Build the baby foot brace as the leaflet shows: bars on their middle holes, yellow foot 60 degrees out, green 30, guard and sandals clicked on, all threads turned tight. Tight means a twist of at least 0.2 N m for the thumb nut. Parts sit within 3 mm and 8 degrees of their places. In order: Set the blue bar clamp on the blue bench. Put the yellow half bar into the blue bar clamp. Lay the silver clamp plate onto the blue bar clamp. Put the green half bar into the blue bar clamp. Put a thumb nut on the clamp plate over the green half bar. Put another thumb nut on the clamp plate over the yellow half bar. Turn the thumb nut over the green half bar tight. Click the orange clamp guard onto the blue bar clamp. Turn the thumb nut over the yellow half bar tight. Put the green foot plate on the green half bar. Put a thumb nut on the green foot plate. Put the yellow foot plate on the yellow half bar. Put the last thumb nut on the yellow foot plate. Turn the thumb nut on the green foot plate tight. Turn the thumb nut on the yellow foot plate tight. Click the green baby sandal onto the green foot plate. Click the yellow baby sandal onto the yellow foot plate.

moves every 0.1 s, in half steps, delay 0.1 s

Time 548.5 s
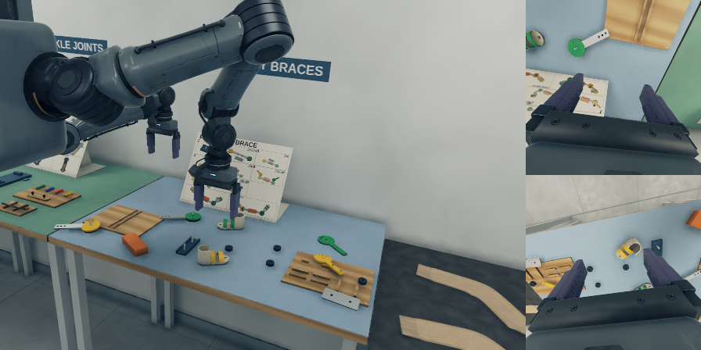C520 R477613480500600500406500535094e500496428 L416608582500600500406500535094e355578520

hold
R500496500 L500496500
R500484500e500484500 L500484500e500484500
R500468500e502468501 L500468500e500466500
R502456501e500456500 L502456501e500456500
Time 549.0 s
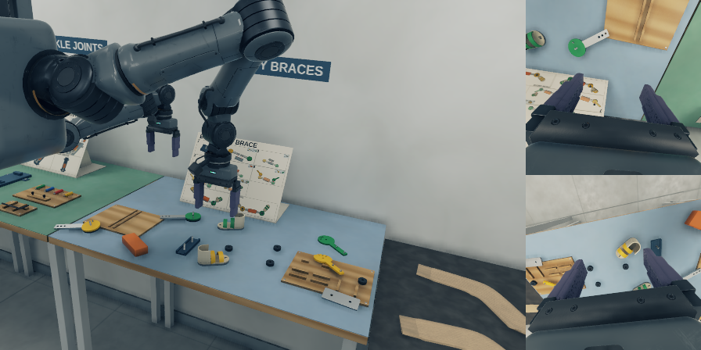C520 R477611480500600500406500535094e500495428 L416605582500600500406500535094e355577520

R500448500e498454495 L500450500e502456501
R498450499e498454495 L500450500e502456501
R500458500e500458500 L500456500e500458500
R500460500e499458502 L500460500e500458500
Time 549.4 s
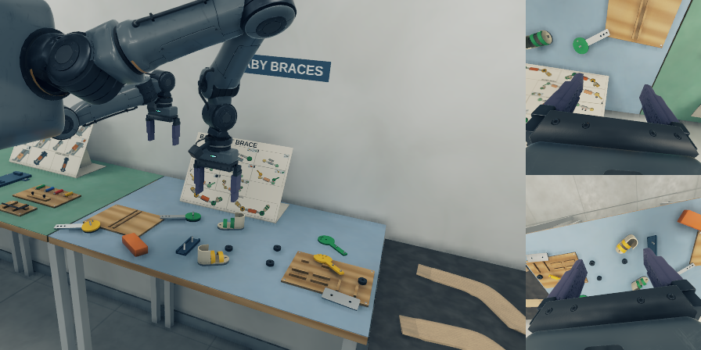C520 R477600480500600500406500535094e500485427 L416595582500600500406500535094e355567520

R500458500e500458500 L500460500e500458500
R500458500e500458500 L500458500e500458500
R500460500e500460500 L500458500e500458500
R500464500e501462503 L500464500e498460499
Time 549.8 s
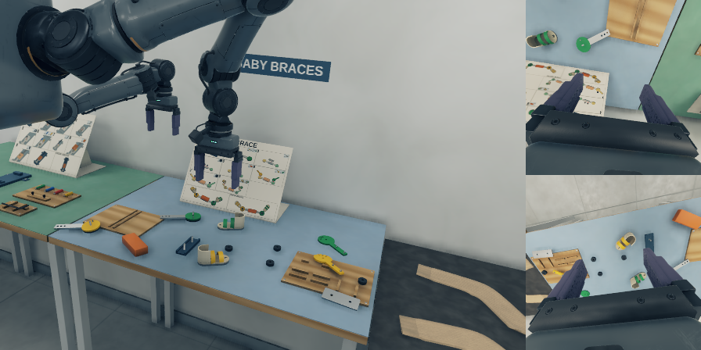C520 R477591480500600500406500535094e500476427 L416585582500600500406500535094e355558520

R500476500e502468508 L500476500e498466499
R500490500 L500490500
hold
hold
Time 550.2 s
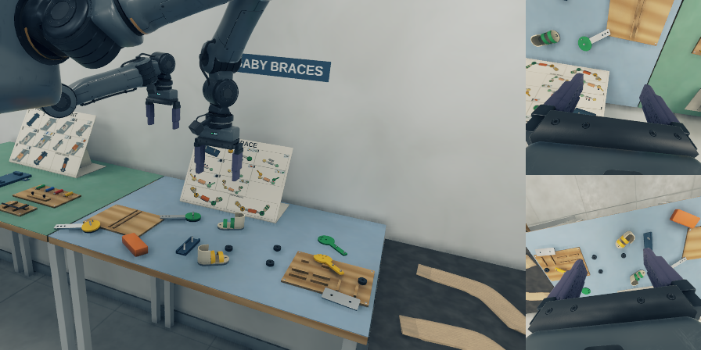C520 R477587480500600500406500535094e500469428 L416581582500600500406500535094e355551520

hold
hold
hold
R502500501
R502500504503500499500
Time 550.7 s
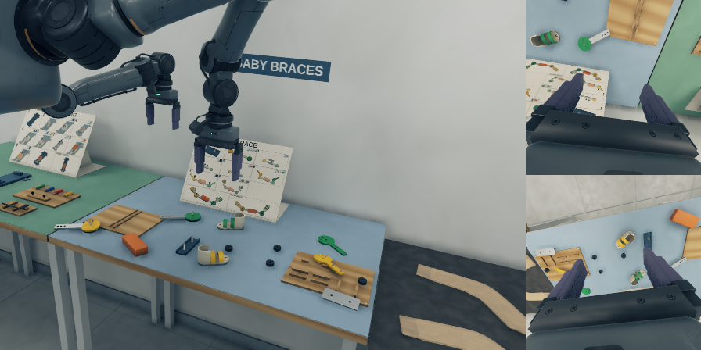C520 R477586480500600500406500535094e500469428 L416581582500600500406500535094e355551520

R504502509504498500500
R507502513507498499500
R511504518511498501500e509524475
R514506520513496501500e512532467
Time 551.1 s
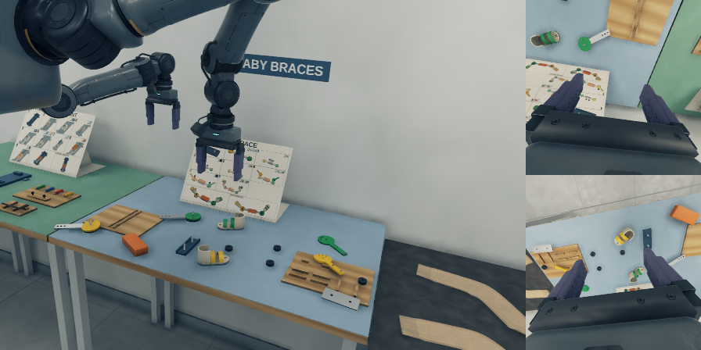C520 R478587482500600504406499534094e500470427 L416581582500600500406500535094e355551520

R517506523514496499500e511534469
R519506527515496497500e511540469
R522508531518496496500e510546466
R524510530520496497500e508548458
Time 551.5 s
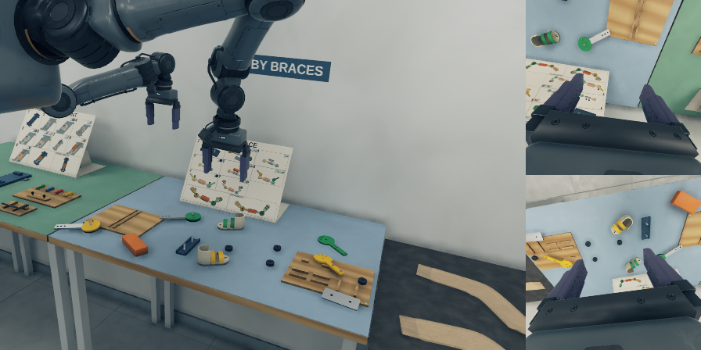C520 R482588488500599515405496531094e503478420 L416581582500600500406500535094e355551520

R526512531521496496500e507558456
R528514532520496493500e506568457
R529516530520498493500e501572457
R532518529518498492500e498580455
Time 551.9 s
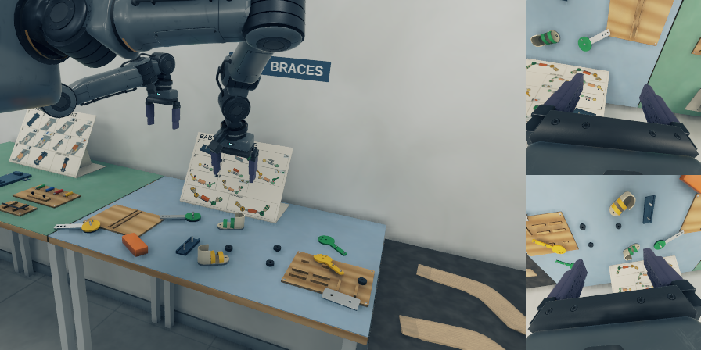C520 R488591495503595530404495527094e504491411 L416581582500600500406500535094e355551520

R532520529519498490500
R531524527518500489500e487588463
R527528525516500488500e483586470
R526532524514500487500e476592473
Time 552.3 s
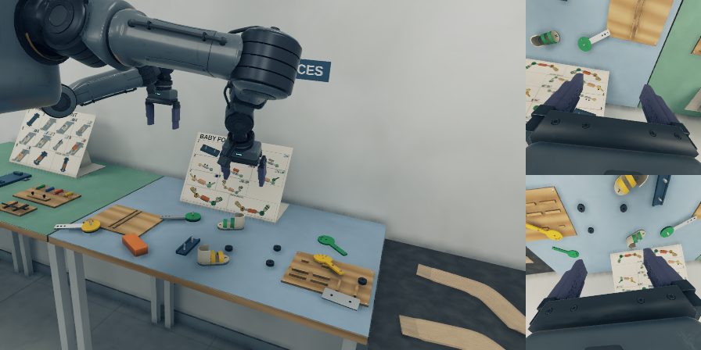C520 R495596501510590543403498526094e503509402 L416581582500600500406500535094e355551520

R519540520510500487500e471600479
R512542519507500488500e463602484
R505546519506502490500e458602490
R499550518503502490500e451600497
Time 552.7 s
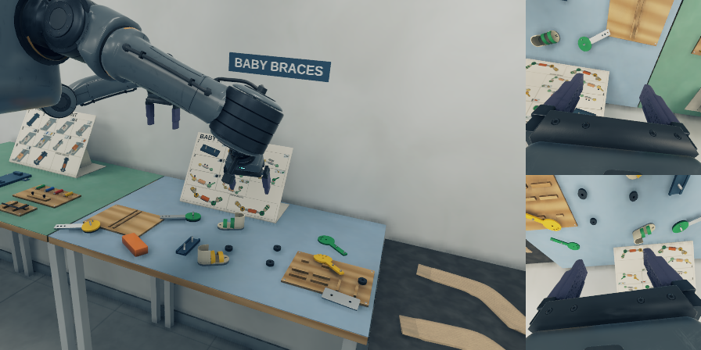C520 R499605505517585549403505526094e496530397 L416581582500600500406500535094e355551520

R493552517500500488500e445598503
R496552516494502485500e439594511
R503552511490506481500e435590518
R509546508487512479500e432584523
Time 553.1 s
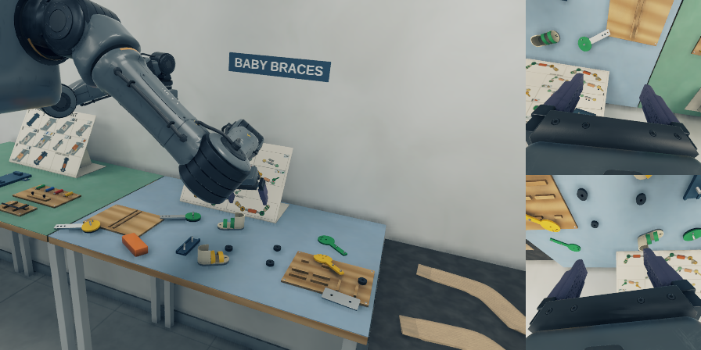C520 R498616509526584547405515527094e484552398 L416581582500600500406500535094e355551520

R506542506483516481500e429580529
R496536511484516488500e427572535
R481532517486516497500e427562539
R469532519489516503500e428554542
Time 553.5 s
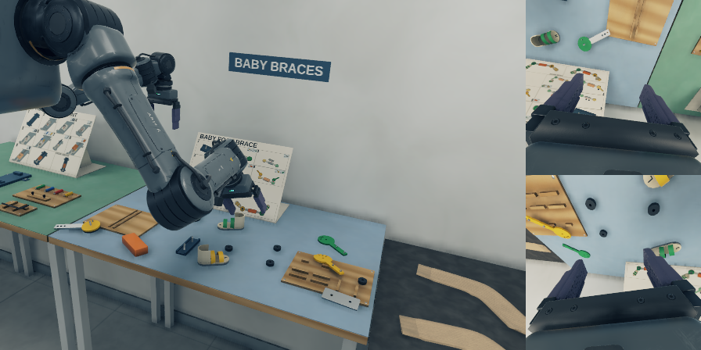C520 R498626511539586533410528534094e469570405 L416581582500600500406500535094e355551520

R457532519486512508500e429548545
R447530516484510512500e431540548
R440528517485508514500e433532545
R435528514486504517500e436526544
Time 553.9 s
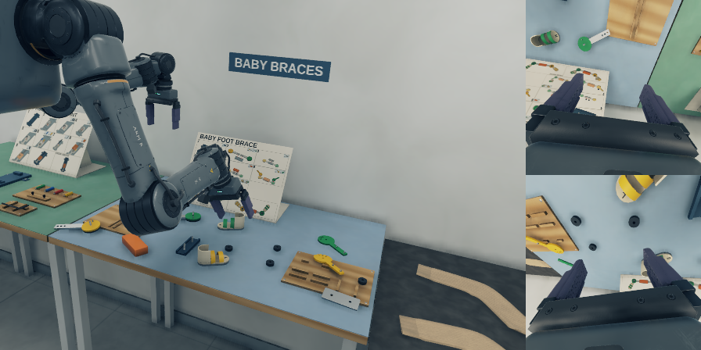C520 R488633515535592520411525538094e452581415 L416581582500600500406500535094e355551520

R429524512485502519500e440522544
R428518514485500519500e443516544
R426514513486498520500
R427512511488496521500
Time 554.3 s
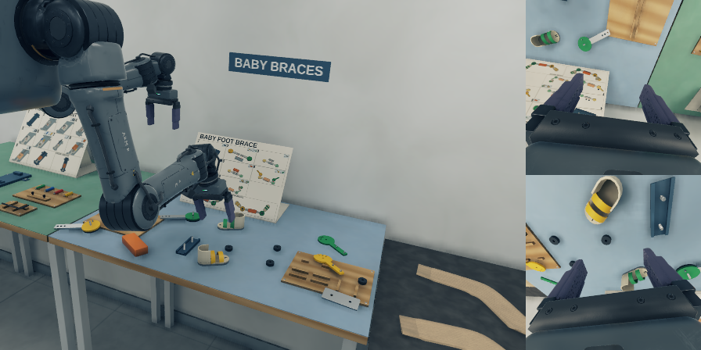C520 R472638518521597509408516537094e439586424 L416581582500600500406500535094e355551520

R436506512489496519500
R441504510492496518500
R448502510494496515500
R457500508496498511500
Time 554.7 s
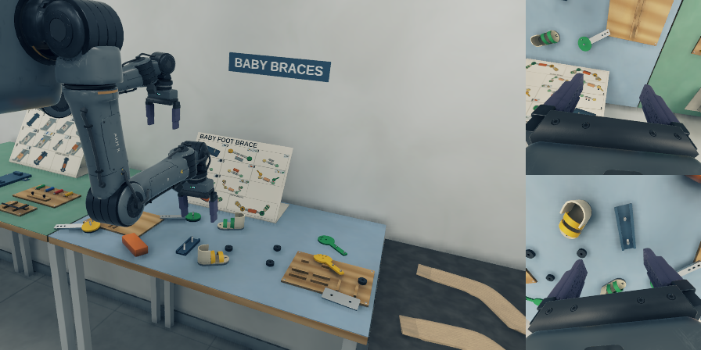C520 R458639521506600503406505533094e429587432 L416581582500600500406500535094e355551520

R468500505495498509500
R477500503496498507500
hold
R497498501
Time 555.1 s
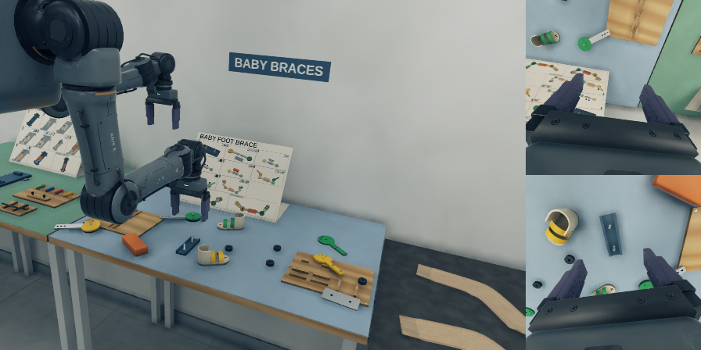C520 R451639522500600500405500531094e424587435 L416581582500600500406500535094e355551520

hold
hold
hold
R500508500e503508499 L500508500e500508500
R500524500e503522499 L500522500e500524500
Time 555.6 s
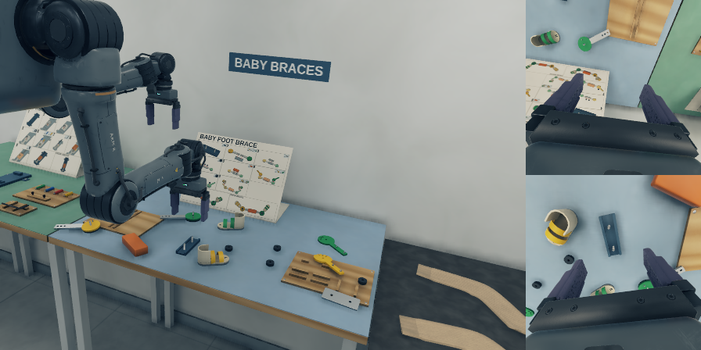C520 R451639522500600500405500532094e424587435 L416581582500600500406500535094e355551520

R500536500e500536500 L498536499e500538500
R500538500e500542500 L498540499e500540500
R500530500e500534500 L500532500e500534500
R500516500e500518500 L502514501e500516500
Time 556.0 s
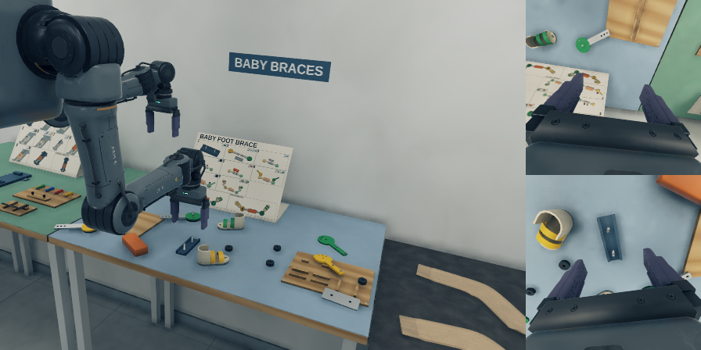C520 R451647522500600500405500532094e424594435 L416589582500600500406500535094e355558520

Re500504500 L502502501
hold
hold
hold
R500502500500500500460 L500514500
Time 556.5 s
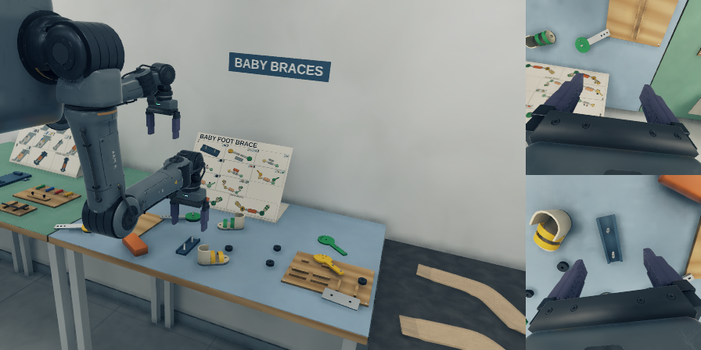C520 R451648522500600500405500532094e424596435 L416590582500600500406500535094e355560520

R499506502 L500532500
R499518502 L498556499
R500524500 L500576500
R500518500502498501500 L500590500
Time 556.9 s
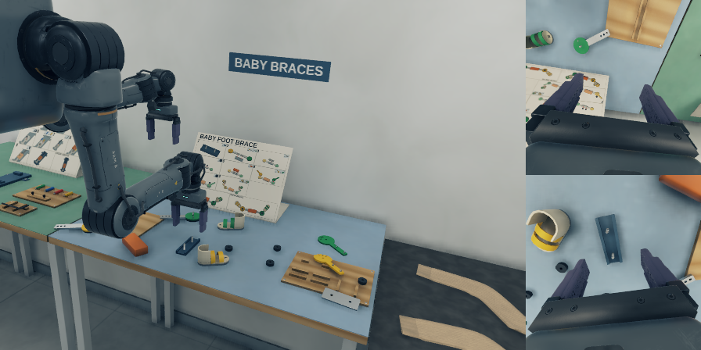C520 R451650522500600500405500532078e424596435 L416597582500600500406500535094e354562519

L500594500
R500500500500500500500 L500594500
L500594500
L500596500
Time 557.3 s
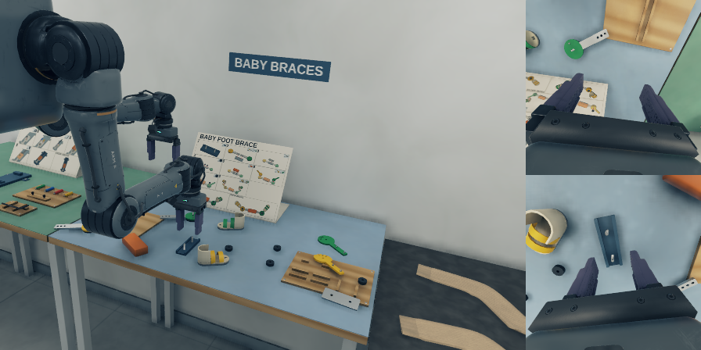C520 R451652522500600500405500531054e424596435 L416617582500600500406500535094e353565517

L500592500
L502584501
L498572499501502498460
L485548489501508498460
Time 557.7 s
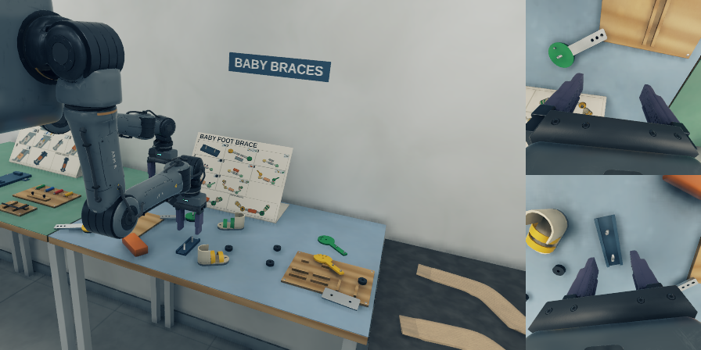C520 R451652522500600500405500531054e424596435 L416638582500600500406500535094e355562518

L469524478500516500460
L450512462500524500460
L436504455500530500463
L425502446500536500500
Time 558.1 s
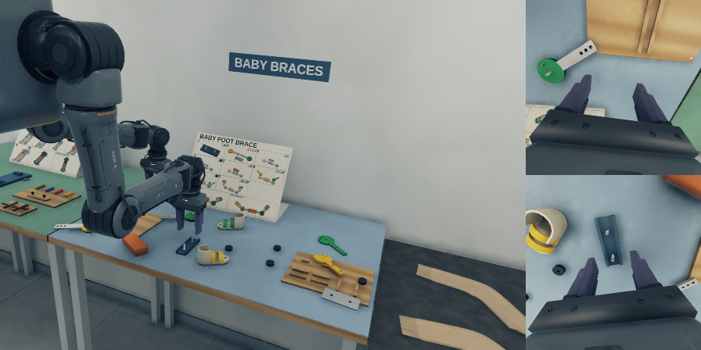C520 R451652522500600500405500531054e424596435 L409644577500600500411500546063e348572513

L413500439500542500500
L404500434500546500500
L403502431499548502500
L405502432499548502500
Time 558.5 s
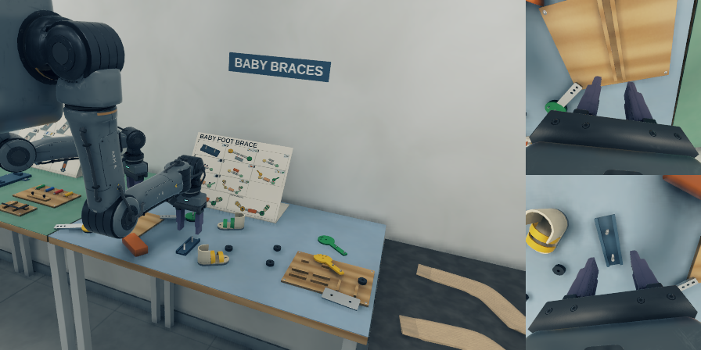C520 R451652522500600500405500531054e424596435 L391644564501600501429500571040e330588497

L404500434500548500500
L402500433499548502500
L402502433499546502500
L407508436499544502500
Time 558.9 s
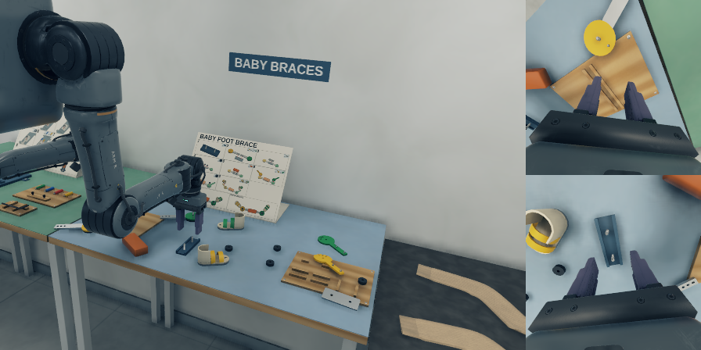C520 R451652522500600500405500531054e424596435 L370644549500600501459499591040e317595477

L414518440499542502500
L431524452499534502500
L454526467498522499500
L478520483498512499500
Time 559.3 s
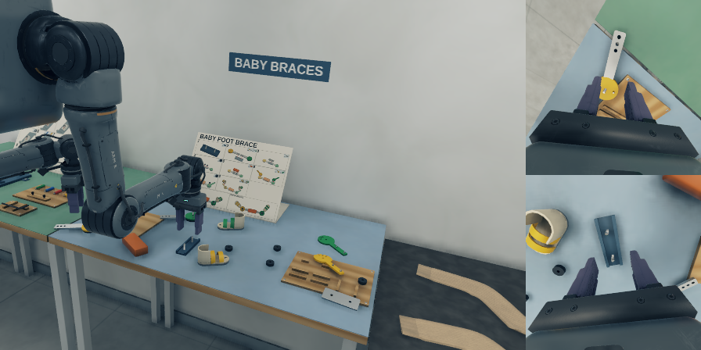C520 R451652522500600500405500531054e424596435 L352648537500600501489499599040e308596460

L492510493
hold
hold
hold
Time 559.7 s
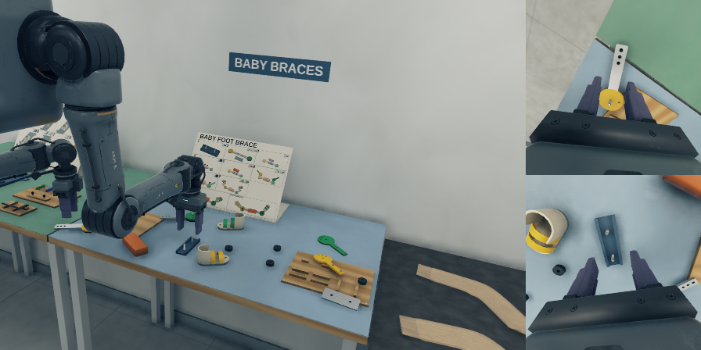C520 R451652522500600500405500531054e424596435 L349650534500600500494500600040e307595457

R499502497 L503500502504500500500
R500506496 L506502506508500498500
R499518490 L509516508515500494500
R499532486 L517530507520500493500
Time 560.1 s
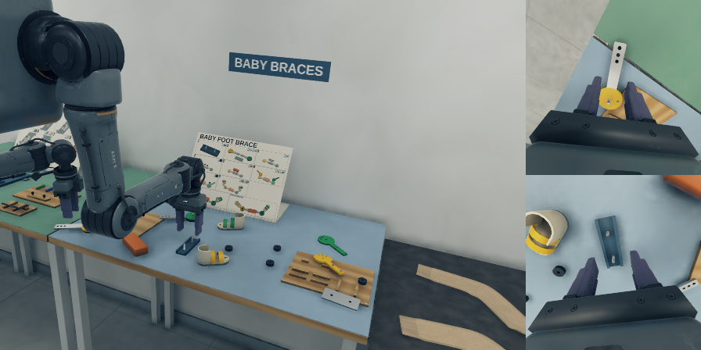C520 R451653521500600500405500531054e424596435 L350651535502600504494496600040e304595457

R499546486 L511544504519498495500
R499552490 L507552504515498494500
R500540496501500498500 L505542503
R501526498 L503528499
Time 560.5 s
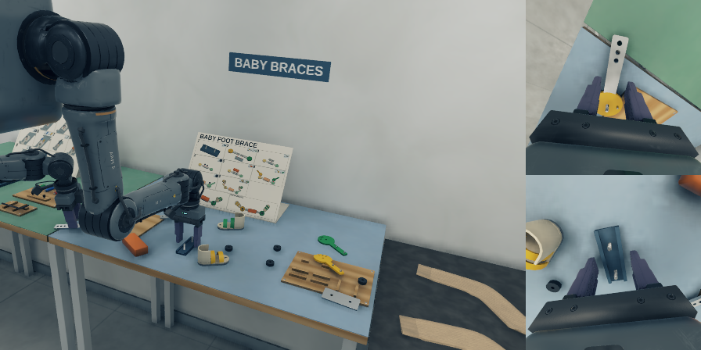C520 R451663519500600500405500531054e424596433 L352661536505598517493484598040e286594466

L503514499
hold
hold
R500500500500500500460 L500500500500500500460
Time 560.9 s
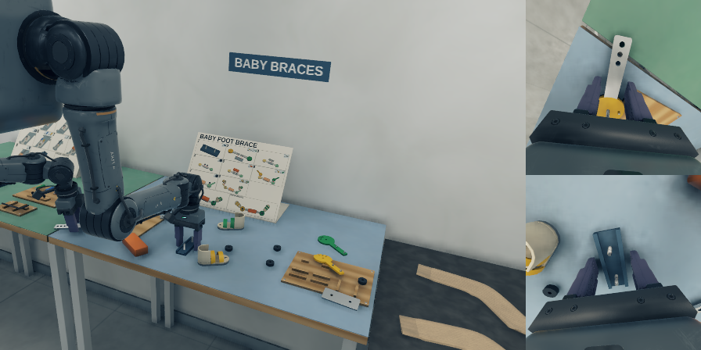C520 R451665519501600500405500531054e424596433 L352663536506598517493484598040e284593468

R500500500500500500460
R500500500500500500460
L500500500
R500500500500500500460
hold
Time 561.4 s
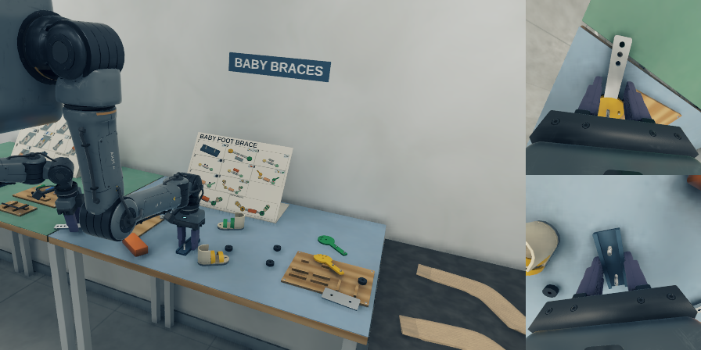C520 R451665519501600500405500531035e424596433 L352663536506598517493484598030e284593468

hold
hold
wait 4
R500486500 L500486500
R502470501500502500500 L500470500
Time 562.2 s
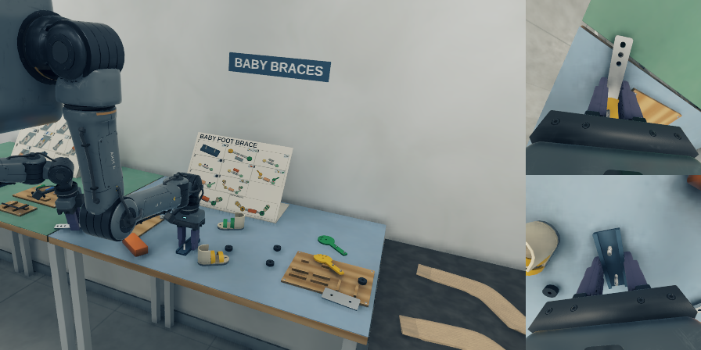C520 R451665518501600500405500531035e424596433 L352663536505598517493484598021e284593468

R509448505500512500500 L504448500
R518432508500526500500 L507436499497500501500
R534438517500552500500 L513446498491500504500
R548458525500578500500 L520466497485500506500
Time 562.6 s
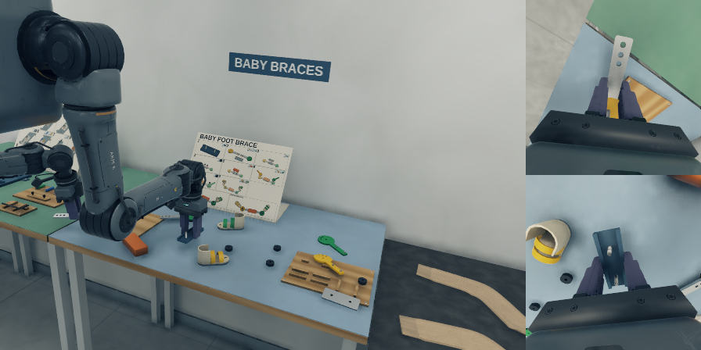C520 R454653520501600501411500545035e424596433 L353651536505599515493485599021e289594463

R558478531500594500500 L524484498483500506500
R564494534500600500500 L524494498483500506500
R565506535500604500500 L520500497486500504500
R564516534500604500500 L513500498492500502500
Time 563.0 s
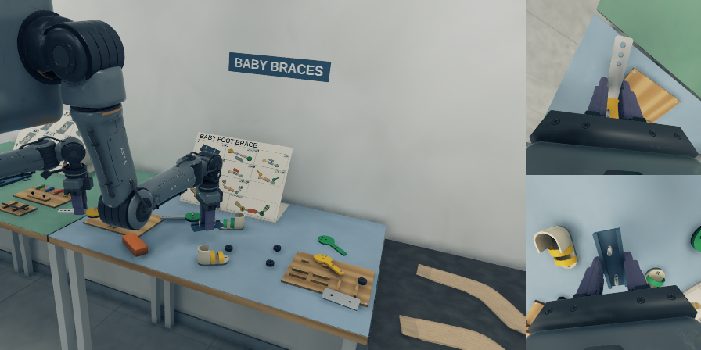C520 R467649526500600500463500593035e430594443 L358648535501600503493497600021e305596461

R557538530500592500500 L504500498
R546554524501576498500
R531550515501552498500 L500500500
R516538509501528498500
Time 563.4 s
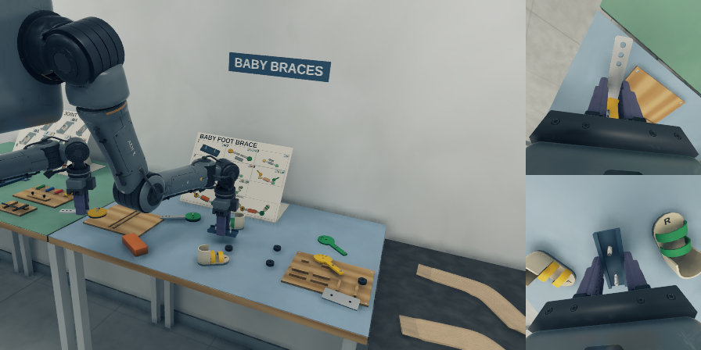C520 R478658532500600500527500596035e433590457 L359648535500600500493500600021e309596462

R507526504501512498500
R502516501
R498514499
R498512499
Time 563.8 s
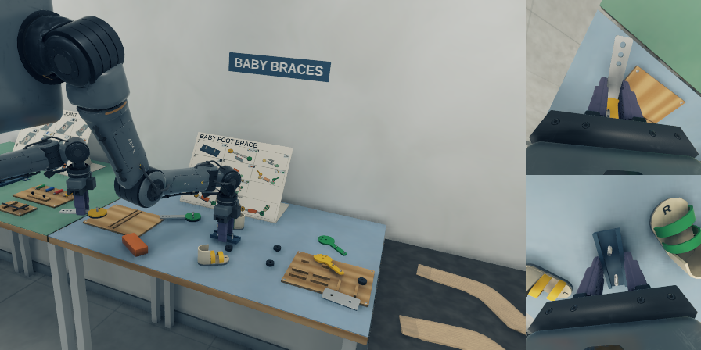C520 R480663533501600500536500593035e433588461 L359648535500600500493500600021e309596462

R499508502
hold
hold
R500498500
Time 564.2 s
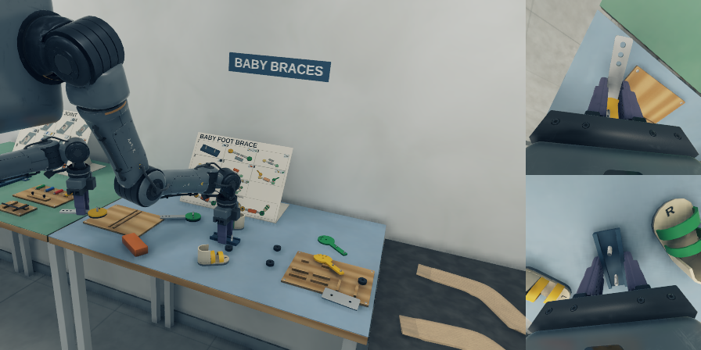C520 R480665533501600500535500594035e432588462 L359648535500600500493500600021e309596462

R501500498499500502514
hold
hold
R499498502
hold
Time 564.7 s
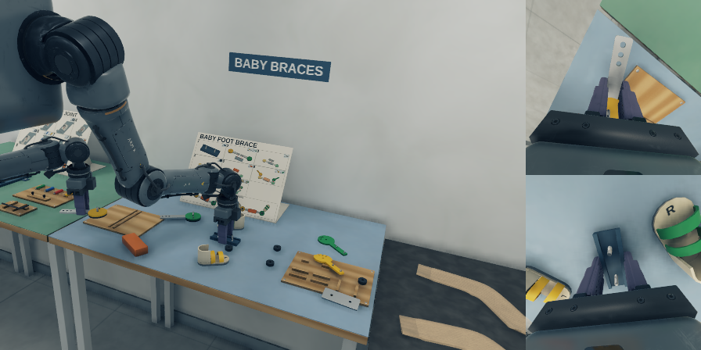C520 R480665533500600500535500594035e432588462 L359648535500600500493500600021e309596462

hold
R500498500 L499498497500502500500
R500488500 L497498489500514500500
R499472497 L497496480499528502500
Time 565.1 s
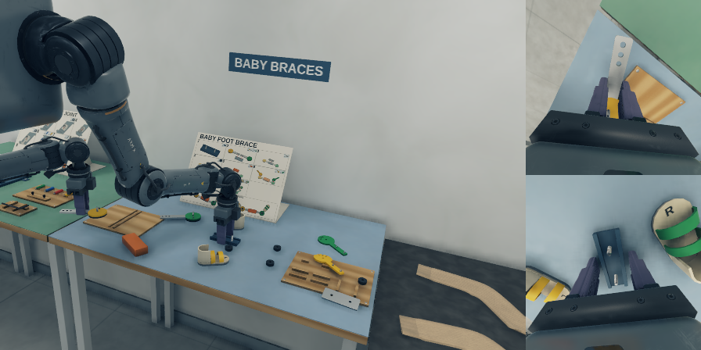C520 R480664533500600500535500594049e432588462 L359648535500600500494500600021e309596462

R498448495 L496498475499532502500
R493430487500498500505 L496500475500530500500
R480438470 L497500485500518500500
R463458447500496500500
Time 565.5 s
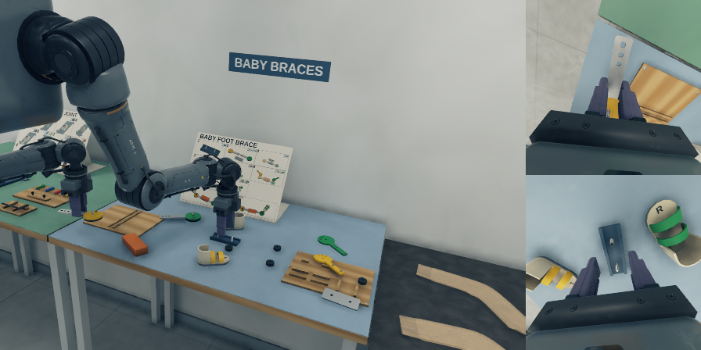C520 R479653532500600500535500594049e434589457 L359648530500600500516500599021e308596458

R447480427
R438496410499496502500
R433502403499494502500
R433502403500494500500
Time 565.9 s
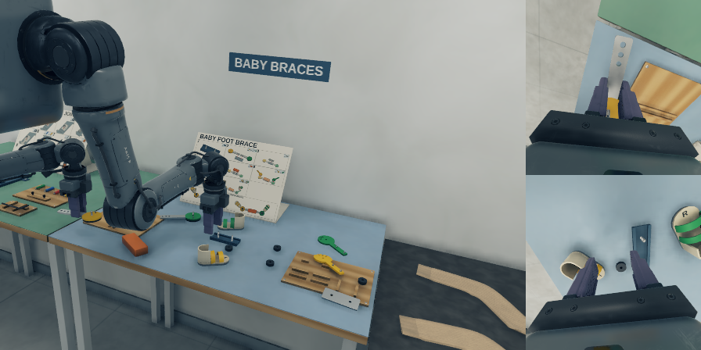C520 R469647517500600501532499595054e433595438 L359648529499600500518500598021e308596458

R434502405500494500500
R436502406497494501500
R440502411
R446504421499496502500 L500498500500502500500
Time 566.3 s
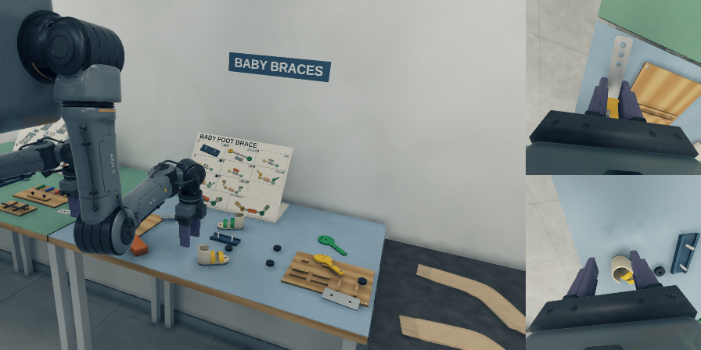C520 R454648497500600501528499596054e429595414 L358648529499600500518500598021e308596458

R461510443
R475516467500498500500
R489512487 L501500503
hold
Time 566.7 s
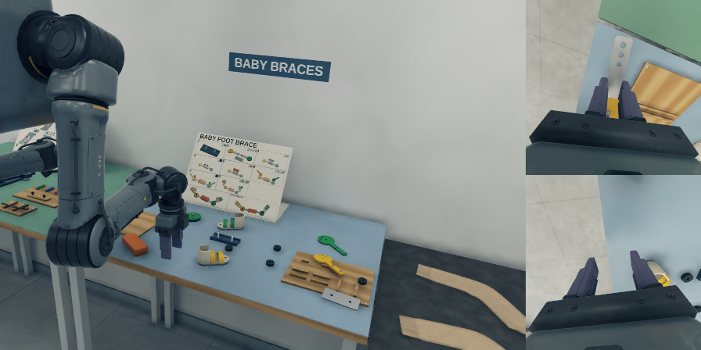C520 R445650484500600501526499597054e424592400 L358648529499600500519500598021e308596458

hold
hold
hold
hold
B502496499
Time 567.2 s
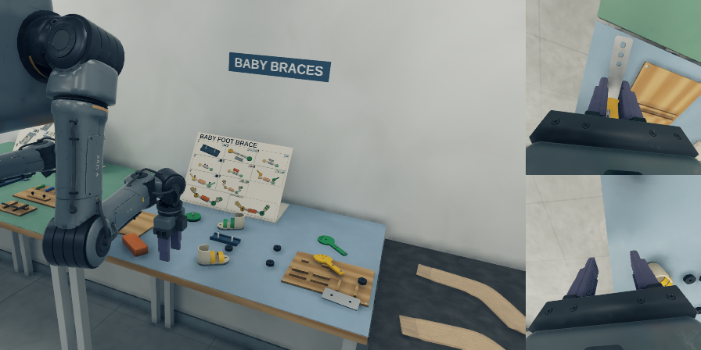C520 R445650483500600500526499597054e423592400 L358648529499600500519500598021e308596458

B504488497
R504500500 B507480496
B511472494
B514465492
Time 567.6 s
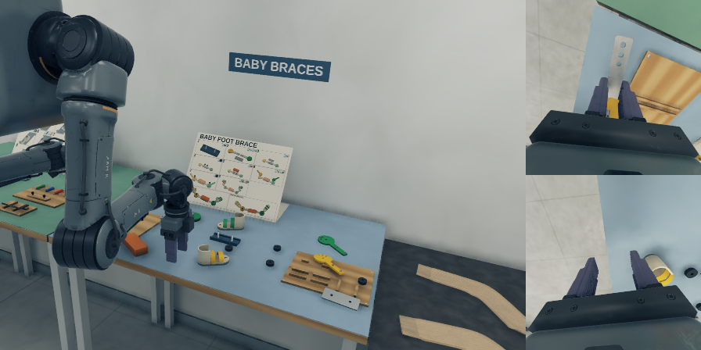C520 R452650482500600500526500596054e428592399 L366648529499600500520500598021e313596458

B516458491
B518452490
B520446488
B521442487
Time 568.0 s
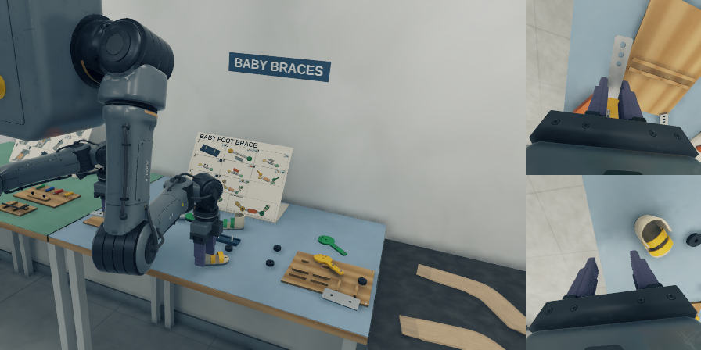C520 R473650479500600500529499596054e446592398 L389648529499600500523500597021e333596460

B522439487
B523437487
B524436486
B524435486
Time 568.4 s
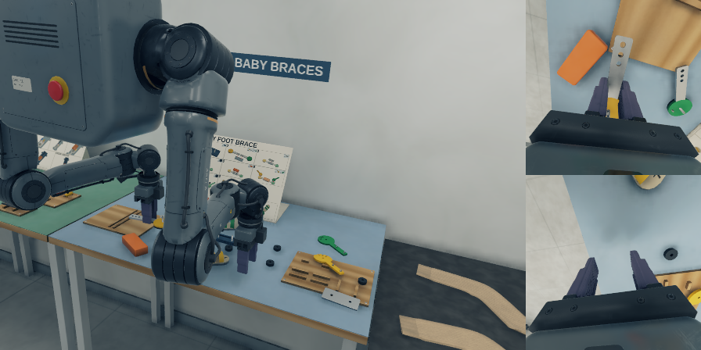C520 R504650474500600500533499594054e472592394 L422648527499600500527500596021e362596460

B524436486
B523438486
B521442487
B520446488
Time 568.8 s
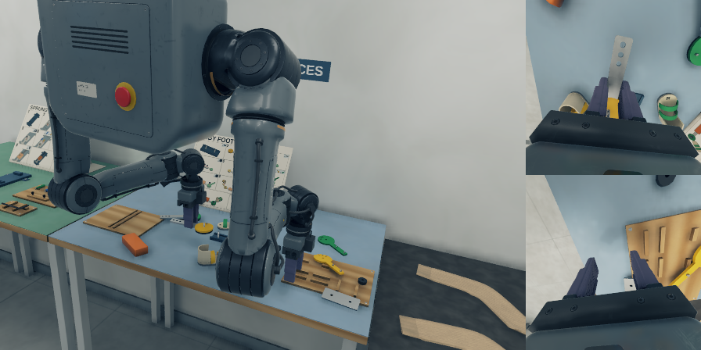C520 R536650468500600501537499593054e500592388 L456648524499600500531500595021e393596460

B519450489
B517456490
B514463492
B511470494
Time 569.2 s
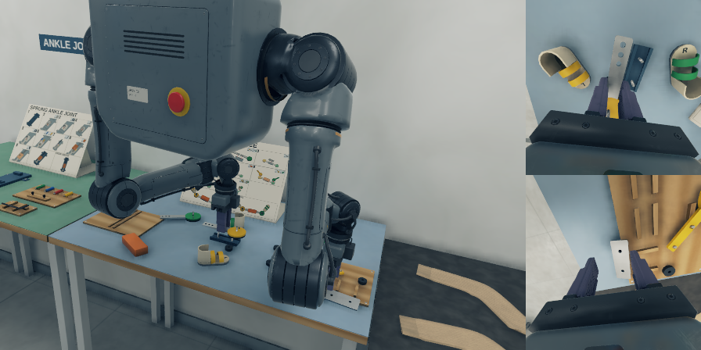C520 R559650462500600500540499592054e522592384 L481648521500600500534500594021e417596459

B508477495
B506485496
B503493498
hold
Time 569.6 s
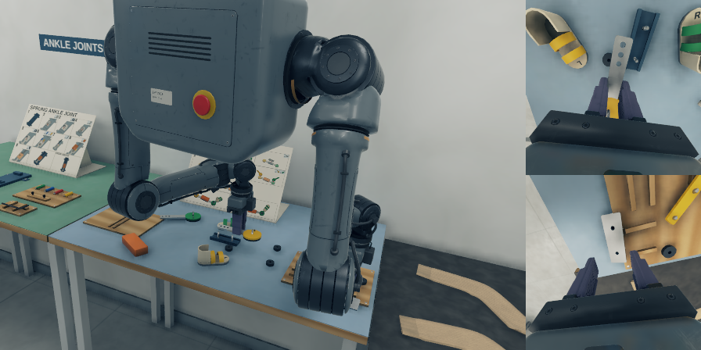C520 R569650459500600500541499591054e533592381 L492648519499600500535500594021e429596458

hold
hold
hold
hold
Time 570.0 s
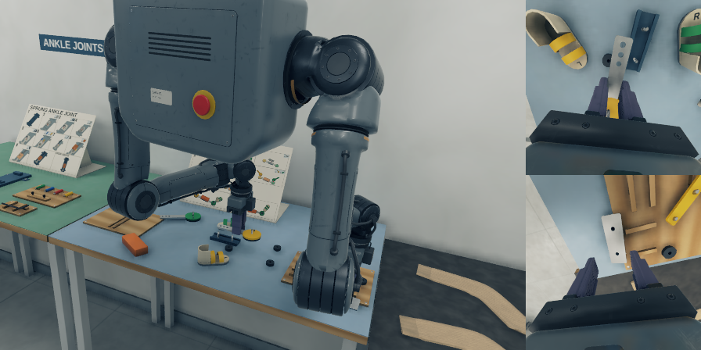C520 R568650459500600500541499591054e533592381 L491648519499600500535500594021e429596458

hold
hold
Re489498499
Re477498496
Re470498497
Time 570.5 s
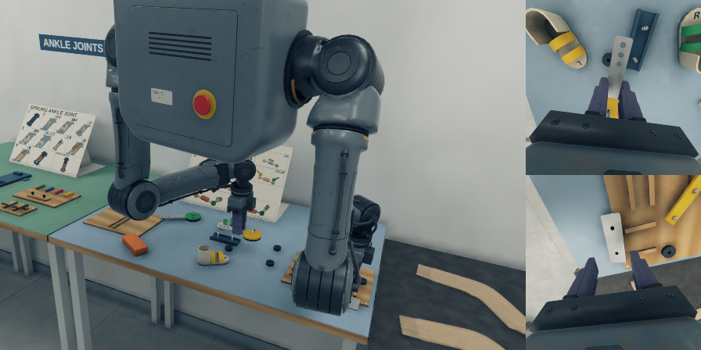C520 R569650459500600500541500591054e532592381 L491648519499600500535500594021e429595458

Re469498498
Re470496499
Re473496503
Re474498506
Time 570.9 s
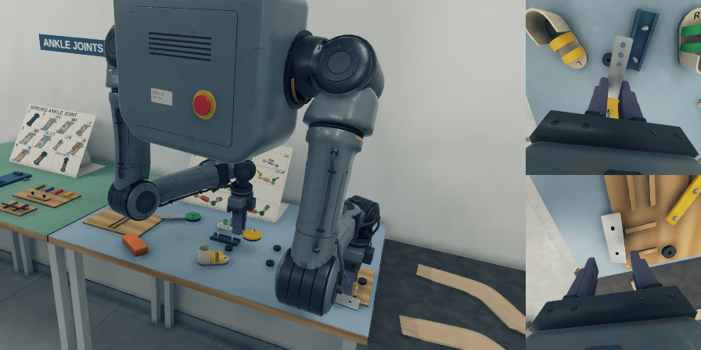C520 R569650459500600500541500591054e526591380 L491648519499600500535500594021e429596458

Re474500509
Re476500510
Re479500513
Re479500516
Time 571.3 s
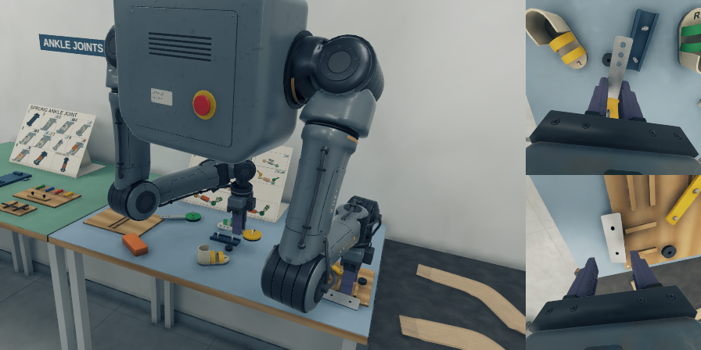C520 R569650459500600500541500591054e521591382 L491648519499600500535500594021e429596458

Re481500517
R499500502502500501495 L502500501
R496500502504500500500 L504500505
R493500505508500498500 L508502509
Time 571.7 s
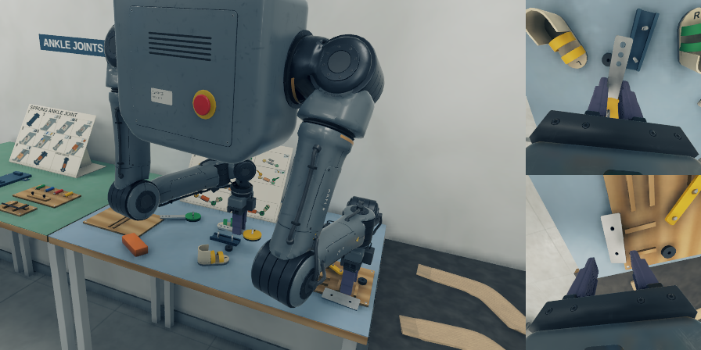C520 R568650459500600501542499591054e517591385 L492648519499600500535500594021e429596458

R488500509516502495500 L516512516
R484500512524502495500 L522522522
R479500513526502494500 L523532524
R479504513526502494500e479480465 L519536522
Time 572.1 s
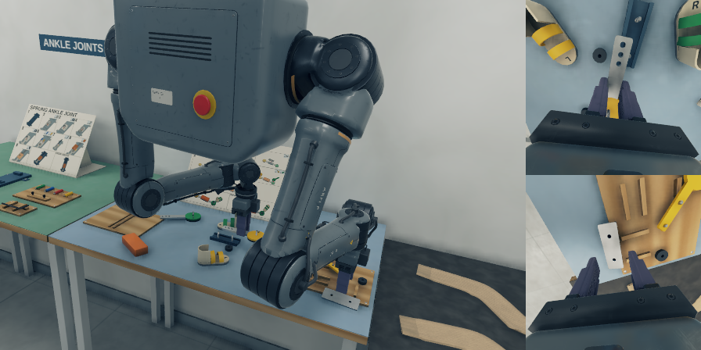C520 R566650461503599515542485589049e513589381 L495652523499600500535500594021e431596463

R481514512525500496500e491482463 L514528515
R484528512523500497500e498484467 L507516508
R488544509515502497500e507492476
R493548505508500498500
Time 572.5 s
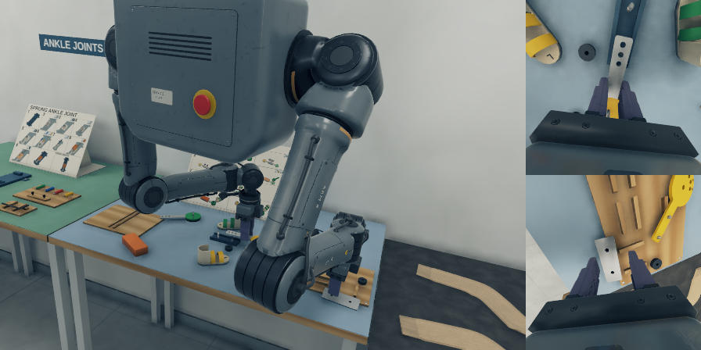C520 R562655464507595531542469585049e511585373 L498657526499600500535500594021e431596469

R497536501 L502498501
R500520500
R500508500
hold
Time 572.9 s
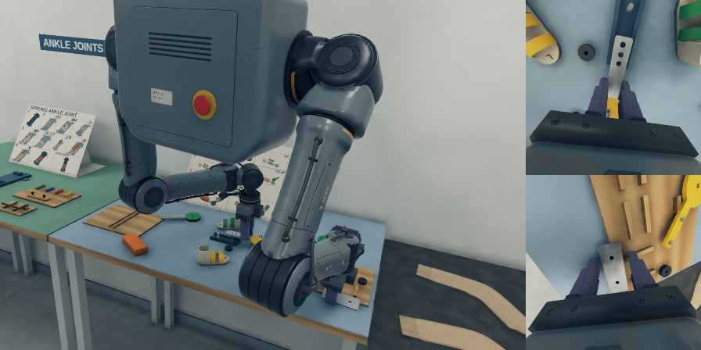C520 R561662464508594534542466584049e512585372 L498657526499600500535500594021e432596469

R500500500500500500460
R500500500500500500460
R500500500500500500460
R500500500500502500460
R500500500500502500469
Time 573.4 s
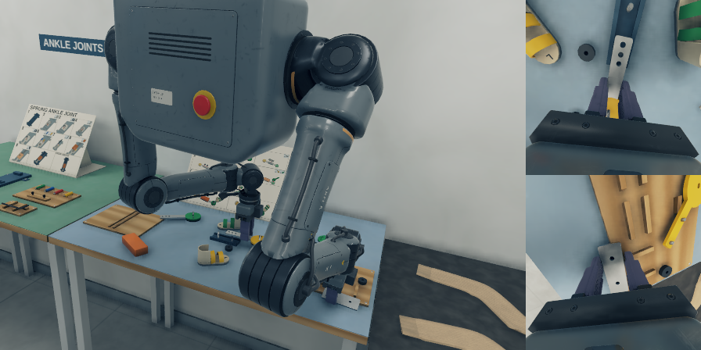C520 R561662464508594534542466584031e512585372 L498657526499600500535500594021e432596469

hold
hold
hold
hold
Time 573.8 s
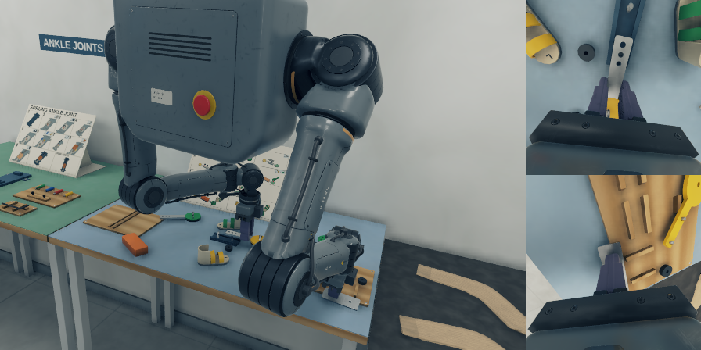C520 R561662464508594534542466584000e512585372 L498657526499600500535500594021e432596469

hold
R500494500500498500540
R500488500500498500540
R505486498497500501540
R510488494493500501540
R516492493487500499540
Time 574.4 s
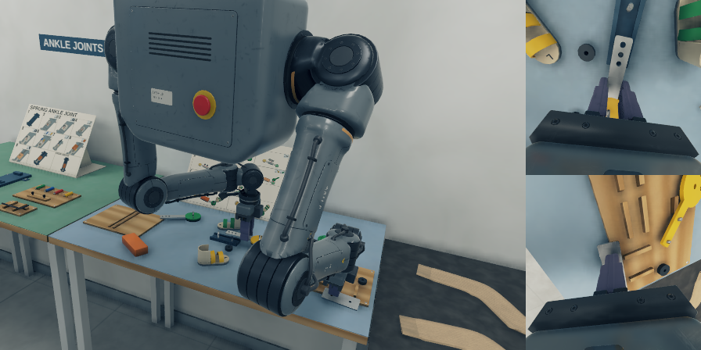C520 R561660464507594533542467585000e512585372 L498657526499600500535500594021e432596469

R522498489484500500534
R522502489483500502500
R518504489485498503500 L500500500
R513506493490498501500
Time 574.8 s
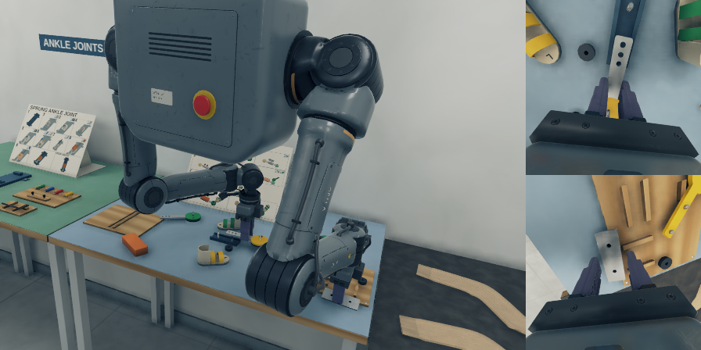C520 R565659462507597522542477588044e515587375 L498657526499600500535500594021e432596469

R507512499496500500500
R503516502
R503518502
R501514503
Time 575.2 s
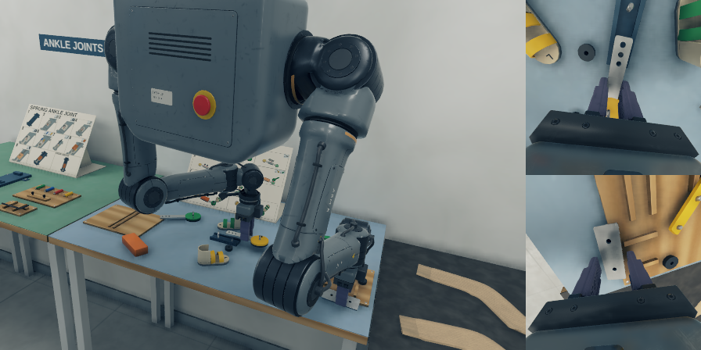C520 R567661462506598518541481589044e518589376 L498657526499600500535500594021e431596469

R499510502
hold
hold
R499500502500500500460
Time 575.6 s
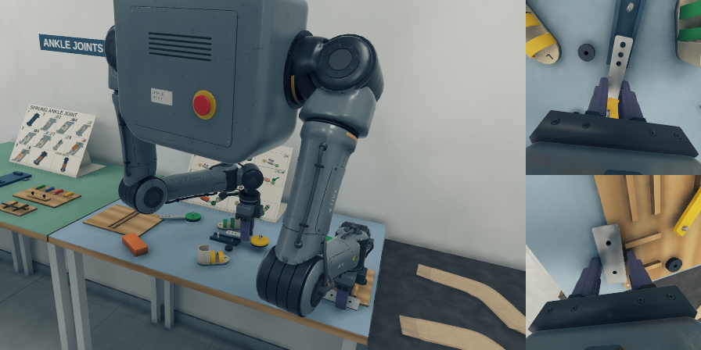C520 R567664462506598518542481589044e519589376 L498657526499600500535500594021e431596469

R499500502500500500460
R500500500500500500460
hold
hold
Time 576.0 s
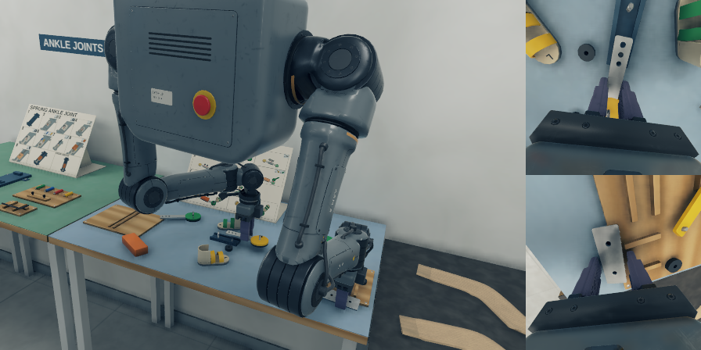C520 R567664462506598518541481589042e519589376 L498657526499600500535500594021e431596469

R500500500500500500464
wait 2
L500500500500502500500
L500502500
L502508501
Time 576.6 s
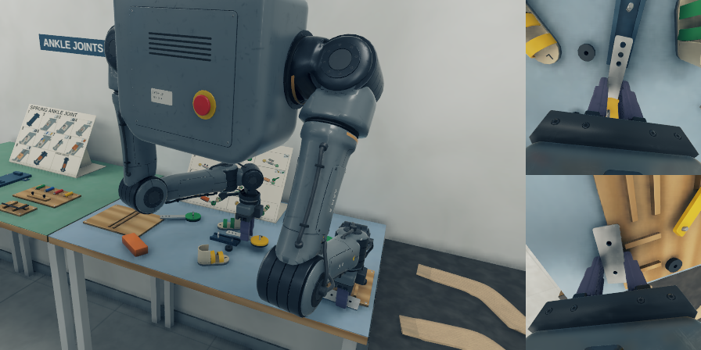C520 R567664462506598518541481589035e519589376 L498657526499600500536500593021e431596469

L502512501
L499518502
L500524500
L500522500
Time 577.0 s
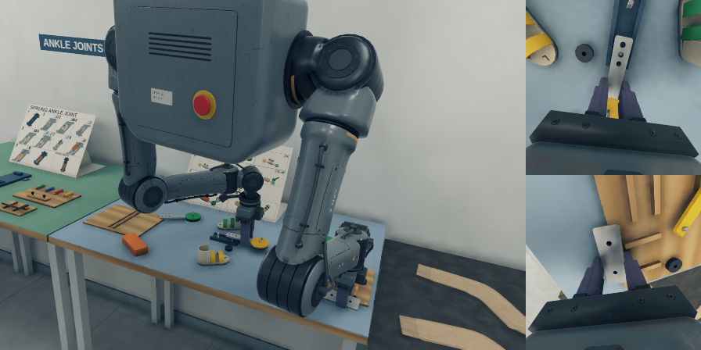C520 R567664462506598518541481589035e519589376 L498660526499600500536500593021e431596471

L500516500
L500508500
hold
hold
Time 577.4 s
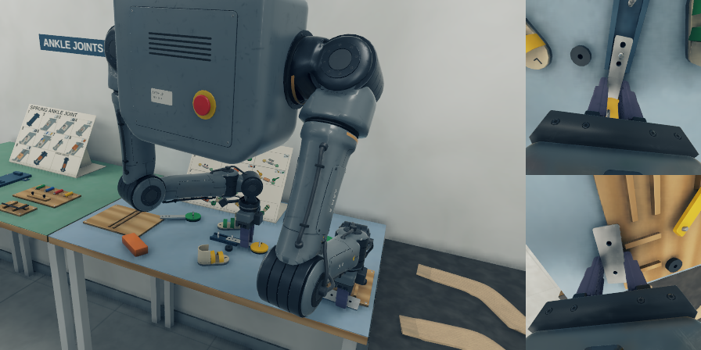C520 R567664462506598518541481589035e519589376 L498663526499600500536500593021e429596473

L498502499500500500514
hold
hold
hold
L500500500
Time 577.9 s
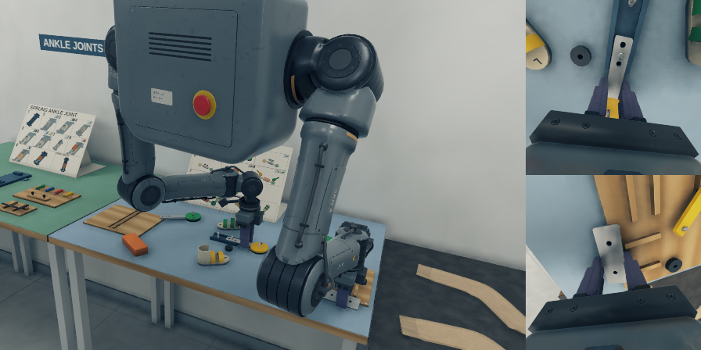C520 R567664462506598518541481589035e519589376 L498664526499600501536500593028e429596473

hold
L502492501
L500480500
L496460502500500500505
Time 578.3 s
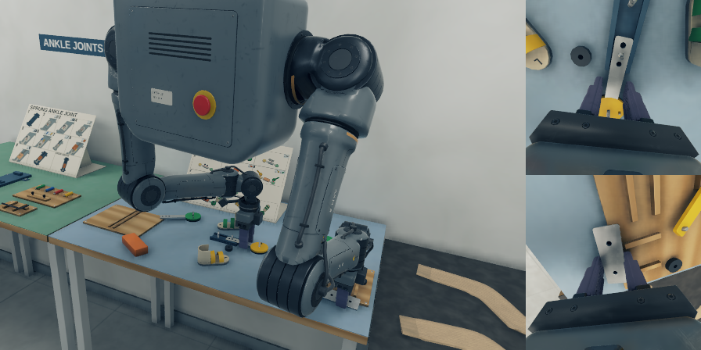C520 R567664462506598518541481589035e519589376 L498663526499600500536500593035e430596473

L490440506500498500500
L471440518500492500500
L446458531500486500500
L423478546500480500500
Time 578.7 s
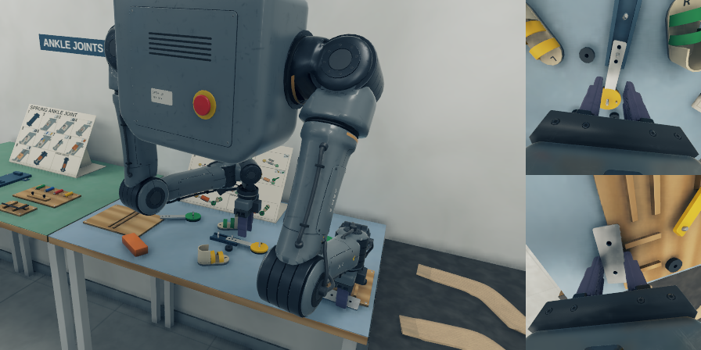C520 R568664462506598518541481589035e519589376 L495652528500600500533500594035e433596466

R499500502 L408492553499476502500
L400500558500474500500
L399500560502474501500
L399500560502474501500
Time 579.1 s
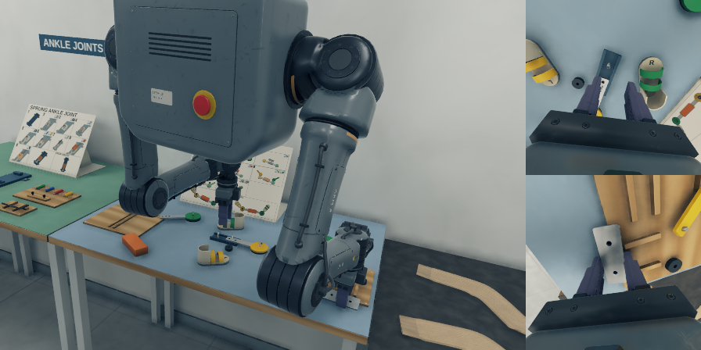C520 R567664462506598518541481589035e519589377 L476649540500600500517500599040e434596462

L400500563500474500500
L398500562500474500500
L398500562502474501500
L402500559502476501500
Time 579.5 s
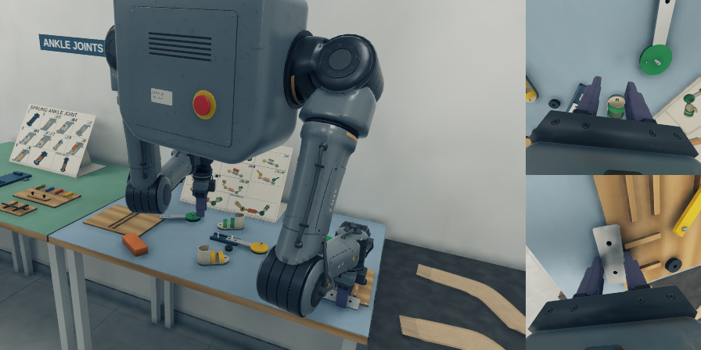C520 R567664462506598518542481589035e519589377 L454649553500600500497500600040e436596467

L409500554500478500500
L430502543500482500500
L454510529499488502500
L473510515501492503500
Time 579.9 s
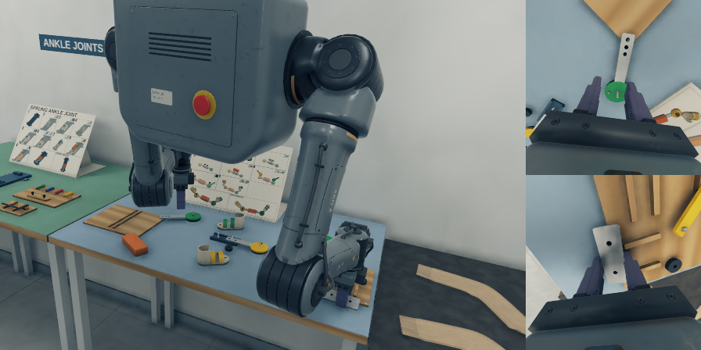C520 R567664462506598518542481589035e519589377 L434650564501600500480500598040e435596476

L490506506
hold
hold
L500498500
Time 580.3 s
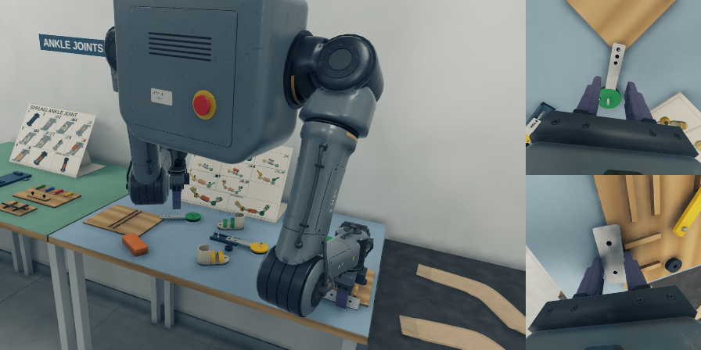C520 R567664462506598518541481589035e519589377 L431651566500600500477500597040e433596478

L500500500
L503502499
L506510501
L511522501499500502500
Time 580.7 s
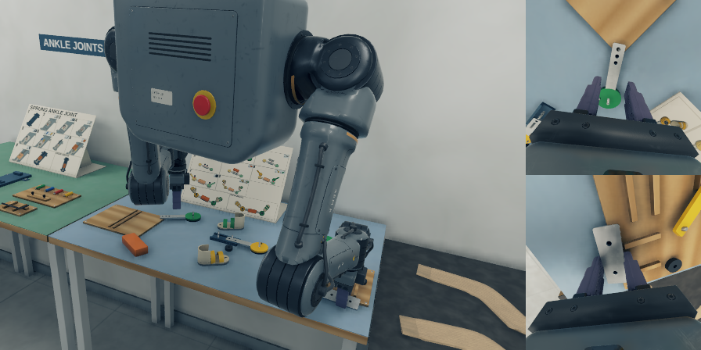C520 R567664462506598518541481589035e519589377 L431651566500600500477500597040e433596478

L512538502
L510550503499500502500
L506546501
L504534500
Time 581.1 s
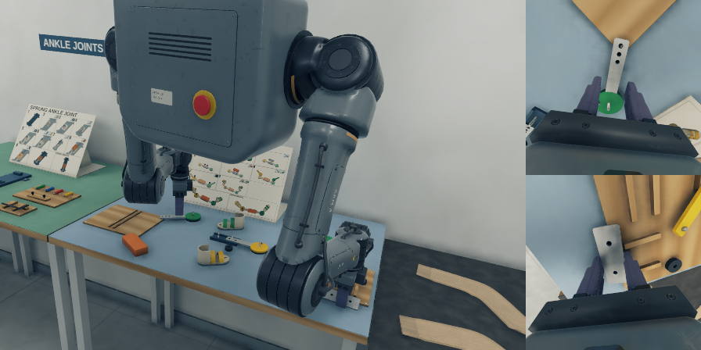C520 R567664462506598518541481589035e519589377 L433659567499600499477500597040e428596479

L503520499
hold
hold
L500500500500500500460
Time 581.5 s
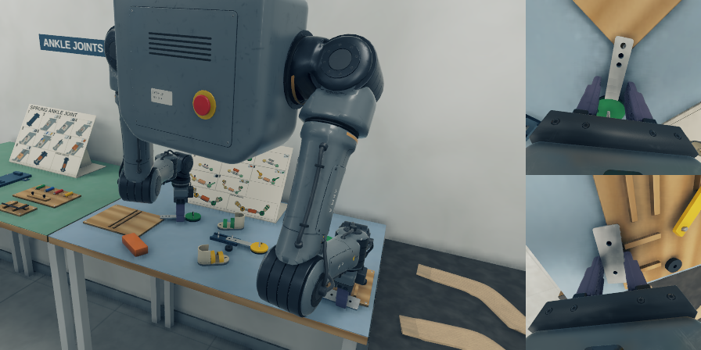C520 R567664462506598518541481589035e519589377 L434664567498600499477500597040e426596480

L500500500
hold
hold
hold
hold
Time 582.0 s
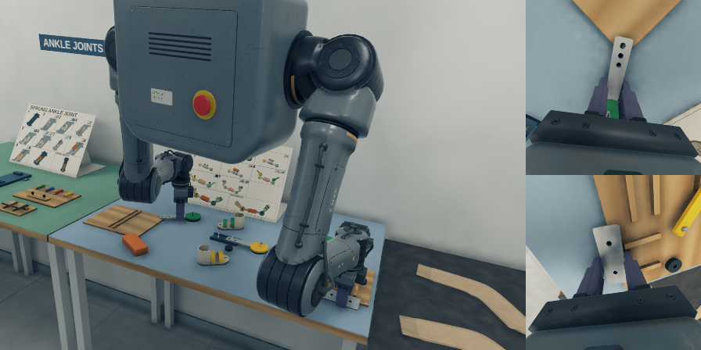C520 R567664462506598518541481589035e519589377 L434664567498600499477500597021e426596480

hold
hold
L502486501
L502468501500498500500
L505446498502488501500
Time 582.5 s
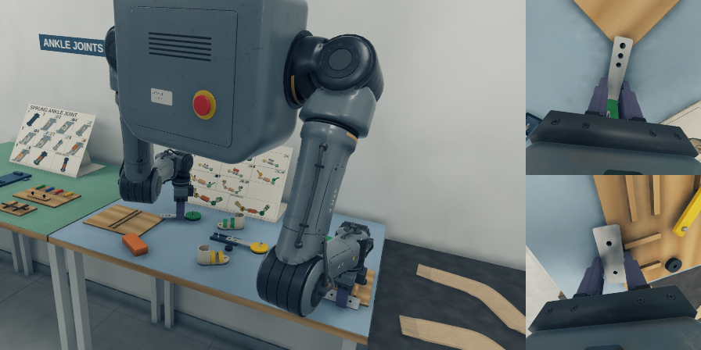C520 R567664462506598518542481589035e519589377 L434662567498600499477500597021e427596480

L513434493500472500500
L525444484500446500500
L537464480500422500500
L544484475502406501500
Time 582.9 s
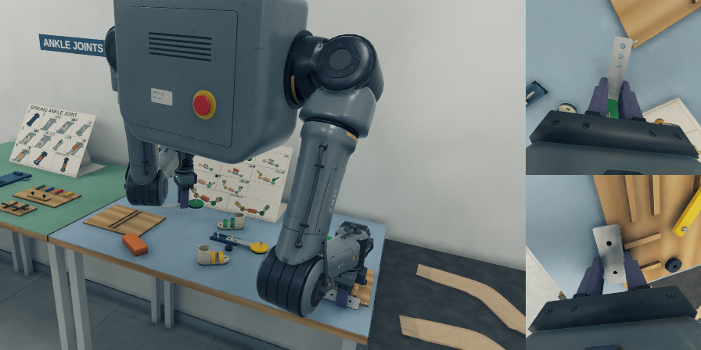C520 R567664462506598518541481589035e519589377 L438650565498600500448499586021e432596476

L549494475503398499500
L548500472501394498500
L551500471501392498500
L551500471500394500500
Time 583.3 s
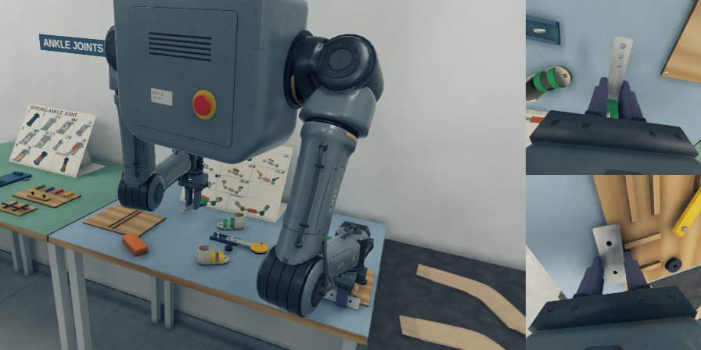C520 R567664462506598518542481589035e519589377 L449649559499600500403499524021e430596471

L550498473500394500500
L550500473501392498500
L547502474503394499500
L544512475500402500500
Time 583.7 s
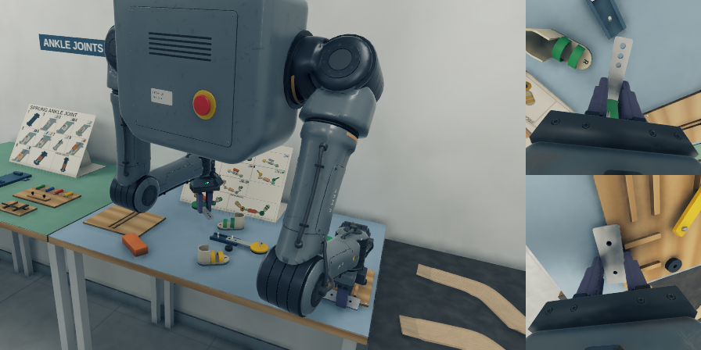C520 R567664462506598518542481589035e519589377 L460649552500600500416500445021e426596470

L541524477500412500500
L530528483501436498500
L518524489501462498500
L507514495500482500500
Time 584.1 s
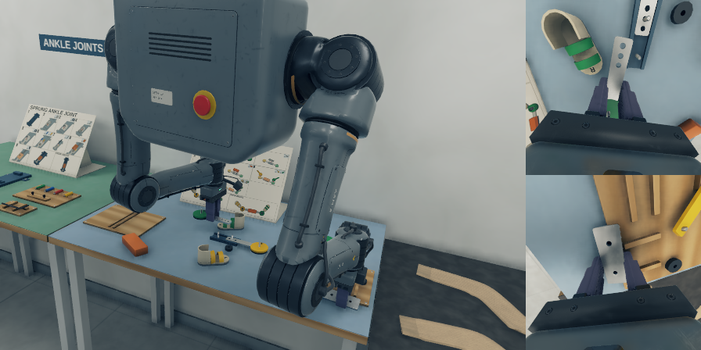C520 R567664462506598518541481589035e519589377 L467654548500600500459500409021e426596470

hold
hold
L499500502500500500500
L500500500
L494498494
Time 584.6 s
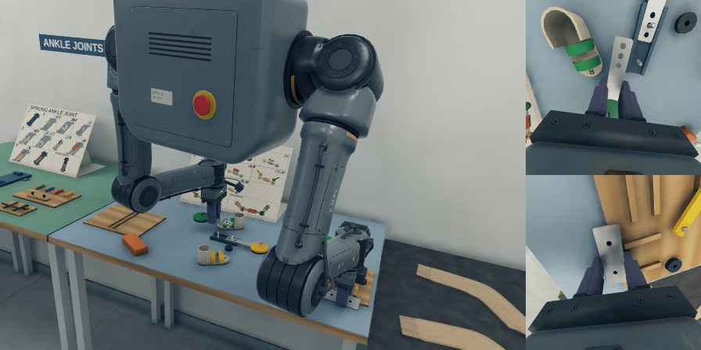C520 R567664462506598518541481589035e519589377 L468655548500600500464500407021e427596470

L487500486
L480502475
L475504467502498501500
L477512471
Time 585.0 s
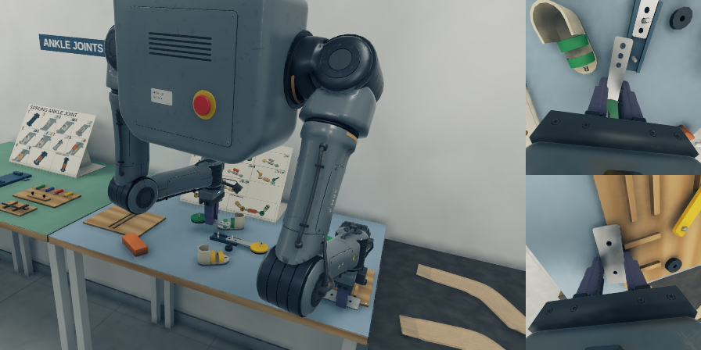C520 R567664462506598518541481589035e519589377 L465655545500600500464500407021e425596467

L483520481
L493514492
hold
L499500502499500502500
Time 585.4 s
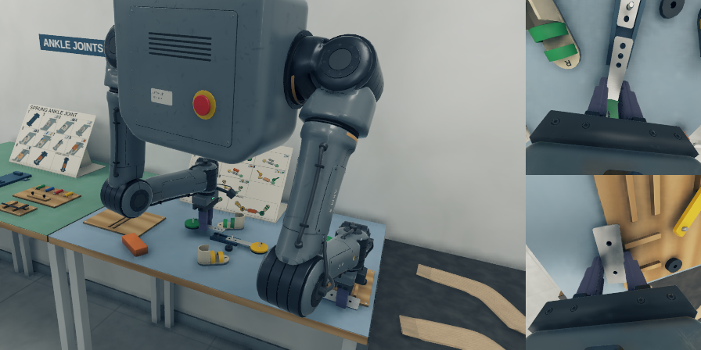C520 R567664462506598518541481589035e519589377 L462658540500600501465501406021e424596461

hold
hold
L501500498
L501502498499500497500
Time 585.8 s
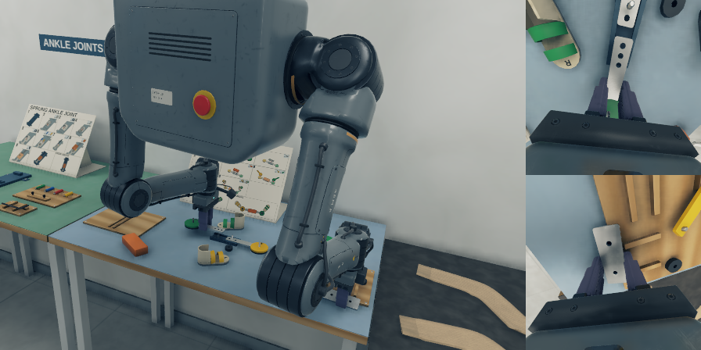C520 R567664462506598518541481589035e519589377 L461658540499600500465500406021e423596462

L501506498
L500512500
L500520500
L502524501
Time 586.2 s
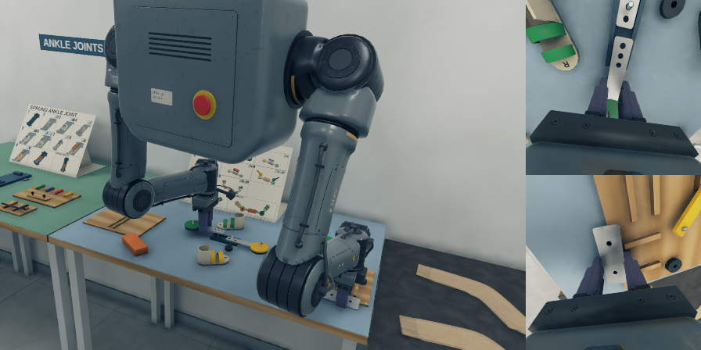C520 R567664462506598518541481589035e519589377 L462660540500600500465500406021e426596460

L502522501
L500516500
hold
L499502502
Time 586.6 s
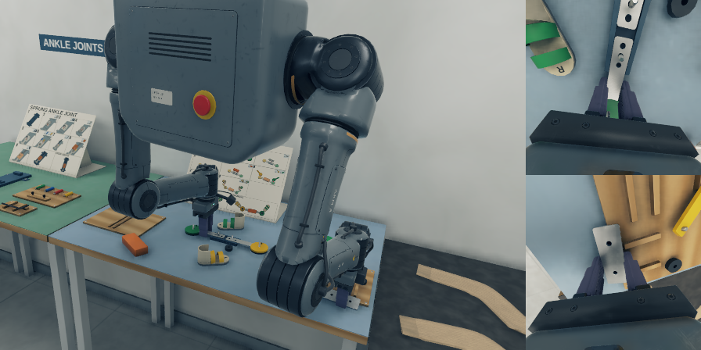C520 R567664462506598518541481589035e519589377 L462664540500600500465500406021e429596460

hold
hold
L500502500500500500514
hold
hold
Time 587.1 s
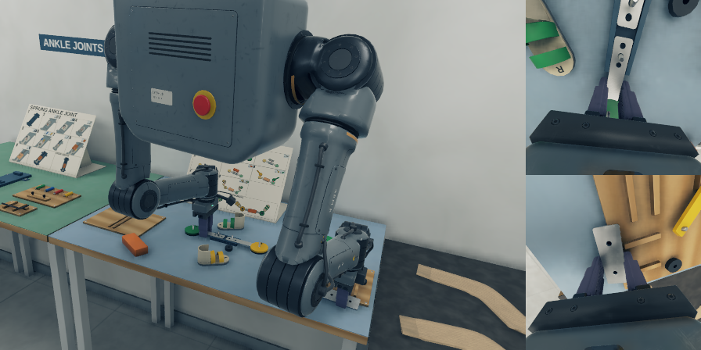C520 R567664462506598518542481589035e519589377 L462664540500600500465500406021e429596459

hold
L500498500
L500486500
L500470500500500500508
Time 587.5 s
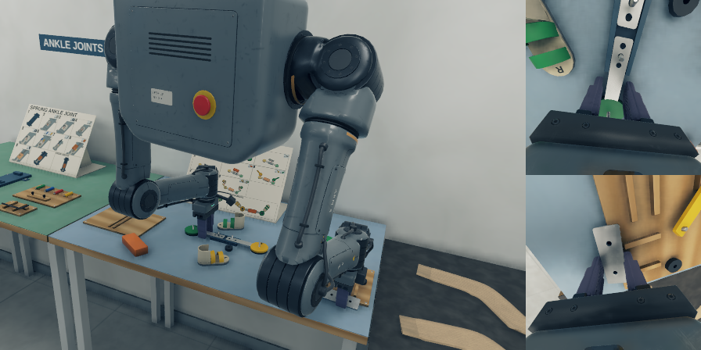C520 R567664462506598518541481589035e519589377 L462664540500600500465500406035e429596459

L506448497
L516434488500498500500
L535446471500496500500
L556466454498496499500
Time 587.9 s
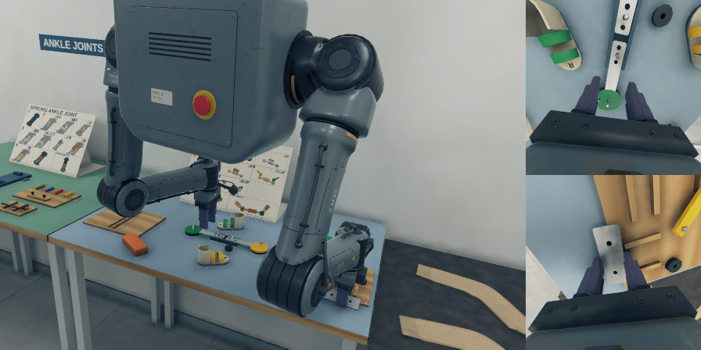C520 R567664462506598518542481589035e519589377 L464652538500600501466501406043e421596462

L577484438498494499500
L587494432500492500500
L591500429499492502500
L591500429498492499500
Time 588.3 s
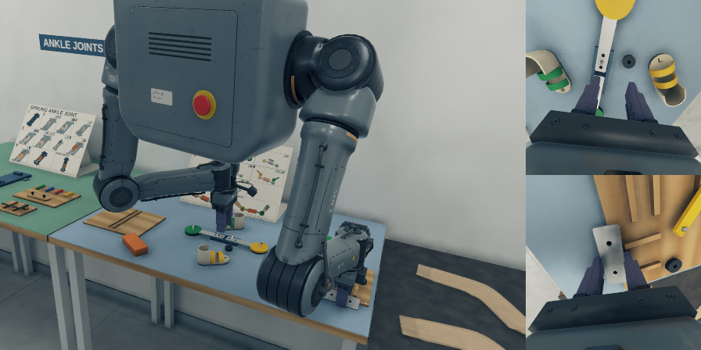C520 R567664462506598518542481589035e519589377 L481649524500600501471501404043e415595468

L592498430498492499500
L591500429500492500500
L585500435500492500500
L575500441498492499500
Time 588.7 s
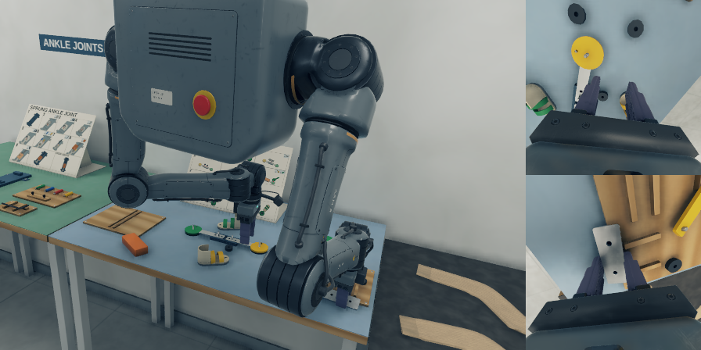C520 R567664462506598518541481589035e519589377 L501649509499600501477500403043e420596476

L556502458
L533506475
L514506487501498498500
hold
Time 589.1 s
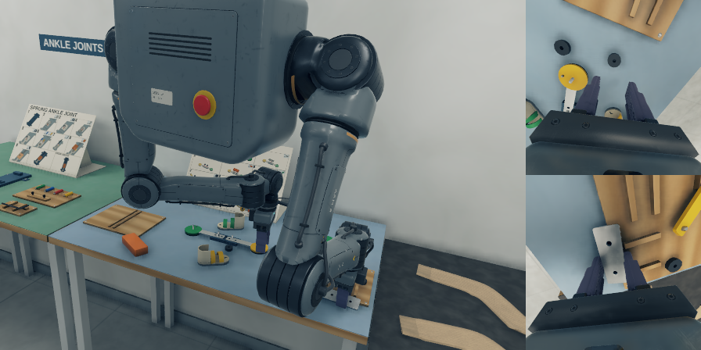C520 R568664462506598518541481589035e519589377 L511650501500600500479500402043e429596478

hold
hold
L504500500
L511504501
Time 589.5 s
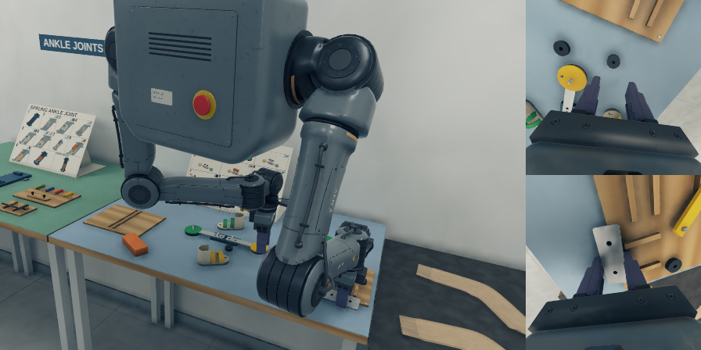C520 R567664462506598518541481589035e519589377 L511650501500600500480500402043e429596477

L518518501
L523532499497500501500
L523546499
L521550500
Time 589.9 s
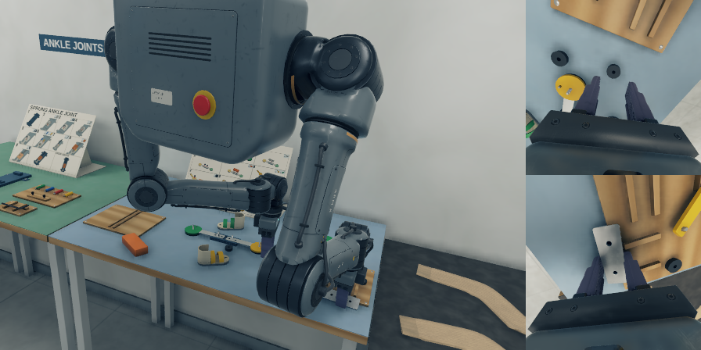C520 R567664462506598518541481589035e519589377 L516656501500600499480499402043e434596474

L513542498
L506526501
L502512501
hold
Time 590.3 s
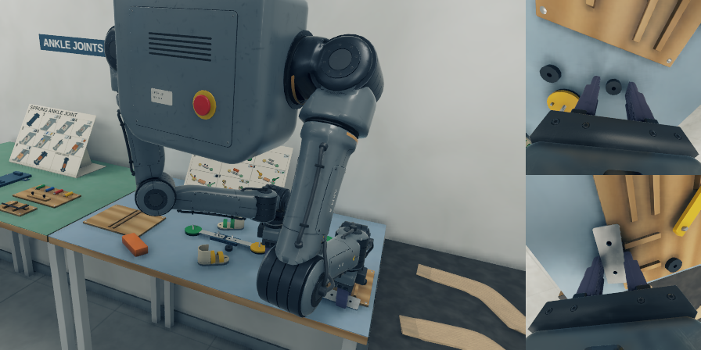C520 R567664462506598518541481589035e519589377 L518663501500600499480499402043e440596467

hold
L500500500501500498460
L500500500500500500460
L500500500500500500460
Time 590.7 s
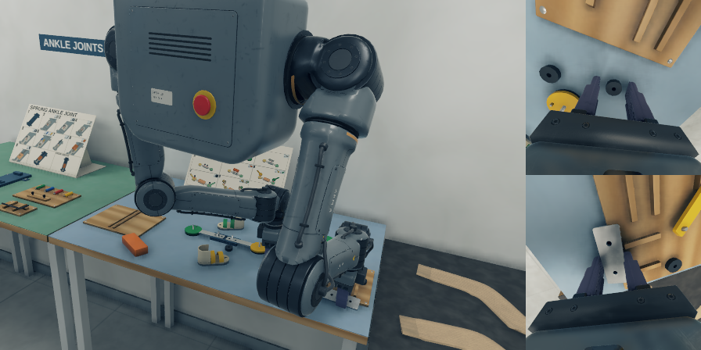C520 R567664462506598518541481589035e519589377 L518664501500600499480499402043e440596467

hold
hold
L500500500500500500468
hold
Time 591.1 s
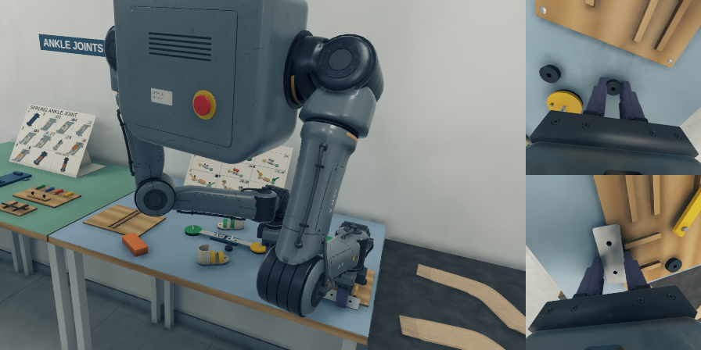C520 R567664462506598518541481589035e519589377 L518664501500600499480500402024e440596467

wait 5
R500488500 L500486500
R500470500 L496470502500502500500
R495448504499502502500 L480448511500510500500
R490434510496504502500 L457434519500518500500
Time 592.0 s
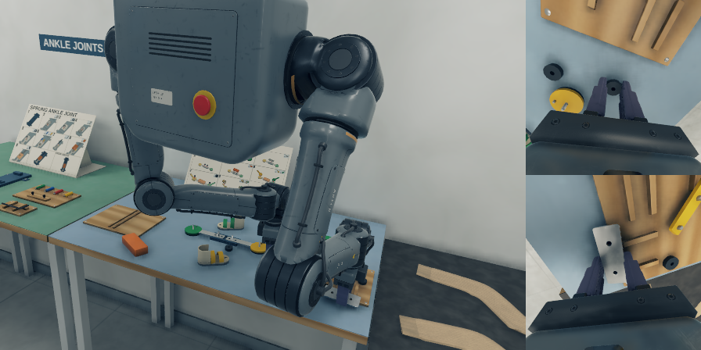C520 R568660462506598518542481589035e518589377 L518660501500600500480500402024e438596469

R475446527494510503500 L428446533500530500500
R458466545492516507500 L406466541499542502500
R442484562487522511500 L391484546499550502500
R429494577486526513500 L384496551500552500500e429492443
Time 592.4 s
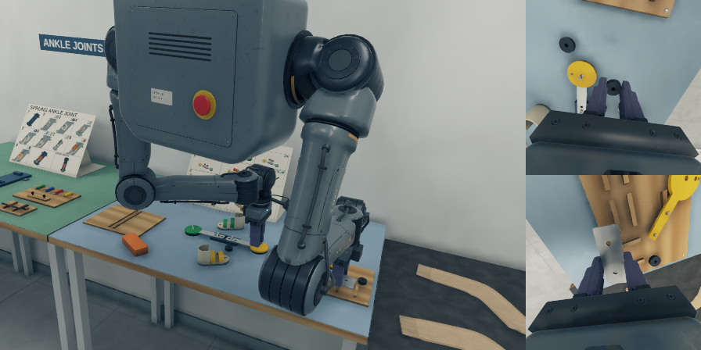C520 R562649468505599513549486586035e521590379 L504649507501600500459500409024e423596475

R425498584484528512500 L383500553500552500500e445490427
R426500582481530512500 L386502551502552501500
R429500577482528511500 L395502548502548501500
R436498569486524508500 L405500543502544501500
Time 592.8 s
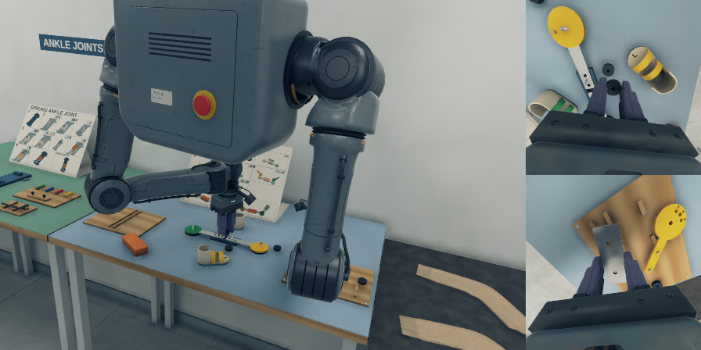C520 R546649485497600500567502575035e532596396 L478648518501600499426500432024e411594461

R455500548490516506500 L430502530502532501500
R473500531494510503500 L458502518502518501500
R489500515 L483502506500508500500
R498500503 L496500502
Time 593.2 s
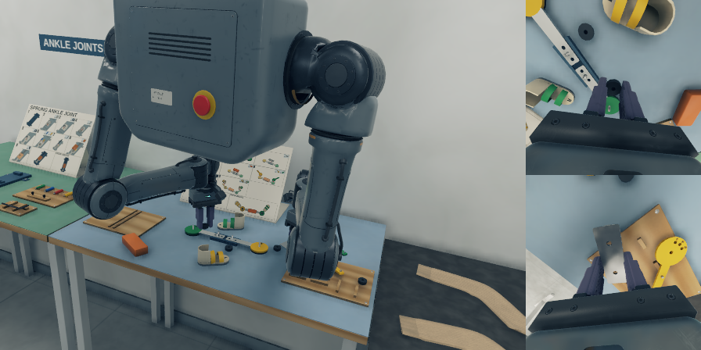C520 R536649496492599492576511564035e532596410 L462649525500600500412500452024e412593451

hold
hold
L500500500 B500500501
B502501508
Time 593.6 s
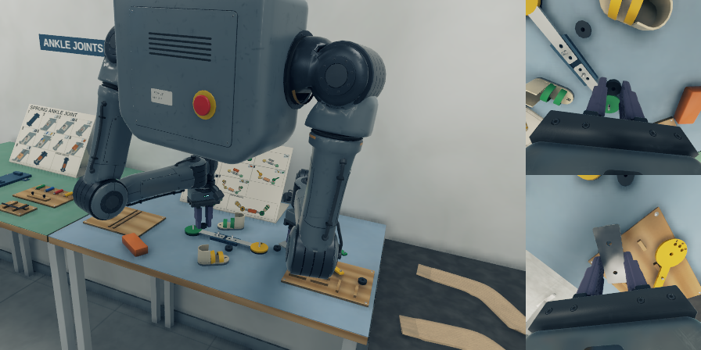C520 R535649497492599492576511564035e532596411 L462649526500600500412500453024e412593451

B506503520
B511505535
B515507549
B518508559
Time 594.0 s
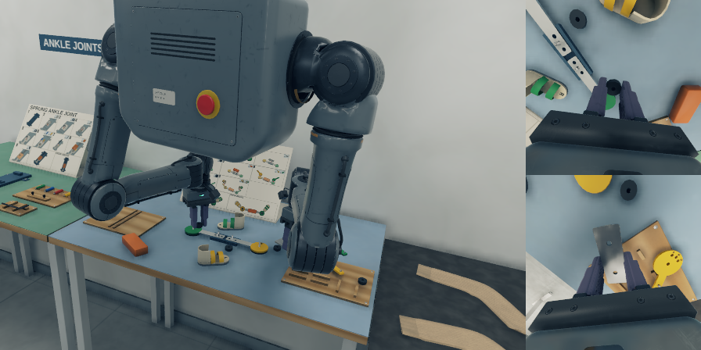C520 R532649502492599492572511568035e533596417 L456649527500600500415500448024e411593450

B519509566
B520509570
B521510572
B521510570
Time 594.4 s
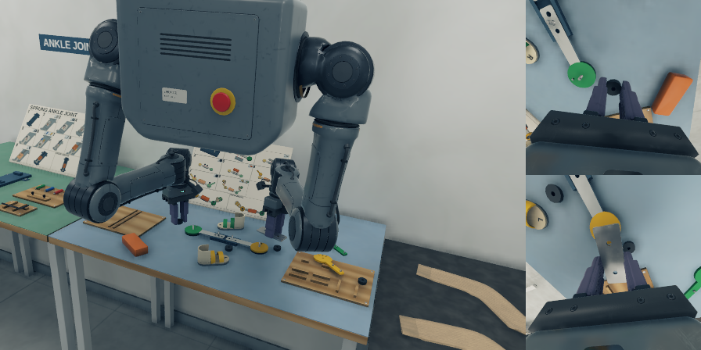C520 R517649521494599491557511581035e535596437 L438648530501600500426500432024e410593445

B519509564
B516507555
L501502498499500502500 B513506544
R501500498 B509504531
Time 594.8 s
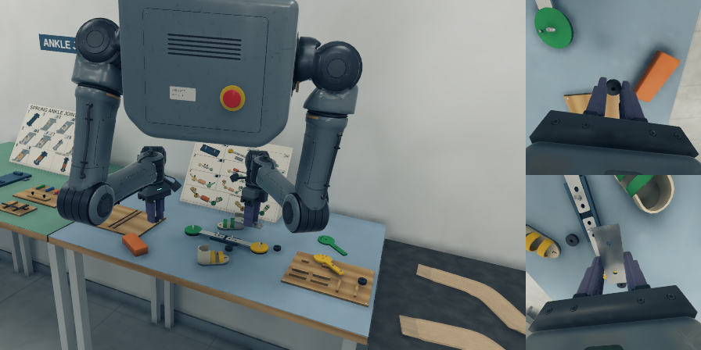C520 R499649536496599490540511591035e533596457 L420648530501600500441501419024e408593441

B505502516
L502500497
hold
hold
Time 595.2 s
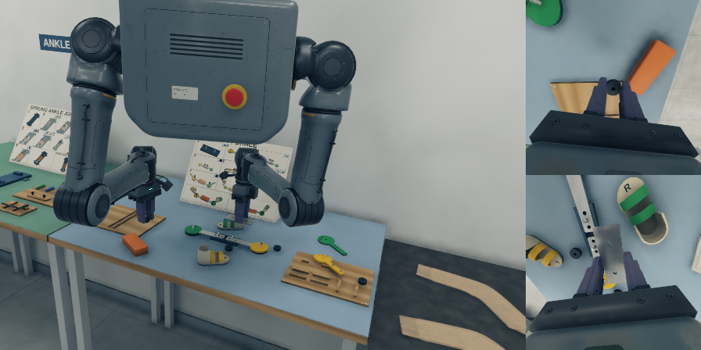C520 R492649540497599489535511593035e532596463 L414649529500600500446500416024e407593440

hold
hold
hold
R495500497
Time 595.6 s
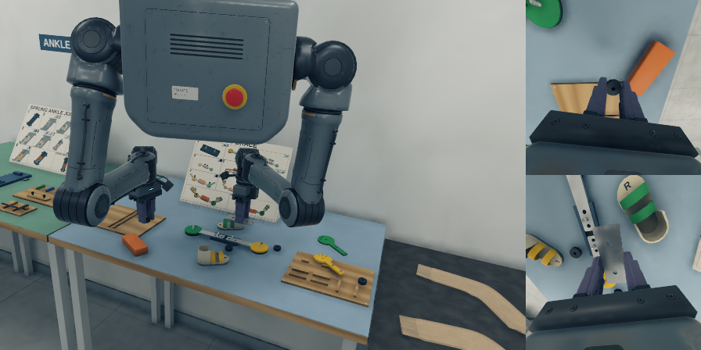C520 R493649540497599490535511593035e532596463 L414649529500600500446500416024e407593440

R487500490
R475508483
R467516477
R464528475
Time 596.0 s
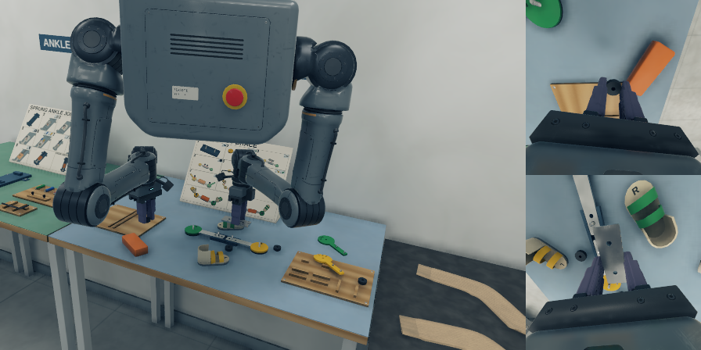C520 R489650537497599490535511593035e532596463 L414649529500600500446500416024e407593440

R464536475
R471530482499500502500
R483518490
R493508496
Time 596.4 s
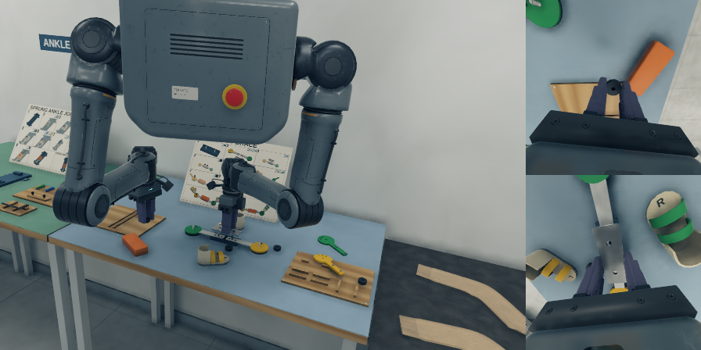C520 R482656533496599489535511593035e530596461 L414649529500600500446500416024e407593440

hold
hold
R500500500
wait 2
R499502497
R499506497
R501510498
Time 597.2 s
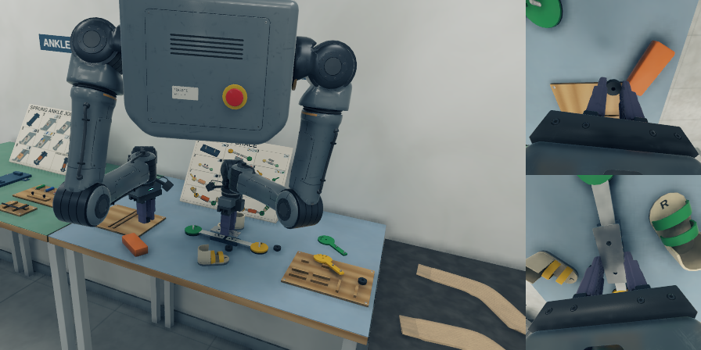C520 R481657532496599489535512593035e530596461 L414649529500600500446500416024e407593440

R500514500
R500518500
R500518500
R500512500
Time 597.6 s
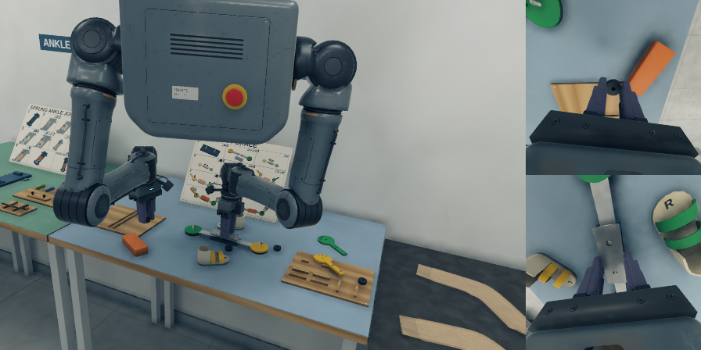C520 R481660532496599489535512593035e530596461 L414649529500600500446500416024e407593440

R500506500
hold
hold
R501504498499498497514
hold
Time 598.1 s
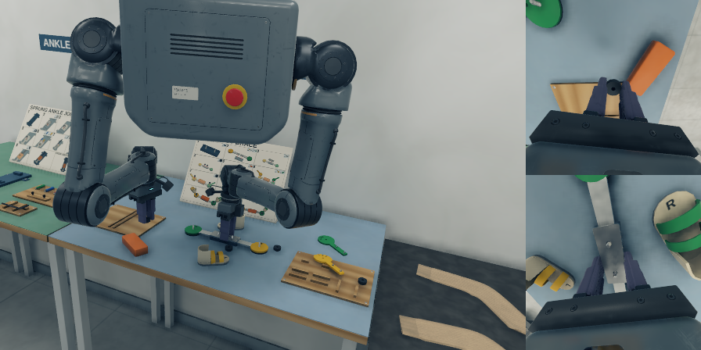C520 R481662532496599489535511593035e529596461 L414649529500600500446500416024e407593440

hold
hold
R500502500
hold
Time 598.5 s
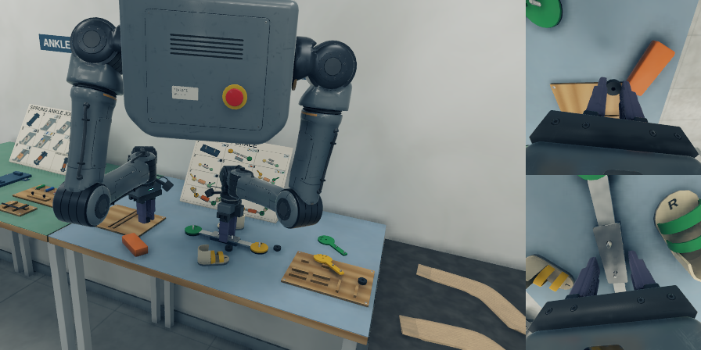C520 R481662532497599489534511593049e530596462 L414649529500600500446500416024e407593440

R499492502
R500480500
R501462498
R501444498499498502500
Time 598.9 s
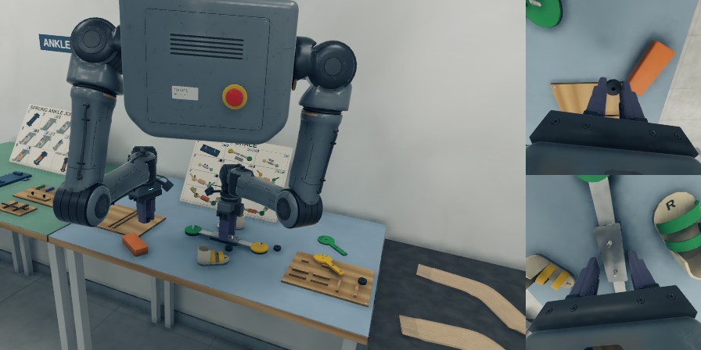C520 R481660532497599489534511593049e530596462 L414649529500600500446500416024e407593440

R505448498501484503494
R515466497502462504500
R526484494504436505500 L507500499500494500500
R534496492505412507500 L522500498500484500500
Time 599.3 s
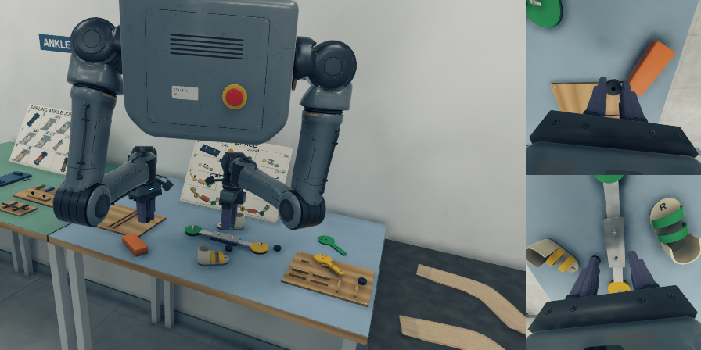C520 R483650532497599490520511597049e532596460 L414649529500600500446500416024e407593440

R542500491505398507500 L546500501500466500500
R544500491505392507500 L574500503500444500500
R543500492507388508500e493496468 L598500502500426500500
R543500492507388508500e487496470 L612500501500416500500
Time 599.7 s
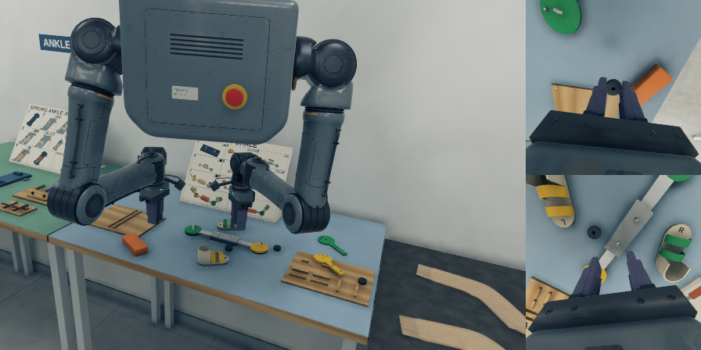C520 R491649530498600492449506586043e533596454 L424649529500600500470500405024e402593444

R544502491506388506500e489496475 L617500500500410500500
R544500491505388503500 L619500501501408498500
R543500492505388503500 L614502502501412498500
R544500491505388503500 L606508500499420497500
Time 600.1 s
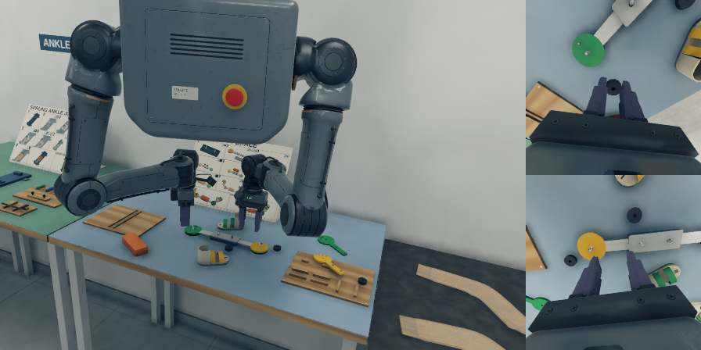C520 R501649528499600496402499517043e531595448 L449649529499600500535501406024e398595461

R544500491503388502500 L585516500498436499500
R543500490504388500500 L558522499500456500500
R539500492504392500500 L530520501500476500500
R537502491503400499500e475496500
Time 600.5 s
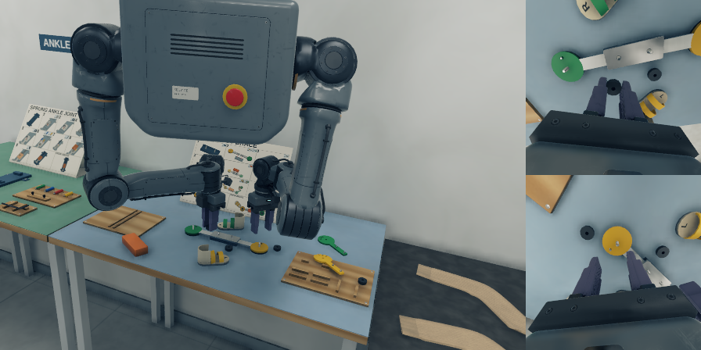C520 R511649526499600499422499437043e528594444 L468652529499600500575500434024e408596471

R531504494501420498500e486498501
R520506497501446498500e508500498
R511506497501470498500e516502495 L500500500
R505504498e511502497
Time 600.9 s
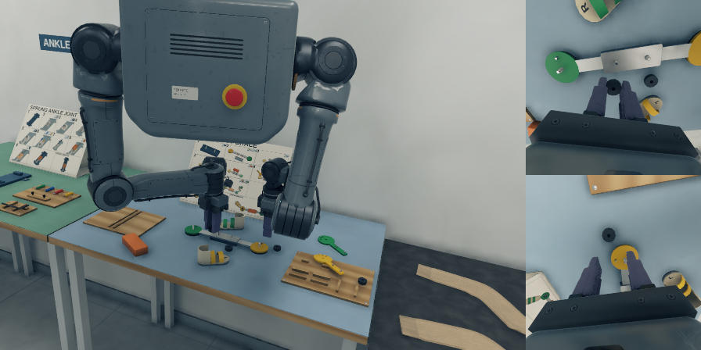C520 R517650525500600500472500404043e526594444 L469653529500600499577500437024e410596470

R500502500500498500500e503500499
hold
hold
R504500500 L506500506
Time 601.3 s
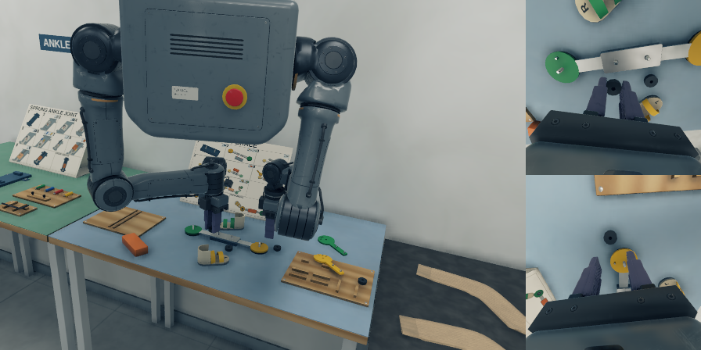C520 R518651524500600501478501403043e527594443 L469653529500600499577500436024e410596470

R509504500 L509500512500498500500
R517516498 L517500523
R523530497500502500500 L520502530503500499500
R523544497 L519508527
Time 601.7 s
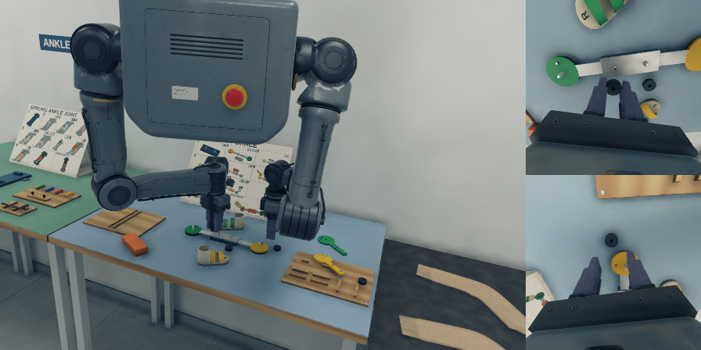C520 R520652524500600501477501403043e529594443 L471654532500600499578500437024e413596472

R520550497 L512516516
R514542496 L505514507500498500500
R506528497
R500512500
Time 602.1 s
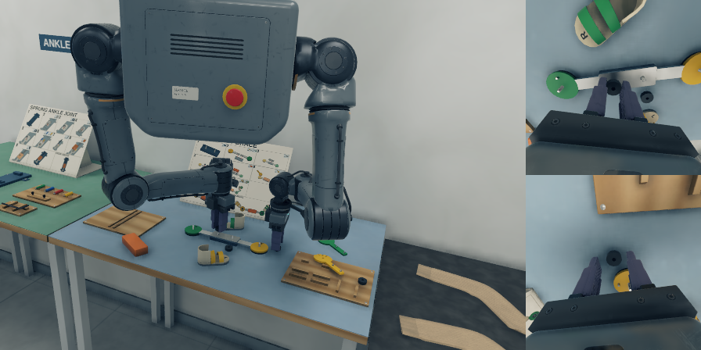C520 R524662523501600500477500403043e546594445 L474656536500600500578500437024e419596472

hold
hold
R500500500500500500460
R500500500500500500460
R500500500500500500460
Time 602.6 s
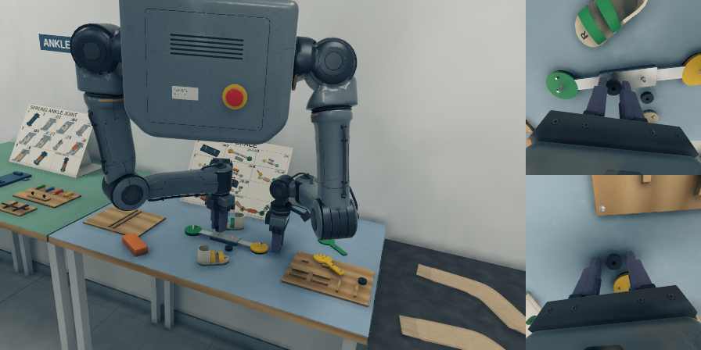C520 R524663523500600501477501403043e549594446 L474656536500600500578500437024e419596472

hold
R500500500500500500464
hold
hold
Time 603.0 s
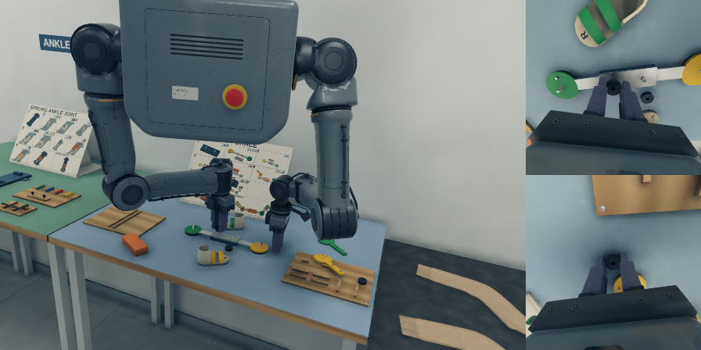C520 R524664523500600501477501403025e549594446 L474656536500600500578500437024e419596472

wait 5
L499502497
L499506497
L498510499
L500510500
L500510500
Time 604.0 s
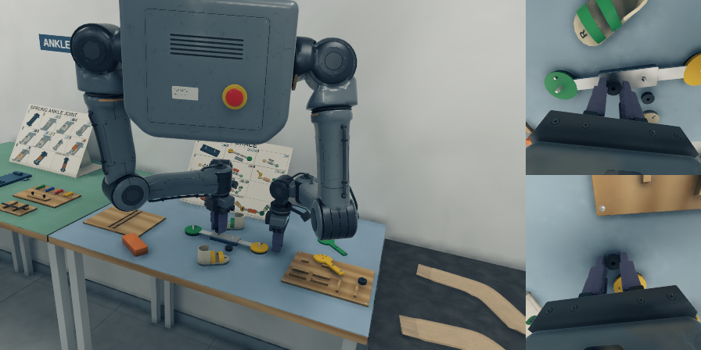C520 R524663524500600501477501403025e549594446 L473657536500600500578500437024e420596471

L500506500
hold
hold
L500506500500548500500
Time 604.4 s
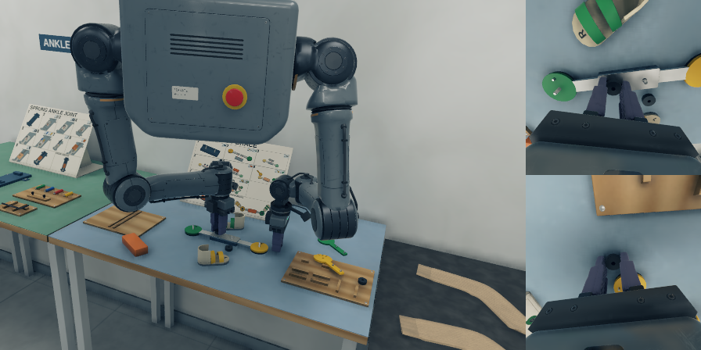C520 R524664524500600501477501403025e549594446 L473658535500600500578500437024e421596470

L500510500500594500500
L500510500500610500500
L500510500500612500500
L500508500500614500500
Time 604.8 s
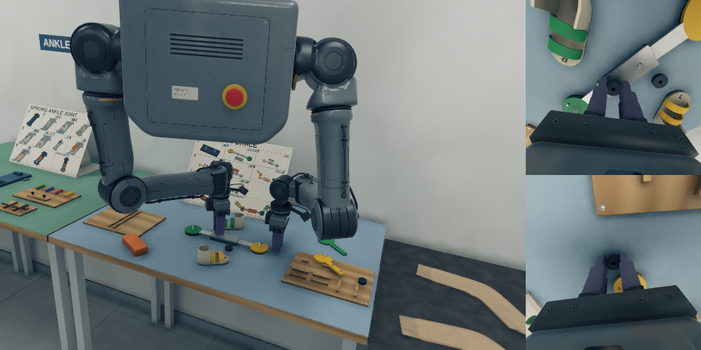C520 R524664524500600501477501403025e549594446 L474659535500600500524500403023e419596468

L499508502500614500500
L499508502501612498500
L499508502501612498500
L499508502502614501500
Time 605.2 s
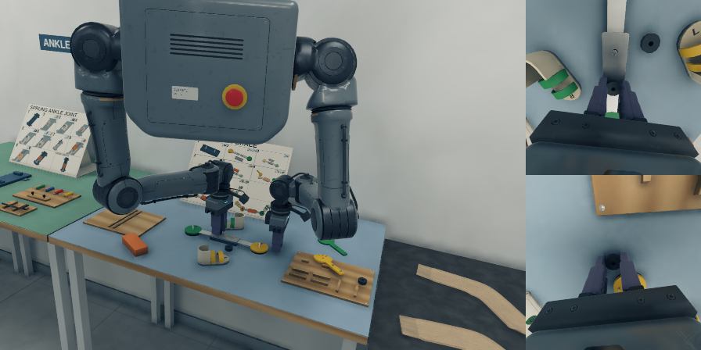C520 R524664523500600501477501403025e549594446 L474659535501600500443500418023e417596466

L499508502502612501500
L499508502501612498500
L499508502501612498500
L499508502502612501500
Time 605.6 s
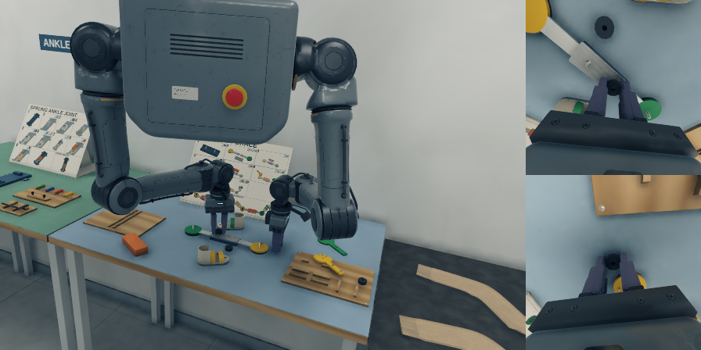C520 R524664523500600501477501403025e549594446 L473659535500600500401500489023e416596466

L499508502502612501500
L499508502501614498500
L499508502501614498500
L499508502502612501500e503498527
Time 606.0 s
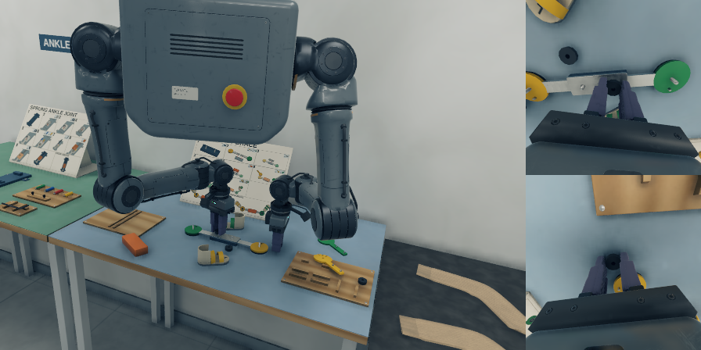C520 R524664523500600501477501403025e549594446 L473659535501600500426501567023e417596467

L500508500502612501500e502498533
L500510500500612500500
L500510500500612500500
L500510500501612498500
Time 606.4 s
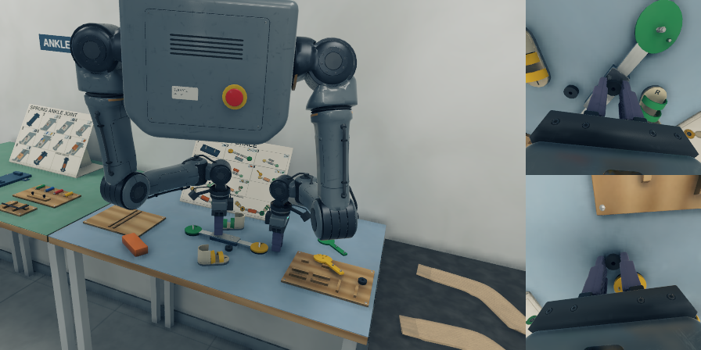C520 R524664524500600501477501403025e549594446 L473659535500600499501501600023e419596472

L500510500501612498500e488496533
L500510500502614501500e487498523
L500508500502614501500e486500513
L500506500501612498500e489500503
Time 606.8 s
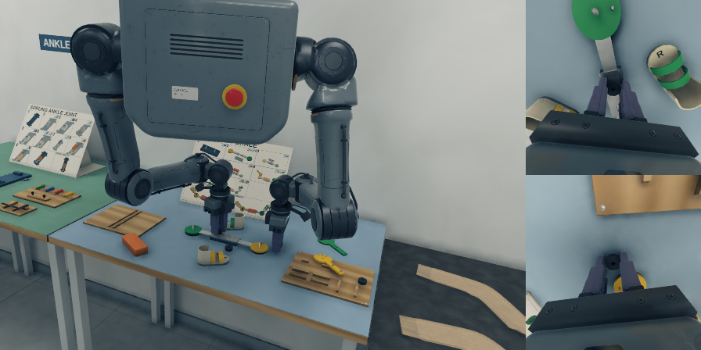C520 R524664524500600501477501403025e549594446 L473659536500600500576500565023e420595477

L500502500501604498510e493500501
L500502500500566500500
hold
L500502500501504498500
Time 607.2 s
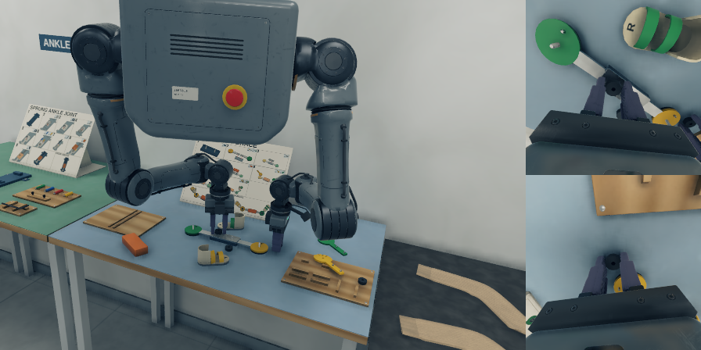C520 R524664524500600501477501403025e548594446 L474659536500600499599500511033e421595477

L500500500501494498500
L500498500500454500500
L500498500500410500500
L499500497500392500500
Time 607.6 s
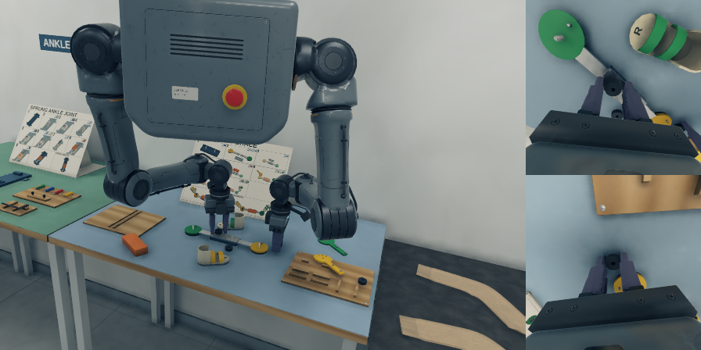C520 R524663524500600501477501403025e548594446 L474659536500600500594500534033e420596476

L498500499500390500500
L499500502500390500500
L500500500500390500500
L502500501500390500500
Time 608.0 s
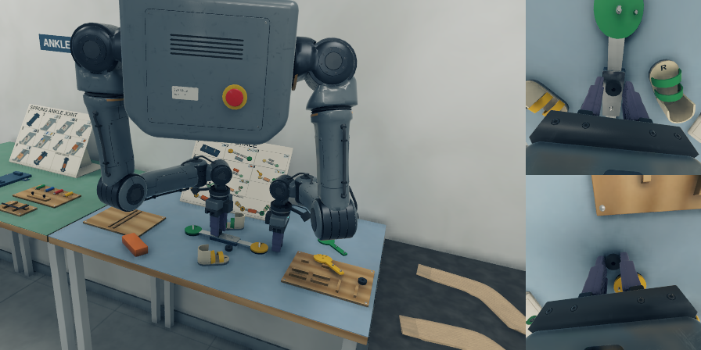C520 R524663524500600501477501403025e548594446 L473659536501600500537500593033e418596470

L500502500500390500500
L500500500500390500500
L500500500500390500500
L500500500499390502500
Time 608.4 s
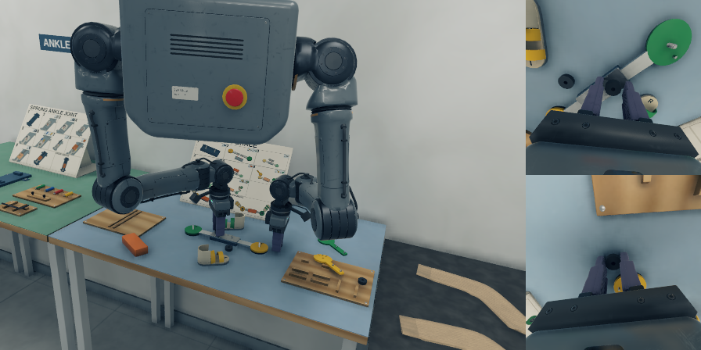C520 R524663524500600501477501403025e548594446 L473659536501600500455500589033e417596467

L500500500499390502500
L500500500500390500500
L500500500500390500500
L501500498500390500500
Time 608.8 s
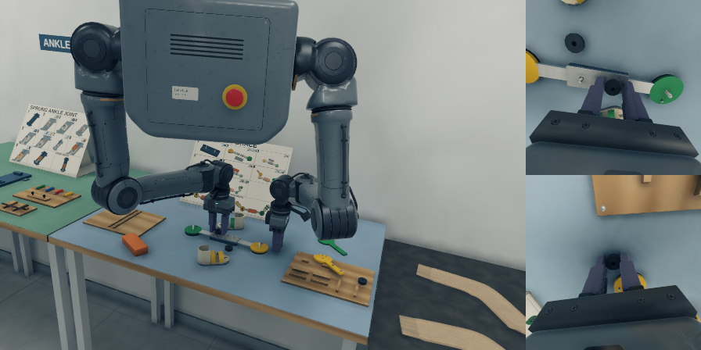C520 R524663524500600501477501403025e549594446 L473659536500600500403500525033e416597466

L502500501500390500500
L500500500500390500500
L500500500500390500500
L500500500499390502500
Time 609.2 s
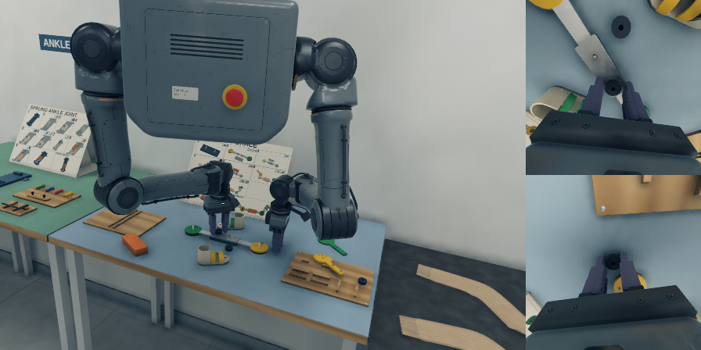C520 R524663524500600501477501403025e549594446 L473659535501600500417501444033e417596466

L501500503499390502500
L499500502500390500500
L500500500500390500500
L501500498499390502500
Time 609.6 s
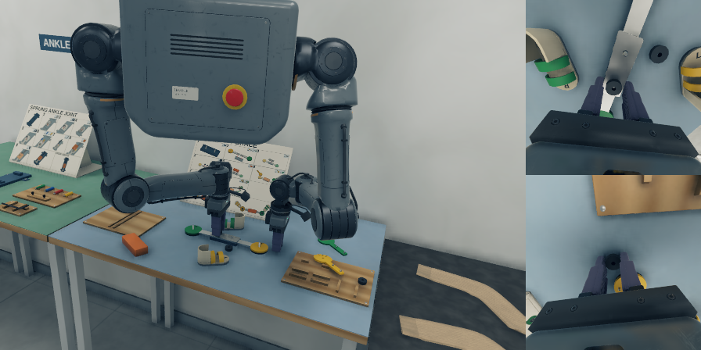C520 R524663524500600501477501403025e549594446 L473659536501600500487500401033e420596469

L500500500499396502500
L500500500500436500500
hold
hold
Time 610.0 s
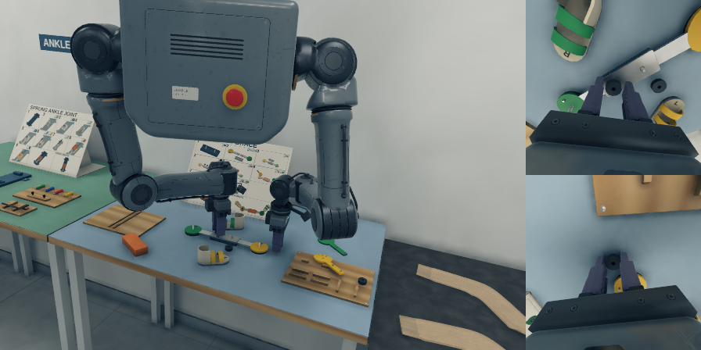C520 R524663524500600501477501403025e549594446 L473659535501600500546500411033e425596471

hold
L502500501499454502500e506498506
L502500501499414502492e508498507
L502500501500438500500
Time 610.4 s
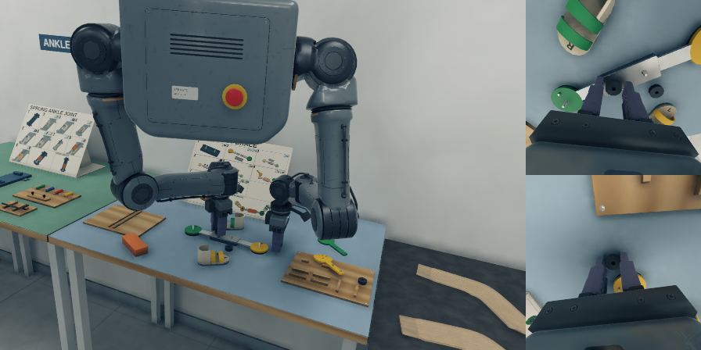C520 R524663523500600501477501403025e549594446 L473659536500600500565500424033e425595471

L500500500500478500500
hold
L500500500500500500492
L498500499500500500492
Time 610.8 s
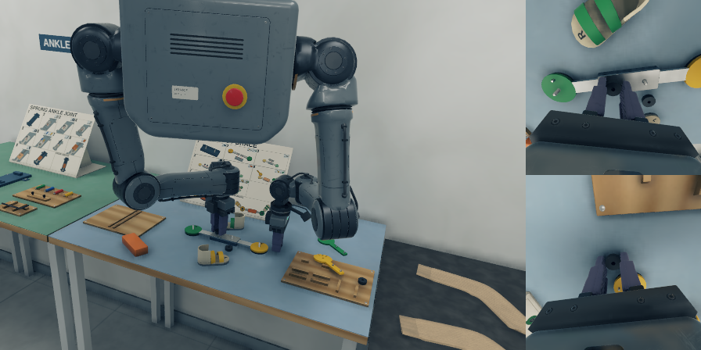C520 R524663524500600501477501403025e549594446 L474659536500600500578500437024e426595472

hold
hold
L500502500500508500492
L500504500500548500500
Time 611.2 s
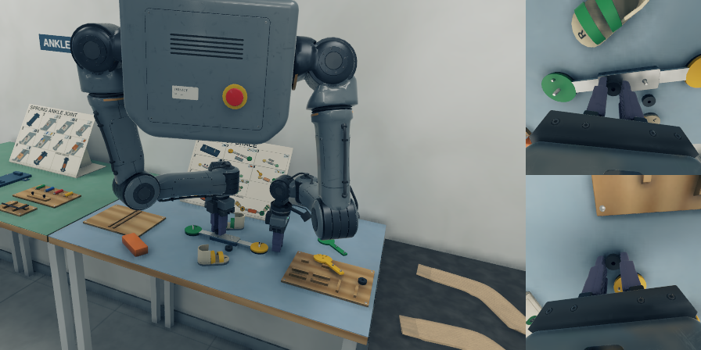C520 R524664524500600501477501403025e549594446 L474659536500600500578500437023e426595472

L500508500500590500500
L500508500500608500500
L500508500500612500500
L499508502502614501500
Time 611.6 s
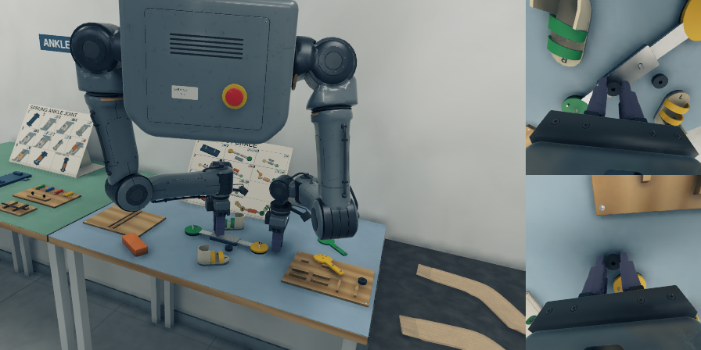C520 R524664523500600501477501403025e549594446 L474659535500600499524499403023e422596470

L499508502503614499500
L499508502501612498500
L499508502502612501500
L499508502502612501500
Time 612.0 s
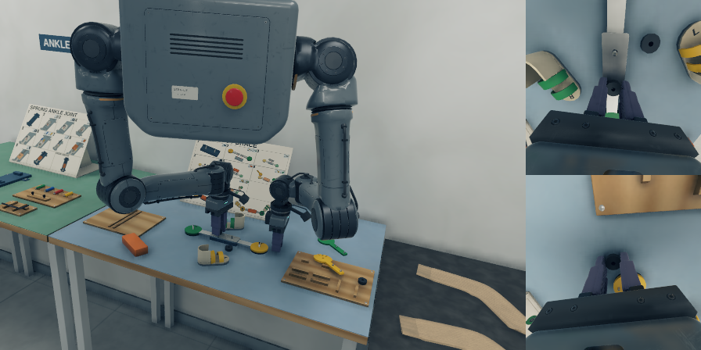C520 R524664523500600501477501403025e549594446 L474659535500600499443500418023e418596467

L499508502501614498500
L501508503501614498500
L501508503503612499500
L501508503503612499500
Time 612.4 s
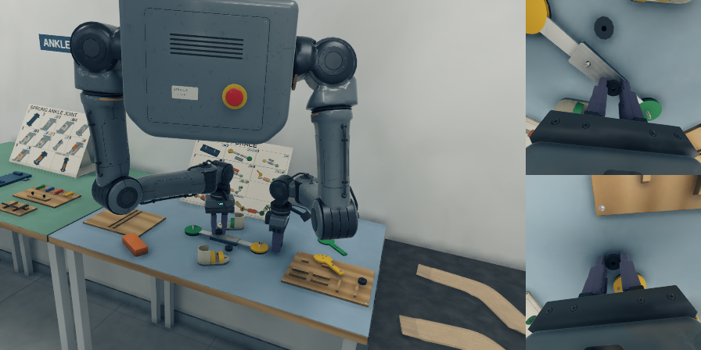C520 R524664523500600501477501403025e549594446 L473659535500600499401500489023e417596466

L501508503501612498500
L501508503501612498500
L501508503503614499500
L501508503503614499500
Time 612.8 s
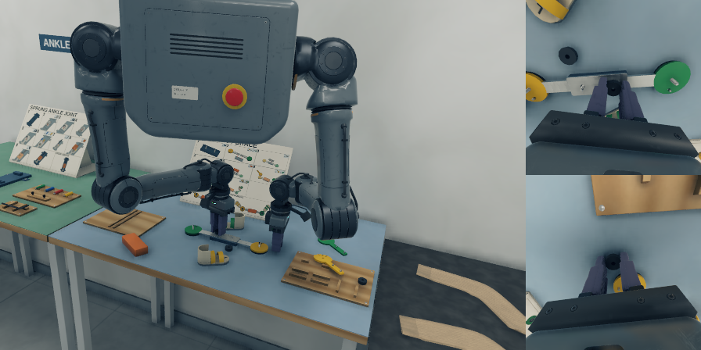C520 R524664523500600501477501403025e549594446 L473659535500600500426500567023e416596466

L501508503500612500500
L502508501500612500500
L502510501501612498500
L502510501501614498500
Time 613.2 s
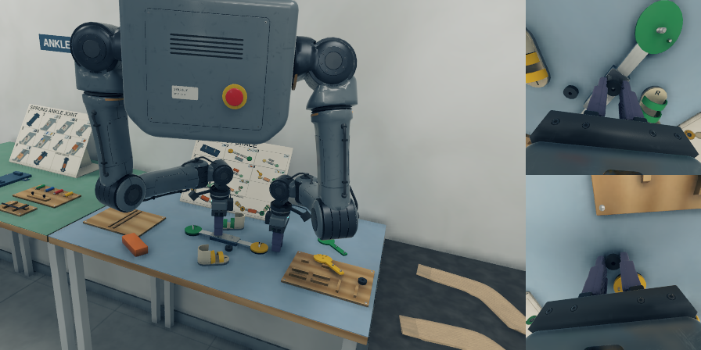C520 R524664524500600501477501403025e549594446 L473659536500600499501501600023e418596469

L502510501503614499500
L502510501501612498500e498496545
L502508501500612500500e498496545
L503506499500612500500e494498527
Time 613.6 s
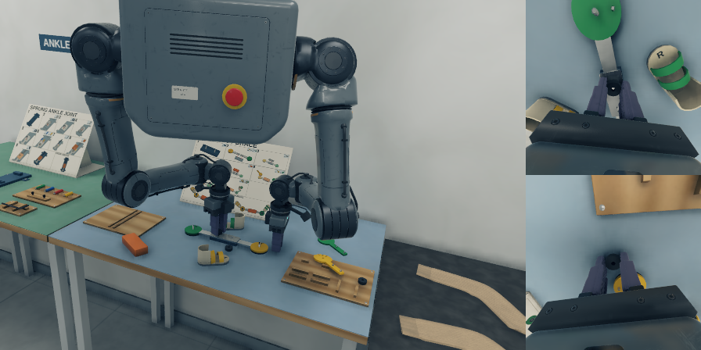C520 R524664524500600501477501403025e549594446 L473659536500600499575500566023e419596474

L501504498501606498510e491500511
L501502498501568498500
hold
L500502500500504500500
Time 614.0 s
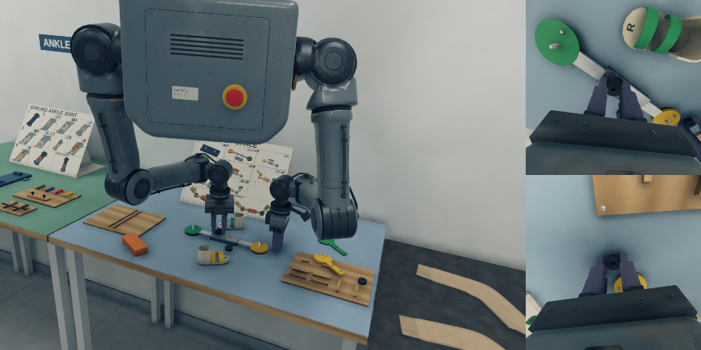C520 R524664524500600501477501403025e549594446 L473659536500600500599500511023e420595477

hold
hold
L500500500500492500500
L500500500500454500500
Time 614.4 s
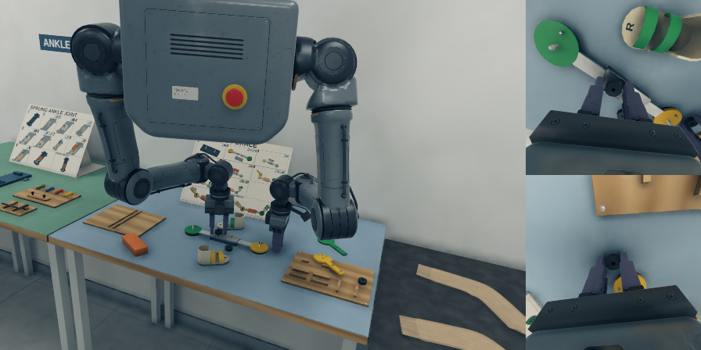C520 R524663524500600501477501403025e549594446 L473659536500600500599500511033e420595478

L500500500500412500500
L501500498500392500500
L500500500500390500500
L500500500500390500500
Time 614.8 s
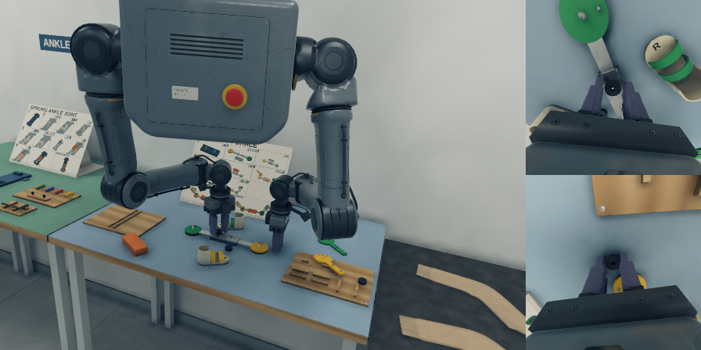C520 R524663523500600501477501403025e549594446 L474659536500600499572500570033e419596473

L500500500500390500500
L500500500500390500500
L500500500502390501500
L500500500500390500500
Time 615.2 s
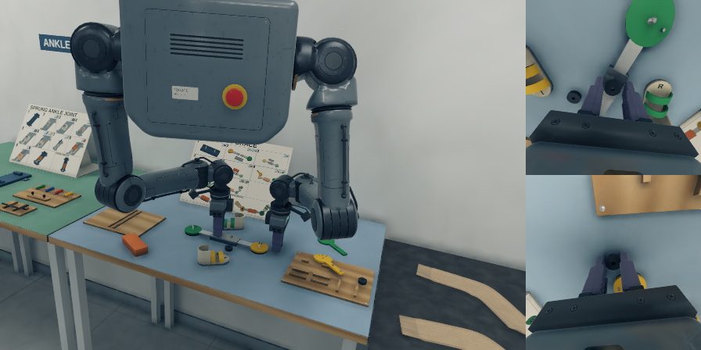C520 R524663524500600501477501403025e549594446 L474659536501600500495500600033e418596468

L500500500500390500500
L500500500500390500500
L500500500499390502500
L500500500500390500500
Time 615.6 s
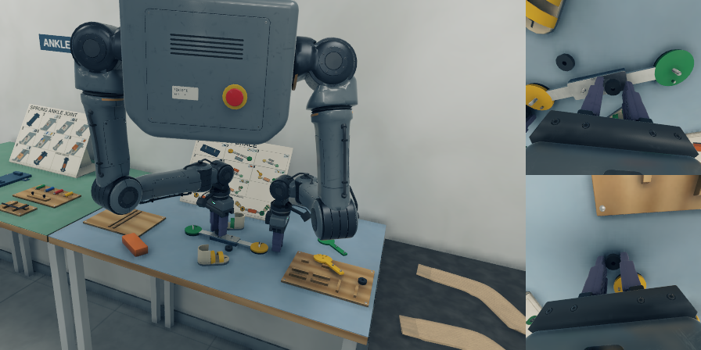C520 R524663524500600501477501403025e549594446 L473659536501600500422501563033e416596466

L502500501500390500500
L501500498500390500500
L500500500500390500500
L499500502499390502500
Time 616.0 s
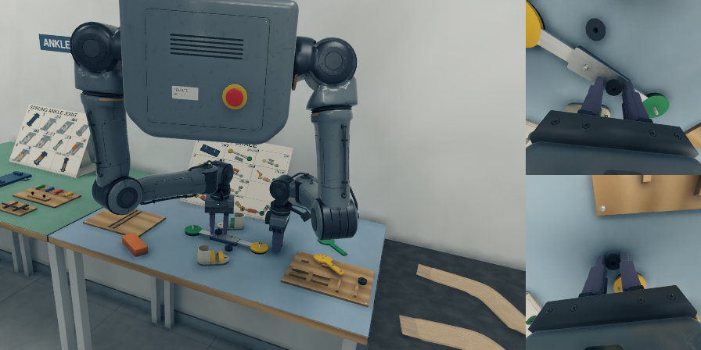C520 R524663524500600501477501403025e549594446 L474659536501600500401501483033e417596466

L500500500499390502500
L502500501500390500500
L500500500500390500500
L500500500500390500500
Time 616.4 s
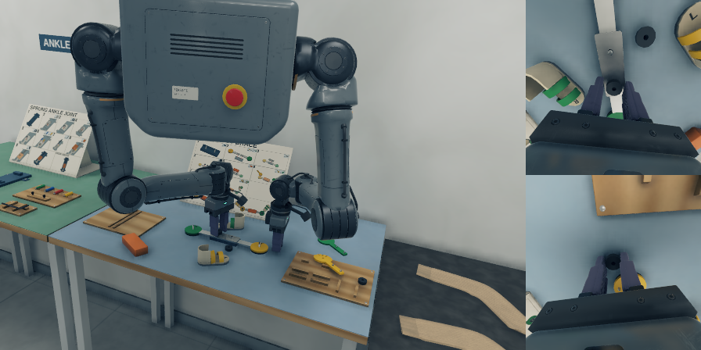C520 R524663524500600501477501403025e549594446 L474659536501600500447500415033e419596468

L500500500499390502500
L500500500499390502500
L500500500500396500500
L500500500500436500500
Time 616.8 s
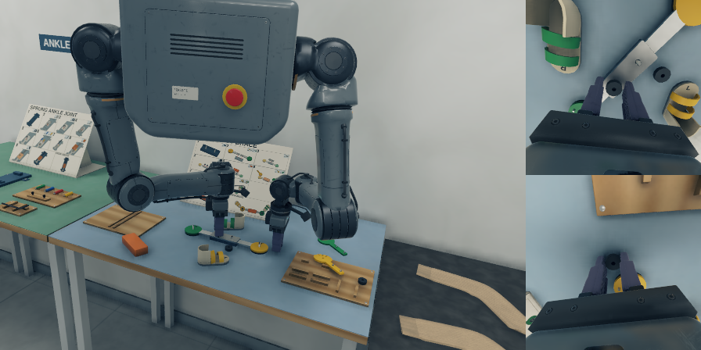C520 R524663524500600501477501403025e549594446 L474659536501600500528500404033e423596470

hold
L499500502499498502500
hold
hold
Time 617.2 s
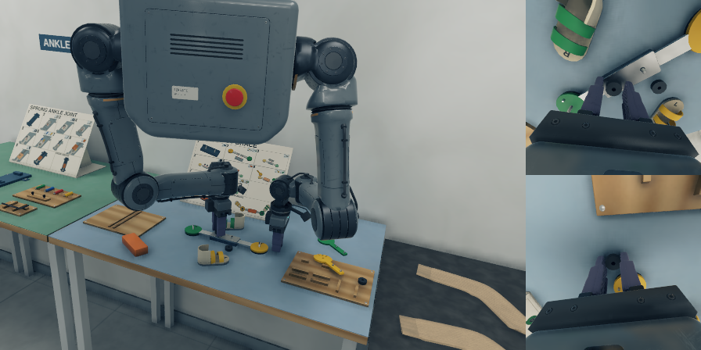C520 R524664524500600501477501403025e549594446 L473659536500600500546500411033e426595471

L499500497500454500500e504500498
L499500497500414500492e505500498
L501500498500438500500
L500500500500478500500
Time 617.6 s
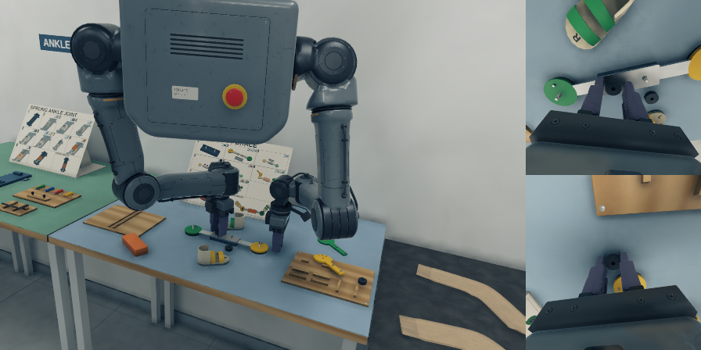C520 R524664524500600501477501403025e549594446 L473659535500600500575499434033e426595471

L500500500500496500492
L500502500500502500492
hold
L500502500500508500500
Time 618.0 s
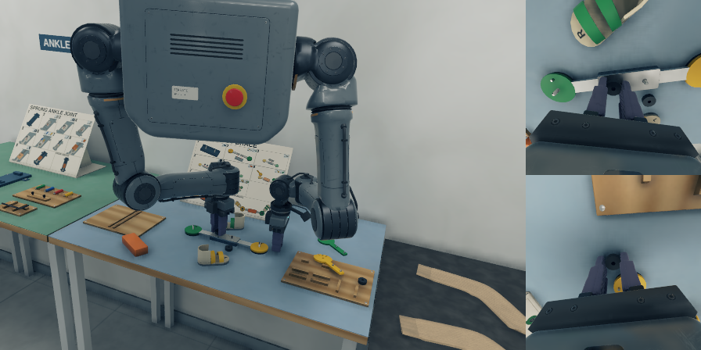C520 R524663524500600501477501403025e549594446 L473659535501600500578499437023e427595471

L500504500500548500492
L500508500500590500500
L500510500502608501500
L500510500502612501500
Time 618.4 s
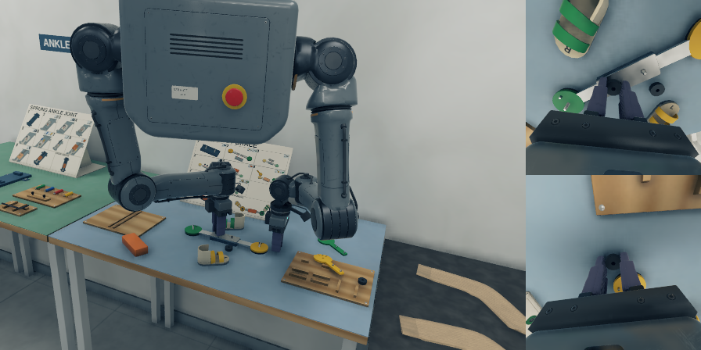C520 R524664523500600501477501403025e549594446 L474659535501600500543499410023e424596470

L500510500500614500500
L500510500500614500500
L500510500502614501500
L500510500503612499500
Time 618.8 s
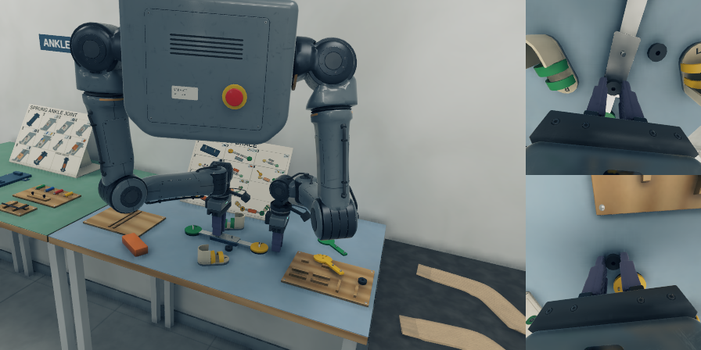C520 R524664524500600501477501403025e549594446 L474659535500600500461500408023e419596468

L500510500501612498500
L500510500500614500500
L500510500502614501500
L500510500503612499500
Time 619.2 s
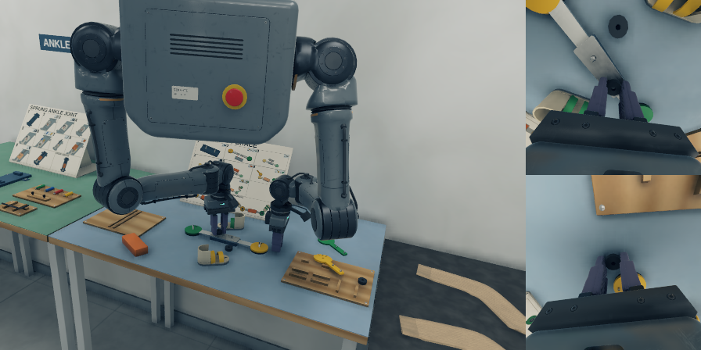C520 R524664524500600501477501403025e549594446 L474659536500600499405500468023e417596466

L500510500500612500500
L498510499500614500500
L498510499501614498500
L498510499502612501500
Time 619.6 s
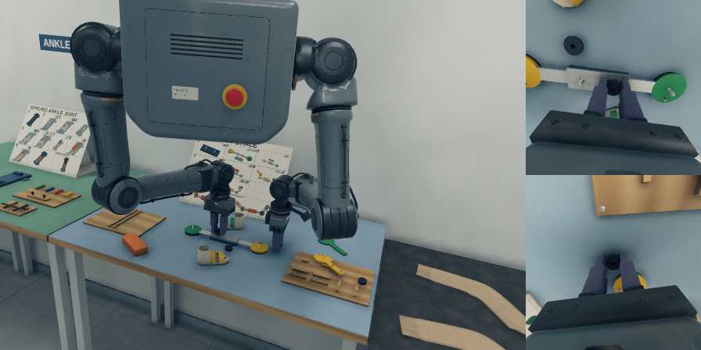C520 R524664524500600501477501403025e549594446 L474659536500600500413501550023e416596466

L498510499502612501500
L498510499500614500500
L498510499500614500500
L498510499500614500500
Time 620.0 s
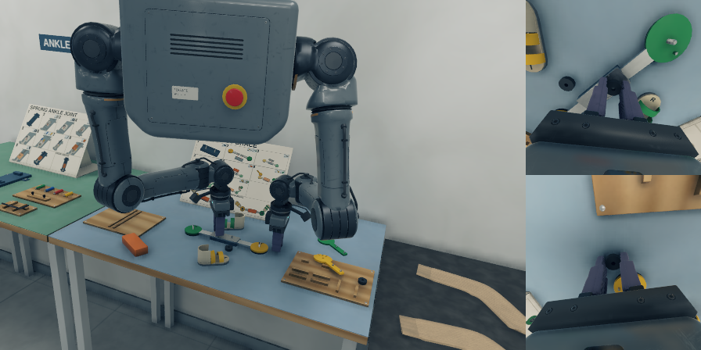C520 R524664524500600501477501403025e549594446 L474659535500600500480500598023e417596468

L498510499500612500500e500498532
L498510499500612500500e499496538
L498510499501614498500e495496541
L498508499501614498500e491496541
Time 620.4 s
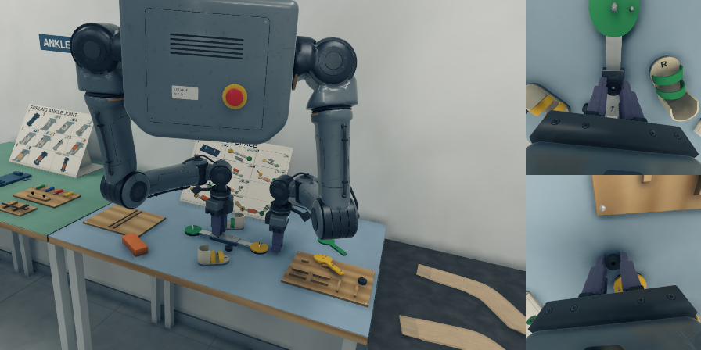C520 R524663524500600501477501403025e549594446 L474659535500600500560500580023e419596473

L498506499502612501500e492498523
L498504499502606501510e493500505
L498502499500566500500
L498502499500524500500
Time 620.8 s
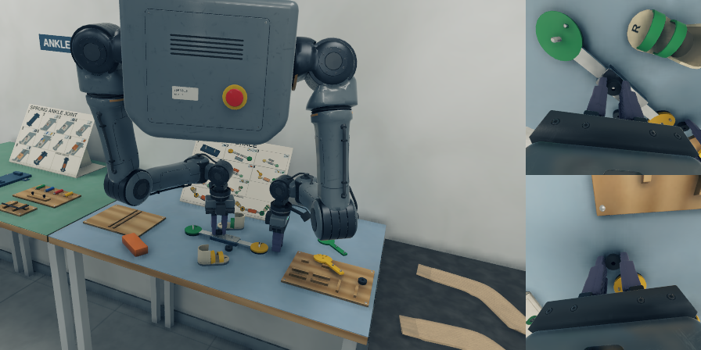C520 R524664524500600501477501403025e549594446 L474659535500600500599500515023e420595477

hold
L500500500500494500500
L502500501500454500500
L502500501500412500500
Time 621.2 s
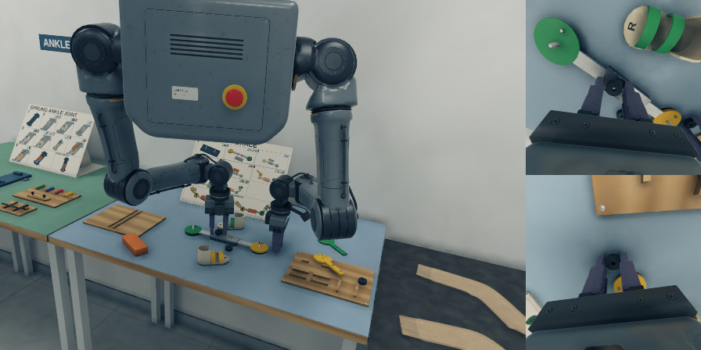C520 R524663524500600501477501403025e548594446 L474660535500600500598500517033e419595477

L499500497500392500500
L498500499500388500500
L500500500500390500500
L500500500502390501500
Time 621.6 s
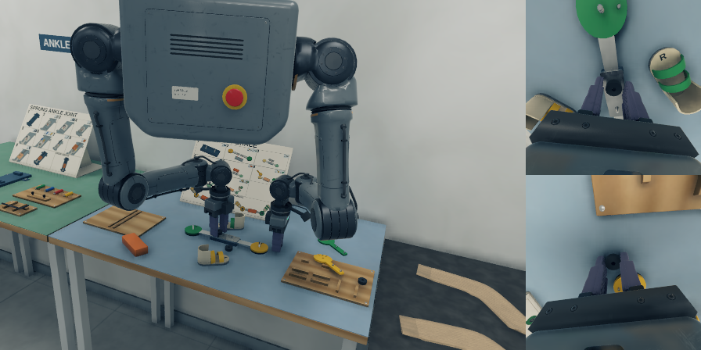C520 R524663523500600501477501403025e548594446 L474660535501600499555500584033e419596471

L500500500502390501500
L500500500500390500500
L500500500500390500500
L500500500500390500500
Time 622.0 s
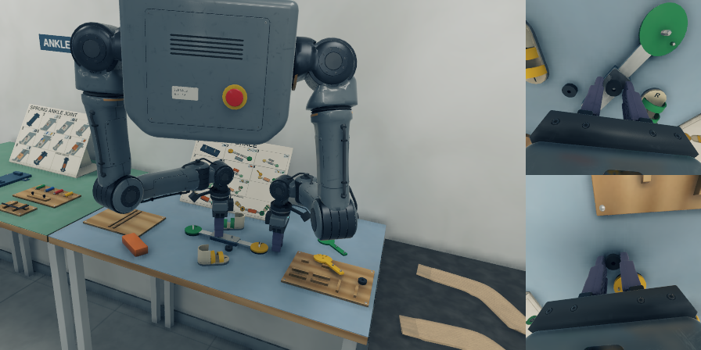C520 R524663524500600501477501403025e548594446 L474660535500600500474500597033e417596467

L500500500500390500500
L500500500500390500500
L500500500500390500500
L500500500500390500500
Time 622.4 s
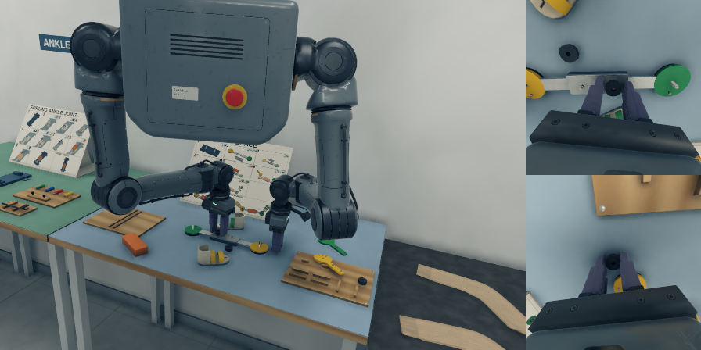C520 R524663524500600501477501403025e549594446 L473659535500600500411500545033e416597466

L500500500500390500500
L500500500500390500500
L500500500500390500500
L502500501499390502500
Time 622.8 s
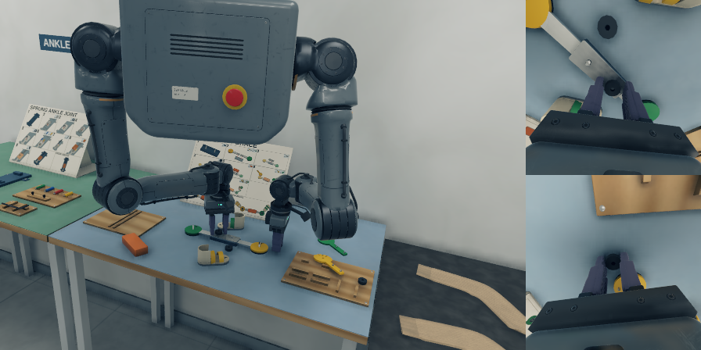C520 R524663524500600501477501403025e549594446 L473659535501600500407501463033e417597466

L502500501499390502500
L499500502500390500500
L498502499500390500500
L500500500500390500500
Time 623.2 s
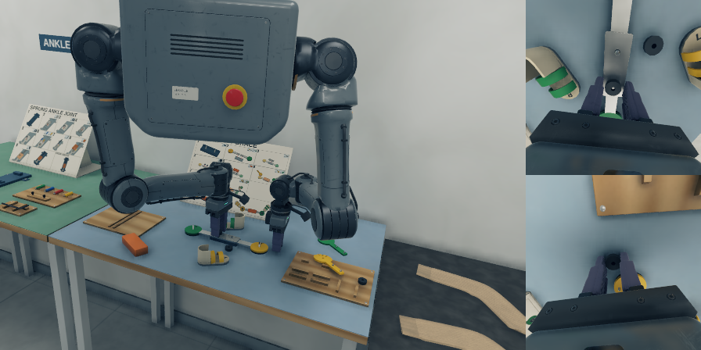C520 R524663524500600501477501403025e549594446 L473660535500600500466500406033e420596468

L502500501500390500500
L500500500499398502500
L500500500499436502500
hold
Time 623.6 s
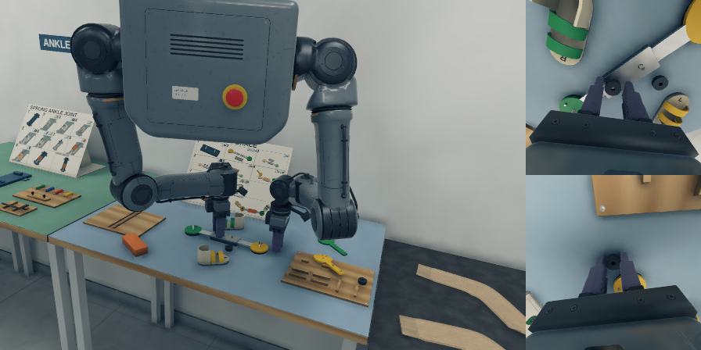C520 R524663524500600501477501403025e549594446 L474659535500600500542500409033e425596470

hold
hold
L500500500500454500500e503498499
L500500500500414500492e503498499
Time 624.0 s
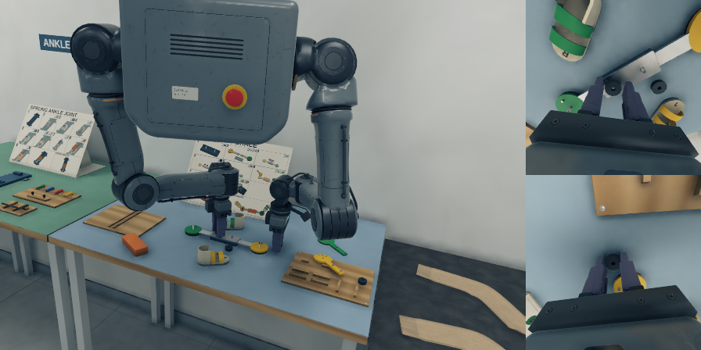C520 R524664524500600501477501403025e549594446 L474659535500600500549500413033e426595471

L500500500500438500500
L498500499500478500500
L500500500500496500492
L500500500
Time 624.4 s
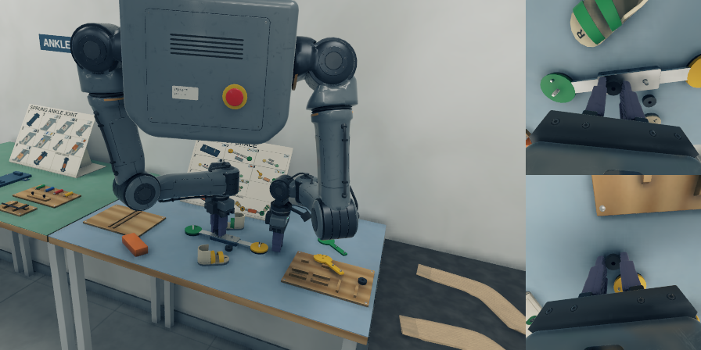C520 R524664524500600501477501403025e549594446 L473659535500600500578500437024e427595471

L500500500500500500492
hold
L500500500500500500492
L500500500500508500500
L500504500500548500500
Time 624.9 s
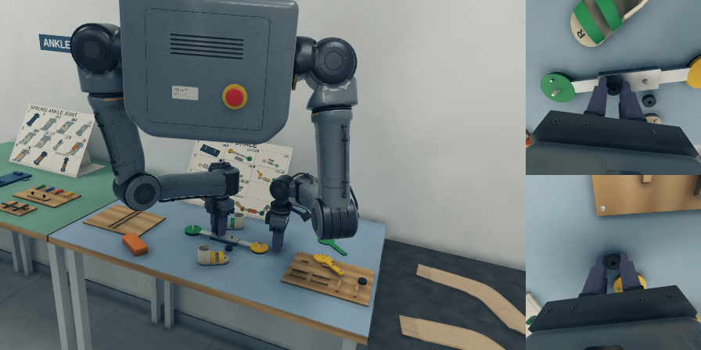C520 R524664524500600501477501403025e549594446 L473659535500600500578500438023e427595471

L500508500500590500500
L500508500500608500500
L500508500500612500500
L500508500500612500500
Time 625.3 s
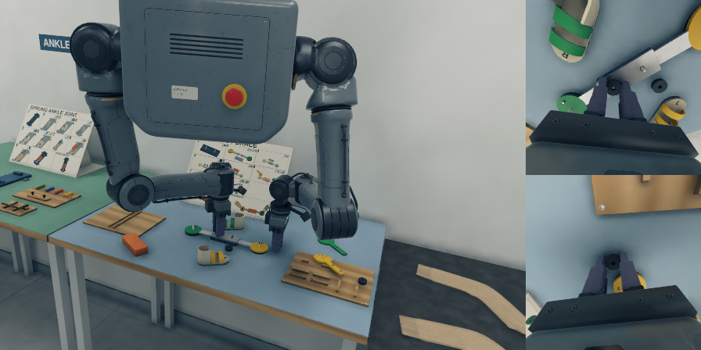C520 R524664523500600501477501403025e549594446 L473660536500600500533500406023e423596469

L501508498502612501500
L501508498502614501500
L499508497500614500500
L499508497500612500500
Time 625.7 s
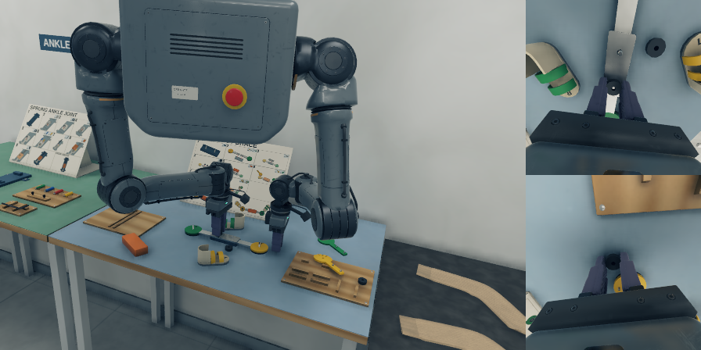C520 R524664524500600501477501403025e549594446 L473660536500600500451500413023e418596467

L499508497500612500500
L499508497500614500500
L499508497500612500500
L499508497500612500500
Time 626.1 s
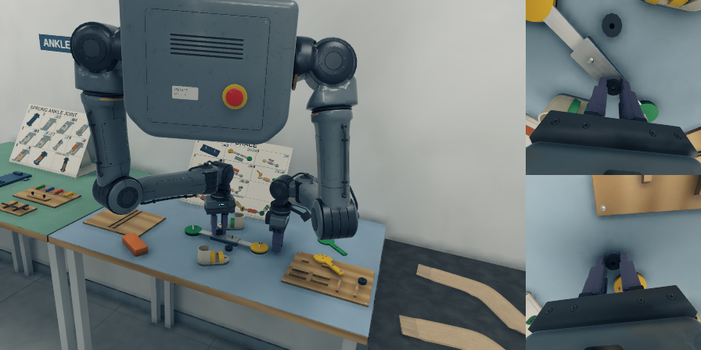C520 R524664524500600501477501403025e549594446 L474660536500600500402500479023e416596466

L498508496500614500500
L498508496500612500500
L498508496500612500500
L497508498500614500500
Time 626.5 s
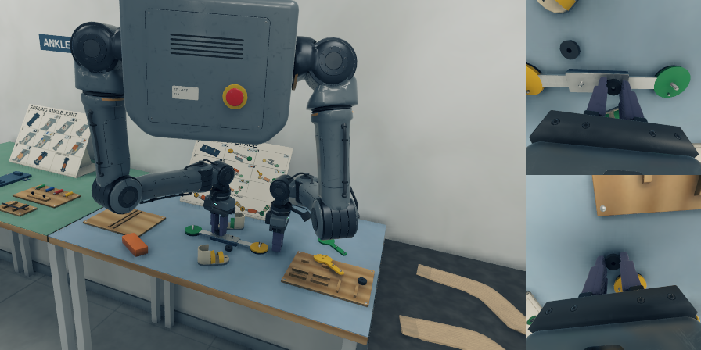C520 R524663524500600501477501403025e549594446 L474660536500600500419500559023e416596467

L497508498500612500500
L497508498500612500500
L497508498500612500500
L497508498500612500500
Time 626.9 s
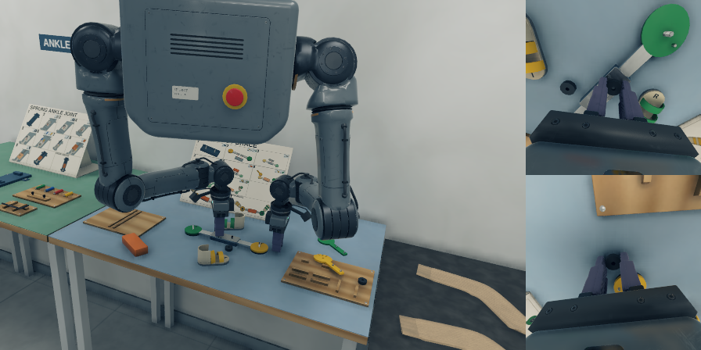C520 R524663524500600501477501403025e549594446 L474660536500600500490500600023e417596469

L497508498500612500500e499496538
L496508500500614500500e496496544
L496508500500614500500e492496542
L497506501501612498500e493498524
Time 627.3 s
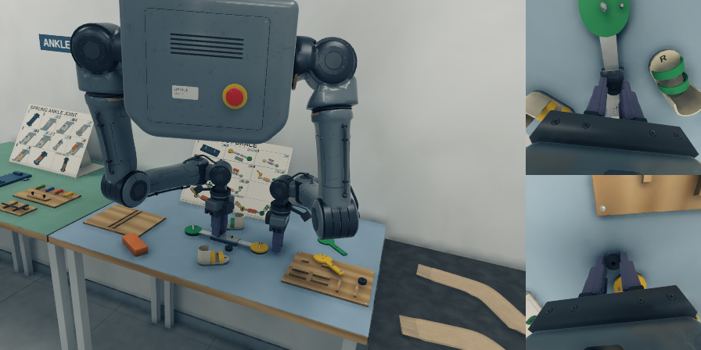C520 R524663524500600501477501403025e549594446 L474660535500600500568500573023e419595475

L497502501501604498510e493500505
L497502501502566501500
L497502501502524501500
hold
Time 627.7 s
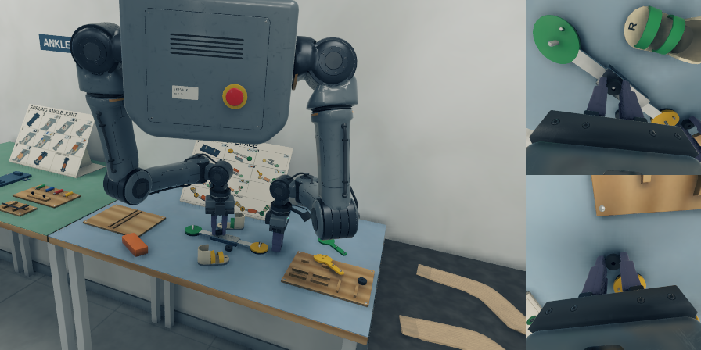C520 R524664523500600501477501403025e549594446 L474660535500600500599500512023e419595478

hold
hold
hold
hold
hold
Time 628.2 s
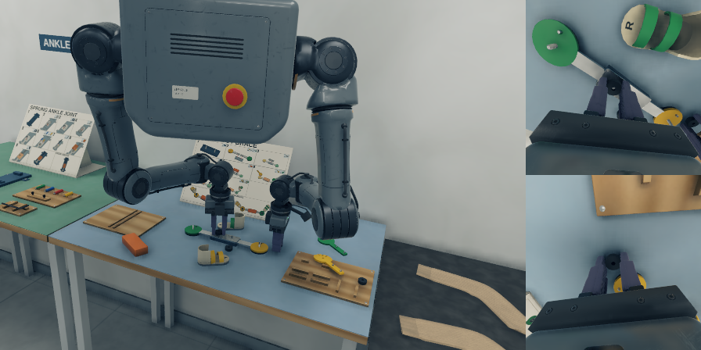C520 R524663524500600501477501403025e549594446 L474660535500600500599500510026e419595478

hold
L503500499500492500500
L500500500500452500500
L500498500500410500500
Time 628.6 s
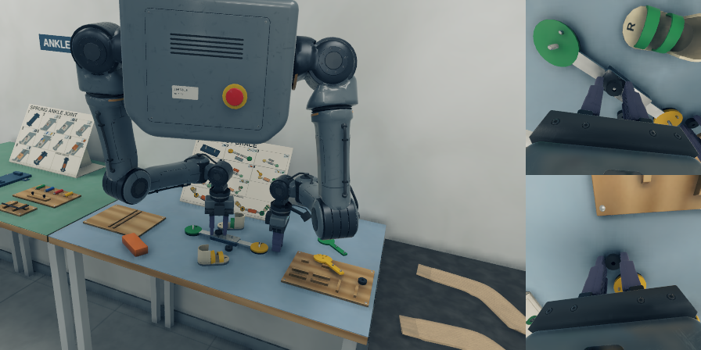C520 R524663524500600501477501403025e549594446 L473660535500600500599500513033e418595478

L501498498500392500500
L501500498500388500500
L500500500500388500500
L500500500500388500500
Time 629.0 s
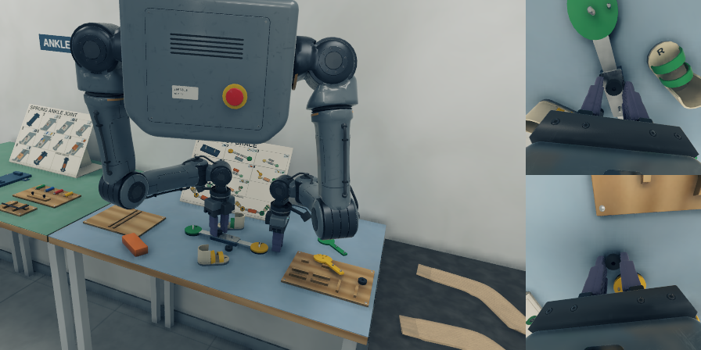C520 R524663523500600501477501403025e549594446 L474660535500600500563500578033e418596472

L500500500500388500500
L500500500500388500500
L498502499500388500500
L500500500502390501500
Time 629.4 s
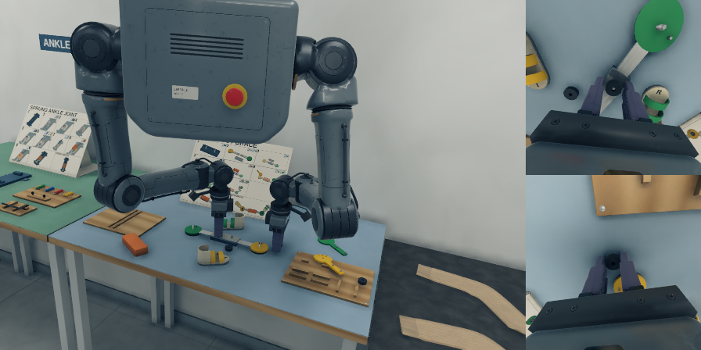C520 R524663524500600501477501403025e549594446 L474660535501600499482501598033e417596467

L500500500502390501500
L500500500500388500500
L500500500498388499500
L500500500500388500500
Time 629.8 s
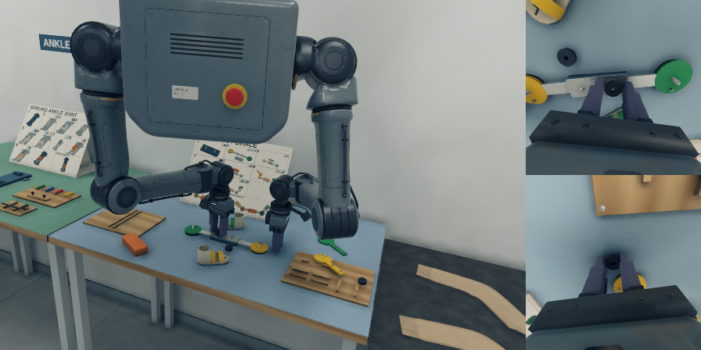C520 R524664524500600501477501403025e549594446 L473660535500600500414500551033e416596466

L500500500499388502500
L500500500499388502500
L502500501500388500500
L500500500500390500500
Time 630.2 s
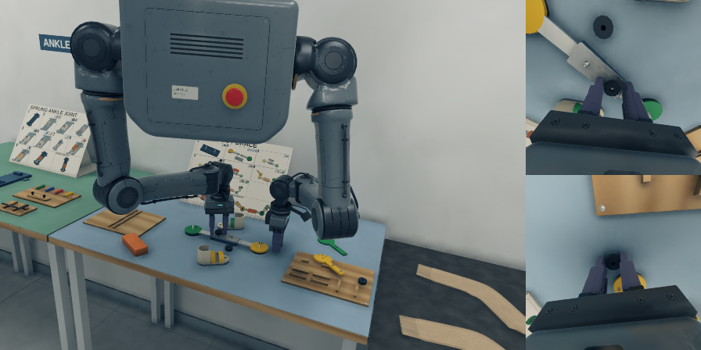C520 R524663524500600501477501403025e549594446 L473660535500600500405500468033e417596466

L500500500500390500500
L499500502500396500500
L500500500499436502500
L500500500499478502500
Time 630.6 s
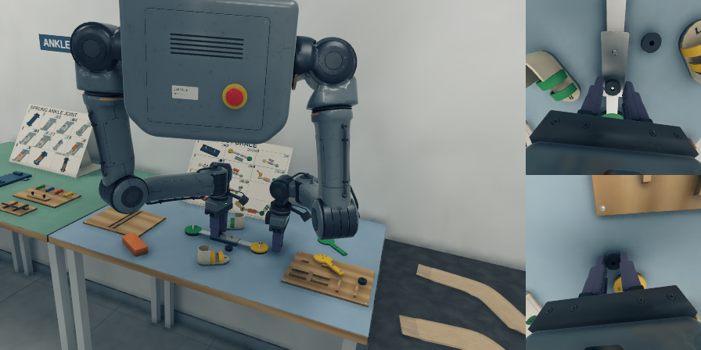C520 R524664524500600501477501403025e549594446 L473660535501600500459500409033e420596467

hold
hold
L502500501500454500500
L502498501500414500492
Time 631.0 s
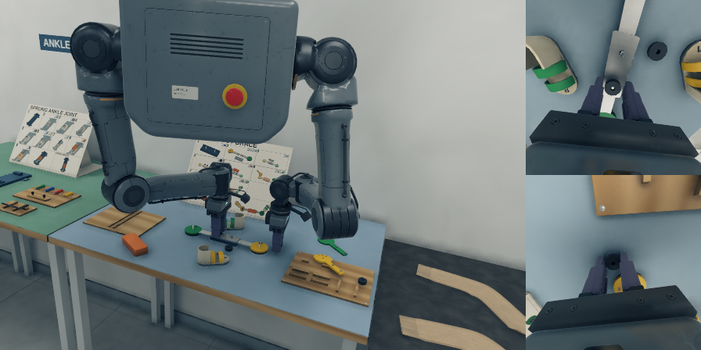C520 R524664524500600501477501403025e549594446 L473660535500600500469500405033e421596468

L502498501500436500500
hold
hold
L500500500500500500492
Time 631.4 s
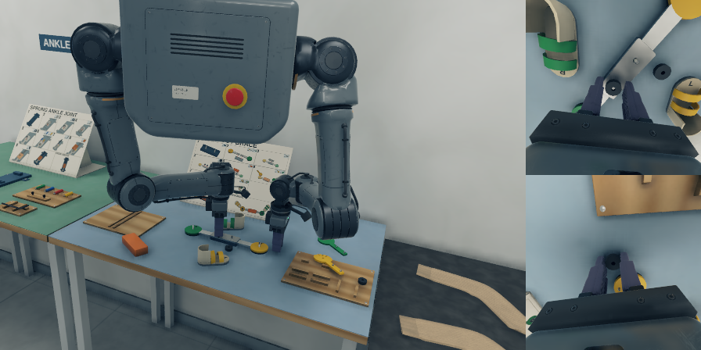C520 R524663524500600501477501403025e549594446 L474660536501600500511500401029e424596470

L500500500500500500492
hold
hold
L500500500500508500492
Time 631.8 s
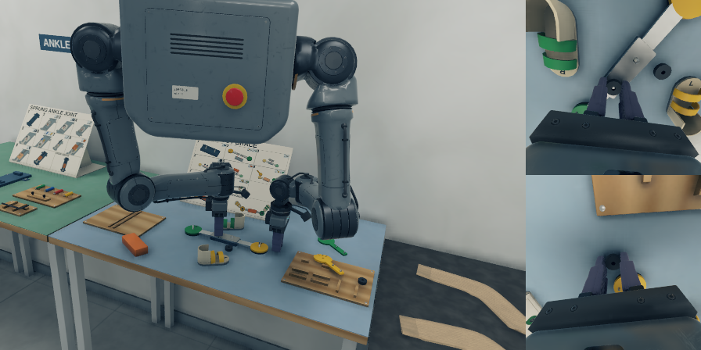C520 R524664524500600501477501403025e549594446 L473660536500600500511500401023e424596470

L500504500500544500500
L500508500500582500500
L500508500500600500500
L501508498502604501500
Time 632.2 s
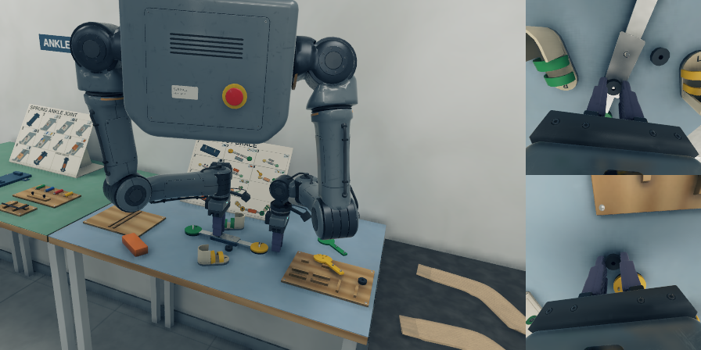C520 R524664524500600501477501403025e549594446 L474660536500600499470500405023e422596469

L501508498503604499500
L501508498500604500500
L499504497500604500500
L499502497500598500500
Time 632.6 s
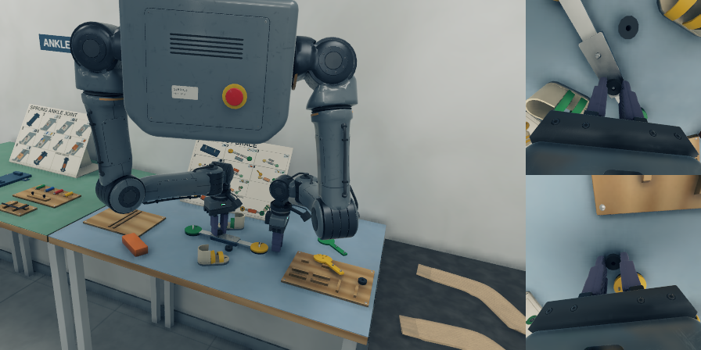C520 R524664524500600501477501403025e549594446 L474660536500600500411500454023e418596467

L499500497500562500500
L498500499500522500500
hold
L500500500
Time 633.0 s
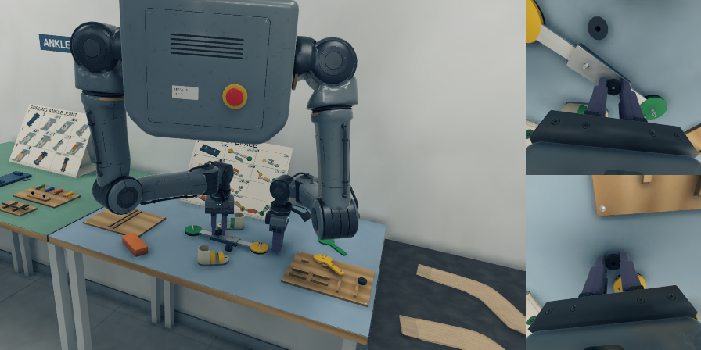C520 R524664524500600501477501403025e549594446 L474660536500600500401500489023e417596466

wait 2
L500498500
hold
L501498503
L502498505
hold
L502500501
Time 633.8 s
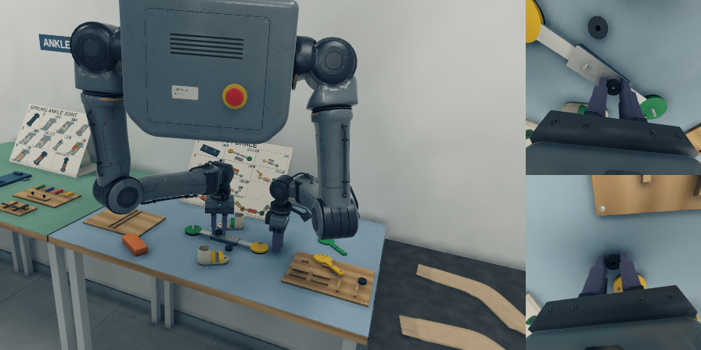C520 R524664523500600501477501403025e549594446 L474660536500600500401500489023e417596467

hold
L499500497
hold
L499500497
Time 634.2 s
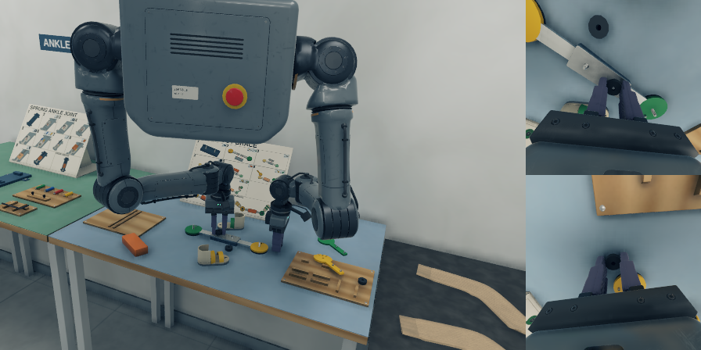C520 R524663524500600501477501403025e549594446 L474660536500600500401500489023e417596466

hold
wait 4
L500498500
hold
hold
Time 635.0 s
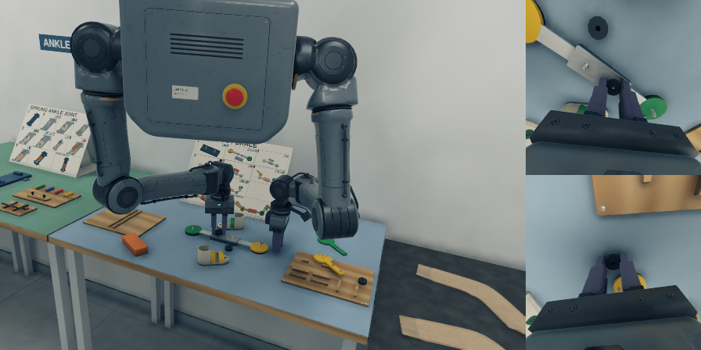C520 R524664524500600501477501403025e549594446 L474660536500600500401500489023e417596466

hold
L501500503
L500500500
hold
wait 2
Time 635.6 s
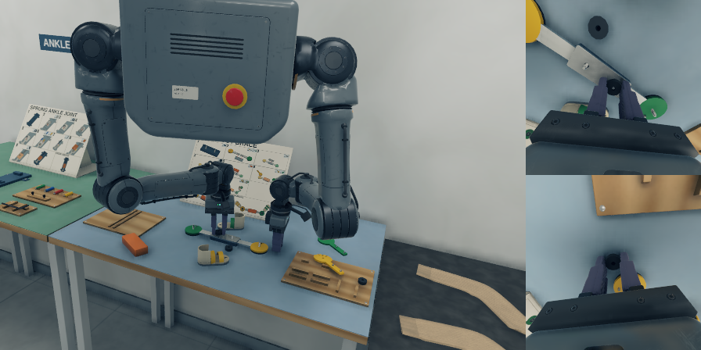C520 R524663524500600501477501403025e549594446 L474660536500600500401500489023e417596466

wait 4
L500498500
hold
L501498503
hold
L502500501
hold
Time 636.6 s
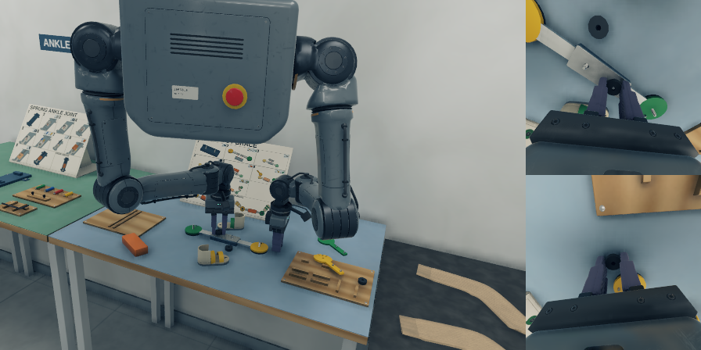C520 R524663524500600501477501403025e549594446 L474660536500600500401500489023e417596467

L499500497
hold
hold
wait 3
L500506500500544500500
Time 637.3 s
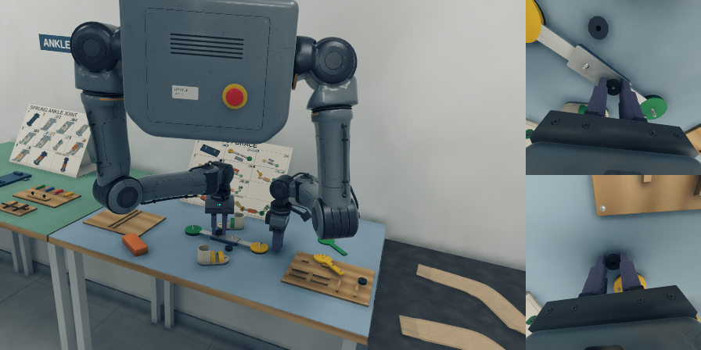C520 R524664524500600501477501403025e549594446 L474660536500600500401500489023e417596466

L500510500500588500500
L498512499500604500500
L498514499500606500500
L498514499501606498500
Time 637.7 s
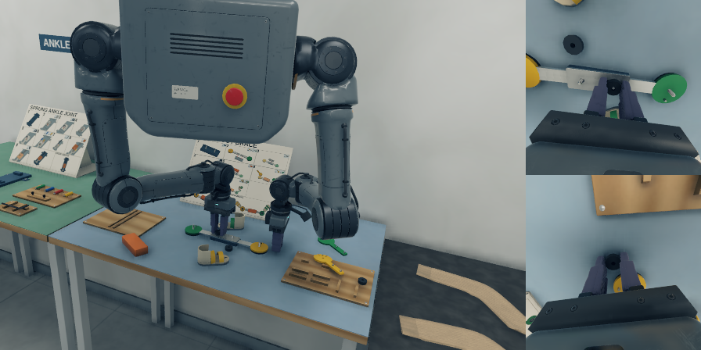C520 R524664524500600501477501403025e549594446 L474660536500600500413500549023e416596466

L498514499501598498500
L498514499502560501500
L498514499502522501500
hold
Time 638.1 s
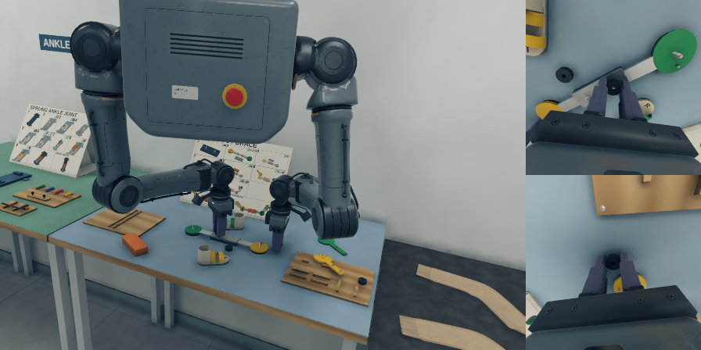C520 R524664524500600501477501403025e549594446 L474660536500600500452500588023e416596467

hold
L498514499500532500500
L498514499500562500500
L498514499500574500500
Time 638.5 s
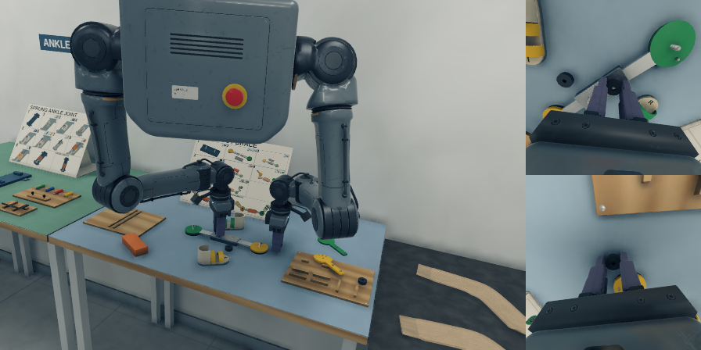C520 R524664524500600501477501403025e549594446 L474660536500600500467500595023e416596467

L497514501500574500500
L497514501500574500500
L497514501502576501500
L497514501502576501500
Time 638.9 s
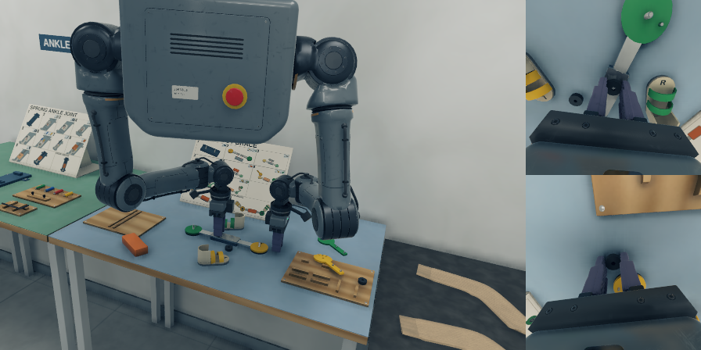C520 R524664523500600501477501403025e549594446 L474660536500600499521500598023e418596469

L497514501500576500500
L497514501500576500500
L497512501500572500500
L497510501500548500500
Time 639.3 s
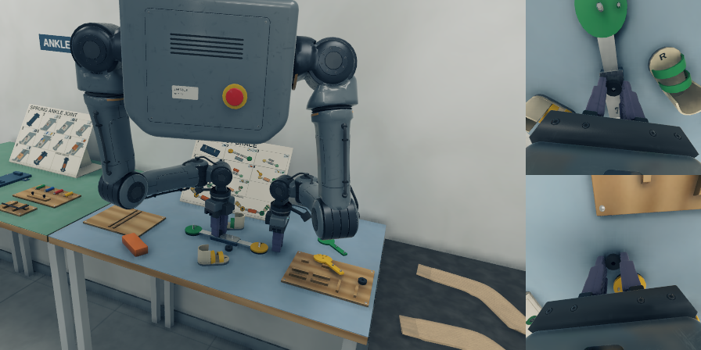C520 R524664523500600501477501403025e549594446 L474660536500600500569500572025e418596472

L499508502500520500492
L500508500
hold
hold
hold
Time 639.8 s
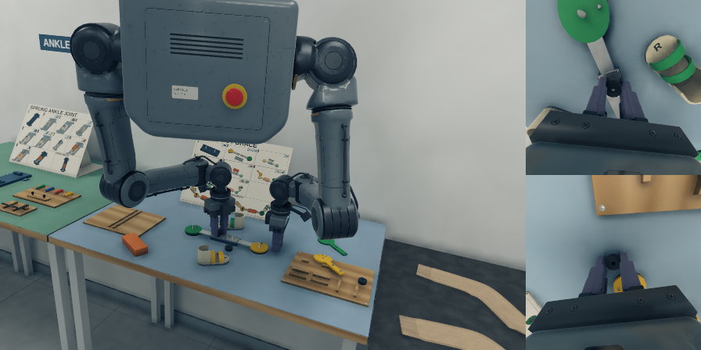C520 R524664524500600501477501403025e549594446 L474661536500600500579500562025e418596474

hold
L500506500
L500504500500500500510
L500504500501500498508
R500498500 L500500500
R500488500 L498488499
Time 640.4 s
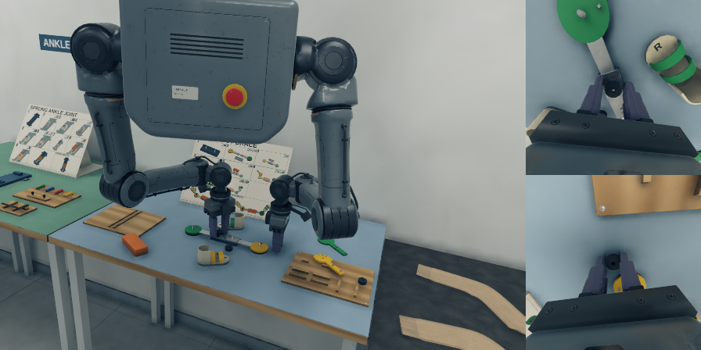C520 R524663524500600501477501403025e549594446 L474661536501600500579500562035e418596474

R498472499 L497474501
R493450501500492500500 L497458498
R491438500500486500500 L492450498
R494458499498490499500 L492466498e522500469
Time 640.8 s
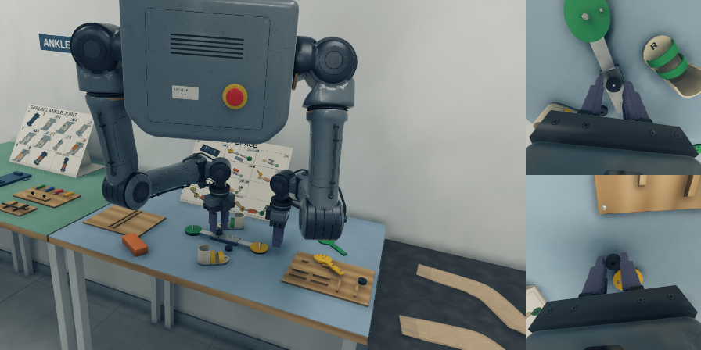C520 R524657524500600501479501402025e537594444 L473655536501600500579499562033e422596470

Le492504482
R503498502 Le478504490
Le479502493
L498500499e480502495
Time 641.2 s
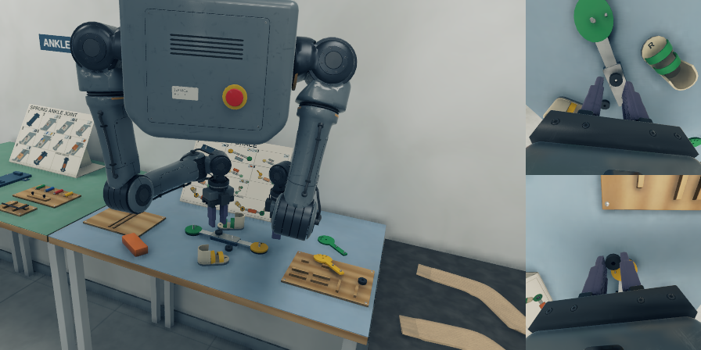C520 R523652523500600500483500401025e525594443 L473651535501600500579499562033e423596465

Le480502495
hold
L500500500500500500528e482502499
R487492499500478500500e501500494 L482498492
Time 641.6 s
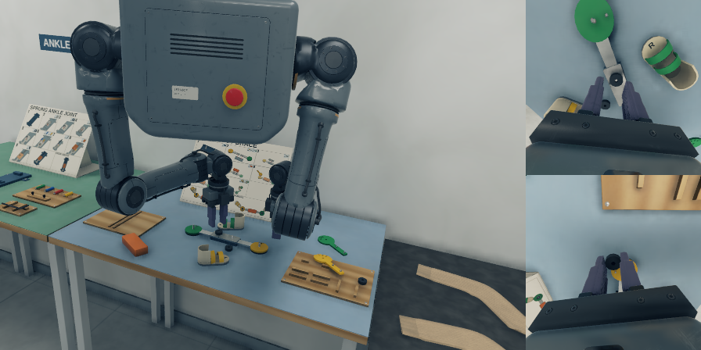C520 R523652523500600500483500401025e525593443 L472651535501600500579500562033e420596464

R466482499500446500500e493498492 L450494479
R448482498500420500500e491498500 L418494465502498501500
R438492500500404500500e501502507 L396498457
R436500500500394500500e511506513 L384500453500496500500
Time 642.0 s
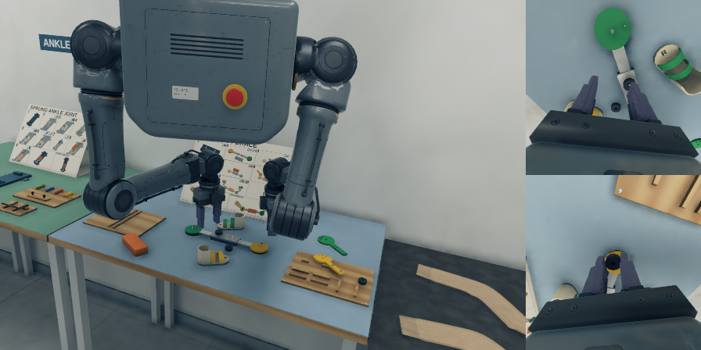C520 R516649523500600500519500402025e524593442 L462650531501600500578500562057e414596456

R436502500500392500500e509506517 L382502452
R436500500500392500500e508506518 L382500452499498502500
R433500501500392500500e504504521 L382500452499498502500
R437502501500398500500e504504525 L388500455499496502500
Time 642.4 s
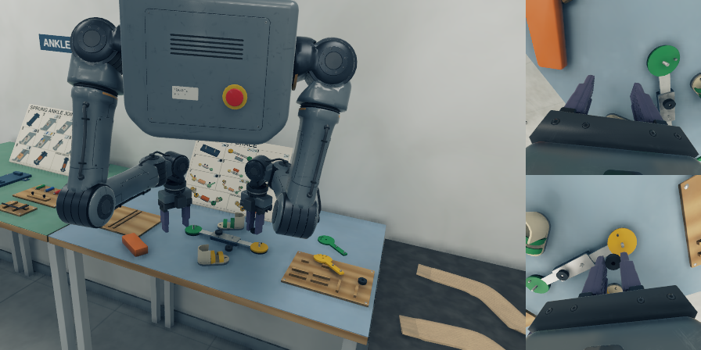C520 R502649524500600500585500447025e526594446 L437650521501600500577499564061e411591435

R443508500500406500500e508504527 L397500458
R456516500500426500500e517506530 L420502466
R471524502502452501500 L448506478
R486522501500474500500 L474504490
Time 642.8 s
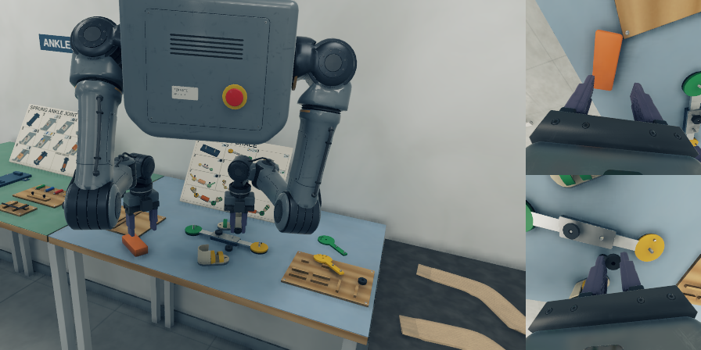C520 R490651524501600501599499513025e528595452 L414650511500600500576500565061e422586423

R496510500499490502500 L492502498
L497500501
hold
L502500501500498500500
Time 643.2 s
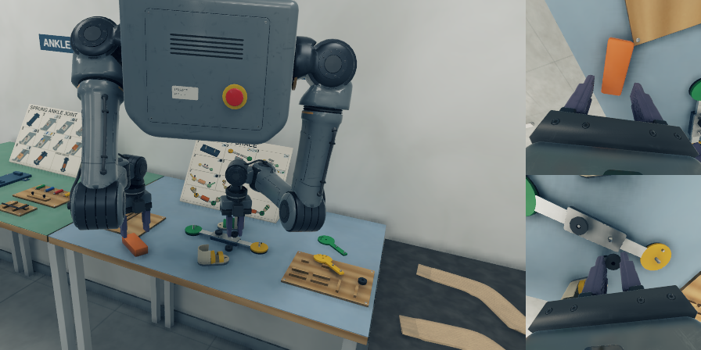C520 R488654524500600501597500525025e531596455 L411650510500600500576500565061e424585423

hold
R501500503
R499500506 L499502502
R497498514 L498506503
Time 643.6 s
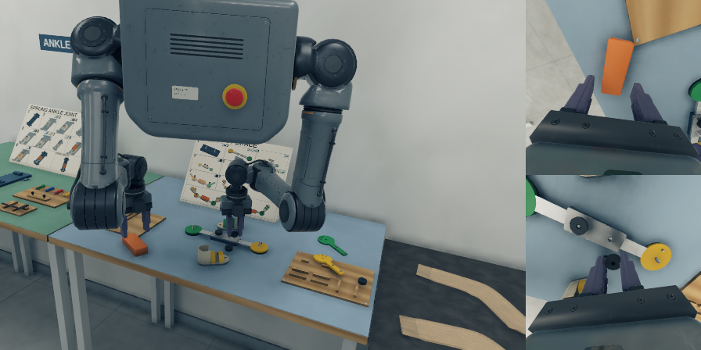C520 R488653524500600501597500525025e531596455 L411650510500600500575500566061e423585423

R493498524 L496518507502500501500
R492502530498502499500 L494530510
R492510526 L492544509503500499500
R496514519 L494550510
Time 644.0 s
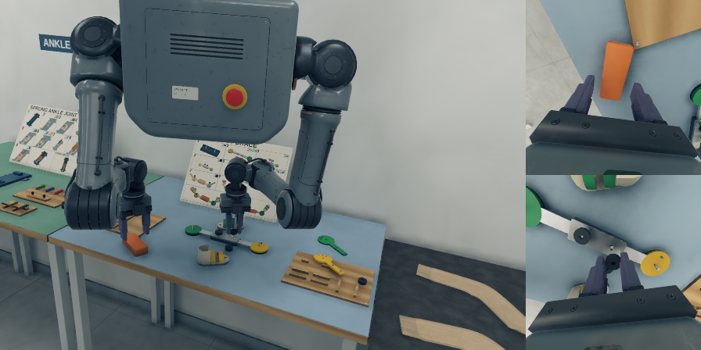C520 R487654528500600500597500524025e529596460 L410654511499600500576500566061e419586424

R501510507 L497540505
L498524503
hold
L500502500
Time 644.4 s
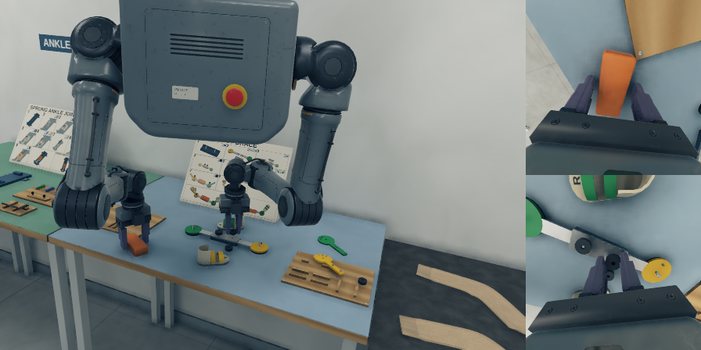C520 R486655531500600500597500524025e531596463 L409663513500600501575499566061e414587426

L500500500500500500460
L500500500500500500460
L500500500500500500460
L500500500500500500460
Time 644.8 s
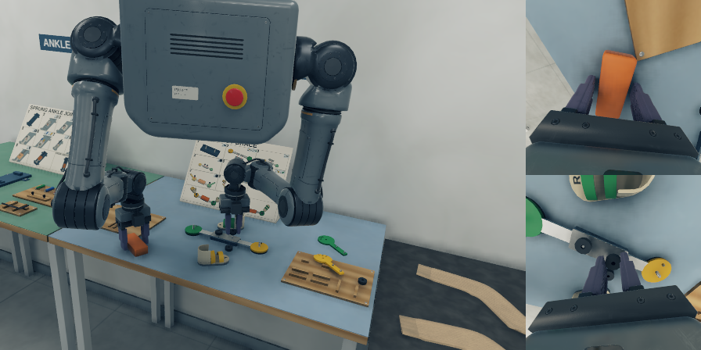C520 R486655531500600500597500524025e531596463 L409663513500600501575499566051e413587426

L500500500500500500460
L500500500500500500490
L500500500500500500490
L500500500500500500490
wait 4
R500502500
R500504500
R500508500
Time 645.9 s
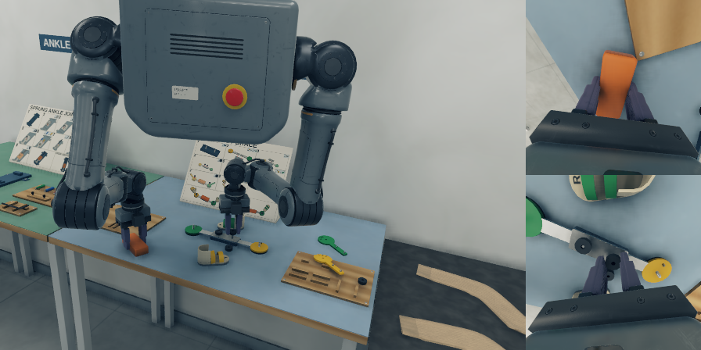C520 R486656531500600500597500524025e531596463 L409663513500600501575499566042e414587426

R498512499500502500500
R500512500
R500510500
R500506500
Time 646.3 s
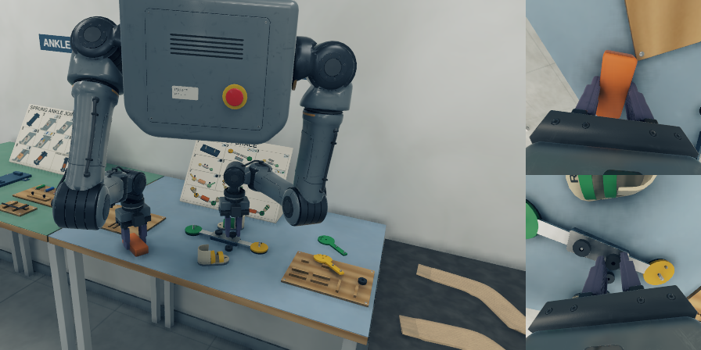C520 R486658531500600500597500523025e534596465 L409663513500600501575499566042e414587426

hold
hold
R500506500501550498500
R500510500501600498500
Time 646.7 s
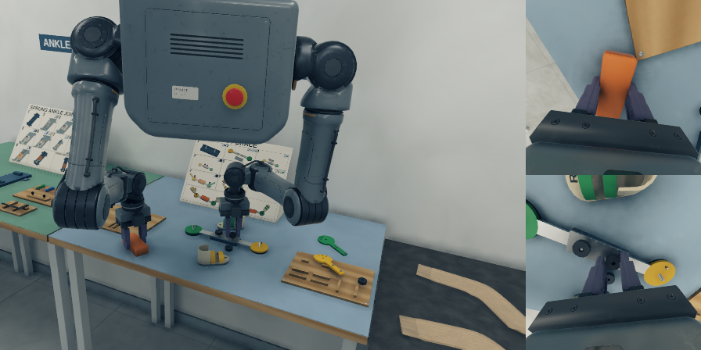C520 R486658531500600500598500519025e534596465 L409663513500600501575499566042e414587426

R500510500502618501500
R500510500502618501500
R500510500500618500500
R500510500499620502500
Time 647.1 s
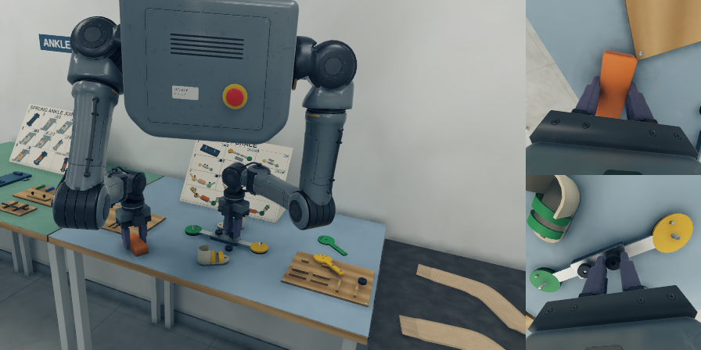C520 R486658531501600501578500437025e538596462 L409663513500600501575499566042e414587426

R500510500502620501500
R500510500502620501500
R501510498502620501500
R501510498502620501500
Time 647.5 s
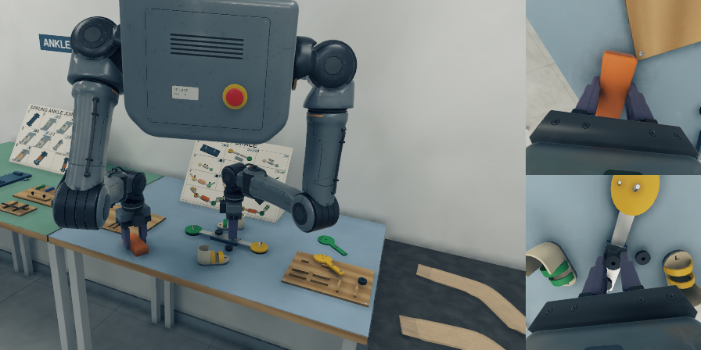C520 R486658531501600500499500400025e539596459 L409663513500600501575499566042e414587426

R501510498502620501500
R501510498500620500500
R501510498499618502500
R501510498502618501500
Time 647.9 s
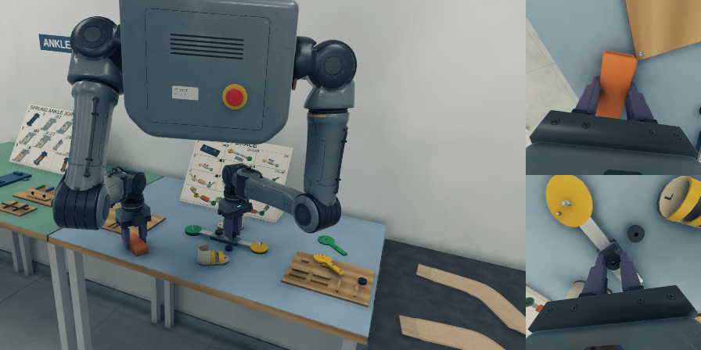C520 R486658531501600500421501439025e540596459 L409663513500600501575499566042e414587426

R501510498502620501500
R501510498500620500500
R499510497500620500500
R499510497501620503500
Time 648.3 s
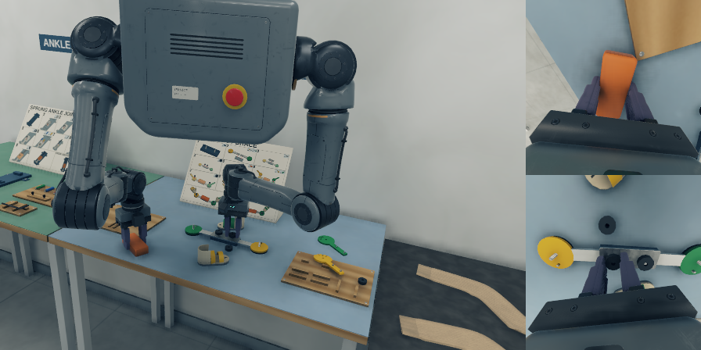C520 R486659531501600500403501523025e540596461 L409663513500600501575499566042e414587426

R499510497500620500500
R499510497500620500500
R499510497501618503500
R499510497502618501500
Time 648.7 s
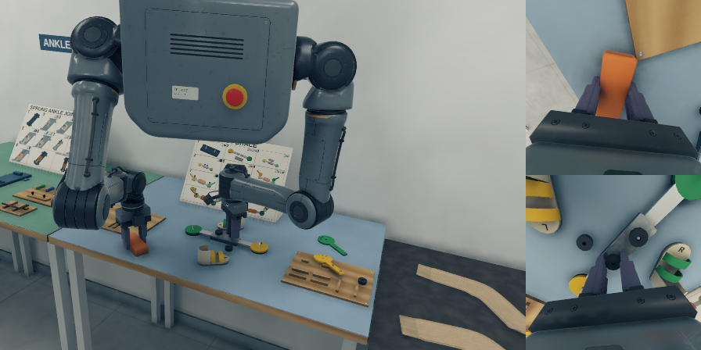C520 R486659531501600500458500591025e537596464 L409663513500600501575499566042e413587426

R499510497500620500500e470500504
R499510497500620500500e481500494
R498510499502620501500e486500488
R498510499502620501500e489502487
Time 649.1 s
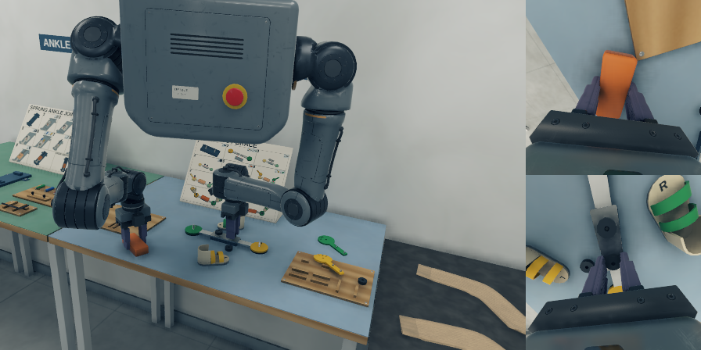C520 R486659531501600500545500590025e533596467 L409663513500600501575499566042e413587426

R498506499502620501500e493502492
R498504499502610501510e493500496
R500504500500568500508
R500504500500526500500
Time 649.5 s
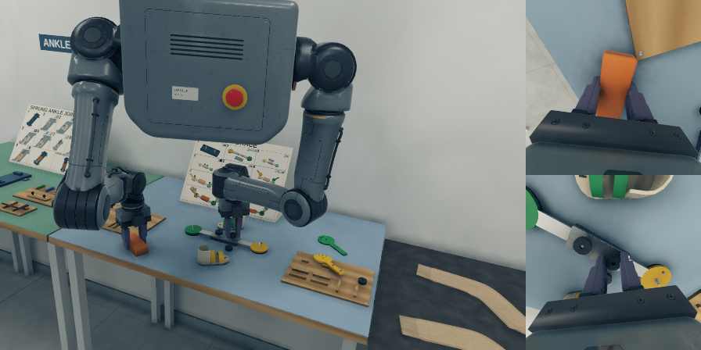C520 R486659531501600500596499528025e533596467 L409663513500600501575499566042e414587426

hold
hold
R498500499
R498500499500492500500
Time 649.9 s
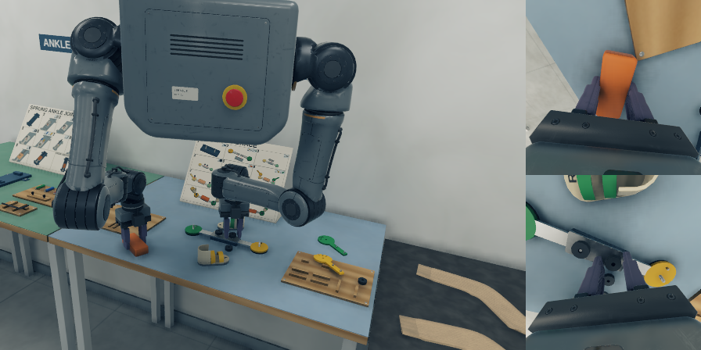C520 R486659531501600500597499523033e532596467 L409663513500600501575499566042e414588426

R500498500500450500500
R500498500500406500500
R503500499500388500500
R500500500500384500500
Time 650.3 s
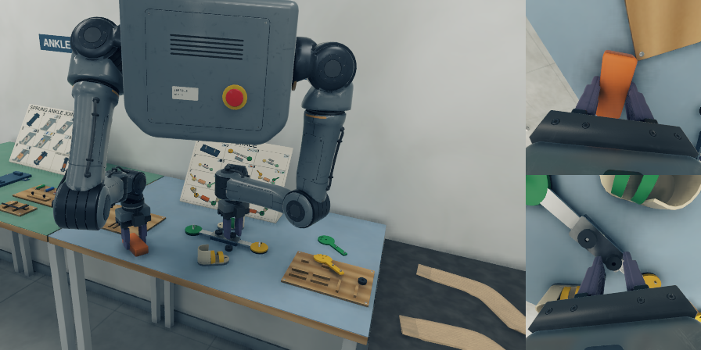C520 R486659531501600500575499566033e535597466 L409663513500600501575499566042e414587426

R500500500500384500500
R500500500500384500500
R500500500498384499500
R500500500498384499500
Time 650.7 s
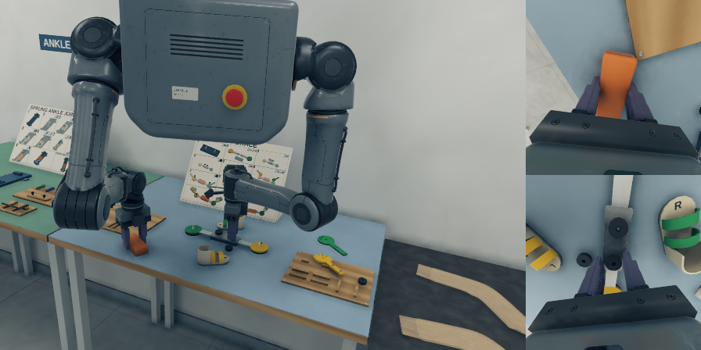C520 R486659531501600501496499600033e539597462 L409663513500600501575499566042e414587426

R500500500499384502500
R500500500499384502500
R500500500500384500500
R500500500498384499500
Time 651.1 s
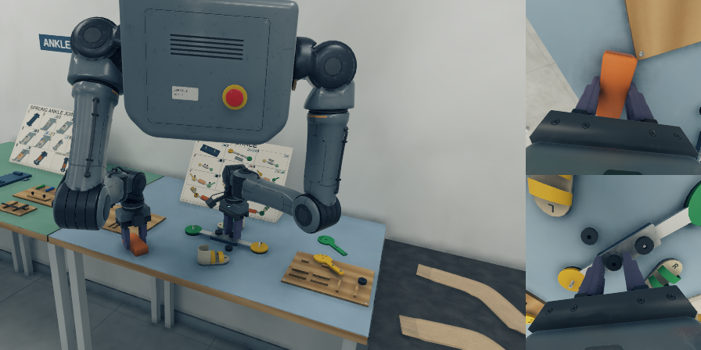C520 R486659531501600501420500560033e540597459 L409663513500600501575499566042e414587426

R500500500498384499500
R499500502500384500500
R500500500500384500500
R500500500498384499500
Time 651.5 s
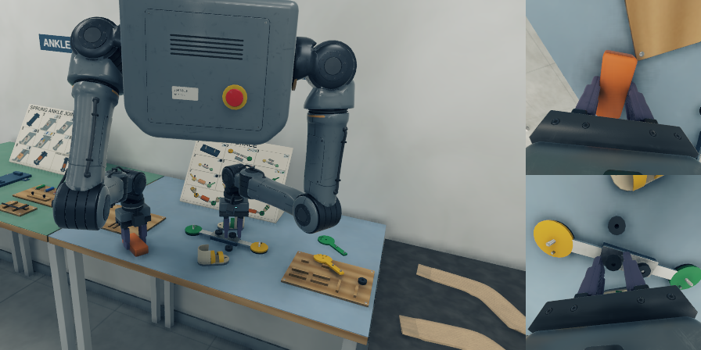C520 R486659531501600501403501475033e541596459 L409663513500600501575499566042e414587426

R498502499498384499500
R499500502498384499500
R502500501498384499500
R500500500498384499500e484500521
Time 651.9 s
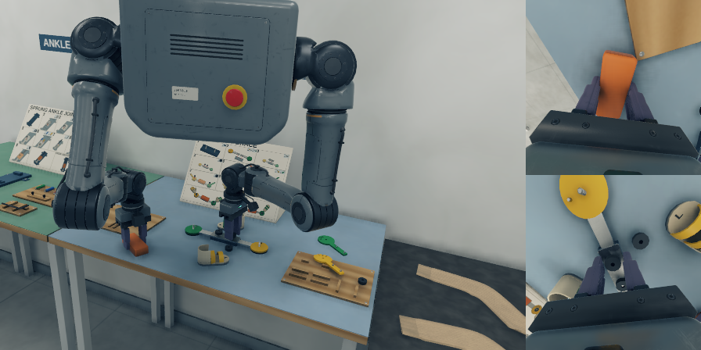C520 R486659531501600501458501409033e539597460 L409663513500600501575499566042e414587426

R498500499498384499500
R499500502498384499500
R500500500498384499500
R500500500497384501500
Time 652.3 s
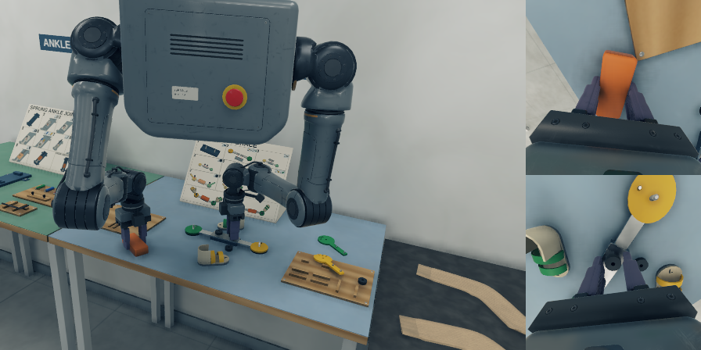C520 R486659531501600501544500410033e536597465 L409663513500600501575499566042e414587426

R500500500497384501500e494498510
R500500500498384499500e501500498
R501502498500384500500e501500498
R500500500500392500500e501502498
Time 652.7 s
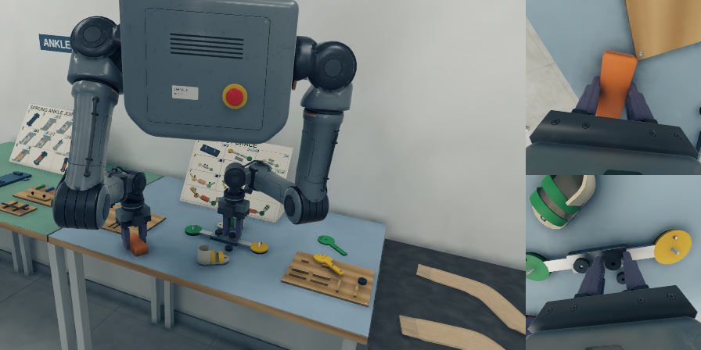C520 R486659531501600500597499478033e535596468 L409663513500600501575499566042e414587426

R500500500500432500500
R498500499500476500500
R500500500
hold
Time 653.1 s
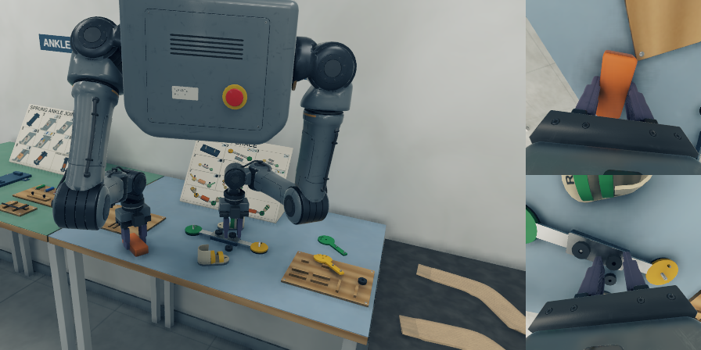C520 R486659531500600501598500519033e535596468 L409663513500600501575499566042e414587426

R502500501500494500500
R502500501500452500500e499500497
R501498503498414499492e498500495
R500498500498436499500
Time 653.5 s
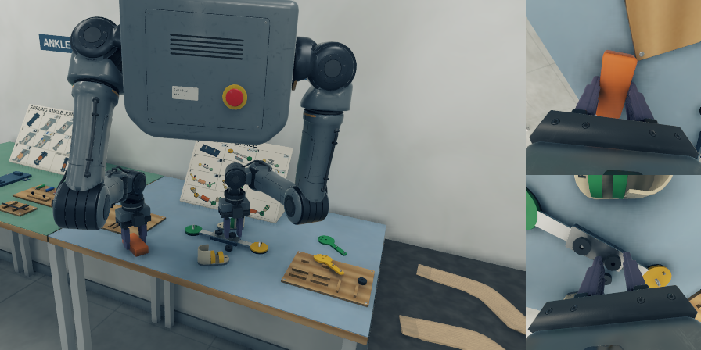C520 R486659531500600500591499542033e535596468 L409663513500600501575499566042e414587426

hold
hold
R500500500500500500492
hold
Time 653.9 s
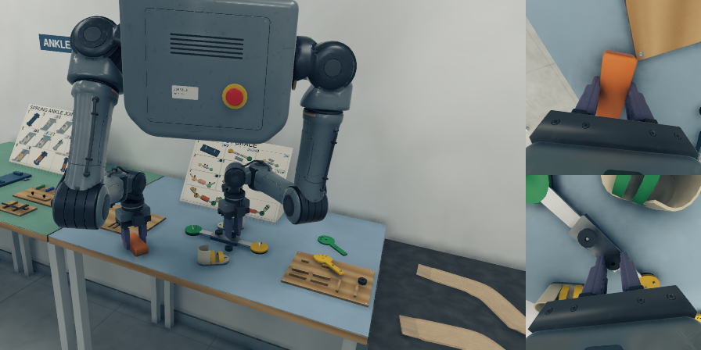C520 R486659531501600500581500559023e534596467 L409663513500600501575499566042e413587426

R500502500500508500500
R500504500502550501500
R500508500502594501492
R500508500500614500500
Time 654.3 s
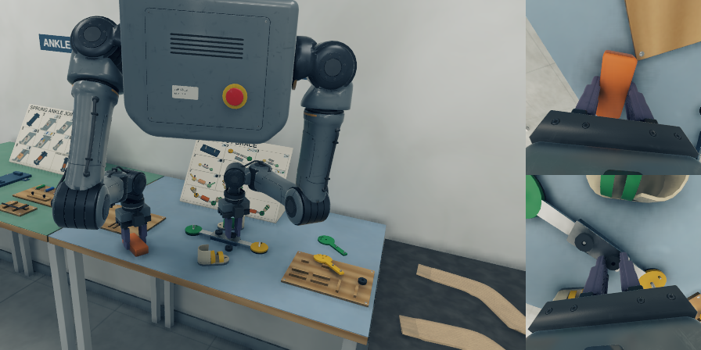C520 R486659531500600501593499537023e535596466 L409663513500600501575499566042e413587426

R500508500500618500500
R500508500502618501500
R500508500502618501500
R500508500502618501500
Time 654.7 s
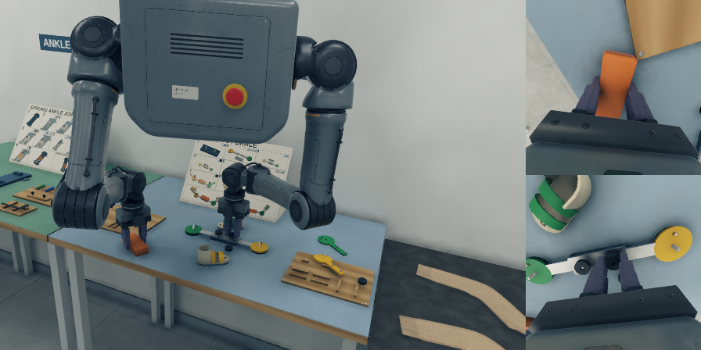C520 R486659531501600501588500452023e538596462 L409663513500600501575499566042e413587426

R500508500501620503500
R500508500501620503500
R500508500500618500500
R502508501500618500500
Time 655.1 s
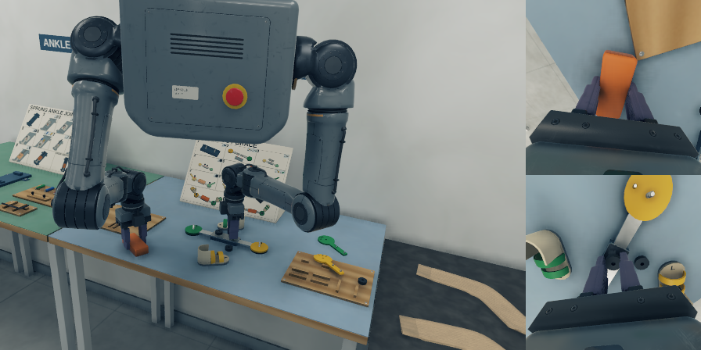C520 R486659531501600500517500401023e540596459 L409663513500600501575499566042e413587426

R500508500502618501500
R500508500502620501500
R500508500502620501500
R500508500502618501500
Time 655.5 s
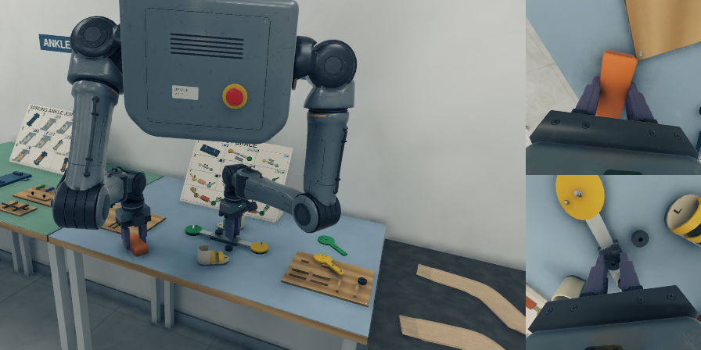C520 R486659531501600500434501425023e540596459 L409663513500600501575499566042e413587426

R500508500502618501500
R500508500502618501500
R500508500502620501500
R500510500500620500500
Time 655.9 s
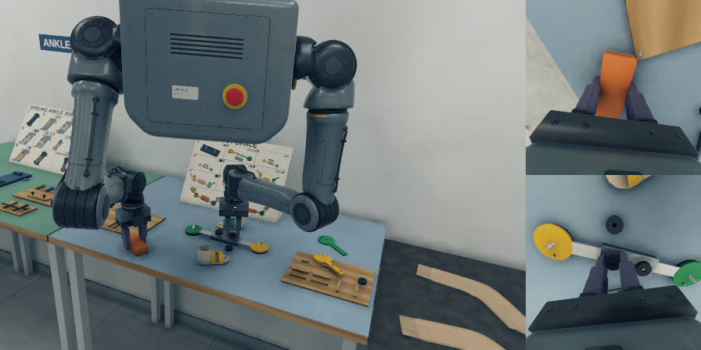C520 R486659531501600500400501503023e539596461 L409663513500600501575499566042e413587426

R500510500500618500500
R500510500502618501500e470502513
R500510500502618501500e465500513
R500510500502618501500e467500506
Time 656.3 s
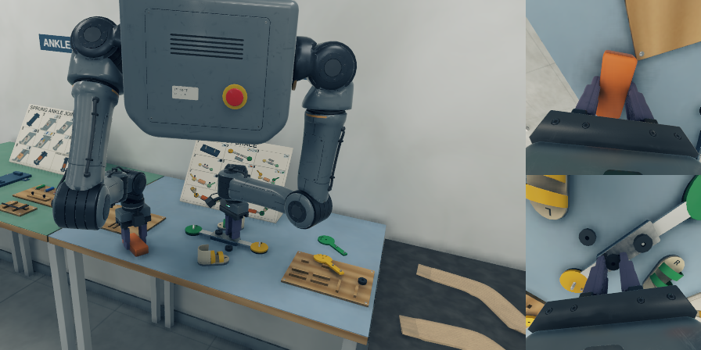C520 R486659531501600500440500580023e536596464 L409663513500600501575499566042e414587426

R500510500502620501500e474498497
R500510500502620501500e484498491
R500508500502618501500e486498488
R500508500502618501500e489498487
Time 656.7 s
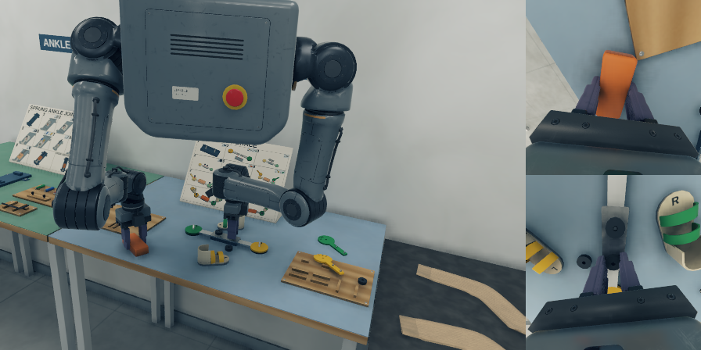C520 R486659531500600500524500597023e533596467 L409663513500600501575499566042e414587426

R500508500500620500500e490498490
R500506500501620498500e495500493
R500504500503610499500e499500497
R500502500502568501500
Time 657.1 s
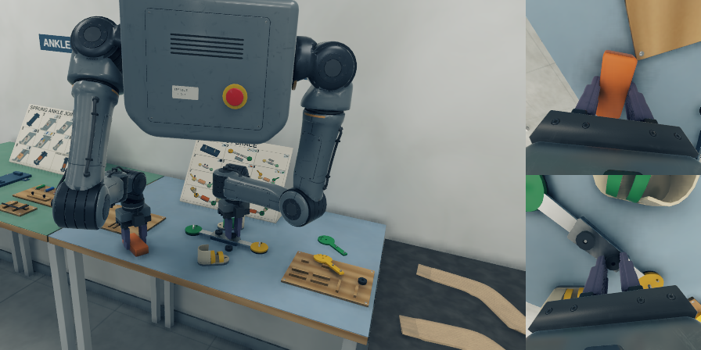C520 R486659531500600500590500543023e533596466 L409663513500600501575499566042e413587426

R500502500500526500500
hold
hold
R500502500500500500510
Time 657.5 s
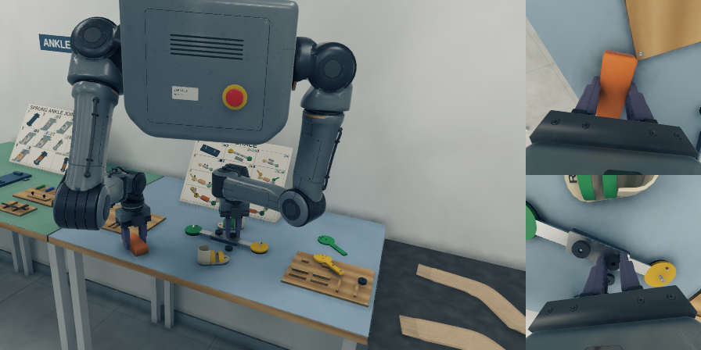C520 R486659531500600500597500523023e532596467 L409663513500600501575499566042e414587426

hold
hold
hold
R500500500500492500500
R500500500500450500500
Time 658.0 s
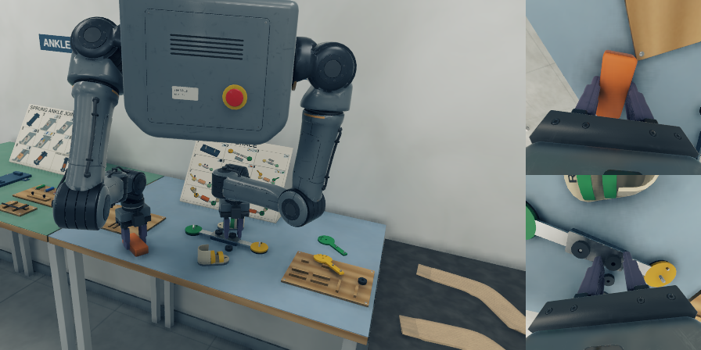C520 R486659531500600500597500523033e532596467 L409663513500600501575499566042e414587426

R502500501500408500500
R502500501500388500500
R500498500500384500500
R499500497500384500500
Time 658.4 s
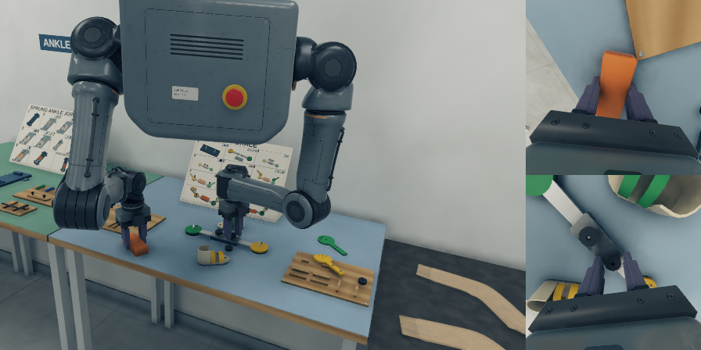C520 R486659531500600500568500573033e536597464 L409663513500600501575499566042e414587426

R500500500500386500500
R502500501500386500500
R500500500500384500500
R500500500499386502500
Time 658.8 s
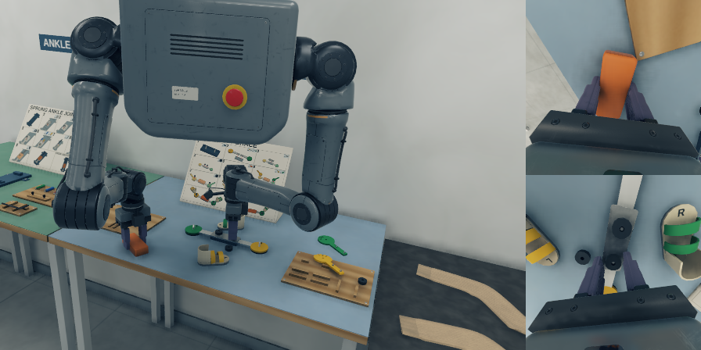C520 R486659531501600501486500599033e540597461 L409663513500600501575499566042e414587426

R499500502497386501500
R498500499498384499500
R498500499500384500500
R500500500500386500500
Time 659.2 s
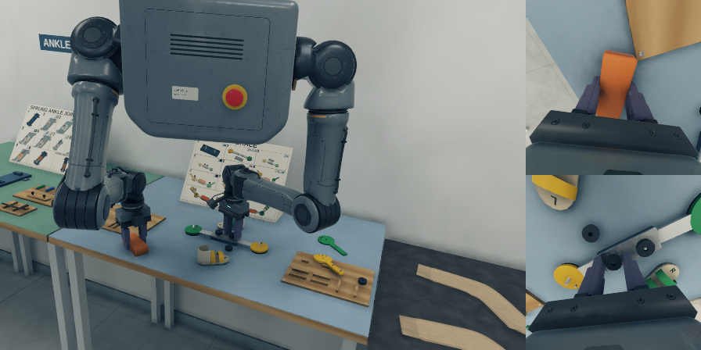C520 R486659531501600500415501552033e540596459 L409663513500600501575499566042e414587426

R500500500500386500500
R499500502498384499500
R500500500498384499500
R500500500498384499500
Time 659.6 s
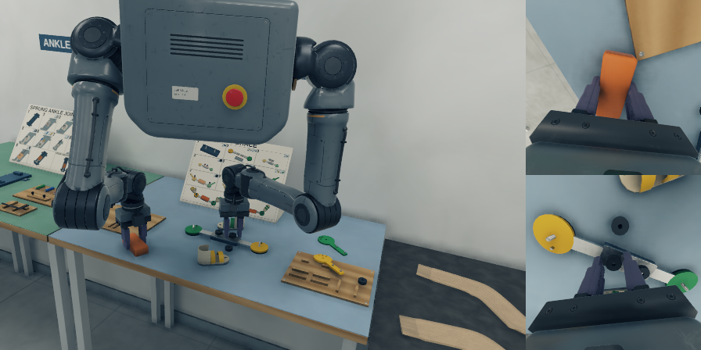C520 R486659531501600501406501467033e540596459 L409663513500600501575499566042e414587426

R500500500498384499500
R501500503500386500500
R500500500499386502500e484500521
R501502498498384499500
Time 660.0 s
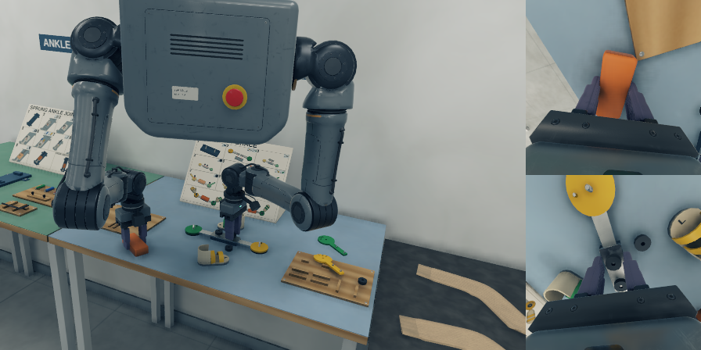C520 R486659531501600501465501406033e539597461 L409663513500600501575499566042e414587426

R499500502498386499500
R500500500498386499500
R500500500498384499500e490498517
R500500500498384499500e493500508
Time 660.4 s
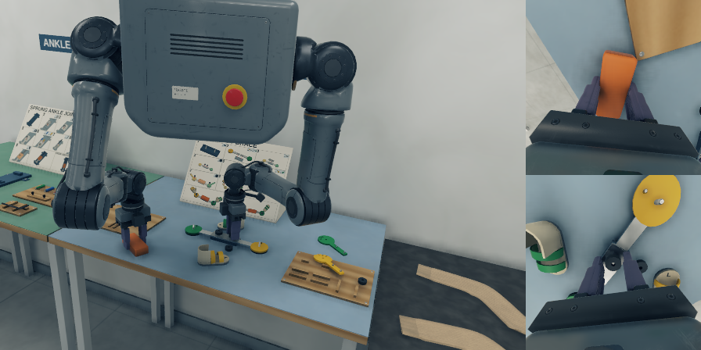C520 R486659531500600501550501414033e536596467 L409663513500600501575499566042e414587426

R500500500498386499500e497500501
R500500500500386500500e500500500
R500500500500384500500e500500500
R500500500500384500500e500500500
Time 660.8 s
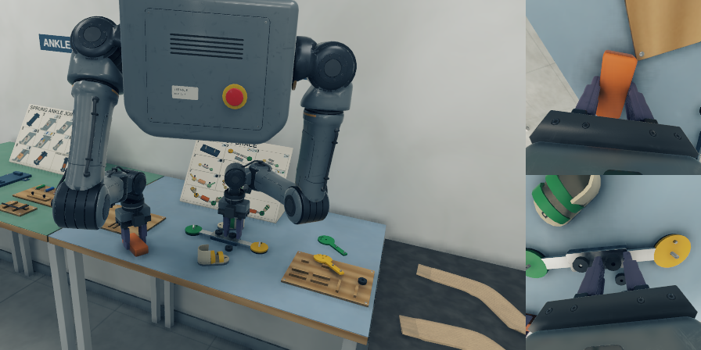C520 R486659531500600500599500484033e535596468 L409663513500600501575499566042e414587426

R500500500500392500500e501500498
R500500500500432500500
R500500500500476500500
R500500500
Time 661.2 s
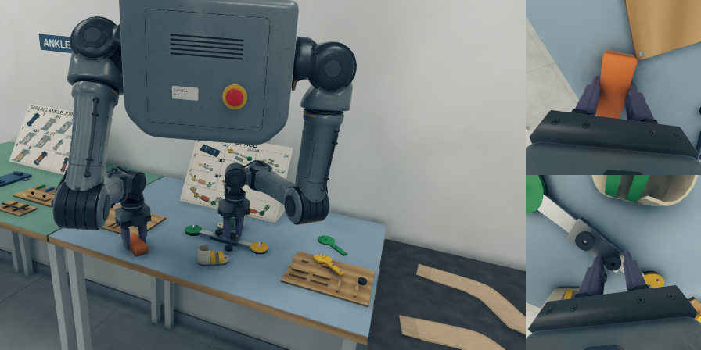C520 R486659531500600500584500554033e535596468 L409663513500600501575499566042e414587426

hold
hold
hold
R500500500501452498500e501498498
R499500502499410497492e498500499
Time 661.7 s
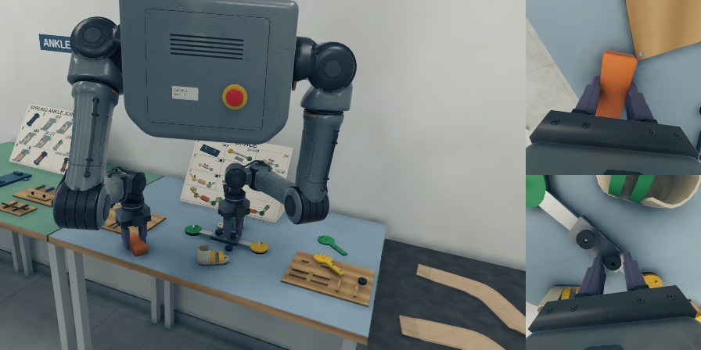C520 R486659531500600501581500559033e535596468 L409663513500600501575499566042e414587426

R500500500498434499500
hold
R500500500500496500500
hold
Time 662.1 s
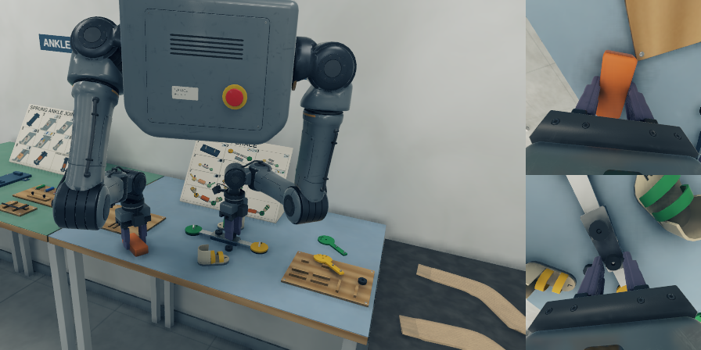C520 R486659531501600500552499585027e535596468 L409663513500600501575499566042e414587426

R499498502500500500492
hold
hold
R500500500502508501500
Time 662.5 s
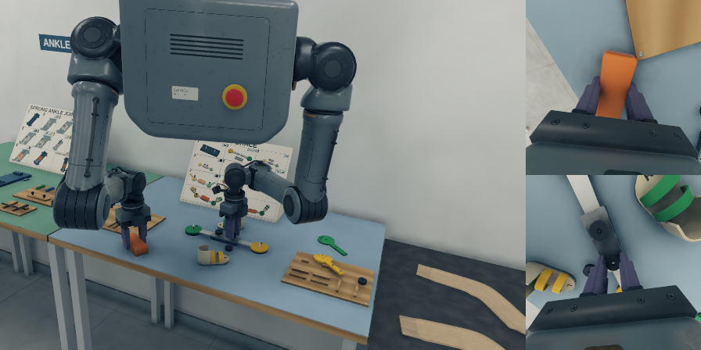C520 R486659531501600500552499585023e534596468 L409663513500600501575499566042e414587426

R500504500502550501492
R500506500500596500500
R500508500500616500500
R500508500502618501500
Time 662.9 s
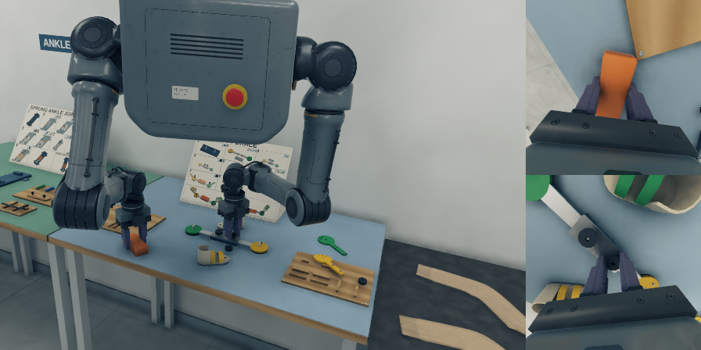C520 R486659531501600500586499552023e536596466 L409663513500600501575499566042e414587426

R500508500502618501500
R500508500502620501500
R500508500502620501500
R500508500502620501500
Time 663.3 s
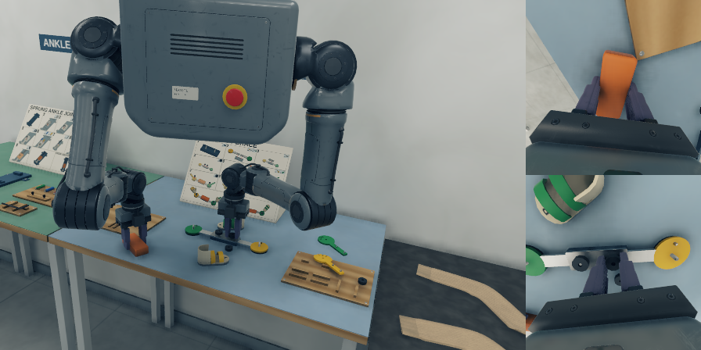C520 R486659531501600500594499466023e538596461 L409663513500600501575499566042e414587426

R500508500502620501500
R500508500501620503500
R500508500501620503500
R500508500502618501500
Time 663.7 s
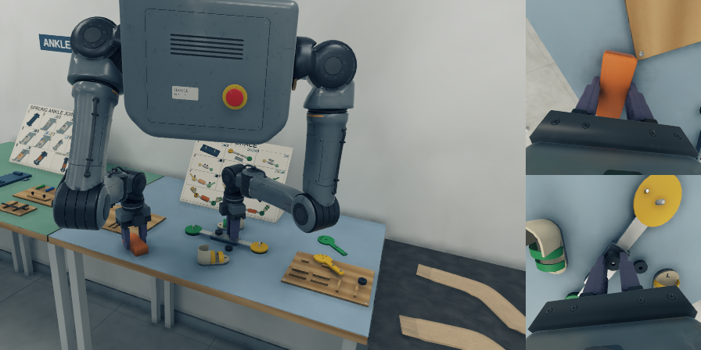C520 R486659531501600500532500405023e540596459 L409663513500600501575499566042e414587426

R500508500502618501500
R500508500502620501500
R500508500500620500500
R500508500502620501500
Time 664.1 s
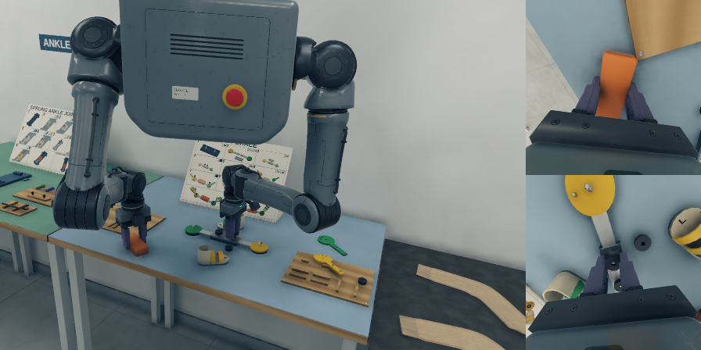C520 R486659531501600500446501416023e540596459 L409663513500600501575499566042e414587426

R500508500502620501500
R500508500502618501500
R501508498502618501500e479500513
R500508500502620501500e472500514
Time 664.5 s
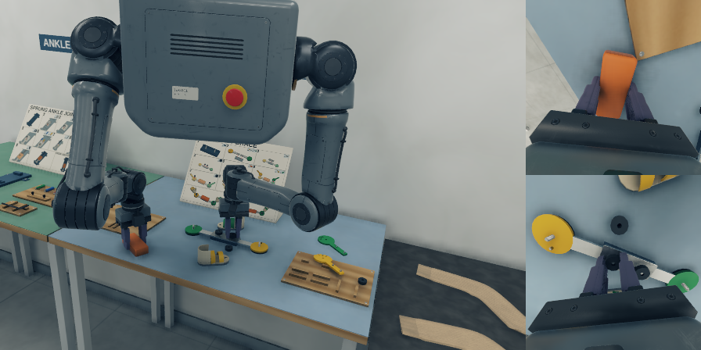C520 R486659531501600500401501490023e539596461 L409663513500600501575499566042e414587426

R500508500500620500500
R500508500500620500500
R500508500502620501500
R500508500502620501500e475498495
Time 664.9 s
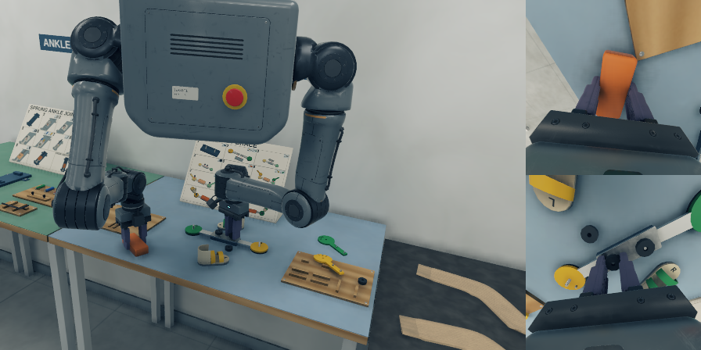C520 R486659531501600500430501572023e534596466 L409663513500600501575499566042e414587426

R500508500502618501500e490500490
R500506500502618501500e491500488
R500504500502620501500e497500494
R500502500502612501510e503500495
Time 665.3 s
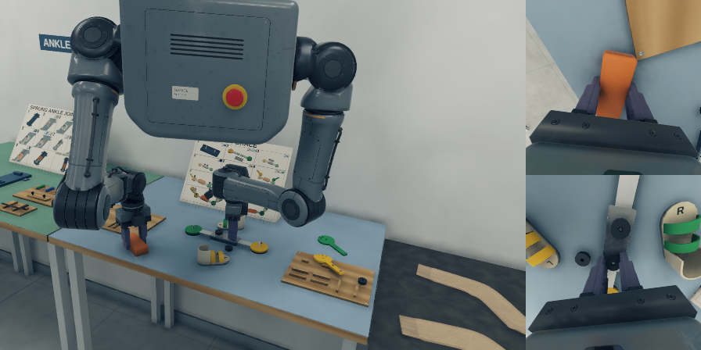C520 R486659531500600500512500599023e532596466 L409663513500600501575499566042e414587426

R500500500502570501500
hold
hold
R500500500500500500500
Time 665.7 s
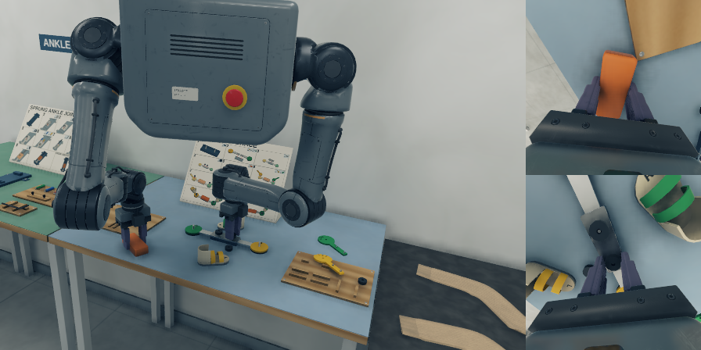C520 R486659531500600500552500586033e532597466 L409663513500600501575499566042e414588426

hold
R500500500500492500500
R500500500500450500500
R500500500500406500500
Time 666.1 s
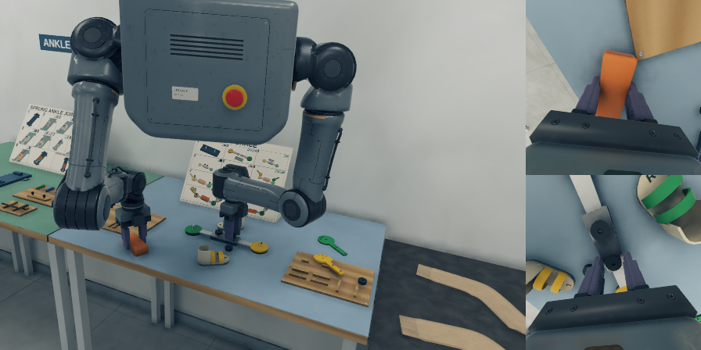C520 R486659531500600500545500589033e533596466 L409663513500600501575499566042e414588426

R500500500500386500500
R500500500500384500500
R500500500500384500500
R500500500500382500500
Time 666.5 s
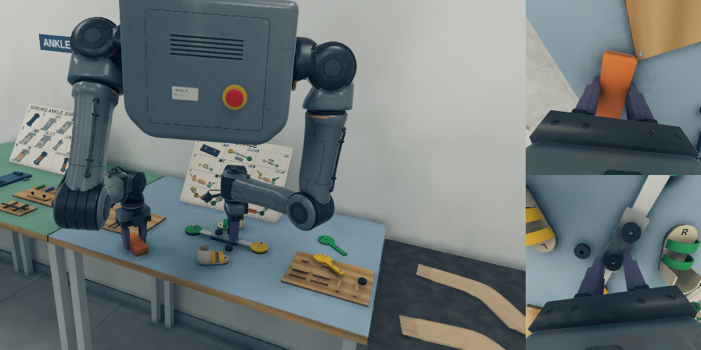C520 R486659531501600500463500593033e537597463 L409663513500600501575499566042e414588426

R501500498500382500500
R500500500500384500500
R499500502498384499500
R500500500498384499500
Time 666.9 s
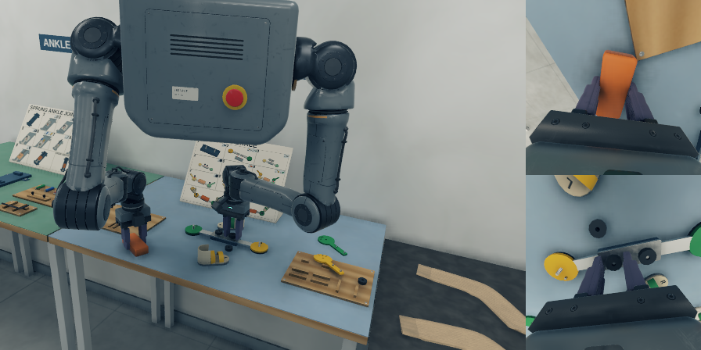C520 R486659531501600501404501528033e540597460 L409663513500600501575499566042e414588426

R500500500499384502500
R500500500499382502500
R500500500498382499500
R500500500498384499500
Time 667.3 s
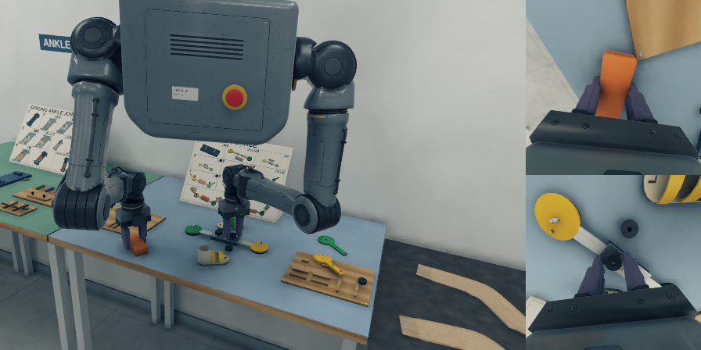C520 R486659531500600501418501443033e540597459 L409663513500600501575499566042e414588426

R500500500500384500500
R498500499500382500500
R500500500498382499500
R499500502498384499500
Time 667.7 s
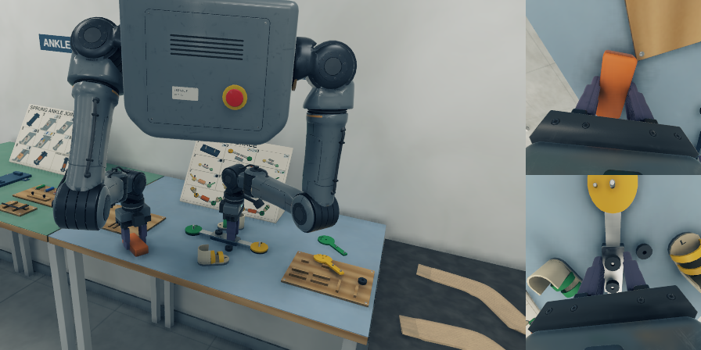C520 R486659531501600501494501400033e540597460 L409663513500600501575499566042e414588426

R499500502500384500500
R500500500500382500500
R500500500498382499500
R500500500498384499500
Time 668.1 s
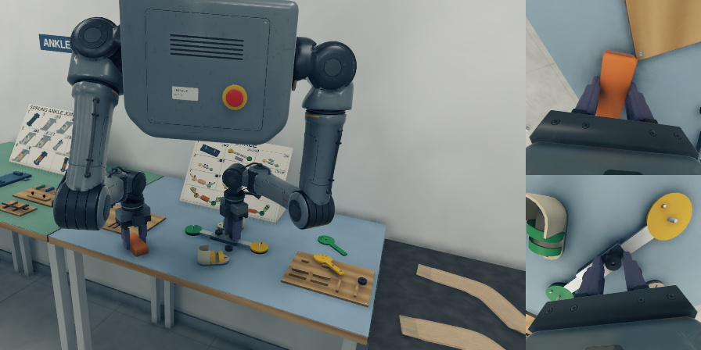C520 R486659531500600501574500433033e538597463 L409663513500600501575499566042e414588426

R500500500498384499500
R500500500498382499500e494496519
R500500500498382499500e499498506
R501502498498392499500e500500500
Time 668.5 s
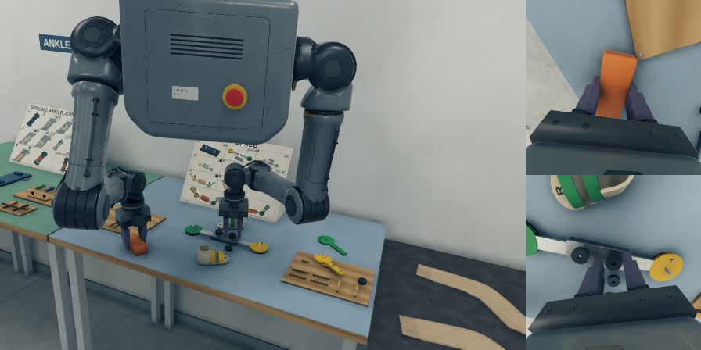C520 R486659531501600501599499516033e535596468 L409663513500600501575499566042e414587426

R500500500500434500500
R500500500500476500500
hold
hold
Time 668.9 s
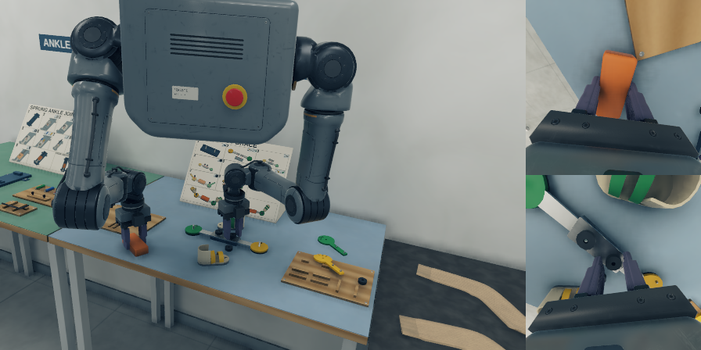C520 R486659531501600501584499555033e536596469 L409663513500600501575499566042e414587426

R499498502500452500500e498500496
R501498503500410500492e496500495
R502500501500434500500
R500500500500476500500
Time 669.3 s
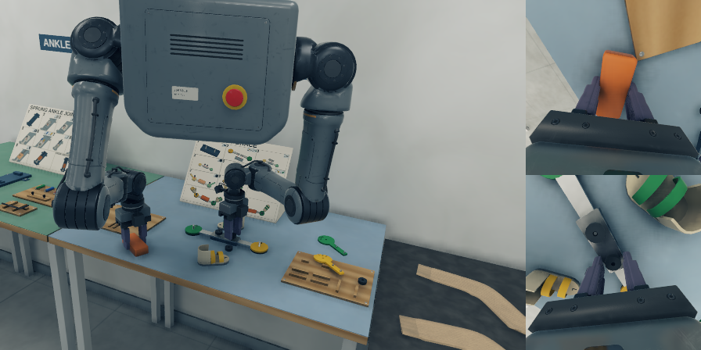C520 R486659531501600501556499583033e535596468 L409663513500600501575499566042e414587426

hold
hold
R500500500500500500492
hold
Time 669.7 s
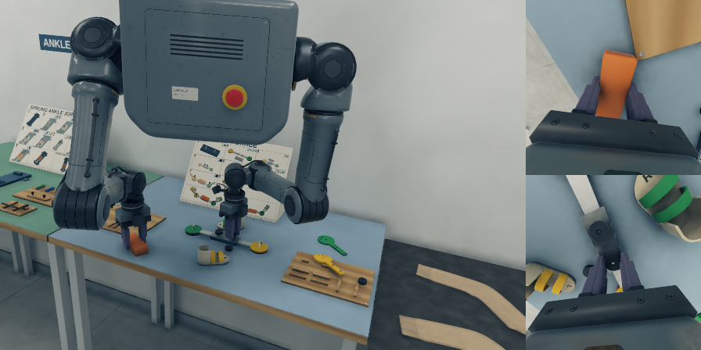C520 R486659531500600501552499585024e535596469 L409663513500600501575499566042e414588426

hold
R502500501500508500500
R500504500500548500492
R500508500500588500500
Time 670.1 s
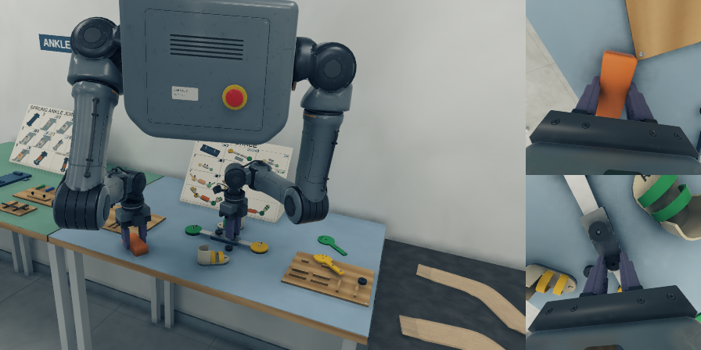C520 R486659531500600501558499581023e535596469 L409663513500600501575499566042e414588426

R500508500500608500500
R500508500500614500500
R500508500502614501500
R500508500502612501500
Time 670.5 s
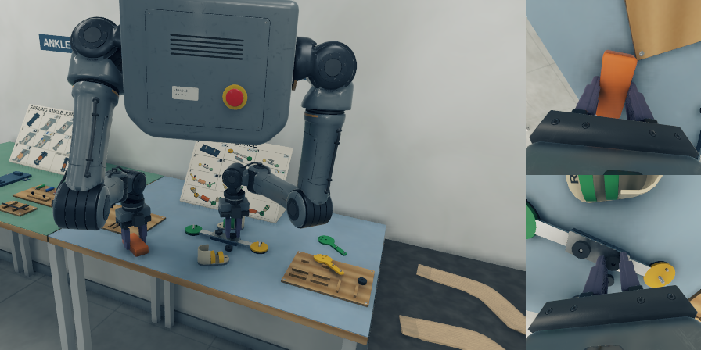C520 R486659531501600500599499515023e536597464 L409663513500600501575499566042e414587426

R500508500502612501500
R500508500502612501500
R500508500501614503500
R500508500501614503500
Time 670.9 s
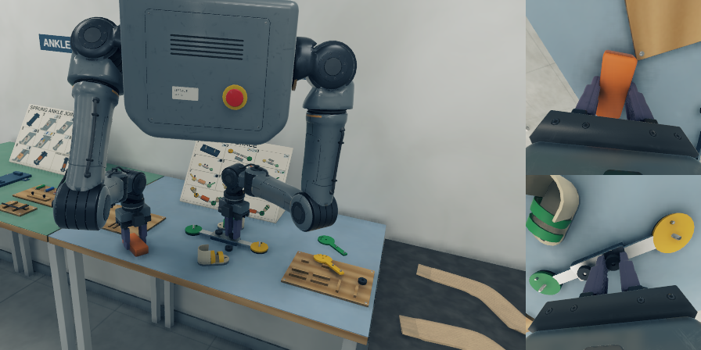C520 R486659531501600500577500436023e539597461 L409663513500600501575499566042e414588426

R500508500502612501500
R500508500500612500500
R500508500502612501500
R500508500502614501500
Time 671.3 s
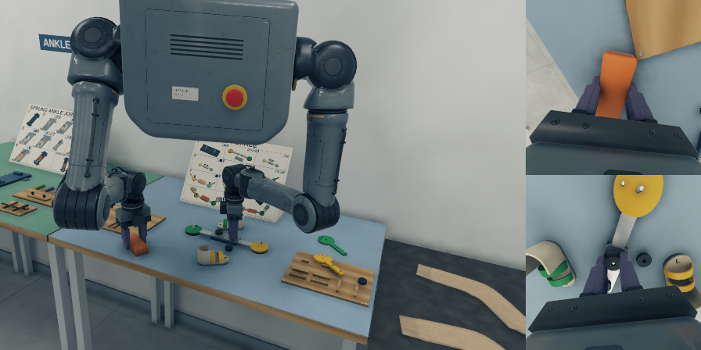C520 R486659531501600500503500400023e540597459 L409663513500600501575499566042e414588426

R500508500502614501500
R499508502502612501500
R499508502502612501500
R499508502502612501500e484498512
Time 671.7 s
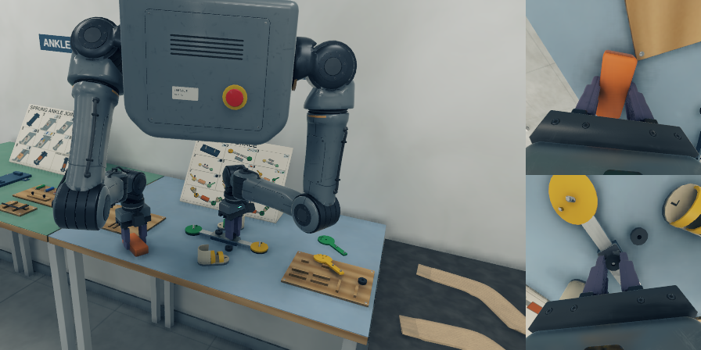C520 R486659531501600500427501432023e540597460 L409663513500600501575499566042e414588426

R499508502502614501500
R499510502502614501500
R499510502502612501500
R499512502502612501500
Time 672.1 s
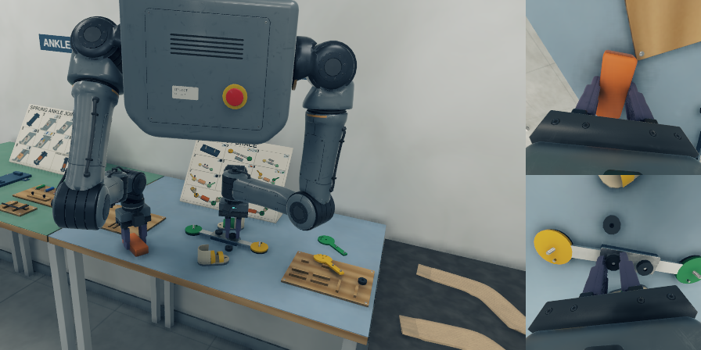C520 R486659531500600500400500510023e537596463 L409663513500600501575499566042e413587426

R502512501502612501500
R502512501502612501500
R502514501500614500500e467498497
R502514501501606498500e479500493
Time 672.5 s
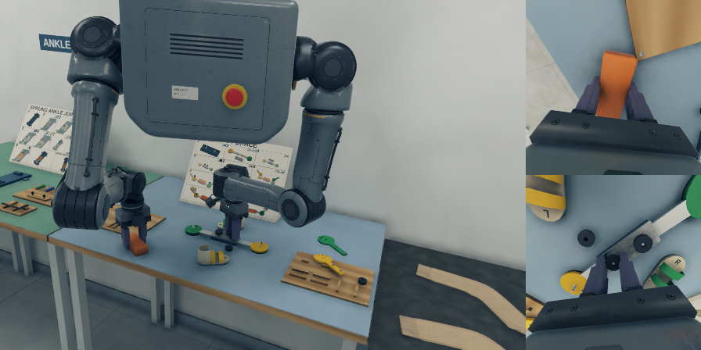C520 R486659531500600500441500581023e532596465 L409663513500600501575499566042e413587426

R502514501501566498500e485500487
Re486500485
hold
hold
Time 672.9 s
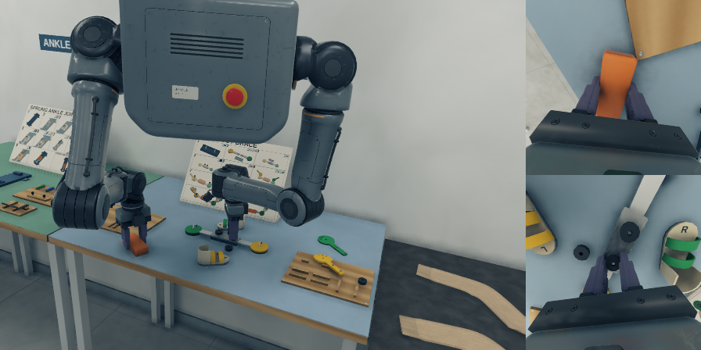C520 R486660531500600500477500597023e531596466 L409663513500600501575499566042e413587426

R502512501503532499500e487502486
R500512500503564499500e487502486
R500512500500574500500e487500486
R500512500500574500500e487500486
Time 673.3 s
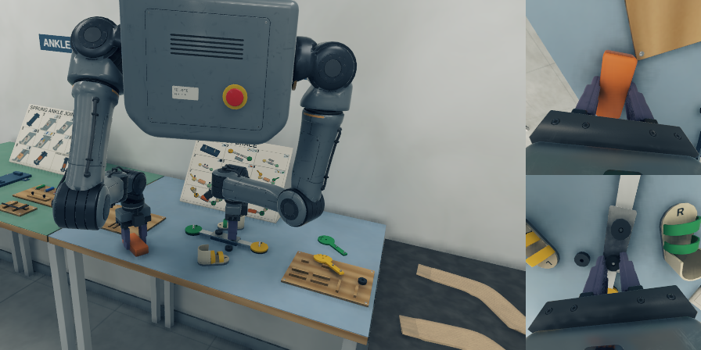C520 R486660531500600500507500600023e531596466 L409663513500600501575499566042e414587426

R500512500502574501500e486500488
R501512498503574499500e485500487
R501512498501576498500e482498487
R501512498500576500500e484498488
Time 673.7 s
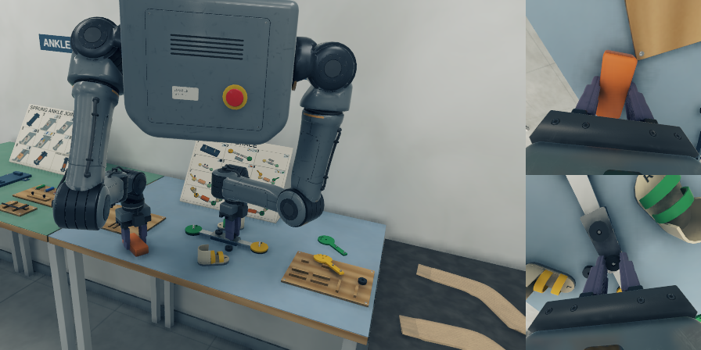C520 R486660531500600501558499582023e531596466 L409663513500600501575499566042e414587426

R501512498500576500500e486500488
R501512498500572500500e488500489
R501512498500546500500e488500489
R501510498500520500500e490500490
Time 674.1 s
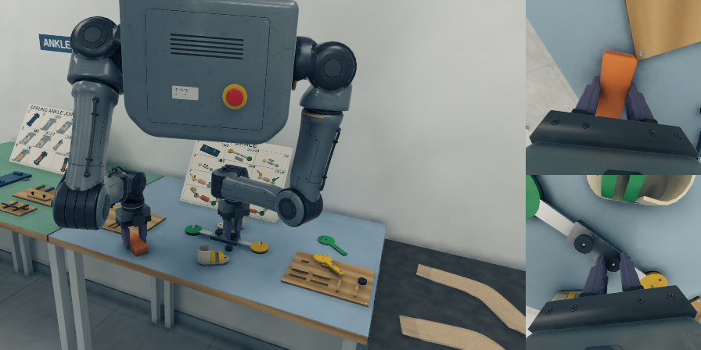C520 R486660531500600500590500543024e530596466 L409663513500600501575499566042e413587426

Re489498491
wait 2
R501506498
R501506498500502500510
R501504498500502500509
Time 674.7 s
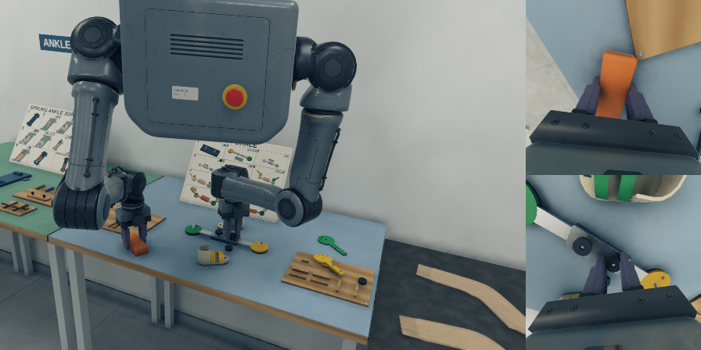C520 R486660531500600500592500540024e530596466 L409663513500600501575499566042e414587426

hold
hold
L500498500
R500488500 L500488500
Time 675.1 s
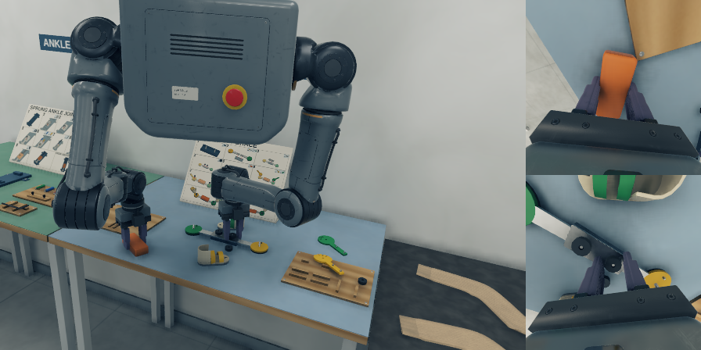C520 R486661531500600500592500539033e530596465 L409663513500600501575499566042e414587426

R500472500e545500526 L502472501
R506456501e569498537 L511448501500498500500
R516450500500500500503e572494539 L527430501500494500500
R538464501500498500500e562494517 L553438505500490500500
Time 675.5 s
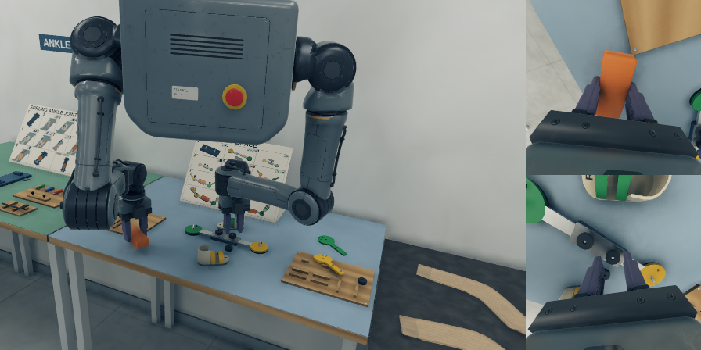C520 R487654531501600501592499539033e538596470 L411654513500600502575499567042e419587425

R564482501 L580458509500484500500
R591494501499496502500 L605480509498480499500
R609500502500496500500 L622494512498476499500
R620502503500496500500 L629500511498476499500
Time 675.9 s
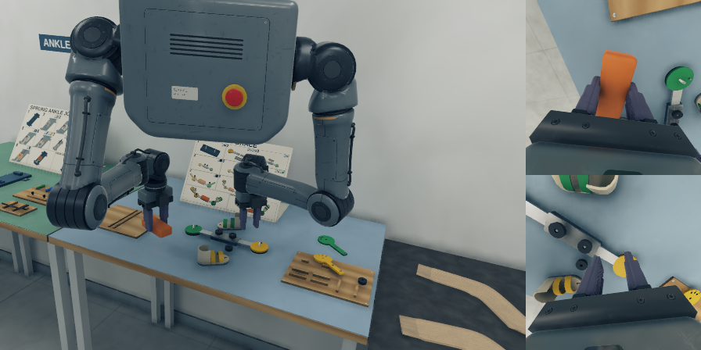C520 R503650531500600501591500541036e551595469 L430646515500600501565499576042e412587426

R620500503500494500500 L629502508498476499500
R619500501 L629502508499474497500
R620500503499496497500 L629504511499474497500
R620502503501494498500 L620514511498478499500
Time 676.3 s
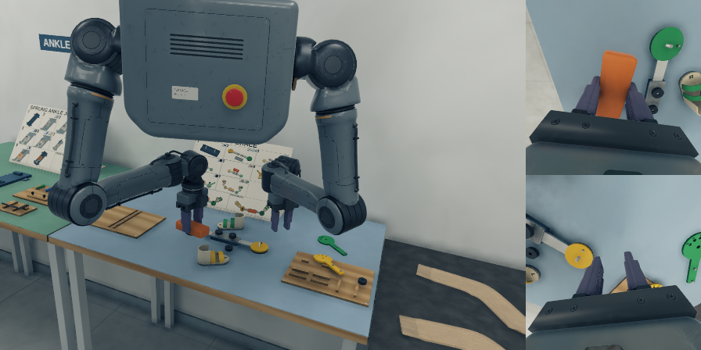C520 R529650532500600501590500544036e555594456 L458647516499600501550500587042e403593442

R620502503500494500500 L607526510498480499500
R618502503498496499500 L577530507499484497500
R617500504501496498500 L548526504499490497500
R608500504501496498500 L521516503
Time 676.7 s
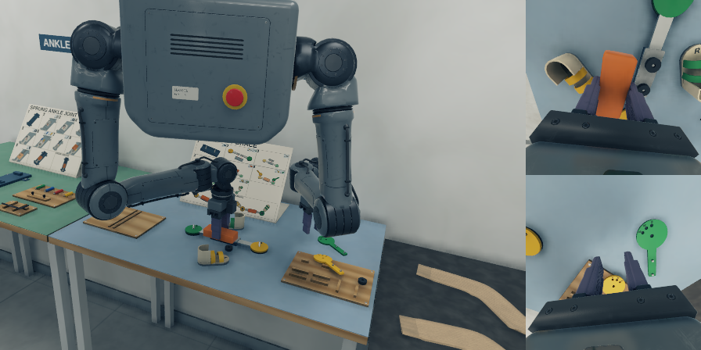C520 R556650533500600500588500548036e551595451 L478652518500600500537500593042e410596457

R596504501500496500500
R570510503
R540516502
R518514501
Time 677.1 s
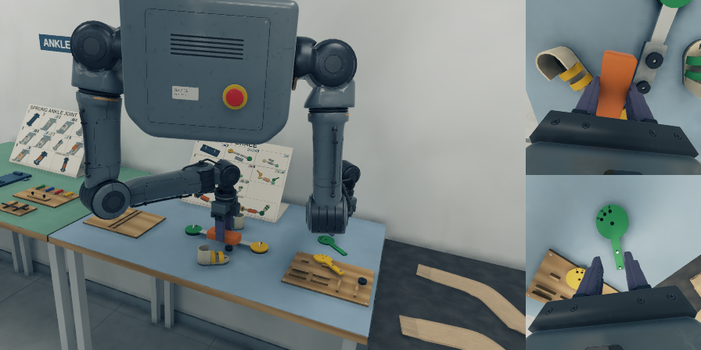C520 R574651533499600501587500550036e546596455 L479653518500600499536500593042e412596459

L500500500
hold
hold
R497502501 L501500507
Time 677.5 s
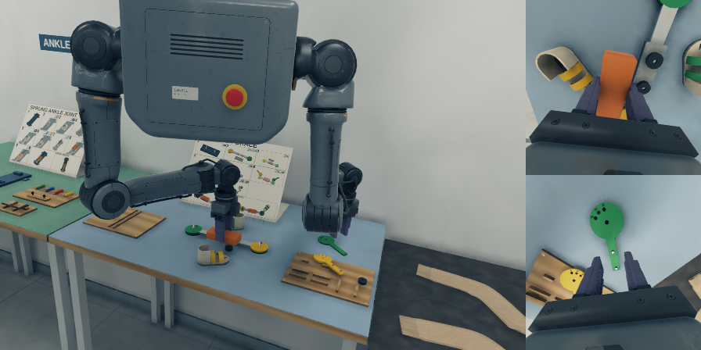C520 R576652533500600501587500550036e544596456 L479653518500600499537500593042e412596459

R496504502 L501500519
R497516505498498499500 L501500535
R496530507 L499500546
R496542507 L500500553502502501500
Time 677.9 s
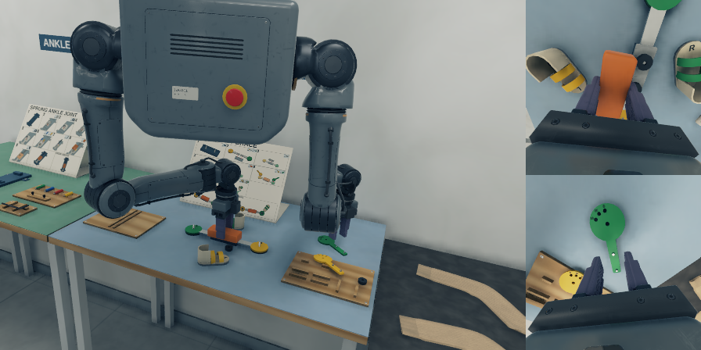C520 R575655533500600500586500550036e543596457 L480653524500600499537501593042e414596461

R496550507 L500502553
R496542502 L501508539
R500526500499500497500 L502514522501500498500
R501512498 L501510507
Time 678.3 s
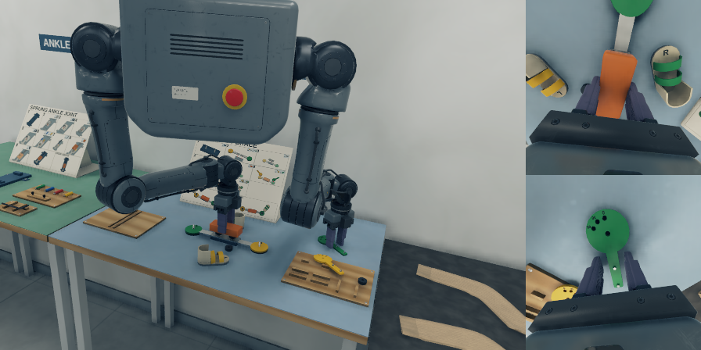C520 R574664535500600500586500550036e532596464 L480654533500600500537500593042e418596467

hold
L499500502
R500500500500500500464
hold
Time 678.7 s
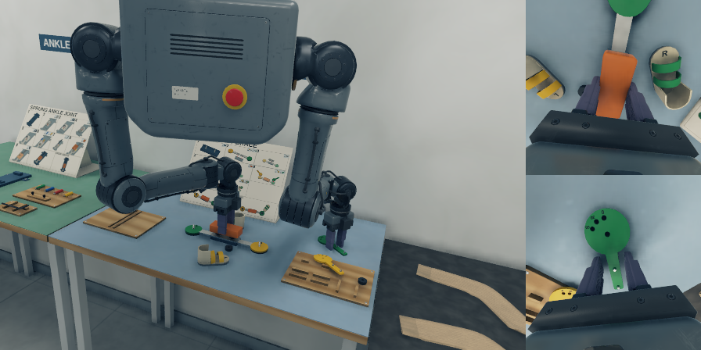C520 R574665534501600500586499550036e531596464 L480655534501600500537500593042e418596467

hold
hold
hold
hold
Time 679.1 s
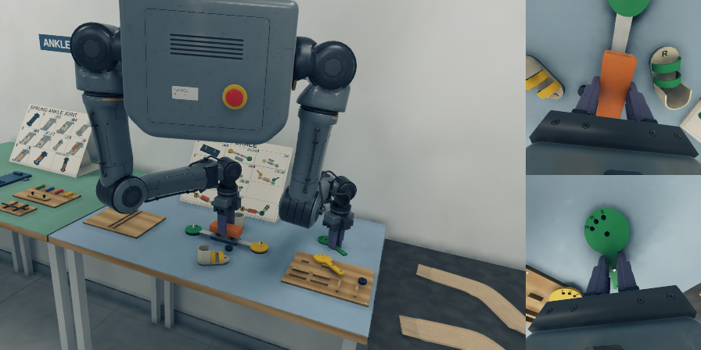C520 R574665534501600500586499550017e531596464 L480655534501600500537500593042e418596468

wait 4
L500504500
L498508499
L498514499
L500520500
L500522500
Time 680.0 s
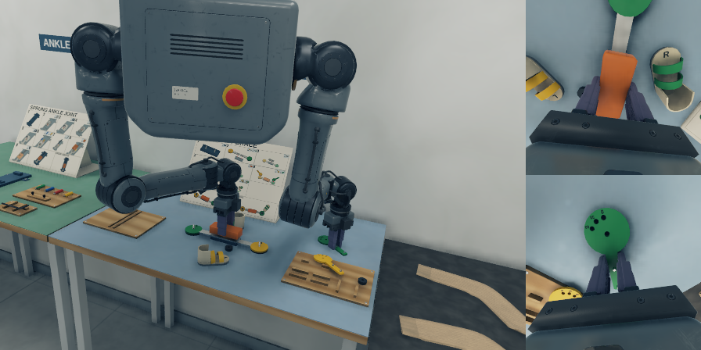C520 R574665534501600500586499550017e531596464 L480657534501600500537499593042e418596468

L500522500
L498524499
L498530499
L498532499
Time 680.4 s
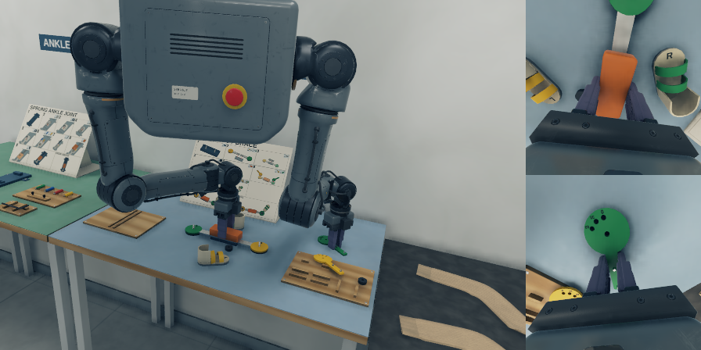C520 R574665534501600500586499550017e531596464 L480659534499600500537501593043e418596469

L498532499
hold
hold
hold
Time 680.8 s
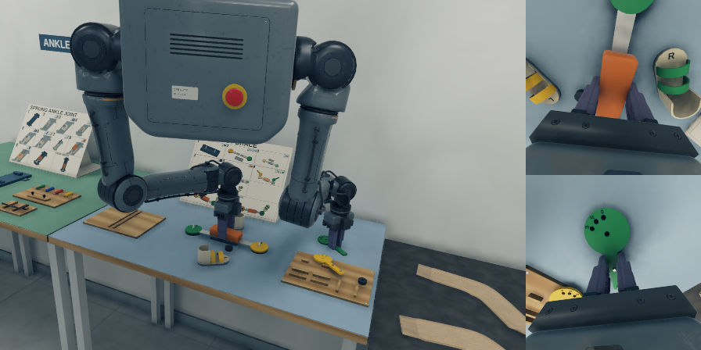C520 R574665534501600500586499550017e531596464 L480660534500600499537501593043e419596469

L497524498
L497516498
L497506501
L497494501
L497486501
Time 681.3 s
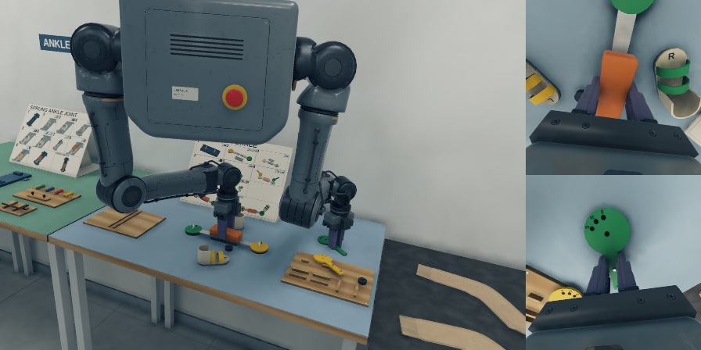C520 R574665534501600500586499550017e531596464 L480660534501600500537500593042e418596468

L498486499
L500492500
hold
hold
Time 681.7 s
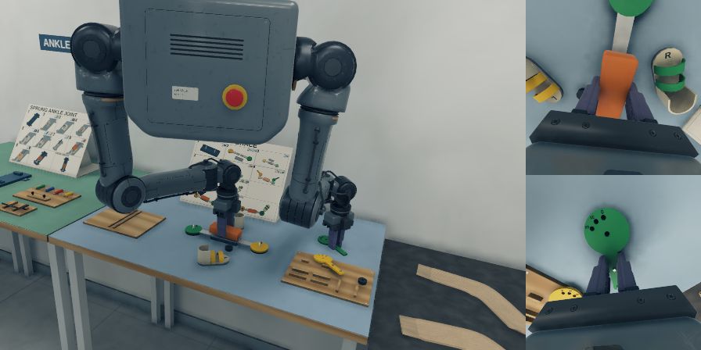C520 R574665534501600500586499550017e531596464 L480658534501600500537499593042e418596468

hold
L500494500
L500488500
L501488498
L501490498
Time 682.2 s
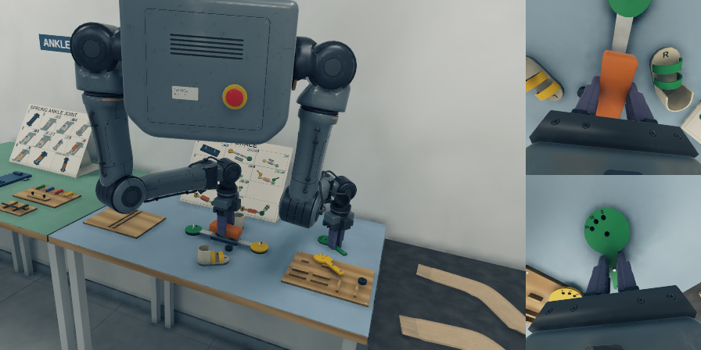C520 R574665534501600500586499550017e531596464 L479656534501600500537499593042e418596468

L500492500
hold
hold
hold
L502504501499500497500
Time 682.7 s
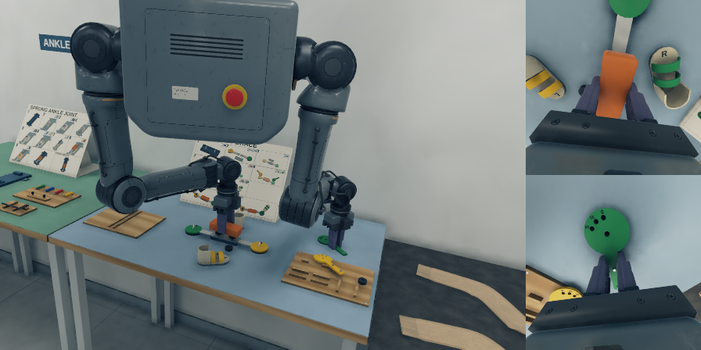C520 R574665534501600500586499550017e531596464 L479655534501600500537500593042e418596467

L502506501500500496500
L502510501499500493500
L500514500500500491500
L500518500
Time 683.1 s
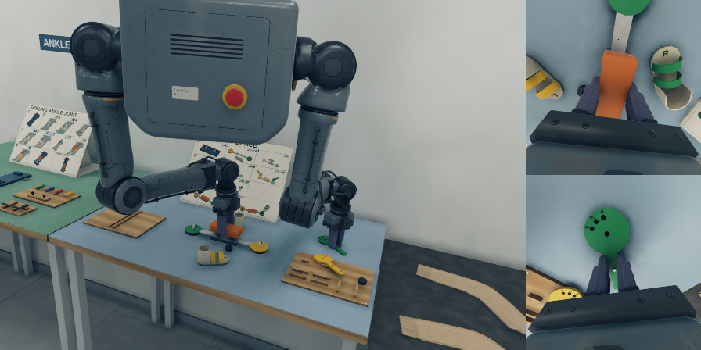C520 R574665534501600500586499550017e531596464 L480656534505600500537498593042e419596466

L500522500
L499522502
L500522500
L500528500
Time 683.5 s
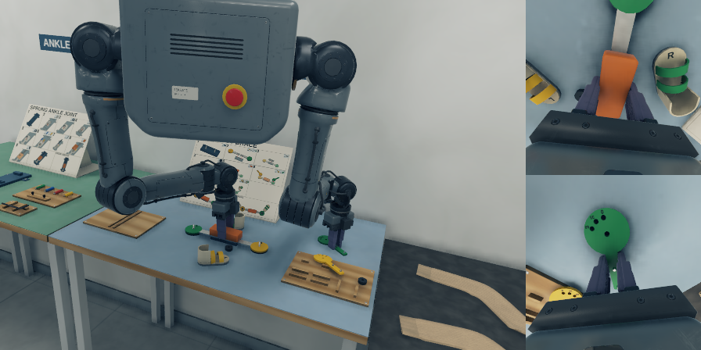C520 R574665534501600500586499550017e531596464 L480660534506600500537498593042e419596465

L500534500
L498538499
L498540499
hold
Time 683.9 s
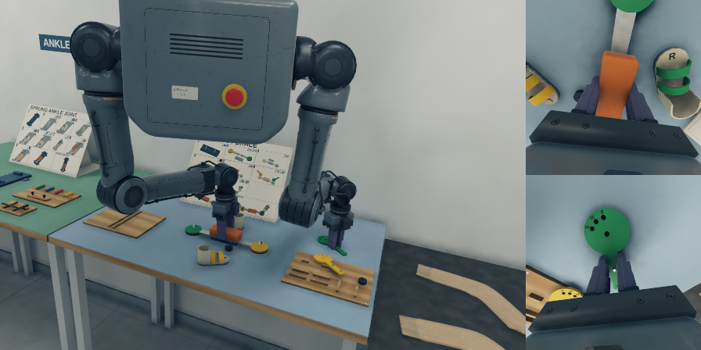C520 R574665534501600500586499550017e531596464 L480661534506600499537499593043e420596466

hold
L498528499
L498520499
L498508499
L498496499
L498488499
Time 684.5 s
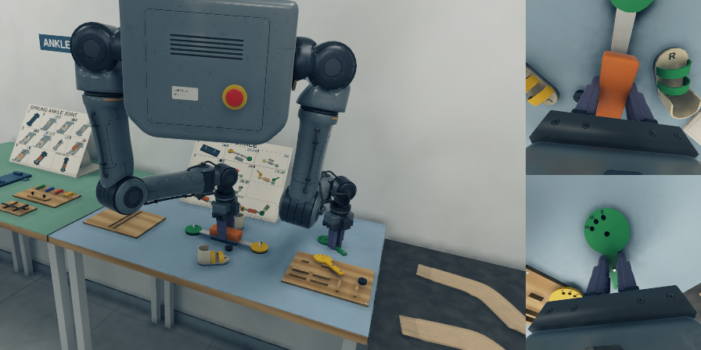C520 R574665534501600500586500550017e531596464 L480661534506600500537498593043e419597466

L498484499
L500490500
hold
hold
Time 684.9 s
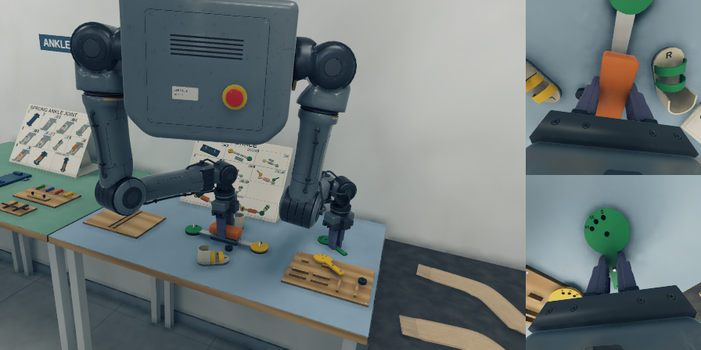C520 R574665534501600500586499550017e531596464 L480658534506600500537497593043e419596465

L500494500
L500490500
L500488500
L500488500
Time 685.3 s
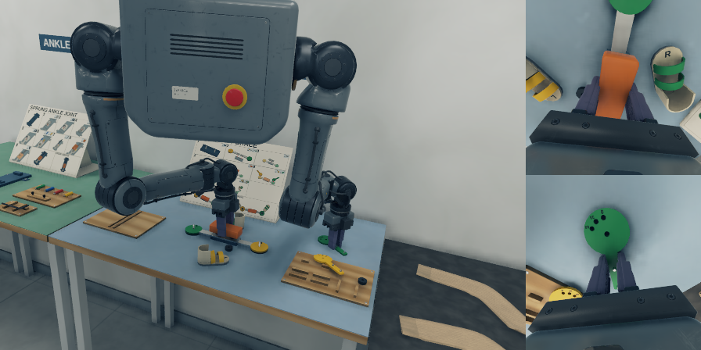C520 R574665534501600500586499550017e531596464 L480657534506600500537497593043e419596465

hold
hold
hold
L500502500
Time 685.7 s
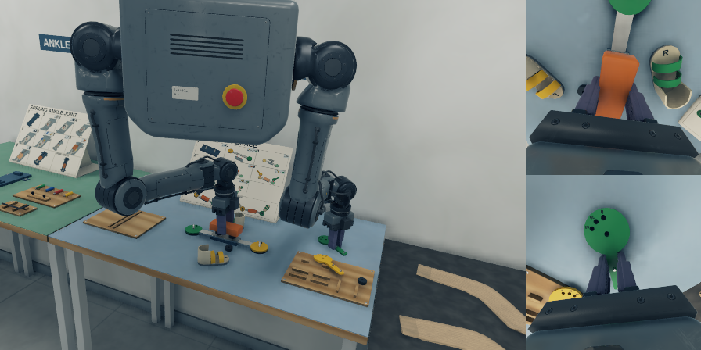C520 R574665534501600500586499550017e531596464 L480656534506600500537497593043e419596464

L503504499
L503508499500498500500
L500512500
L500514500
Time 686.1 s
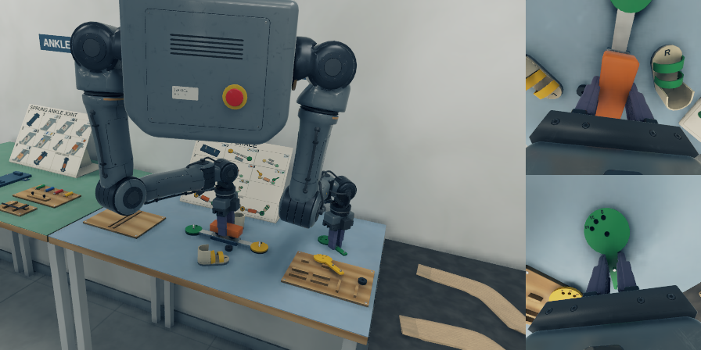C520 R574665534501600500586499550017e531596464 L480657534506600500537498593043e419596465

L500516500
L500520500
L500524500
L500522500
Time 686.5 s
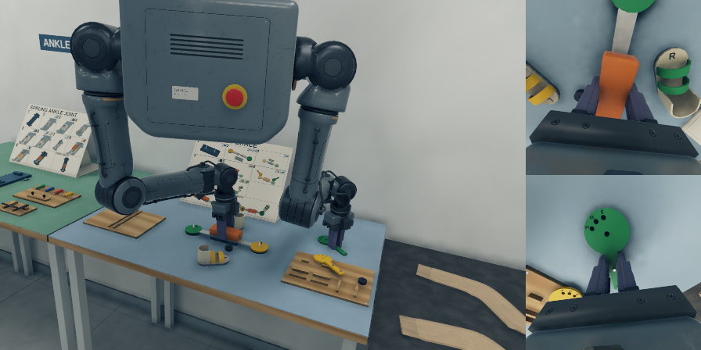C520 R574665534501600500586499550017e531596464 L480661534506600500537498593043e419596466

L500526500
L501532498501500498500
L501538498
L500540500
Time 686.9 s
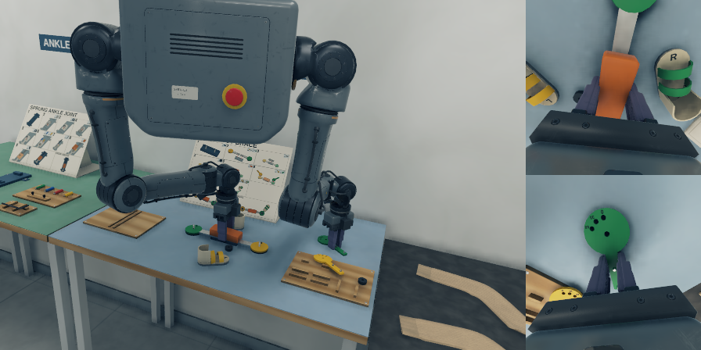C520 R574665534501600500586499550017e531596464 L480661534503600500536499593043e419596468

L500542500
hold
R502500501 L502500501500500500500
hold
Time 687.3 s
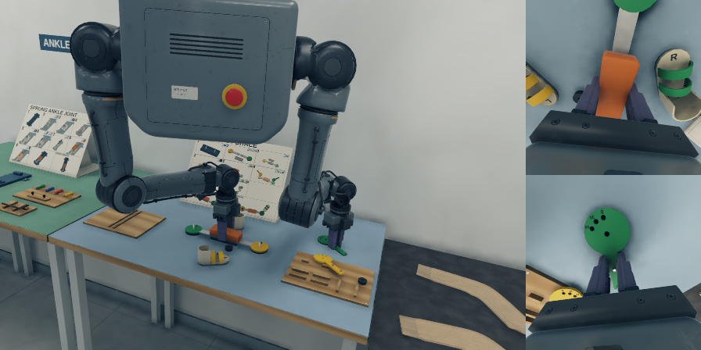C520 R574665534501600500586500550017e531596464 L480661534504600500536499593043e419596467

hold
hold
hold
L502496501
L500490500
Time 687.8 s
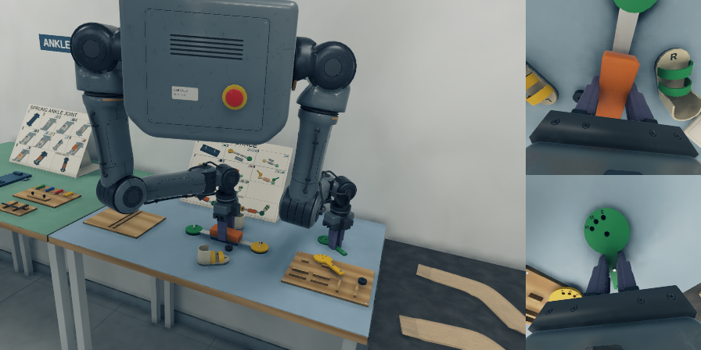C520 R574665534501600500586500550017e531596464 L480661534504600500536499593043e419596467

L499480502501500498500
L497474501
L498476499501500498500
L500482500501500498500
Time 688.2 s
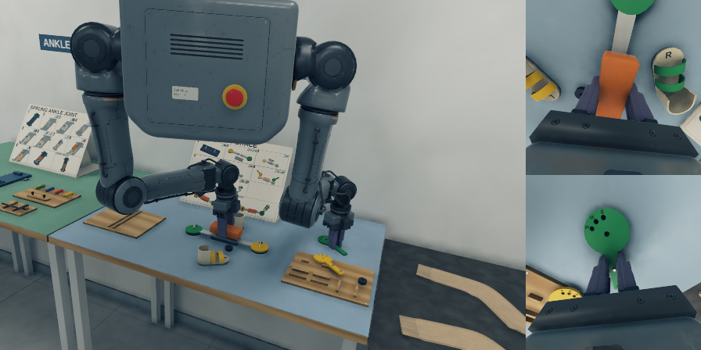C520 R574665534501600500586499550017e531596464 L480657534505600500536498593043e419596466

hold
L500498500
hold
hold
L500506500498498499500
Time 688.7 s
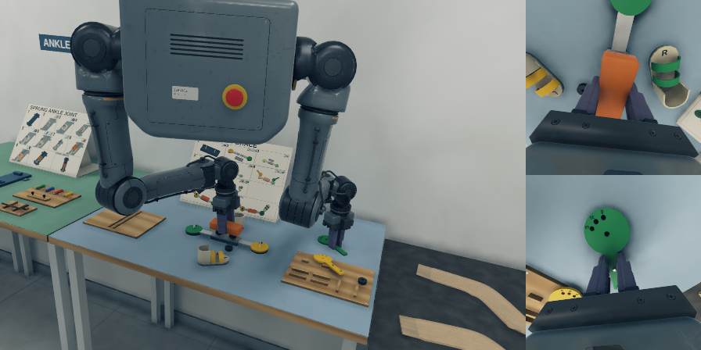C520 R574665534501600500586499550017e531596464 L480655534506600501536497593043e419596465

L500512500
L501518498
L500522500
L500522500
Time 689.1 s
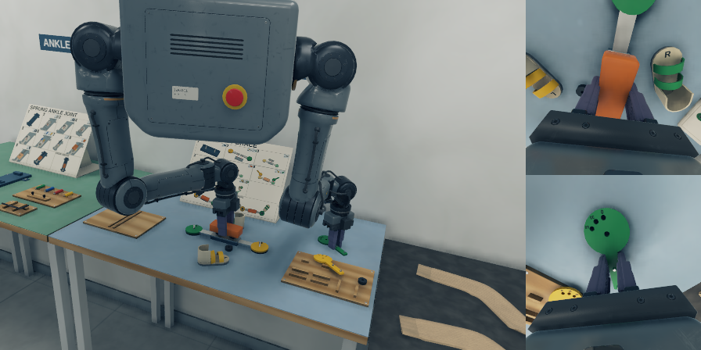C520 R574665534501600500586499550017e531596464 L480657534506600500535498594043e419596465

L500520500499500497500
L500514500
L500512500
hold
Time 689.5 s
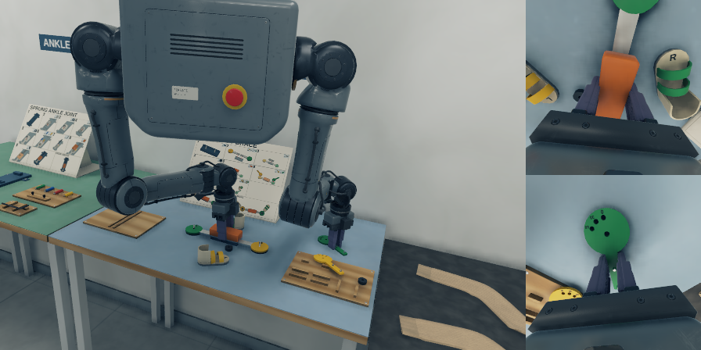C520 R574665534501600500586499550017e531596464 L480661534508600499535498594043e420596465

hold
L499508497
L499506497
L500506496
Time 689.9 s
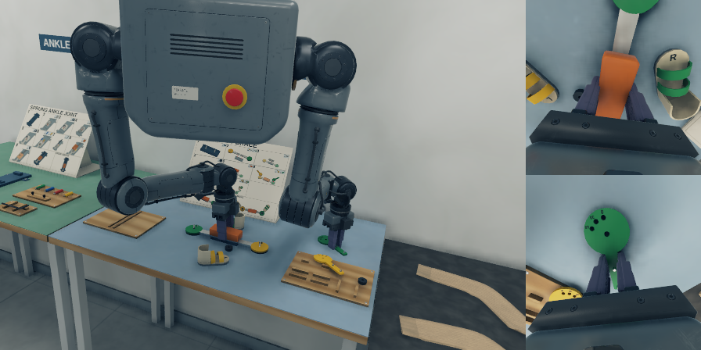C520 R574665535501600500586500550017e531596464 L480661534507600499535498594043e420596465

hold
L502506497
L501506498
hold
L500506500
hold
L498506499
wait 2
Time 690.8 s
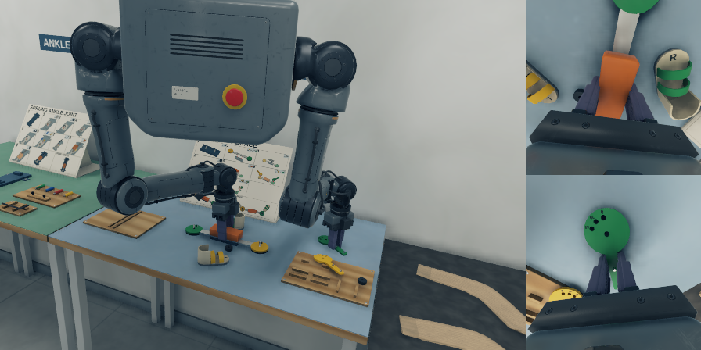C520 R574665535501600500586499550017e531596464 L480661534507600499535498594043e420596465

L499506497
hold
hold
L499508497
hold
L499510497
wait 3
L499506497
L499500497
L499498497
L499496497
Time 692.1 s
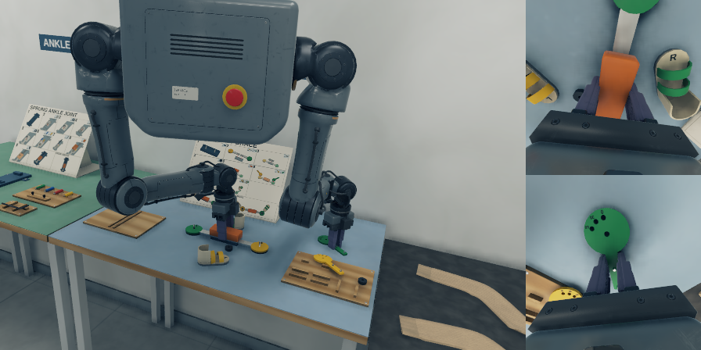C520 R574665535501600500586499550017e531596464 L480661534507600499535498594043e419596465

hold
L500500500
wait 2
L502500501
L501500503501500503500
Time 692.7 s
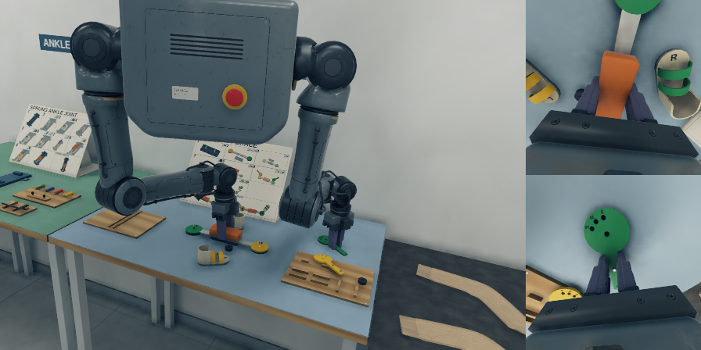C520 R574665534501600500586499550017e531596464 L480660534507600500535498594043e419596465

L501504503
L500506500
L501508498
L501510498
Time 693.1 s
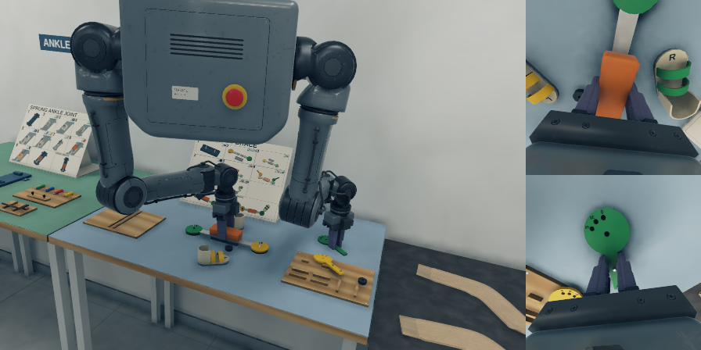C520 R574665535501600500586499550017e531596464 L480661534506600500535498594043e419596466

hold
L501508498502500501500
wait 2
L499506497
L500504496
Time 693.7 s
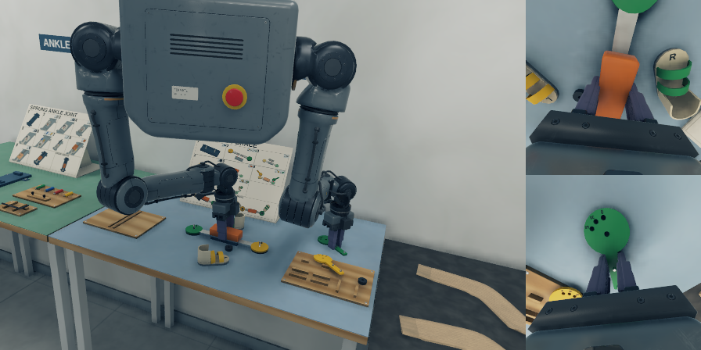C520 R574665535501600500586499550017e531596464 L480661534507600499536498593043e420596465

hold
L498504495
L498504495
L498504495
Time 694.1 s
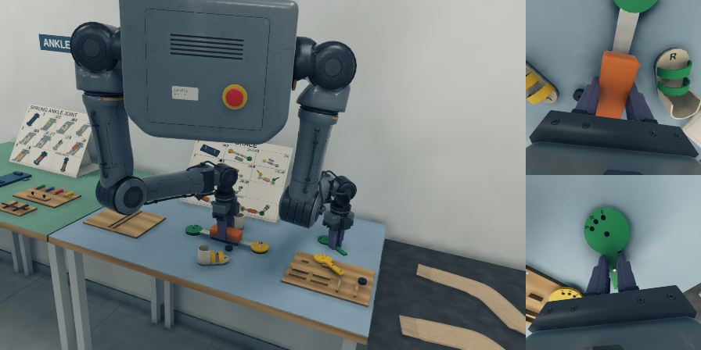C520 R574665535501600500586499550017e531596464 L480661534507600500535498594043e419596465

hold
L499506497
hold
hold
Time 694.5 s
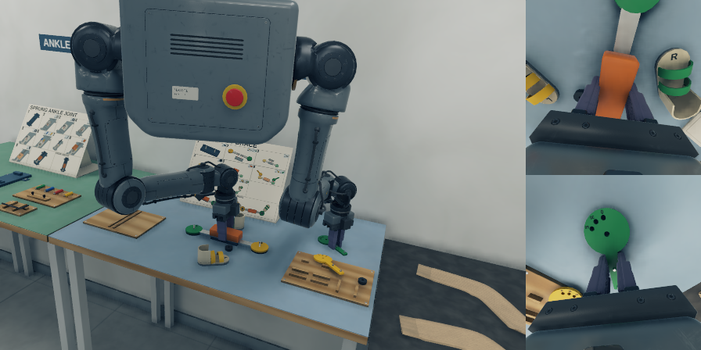C520 R574665535501600500586499550017e531596464 L480661534506600500535498594043e418596466

L499506497
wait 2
L499506497500500500500
L499506497501500503500
L498504499501500503500
L497504498
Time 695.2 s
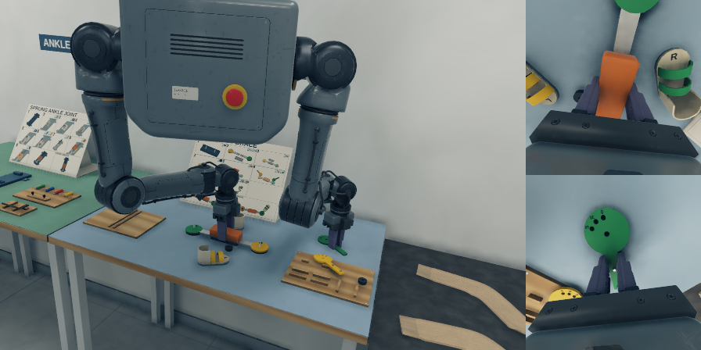C520 R574665535501600500586499550017e531596464 L480661534504600501535498594043e417596467

hold
L496502500
hold
hold
L496502500498500499500
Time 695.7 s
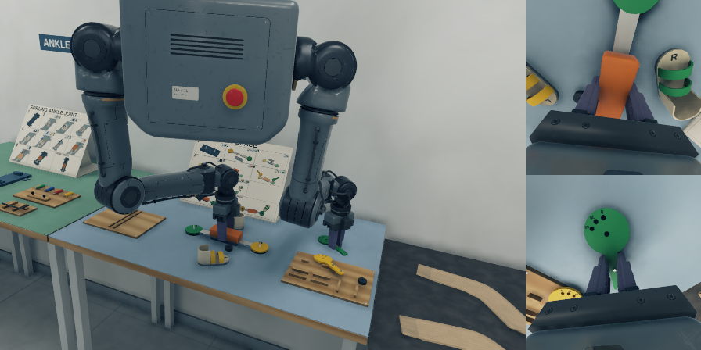C520 R575665534501600500586499550017e531596464 L480661534505600501535498593043e418596467

hold
L498502499498500499500
L498502499
L498502499500500500500
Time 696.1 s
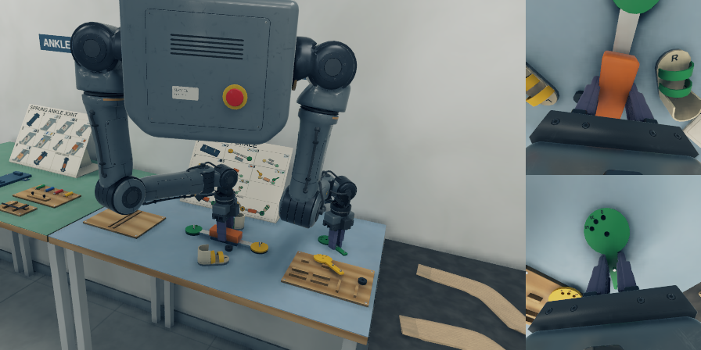C520 R574665534501600500586499550017e531596464 L480662534506600500535498593043e418596466

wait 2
L498506499
L498510499
L498514499
L498520499
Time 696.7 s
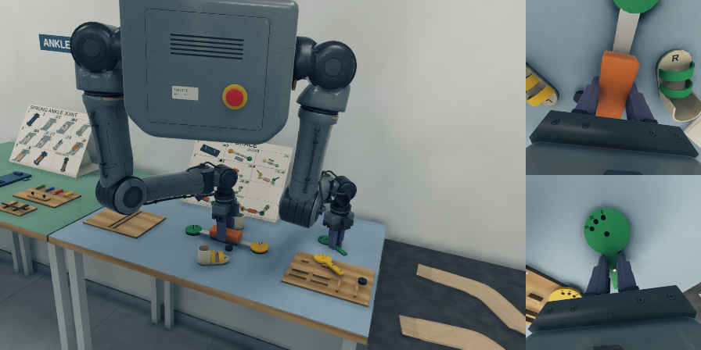C520 R574665535501600500586499550017e531596464 L480662534506600499536498593043e419596466

L498524499
L497526498
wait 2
L497520498
L497514498
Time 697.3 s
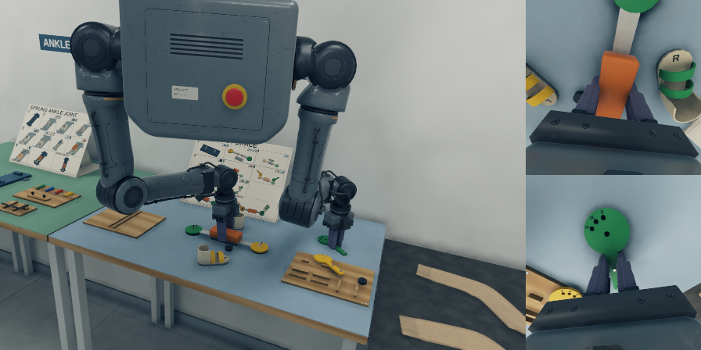C520 R574665535501600500586499550017e531596464 L480662534506600499536499593043e419596466

L497504498
L497494498
L497488498
L499484502
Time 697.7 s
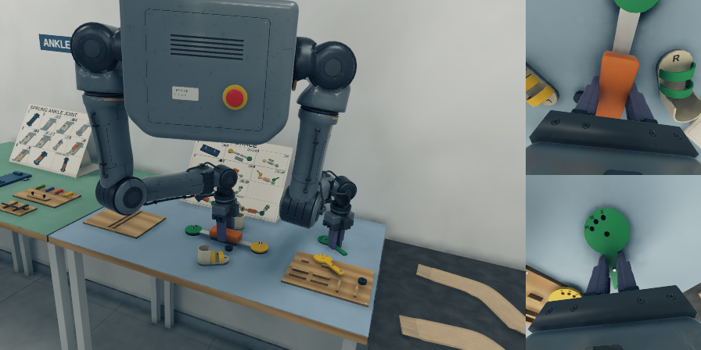C520 R574665535501600500586500550017e531596464 L480662533506600499535498594043e419597465

L502488504
hold
hold
hold
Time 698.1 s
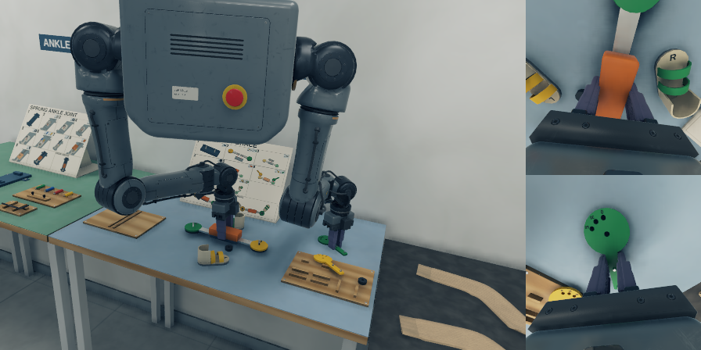C520 R574665534501600500586499550017e531596464 L480660533506600500536498593043e419596465

L500504500
L500510500
L499510502
L501506503500500500514
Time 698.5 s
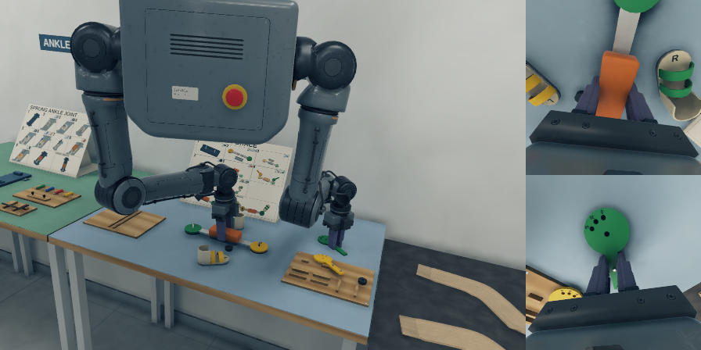C520 R574665534501600500586499550017e531596464 L480662533506600500535498593043e418596465

L500502500
hold
hold
hold
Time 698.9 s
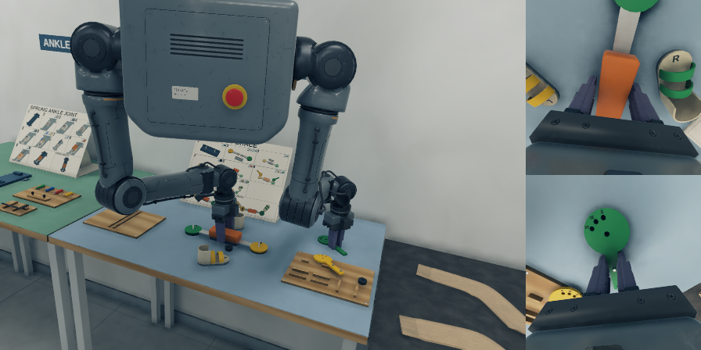C520 R574665534501600500586499550017e531596464 L480662533506600499536498593057e419596465

hold
L500498500
L500488500
L500474500
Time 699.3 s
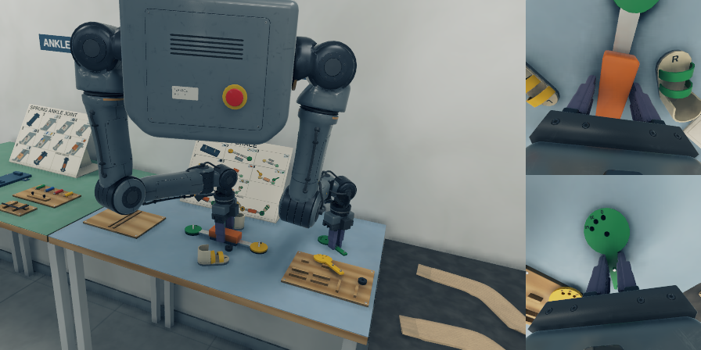C520 R574665534501600500586499550017e531596464 L480661534506600500535498593057e418596466

L500458500
L501448498500496500487
L505462496500480500500
L508482491497462501500
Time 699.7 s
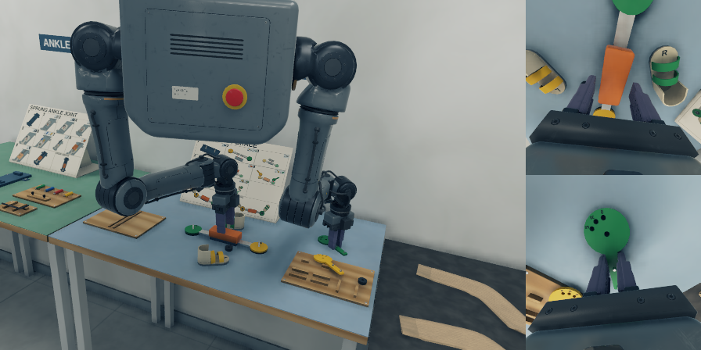C520 R574665534501600500586499550017e531596464 L480652533506600500532498595057e420596464

L511494481495438504500
L517498475495414504500
L519500474497400505500
L520500472497398505500
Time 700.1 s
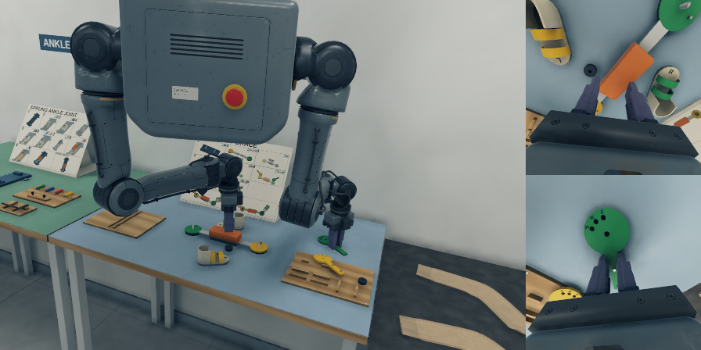C520 R574665534501600500586499550017e531596464 L483651529504600500479501598044e418596464

L518502473498402503500
L517502475498412503500
L512500484499436502500
L508500491499462502500
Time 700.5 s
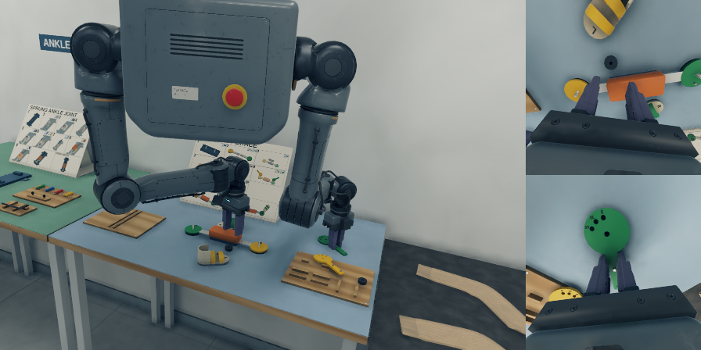C520 R574665534501600500586499550017e531596464 L487651523500600500421500562044e416596467

L503500495500482500500
hold
L500500500500500500500
hold
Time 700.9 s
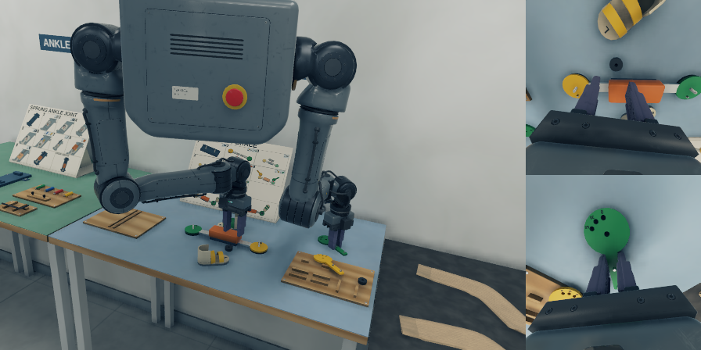C520 R574665534501600500586499550017e531596464 L487651522500600500414500551044e415596468

L500500500
L497500494
L493504487
L488516481
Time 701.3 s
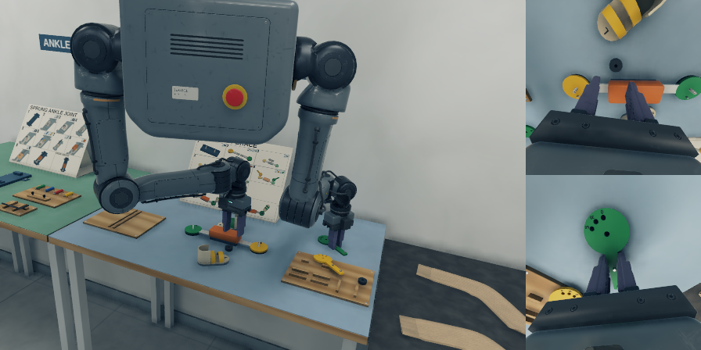C520 R574665534501600500586499550017e531596464 L487651522500600500414500552044e415596468

L484530479
L487546483
L495552493
L499540497
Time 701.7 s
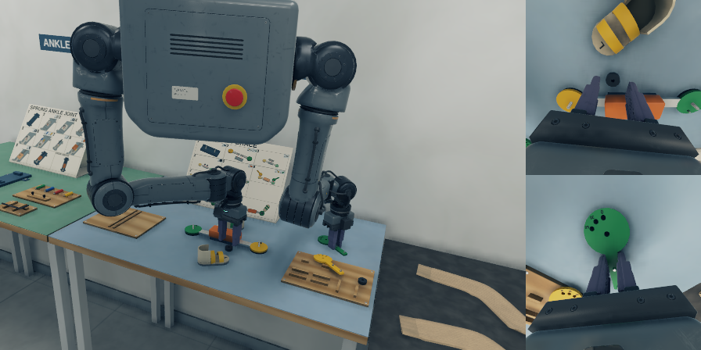C520 R574665534501600500586499550017e531596464 L484659518500600500414500552044e413597464

L500526500
L500512500
L500504500
hold
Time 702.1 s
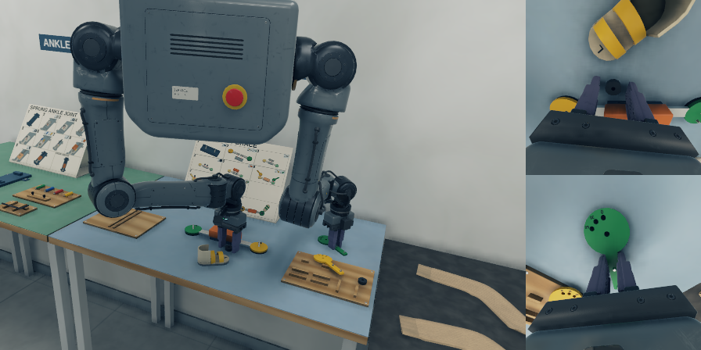C520 R574665534501600500586499550017e531596464 L484664518500600500414500552044e414597462

L500500500500500500460
L500500500500500500460
L500500500500500500460
hold
L500500500500500500470
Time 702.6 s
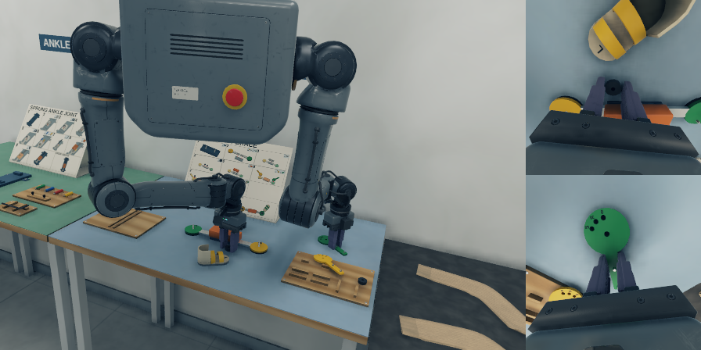C520 R574665534501600500586499550017e531596464 L484664518500600500414500552025e414596462

hold
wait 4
R500486500 L500486500
R500468500500498500500 L500468500
R495446497500488500500 L500448500
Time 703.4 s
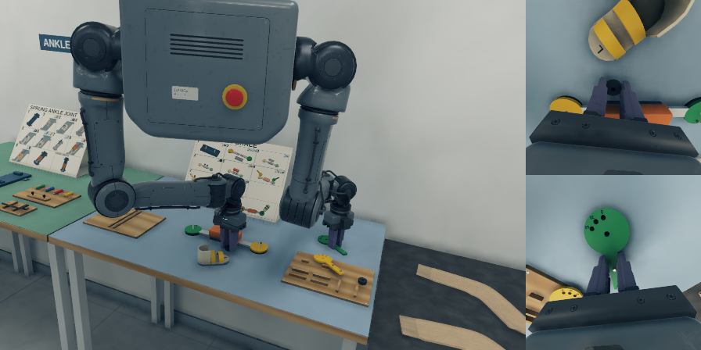C520 R574664534501600500586499550017e532596464 L484663518500600500414500552024e414597463

R482432495500470500500 L496438500
R463442488499442502500 L480448503
R448462482499418502500 L458468506
R436482480499400502500 L427486511
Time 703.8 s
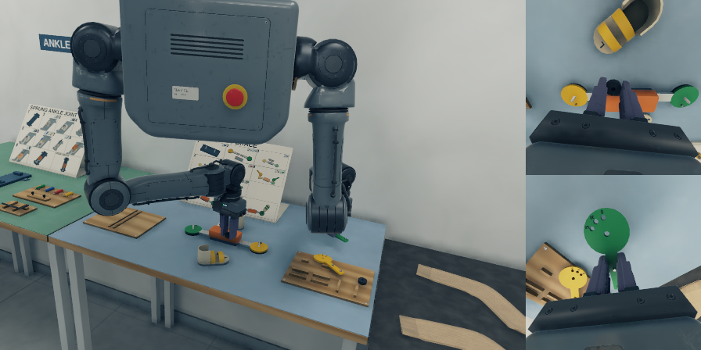C520 R571651533502600500572499570017e547596454 L482651518501600501414500552024e410596464

R431496479499390502500 L403496514
R429500478499386502500 L390500516
R431500479499386502500 L384500517e464488450
R431500479499388502500 L383500519e477488450
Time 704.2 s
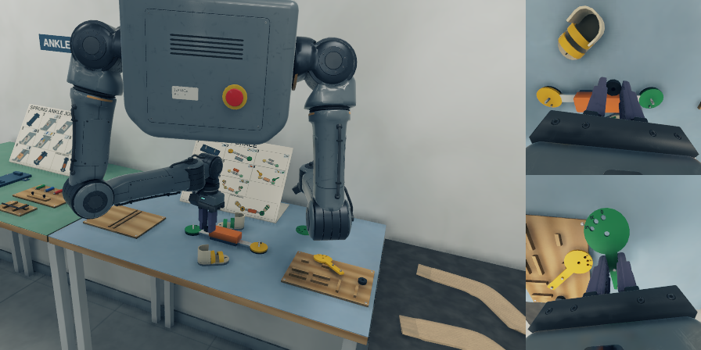C520 R556649529501600500499500600017e545594443 L463649521501600500414501552024e402595455

R430500481499388502500 L384500522e496488447
R431500479500388500500 L383500519e512490450
R434500479500388500500 L384500517e524492458
R432500478499388502500 L392502517e532496472
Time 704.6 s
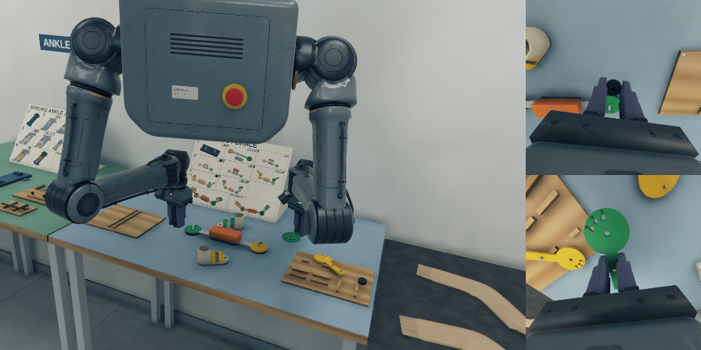C520 R540649524501600500423501564017e544592435 L437649525501600500414501552024e401593443

R431500479499386502500 L405502517e533500486
R431500479499388502500 L432500514e523502497
R433500480499388502500 L458500509e512502500
R433500480499388502500 L482500504e504500500
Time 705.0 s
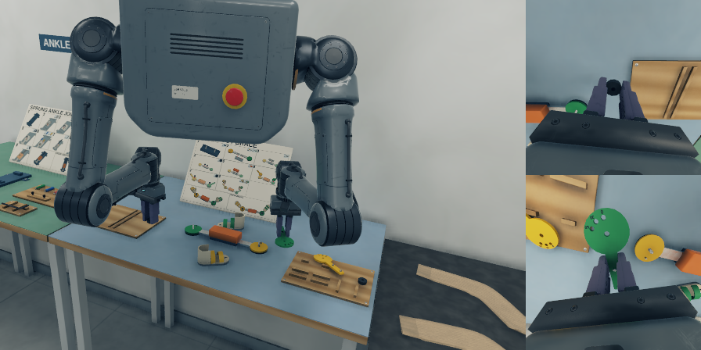C520 R525649520501600500402501482017e547590432 L417649529501600500414500552024e409592439

R431500479499388502500 L495500502
R432500478499388502500
R432500478499388502500
R431500479499388502500
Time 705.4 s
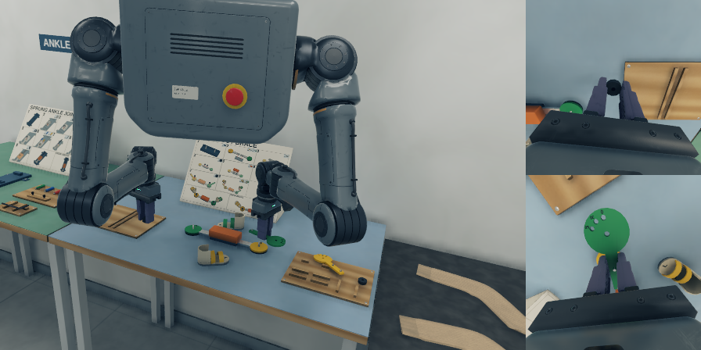C520 R510649515500600500450500413017e549590433 L414649529500600500414500552024e409592439

R433500480500388500500
R436500480499396502500
R444500482499408502500
R459502488499434502500
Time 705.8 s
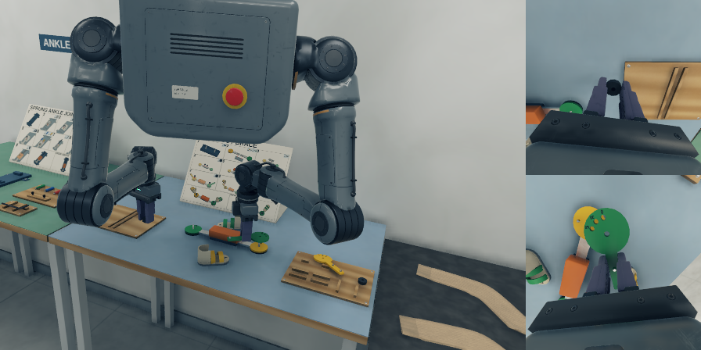C520 R496649510500600500531500405017e548592439 L414649529500600500414500552024e409592439

R476502493500460500500
R490500497500482500500
R497500498500494500500
hold
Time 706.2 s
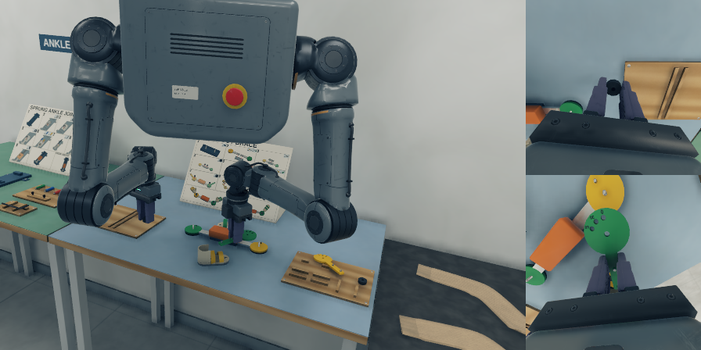C520 R489650509500600500562500422017e546593441 L414649529500600500414500552024e409592439

hold
B500501500
B503508500
L500500500 B507520501
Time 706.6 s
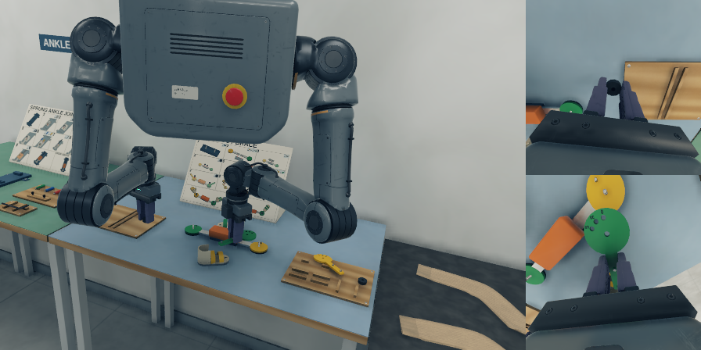C520 R489650508500600500563500422017e545593441 L414649529500600500414500552024e409592439

B512534501
B517545501
B520551501
B520553501
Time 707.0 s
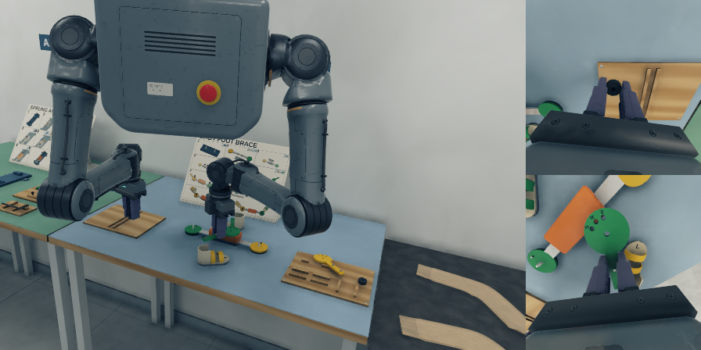C520 R473650515500600500563500422017e532593446 L398649535500600500414500551024e396592444

B519551501
B516544501
B512533501
B508520501
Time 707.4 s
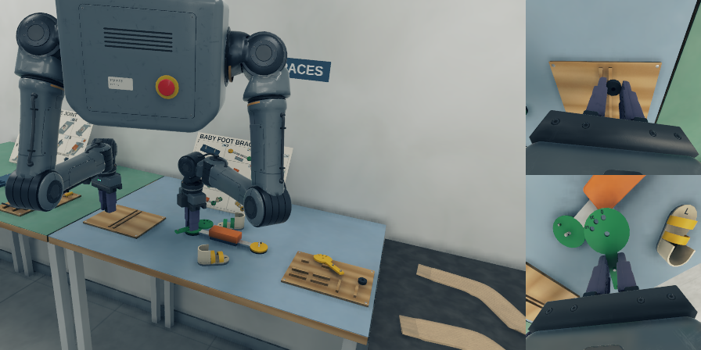C520 R451650523500600500563500422017e510593455 L376649543500600500414500551024e374592452

hold
hold
hold
R500498500
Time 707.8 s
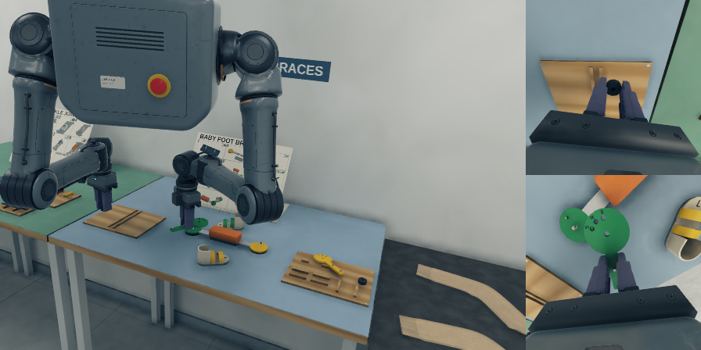C520 R449650524500600500563499422017e505593458 L374649544500600500414500551024e369592454

hold
hold
hold
hold
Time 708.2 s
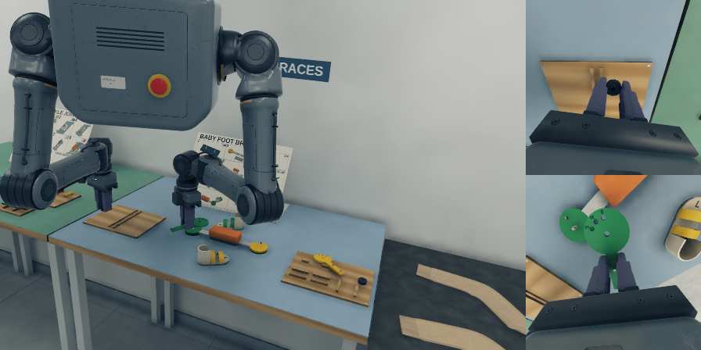C520 R449649524500600500563500422017e505593457 L374649544500600500414500551024e369592454

R496500507
R492500514
R484504528
R478512538
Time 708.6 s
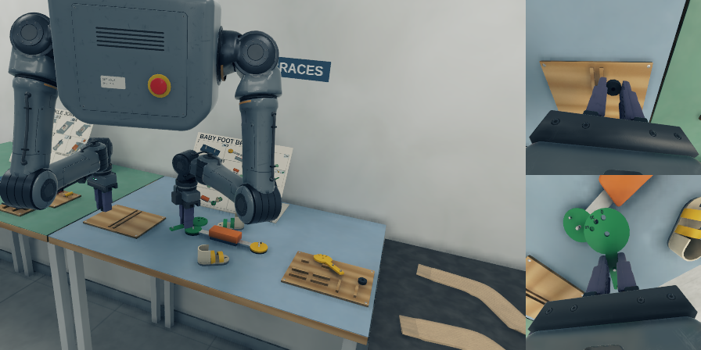C520 R448649527500600500563500422017e504594458 L373649544500600500414500551024e369592454

R474522543
R475530541
R482528531
R491520520
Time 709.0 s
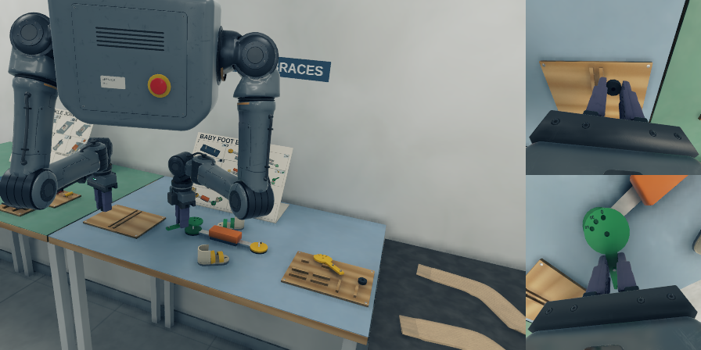C520 R442655535500600499563499423017e500596468 L373649544500600500414500551024e369592454

R496510507
R499502502
hold
hold
R500500500499500502500
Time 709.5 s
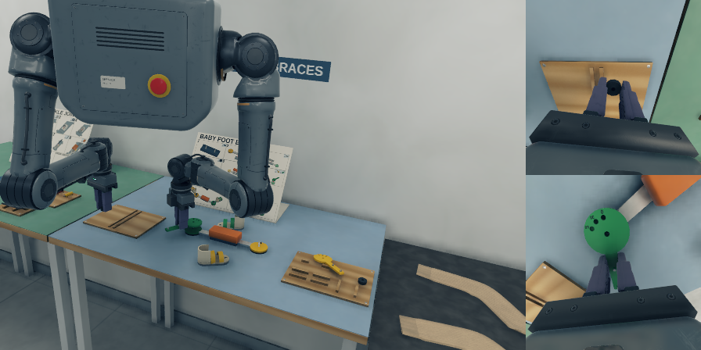C520 R441657537500600500563500422017e500596472 L373649544500600500414500551024e369592454

R498502499
R498506499
R502510501
R502516501500502500500
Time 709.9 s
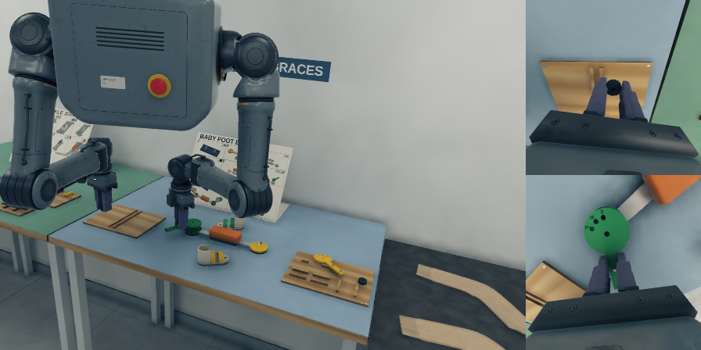C520 R441657537499600499563500422017e499596471 L373649544500600500414500551024e369592454

R500520500
R500518500
R500514500
R500508500
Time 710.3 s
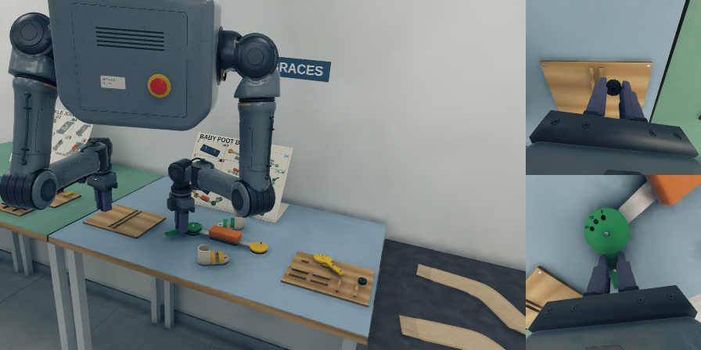C520 R441661537499600499563500422017e501596473 L373649544500600500414500551024e369592454

hold
hold
hold
R499500502500502500500
hold
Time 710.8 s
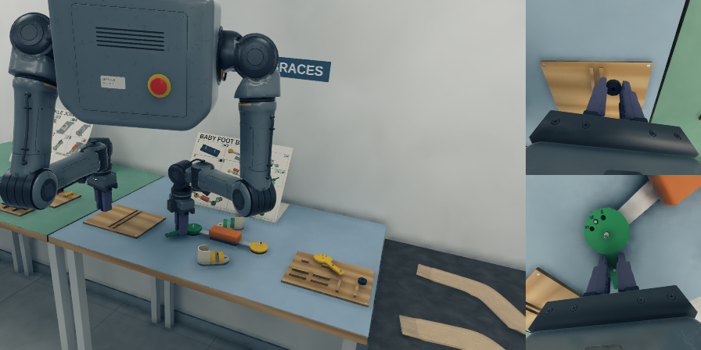C520 R441662537499600499562500422017e501596474 L373649544500600500414500551024e369592454

R499502502500502500514
hold
hold
hold
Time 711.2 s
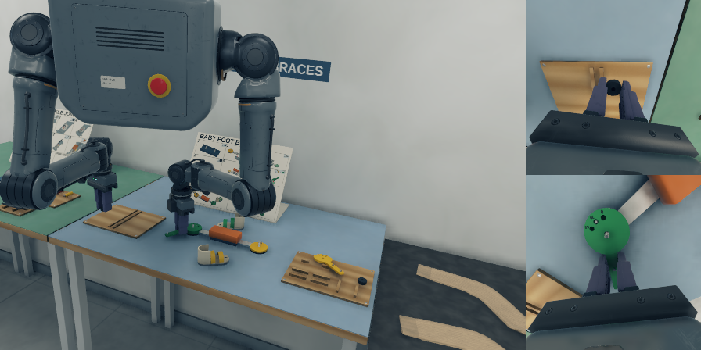C520 R441662538499600499561500421021e501596474 L373649544500600500414500551024e369592454

R500496500
R501486498
R501472498
R502452501500504500500
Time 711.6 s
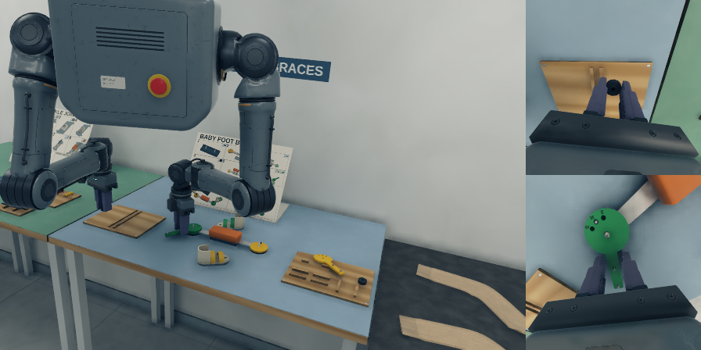C520 R441661537500600499561500421031e501596473 L373649544500600500414500551024e369592454

R505440503500514500505
R521454503500536500500
R538474506500560500500
R557490509498584499500
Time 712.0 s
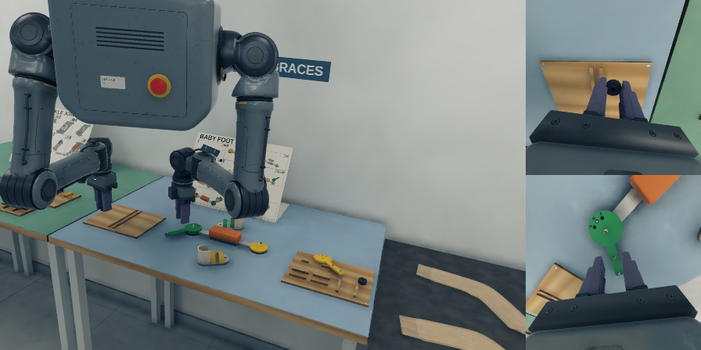C520 R443650538499600499550500413031e497596467 L373649544500600500414500551024e369592454

R566496510498602499500
R570500510499610497500
R572500511499612497500
R571500513501612498500
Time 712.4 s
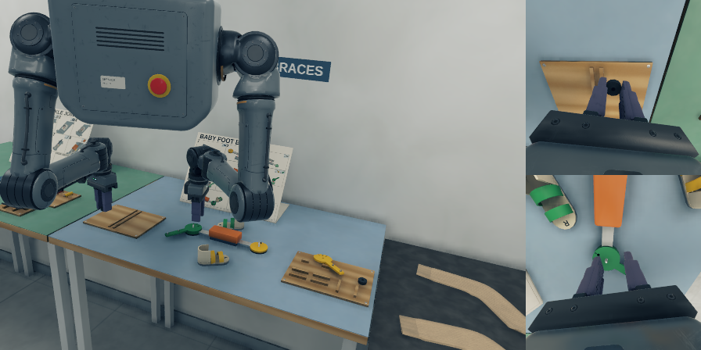C520 R457649540499600499479499402036e501594462 L373649544500600500414500551024e369592454

R571500513501610498500
R572500511499610497500
R571500513499612497500
R569498512501610498500
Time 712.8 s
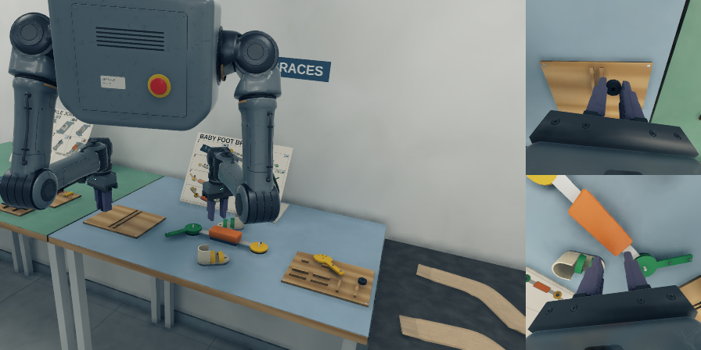C520 R473649542499600499413499451036e504593457 L373649544500600500414500551024e369592454

R570498510501610498500
R570500510500610500500
R571500513501612498500
R571500513501612498500
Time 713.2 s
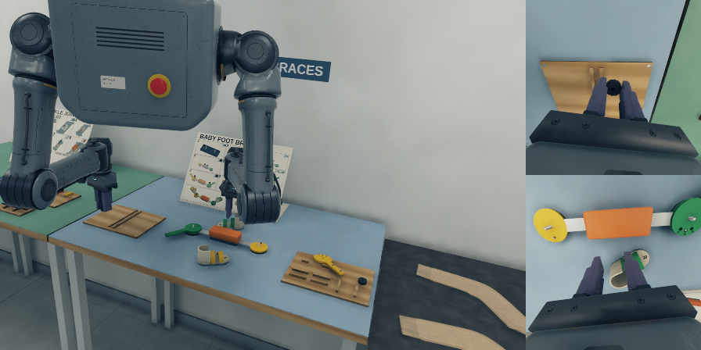C520 R489649545499600500406500534036e504593456 L373649544500600500414500551024e369592454

R574500512501610498500
R572500511500610500500
R571498513498610499500
R570498514499610497500
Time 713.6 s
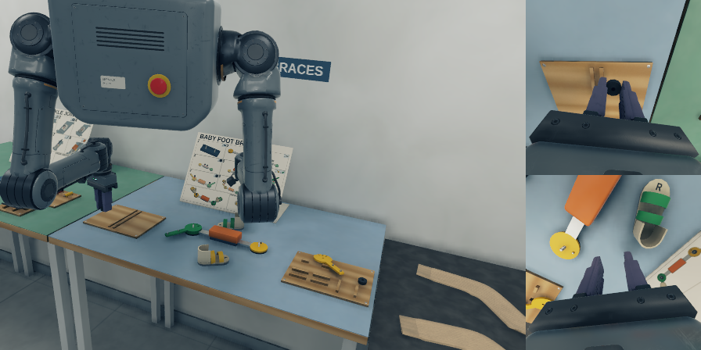C520 R504649547500600500464500593036e504594459 L373649544500600500414500551024e369592454

R571500513501610498500
R566500510501602498500
R557500509501590498500
R543500506501566498500
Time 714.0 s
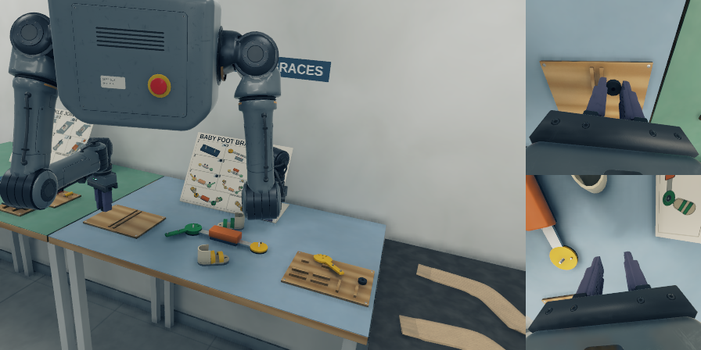C520 R519648550500600500544500590036e507595466 L373649544500600500414500551024e369592454

R526500503500540500500
R511500501500518500500
hold
hold
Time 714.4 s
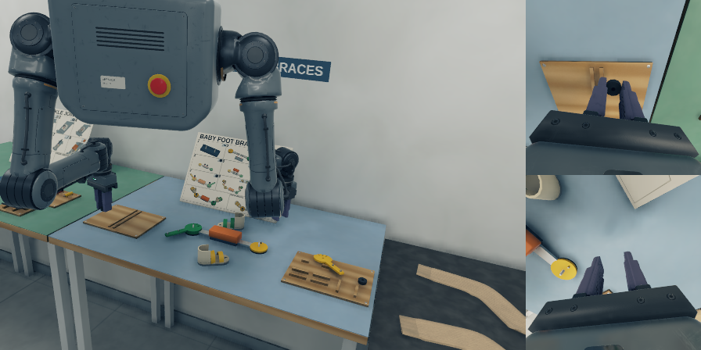C520 R526648550500600500573499569036e509595469 L373649544500600500414500551024e369592454

R500500500
B500499499
B497496491
B493491476
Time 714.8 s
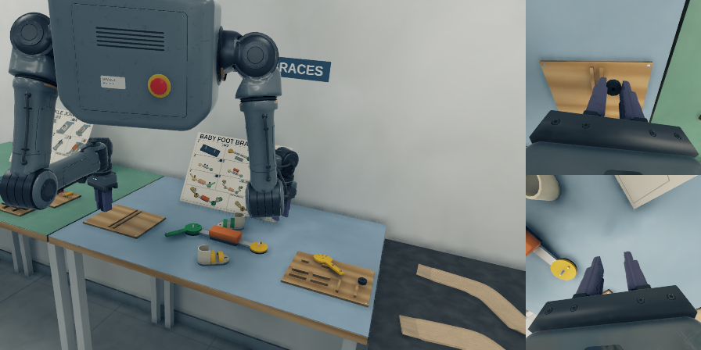C520 R526648550501600501573499569036e509595469 L374649545500600500414500551024e369592454

B489484459
B485479446
B482476437
B481475434
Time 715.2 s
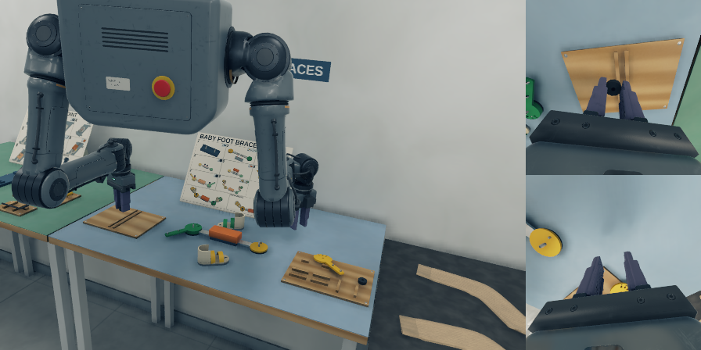C520 R544648532501600500581499558036e515595456 L392649547500600500422500562024e374592457

B482476437
B484479444
B488484456
B493490472
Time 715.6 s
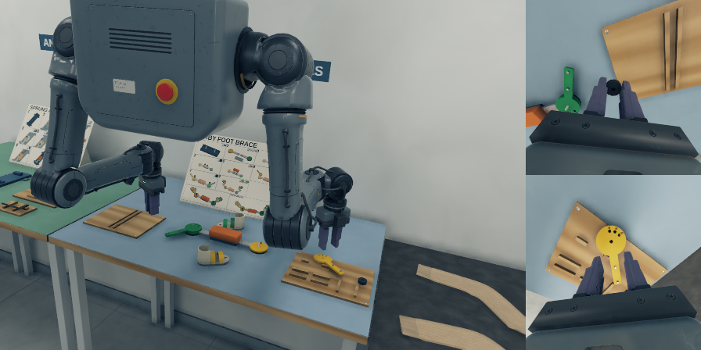C520 R564648502501600500590499543036e521595433 L417649545500600500435500576024e383592461

B497496488
hold
hold
hold
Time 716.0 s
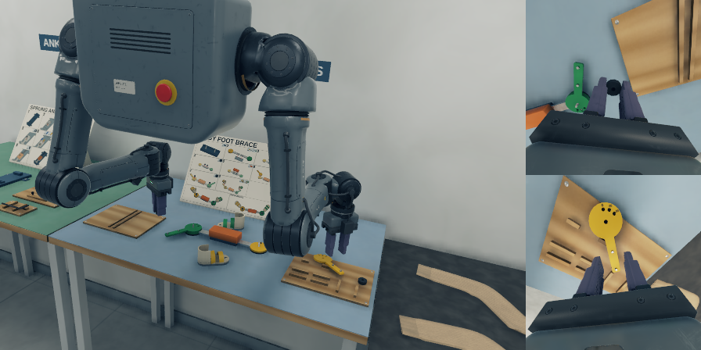C520 R566648497501600500592499539036e521595427 L421649544500600500437500578024e386592462

hold
hold
hold
R499500502497500501500
R499502502492500502500
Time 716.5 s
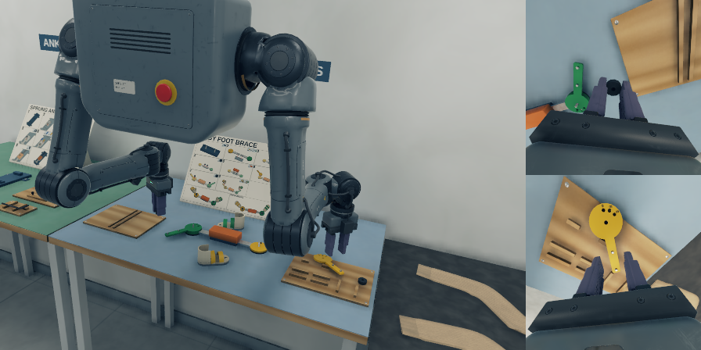C520 R566648497501600500592499539036e521595427 L421649544500600500437500578024e386592462

R498514503485500506500
R495528504481500510500
R494542503483500509500
R496550502487500507500
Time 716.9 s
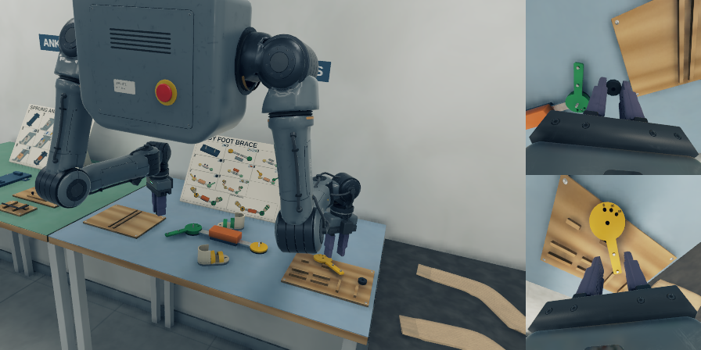C520 R565652498497599490592507539036e528594430 L421649544500600500437500578024e386592461

R497542501
R499526502
R500512500
hold
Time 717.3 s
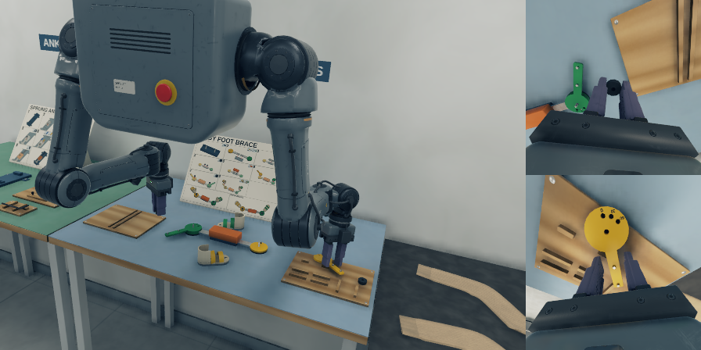C520 R565660498494599484591512539036e525595436 L421649544500600500437500578024e386592461

hold
R500500500500500500464
hold
hold
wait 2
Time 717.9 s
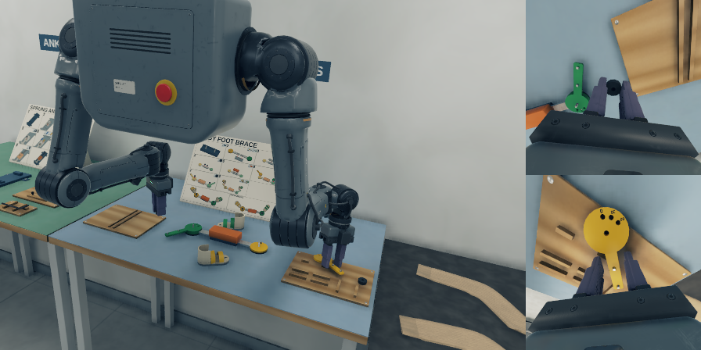C520 R565661498494599484591512539029e525595436 L421649544500600500437500578024e386592461

hold
hold
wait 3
R500486500
R498470499
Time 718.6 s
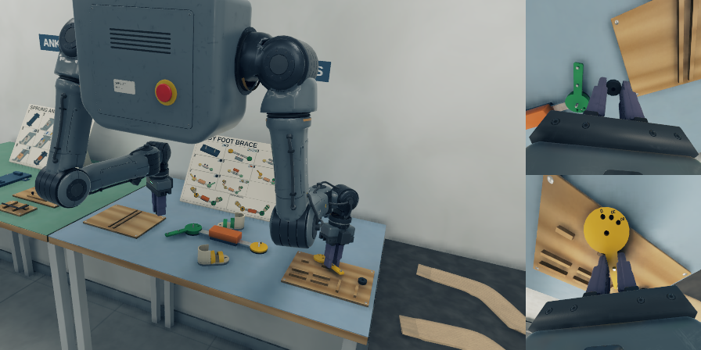C520 R565661498494599484591512539017e525595436 L421649544500600500437500578024e386592461

R494454503500498500500
R481446512502494501500
R456458528507490499500
R430478543510486499500
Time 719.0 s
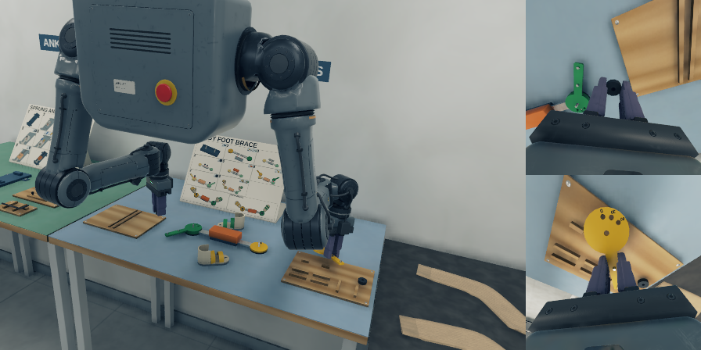C520 R563651499494599485591511541017e532594431 L421649544500600500437500578024e386592461

R406494557513480498500
R397500564514478496500
R403508562514478496500
R414516555513480498500
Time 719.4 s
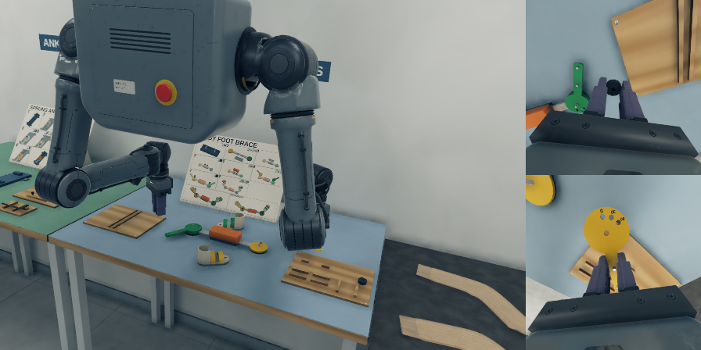C520 R544649511498600493584505554017e529595433 L421649544500600500437500578024e385592462

R436522540510486499500
R460524526505492498500
R482516511503496499500
hold
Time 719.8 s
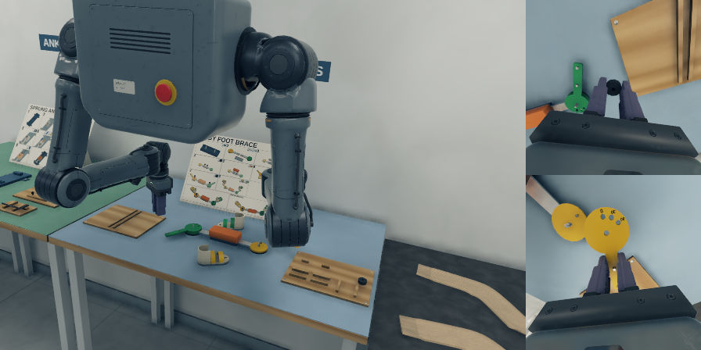C520 R530653520500600500578500563017e520596437 L421649544500600500437500578024e386592462

hold
hold
R493500496
R484502491
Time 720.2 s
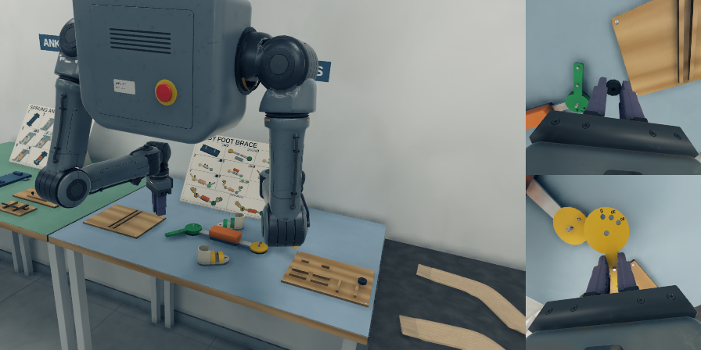C520 R529654520500600500577499563017e519596437 L421649544500600500437500578024e386592461

R471502482
R459500475
R455500474
R458504476
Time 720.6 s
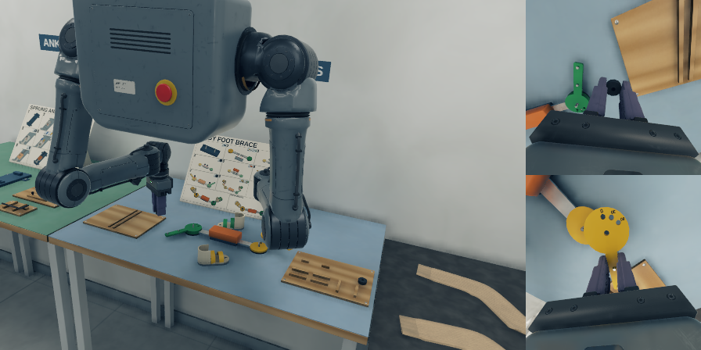C520 R523654517501600500577499563017e520596433 L421649544500600500437500578024e386592461

R470512483
R484518491
R493512496501500503500
R498504499
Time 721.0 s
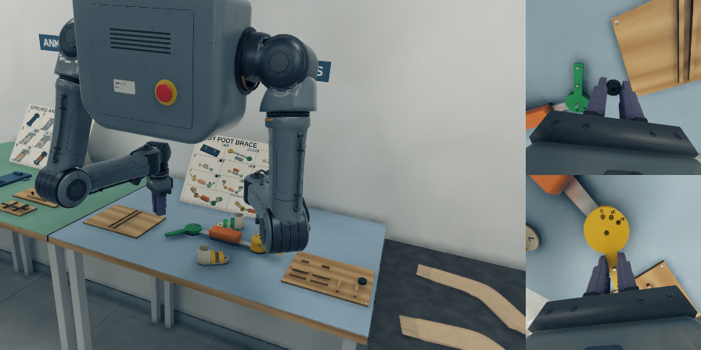C520 R517656513500600500577500563017e518596430 L421649544500600500437500578024e386592461

hold
hold
R499500502
R499502502
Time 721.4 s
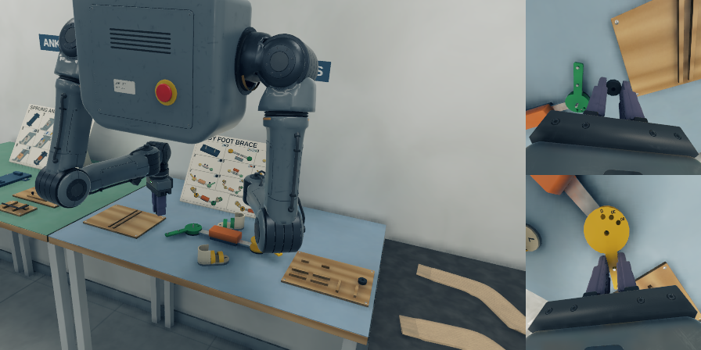C520 R516657513499600501577500563017e516596429 L421649544500600500437500578024e386592461

R499504502498500499500
R499508502
R501514503
R500520500
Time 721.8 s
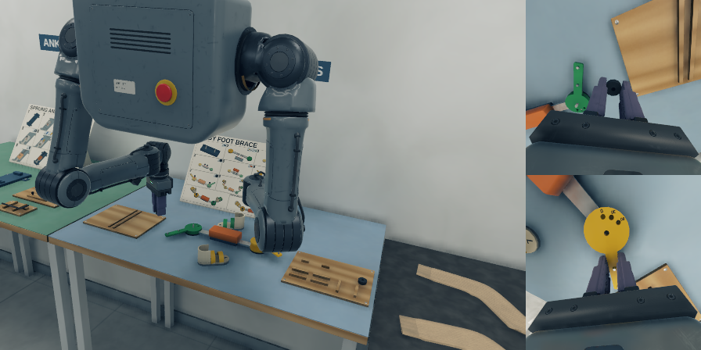C520 R516658513500600500577500563017e516596430 L421649544500600500437500578024e386592461

R500520500
R500514500
R500506500
hold
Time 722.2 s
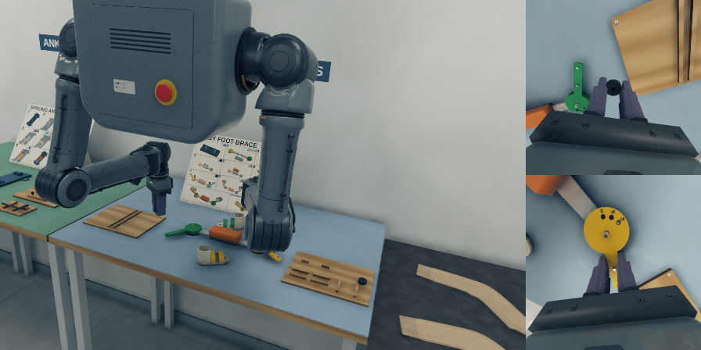C520 R516662513500600500577500563017e511596431 L421649544500600500437500578024e386592462

hold
R500502500500502500500
R500502500500504500500
hold
R500500500498502499514
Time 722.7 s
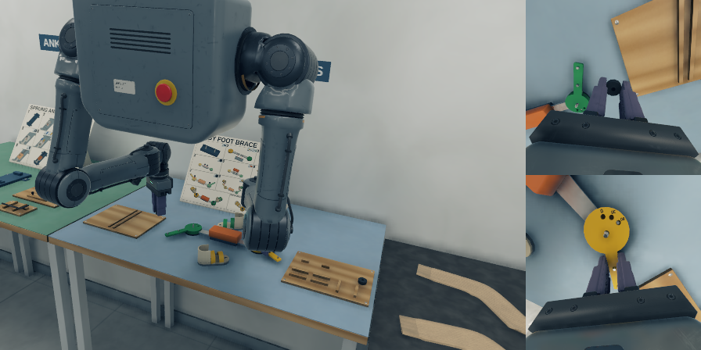C520 R516662513499600500578500562017e509596430 L421649544500600500437500578024e386592461

hold
R500502500501500498500
hold
hold
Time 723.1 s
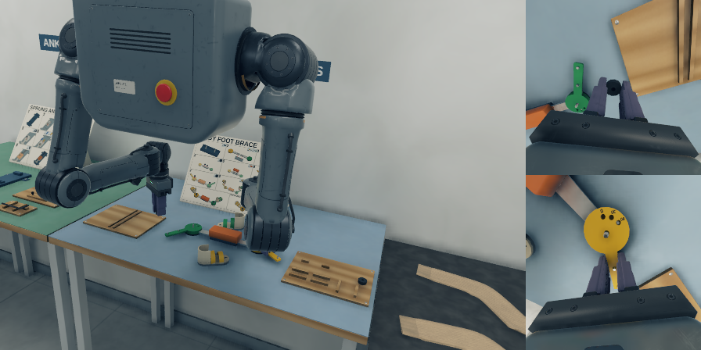C520 R516662513500600500579500562017e510596430 L421649544500600500437500578024e386592461

hold
R502496501
R501486498
R501472498
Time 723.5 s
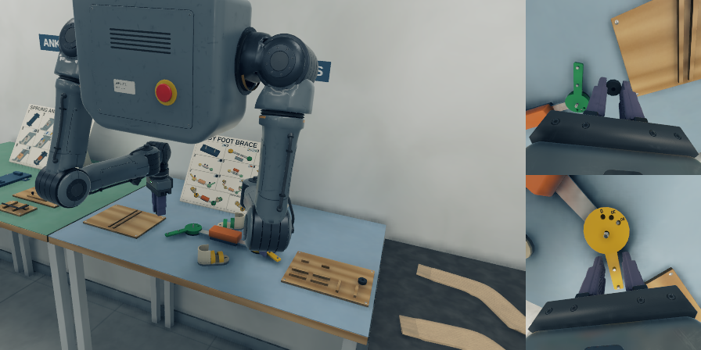C520 R516662513500600500579500562031e510596430 L421649544500600500437500578024e386592461

R505454498500498500500
R514442496500492500513
R537452487499476502500
R562474475497460501500
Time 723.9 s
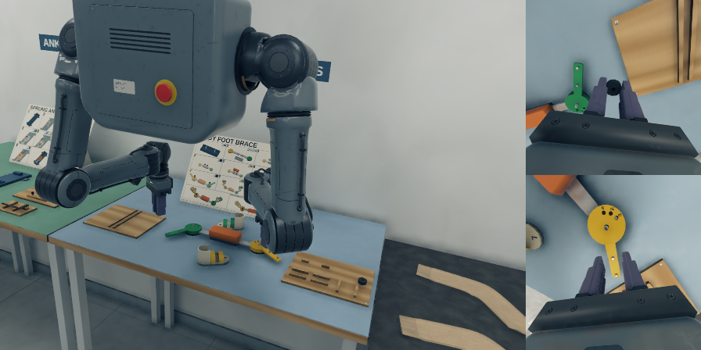C520 R517653513501600501577499564031e523595430 L421649544500600500437500578024e386592461

R586490466498446499500
R607496462500434500500
R615498459500430500500
R616500458500428500500
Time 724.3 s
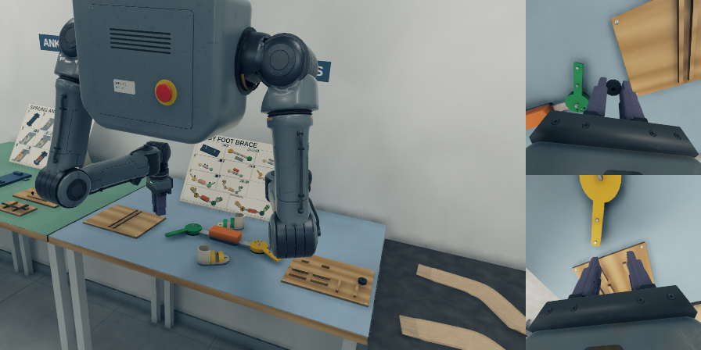C520 R536649506500600500546500589044e521594422 L421649544500600500437500578024e386592461

R616500458501428498500
R617500456499428497500
R616500458499428497500
R615500459499428497500
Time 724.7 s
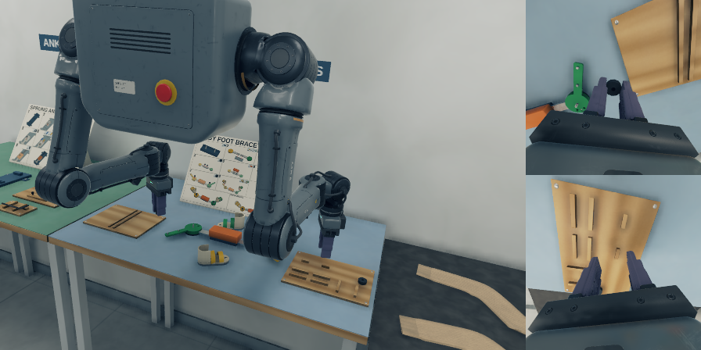C520 R561649496500600500494500600044e511595424 L421649544500600500437500578024e386592461

R607500462498432499500
R595500466498442499500
R570498478501458498500
R542500487501474498500
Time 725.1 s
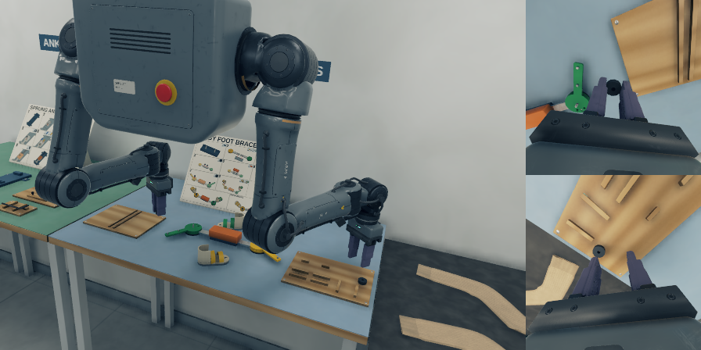C520 R584649487500600500446500584044e512596434 L421649544500600500437500578024e386592461

R517500494500488500500
R505500498498496499500
R502500501
hold
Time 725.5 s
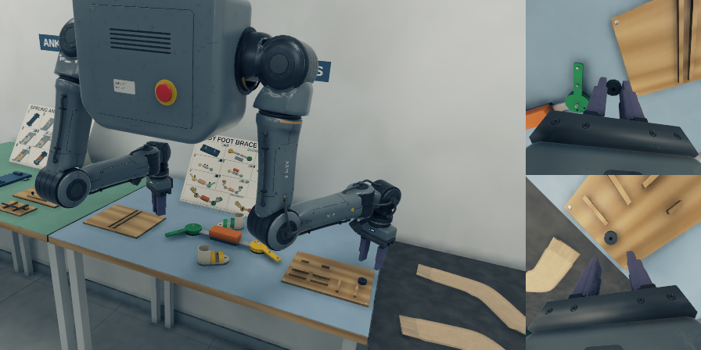C520 R590649486500600500436500577044e514596437 L421649544500600500437500578024e386592461

hold
R497502498
R492506493
R485522487502502501500
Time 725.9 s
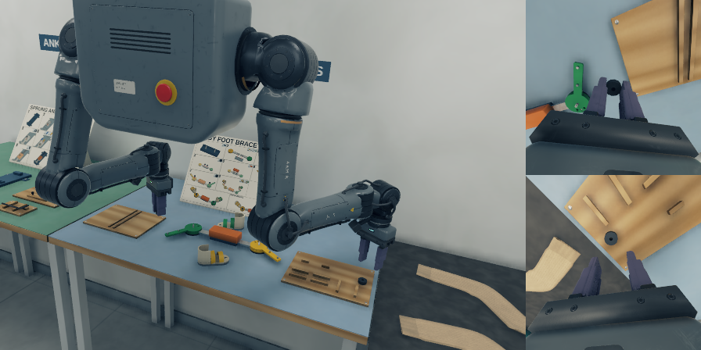C520 R589649485501600500436501577044e514596436 L421649544500600500437500578024e386592461

R480538482
R484550484
R490554490
R497542498
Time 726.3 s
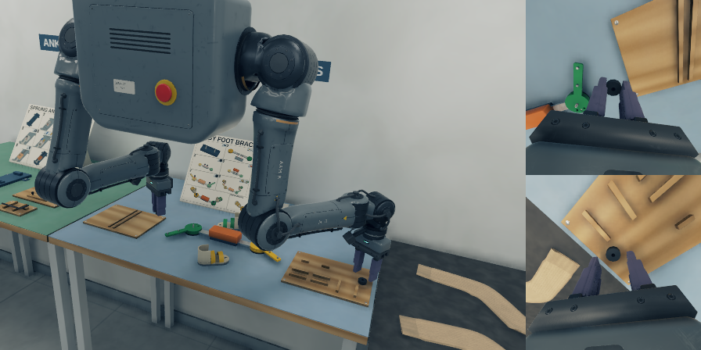C520 R586658482500600501437500578044e509596436 L421649544500600500437500578024e386592462

R497526501
R500512500
hold
hold
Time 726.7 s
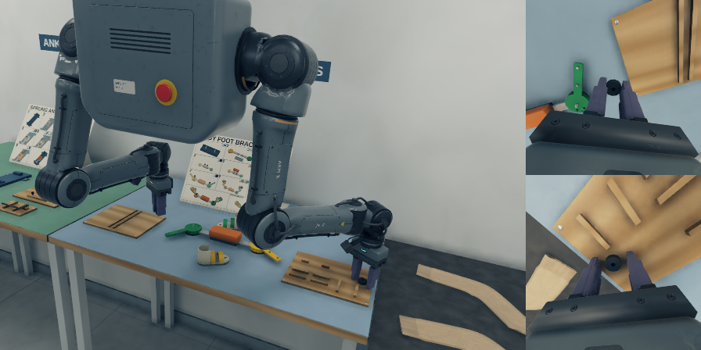C520 R586663482500600501437500577044e508596437 L421649544500600500437500578024e386592462

R500498500500500500460
R500500500500500500460
R500500500500500500460
hold
R500500500500500500466
hold
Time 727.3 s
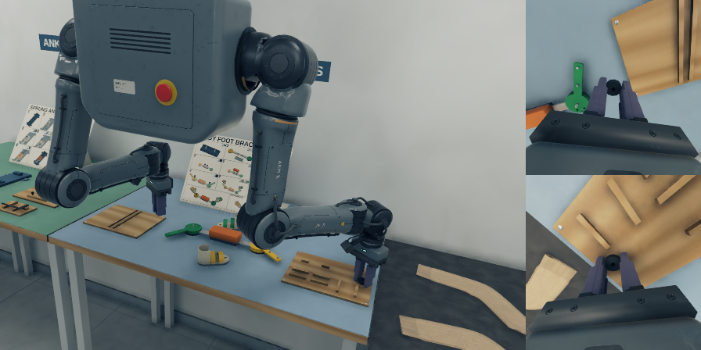C520 R586663482500600501437500577024e508596437 L421649544500600500437500578024e386592461

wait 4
R500486500 L503500499500486500500
R500470500 L508500498500470500500
R497448501500496500500 L515500497500444500500
R491436504500486500500 L523500497500420500500
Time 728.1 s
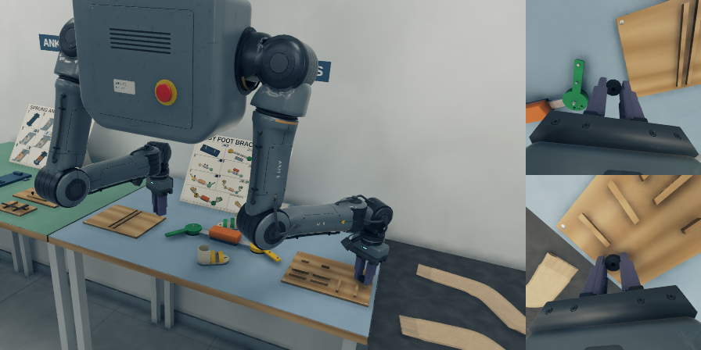C520 R585660482500600501437500577024e508596436 L422649544500600500429500570024e385592462

R473446510500464500500 L525500496500404500500
R455468518499442502500 L528500495498394499500
R434488527499418502500 L528498495498390499500
R424496533500398500500 L528498495500388500500
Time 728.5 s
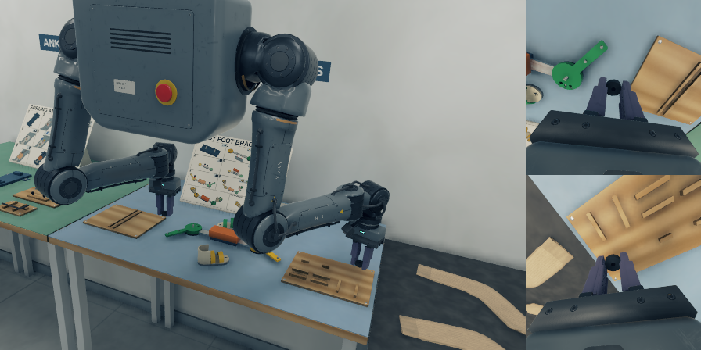C520 R580649484500600500419500558024e506596432 L427649543500600500400500508024e381593468

R420500533500390500500 L528500495500388500500
R419502534500390500500 L528500495498390499500
R419502534500390500500 L531500494498388499500
R419500534500390500500 L530500496500388500500
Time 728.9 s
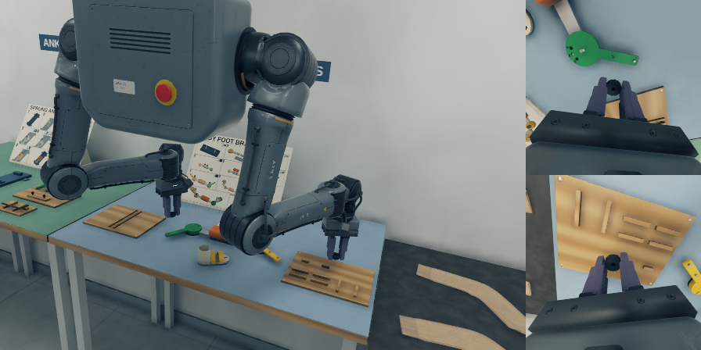C520 R563648491501600500402501481024e499594427 L433649542500600500428500430024e379594478

R420500533500392500500 L528500495500392500500
R421500534500396500500 L526500494498394499500
R421502534499394502500 L526502494498400499500e512502519
R420502535499390502500 L525508496499408502500e518504496
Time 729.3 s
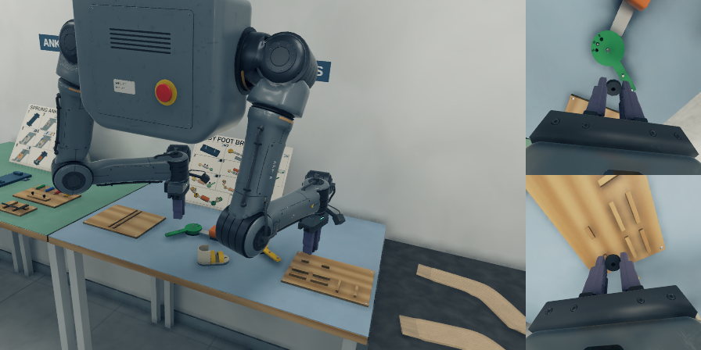C520 R545648499501600500447501415024e498593422 L439649541501600500503500400024e379594488

R419500534500390500500 L518518496500430500500e524506486
R419500534500392500500 L511524497501456498500e530506480
R419502534499390502500 L506518497500478500500e522504485
R420502535499390502500 Le506500497
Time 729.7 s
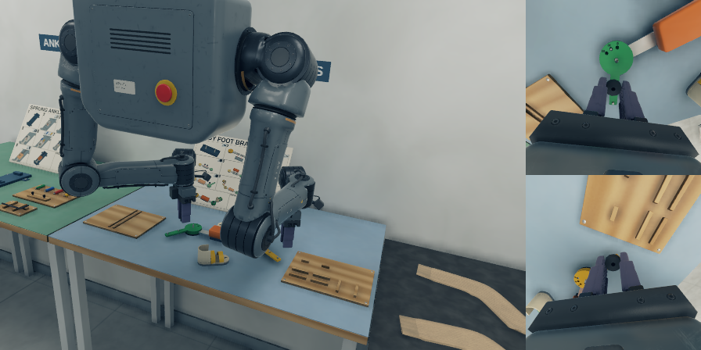C520 R527648506501600501528500404024e500594423 L443652540501600500554500416024e384595486

R423504535497398501500
R430508530498410499500
R449518522500434500500 L500500500
R471526511499458502500
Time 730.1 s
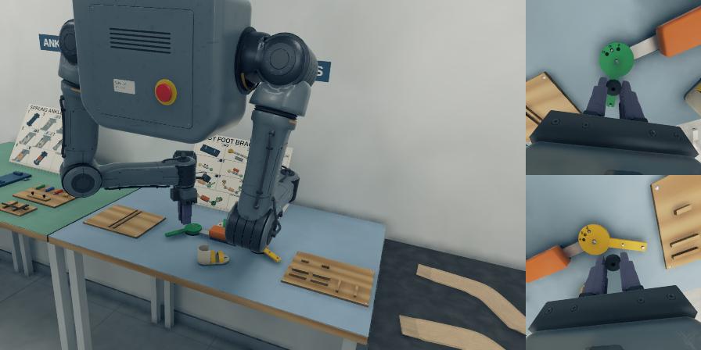C520 R510649513501600500588499452024e502595430 L444653540500600500556500417024e385595485

R488518505501480503500
R496506502
R500500500500500500500
R500500500
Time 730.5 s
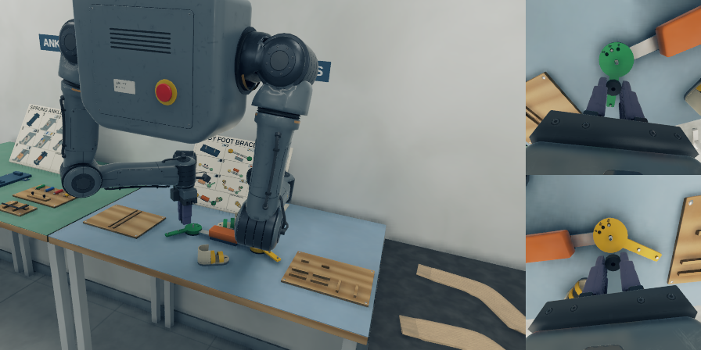C520 R506653515501600501595500470024e505595432 L444653540500600500556500417024e385595485

hold
hold
R503500506 L507500504
R506500515 L513500510
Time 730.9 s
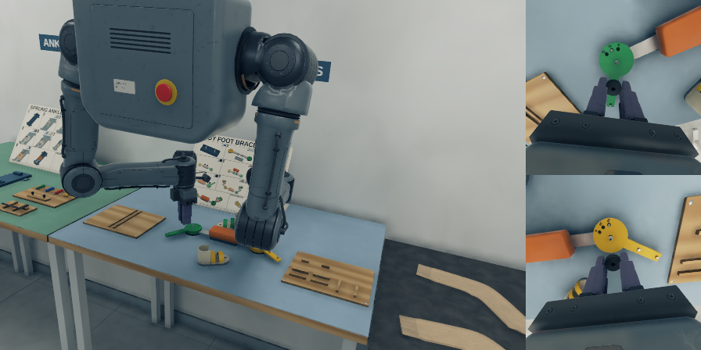C520 R506653515501600500595499470024e505595433 L444653540500600500556500417024e385595485

R510500527 L524500518
R514502533 L529500521
R511508529500502500500 L526508519
R508516518 L517516514
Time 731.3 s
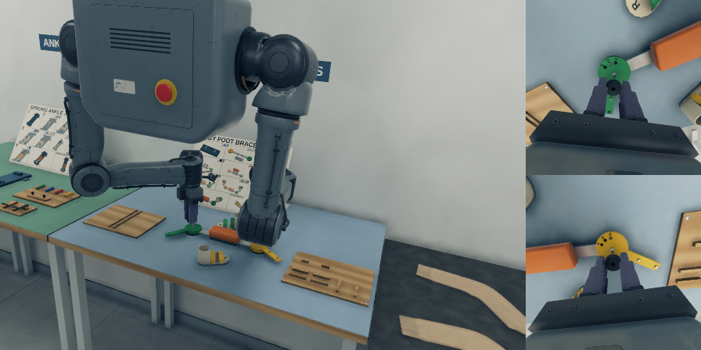C520 R508653521501600500595499470024e506596438 L449653544500600500556500417024e390596488

L508514502
R502504501502500501500
L497500501
hold
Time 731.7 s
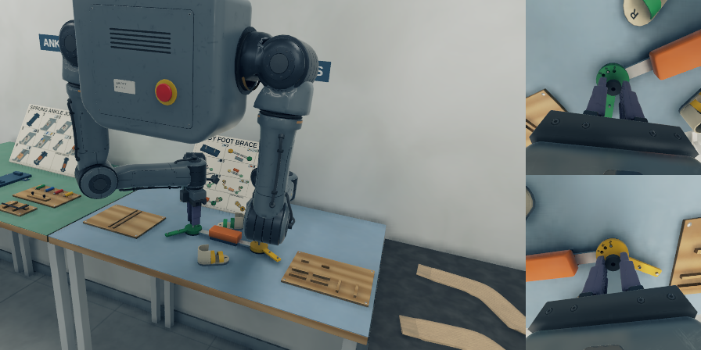C520 R509656522500600501595500469024e510596440 L450656545500600500556500417024e395596487

hold
hold
hold
R500502500 L500502500
R501508498497500501500 L501506498501498498500
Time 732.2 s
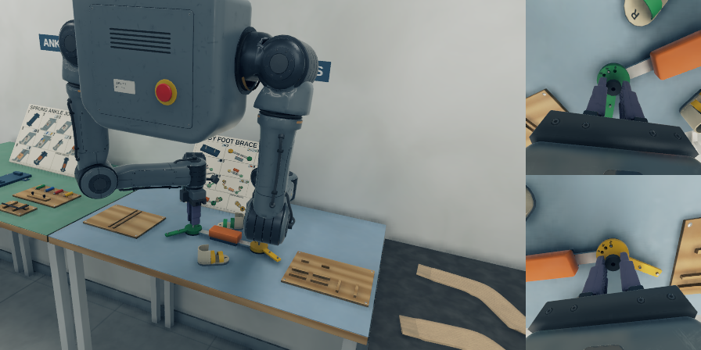C520 R509656523500600501595500469024e510596440 L450656545500600500556500417024e395596487

R501510498 L501510498
R500512500 L501512498500500500500
R500510500 L500510500
R500506500 L500506500
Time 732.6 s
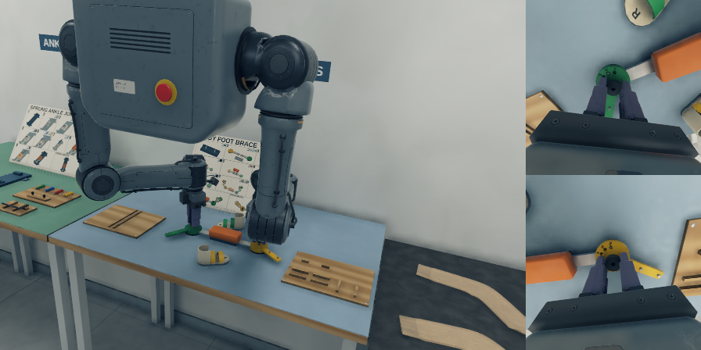C520 R509657523500600499595500469024e511596440 L451658545501600500556500417024e397596484

hold
hold
R499510497500550500500 L502506501500550500500
R499514497500600500500 L502508501500600500500
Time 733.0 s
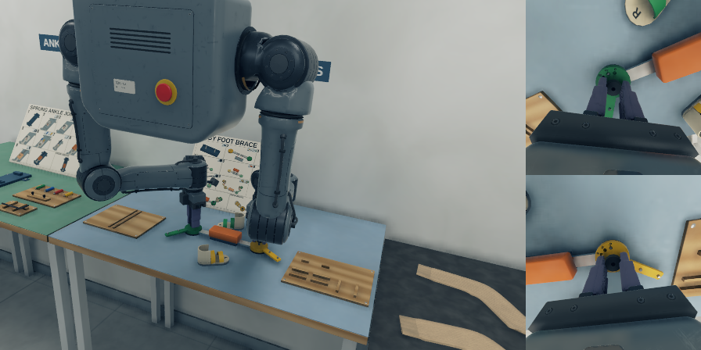C520 R509658523500600499594500465024e512596440 L451658545500600500552500415024e398596483

R499512497500618500500 L499508497500618500500
R499510497500620500500 L499508497500618500500
R499510497501620498500 L498508499500618500500
R498512499501618498500 L500508500503620499500
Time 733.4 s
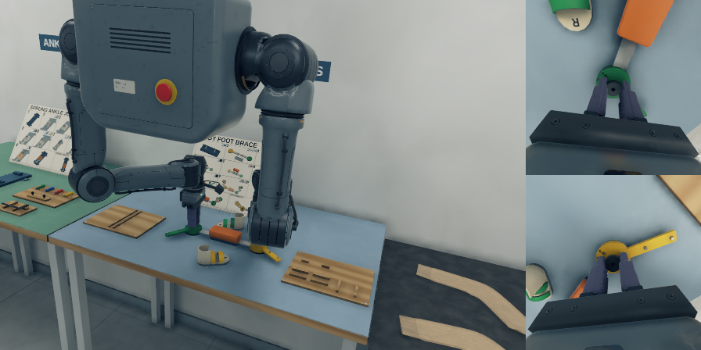C520 R509658523500600499533499405023e512596436 L451658545500600500469500405023e395596480

R498512499500620500500 L500508500503620499500
R498512499500620500500 L500508500502620501500
R498512499500620500500 L500508500502620501500
R498512499502620501500 L500508500501620498500
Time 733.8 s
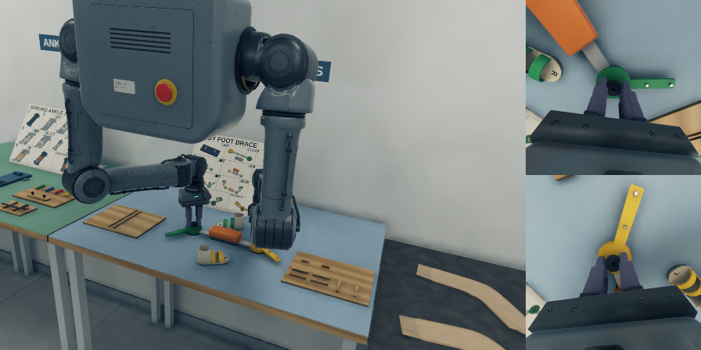C520 R510658522500600499447499415023e513596433 L451658545500600500406500466023e392596477

R496512500503620499500 L502508501501620498500
R496512500501618498500 L502508501502618501500
R496512502500618500500 L502508501503618499500
R496512502502620501500 L502508501501620498500
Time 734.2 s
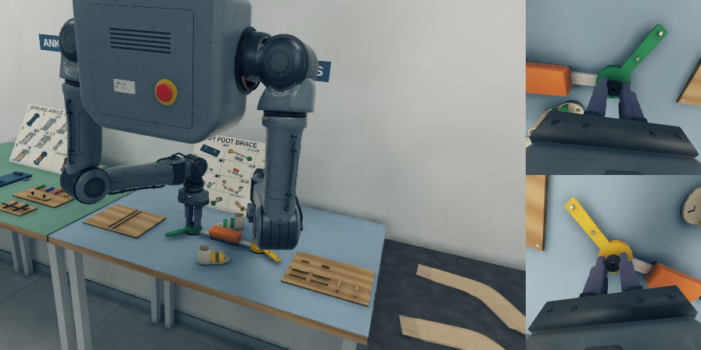C520 R510658522501600499401501489023e515596433 L450658545500600500414500552023e392596476

R496514502503620499500 L502508501500620500500
R498514503503620499500 L504508500500620500500
R498514503503620499500e486502524 L504508500501620498500
R500514504503620499500 L503508499501620498500
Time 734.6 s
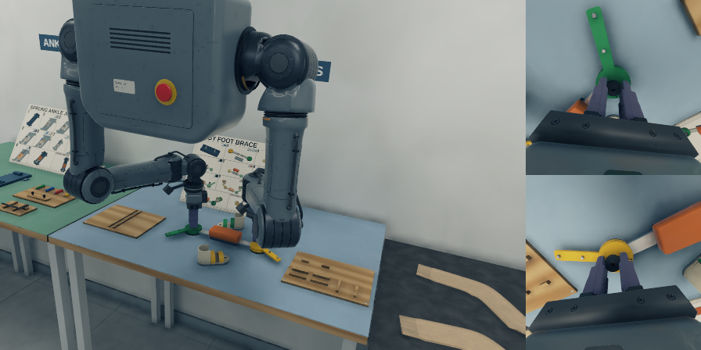C520 R509658522500600499429501571023e515596435 L450658545500600500487500599023e394596476

R499514506503620499500 L503508499501620498500
R501514507503620499500 L504508498501620498500
R503512506501620498500 L504508498502620501500
R503512506501620498500e476500514 L504508498502620501500
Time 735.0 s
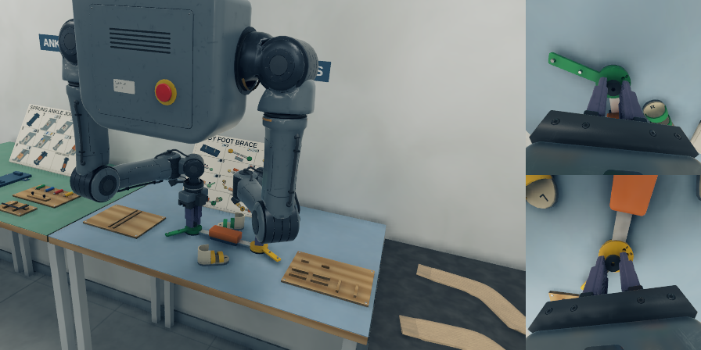C520 R509658522499600499511501599023e515596441 L450658545500600500569500572023e397596480

R506512506502620497500e478500499 L502508497500620500500
R506512501501620498500e480500495 L502508497500620500500e496500516
R500506500500620500500e488500498 L501508498500620500500e487500507
R500502500499618497500e498498499 L501508498500620500500e488498505
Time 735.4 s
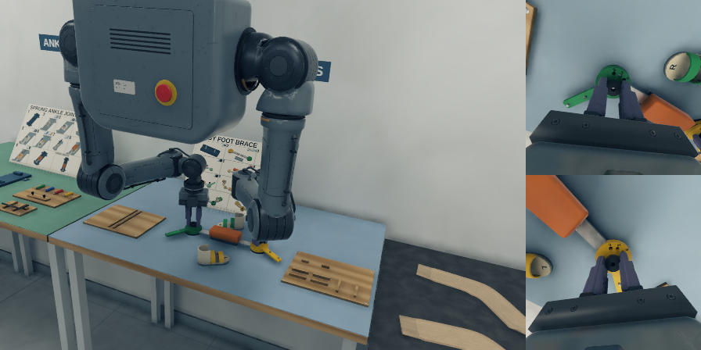C520 R509659522499600500585501552023e512596443 L451659545500600501600500490023e399596484

R500500500499618497500e504498500 L501506498500620500500e494498503
R502496501500610500510e508500502 L499502497500612500510e496500500
R503496499500568500500 L499502497500570500500
R503498499500524500500
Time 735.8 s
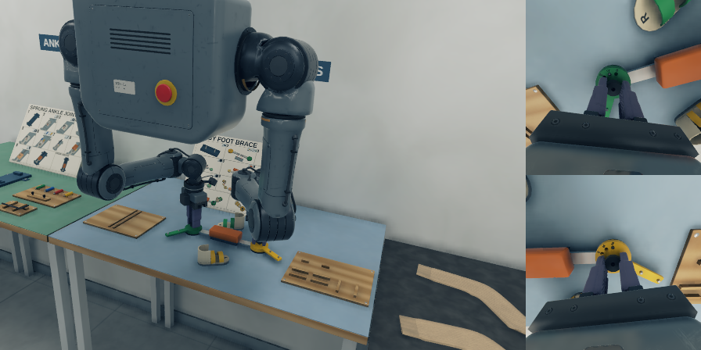C520 R509659522500600500596500473023e512596442 L451659545501600500560500420023e400596484

L498502499500504500500
hold
hold
R500500500498492499500 L502500501500492500500
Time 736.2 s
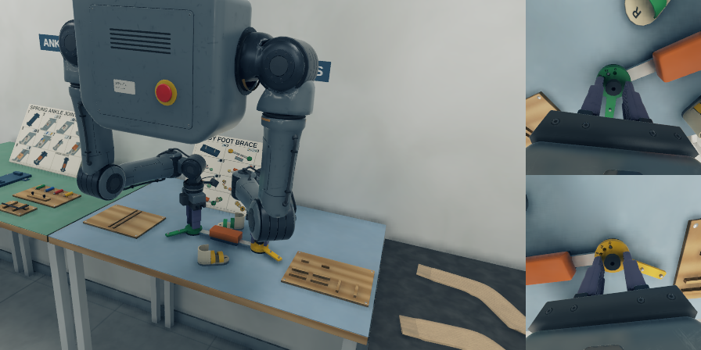C520 R509659522500600500595500469033e512596443 L451659545501600500556499417033e399596484

R498500499498450499500 L502500501500450500500
R500500500500406500500 L500500500500406500500
R499500497499388502500 L499500497500388500500
R500500500499384502500 L500500500500386500500
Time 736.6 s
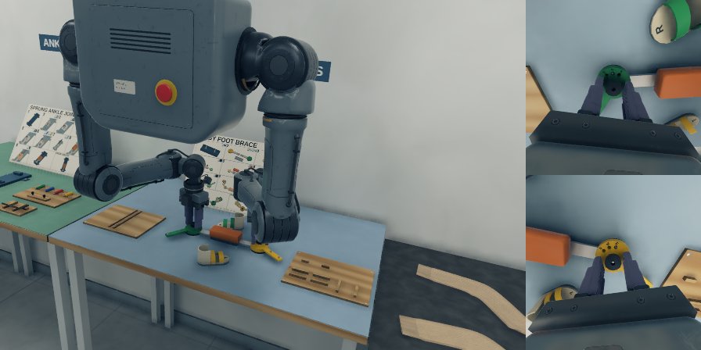C520 R509659522500600499599500516033e514596441 L451659545501600500588499453033e398596481

R500500500502384501500 L501500503500384500500
R500500500502386501500 L499500502500384500500
R498502499500386500500 L498500499500386500500
R501500503500384500500 L500500500500386500500
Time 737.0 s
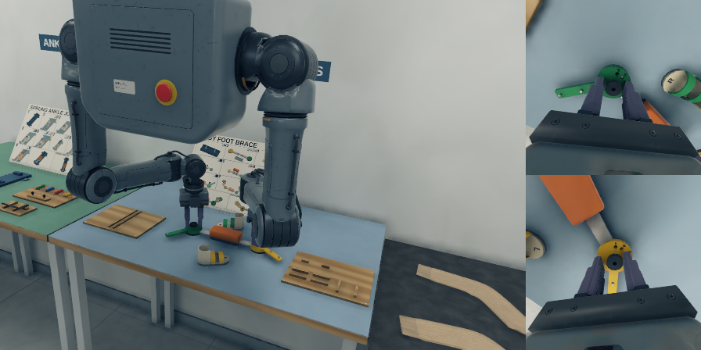C520 R509659522500600499550500586033e515596436 L451659545501600500593499538033e395596477

R502500501499384502500 L500500500500384500500
R501500498499386502500 L500500500500384500500
R498500499501386503500 L500500500500384500500
R499500502502384501500 L500500500500386500500
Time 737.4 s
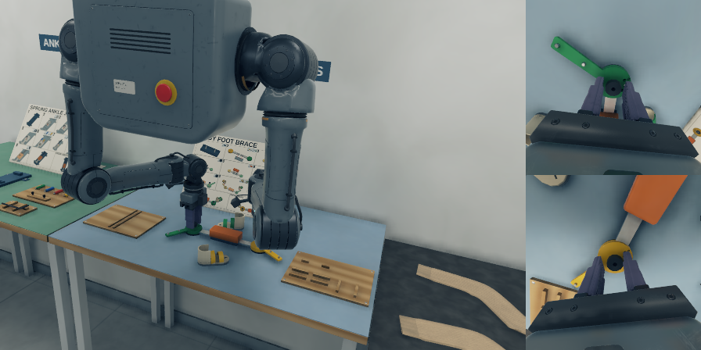C520 R509659522500600499465501594033e515596433 L451659545501600500529500596033e393596475

R500502500500384500500 L500500500498386499500
R500502500500384500500 L500502500498384499500
R500500500499386502500 L502502501499384502500
R500500500499386502500 L499500502499386502500
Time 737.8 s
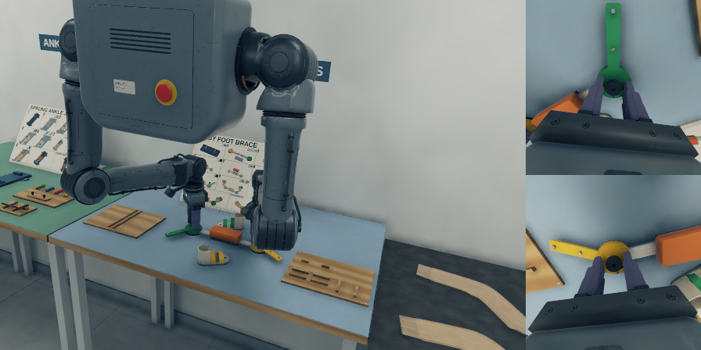C520 R509659522500600500405500532033e514596432 L451659545501600500445501583033e393596475

R499500502500384500500 L500498500500386500500
R500500500500384500500 L501500498500384500500
R501500498500386500500 L500502500498384499500e515500518
R500500500500386500500e497500526 L499500502498386499500
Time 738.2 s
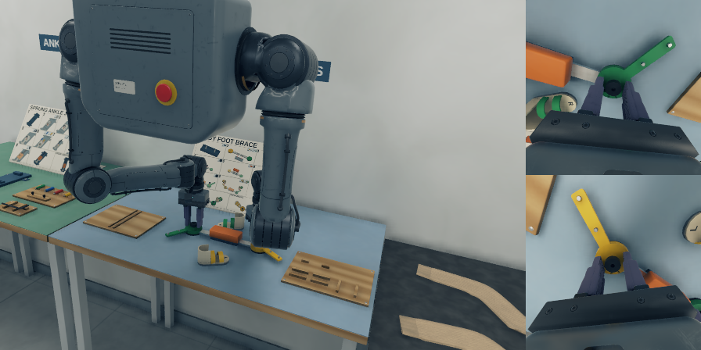C520 R509659522500600500415500447033e513596434 L451659545501600500401501510033e393596478

R501500503500384500500 L502500501499384502500
R501500503500384500500 L500500500499384502500
R500500500497386501500 L500500500500384500500
R499500497497386501500e496500523 L501500498498386499500e518500513
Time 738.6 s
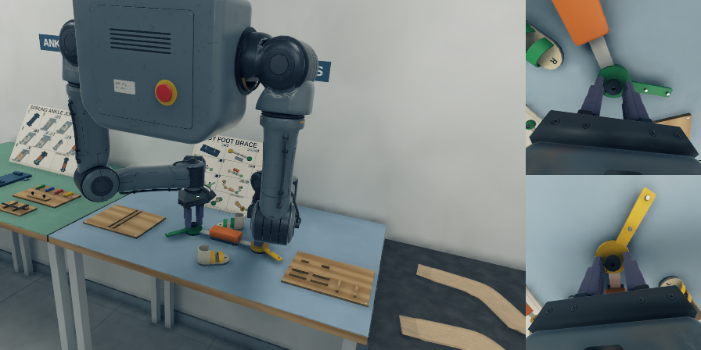C520 R509659522500600500487500401033e514596440 L451659545501600500429501429033e397596482

R500500500500384500500e501500510 L500500500497386501500e505500507
R500500500500384500500e501500503 L500500500499384502500e500500504
R498500499500384500500e498500499 L498500499499384502500e499500502
R500500500500384500500e498500499 L499500502500384500500e501500498
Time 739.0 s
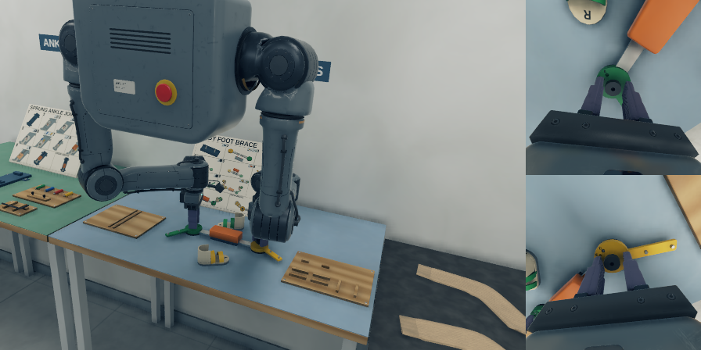C520 R509659522500600500568500427033e513596443 L451659545501600500509500400033e399596484

R500502500500384500500e498500499 L499500502500384500500e501500498
R500500500500392500500e500500500 L500500500500392500500e501500498
R500500500500434500500 L500500500500434500500
R500500500500478500500 L500500500500478500500
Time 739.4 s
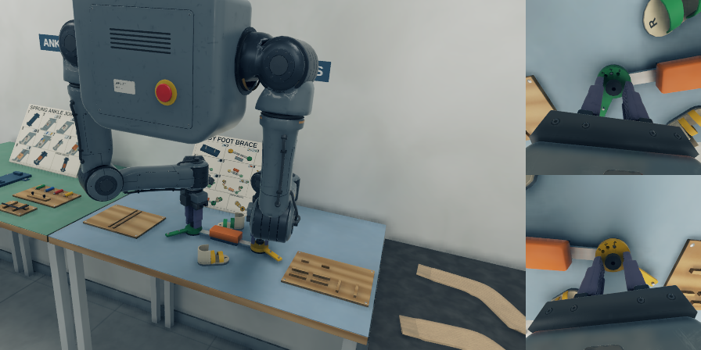C520 R509659522500600500600500499033e513596443 L450659545501600500578500438033e399596483

R500500500500496500500 L502500501500496500500
hold
R499500502500492500500 L501500498500492500500e495500497
R499500502500452500500e497500501 L501500498498452499500e499500497
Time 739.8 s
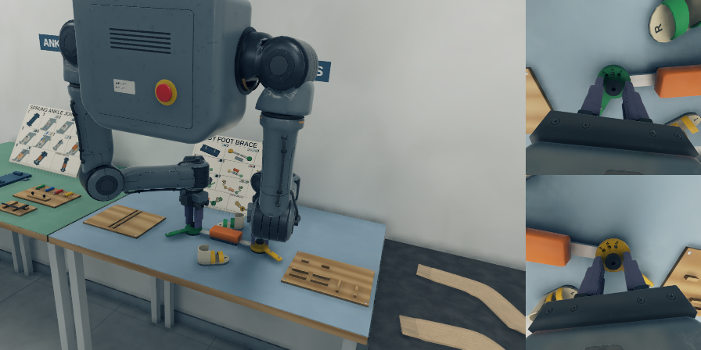C520 R509659522500600500600500504033e513596443 L451659545501600500582500442033e400596484

R499500502500416500492e497500501 L498502499498416499492e506500501
R501500503500438500500 L500502500500438500500
R501500503500478500500 L502500501500478500500
hold
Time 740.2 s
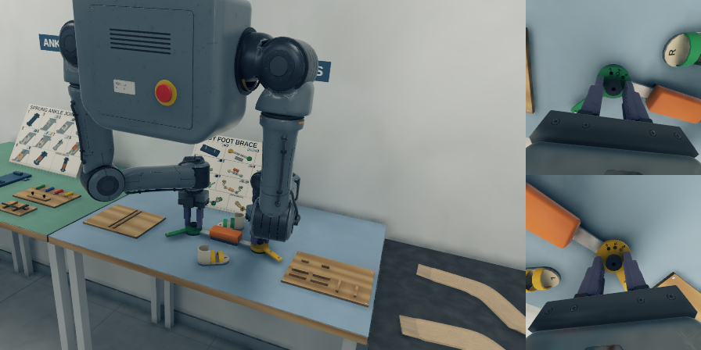C520 R509659523500600500589500545033e513596444 L451659545501600500598499481029e400596484

L500500500500500500492
R501500498500500500492
hold
hold
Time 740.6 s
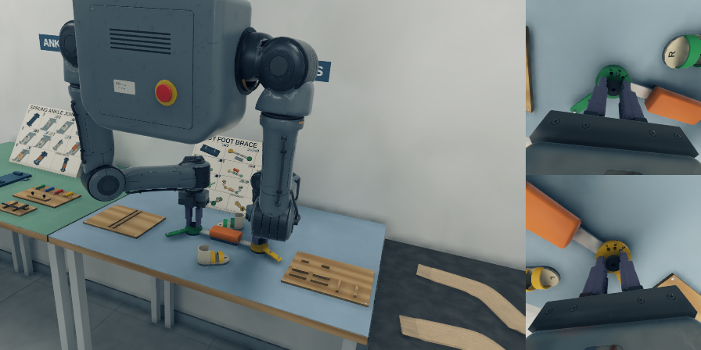C520 R509659523500600500589500545023e513596444 L451659545501600500598499482023e400596484

R500500500500508500500 L501502498500508500492
R500504500500550500492 L501504498500550500500
R500508500500594500500 L500508500500596500500
R500508500500614500500 L500508500502616501500
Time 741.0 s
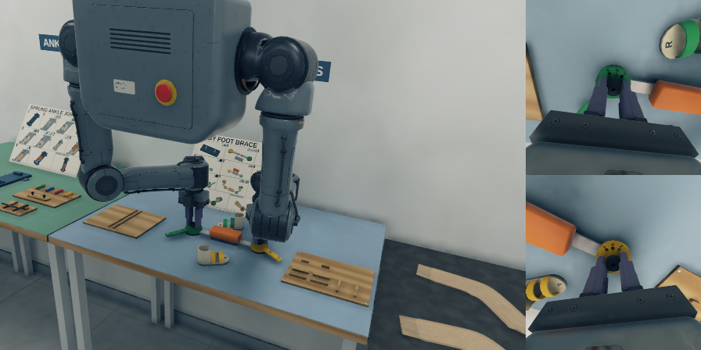C520 R509659523500600500598500521023e513596443 L451659545501600500590499457023e400596483

R498508499500620500500 L501508498502618501500
R498508499500620500500 L500508500501620498500
R498508499500618500500 L500508500501620498500
R498508499500620500500 L500508500502620501500
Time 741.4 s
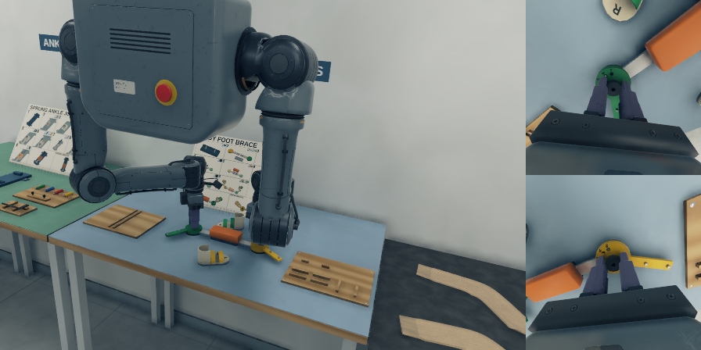C520 R509659523500600500578500437023e513596438 L451659545501600500524500403023e395596480

R498508499500620500500 L500508500502620501500
R498508499500618500500 L500508500503620499500
R497508501500618500500 L500508500501620498500
R497508501500620500500 L500508500501620498500
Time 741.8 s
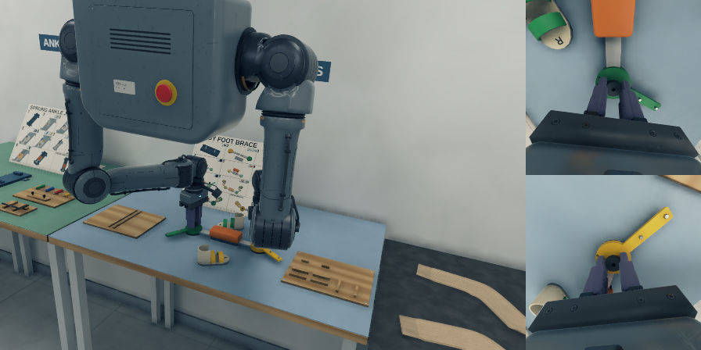C520 R509659523500600500500500400023e513596434 L451659545501600500439500421023e393596477

R497508501500620500500 L500508500503620499500
R497508501500620500500 L500508500503618499500
R497508501500618500500 L500508500500618500500
R499508502500618500500 L500508500500620500500
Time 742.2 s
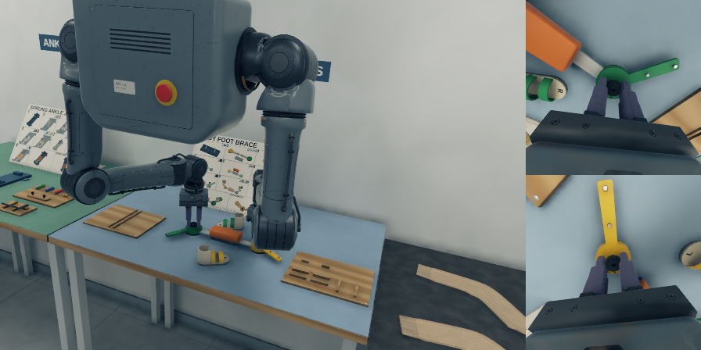C520 R509659523500600500421500438023e514596433 L451659545500600500400500498023e392596476

R499508502500620500500 L500508500501620498500
R499508502501620498500 L500508500501620498500
R499508502501618498500e496500523 L500508500503620499500
R499508502500618500500e491500527 L500508500503620499500e507500525
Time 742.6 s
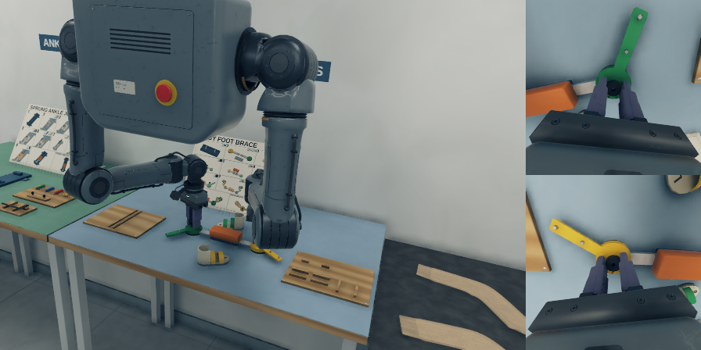C520 R509659523500600500403500522023e514596434 L451659545501600500436500577023e394596476

R499508502500620500500 L500508500500620500500
R499508502500620500500 L500508500502620501500
R499508502500620500500 L500508500503620499500
R500508500501620498500 L500508500500620500500
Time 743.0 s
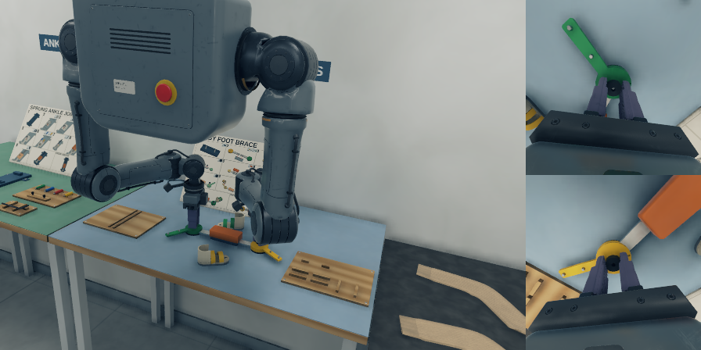C520 R509659523500600500457500590023e514596440 L451659545501600500521500598023e397596481

R500508500500618500500e478498518 L501508498502620501500e494500527
R500508500500618500500e482500504 L501508498503618499500e483500518
R500508500501620498500e486500497 L501508498500618500500e485500510
R500506500500620500500e490500497 L501506498500620500500e492500502
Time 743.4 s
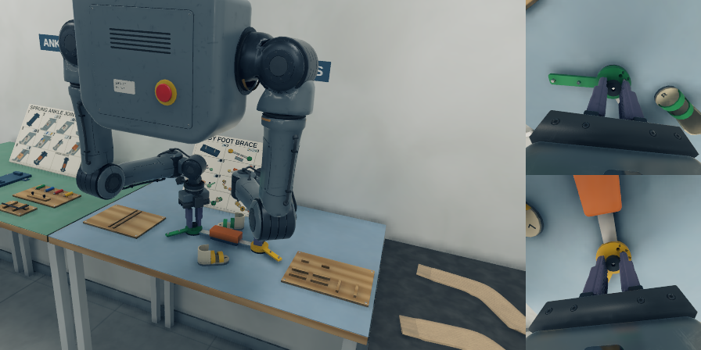C520 R509659523500600500543500590023e513596443 L451659545500600500589500545023e399596485

R500502500500612500510e498500496 L501502498501612498510e492500498
R500502500501570498500 L501502498500570500500
L501502498500526500500
R500502500500504500500
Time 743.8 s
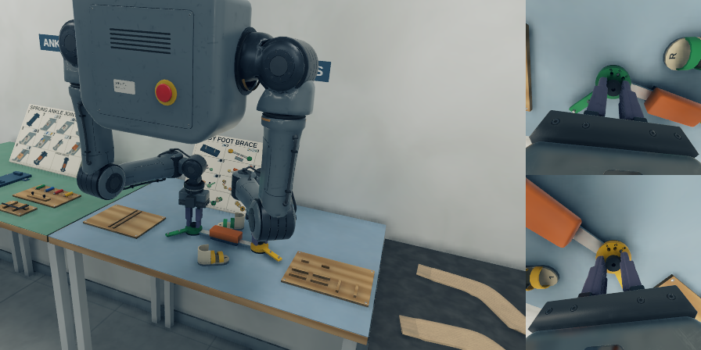C520 R509659523500600500589500546032e513596443 L451659545500600500598500482023e399596484

hold
hold
R500500500500490500500 L499500502500492500500
R500500500500450500500 L499500502500450500500
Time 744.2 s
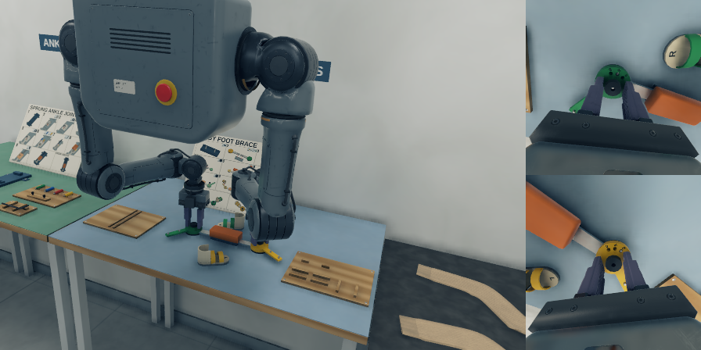C520 R509659523500600500589500546033e512596443 L451659545500600500598499482033e399596485

R501498498500406500500 L498500499500406500500
R501500498500386500500 L499500497500386500500
R501500498500384500500 L500500500500384500500
R499500502500384500500 L500500500500384500500
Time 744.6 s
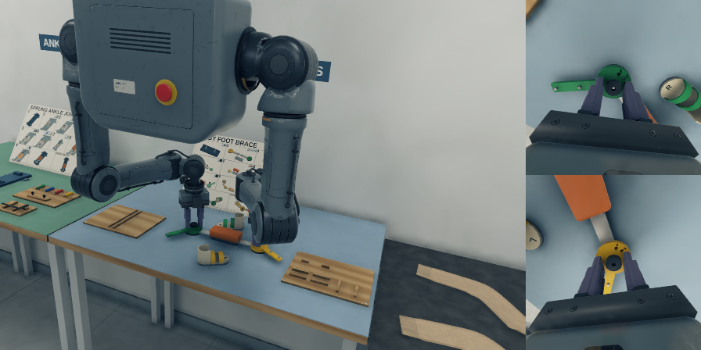C520 R509659523500600499538500592033e514596439 L451659545501600500587500550033e397596481

R500500500500382500500 L500500500500382500500
R501502498499382502500 L500500500500382500500
R500500500499384502500 L500500500500384500500
R499500502501384503500 L500500500500384500500
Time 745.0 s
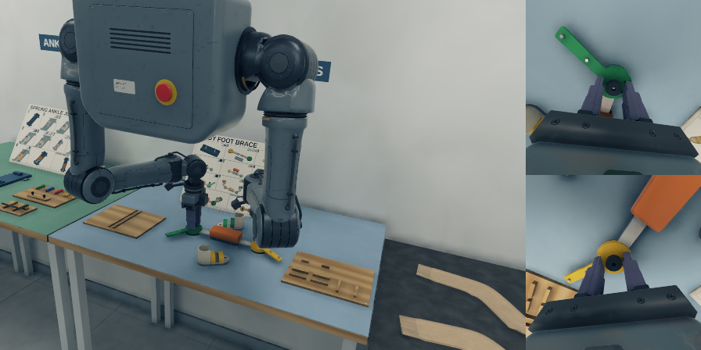C520 R509659523500600499451501587033e515596435 L451659545501600500515500599033e394596477

R500500500502382501500 L500502500500384500500
R500500500500384500500 L500500500500384500500
R500500500500384500500 L499500502500382500500
R500500500499382502500 L499500502500382500500
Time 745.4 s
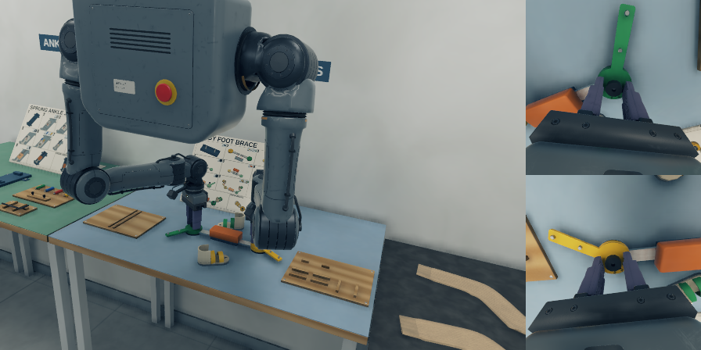C520 R509659523500600500401500517033e514596433 L451659545501600500432500574033e393596475

R500500500499382502500 L500500500498384499500
R500500500500384500500 L501500498498384499500
R500500500500384500500 L502500501499382502500
R500502500500382500500 L500500500499382502500
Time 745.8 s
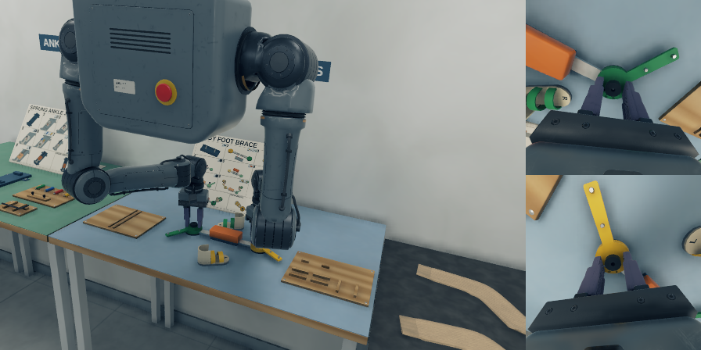C520 R509659523500600500425500433033e513596433 L451659545501600500400501493033e393596476

R499500502500382500500 L500500500500382500500
R500500500499384502500 L500502500500384500500
R500500500499384502500 L500500500500384500500
R499500502500384500500 L500500500498384499500
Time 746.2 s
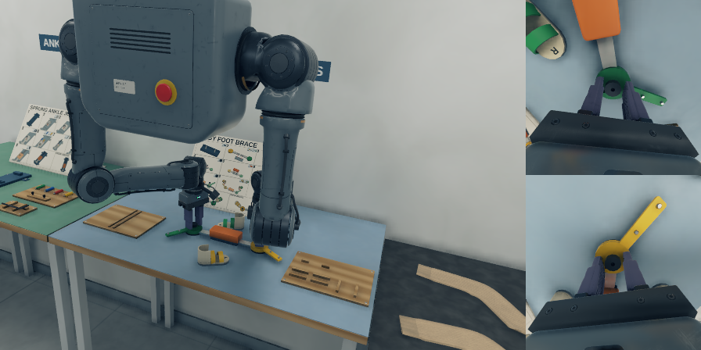C520 R509659523500600500506500400033e513596437 L451659545501600500443501417033e395596479

R500500500500382500500 L500500500497382501500
R503500499500382500500 L502500501499382502500
R501500503499384502500e498500520 L499500502499384502500e513500514
R500502500497384501500e494500506 L500500500500384500500e502500504
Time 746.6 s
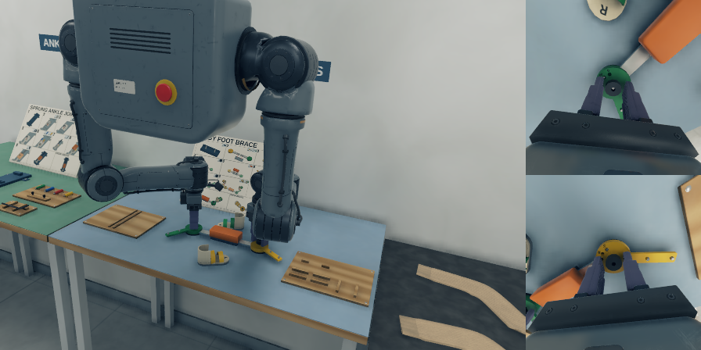C520 R509659523500600501582500443033e514596442 L451659545501600500530500404033e399596482

R497502498498390499500e496502500 L497502498499390502500e499502502
R498500499500432500500 L498502499500432500500
L502500501500478500500
R500500500500498500500
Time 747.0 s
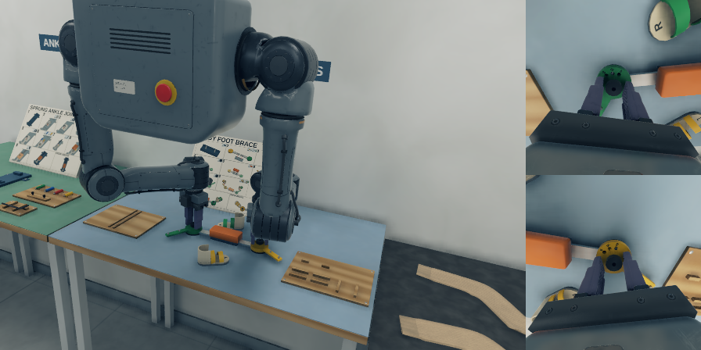C520 R509659523500600500600500502033e514596443 L451659545501600501580500441033e400596483

R500500500 L500500500500500500500
R500500500500492500500 L500500500500492500500
R500500500500450500500e498500499 L500498500500450500500e497500501
R500498500500414500492 L499498502498414499492e500500504
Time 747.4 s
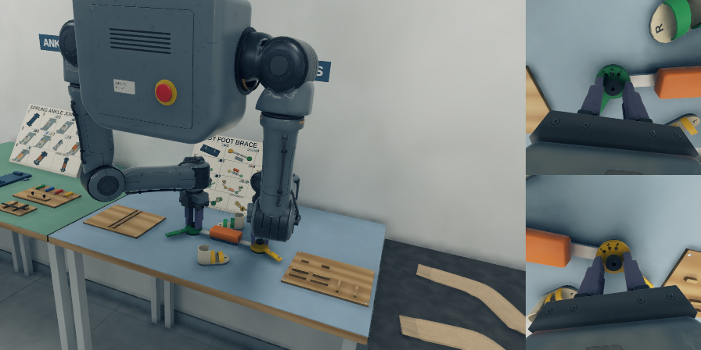C520 R509659523500600500600500510033e514596443 L451659545501600500585500447033e401596483

R498498499500436500500 L497500501498436499500
R502500501
hold
R499500497499500502492 L500500500500500500492
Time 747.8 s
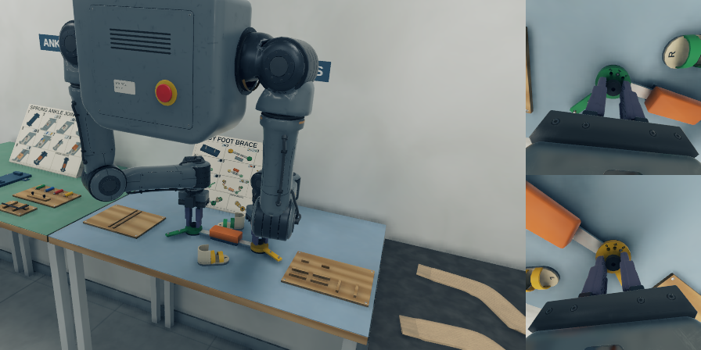C520 R509659523501600500589500545025e514596445 L451659545501600500598499482025e401596483

hold
R499500502500508500500 L500500500500508500500
R499504502500550500500 L500504500502550501500
R499506502500594500492 L500506500502594501492
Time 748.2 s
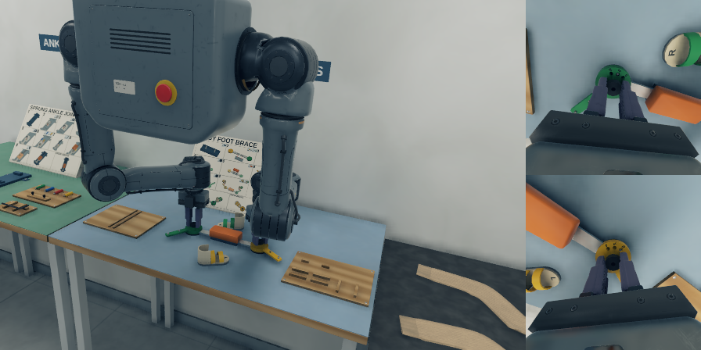C520 R509659523500600499592500539023e513596445 L451659545501600500597499475023e401596484

R499508502500616500500 L500508500500616500500
R499508502500620500500 L500508500502620501500
R500508500501620498500 L500508500502620501500
R500508500501618498500 L500508500500620500500
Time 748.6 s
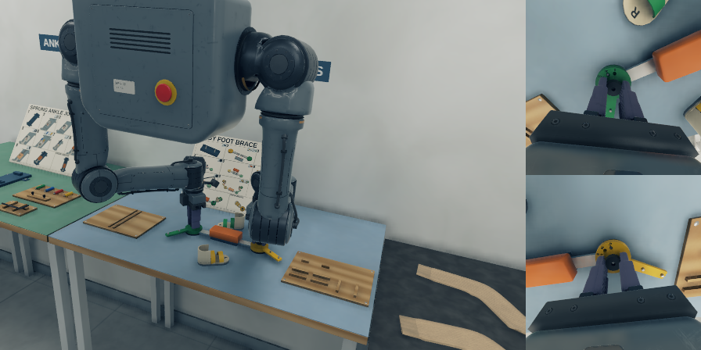C520 R509659523500600499590500456023e513596439 L451659545501600500545500411023e396596480

R500508500500618500500 L500508500502620501500
R500508500500620500500 L500508500503620499500
R500508500500620500500 L500508500501620498500
R500508500500620500500 L500508500502618501500
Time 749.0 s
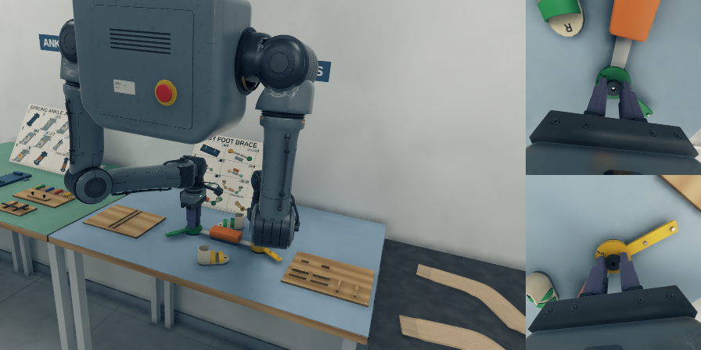C520 R509659523500600499522499403023e513596435 L451659545501600500458500409023e394596477

R500508500501620498500 L500508500502618501500
R500508500501620498500 L500508500501620498500
R501508498500620500500 L500508500501620498500
R501508498500620500500 L500508500503620499500
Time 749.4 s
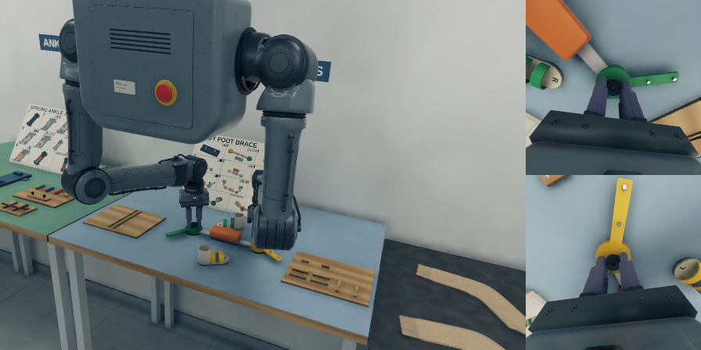C520 R509659523500600500437500422023e514596433 L451659545501600500403501476023e393596476

R501508498500618500500 L500508500503620499500
R501508498500618500500 L500508500500620500500
R501508498500620500500 L500508500500618500500
R499508497500620500500e495500520 L500508500503618499500
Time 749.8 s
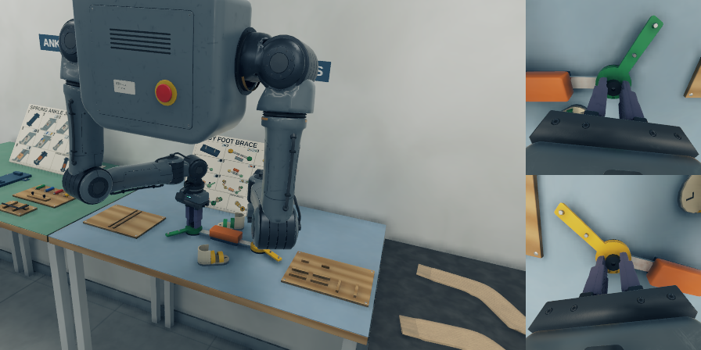C520 R509659523500600500400500500023e514596433 L451659545500600500421501562023e394596476

R499508497501620498500e495500525 L500508500503620499500
R499508497500620500500e490500522 L500508500500620500500e509502528
R498508499500618500500 L500508500502618501500
R498508499500618500500 L500508500503620499500
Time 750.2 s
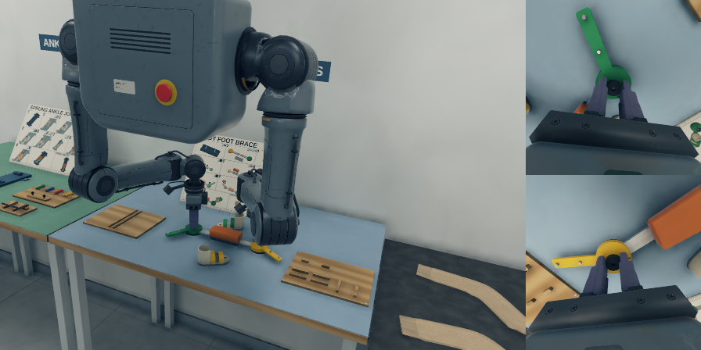C520 R509659523500600500438500578023e514596438 L451659545500600500499500600023e396596479

R498508499500620500500 L500508500501620498500
R498508499500620500500e481500517 L500508500500618500500e497500530
R498508499500620500500e482500504 L500508500502620501500e486500520
R498508499500620500500e487500499 L500508500503620499500e483500509
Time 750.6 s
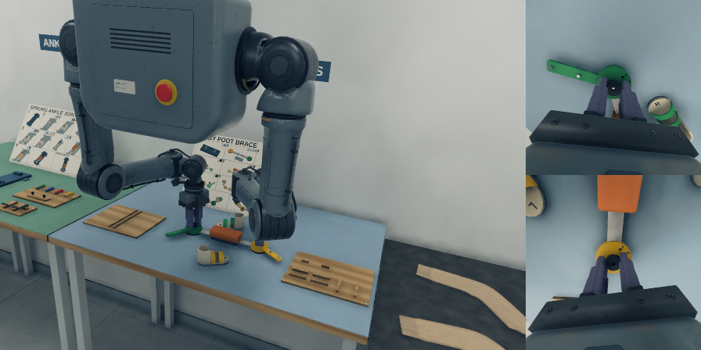C520 R509659523500600500522500597023e513596443 L451659545500600500577500564023e399596484

R498504499500620500500e493500496 L500504500501620498500e490500506
R498502499500610500510e497500498 L500502500501612498510e495500502
R498502499500570500500 L500500500501570498500
hold
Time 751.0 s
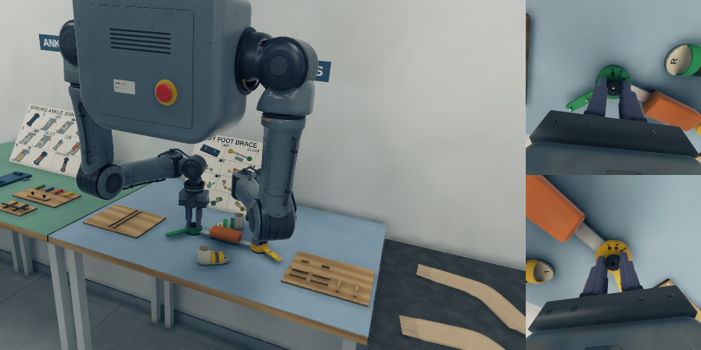C520 R509659523500600500587500550023e513596443 L451659545500600500599500486023e399596485

hold
hold
hold
R502500501500492500500 L500500500500492500500
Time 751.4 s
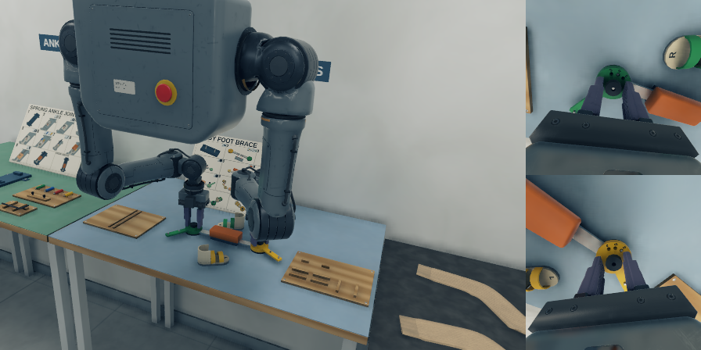C520 R509659523500600500589500546033e512596443 L451659545501600500598499482033e399596485

R502500501500452500500 L500500500500452500500
R500498500500406500500 L500500500500406500500
R498500499500386500500 L499502497500386500500
R500500500500384500500 L500500500500384500500
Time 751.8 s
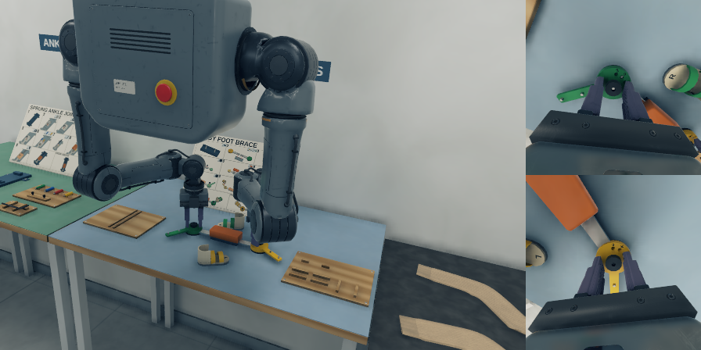C520 R509659523500600499558500582033e514596441 L451659545501600500596499529033e397596482

R500500500502382501500 L500500500498382499500
R502500501501382503500 L500500500500382500500
R501502498499384502500 L499502497500384500500
R499500502500384500500 L499500502500384500500
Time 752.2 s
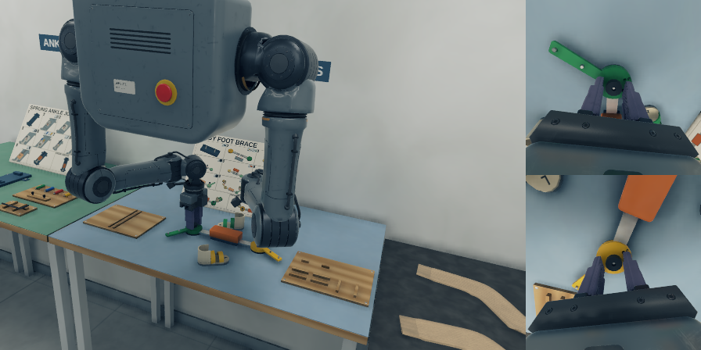C520 R509659523500600499472501596033e514596436 L451659545500600500537500593033e395596478

R500500500500382500500 L500500500500382500500
R501500498500382500500 L501500498500382500500
R500500500501384503500 L500500500500384500500
R499500502499384502500 L499500502498384499500
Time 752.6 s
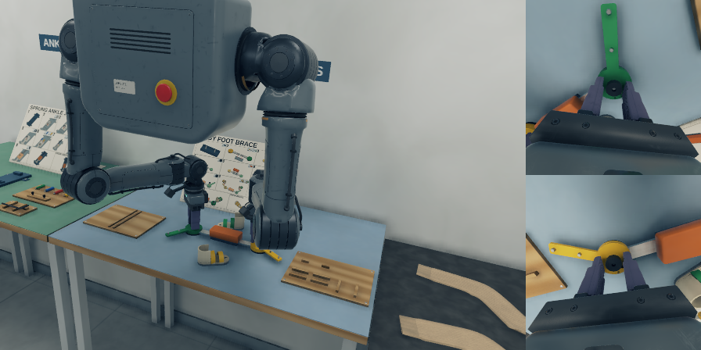C520 R509659522500600500407501538033e515596433 L451659545501600500450500587033e393596476

R499500502500382500500 L501500503498382499500
R500500500500382500500 L502500501500382500500
R501500498500384500500 L500500500499384502500
R500500500499384502500 L498500499499384502500
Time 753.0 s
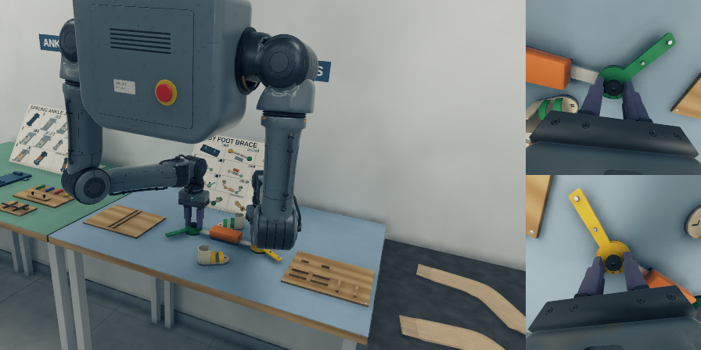C520 R509659523501600500413500451033e514596433 L451659545501600500401501515033e393596476

R499500502499382502500 L500500500500382500500
R499500502500382500500 L500502500500382500500
R500502500500384500500 L500502500498384499500
R503500499499384502500 L502500501498384499500
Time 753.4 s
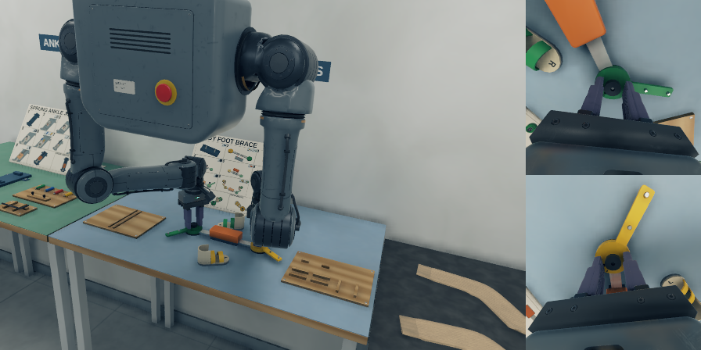C520 R509659523501600500484500401033e513596436 L451659545501600500427501432033e394596478

R500500500499384502500 L502500501499384502500
R497500501500382500500 L500500500499384502500
R500500500500382500500 L500500500500382500500
R503500499500384500500e502500522 L500500500500382500500e515500513
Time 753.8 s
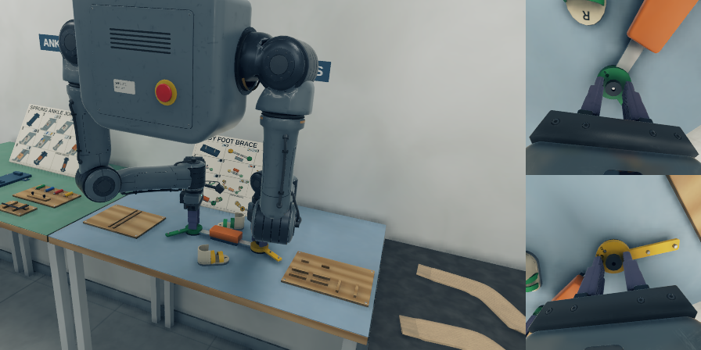C520 R509659523500600500567500426033e514596440 L451659545501600500507500400033e398596481

R500500500499384502500e498500508 L500500500497384501500e502500508
R498502499497392501500e496500502 L496502500497392501500e495500504
R498502499500432500500 L498500499499432502500
R500500500500476500500 L501500498500476500500
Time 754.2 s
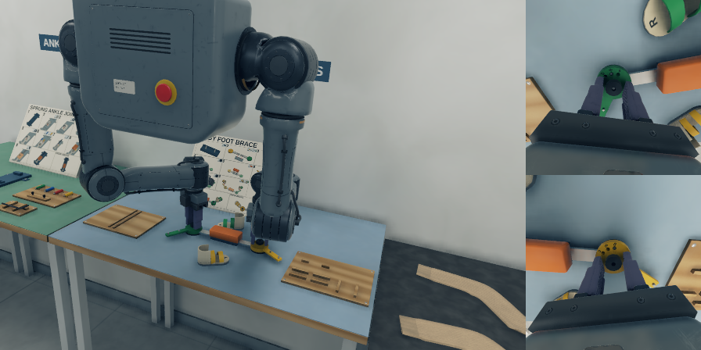C520 R509659523500600500600500498033e514596443 L450659545501600500578499437033e400596483

R502498501 L502500501
hold
hold
hold
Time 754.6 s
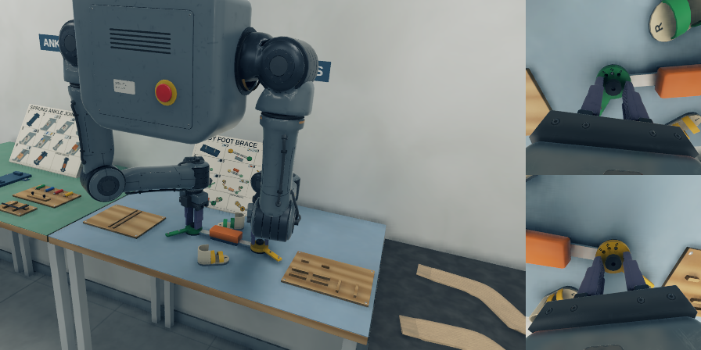C520 R509659523500600499600500502033e514596444 L451659545501600500581499441033e401596483

R500500500500450500500e503500495 L502500501500452500500e499500502
R497500501500408500492 L501498503500410500492e502500505
R498500499500434500500e502500504 L499498502500434500500
R501500503500478500500 L500500500500476500500
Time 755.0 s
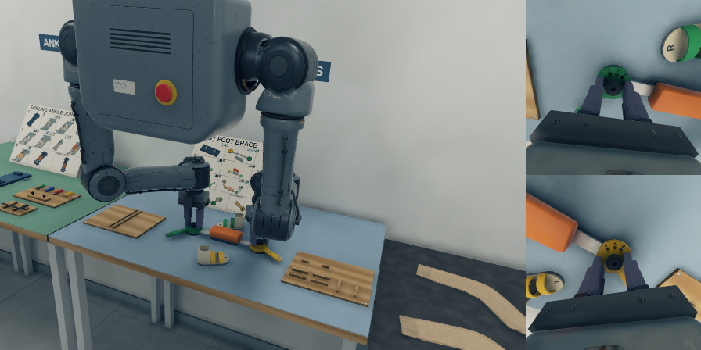C520 R509659523500600500591500542033e514596444 L451659545501600500597499477033e401596483

hold
R500500500500500500492 L500500500500500500492
hold
R500500500500508500500 L502500501500508500500
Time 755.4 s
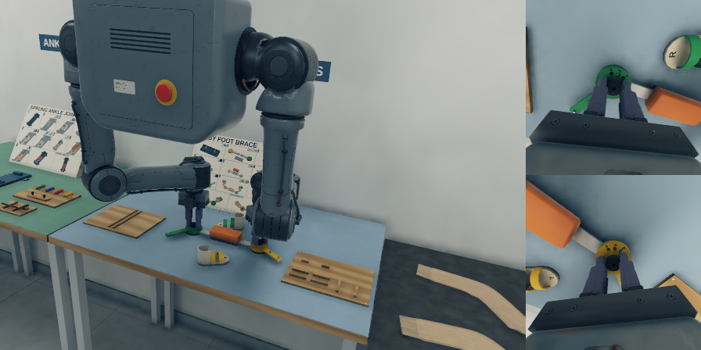C520 R509659523500600500589500546023e514596444 L451659545501600500598499482023e401596483

R500504500500548500500 L500504500500548500500
R500506500500588500492 L500506500500588500492
R500508500502608501500 L500508500500608500500
R498508499502612501500 L500508500502612501500
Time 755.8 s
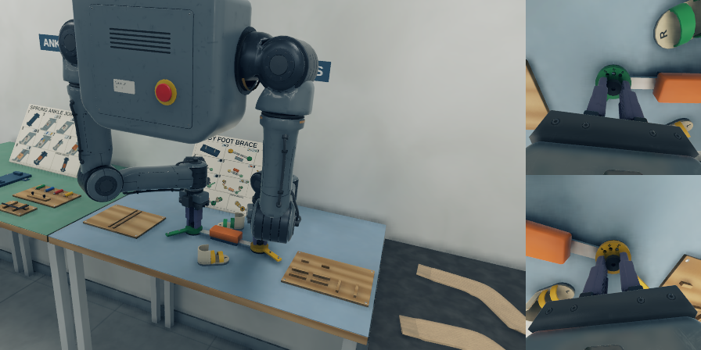C520 R509659523500600499600500503023e514596442 L451659545501600500581499441023e399596482

R498508499500612500500 L500508500503612499500
R498508499500612500500 L500508500500612500500
R498508499500612500500 L500508500500612500500
R498508499500612500500 L501508498503612499500
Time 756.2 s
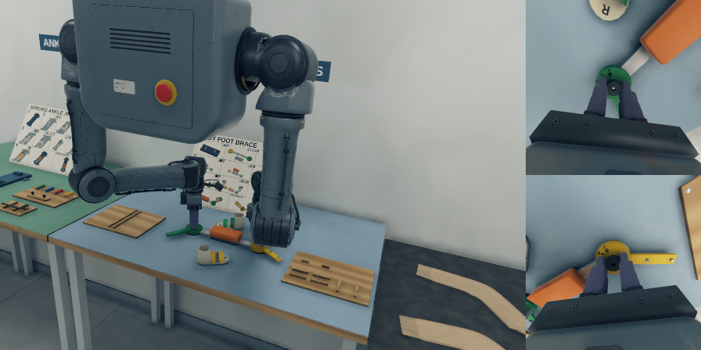C520 R509659523500600500568500427023e513596437 L451659545500600500510500400023e395596479

R497508501500612500500 L501508498503612499500
R497508501500612500500 L501508498500612500500
R497508501500612500500 L501508498500614500500
R497508501500612500500 L501508498501612498500
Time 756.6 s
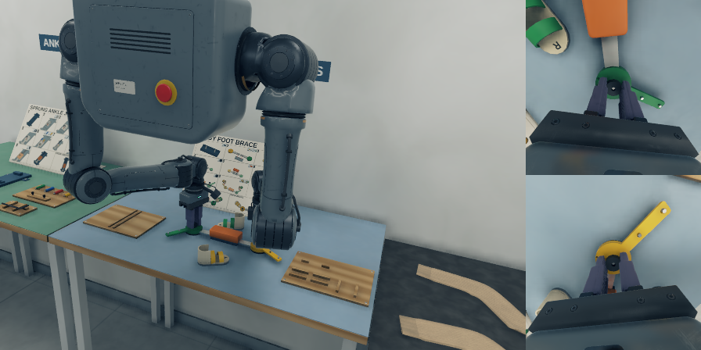C520 R509659523500600499491499400023e514596434 L451659545500600500432500426023e393596477

R497508501500612500500 L501508498503612499500
R497508501500612500500 L501508498502612501500
R497508501500612500500 L501508498500612500500
R499508502501612498500 L499508497500612500500
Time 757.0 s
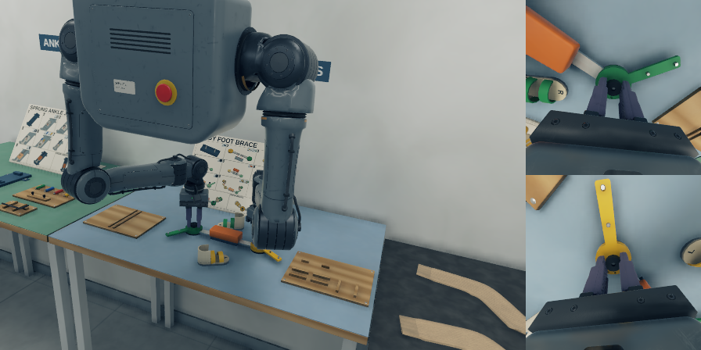C520 R509659523500600499420500440023e514596433 L451659545500600500400500501023e393596476

R499508502501612498500 L499508497500614500500
R499508502502612501500 L499508497500612500500
R499508502502612501500 L499508497500612500500
R499508502501612498500e492500523 L498508499500612500500e506502522
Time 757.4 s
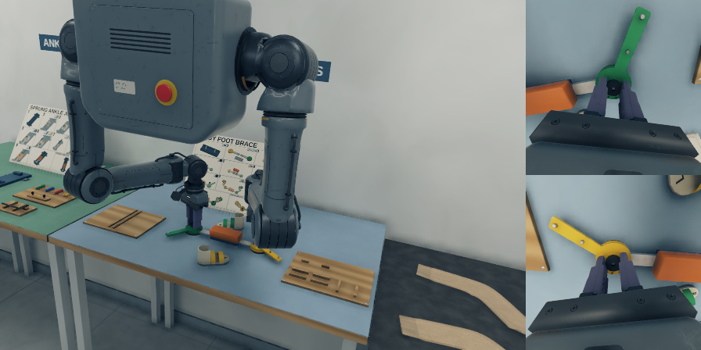C520 R509659523500600499402500520023e514596434 L451660545500600500435500576023e394596477

R499508502501612498500 L498508499501612498500e506502526
R499510502500612500500 L498510499501612498500
R500510500500612500500 L498510499502612501500
R500512500501612498500 L498510499502612501500
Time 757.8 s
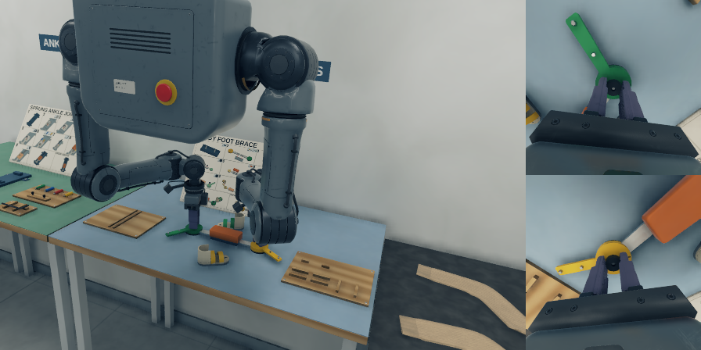C520 R509659523500600499450501586023e513596439 L451660545501600500513500599023e397596481

R500512500501612498500 L498512499502612501500e489500535
R500512500500612500500e471500511 L498512499502612501500e483500525
R498514499500612500500e474500497 L498512499501612498500e479500516
R498514499501606498500e475500495 L498514499501604498500e479500516
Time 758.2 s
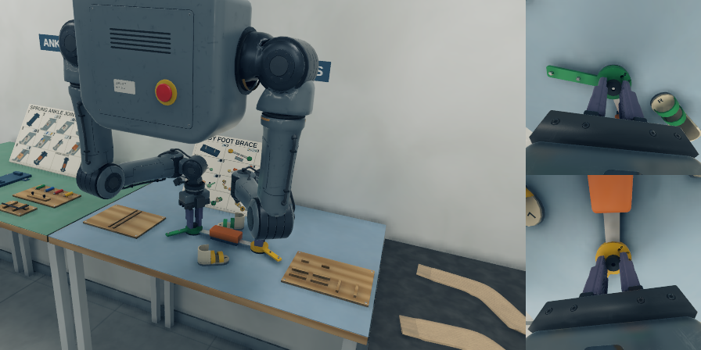C520 R509659523500600499531501595023e512596444 L451660545500600500583500556023e398596486

R498514499501566498500e477500496 L498514499500566500500e481500512
R498514499500524500500 L498514499500524500500
hold
hold
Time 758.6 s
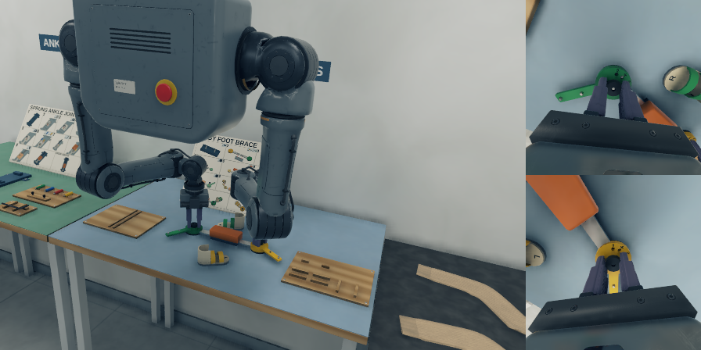C520 R509660523500600500566500575023e511596444 L451660545500600500598500520023e398596486

R498512499500530500500e480500495 L498512499500532500500e484500512
R498512499500562500500e480500495 L498512499500564500500e482500511
R498512499500572500500e480500495 L500512500500574500500e482500511
R498512499500574500500e480500495 L500512500500574500500e482500511
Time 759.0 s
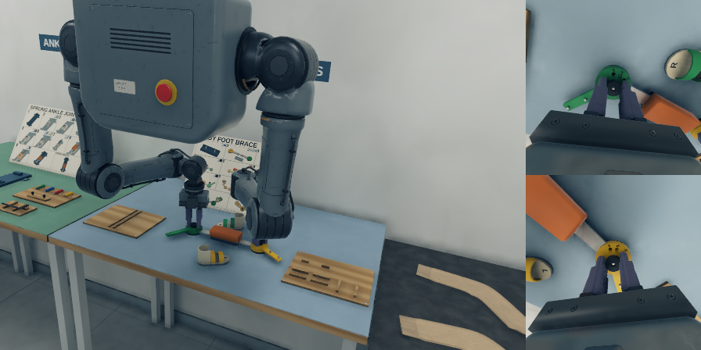C520 R509660523500600500585500553023e511596444 L451660545500600500600500490023e398596486

R498512499500574500500e481500494 L500512500500574500500e482500511
R498512499500574500500e481500494 L500512500500576500500e482500511
R498512499500574500500e479500497 L498512499501576498500e482500511
R498512499500574500500e477500501 L499510497501578498500e483500513
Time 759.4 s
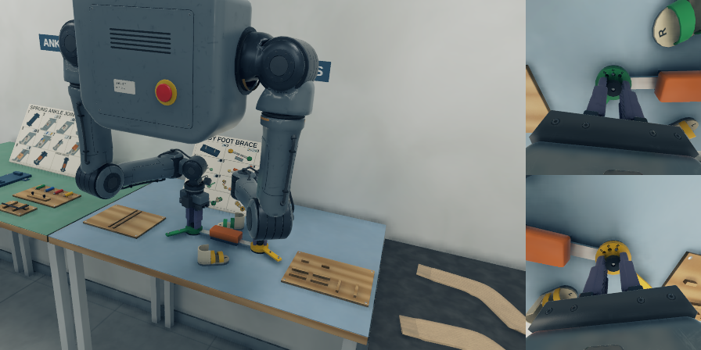C520 R509660523500600500600500500023e511596444 L451660545500600500580500440023e397596486

R498512499500574500500e473498503 L499510497500578500500e486498517
R498512499500570500500e472496500 L499508497500572500500e490498517
R498512499500544500500 L499508497500546500500e493498512
Le494498506
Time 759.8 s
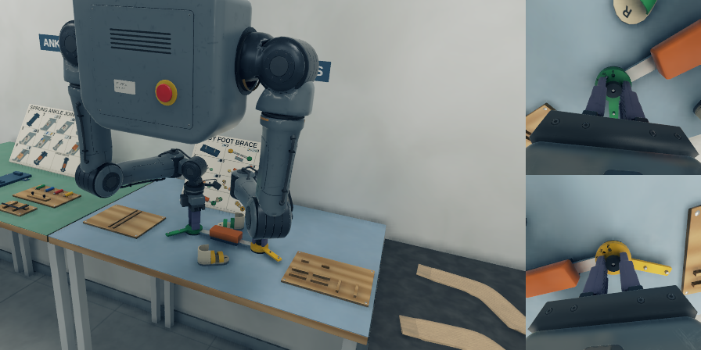C520 R509660523500600500587500451023e510596445 L451661545501600501541500409025e396596488

L498506496500506500500
hold
hold
R498512499500524500500
R498512499500548500500e468496505
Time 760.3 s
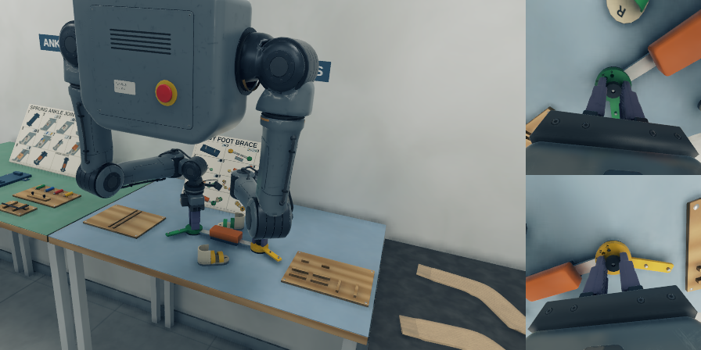C520 R509660523500600500586500449023e511596445 L451661545501600500538500407025e397596488

R498512499500554500500e467496502
R498512499500552500500e464496503
R498512499500534500500
hold
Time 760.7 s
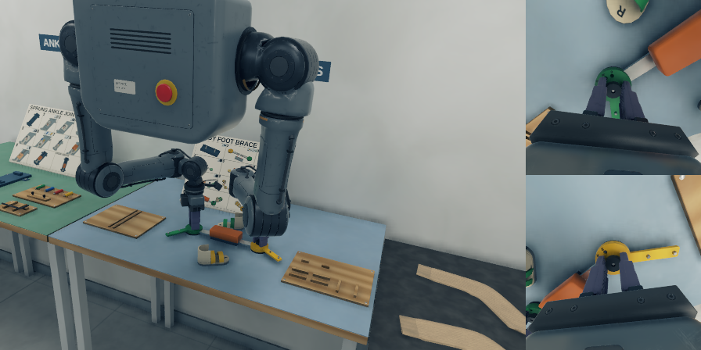C520 R509660523500600500562500421023e508596447 L451661545501600500538500407025e396596488

hold
R498506499
R498500499500500500510
hold
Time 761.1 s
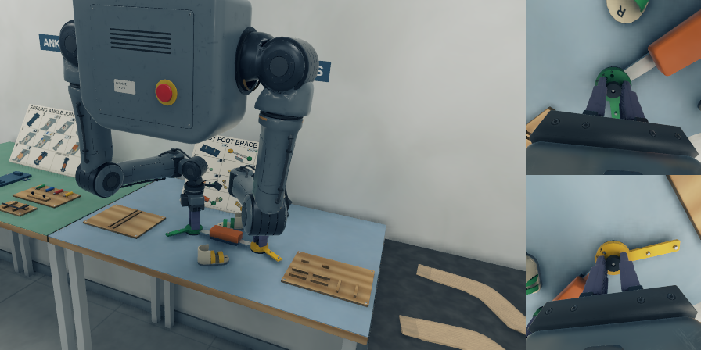C520 R509660523500600500557500418023e508596447 L451661545501600500538500407025e396596488

hold
hold
R501500498500492500500e511500493
R499500497500456500500e520502481
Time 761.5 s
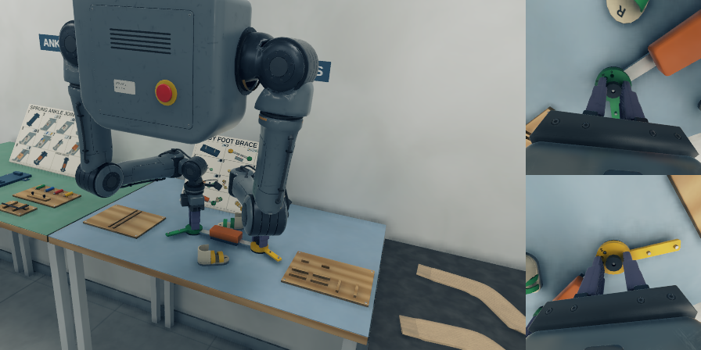C520 R509660523500600500557500418033e508596447 L451661545501600501538500407025e396596488

R501500498500418500500
R498500499500400500500
R499502497500404500500
R498500499500442500500
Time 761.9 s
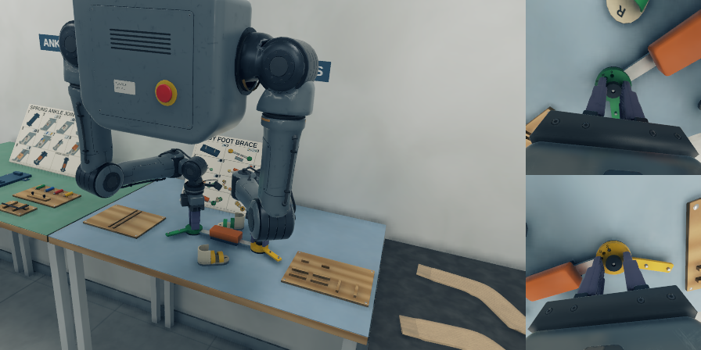C520 R509659523500600499591500458033e513596443 L451661545501600501538500407025e396596488

R500500500500480500500
hold
R499502497502502501492
hold
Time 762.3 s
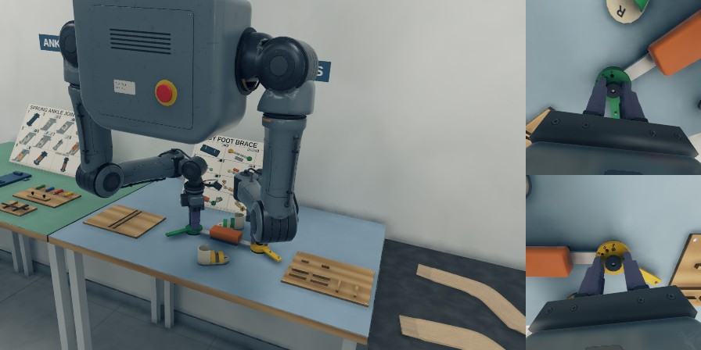C520 R509659523500600499599500483033e514596441 L451661545501600501537500407025e396596488

hold
R500500500
hold
R500500500500500500492
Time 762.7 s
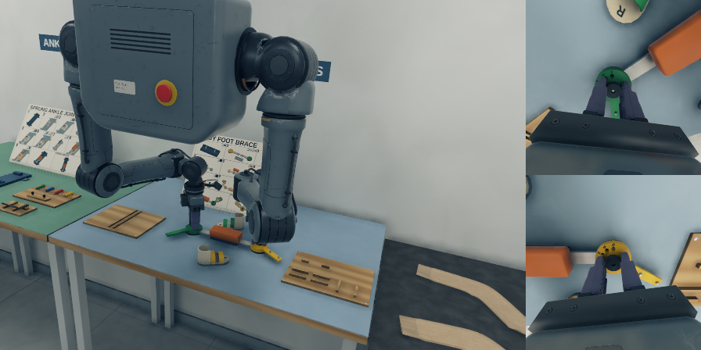C520 R509660523500600500598500482025e513596440 L451661545501600501537500407025e396596488

hold
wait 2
R498508499500500500492
R498512499500504500500
R498514499500522500500
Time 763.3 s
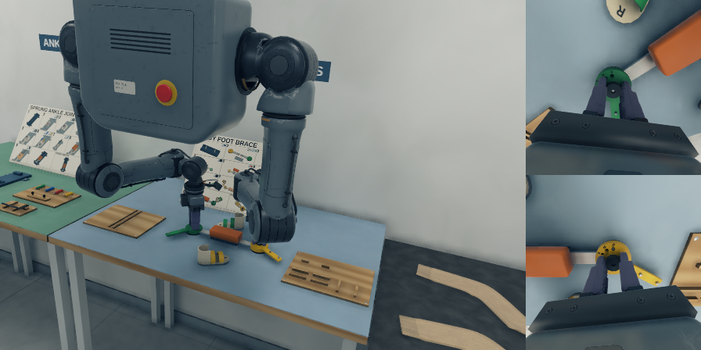C520 R509660523500600500598500482023e512596440 L451661545501600501537500407025e396596488

R498514499500544500500
R498514499500554500500
R498514499500552500500e475498507
R498514499500532500500
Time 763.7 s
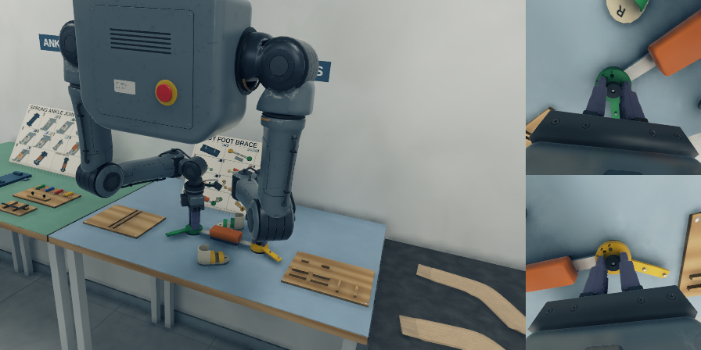C520 R509660523500600500590500456023e511596443 L451661545501600500537500407025e396596488

hold
hold
R498514499500524500500
R498514499500548500500
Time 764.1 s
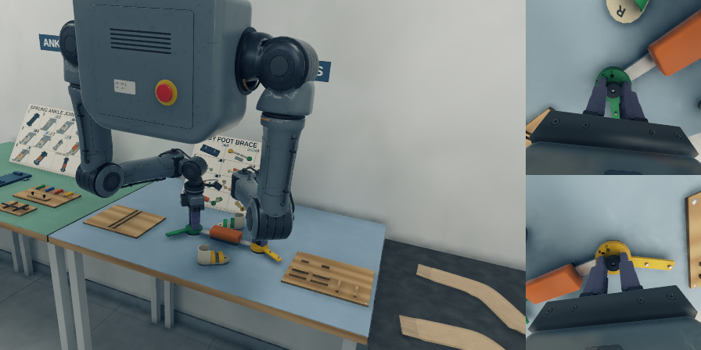C520 R509660523500600500583500444023e511596443 L451661546501600500537500407025e396596488

R498512499500556500500
R498512499500552500500
R498512499500532500500
hold
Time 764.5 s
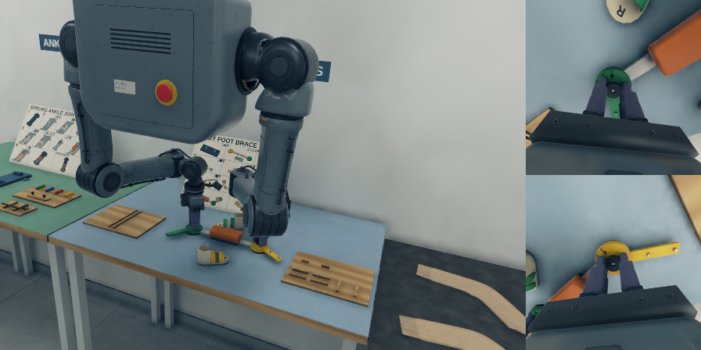C520 R509660523500600500557500418023e508596447 L451661546501600500537500407025e396596488

hold
R498508499
R498504499500500500510
hold
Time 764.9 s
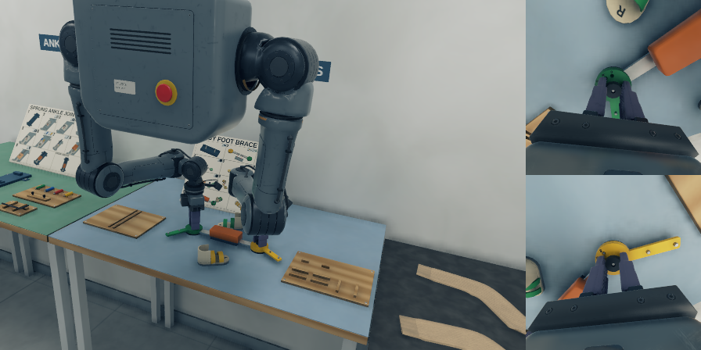C520 R509660523500600500553500415023e508596447 L451661546501600500537500407025e396596488

hold
hold
hold
hold
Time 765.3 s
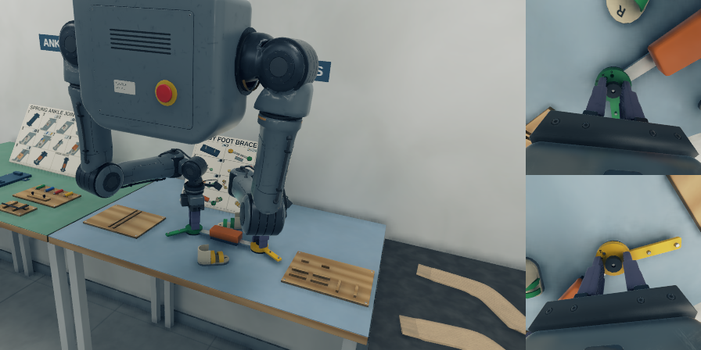C520 R509660523500600500553500415033e507596447 L451661546501600501537500407025e396596488

R500500500500494500500
R500500500500454500500
R501500498500410500500
R500500496500390500500
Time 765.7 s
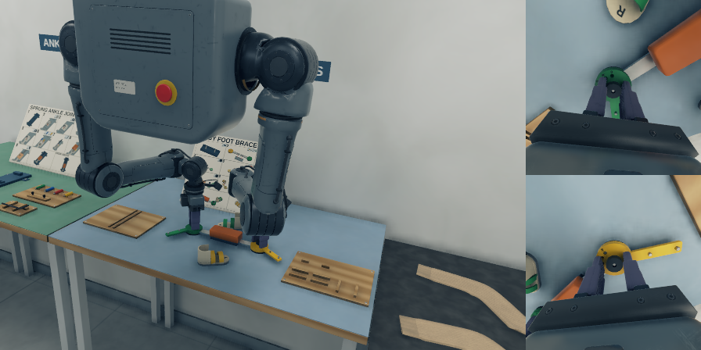C520 R509660523500600500565500424033e508596446 L451661546501600501537500407025e396596488

R498500499500388500500
R498502499500388500500
R498500499502388501500
R499500497501388503500
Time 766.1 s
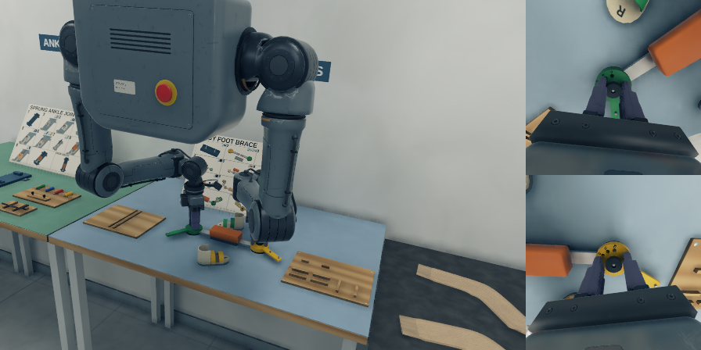C520 R509660523501600499600499499033e513596441 L451661546501600500537500407025e396596488

R500500500499388502500
R500502500500390500500
R498500499502390501500
R499500497501388503500
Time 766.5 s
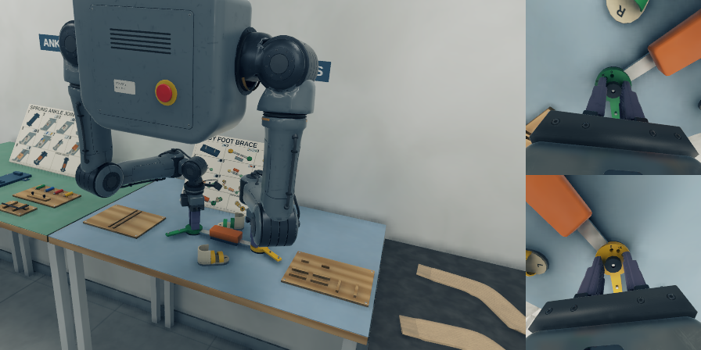C520 R509660523500600499567500575033e514596436 L451661546501600501537500407025e396596488

R499502497499388502500
R500502500500388500500
R500500500500388500500
R498500499500388500500
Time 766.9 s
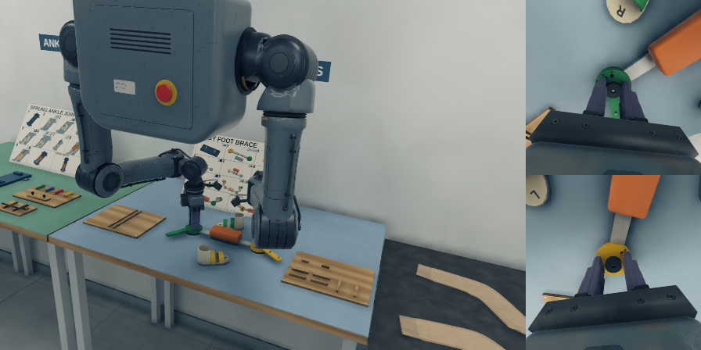C520 R509660523500600500487500599033e514596433 L451661546501600501537500407025e396596488

R501500498499388502500
R501500498499390502500
R498502499500390500500
R498502499500388500500
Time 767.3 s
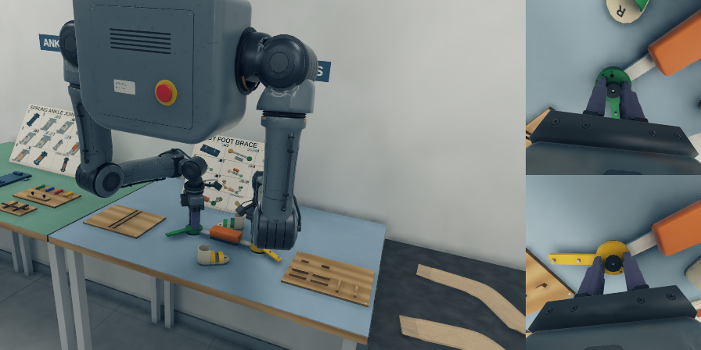C520 R509660523500600500417500555033e514596433 L451661546501600501537500407025e396596488

R500500500499388502500e498500520
R498500499499388502500
R500500500500396500492
R499502497500436500500
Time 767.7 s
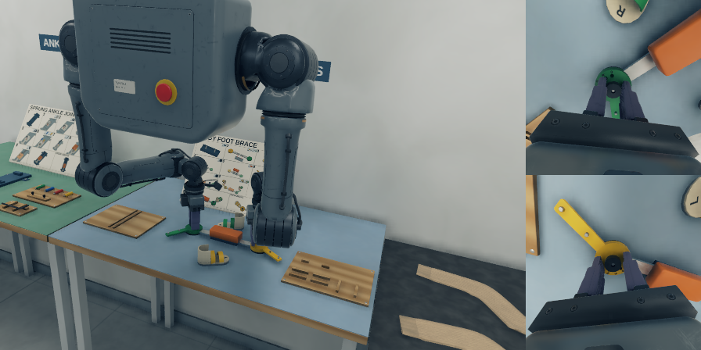C520 R509660523500600500404500473033e514596436 L451661546501600500537500407025e396596488

R500500500499478502500
hold
hold
hold
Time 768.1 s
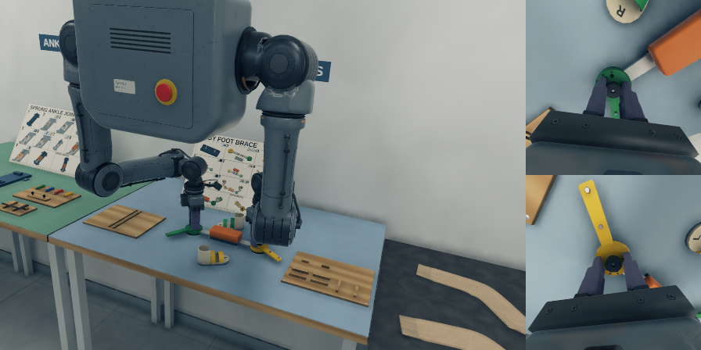C520 R509660523500600500416499447033e514596438 L451661546501600501537500407025e396596488

R498500499501500498492
hold
R498502499500508500500
R500506500500548500500
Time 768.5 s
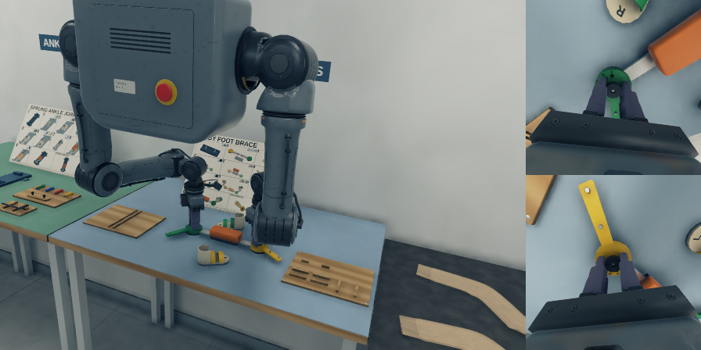C520 R509660523500600500415500447023e515596438 L451661545501600501537500407025e396596489

R498510499500588500492
R498510499500608500500
R498510499500612500500
R498510499500612500500
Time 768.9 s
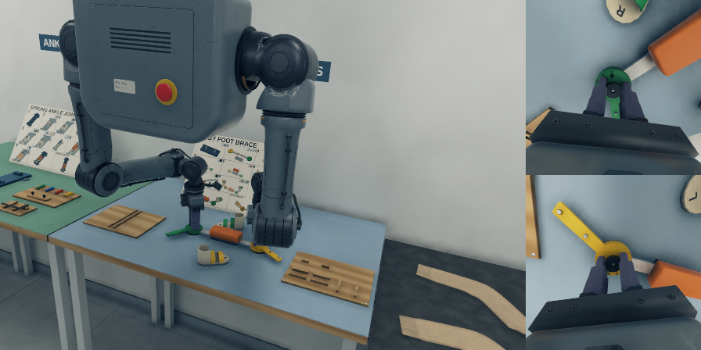C520 R509660523500600500400500499023e514596435 L451661546501600501537500407025e396596489

R498510499500610500500
R498510499500612500500
R498510499500612500500
R498510499500612500500
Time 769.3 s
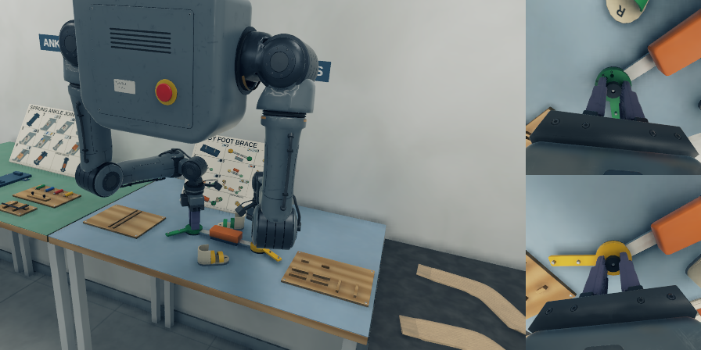C520 R509660523500600500432500574023e514596433 L451661546501600501537500407025e396596489

R498510499500604500500
R498510499500564500500
R498510499500524500500
hold
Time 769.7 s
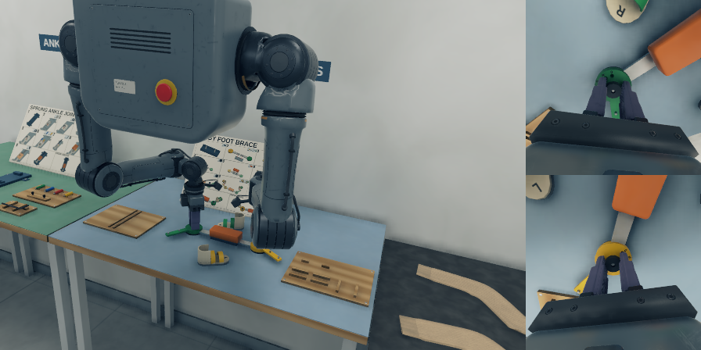C520 R509660523500600500494500600023e513596433 L451661546501600500537500407025e396596488

hold
R498510499500532500500
R498512499500564500500
R498512499500574500500
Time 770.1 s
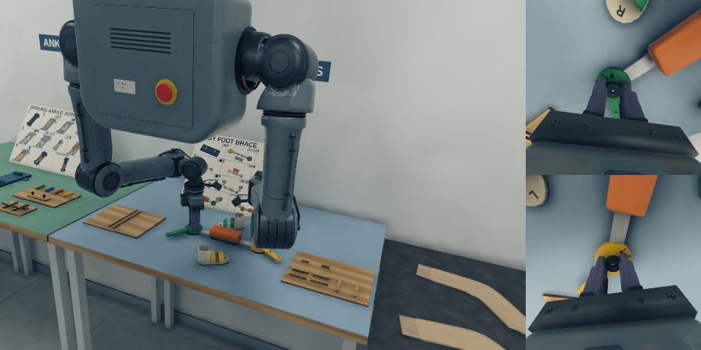C520 R509660523500600500506500600023e513596433 L451661546501600501537500407025e396596488

R498512499500574500500
R497512501500576500500
R497512501500576500500
R497512501500576500500e493502508
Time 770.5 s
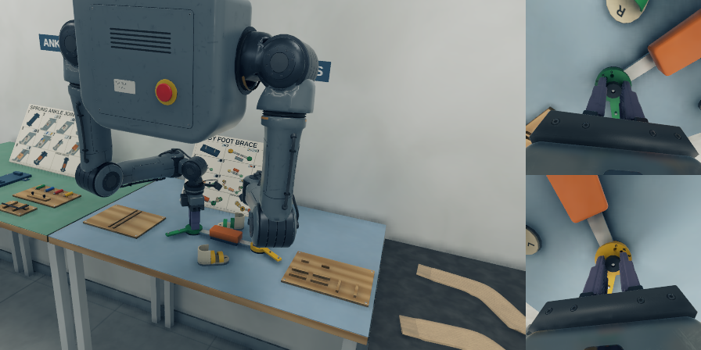C520 R509660523500600500558500581023e513596435 L451661546501600500537500407025e396596488

R497514501500570500500e494500506
R498514499500544500500e492500507
Re491500504
hold
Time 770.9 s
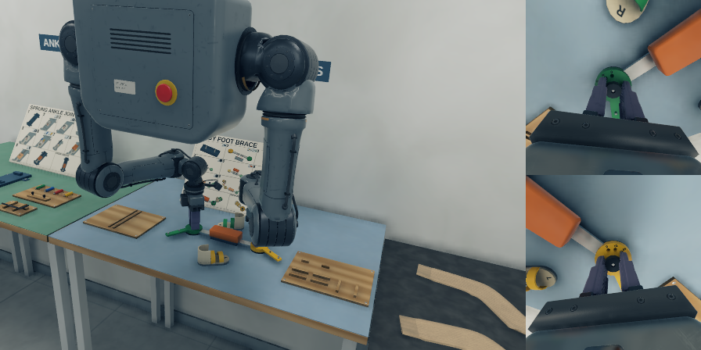C520 R509660523500600500588500547023e513596437 L451661546501600500537500407025e396596488

hold
R497512501500526500500
R497512501500552500500
R497512501500562500500
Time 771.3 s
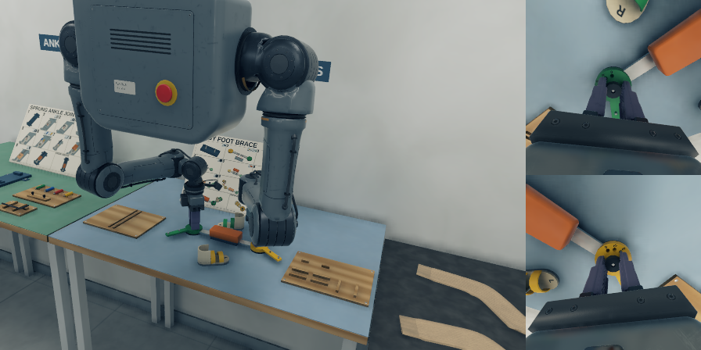C520 R509660523500600500592500539023e513596437 L451661546501600500537500407025e397596488

R498512499500562500500
R498512499500562500500
R498512499500558500500
R498512499498536499500
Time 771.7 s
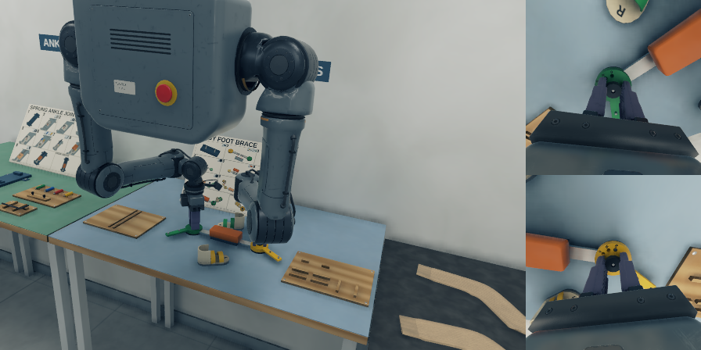C520 R509660523500600500600500494023e511596440 L451661546501600500537500407025e397596488

hold
R498512499500504500500
hold
hold
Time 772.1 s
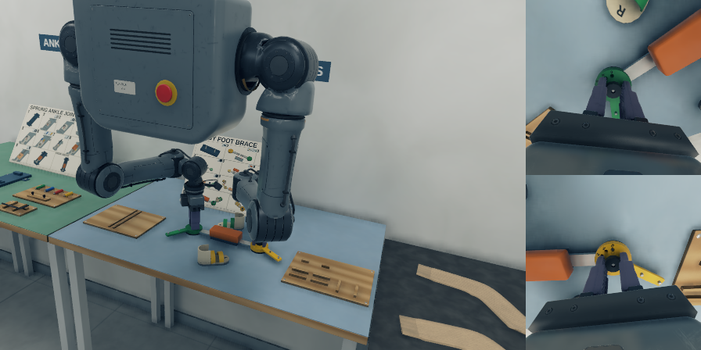C520 R509661523500600500598500478023e511596442 L451661546501600501537500407025e397596488

R498512499500526500500
R498512499500552500500
R498512499500560500500
R498512499501562498500
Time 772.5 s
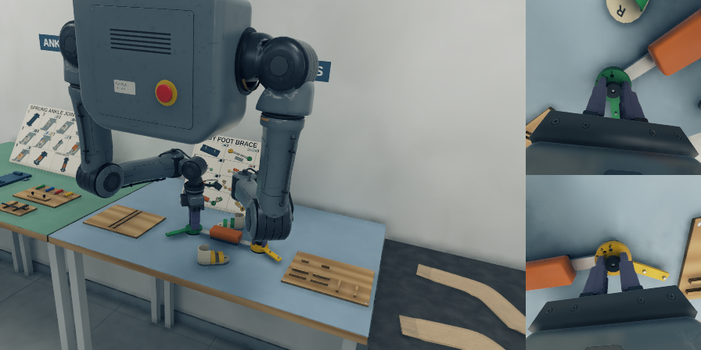C520 R509661523500600499592500460023e510596443 L451661546501600500537500407025e397596488

R498512499501564498500
R498512499500560500500e454494508
R498512499500540500500
hold
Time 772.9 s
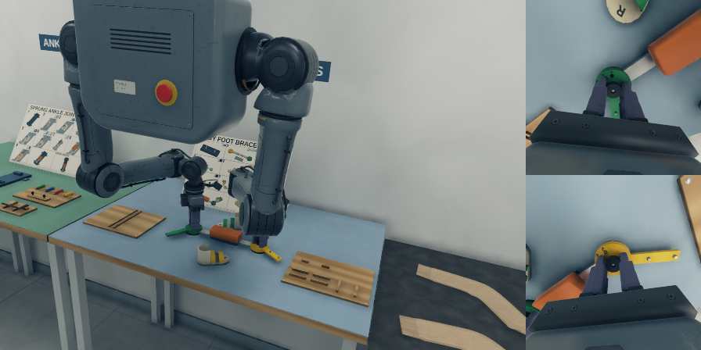C520 R509661523500600500566500425023e506596447 L451661546501600500537500407025e396596488

hold
R498512499500528500500
R498512499500548500500
R498512499500538500500
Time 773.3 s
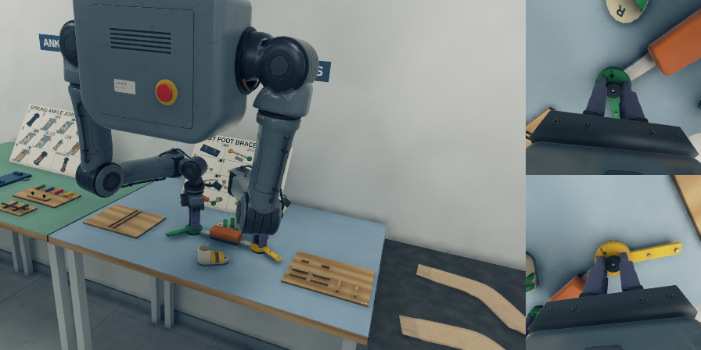C520 R509661523500600500557500418024e504595448 L451661546501600501537500407025e396596488

L498506496
hold
hold
R498508499e497500494
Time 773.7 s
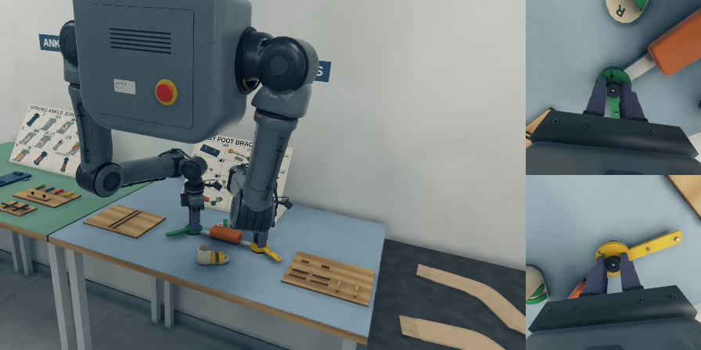C520 R509661523500600500545500411024e501595449 L451661546501600500537500407025e396596488

R498506499500506500510e506502494 L498504496500500500510
R498504499500506500509e498500496 L498504496500500500508
hold
hold
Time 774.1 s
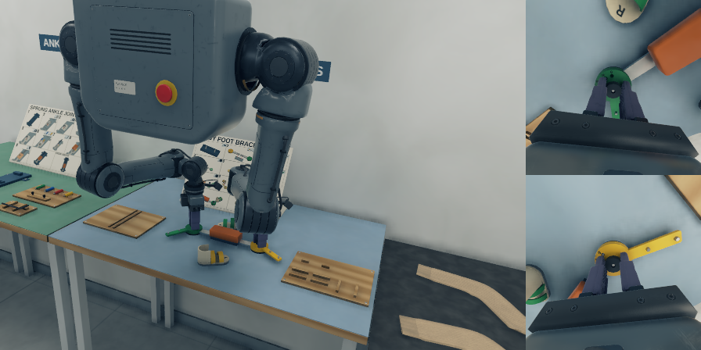C520 R509661523500600500545500411024e504595448 L451661546501600500537500407026e397596488

hold
hold
L499504497500492500500
L499504497498454499500
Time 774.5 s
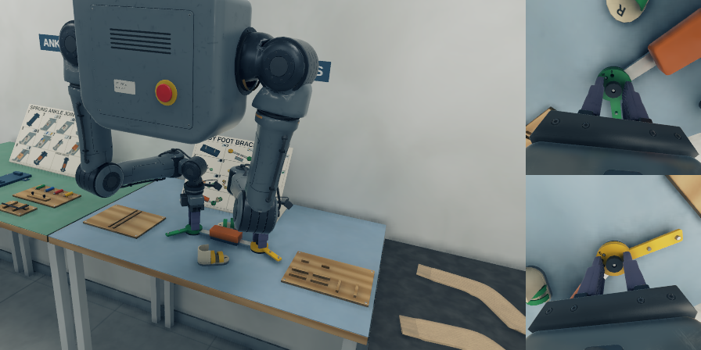C520 R509661523500600500543500410033e503595449 L451661546501600501537500407032e396596488

L500504496498412499500
L500504496500392500500
L496504495500394500500
L496504495500432500500
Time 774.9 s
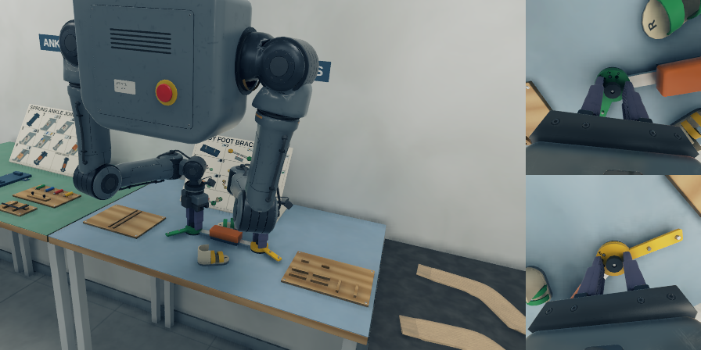C520 R509661523500600500543500410033e503595449 L451661546501600500580500440033e396596484

hold
hold
hold
R500500496e495494497 L498498496
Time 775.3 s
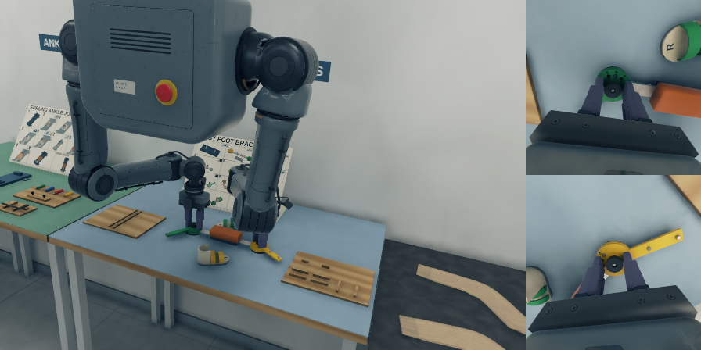C520 R509661523500600500543500410033e503595448 L451661546501600501594500466033e395596482

R500488496e495484497 L498488496e503484495
R499474497e495472497 L500474500e502472497
R500472500e497468498 L502472501e502470501
R500484500e496480500 L502484501e501480503
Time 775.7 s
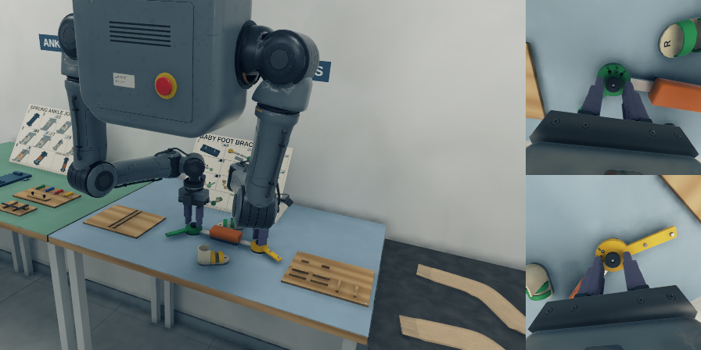C520 R509657523500600500543500410033e502592448 L451657545501600500594500466033e395593481

Re497494501 Le500494500
hold
hold
hold
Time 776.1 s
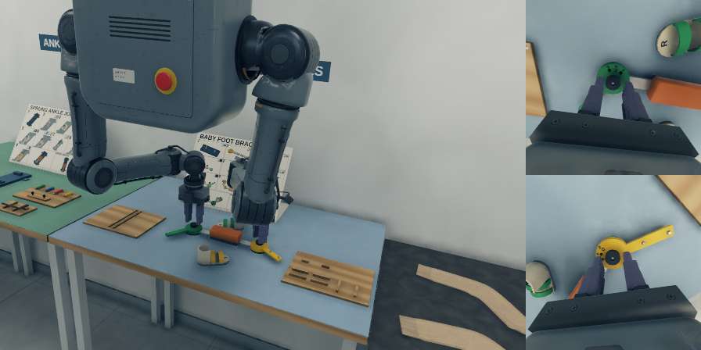C520 R509656523500600500543500410033e502590448 L451656545501600500594500466033e395591481

R502500501500470500500 L499500502500468500500
R502500501500438500500 L499500502498436499500
R502500501500424500500 L500500500498424499500
R500500500500420500500 L503500499500420500500
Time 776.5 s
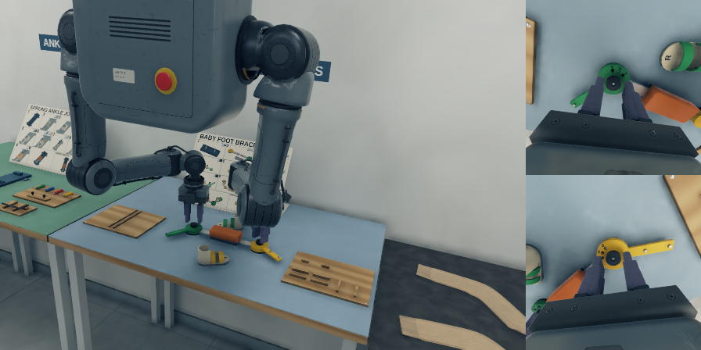C520 R509656523500600500568500426033e505590447 L451655545501600500600499496033e395591480

R498500499500422500500 L500500500500422500500
R500500500500430500500 L500500500500432500500
R500500500500458500500 L500500500500458500500
hold
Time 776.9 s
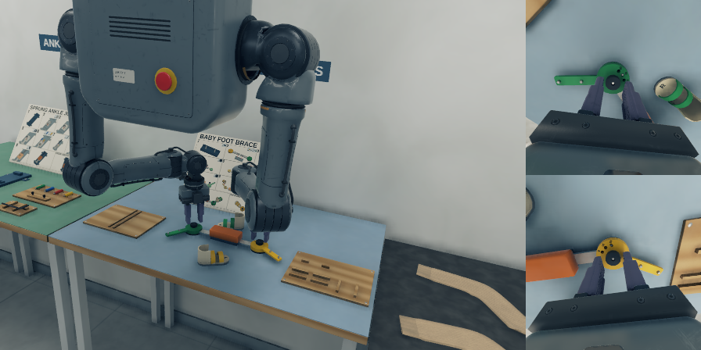C520 R509656523501600499596499472033e510591443 L451655545501600500588499548033e394591477

hold
R499500502502500501500
hold
R498500499
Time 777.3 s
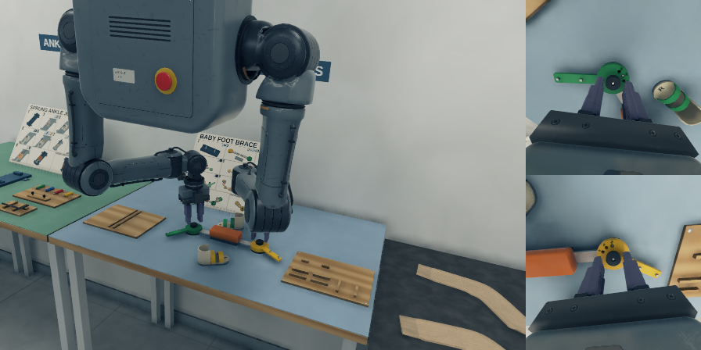C520 R509656523500600500597500475033e510591442 L451655545501600500586499550033e394591477

hold
R500498500e516504495
Re529514498 Le505514496
Re536522502 Le507522492
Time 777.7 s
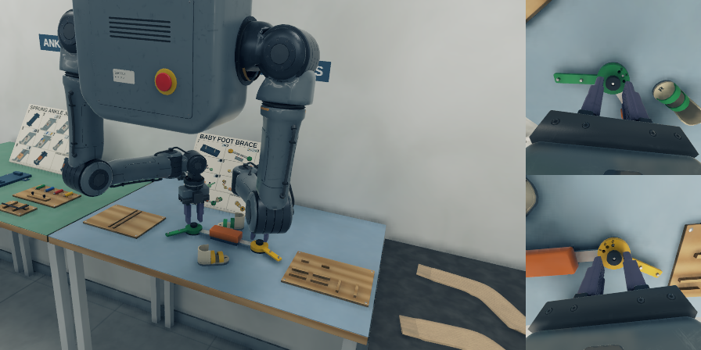C520 R509656523500600500597500474033e511591442 L451655545501600500587499550033e394591477

Re535524504 Le508524491
R502502501e526518503
hold
R500500500
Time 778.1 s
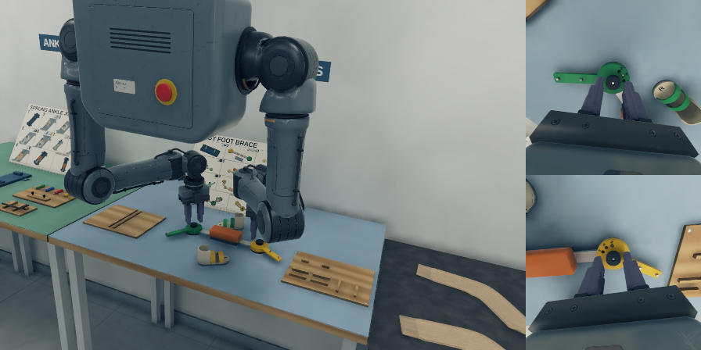C520 R509656523501600500597499474033e518596442 L451655545501600500587499550033e395596475

hold
R498500499
hold
hold
L500492500500498500500
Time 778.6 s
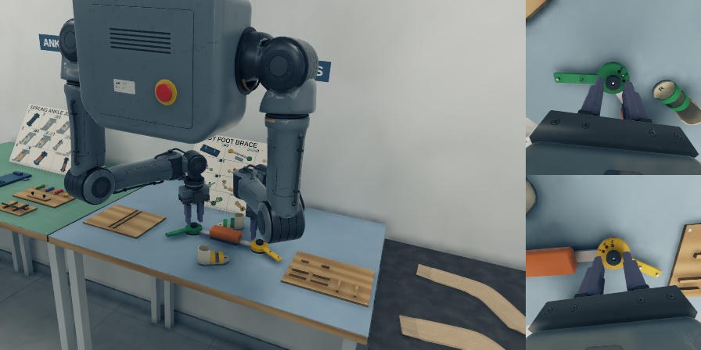C520 R509656523500600500597500474033e518596442 L451655545501600500587499550033e395596475

L502480501500494500531
L506472501500476500500
L511472504499456502500
L518482508499430502500
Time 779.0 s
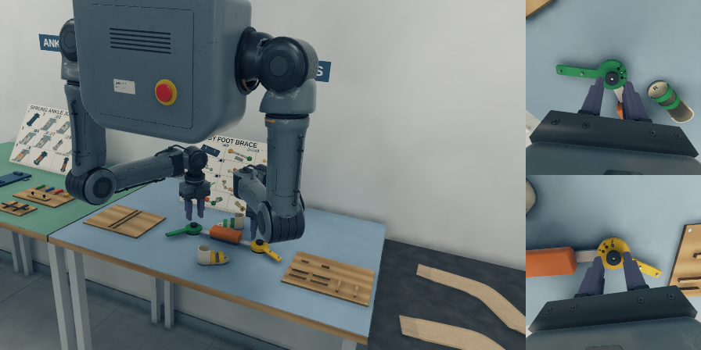C520 R509656523500600500597500474033e518596442 L452651546501600500579499561033e397596474

L522494510500410500500
L525500509500400500500
L526500510498396499500
L525500512498394499500
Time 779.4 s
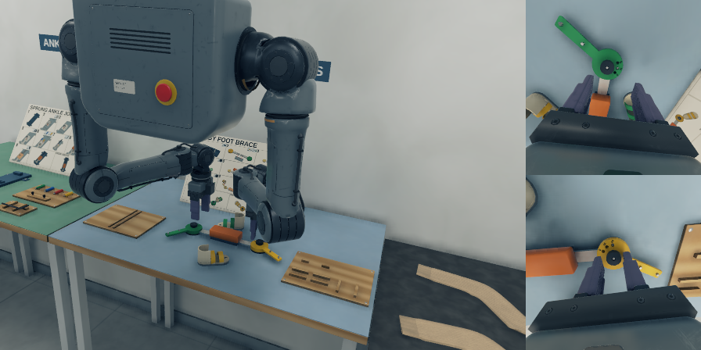C520 R509656523500600500597500474033e518596442 L457649548500600500522500597064e397596479

L526500510500394500500
L525500509500394500500
L525500512500394500500
L525500512500394500500
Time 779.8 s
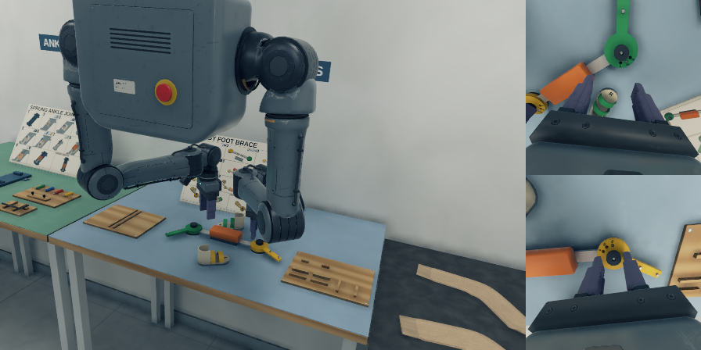C520 R509656523500600500597500474033e518596442 L462649550501600500445500583064e398596485

L526500510500394500500
L525500509498394499500
L526498510498394499500
L526500510500396500500
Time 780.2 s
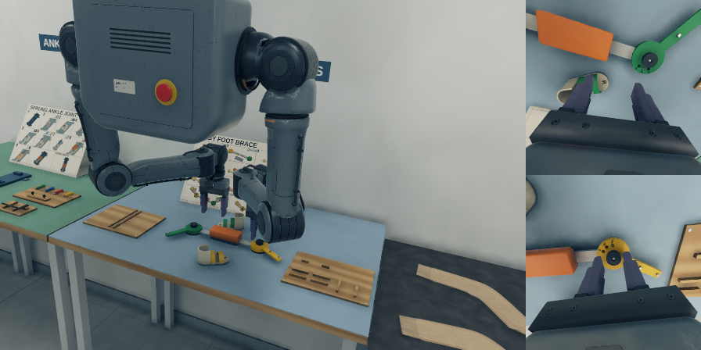C520 R509656523500600500597500474033e518596442 L468649552501600500401501517064e402596491

L526500510500396500500
L526500510500394500500
L525500512500394500500
L525498512498394499500
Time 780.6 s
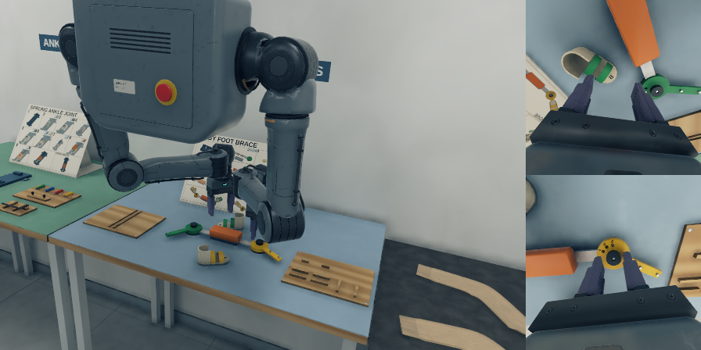C520 R509656523500600500597500474033e518596442 L474649555500600501420501440064e409594498

L526498510498396499500
L525500509499402502500
L522500510499412502500e533490514
L517500507500436500500e519494504
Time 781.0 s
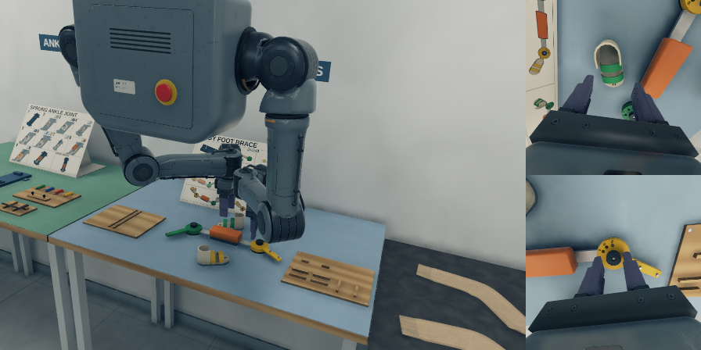C520 R509656523500600500597500474033e518596442 L479649557500600500484500401064e419591503

L510500503500460500500e510498499
L503500502500480500500
hold
hold
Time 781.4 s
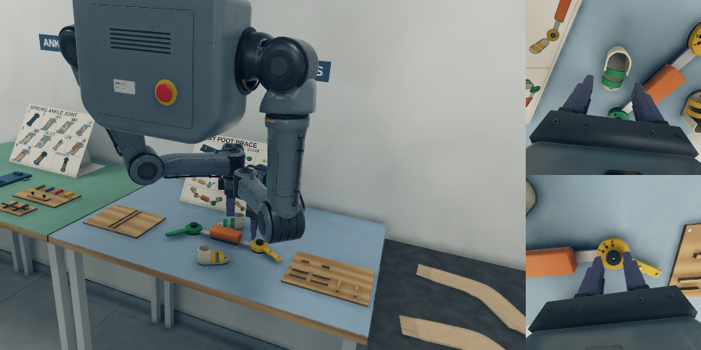C520 R509656523500600500597500474033e518596442 L481649558500600500511500401064e422591503

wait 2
Le488504493
Le481508489
Le481508489
Le484508488
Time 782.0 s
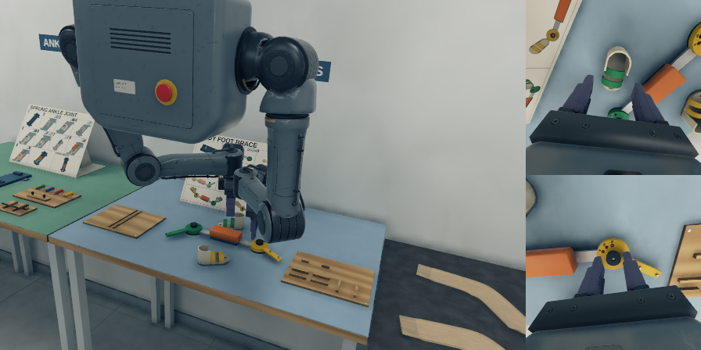C520 R509656523500600500597500474033e518596442 L481649558500600500511500401064e419591502

hold
Le485504489
L502502501
L503506499
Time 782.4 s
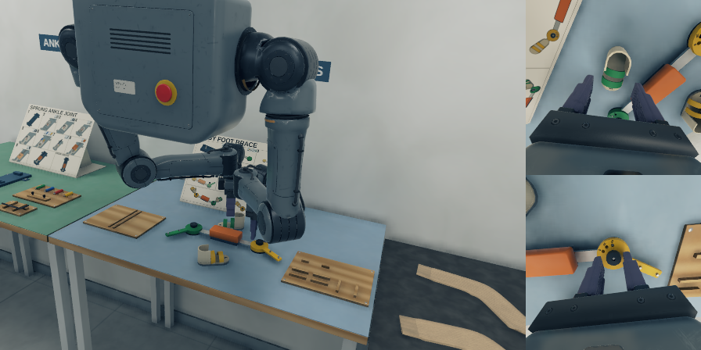C520 R509656523500600500597500474033e518596442 L481649558500600500511500401064e416593500

L508516498
L512534500500502500500
L512548500
L510554499
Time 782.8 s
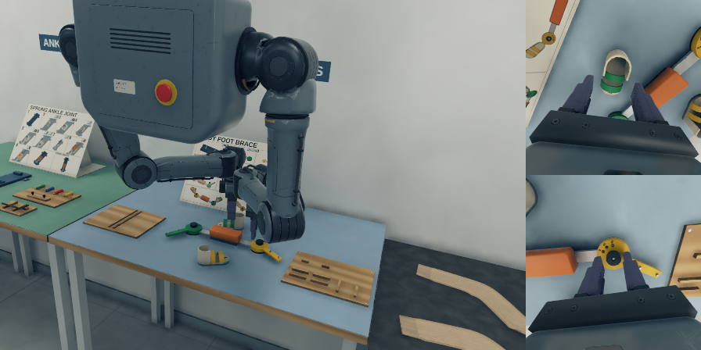C520 R509656523500600500597500474033e518596442 L482653558500600500510500401064e419592499

L505548498
L501534498e504500493
L500518500
L497508501
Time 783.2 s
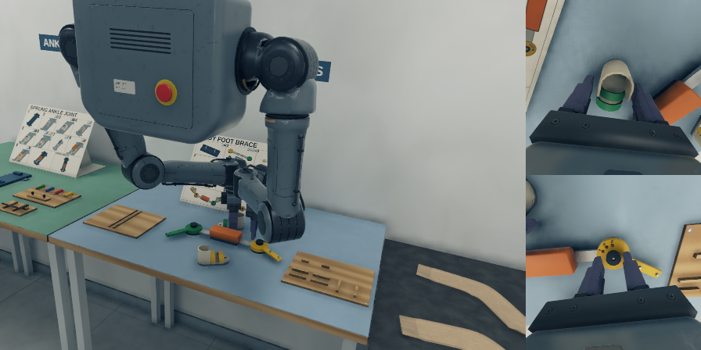C520 R509656523500600500597500474033e518596442 L484663558500600500510500400064e423592496

hold
hold
L500500500502500501460
L500500500502500501460
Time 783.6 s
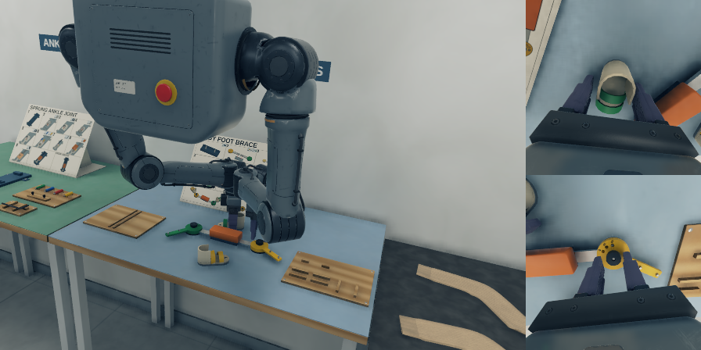C520 R509656523500600500597500474033e518596442 L484664558500600500510500400064e423592496

L500500500500500500460
hold
hold
L500500500500500500460
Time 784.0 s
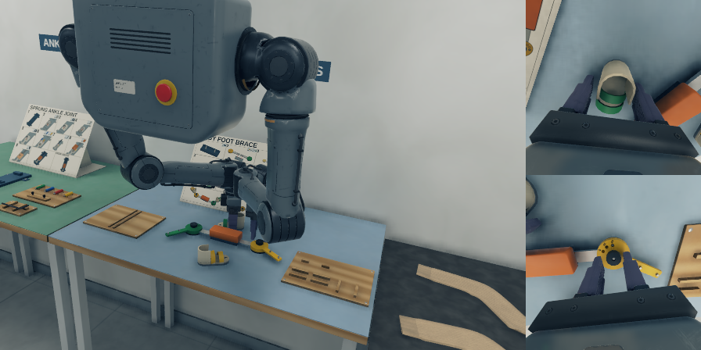C520 R509656523500600500597500474033e518596442 L484664558500600500510500400057e423592496

L500500500500500500460
L500500500500500500490
L500500500500500500490
L500498500500500500490
hold
L500500500
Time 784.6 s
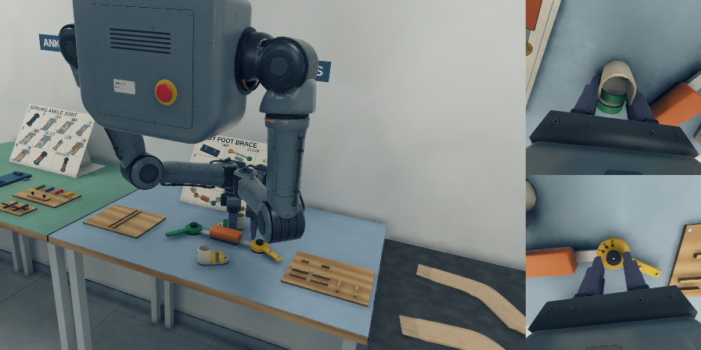C520 R509656523500600500597500474033e518596442 L484664558500600500510500400044e423592496

hold
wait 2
L500486500
L498470499
L489448491500496500500
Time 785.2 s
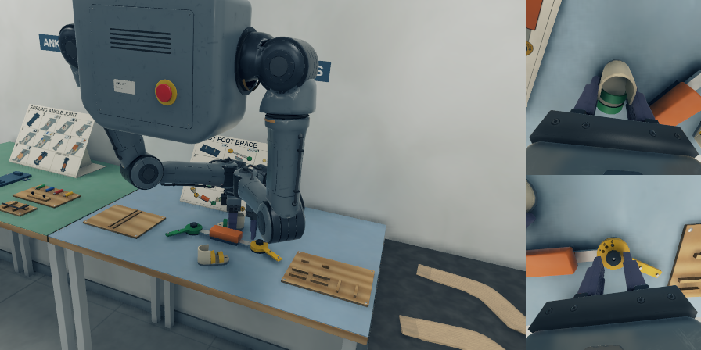C520 R509656523500600500597500474033e518596442 L484663558500600500510500400044e422592496

L474432476500490500500
L450444454500480500500
R498498499 L431464436497472501500
R497490498 L417484419497466501500
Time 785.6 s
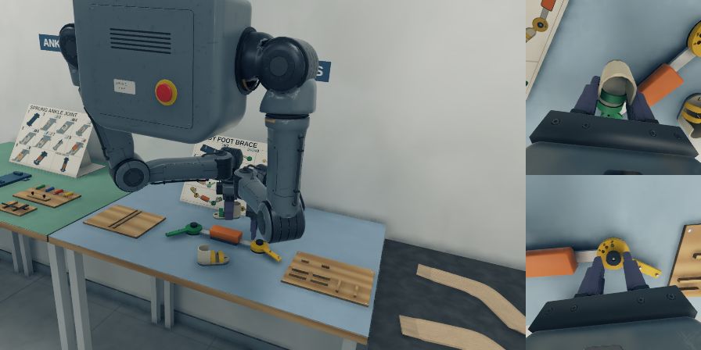C520 R509656523500600500597500474033e518596442 L478651553501600501518501402044e411594496

R493478505500496500492 L410496412499462502500
R473476515500484500500 L406502410499460502500
R448478523500470500500 L406502410497462501500e389486456
R424488533500458500500 L410502415497464501500e399480455
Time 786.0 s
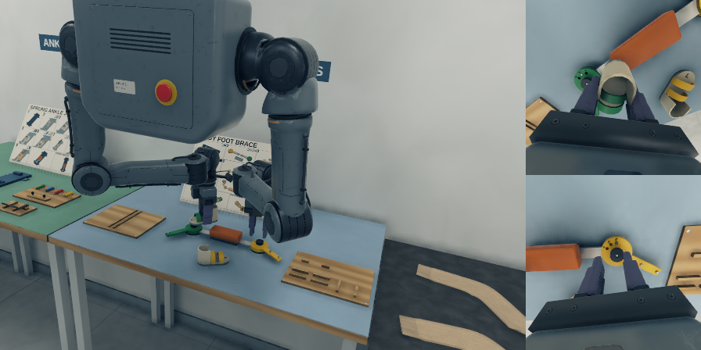C520 R506652524500600500598500480033e522596444 L459649534500600501544501410044e387595490

R415496537500452500500 L422504426499468502500
R430500530500462500492 L444514448499476502500
R457500519500476500500 L467522470500486500500
R484500507500488500492 L488518484500494500500
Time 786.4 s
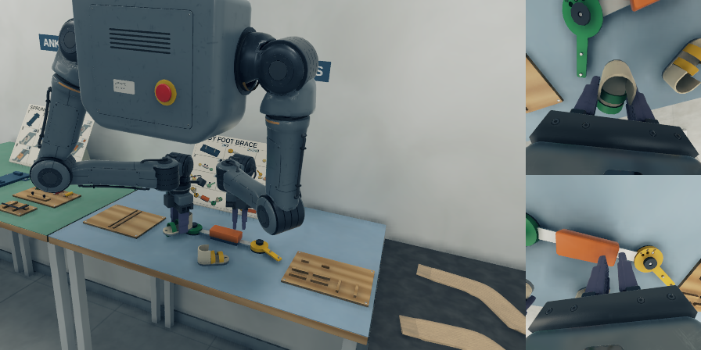C520 R490650531501600500599499511018e517595453 L442650519500600500564500423044e369591480

L496506495
R499500502502500501496
R499500502
R500500500500500500497
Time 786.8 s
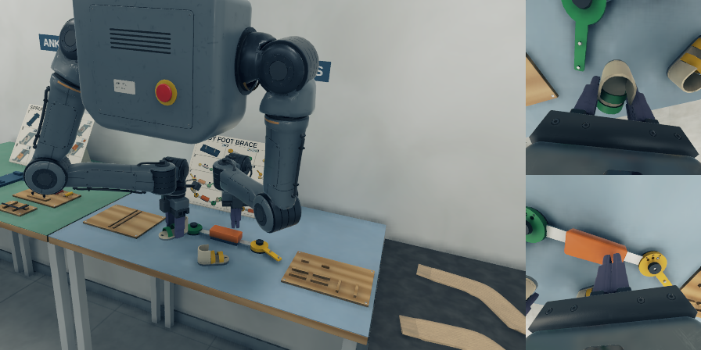C520 R488650532501600500599499516003e516595454 L441652517500600500566500425044e369591476

hold
R501508503 L500500509
R502516504500502500500 L496500519
R502522504 L489502535
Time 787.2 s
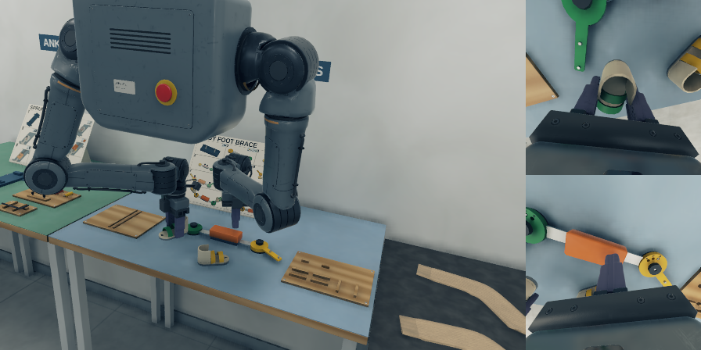C520 R488651533501600501599499516000e515595454 L441652517500600500566500424044e369591476

R504524505 L486506549
R501522503 L486514557
R500516500499500502500 L486524554500502500500
R500514500 L488524541
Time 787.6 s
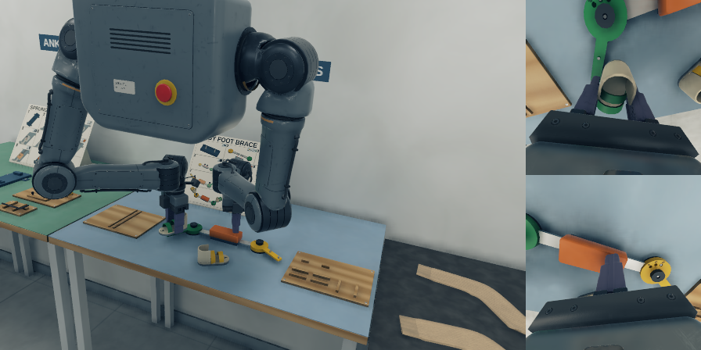C520 R488656533501600500599499515000e510595453 L438654527500600500566500425044e376592473

R500516500 L491518525
R500518500 L495510513
R500518500501500498500
hold
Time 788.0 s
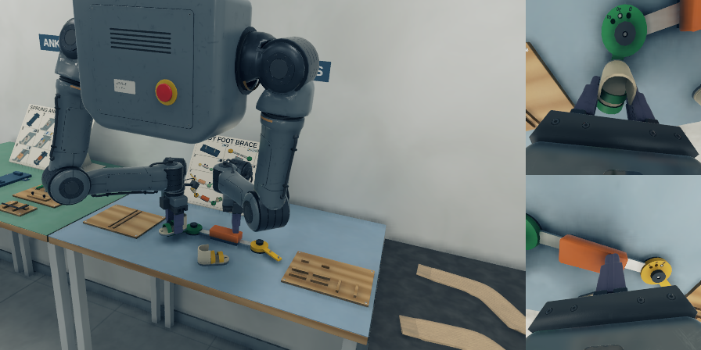C520 R488656534500600500599500515000e509595453 L436658533500600500565500424044e384594469

hold
hold
L497498501
L495496502
hold
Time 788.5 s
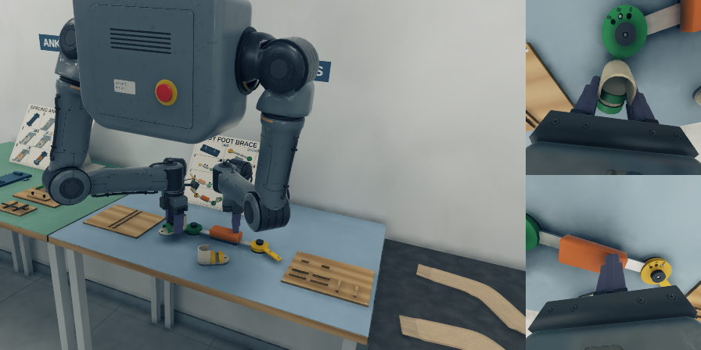C520 R488656534500600500599500515000e509595453 L436658533500600500565500424044e383594469

hold
hold
L500500500
L499502502
L499504502498500499500
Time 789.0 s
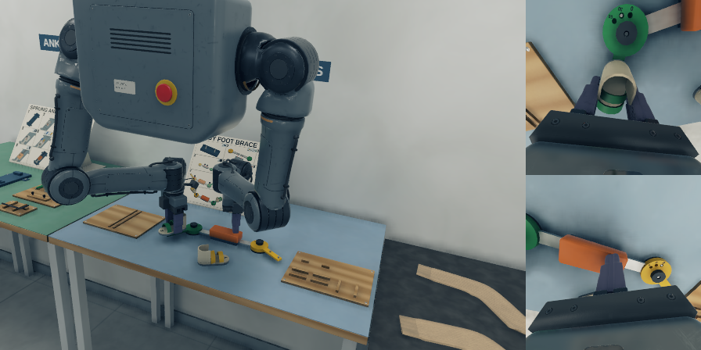C520 R488656534500600500599500515000e509595453 L436658533500600500565500424044e383594469

L497508501
L498508499
L498506499
hold
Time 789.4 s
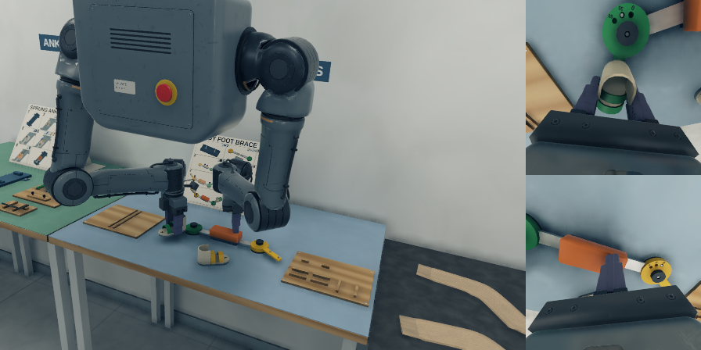C520 R488656534500600500599500515000e509595453 L436659534500600499565499424044e385594468

hold
L500506500
L498510499
L498514499
L498518499
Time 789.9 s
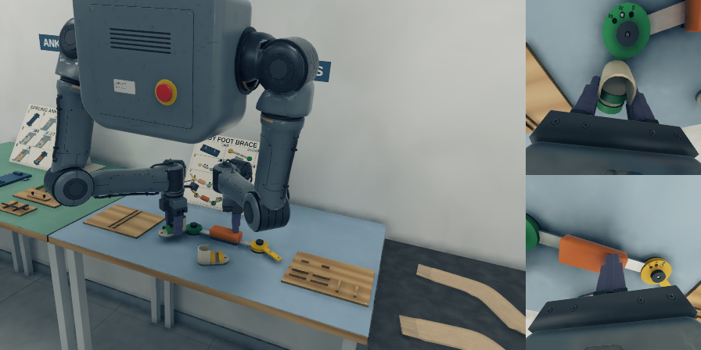C520 R488656534500600500599500515000e509595453 L436660534500600499565499424044e386594467

hold
R501518498
hold
hold
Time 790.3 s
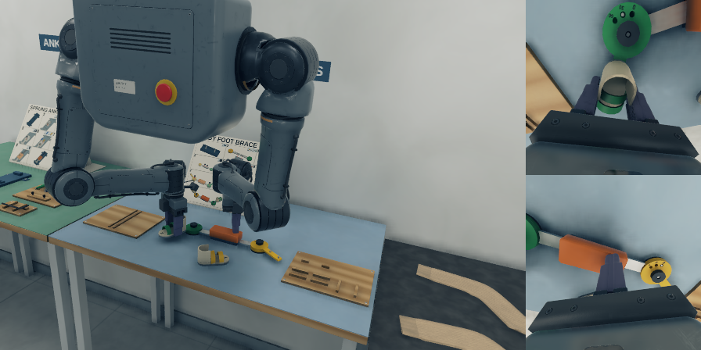C520 R488656534500600500599500515000e509595453 L436660534500600499565499424044e386594467

L501510498
L501504498
L501496498
L499490497
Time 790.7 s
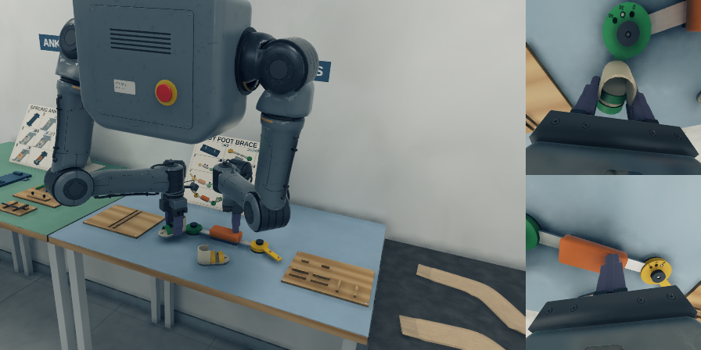C520 R488656534500600500599500515000e510595453 L436660534500600499565499424044e386594468

hold
hold
L500492500
hold
L499494502
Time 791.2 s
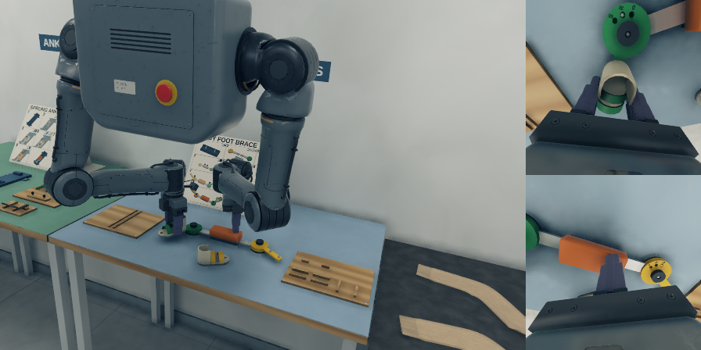C520 R488656534500600499599500516000e510595453 L436659533500600499565499424044e386594468

L499498502
L499504502502502501514
hold
L499502502500502500500
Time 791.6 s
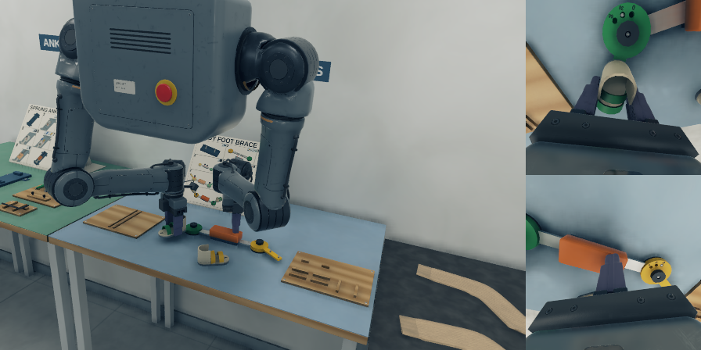C520 R488656534500600499599500516000e509595453 L436660533500600499565499424044e386594467

hold
hold
hold
R501516498 L500498500
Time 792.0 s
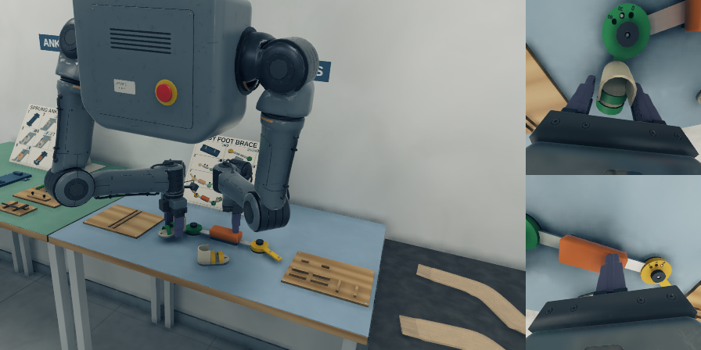C520 R488656534500600500599500516000e509595453 L436660533500600499565499424058e387594466

R501504498 L500486500
R501490498500500500540 L500470500
R498468495500492500540 L499448502
R495454488500480500540 L500434500
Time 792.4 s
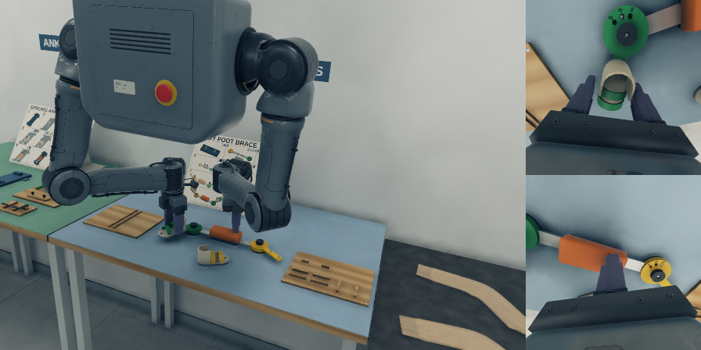C520 R488655533500600500599500516000e511595453 L436657533500600499565499424058e382594470

R489466471500456500540 L497444501
R480486450500430500540 L498464499498504499500
R475498431498408499539 L496484500498516499500
R473500425498396499500 L491496508500534500500
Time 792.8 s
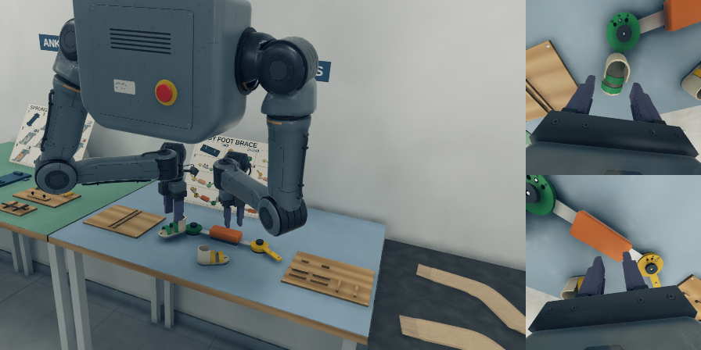C520 R485648527500600500588500547039e520595450 L436645534500600499564499423058e371592481

R471502426500390500500 L482502515500558500500
R471502426500390500500 L476502518500578500500
R473502430497398501500 L470502520500588500500
R475502438497410501500 L468500523501594498500
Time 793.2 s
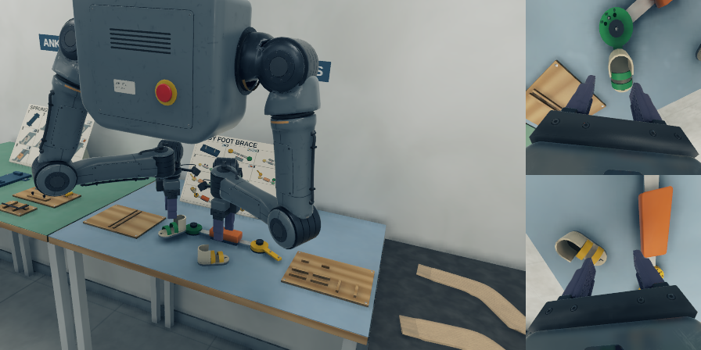C520 R479648511501600501526499597064e526595437 L432644536500600499527499404058e372592477

R482508455500436500500 L467500525503596499500
R491514472500460500500 L468502523503596499500
R495510488499482502500 L471504523502590501500
L475506520502578501500
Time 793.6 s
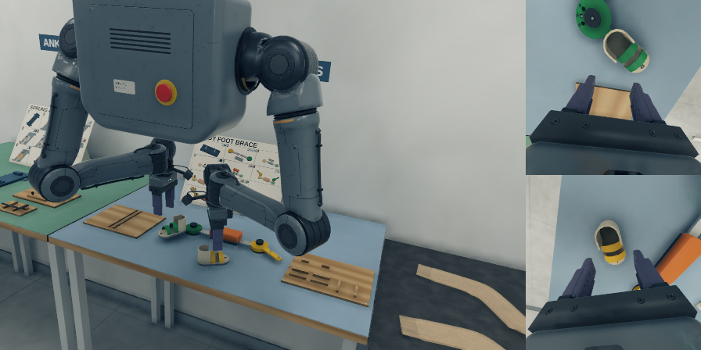C520 R475649500501600501475500597064e529594429 L425644542501600500457500410058e377592468

R500500500500500500500 L481516512500556500500
L489524507500536500500
R502500501 L496518502500518500500
hold
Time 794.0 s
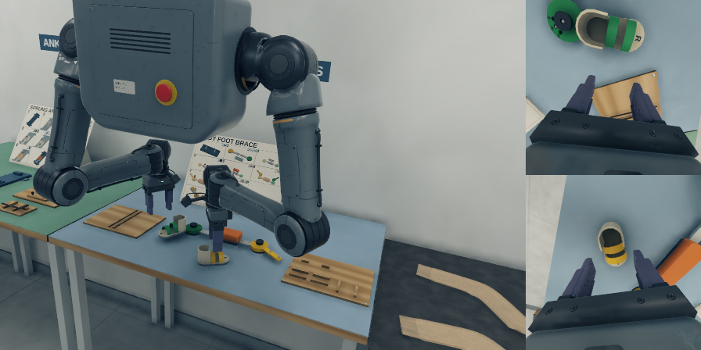C520 R475650500501600500472500596064e528594429 L421648545500600500422500438058e383593464

hold
hold
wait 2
L500502500
hold
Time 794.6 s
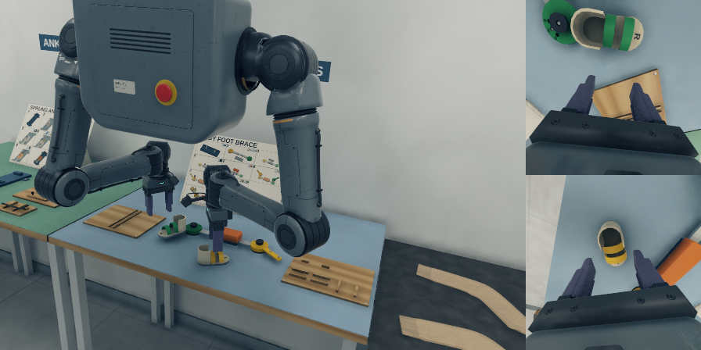C520 R475650500501600500472500596064e528594429 L421648545500600500420500439058e384593464

hold
hold
R498502499
R497508501
R494524499
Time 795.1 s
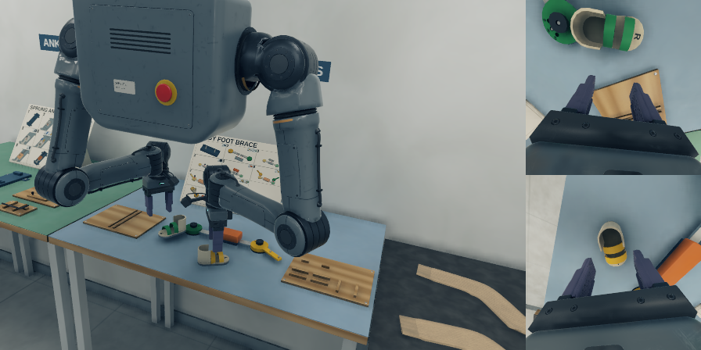C520 R475650500501600500472500596064e528594429 L421649545500600500421500439058e384593464

R492538498
R491550500
R493554501
R494542499499502502500
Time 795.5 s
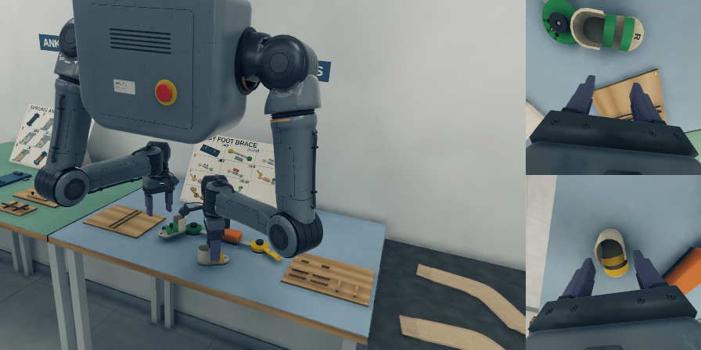C520 R473659500501600500472500596064e525595427 L421649545500600500421500439058e384593464

R497524498
R498512499
R502504501
hold
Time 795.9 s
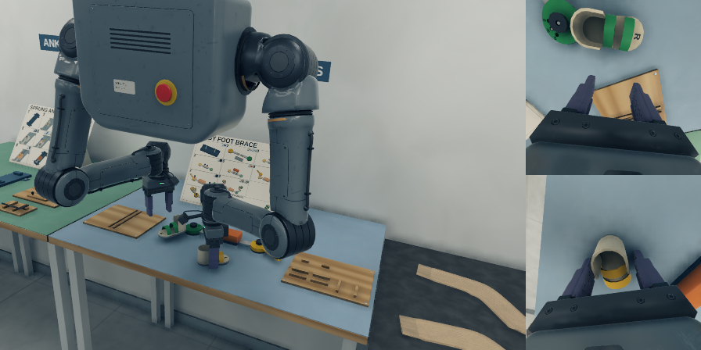C520 R473664500500600500473500596064e520595426 L421649545500600500421500439058e384593464

R500500500500500500460
R500500500500500500460
R500500500500500500460
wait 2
R500500500500500500460
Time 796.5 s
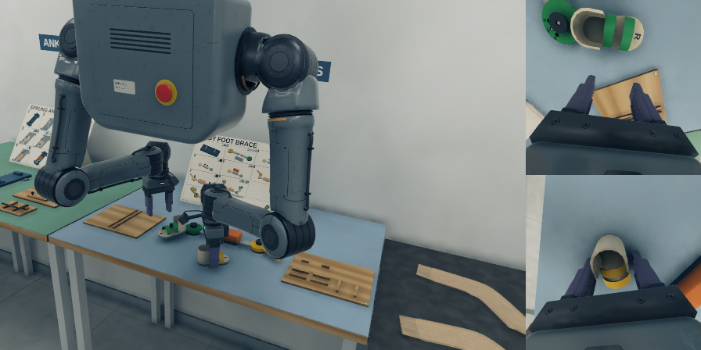C520 R473664500500600500473500596051e520595426 L421649545500600500421500439058e384593464

R500500500500500500490
R500500500500500500490
R500500500500500500490
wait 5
R500486500 L514488499500496500460
R503470499500502500500 L531476497500490500460
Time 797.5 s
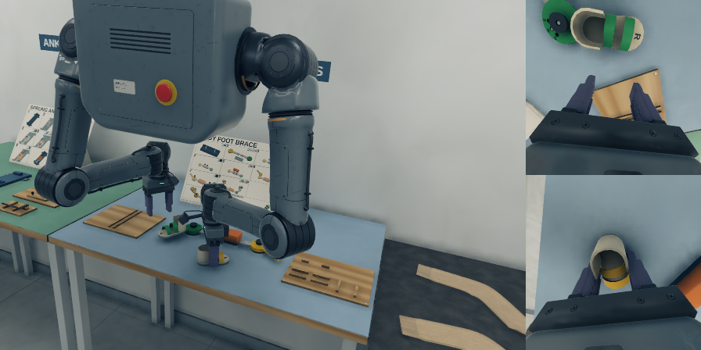C520 R473664500500600500473500596044e520595426 L421649545500600500421500439058e384593464

R519448499501516498500 L559478497500484500460
R537434496500534500500 L585488493500476500460
R565444491500556500500 L603496492500470500463
R587466489500576500500 L610500489500468500500
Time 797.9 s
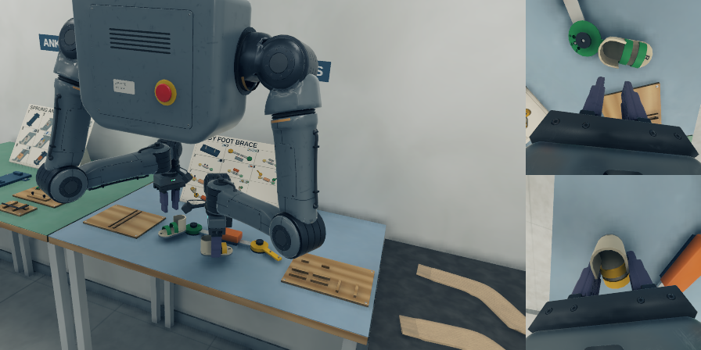C520 R477654499500600500486500599044e527594426 L433645544500600500429500430023e380594473

R599484487500588500500 L613500488500468500500
R602494486500592500500e505486447 L612500490499466497500
R597500486501586498500 L604508490499468497500
R587504489499576497500 L594518489500474500500
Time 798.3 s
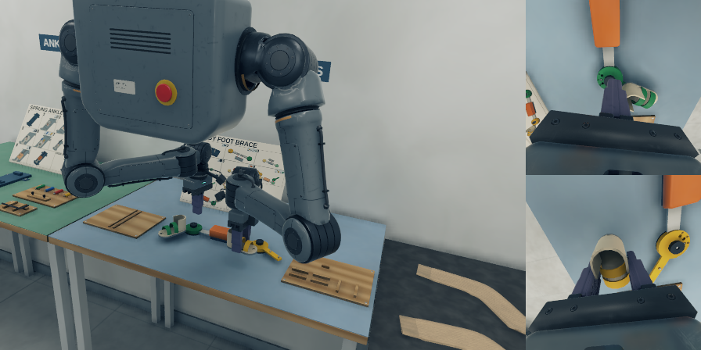C520 R497649497499600500547500588044e532591417 L457645541500600500448500414000e388596487

R563514494498556499500 L567524495500480500500
R539524497500536500500 L540524498501488498500
R516518495 L515516497
R504508498501504498500
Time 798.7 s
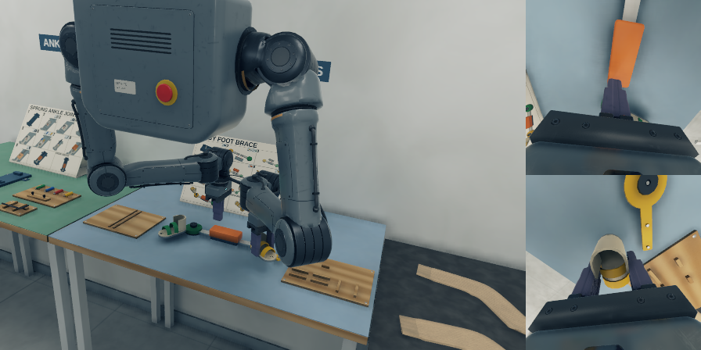C520 R511651495499600500580500559044e525591411 L473649540500600500462500407000e400596491

L502500501500500500500
hold
hold
R503500506 L498508496
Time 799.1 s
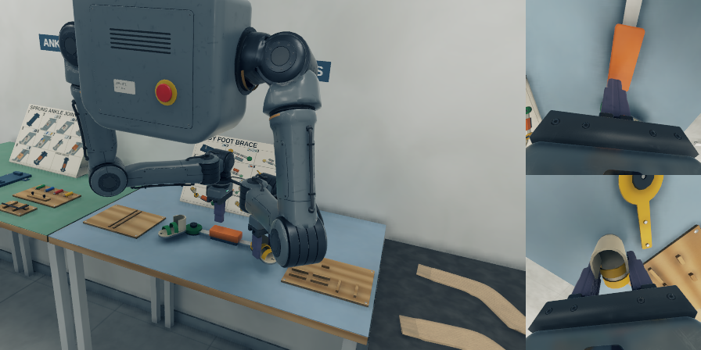C520 R512652495500600501582499558044e524590411 L473650540500600500463500407000e401596491

R510500515 L497518494498500499500
R518500529497498501500 L498524492
R526502543497496501500 L498526492
R530512549500496500500 L498524496
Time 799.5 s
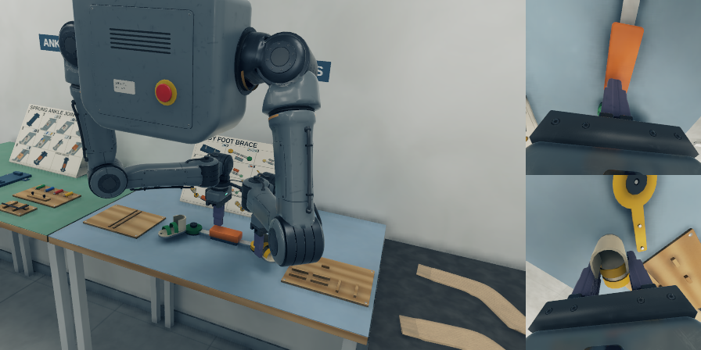C520 R514652498500600500581500559044e523592414 L473654538500600500463500407000e401596488

R527522545500496500500 L498518499
R522522533 L498516499
R516518521 L498518499
R507510508
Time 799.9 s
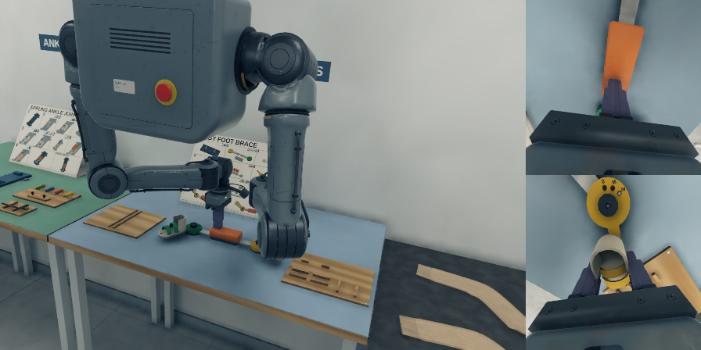C520 R520656507500600499579501561044e517594422 L473656538500600500463500407000e402596487

L498520499
hold
hold
R502500497
R504502498
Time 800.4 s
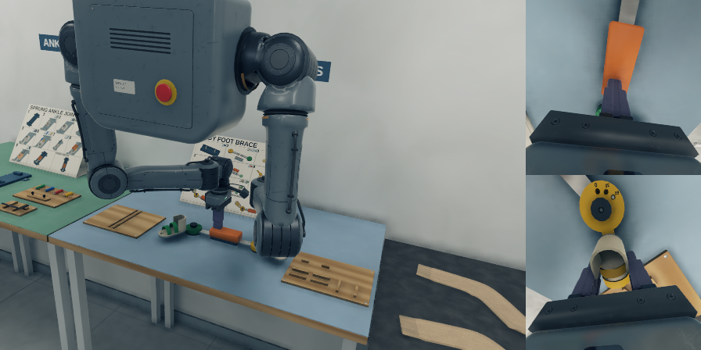C520 R521657509500600500579500561044e515595424 L473656538500600500463500407000e402596487

R504504498
R501506498
R501508498
R501506498
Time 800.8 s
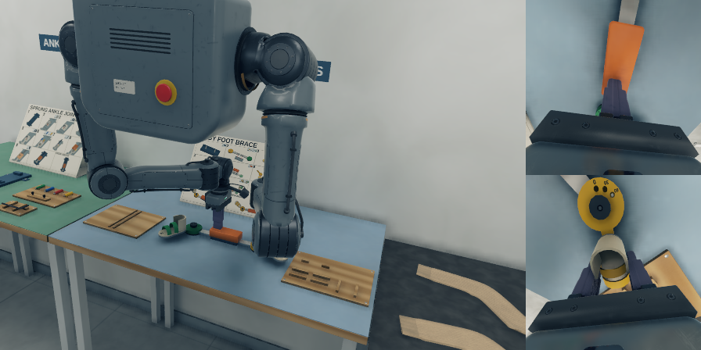C520 R521658508500600500579500561044e514595423 L473656538500600500463500407000e402596487

R501504498
hold
hold
R501504498
R501510498
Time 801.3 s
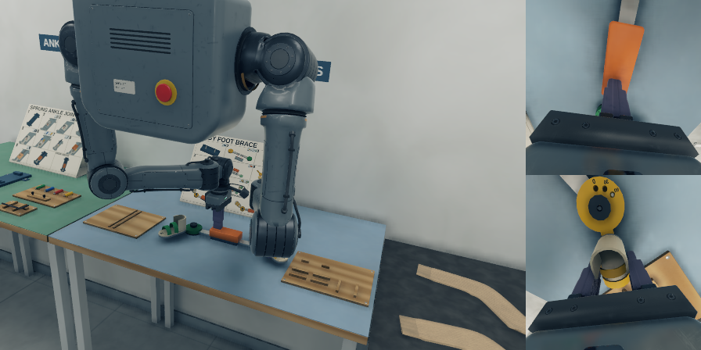C520 R521659508500600500579500561044e513595423 L473656538500600500463500407000e402596487

R501514498
R501518498
hold
hold
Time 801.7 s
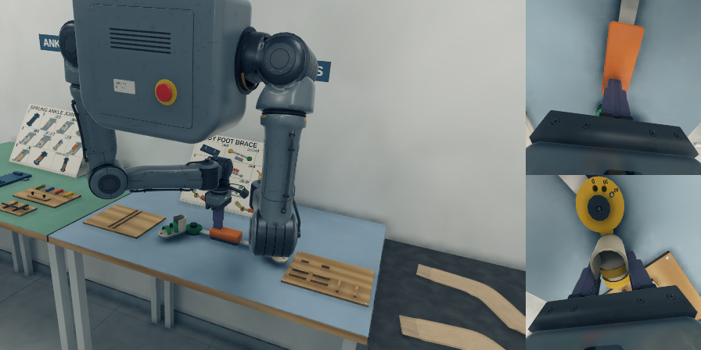C520 R521660508500600499580500561044e513595424 L473656538500600500463500407000e402596487

R501510498
R501502498
R501496498
R501490498
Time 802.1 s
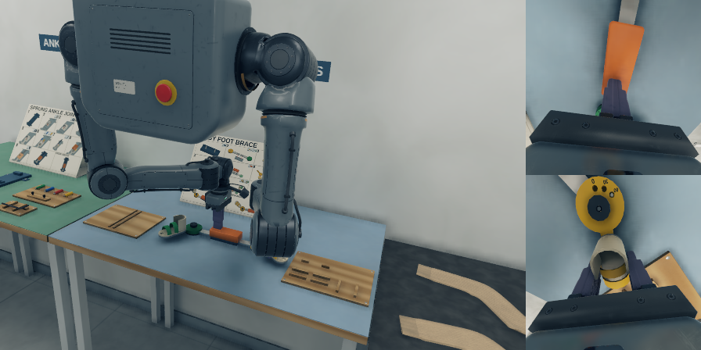C520 R521660508500600499580500561044e513595424 L473656538500600500463500407000e402596487

hold
R501490498
R501492498500498500500
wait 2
R503496499
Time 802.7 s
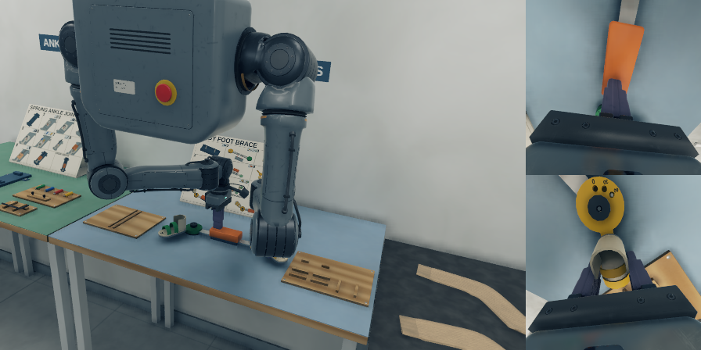C520 R521659508500600499580501560044e513595424 L473656538500600499462500407000e402596487

R503502499500498500514
hold
hold
hold
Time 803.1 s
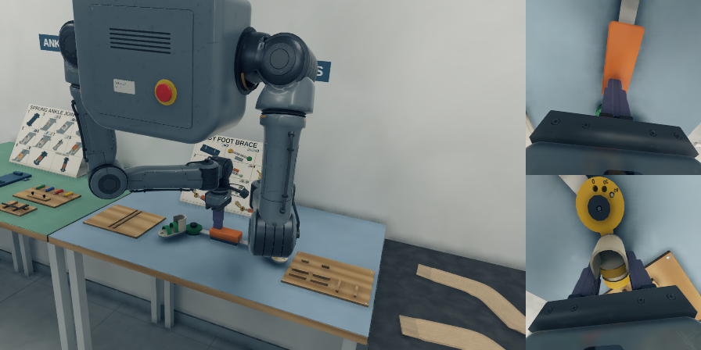C520 R521660508500600500580501560044e512595424 L473656538500600500462500407000e402596487

hold
hold
R500498500 L498516499
R500488500 L498506499
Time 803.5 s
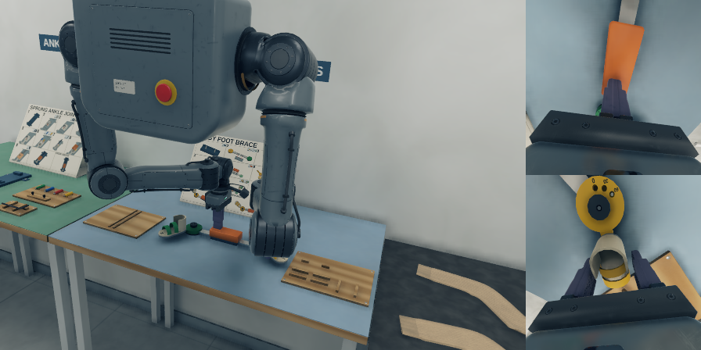C520 R521660508500600499579501561058e513595424 L473656538500600500462500407000e402596487

R500472500 L498488499500500500540
R501446498 L491458500500500500540
R500430500 L481434501501500498540
R504438498 L461444501501500498540
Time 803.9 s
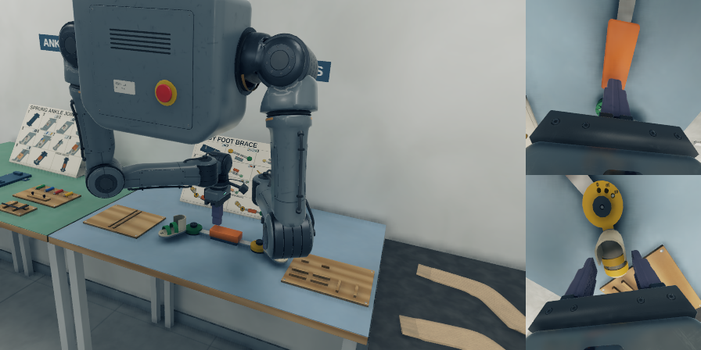C520 R521651508500600499579500561058e521595423 L471650538500600500462500407003e399596490

R508458491500500500506 L438464500500500500540
R523480476 L425484499499500502540
R542494462 L424496501
R557500452 L444502498
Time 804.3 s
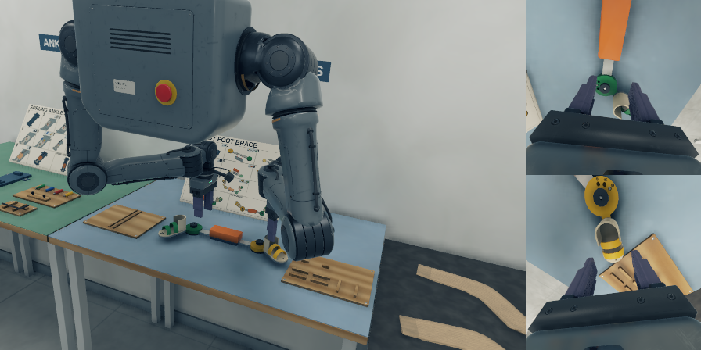C520 R525643505500600500579500561062e530593421 L458643538500600501462501407061e387595490

R560502447501500498500 L466502499
R549500459 L486502501
R530500476
R514502492
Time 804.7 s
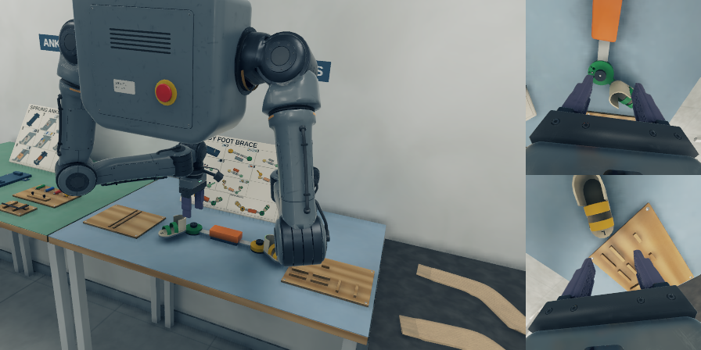C520 R536643495500600500579500561064e525591411 L451643538500600500462500407065e381594486

L499500502
hold
R500500500
hold
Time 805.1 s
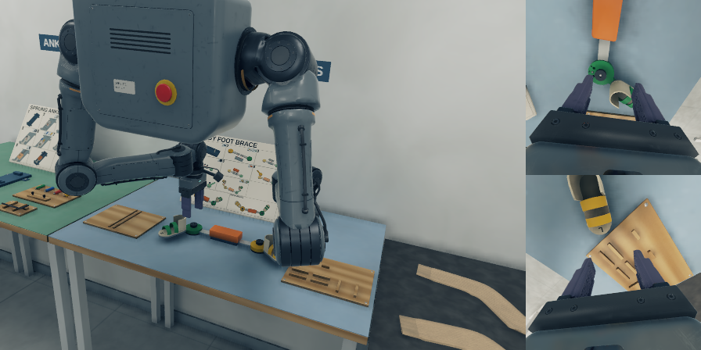C520 R537643494501600500579499561064e525590410 L451643538500600500462500407065e381594486

hold
hold
hold
hold
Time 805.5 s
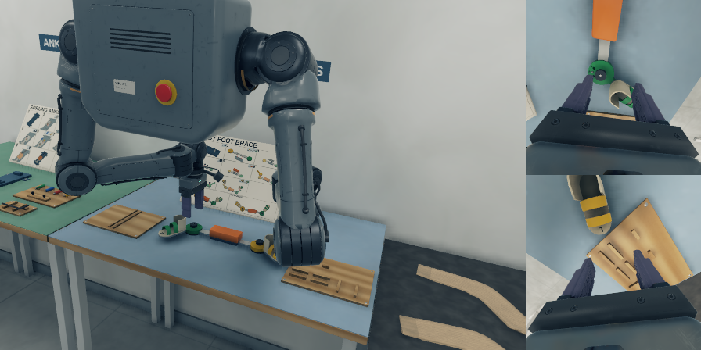C520 R537643494501600500579499561064e525590410 L451643538500600500462500407065e381594486

hold
hold
hold
hold
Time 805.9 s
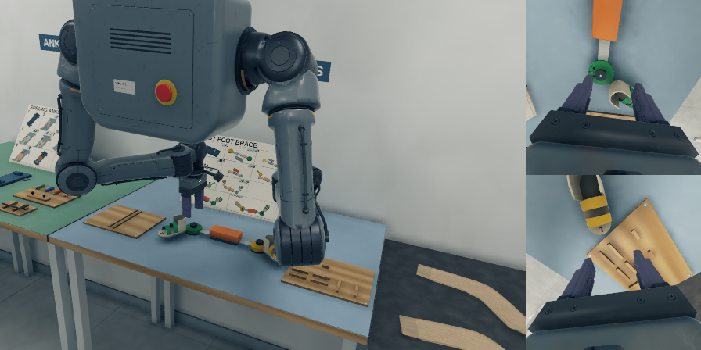C520 R537643494501600500579499561064e525590410 L451643538500600500462500407065e381594486

done
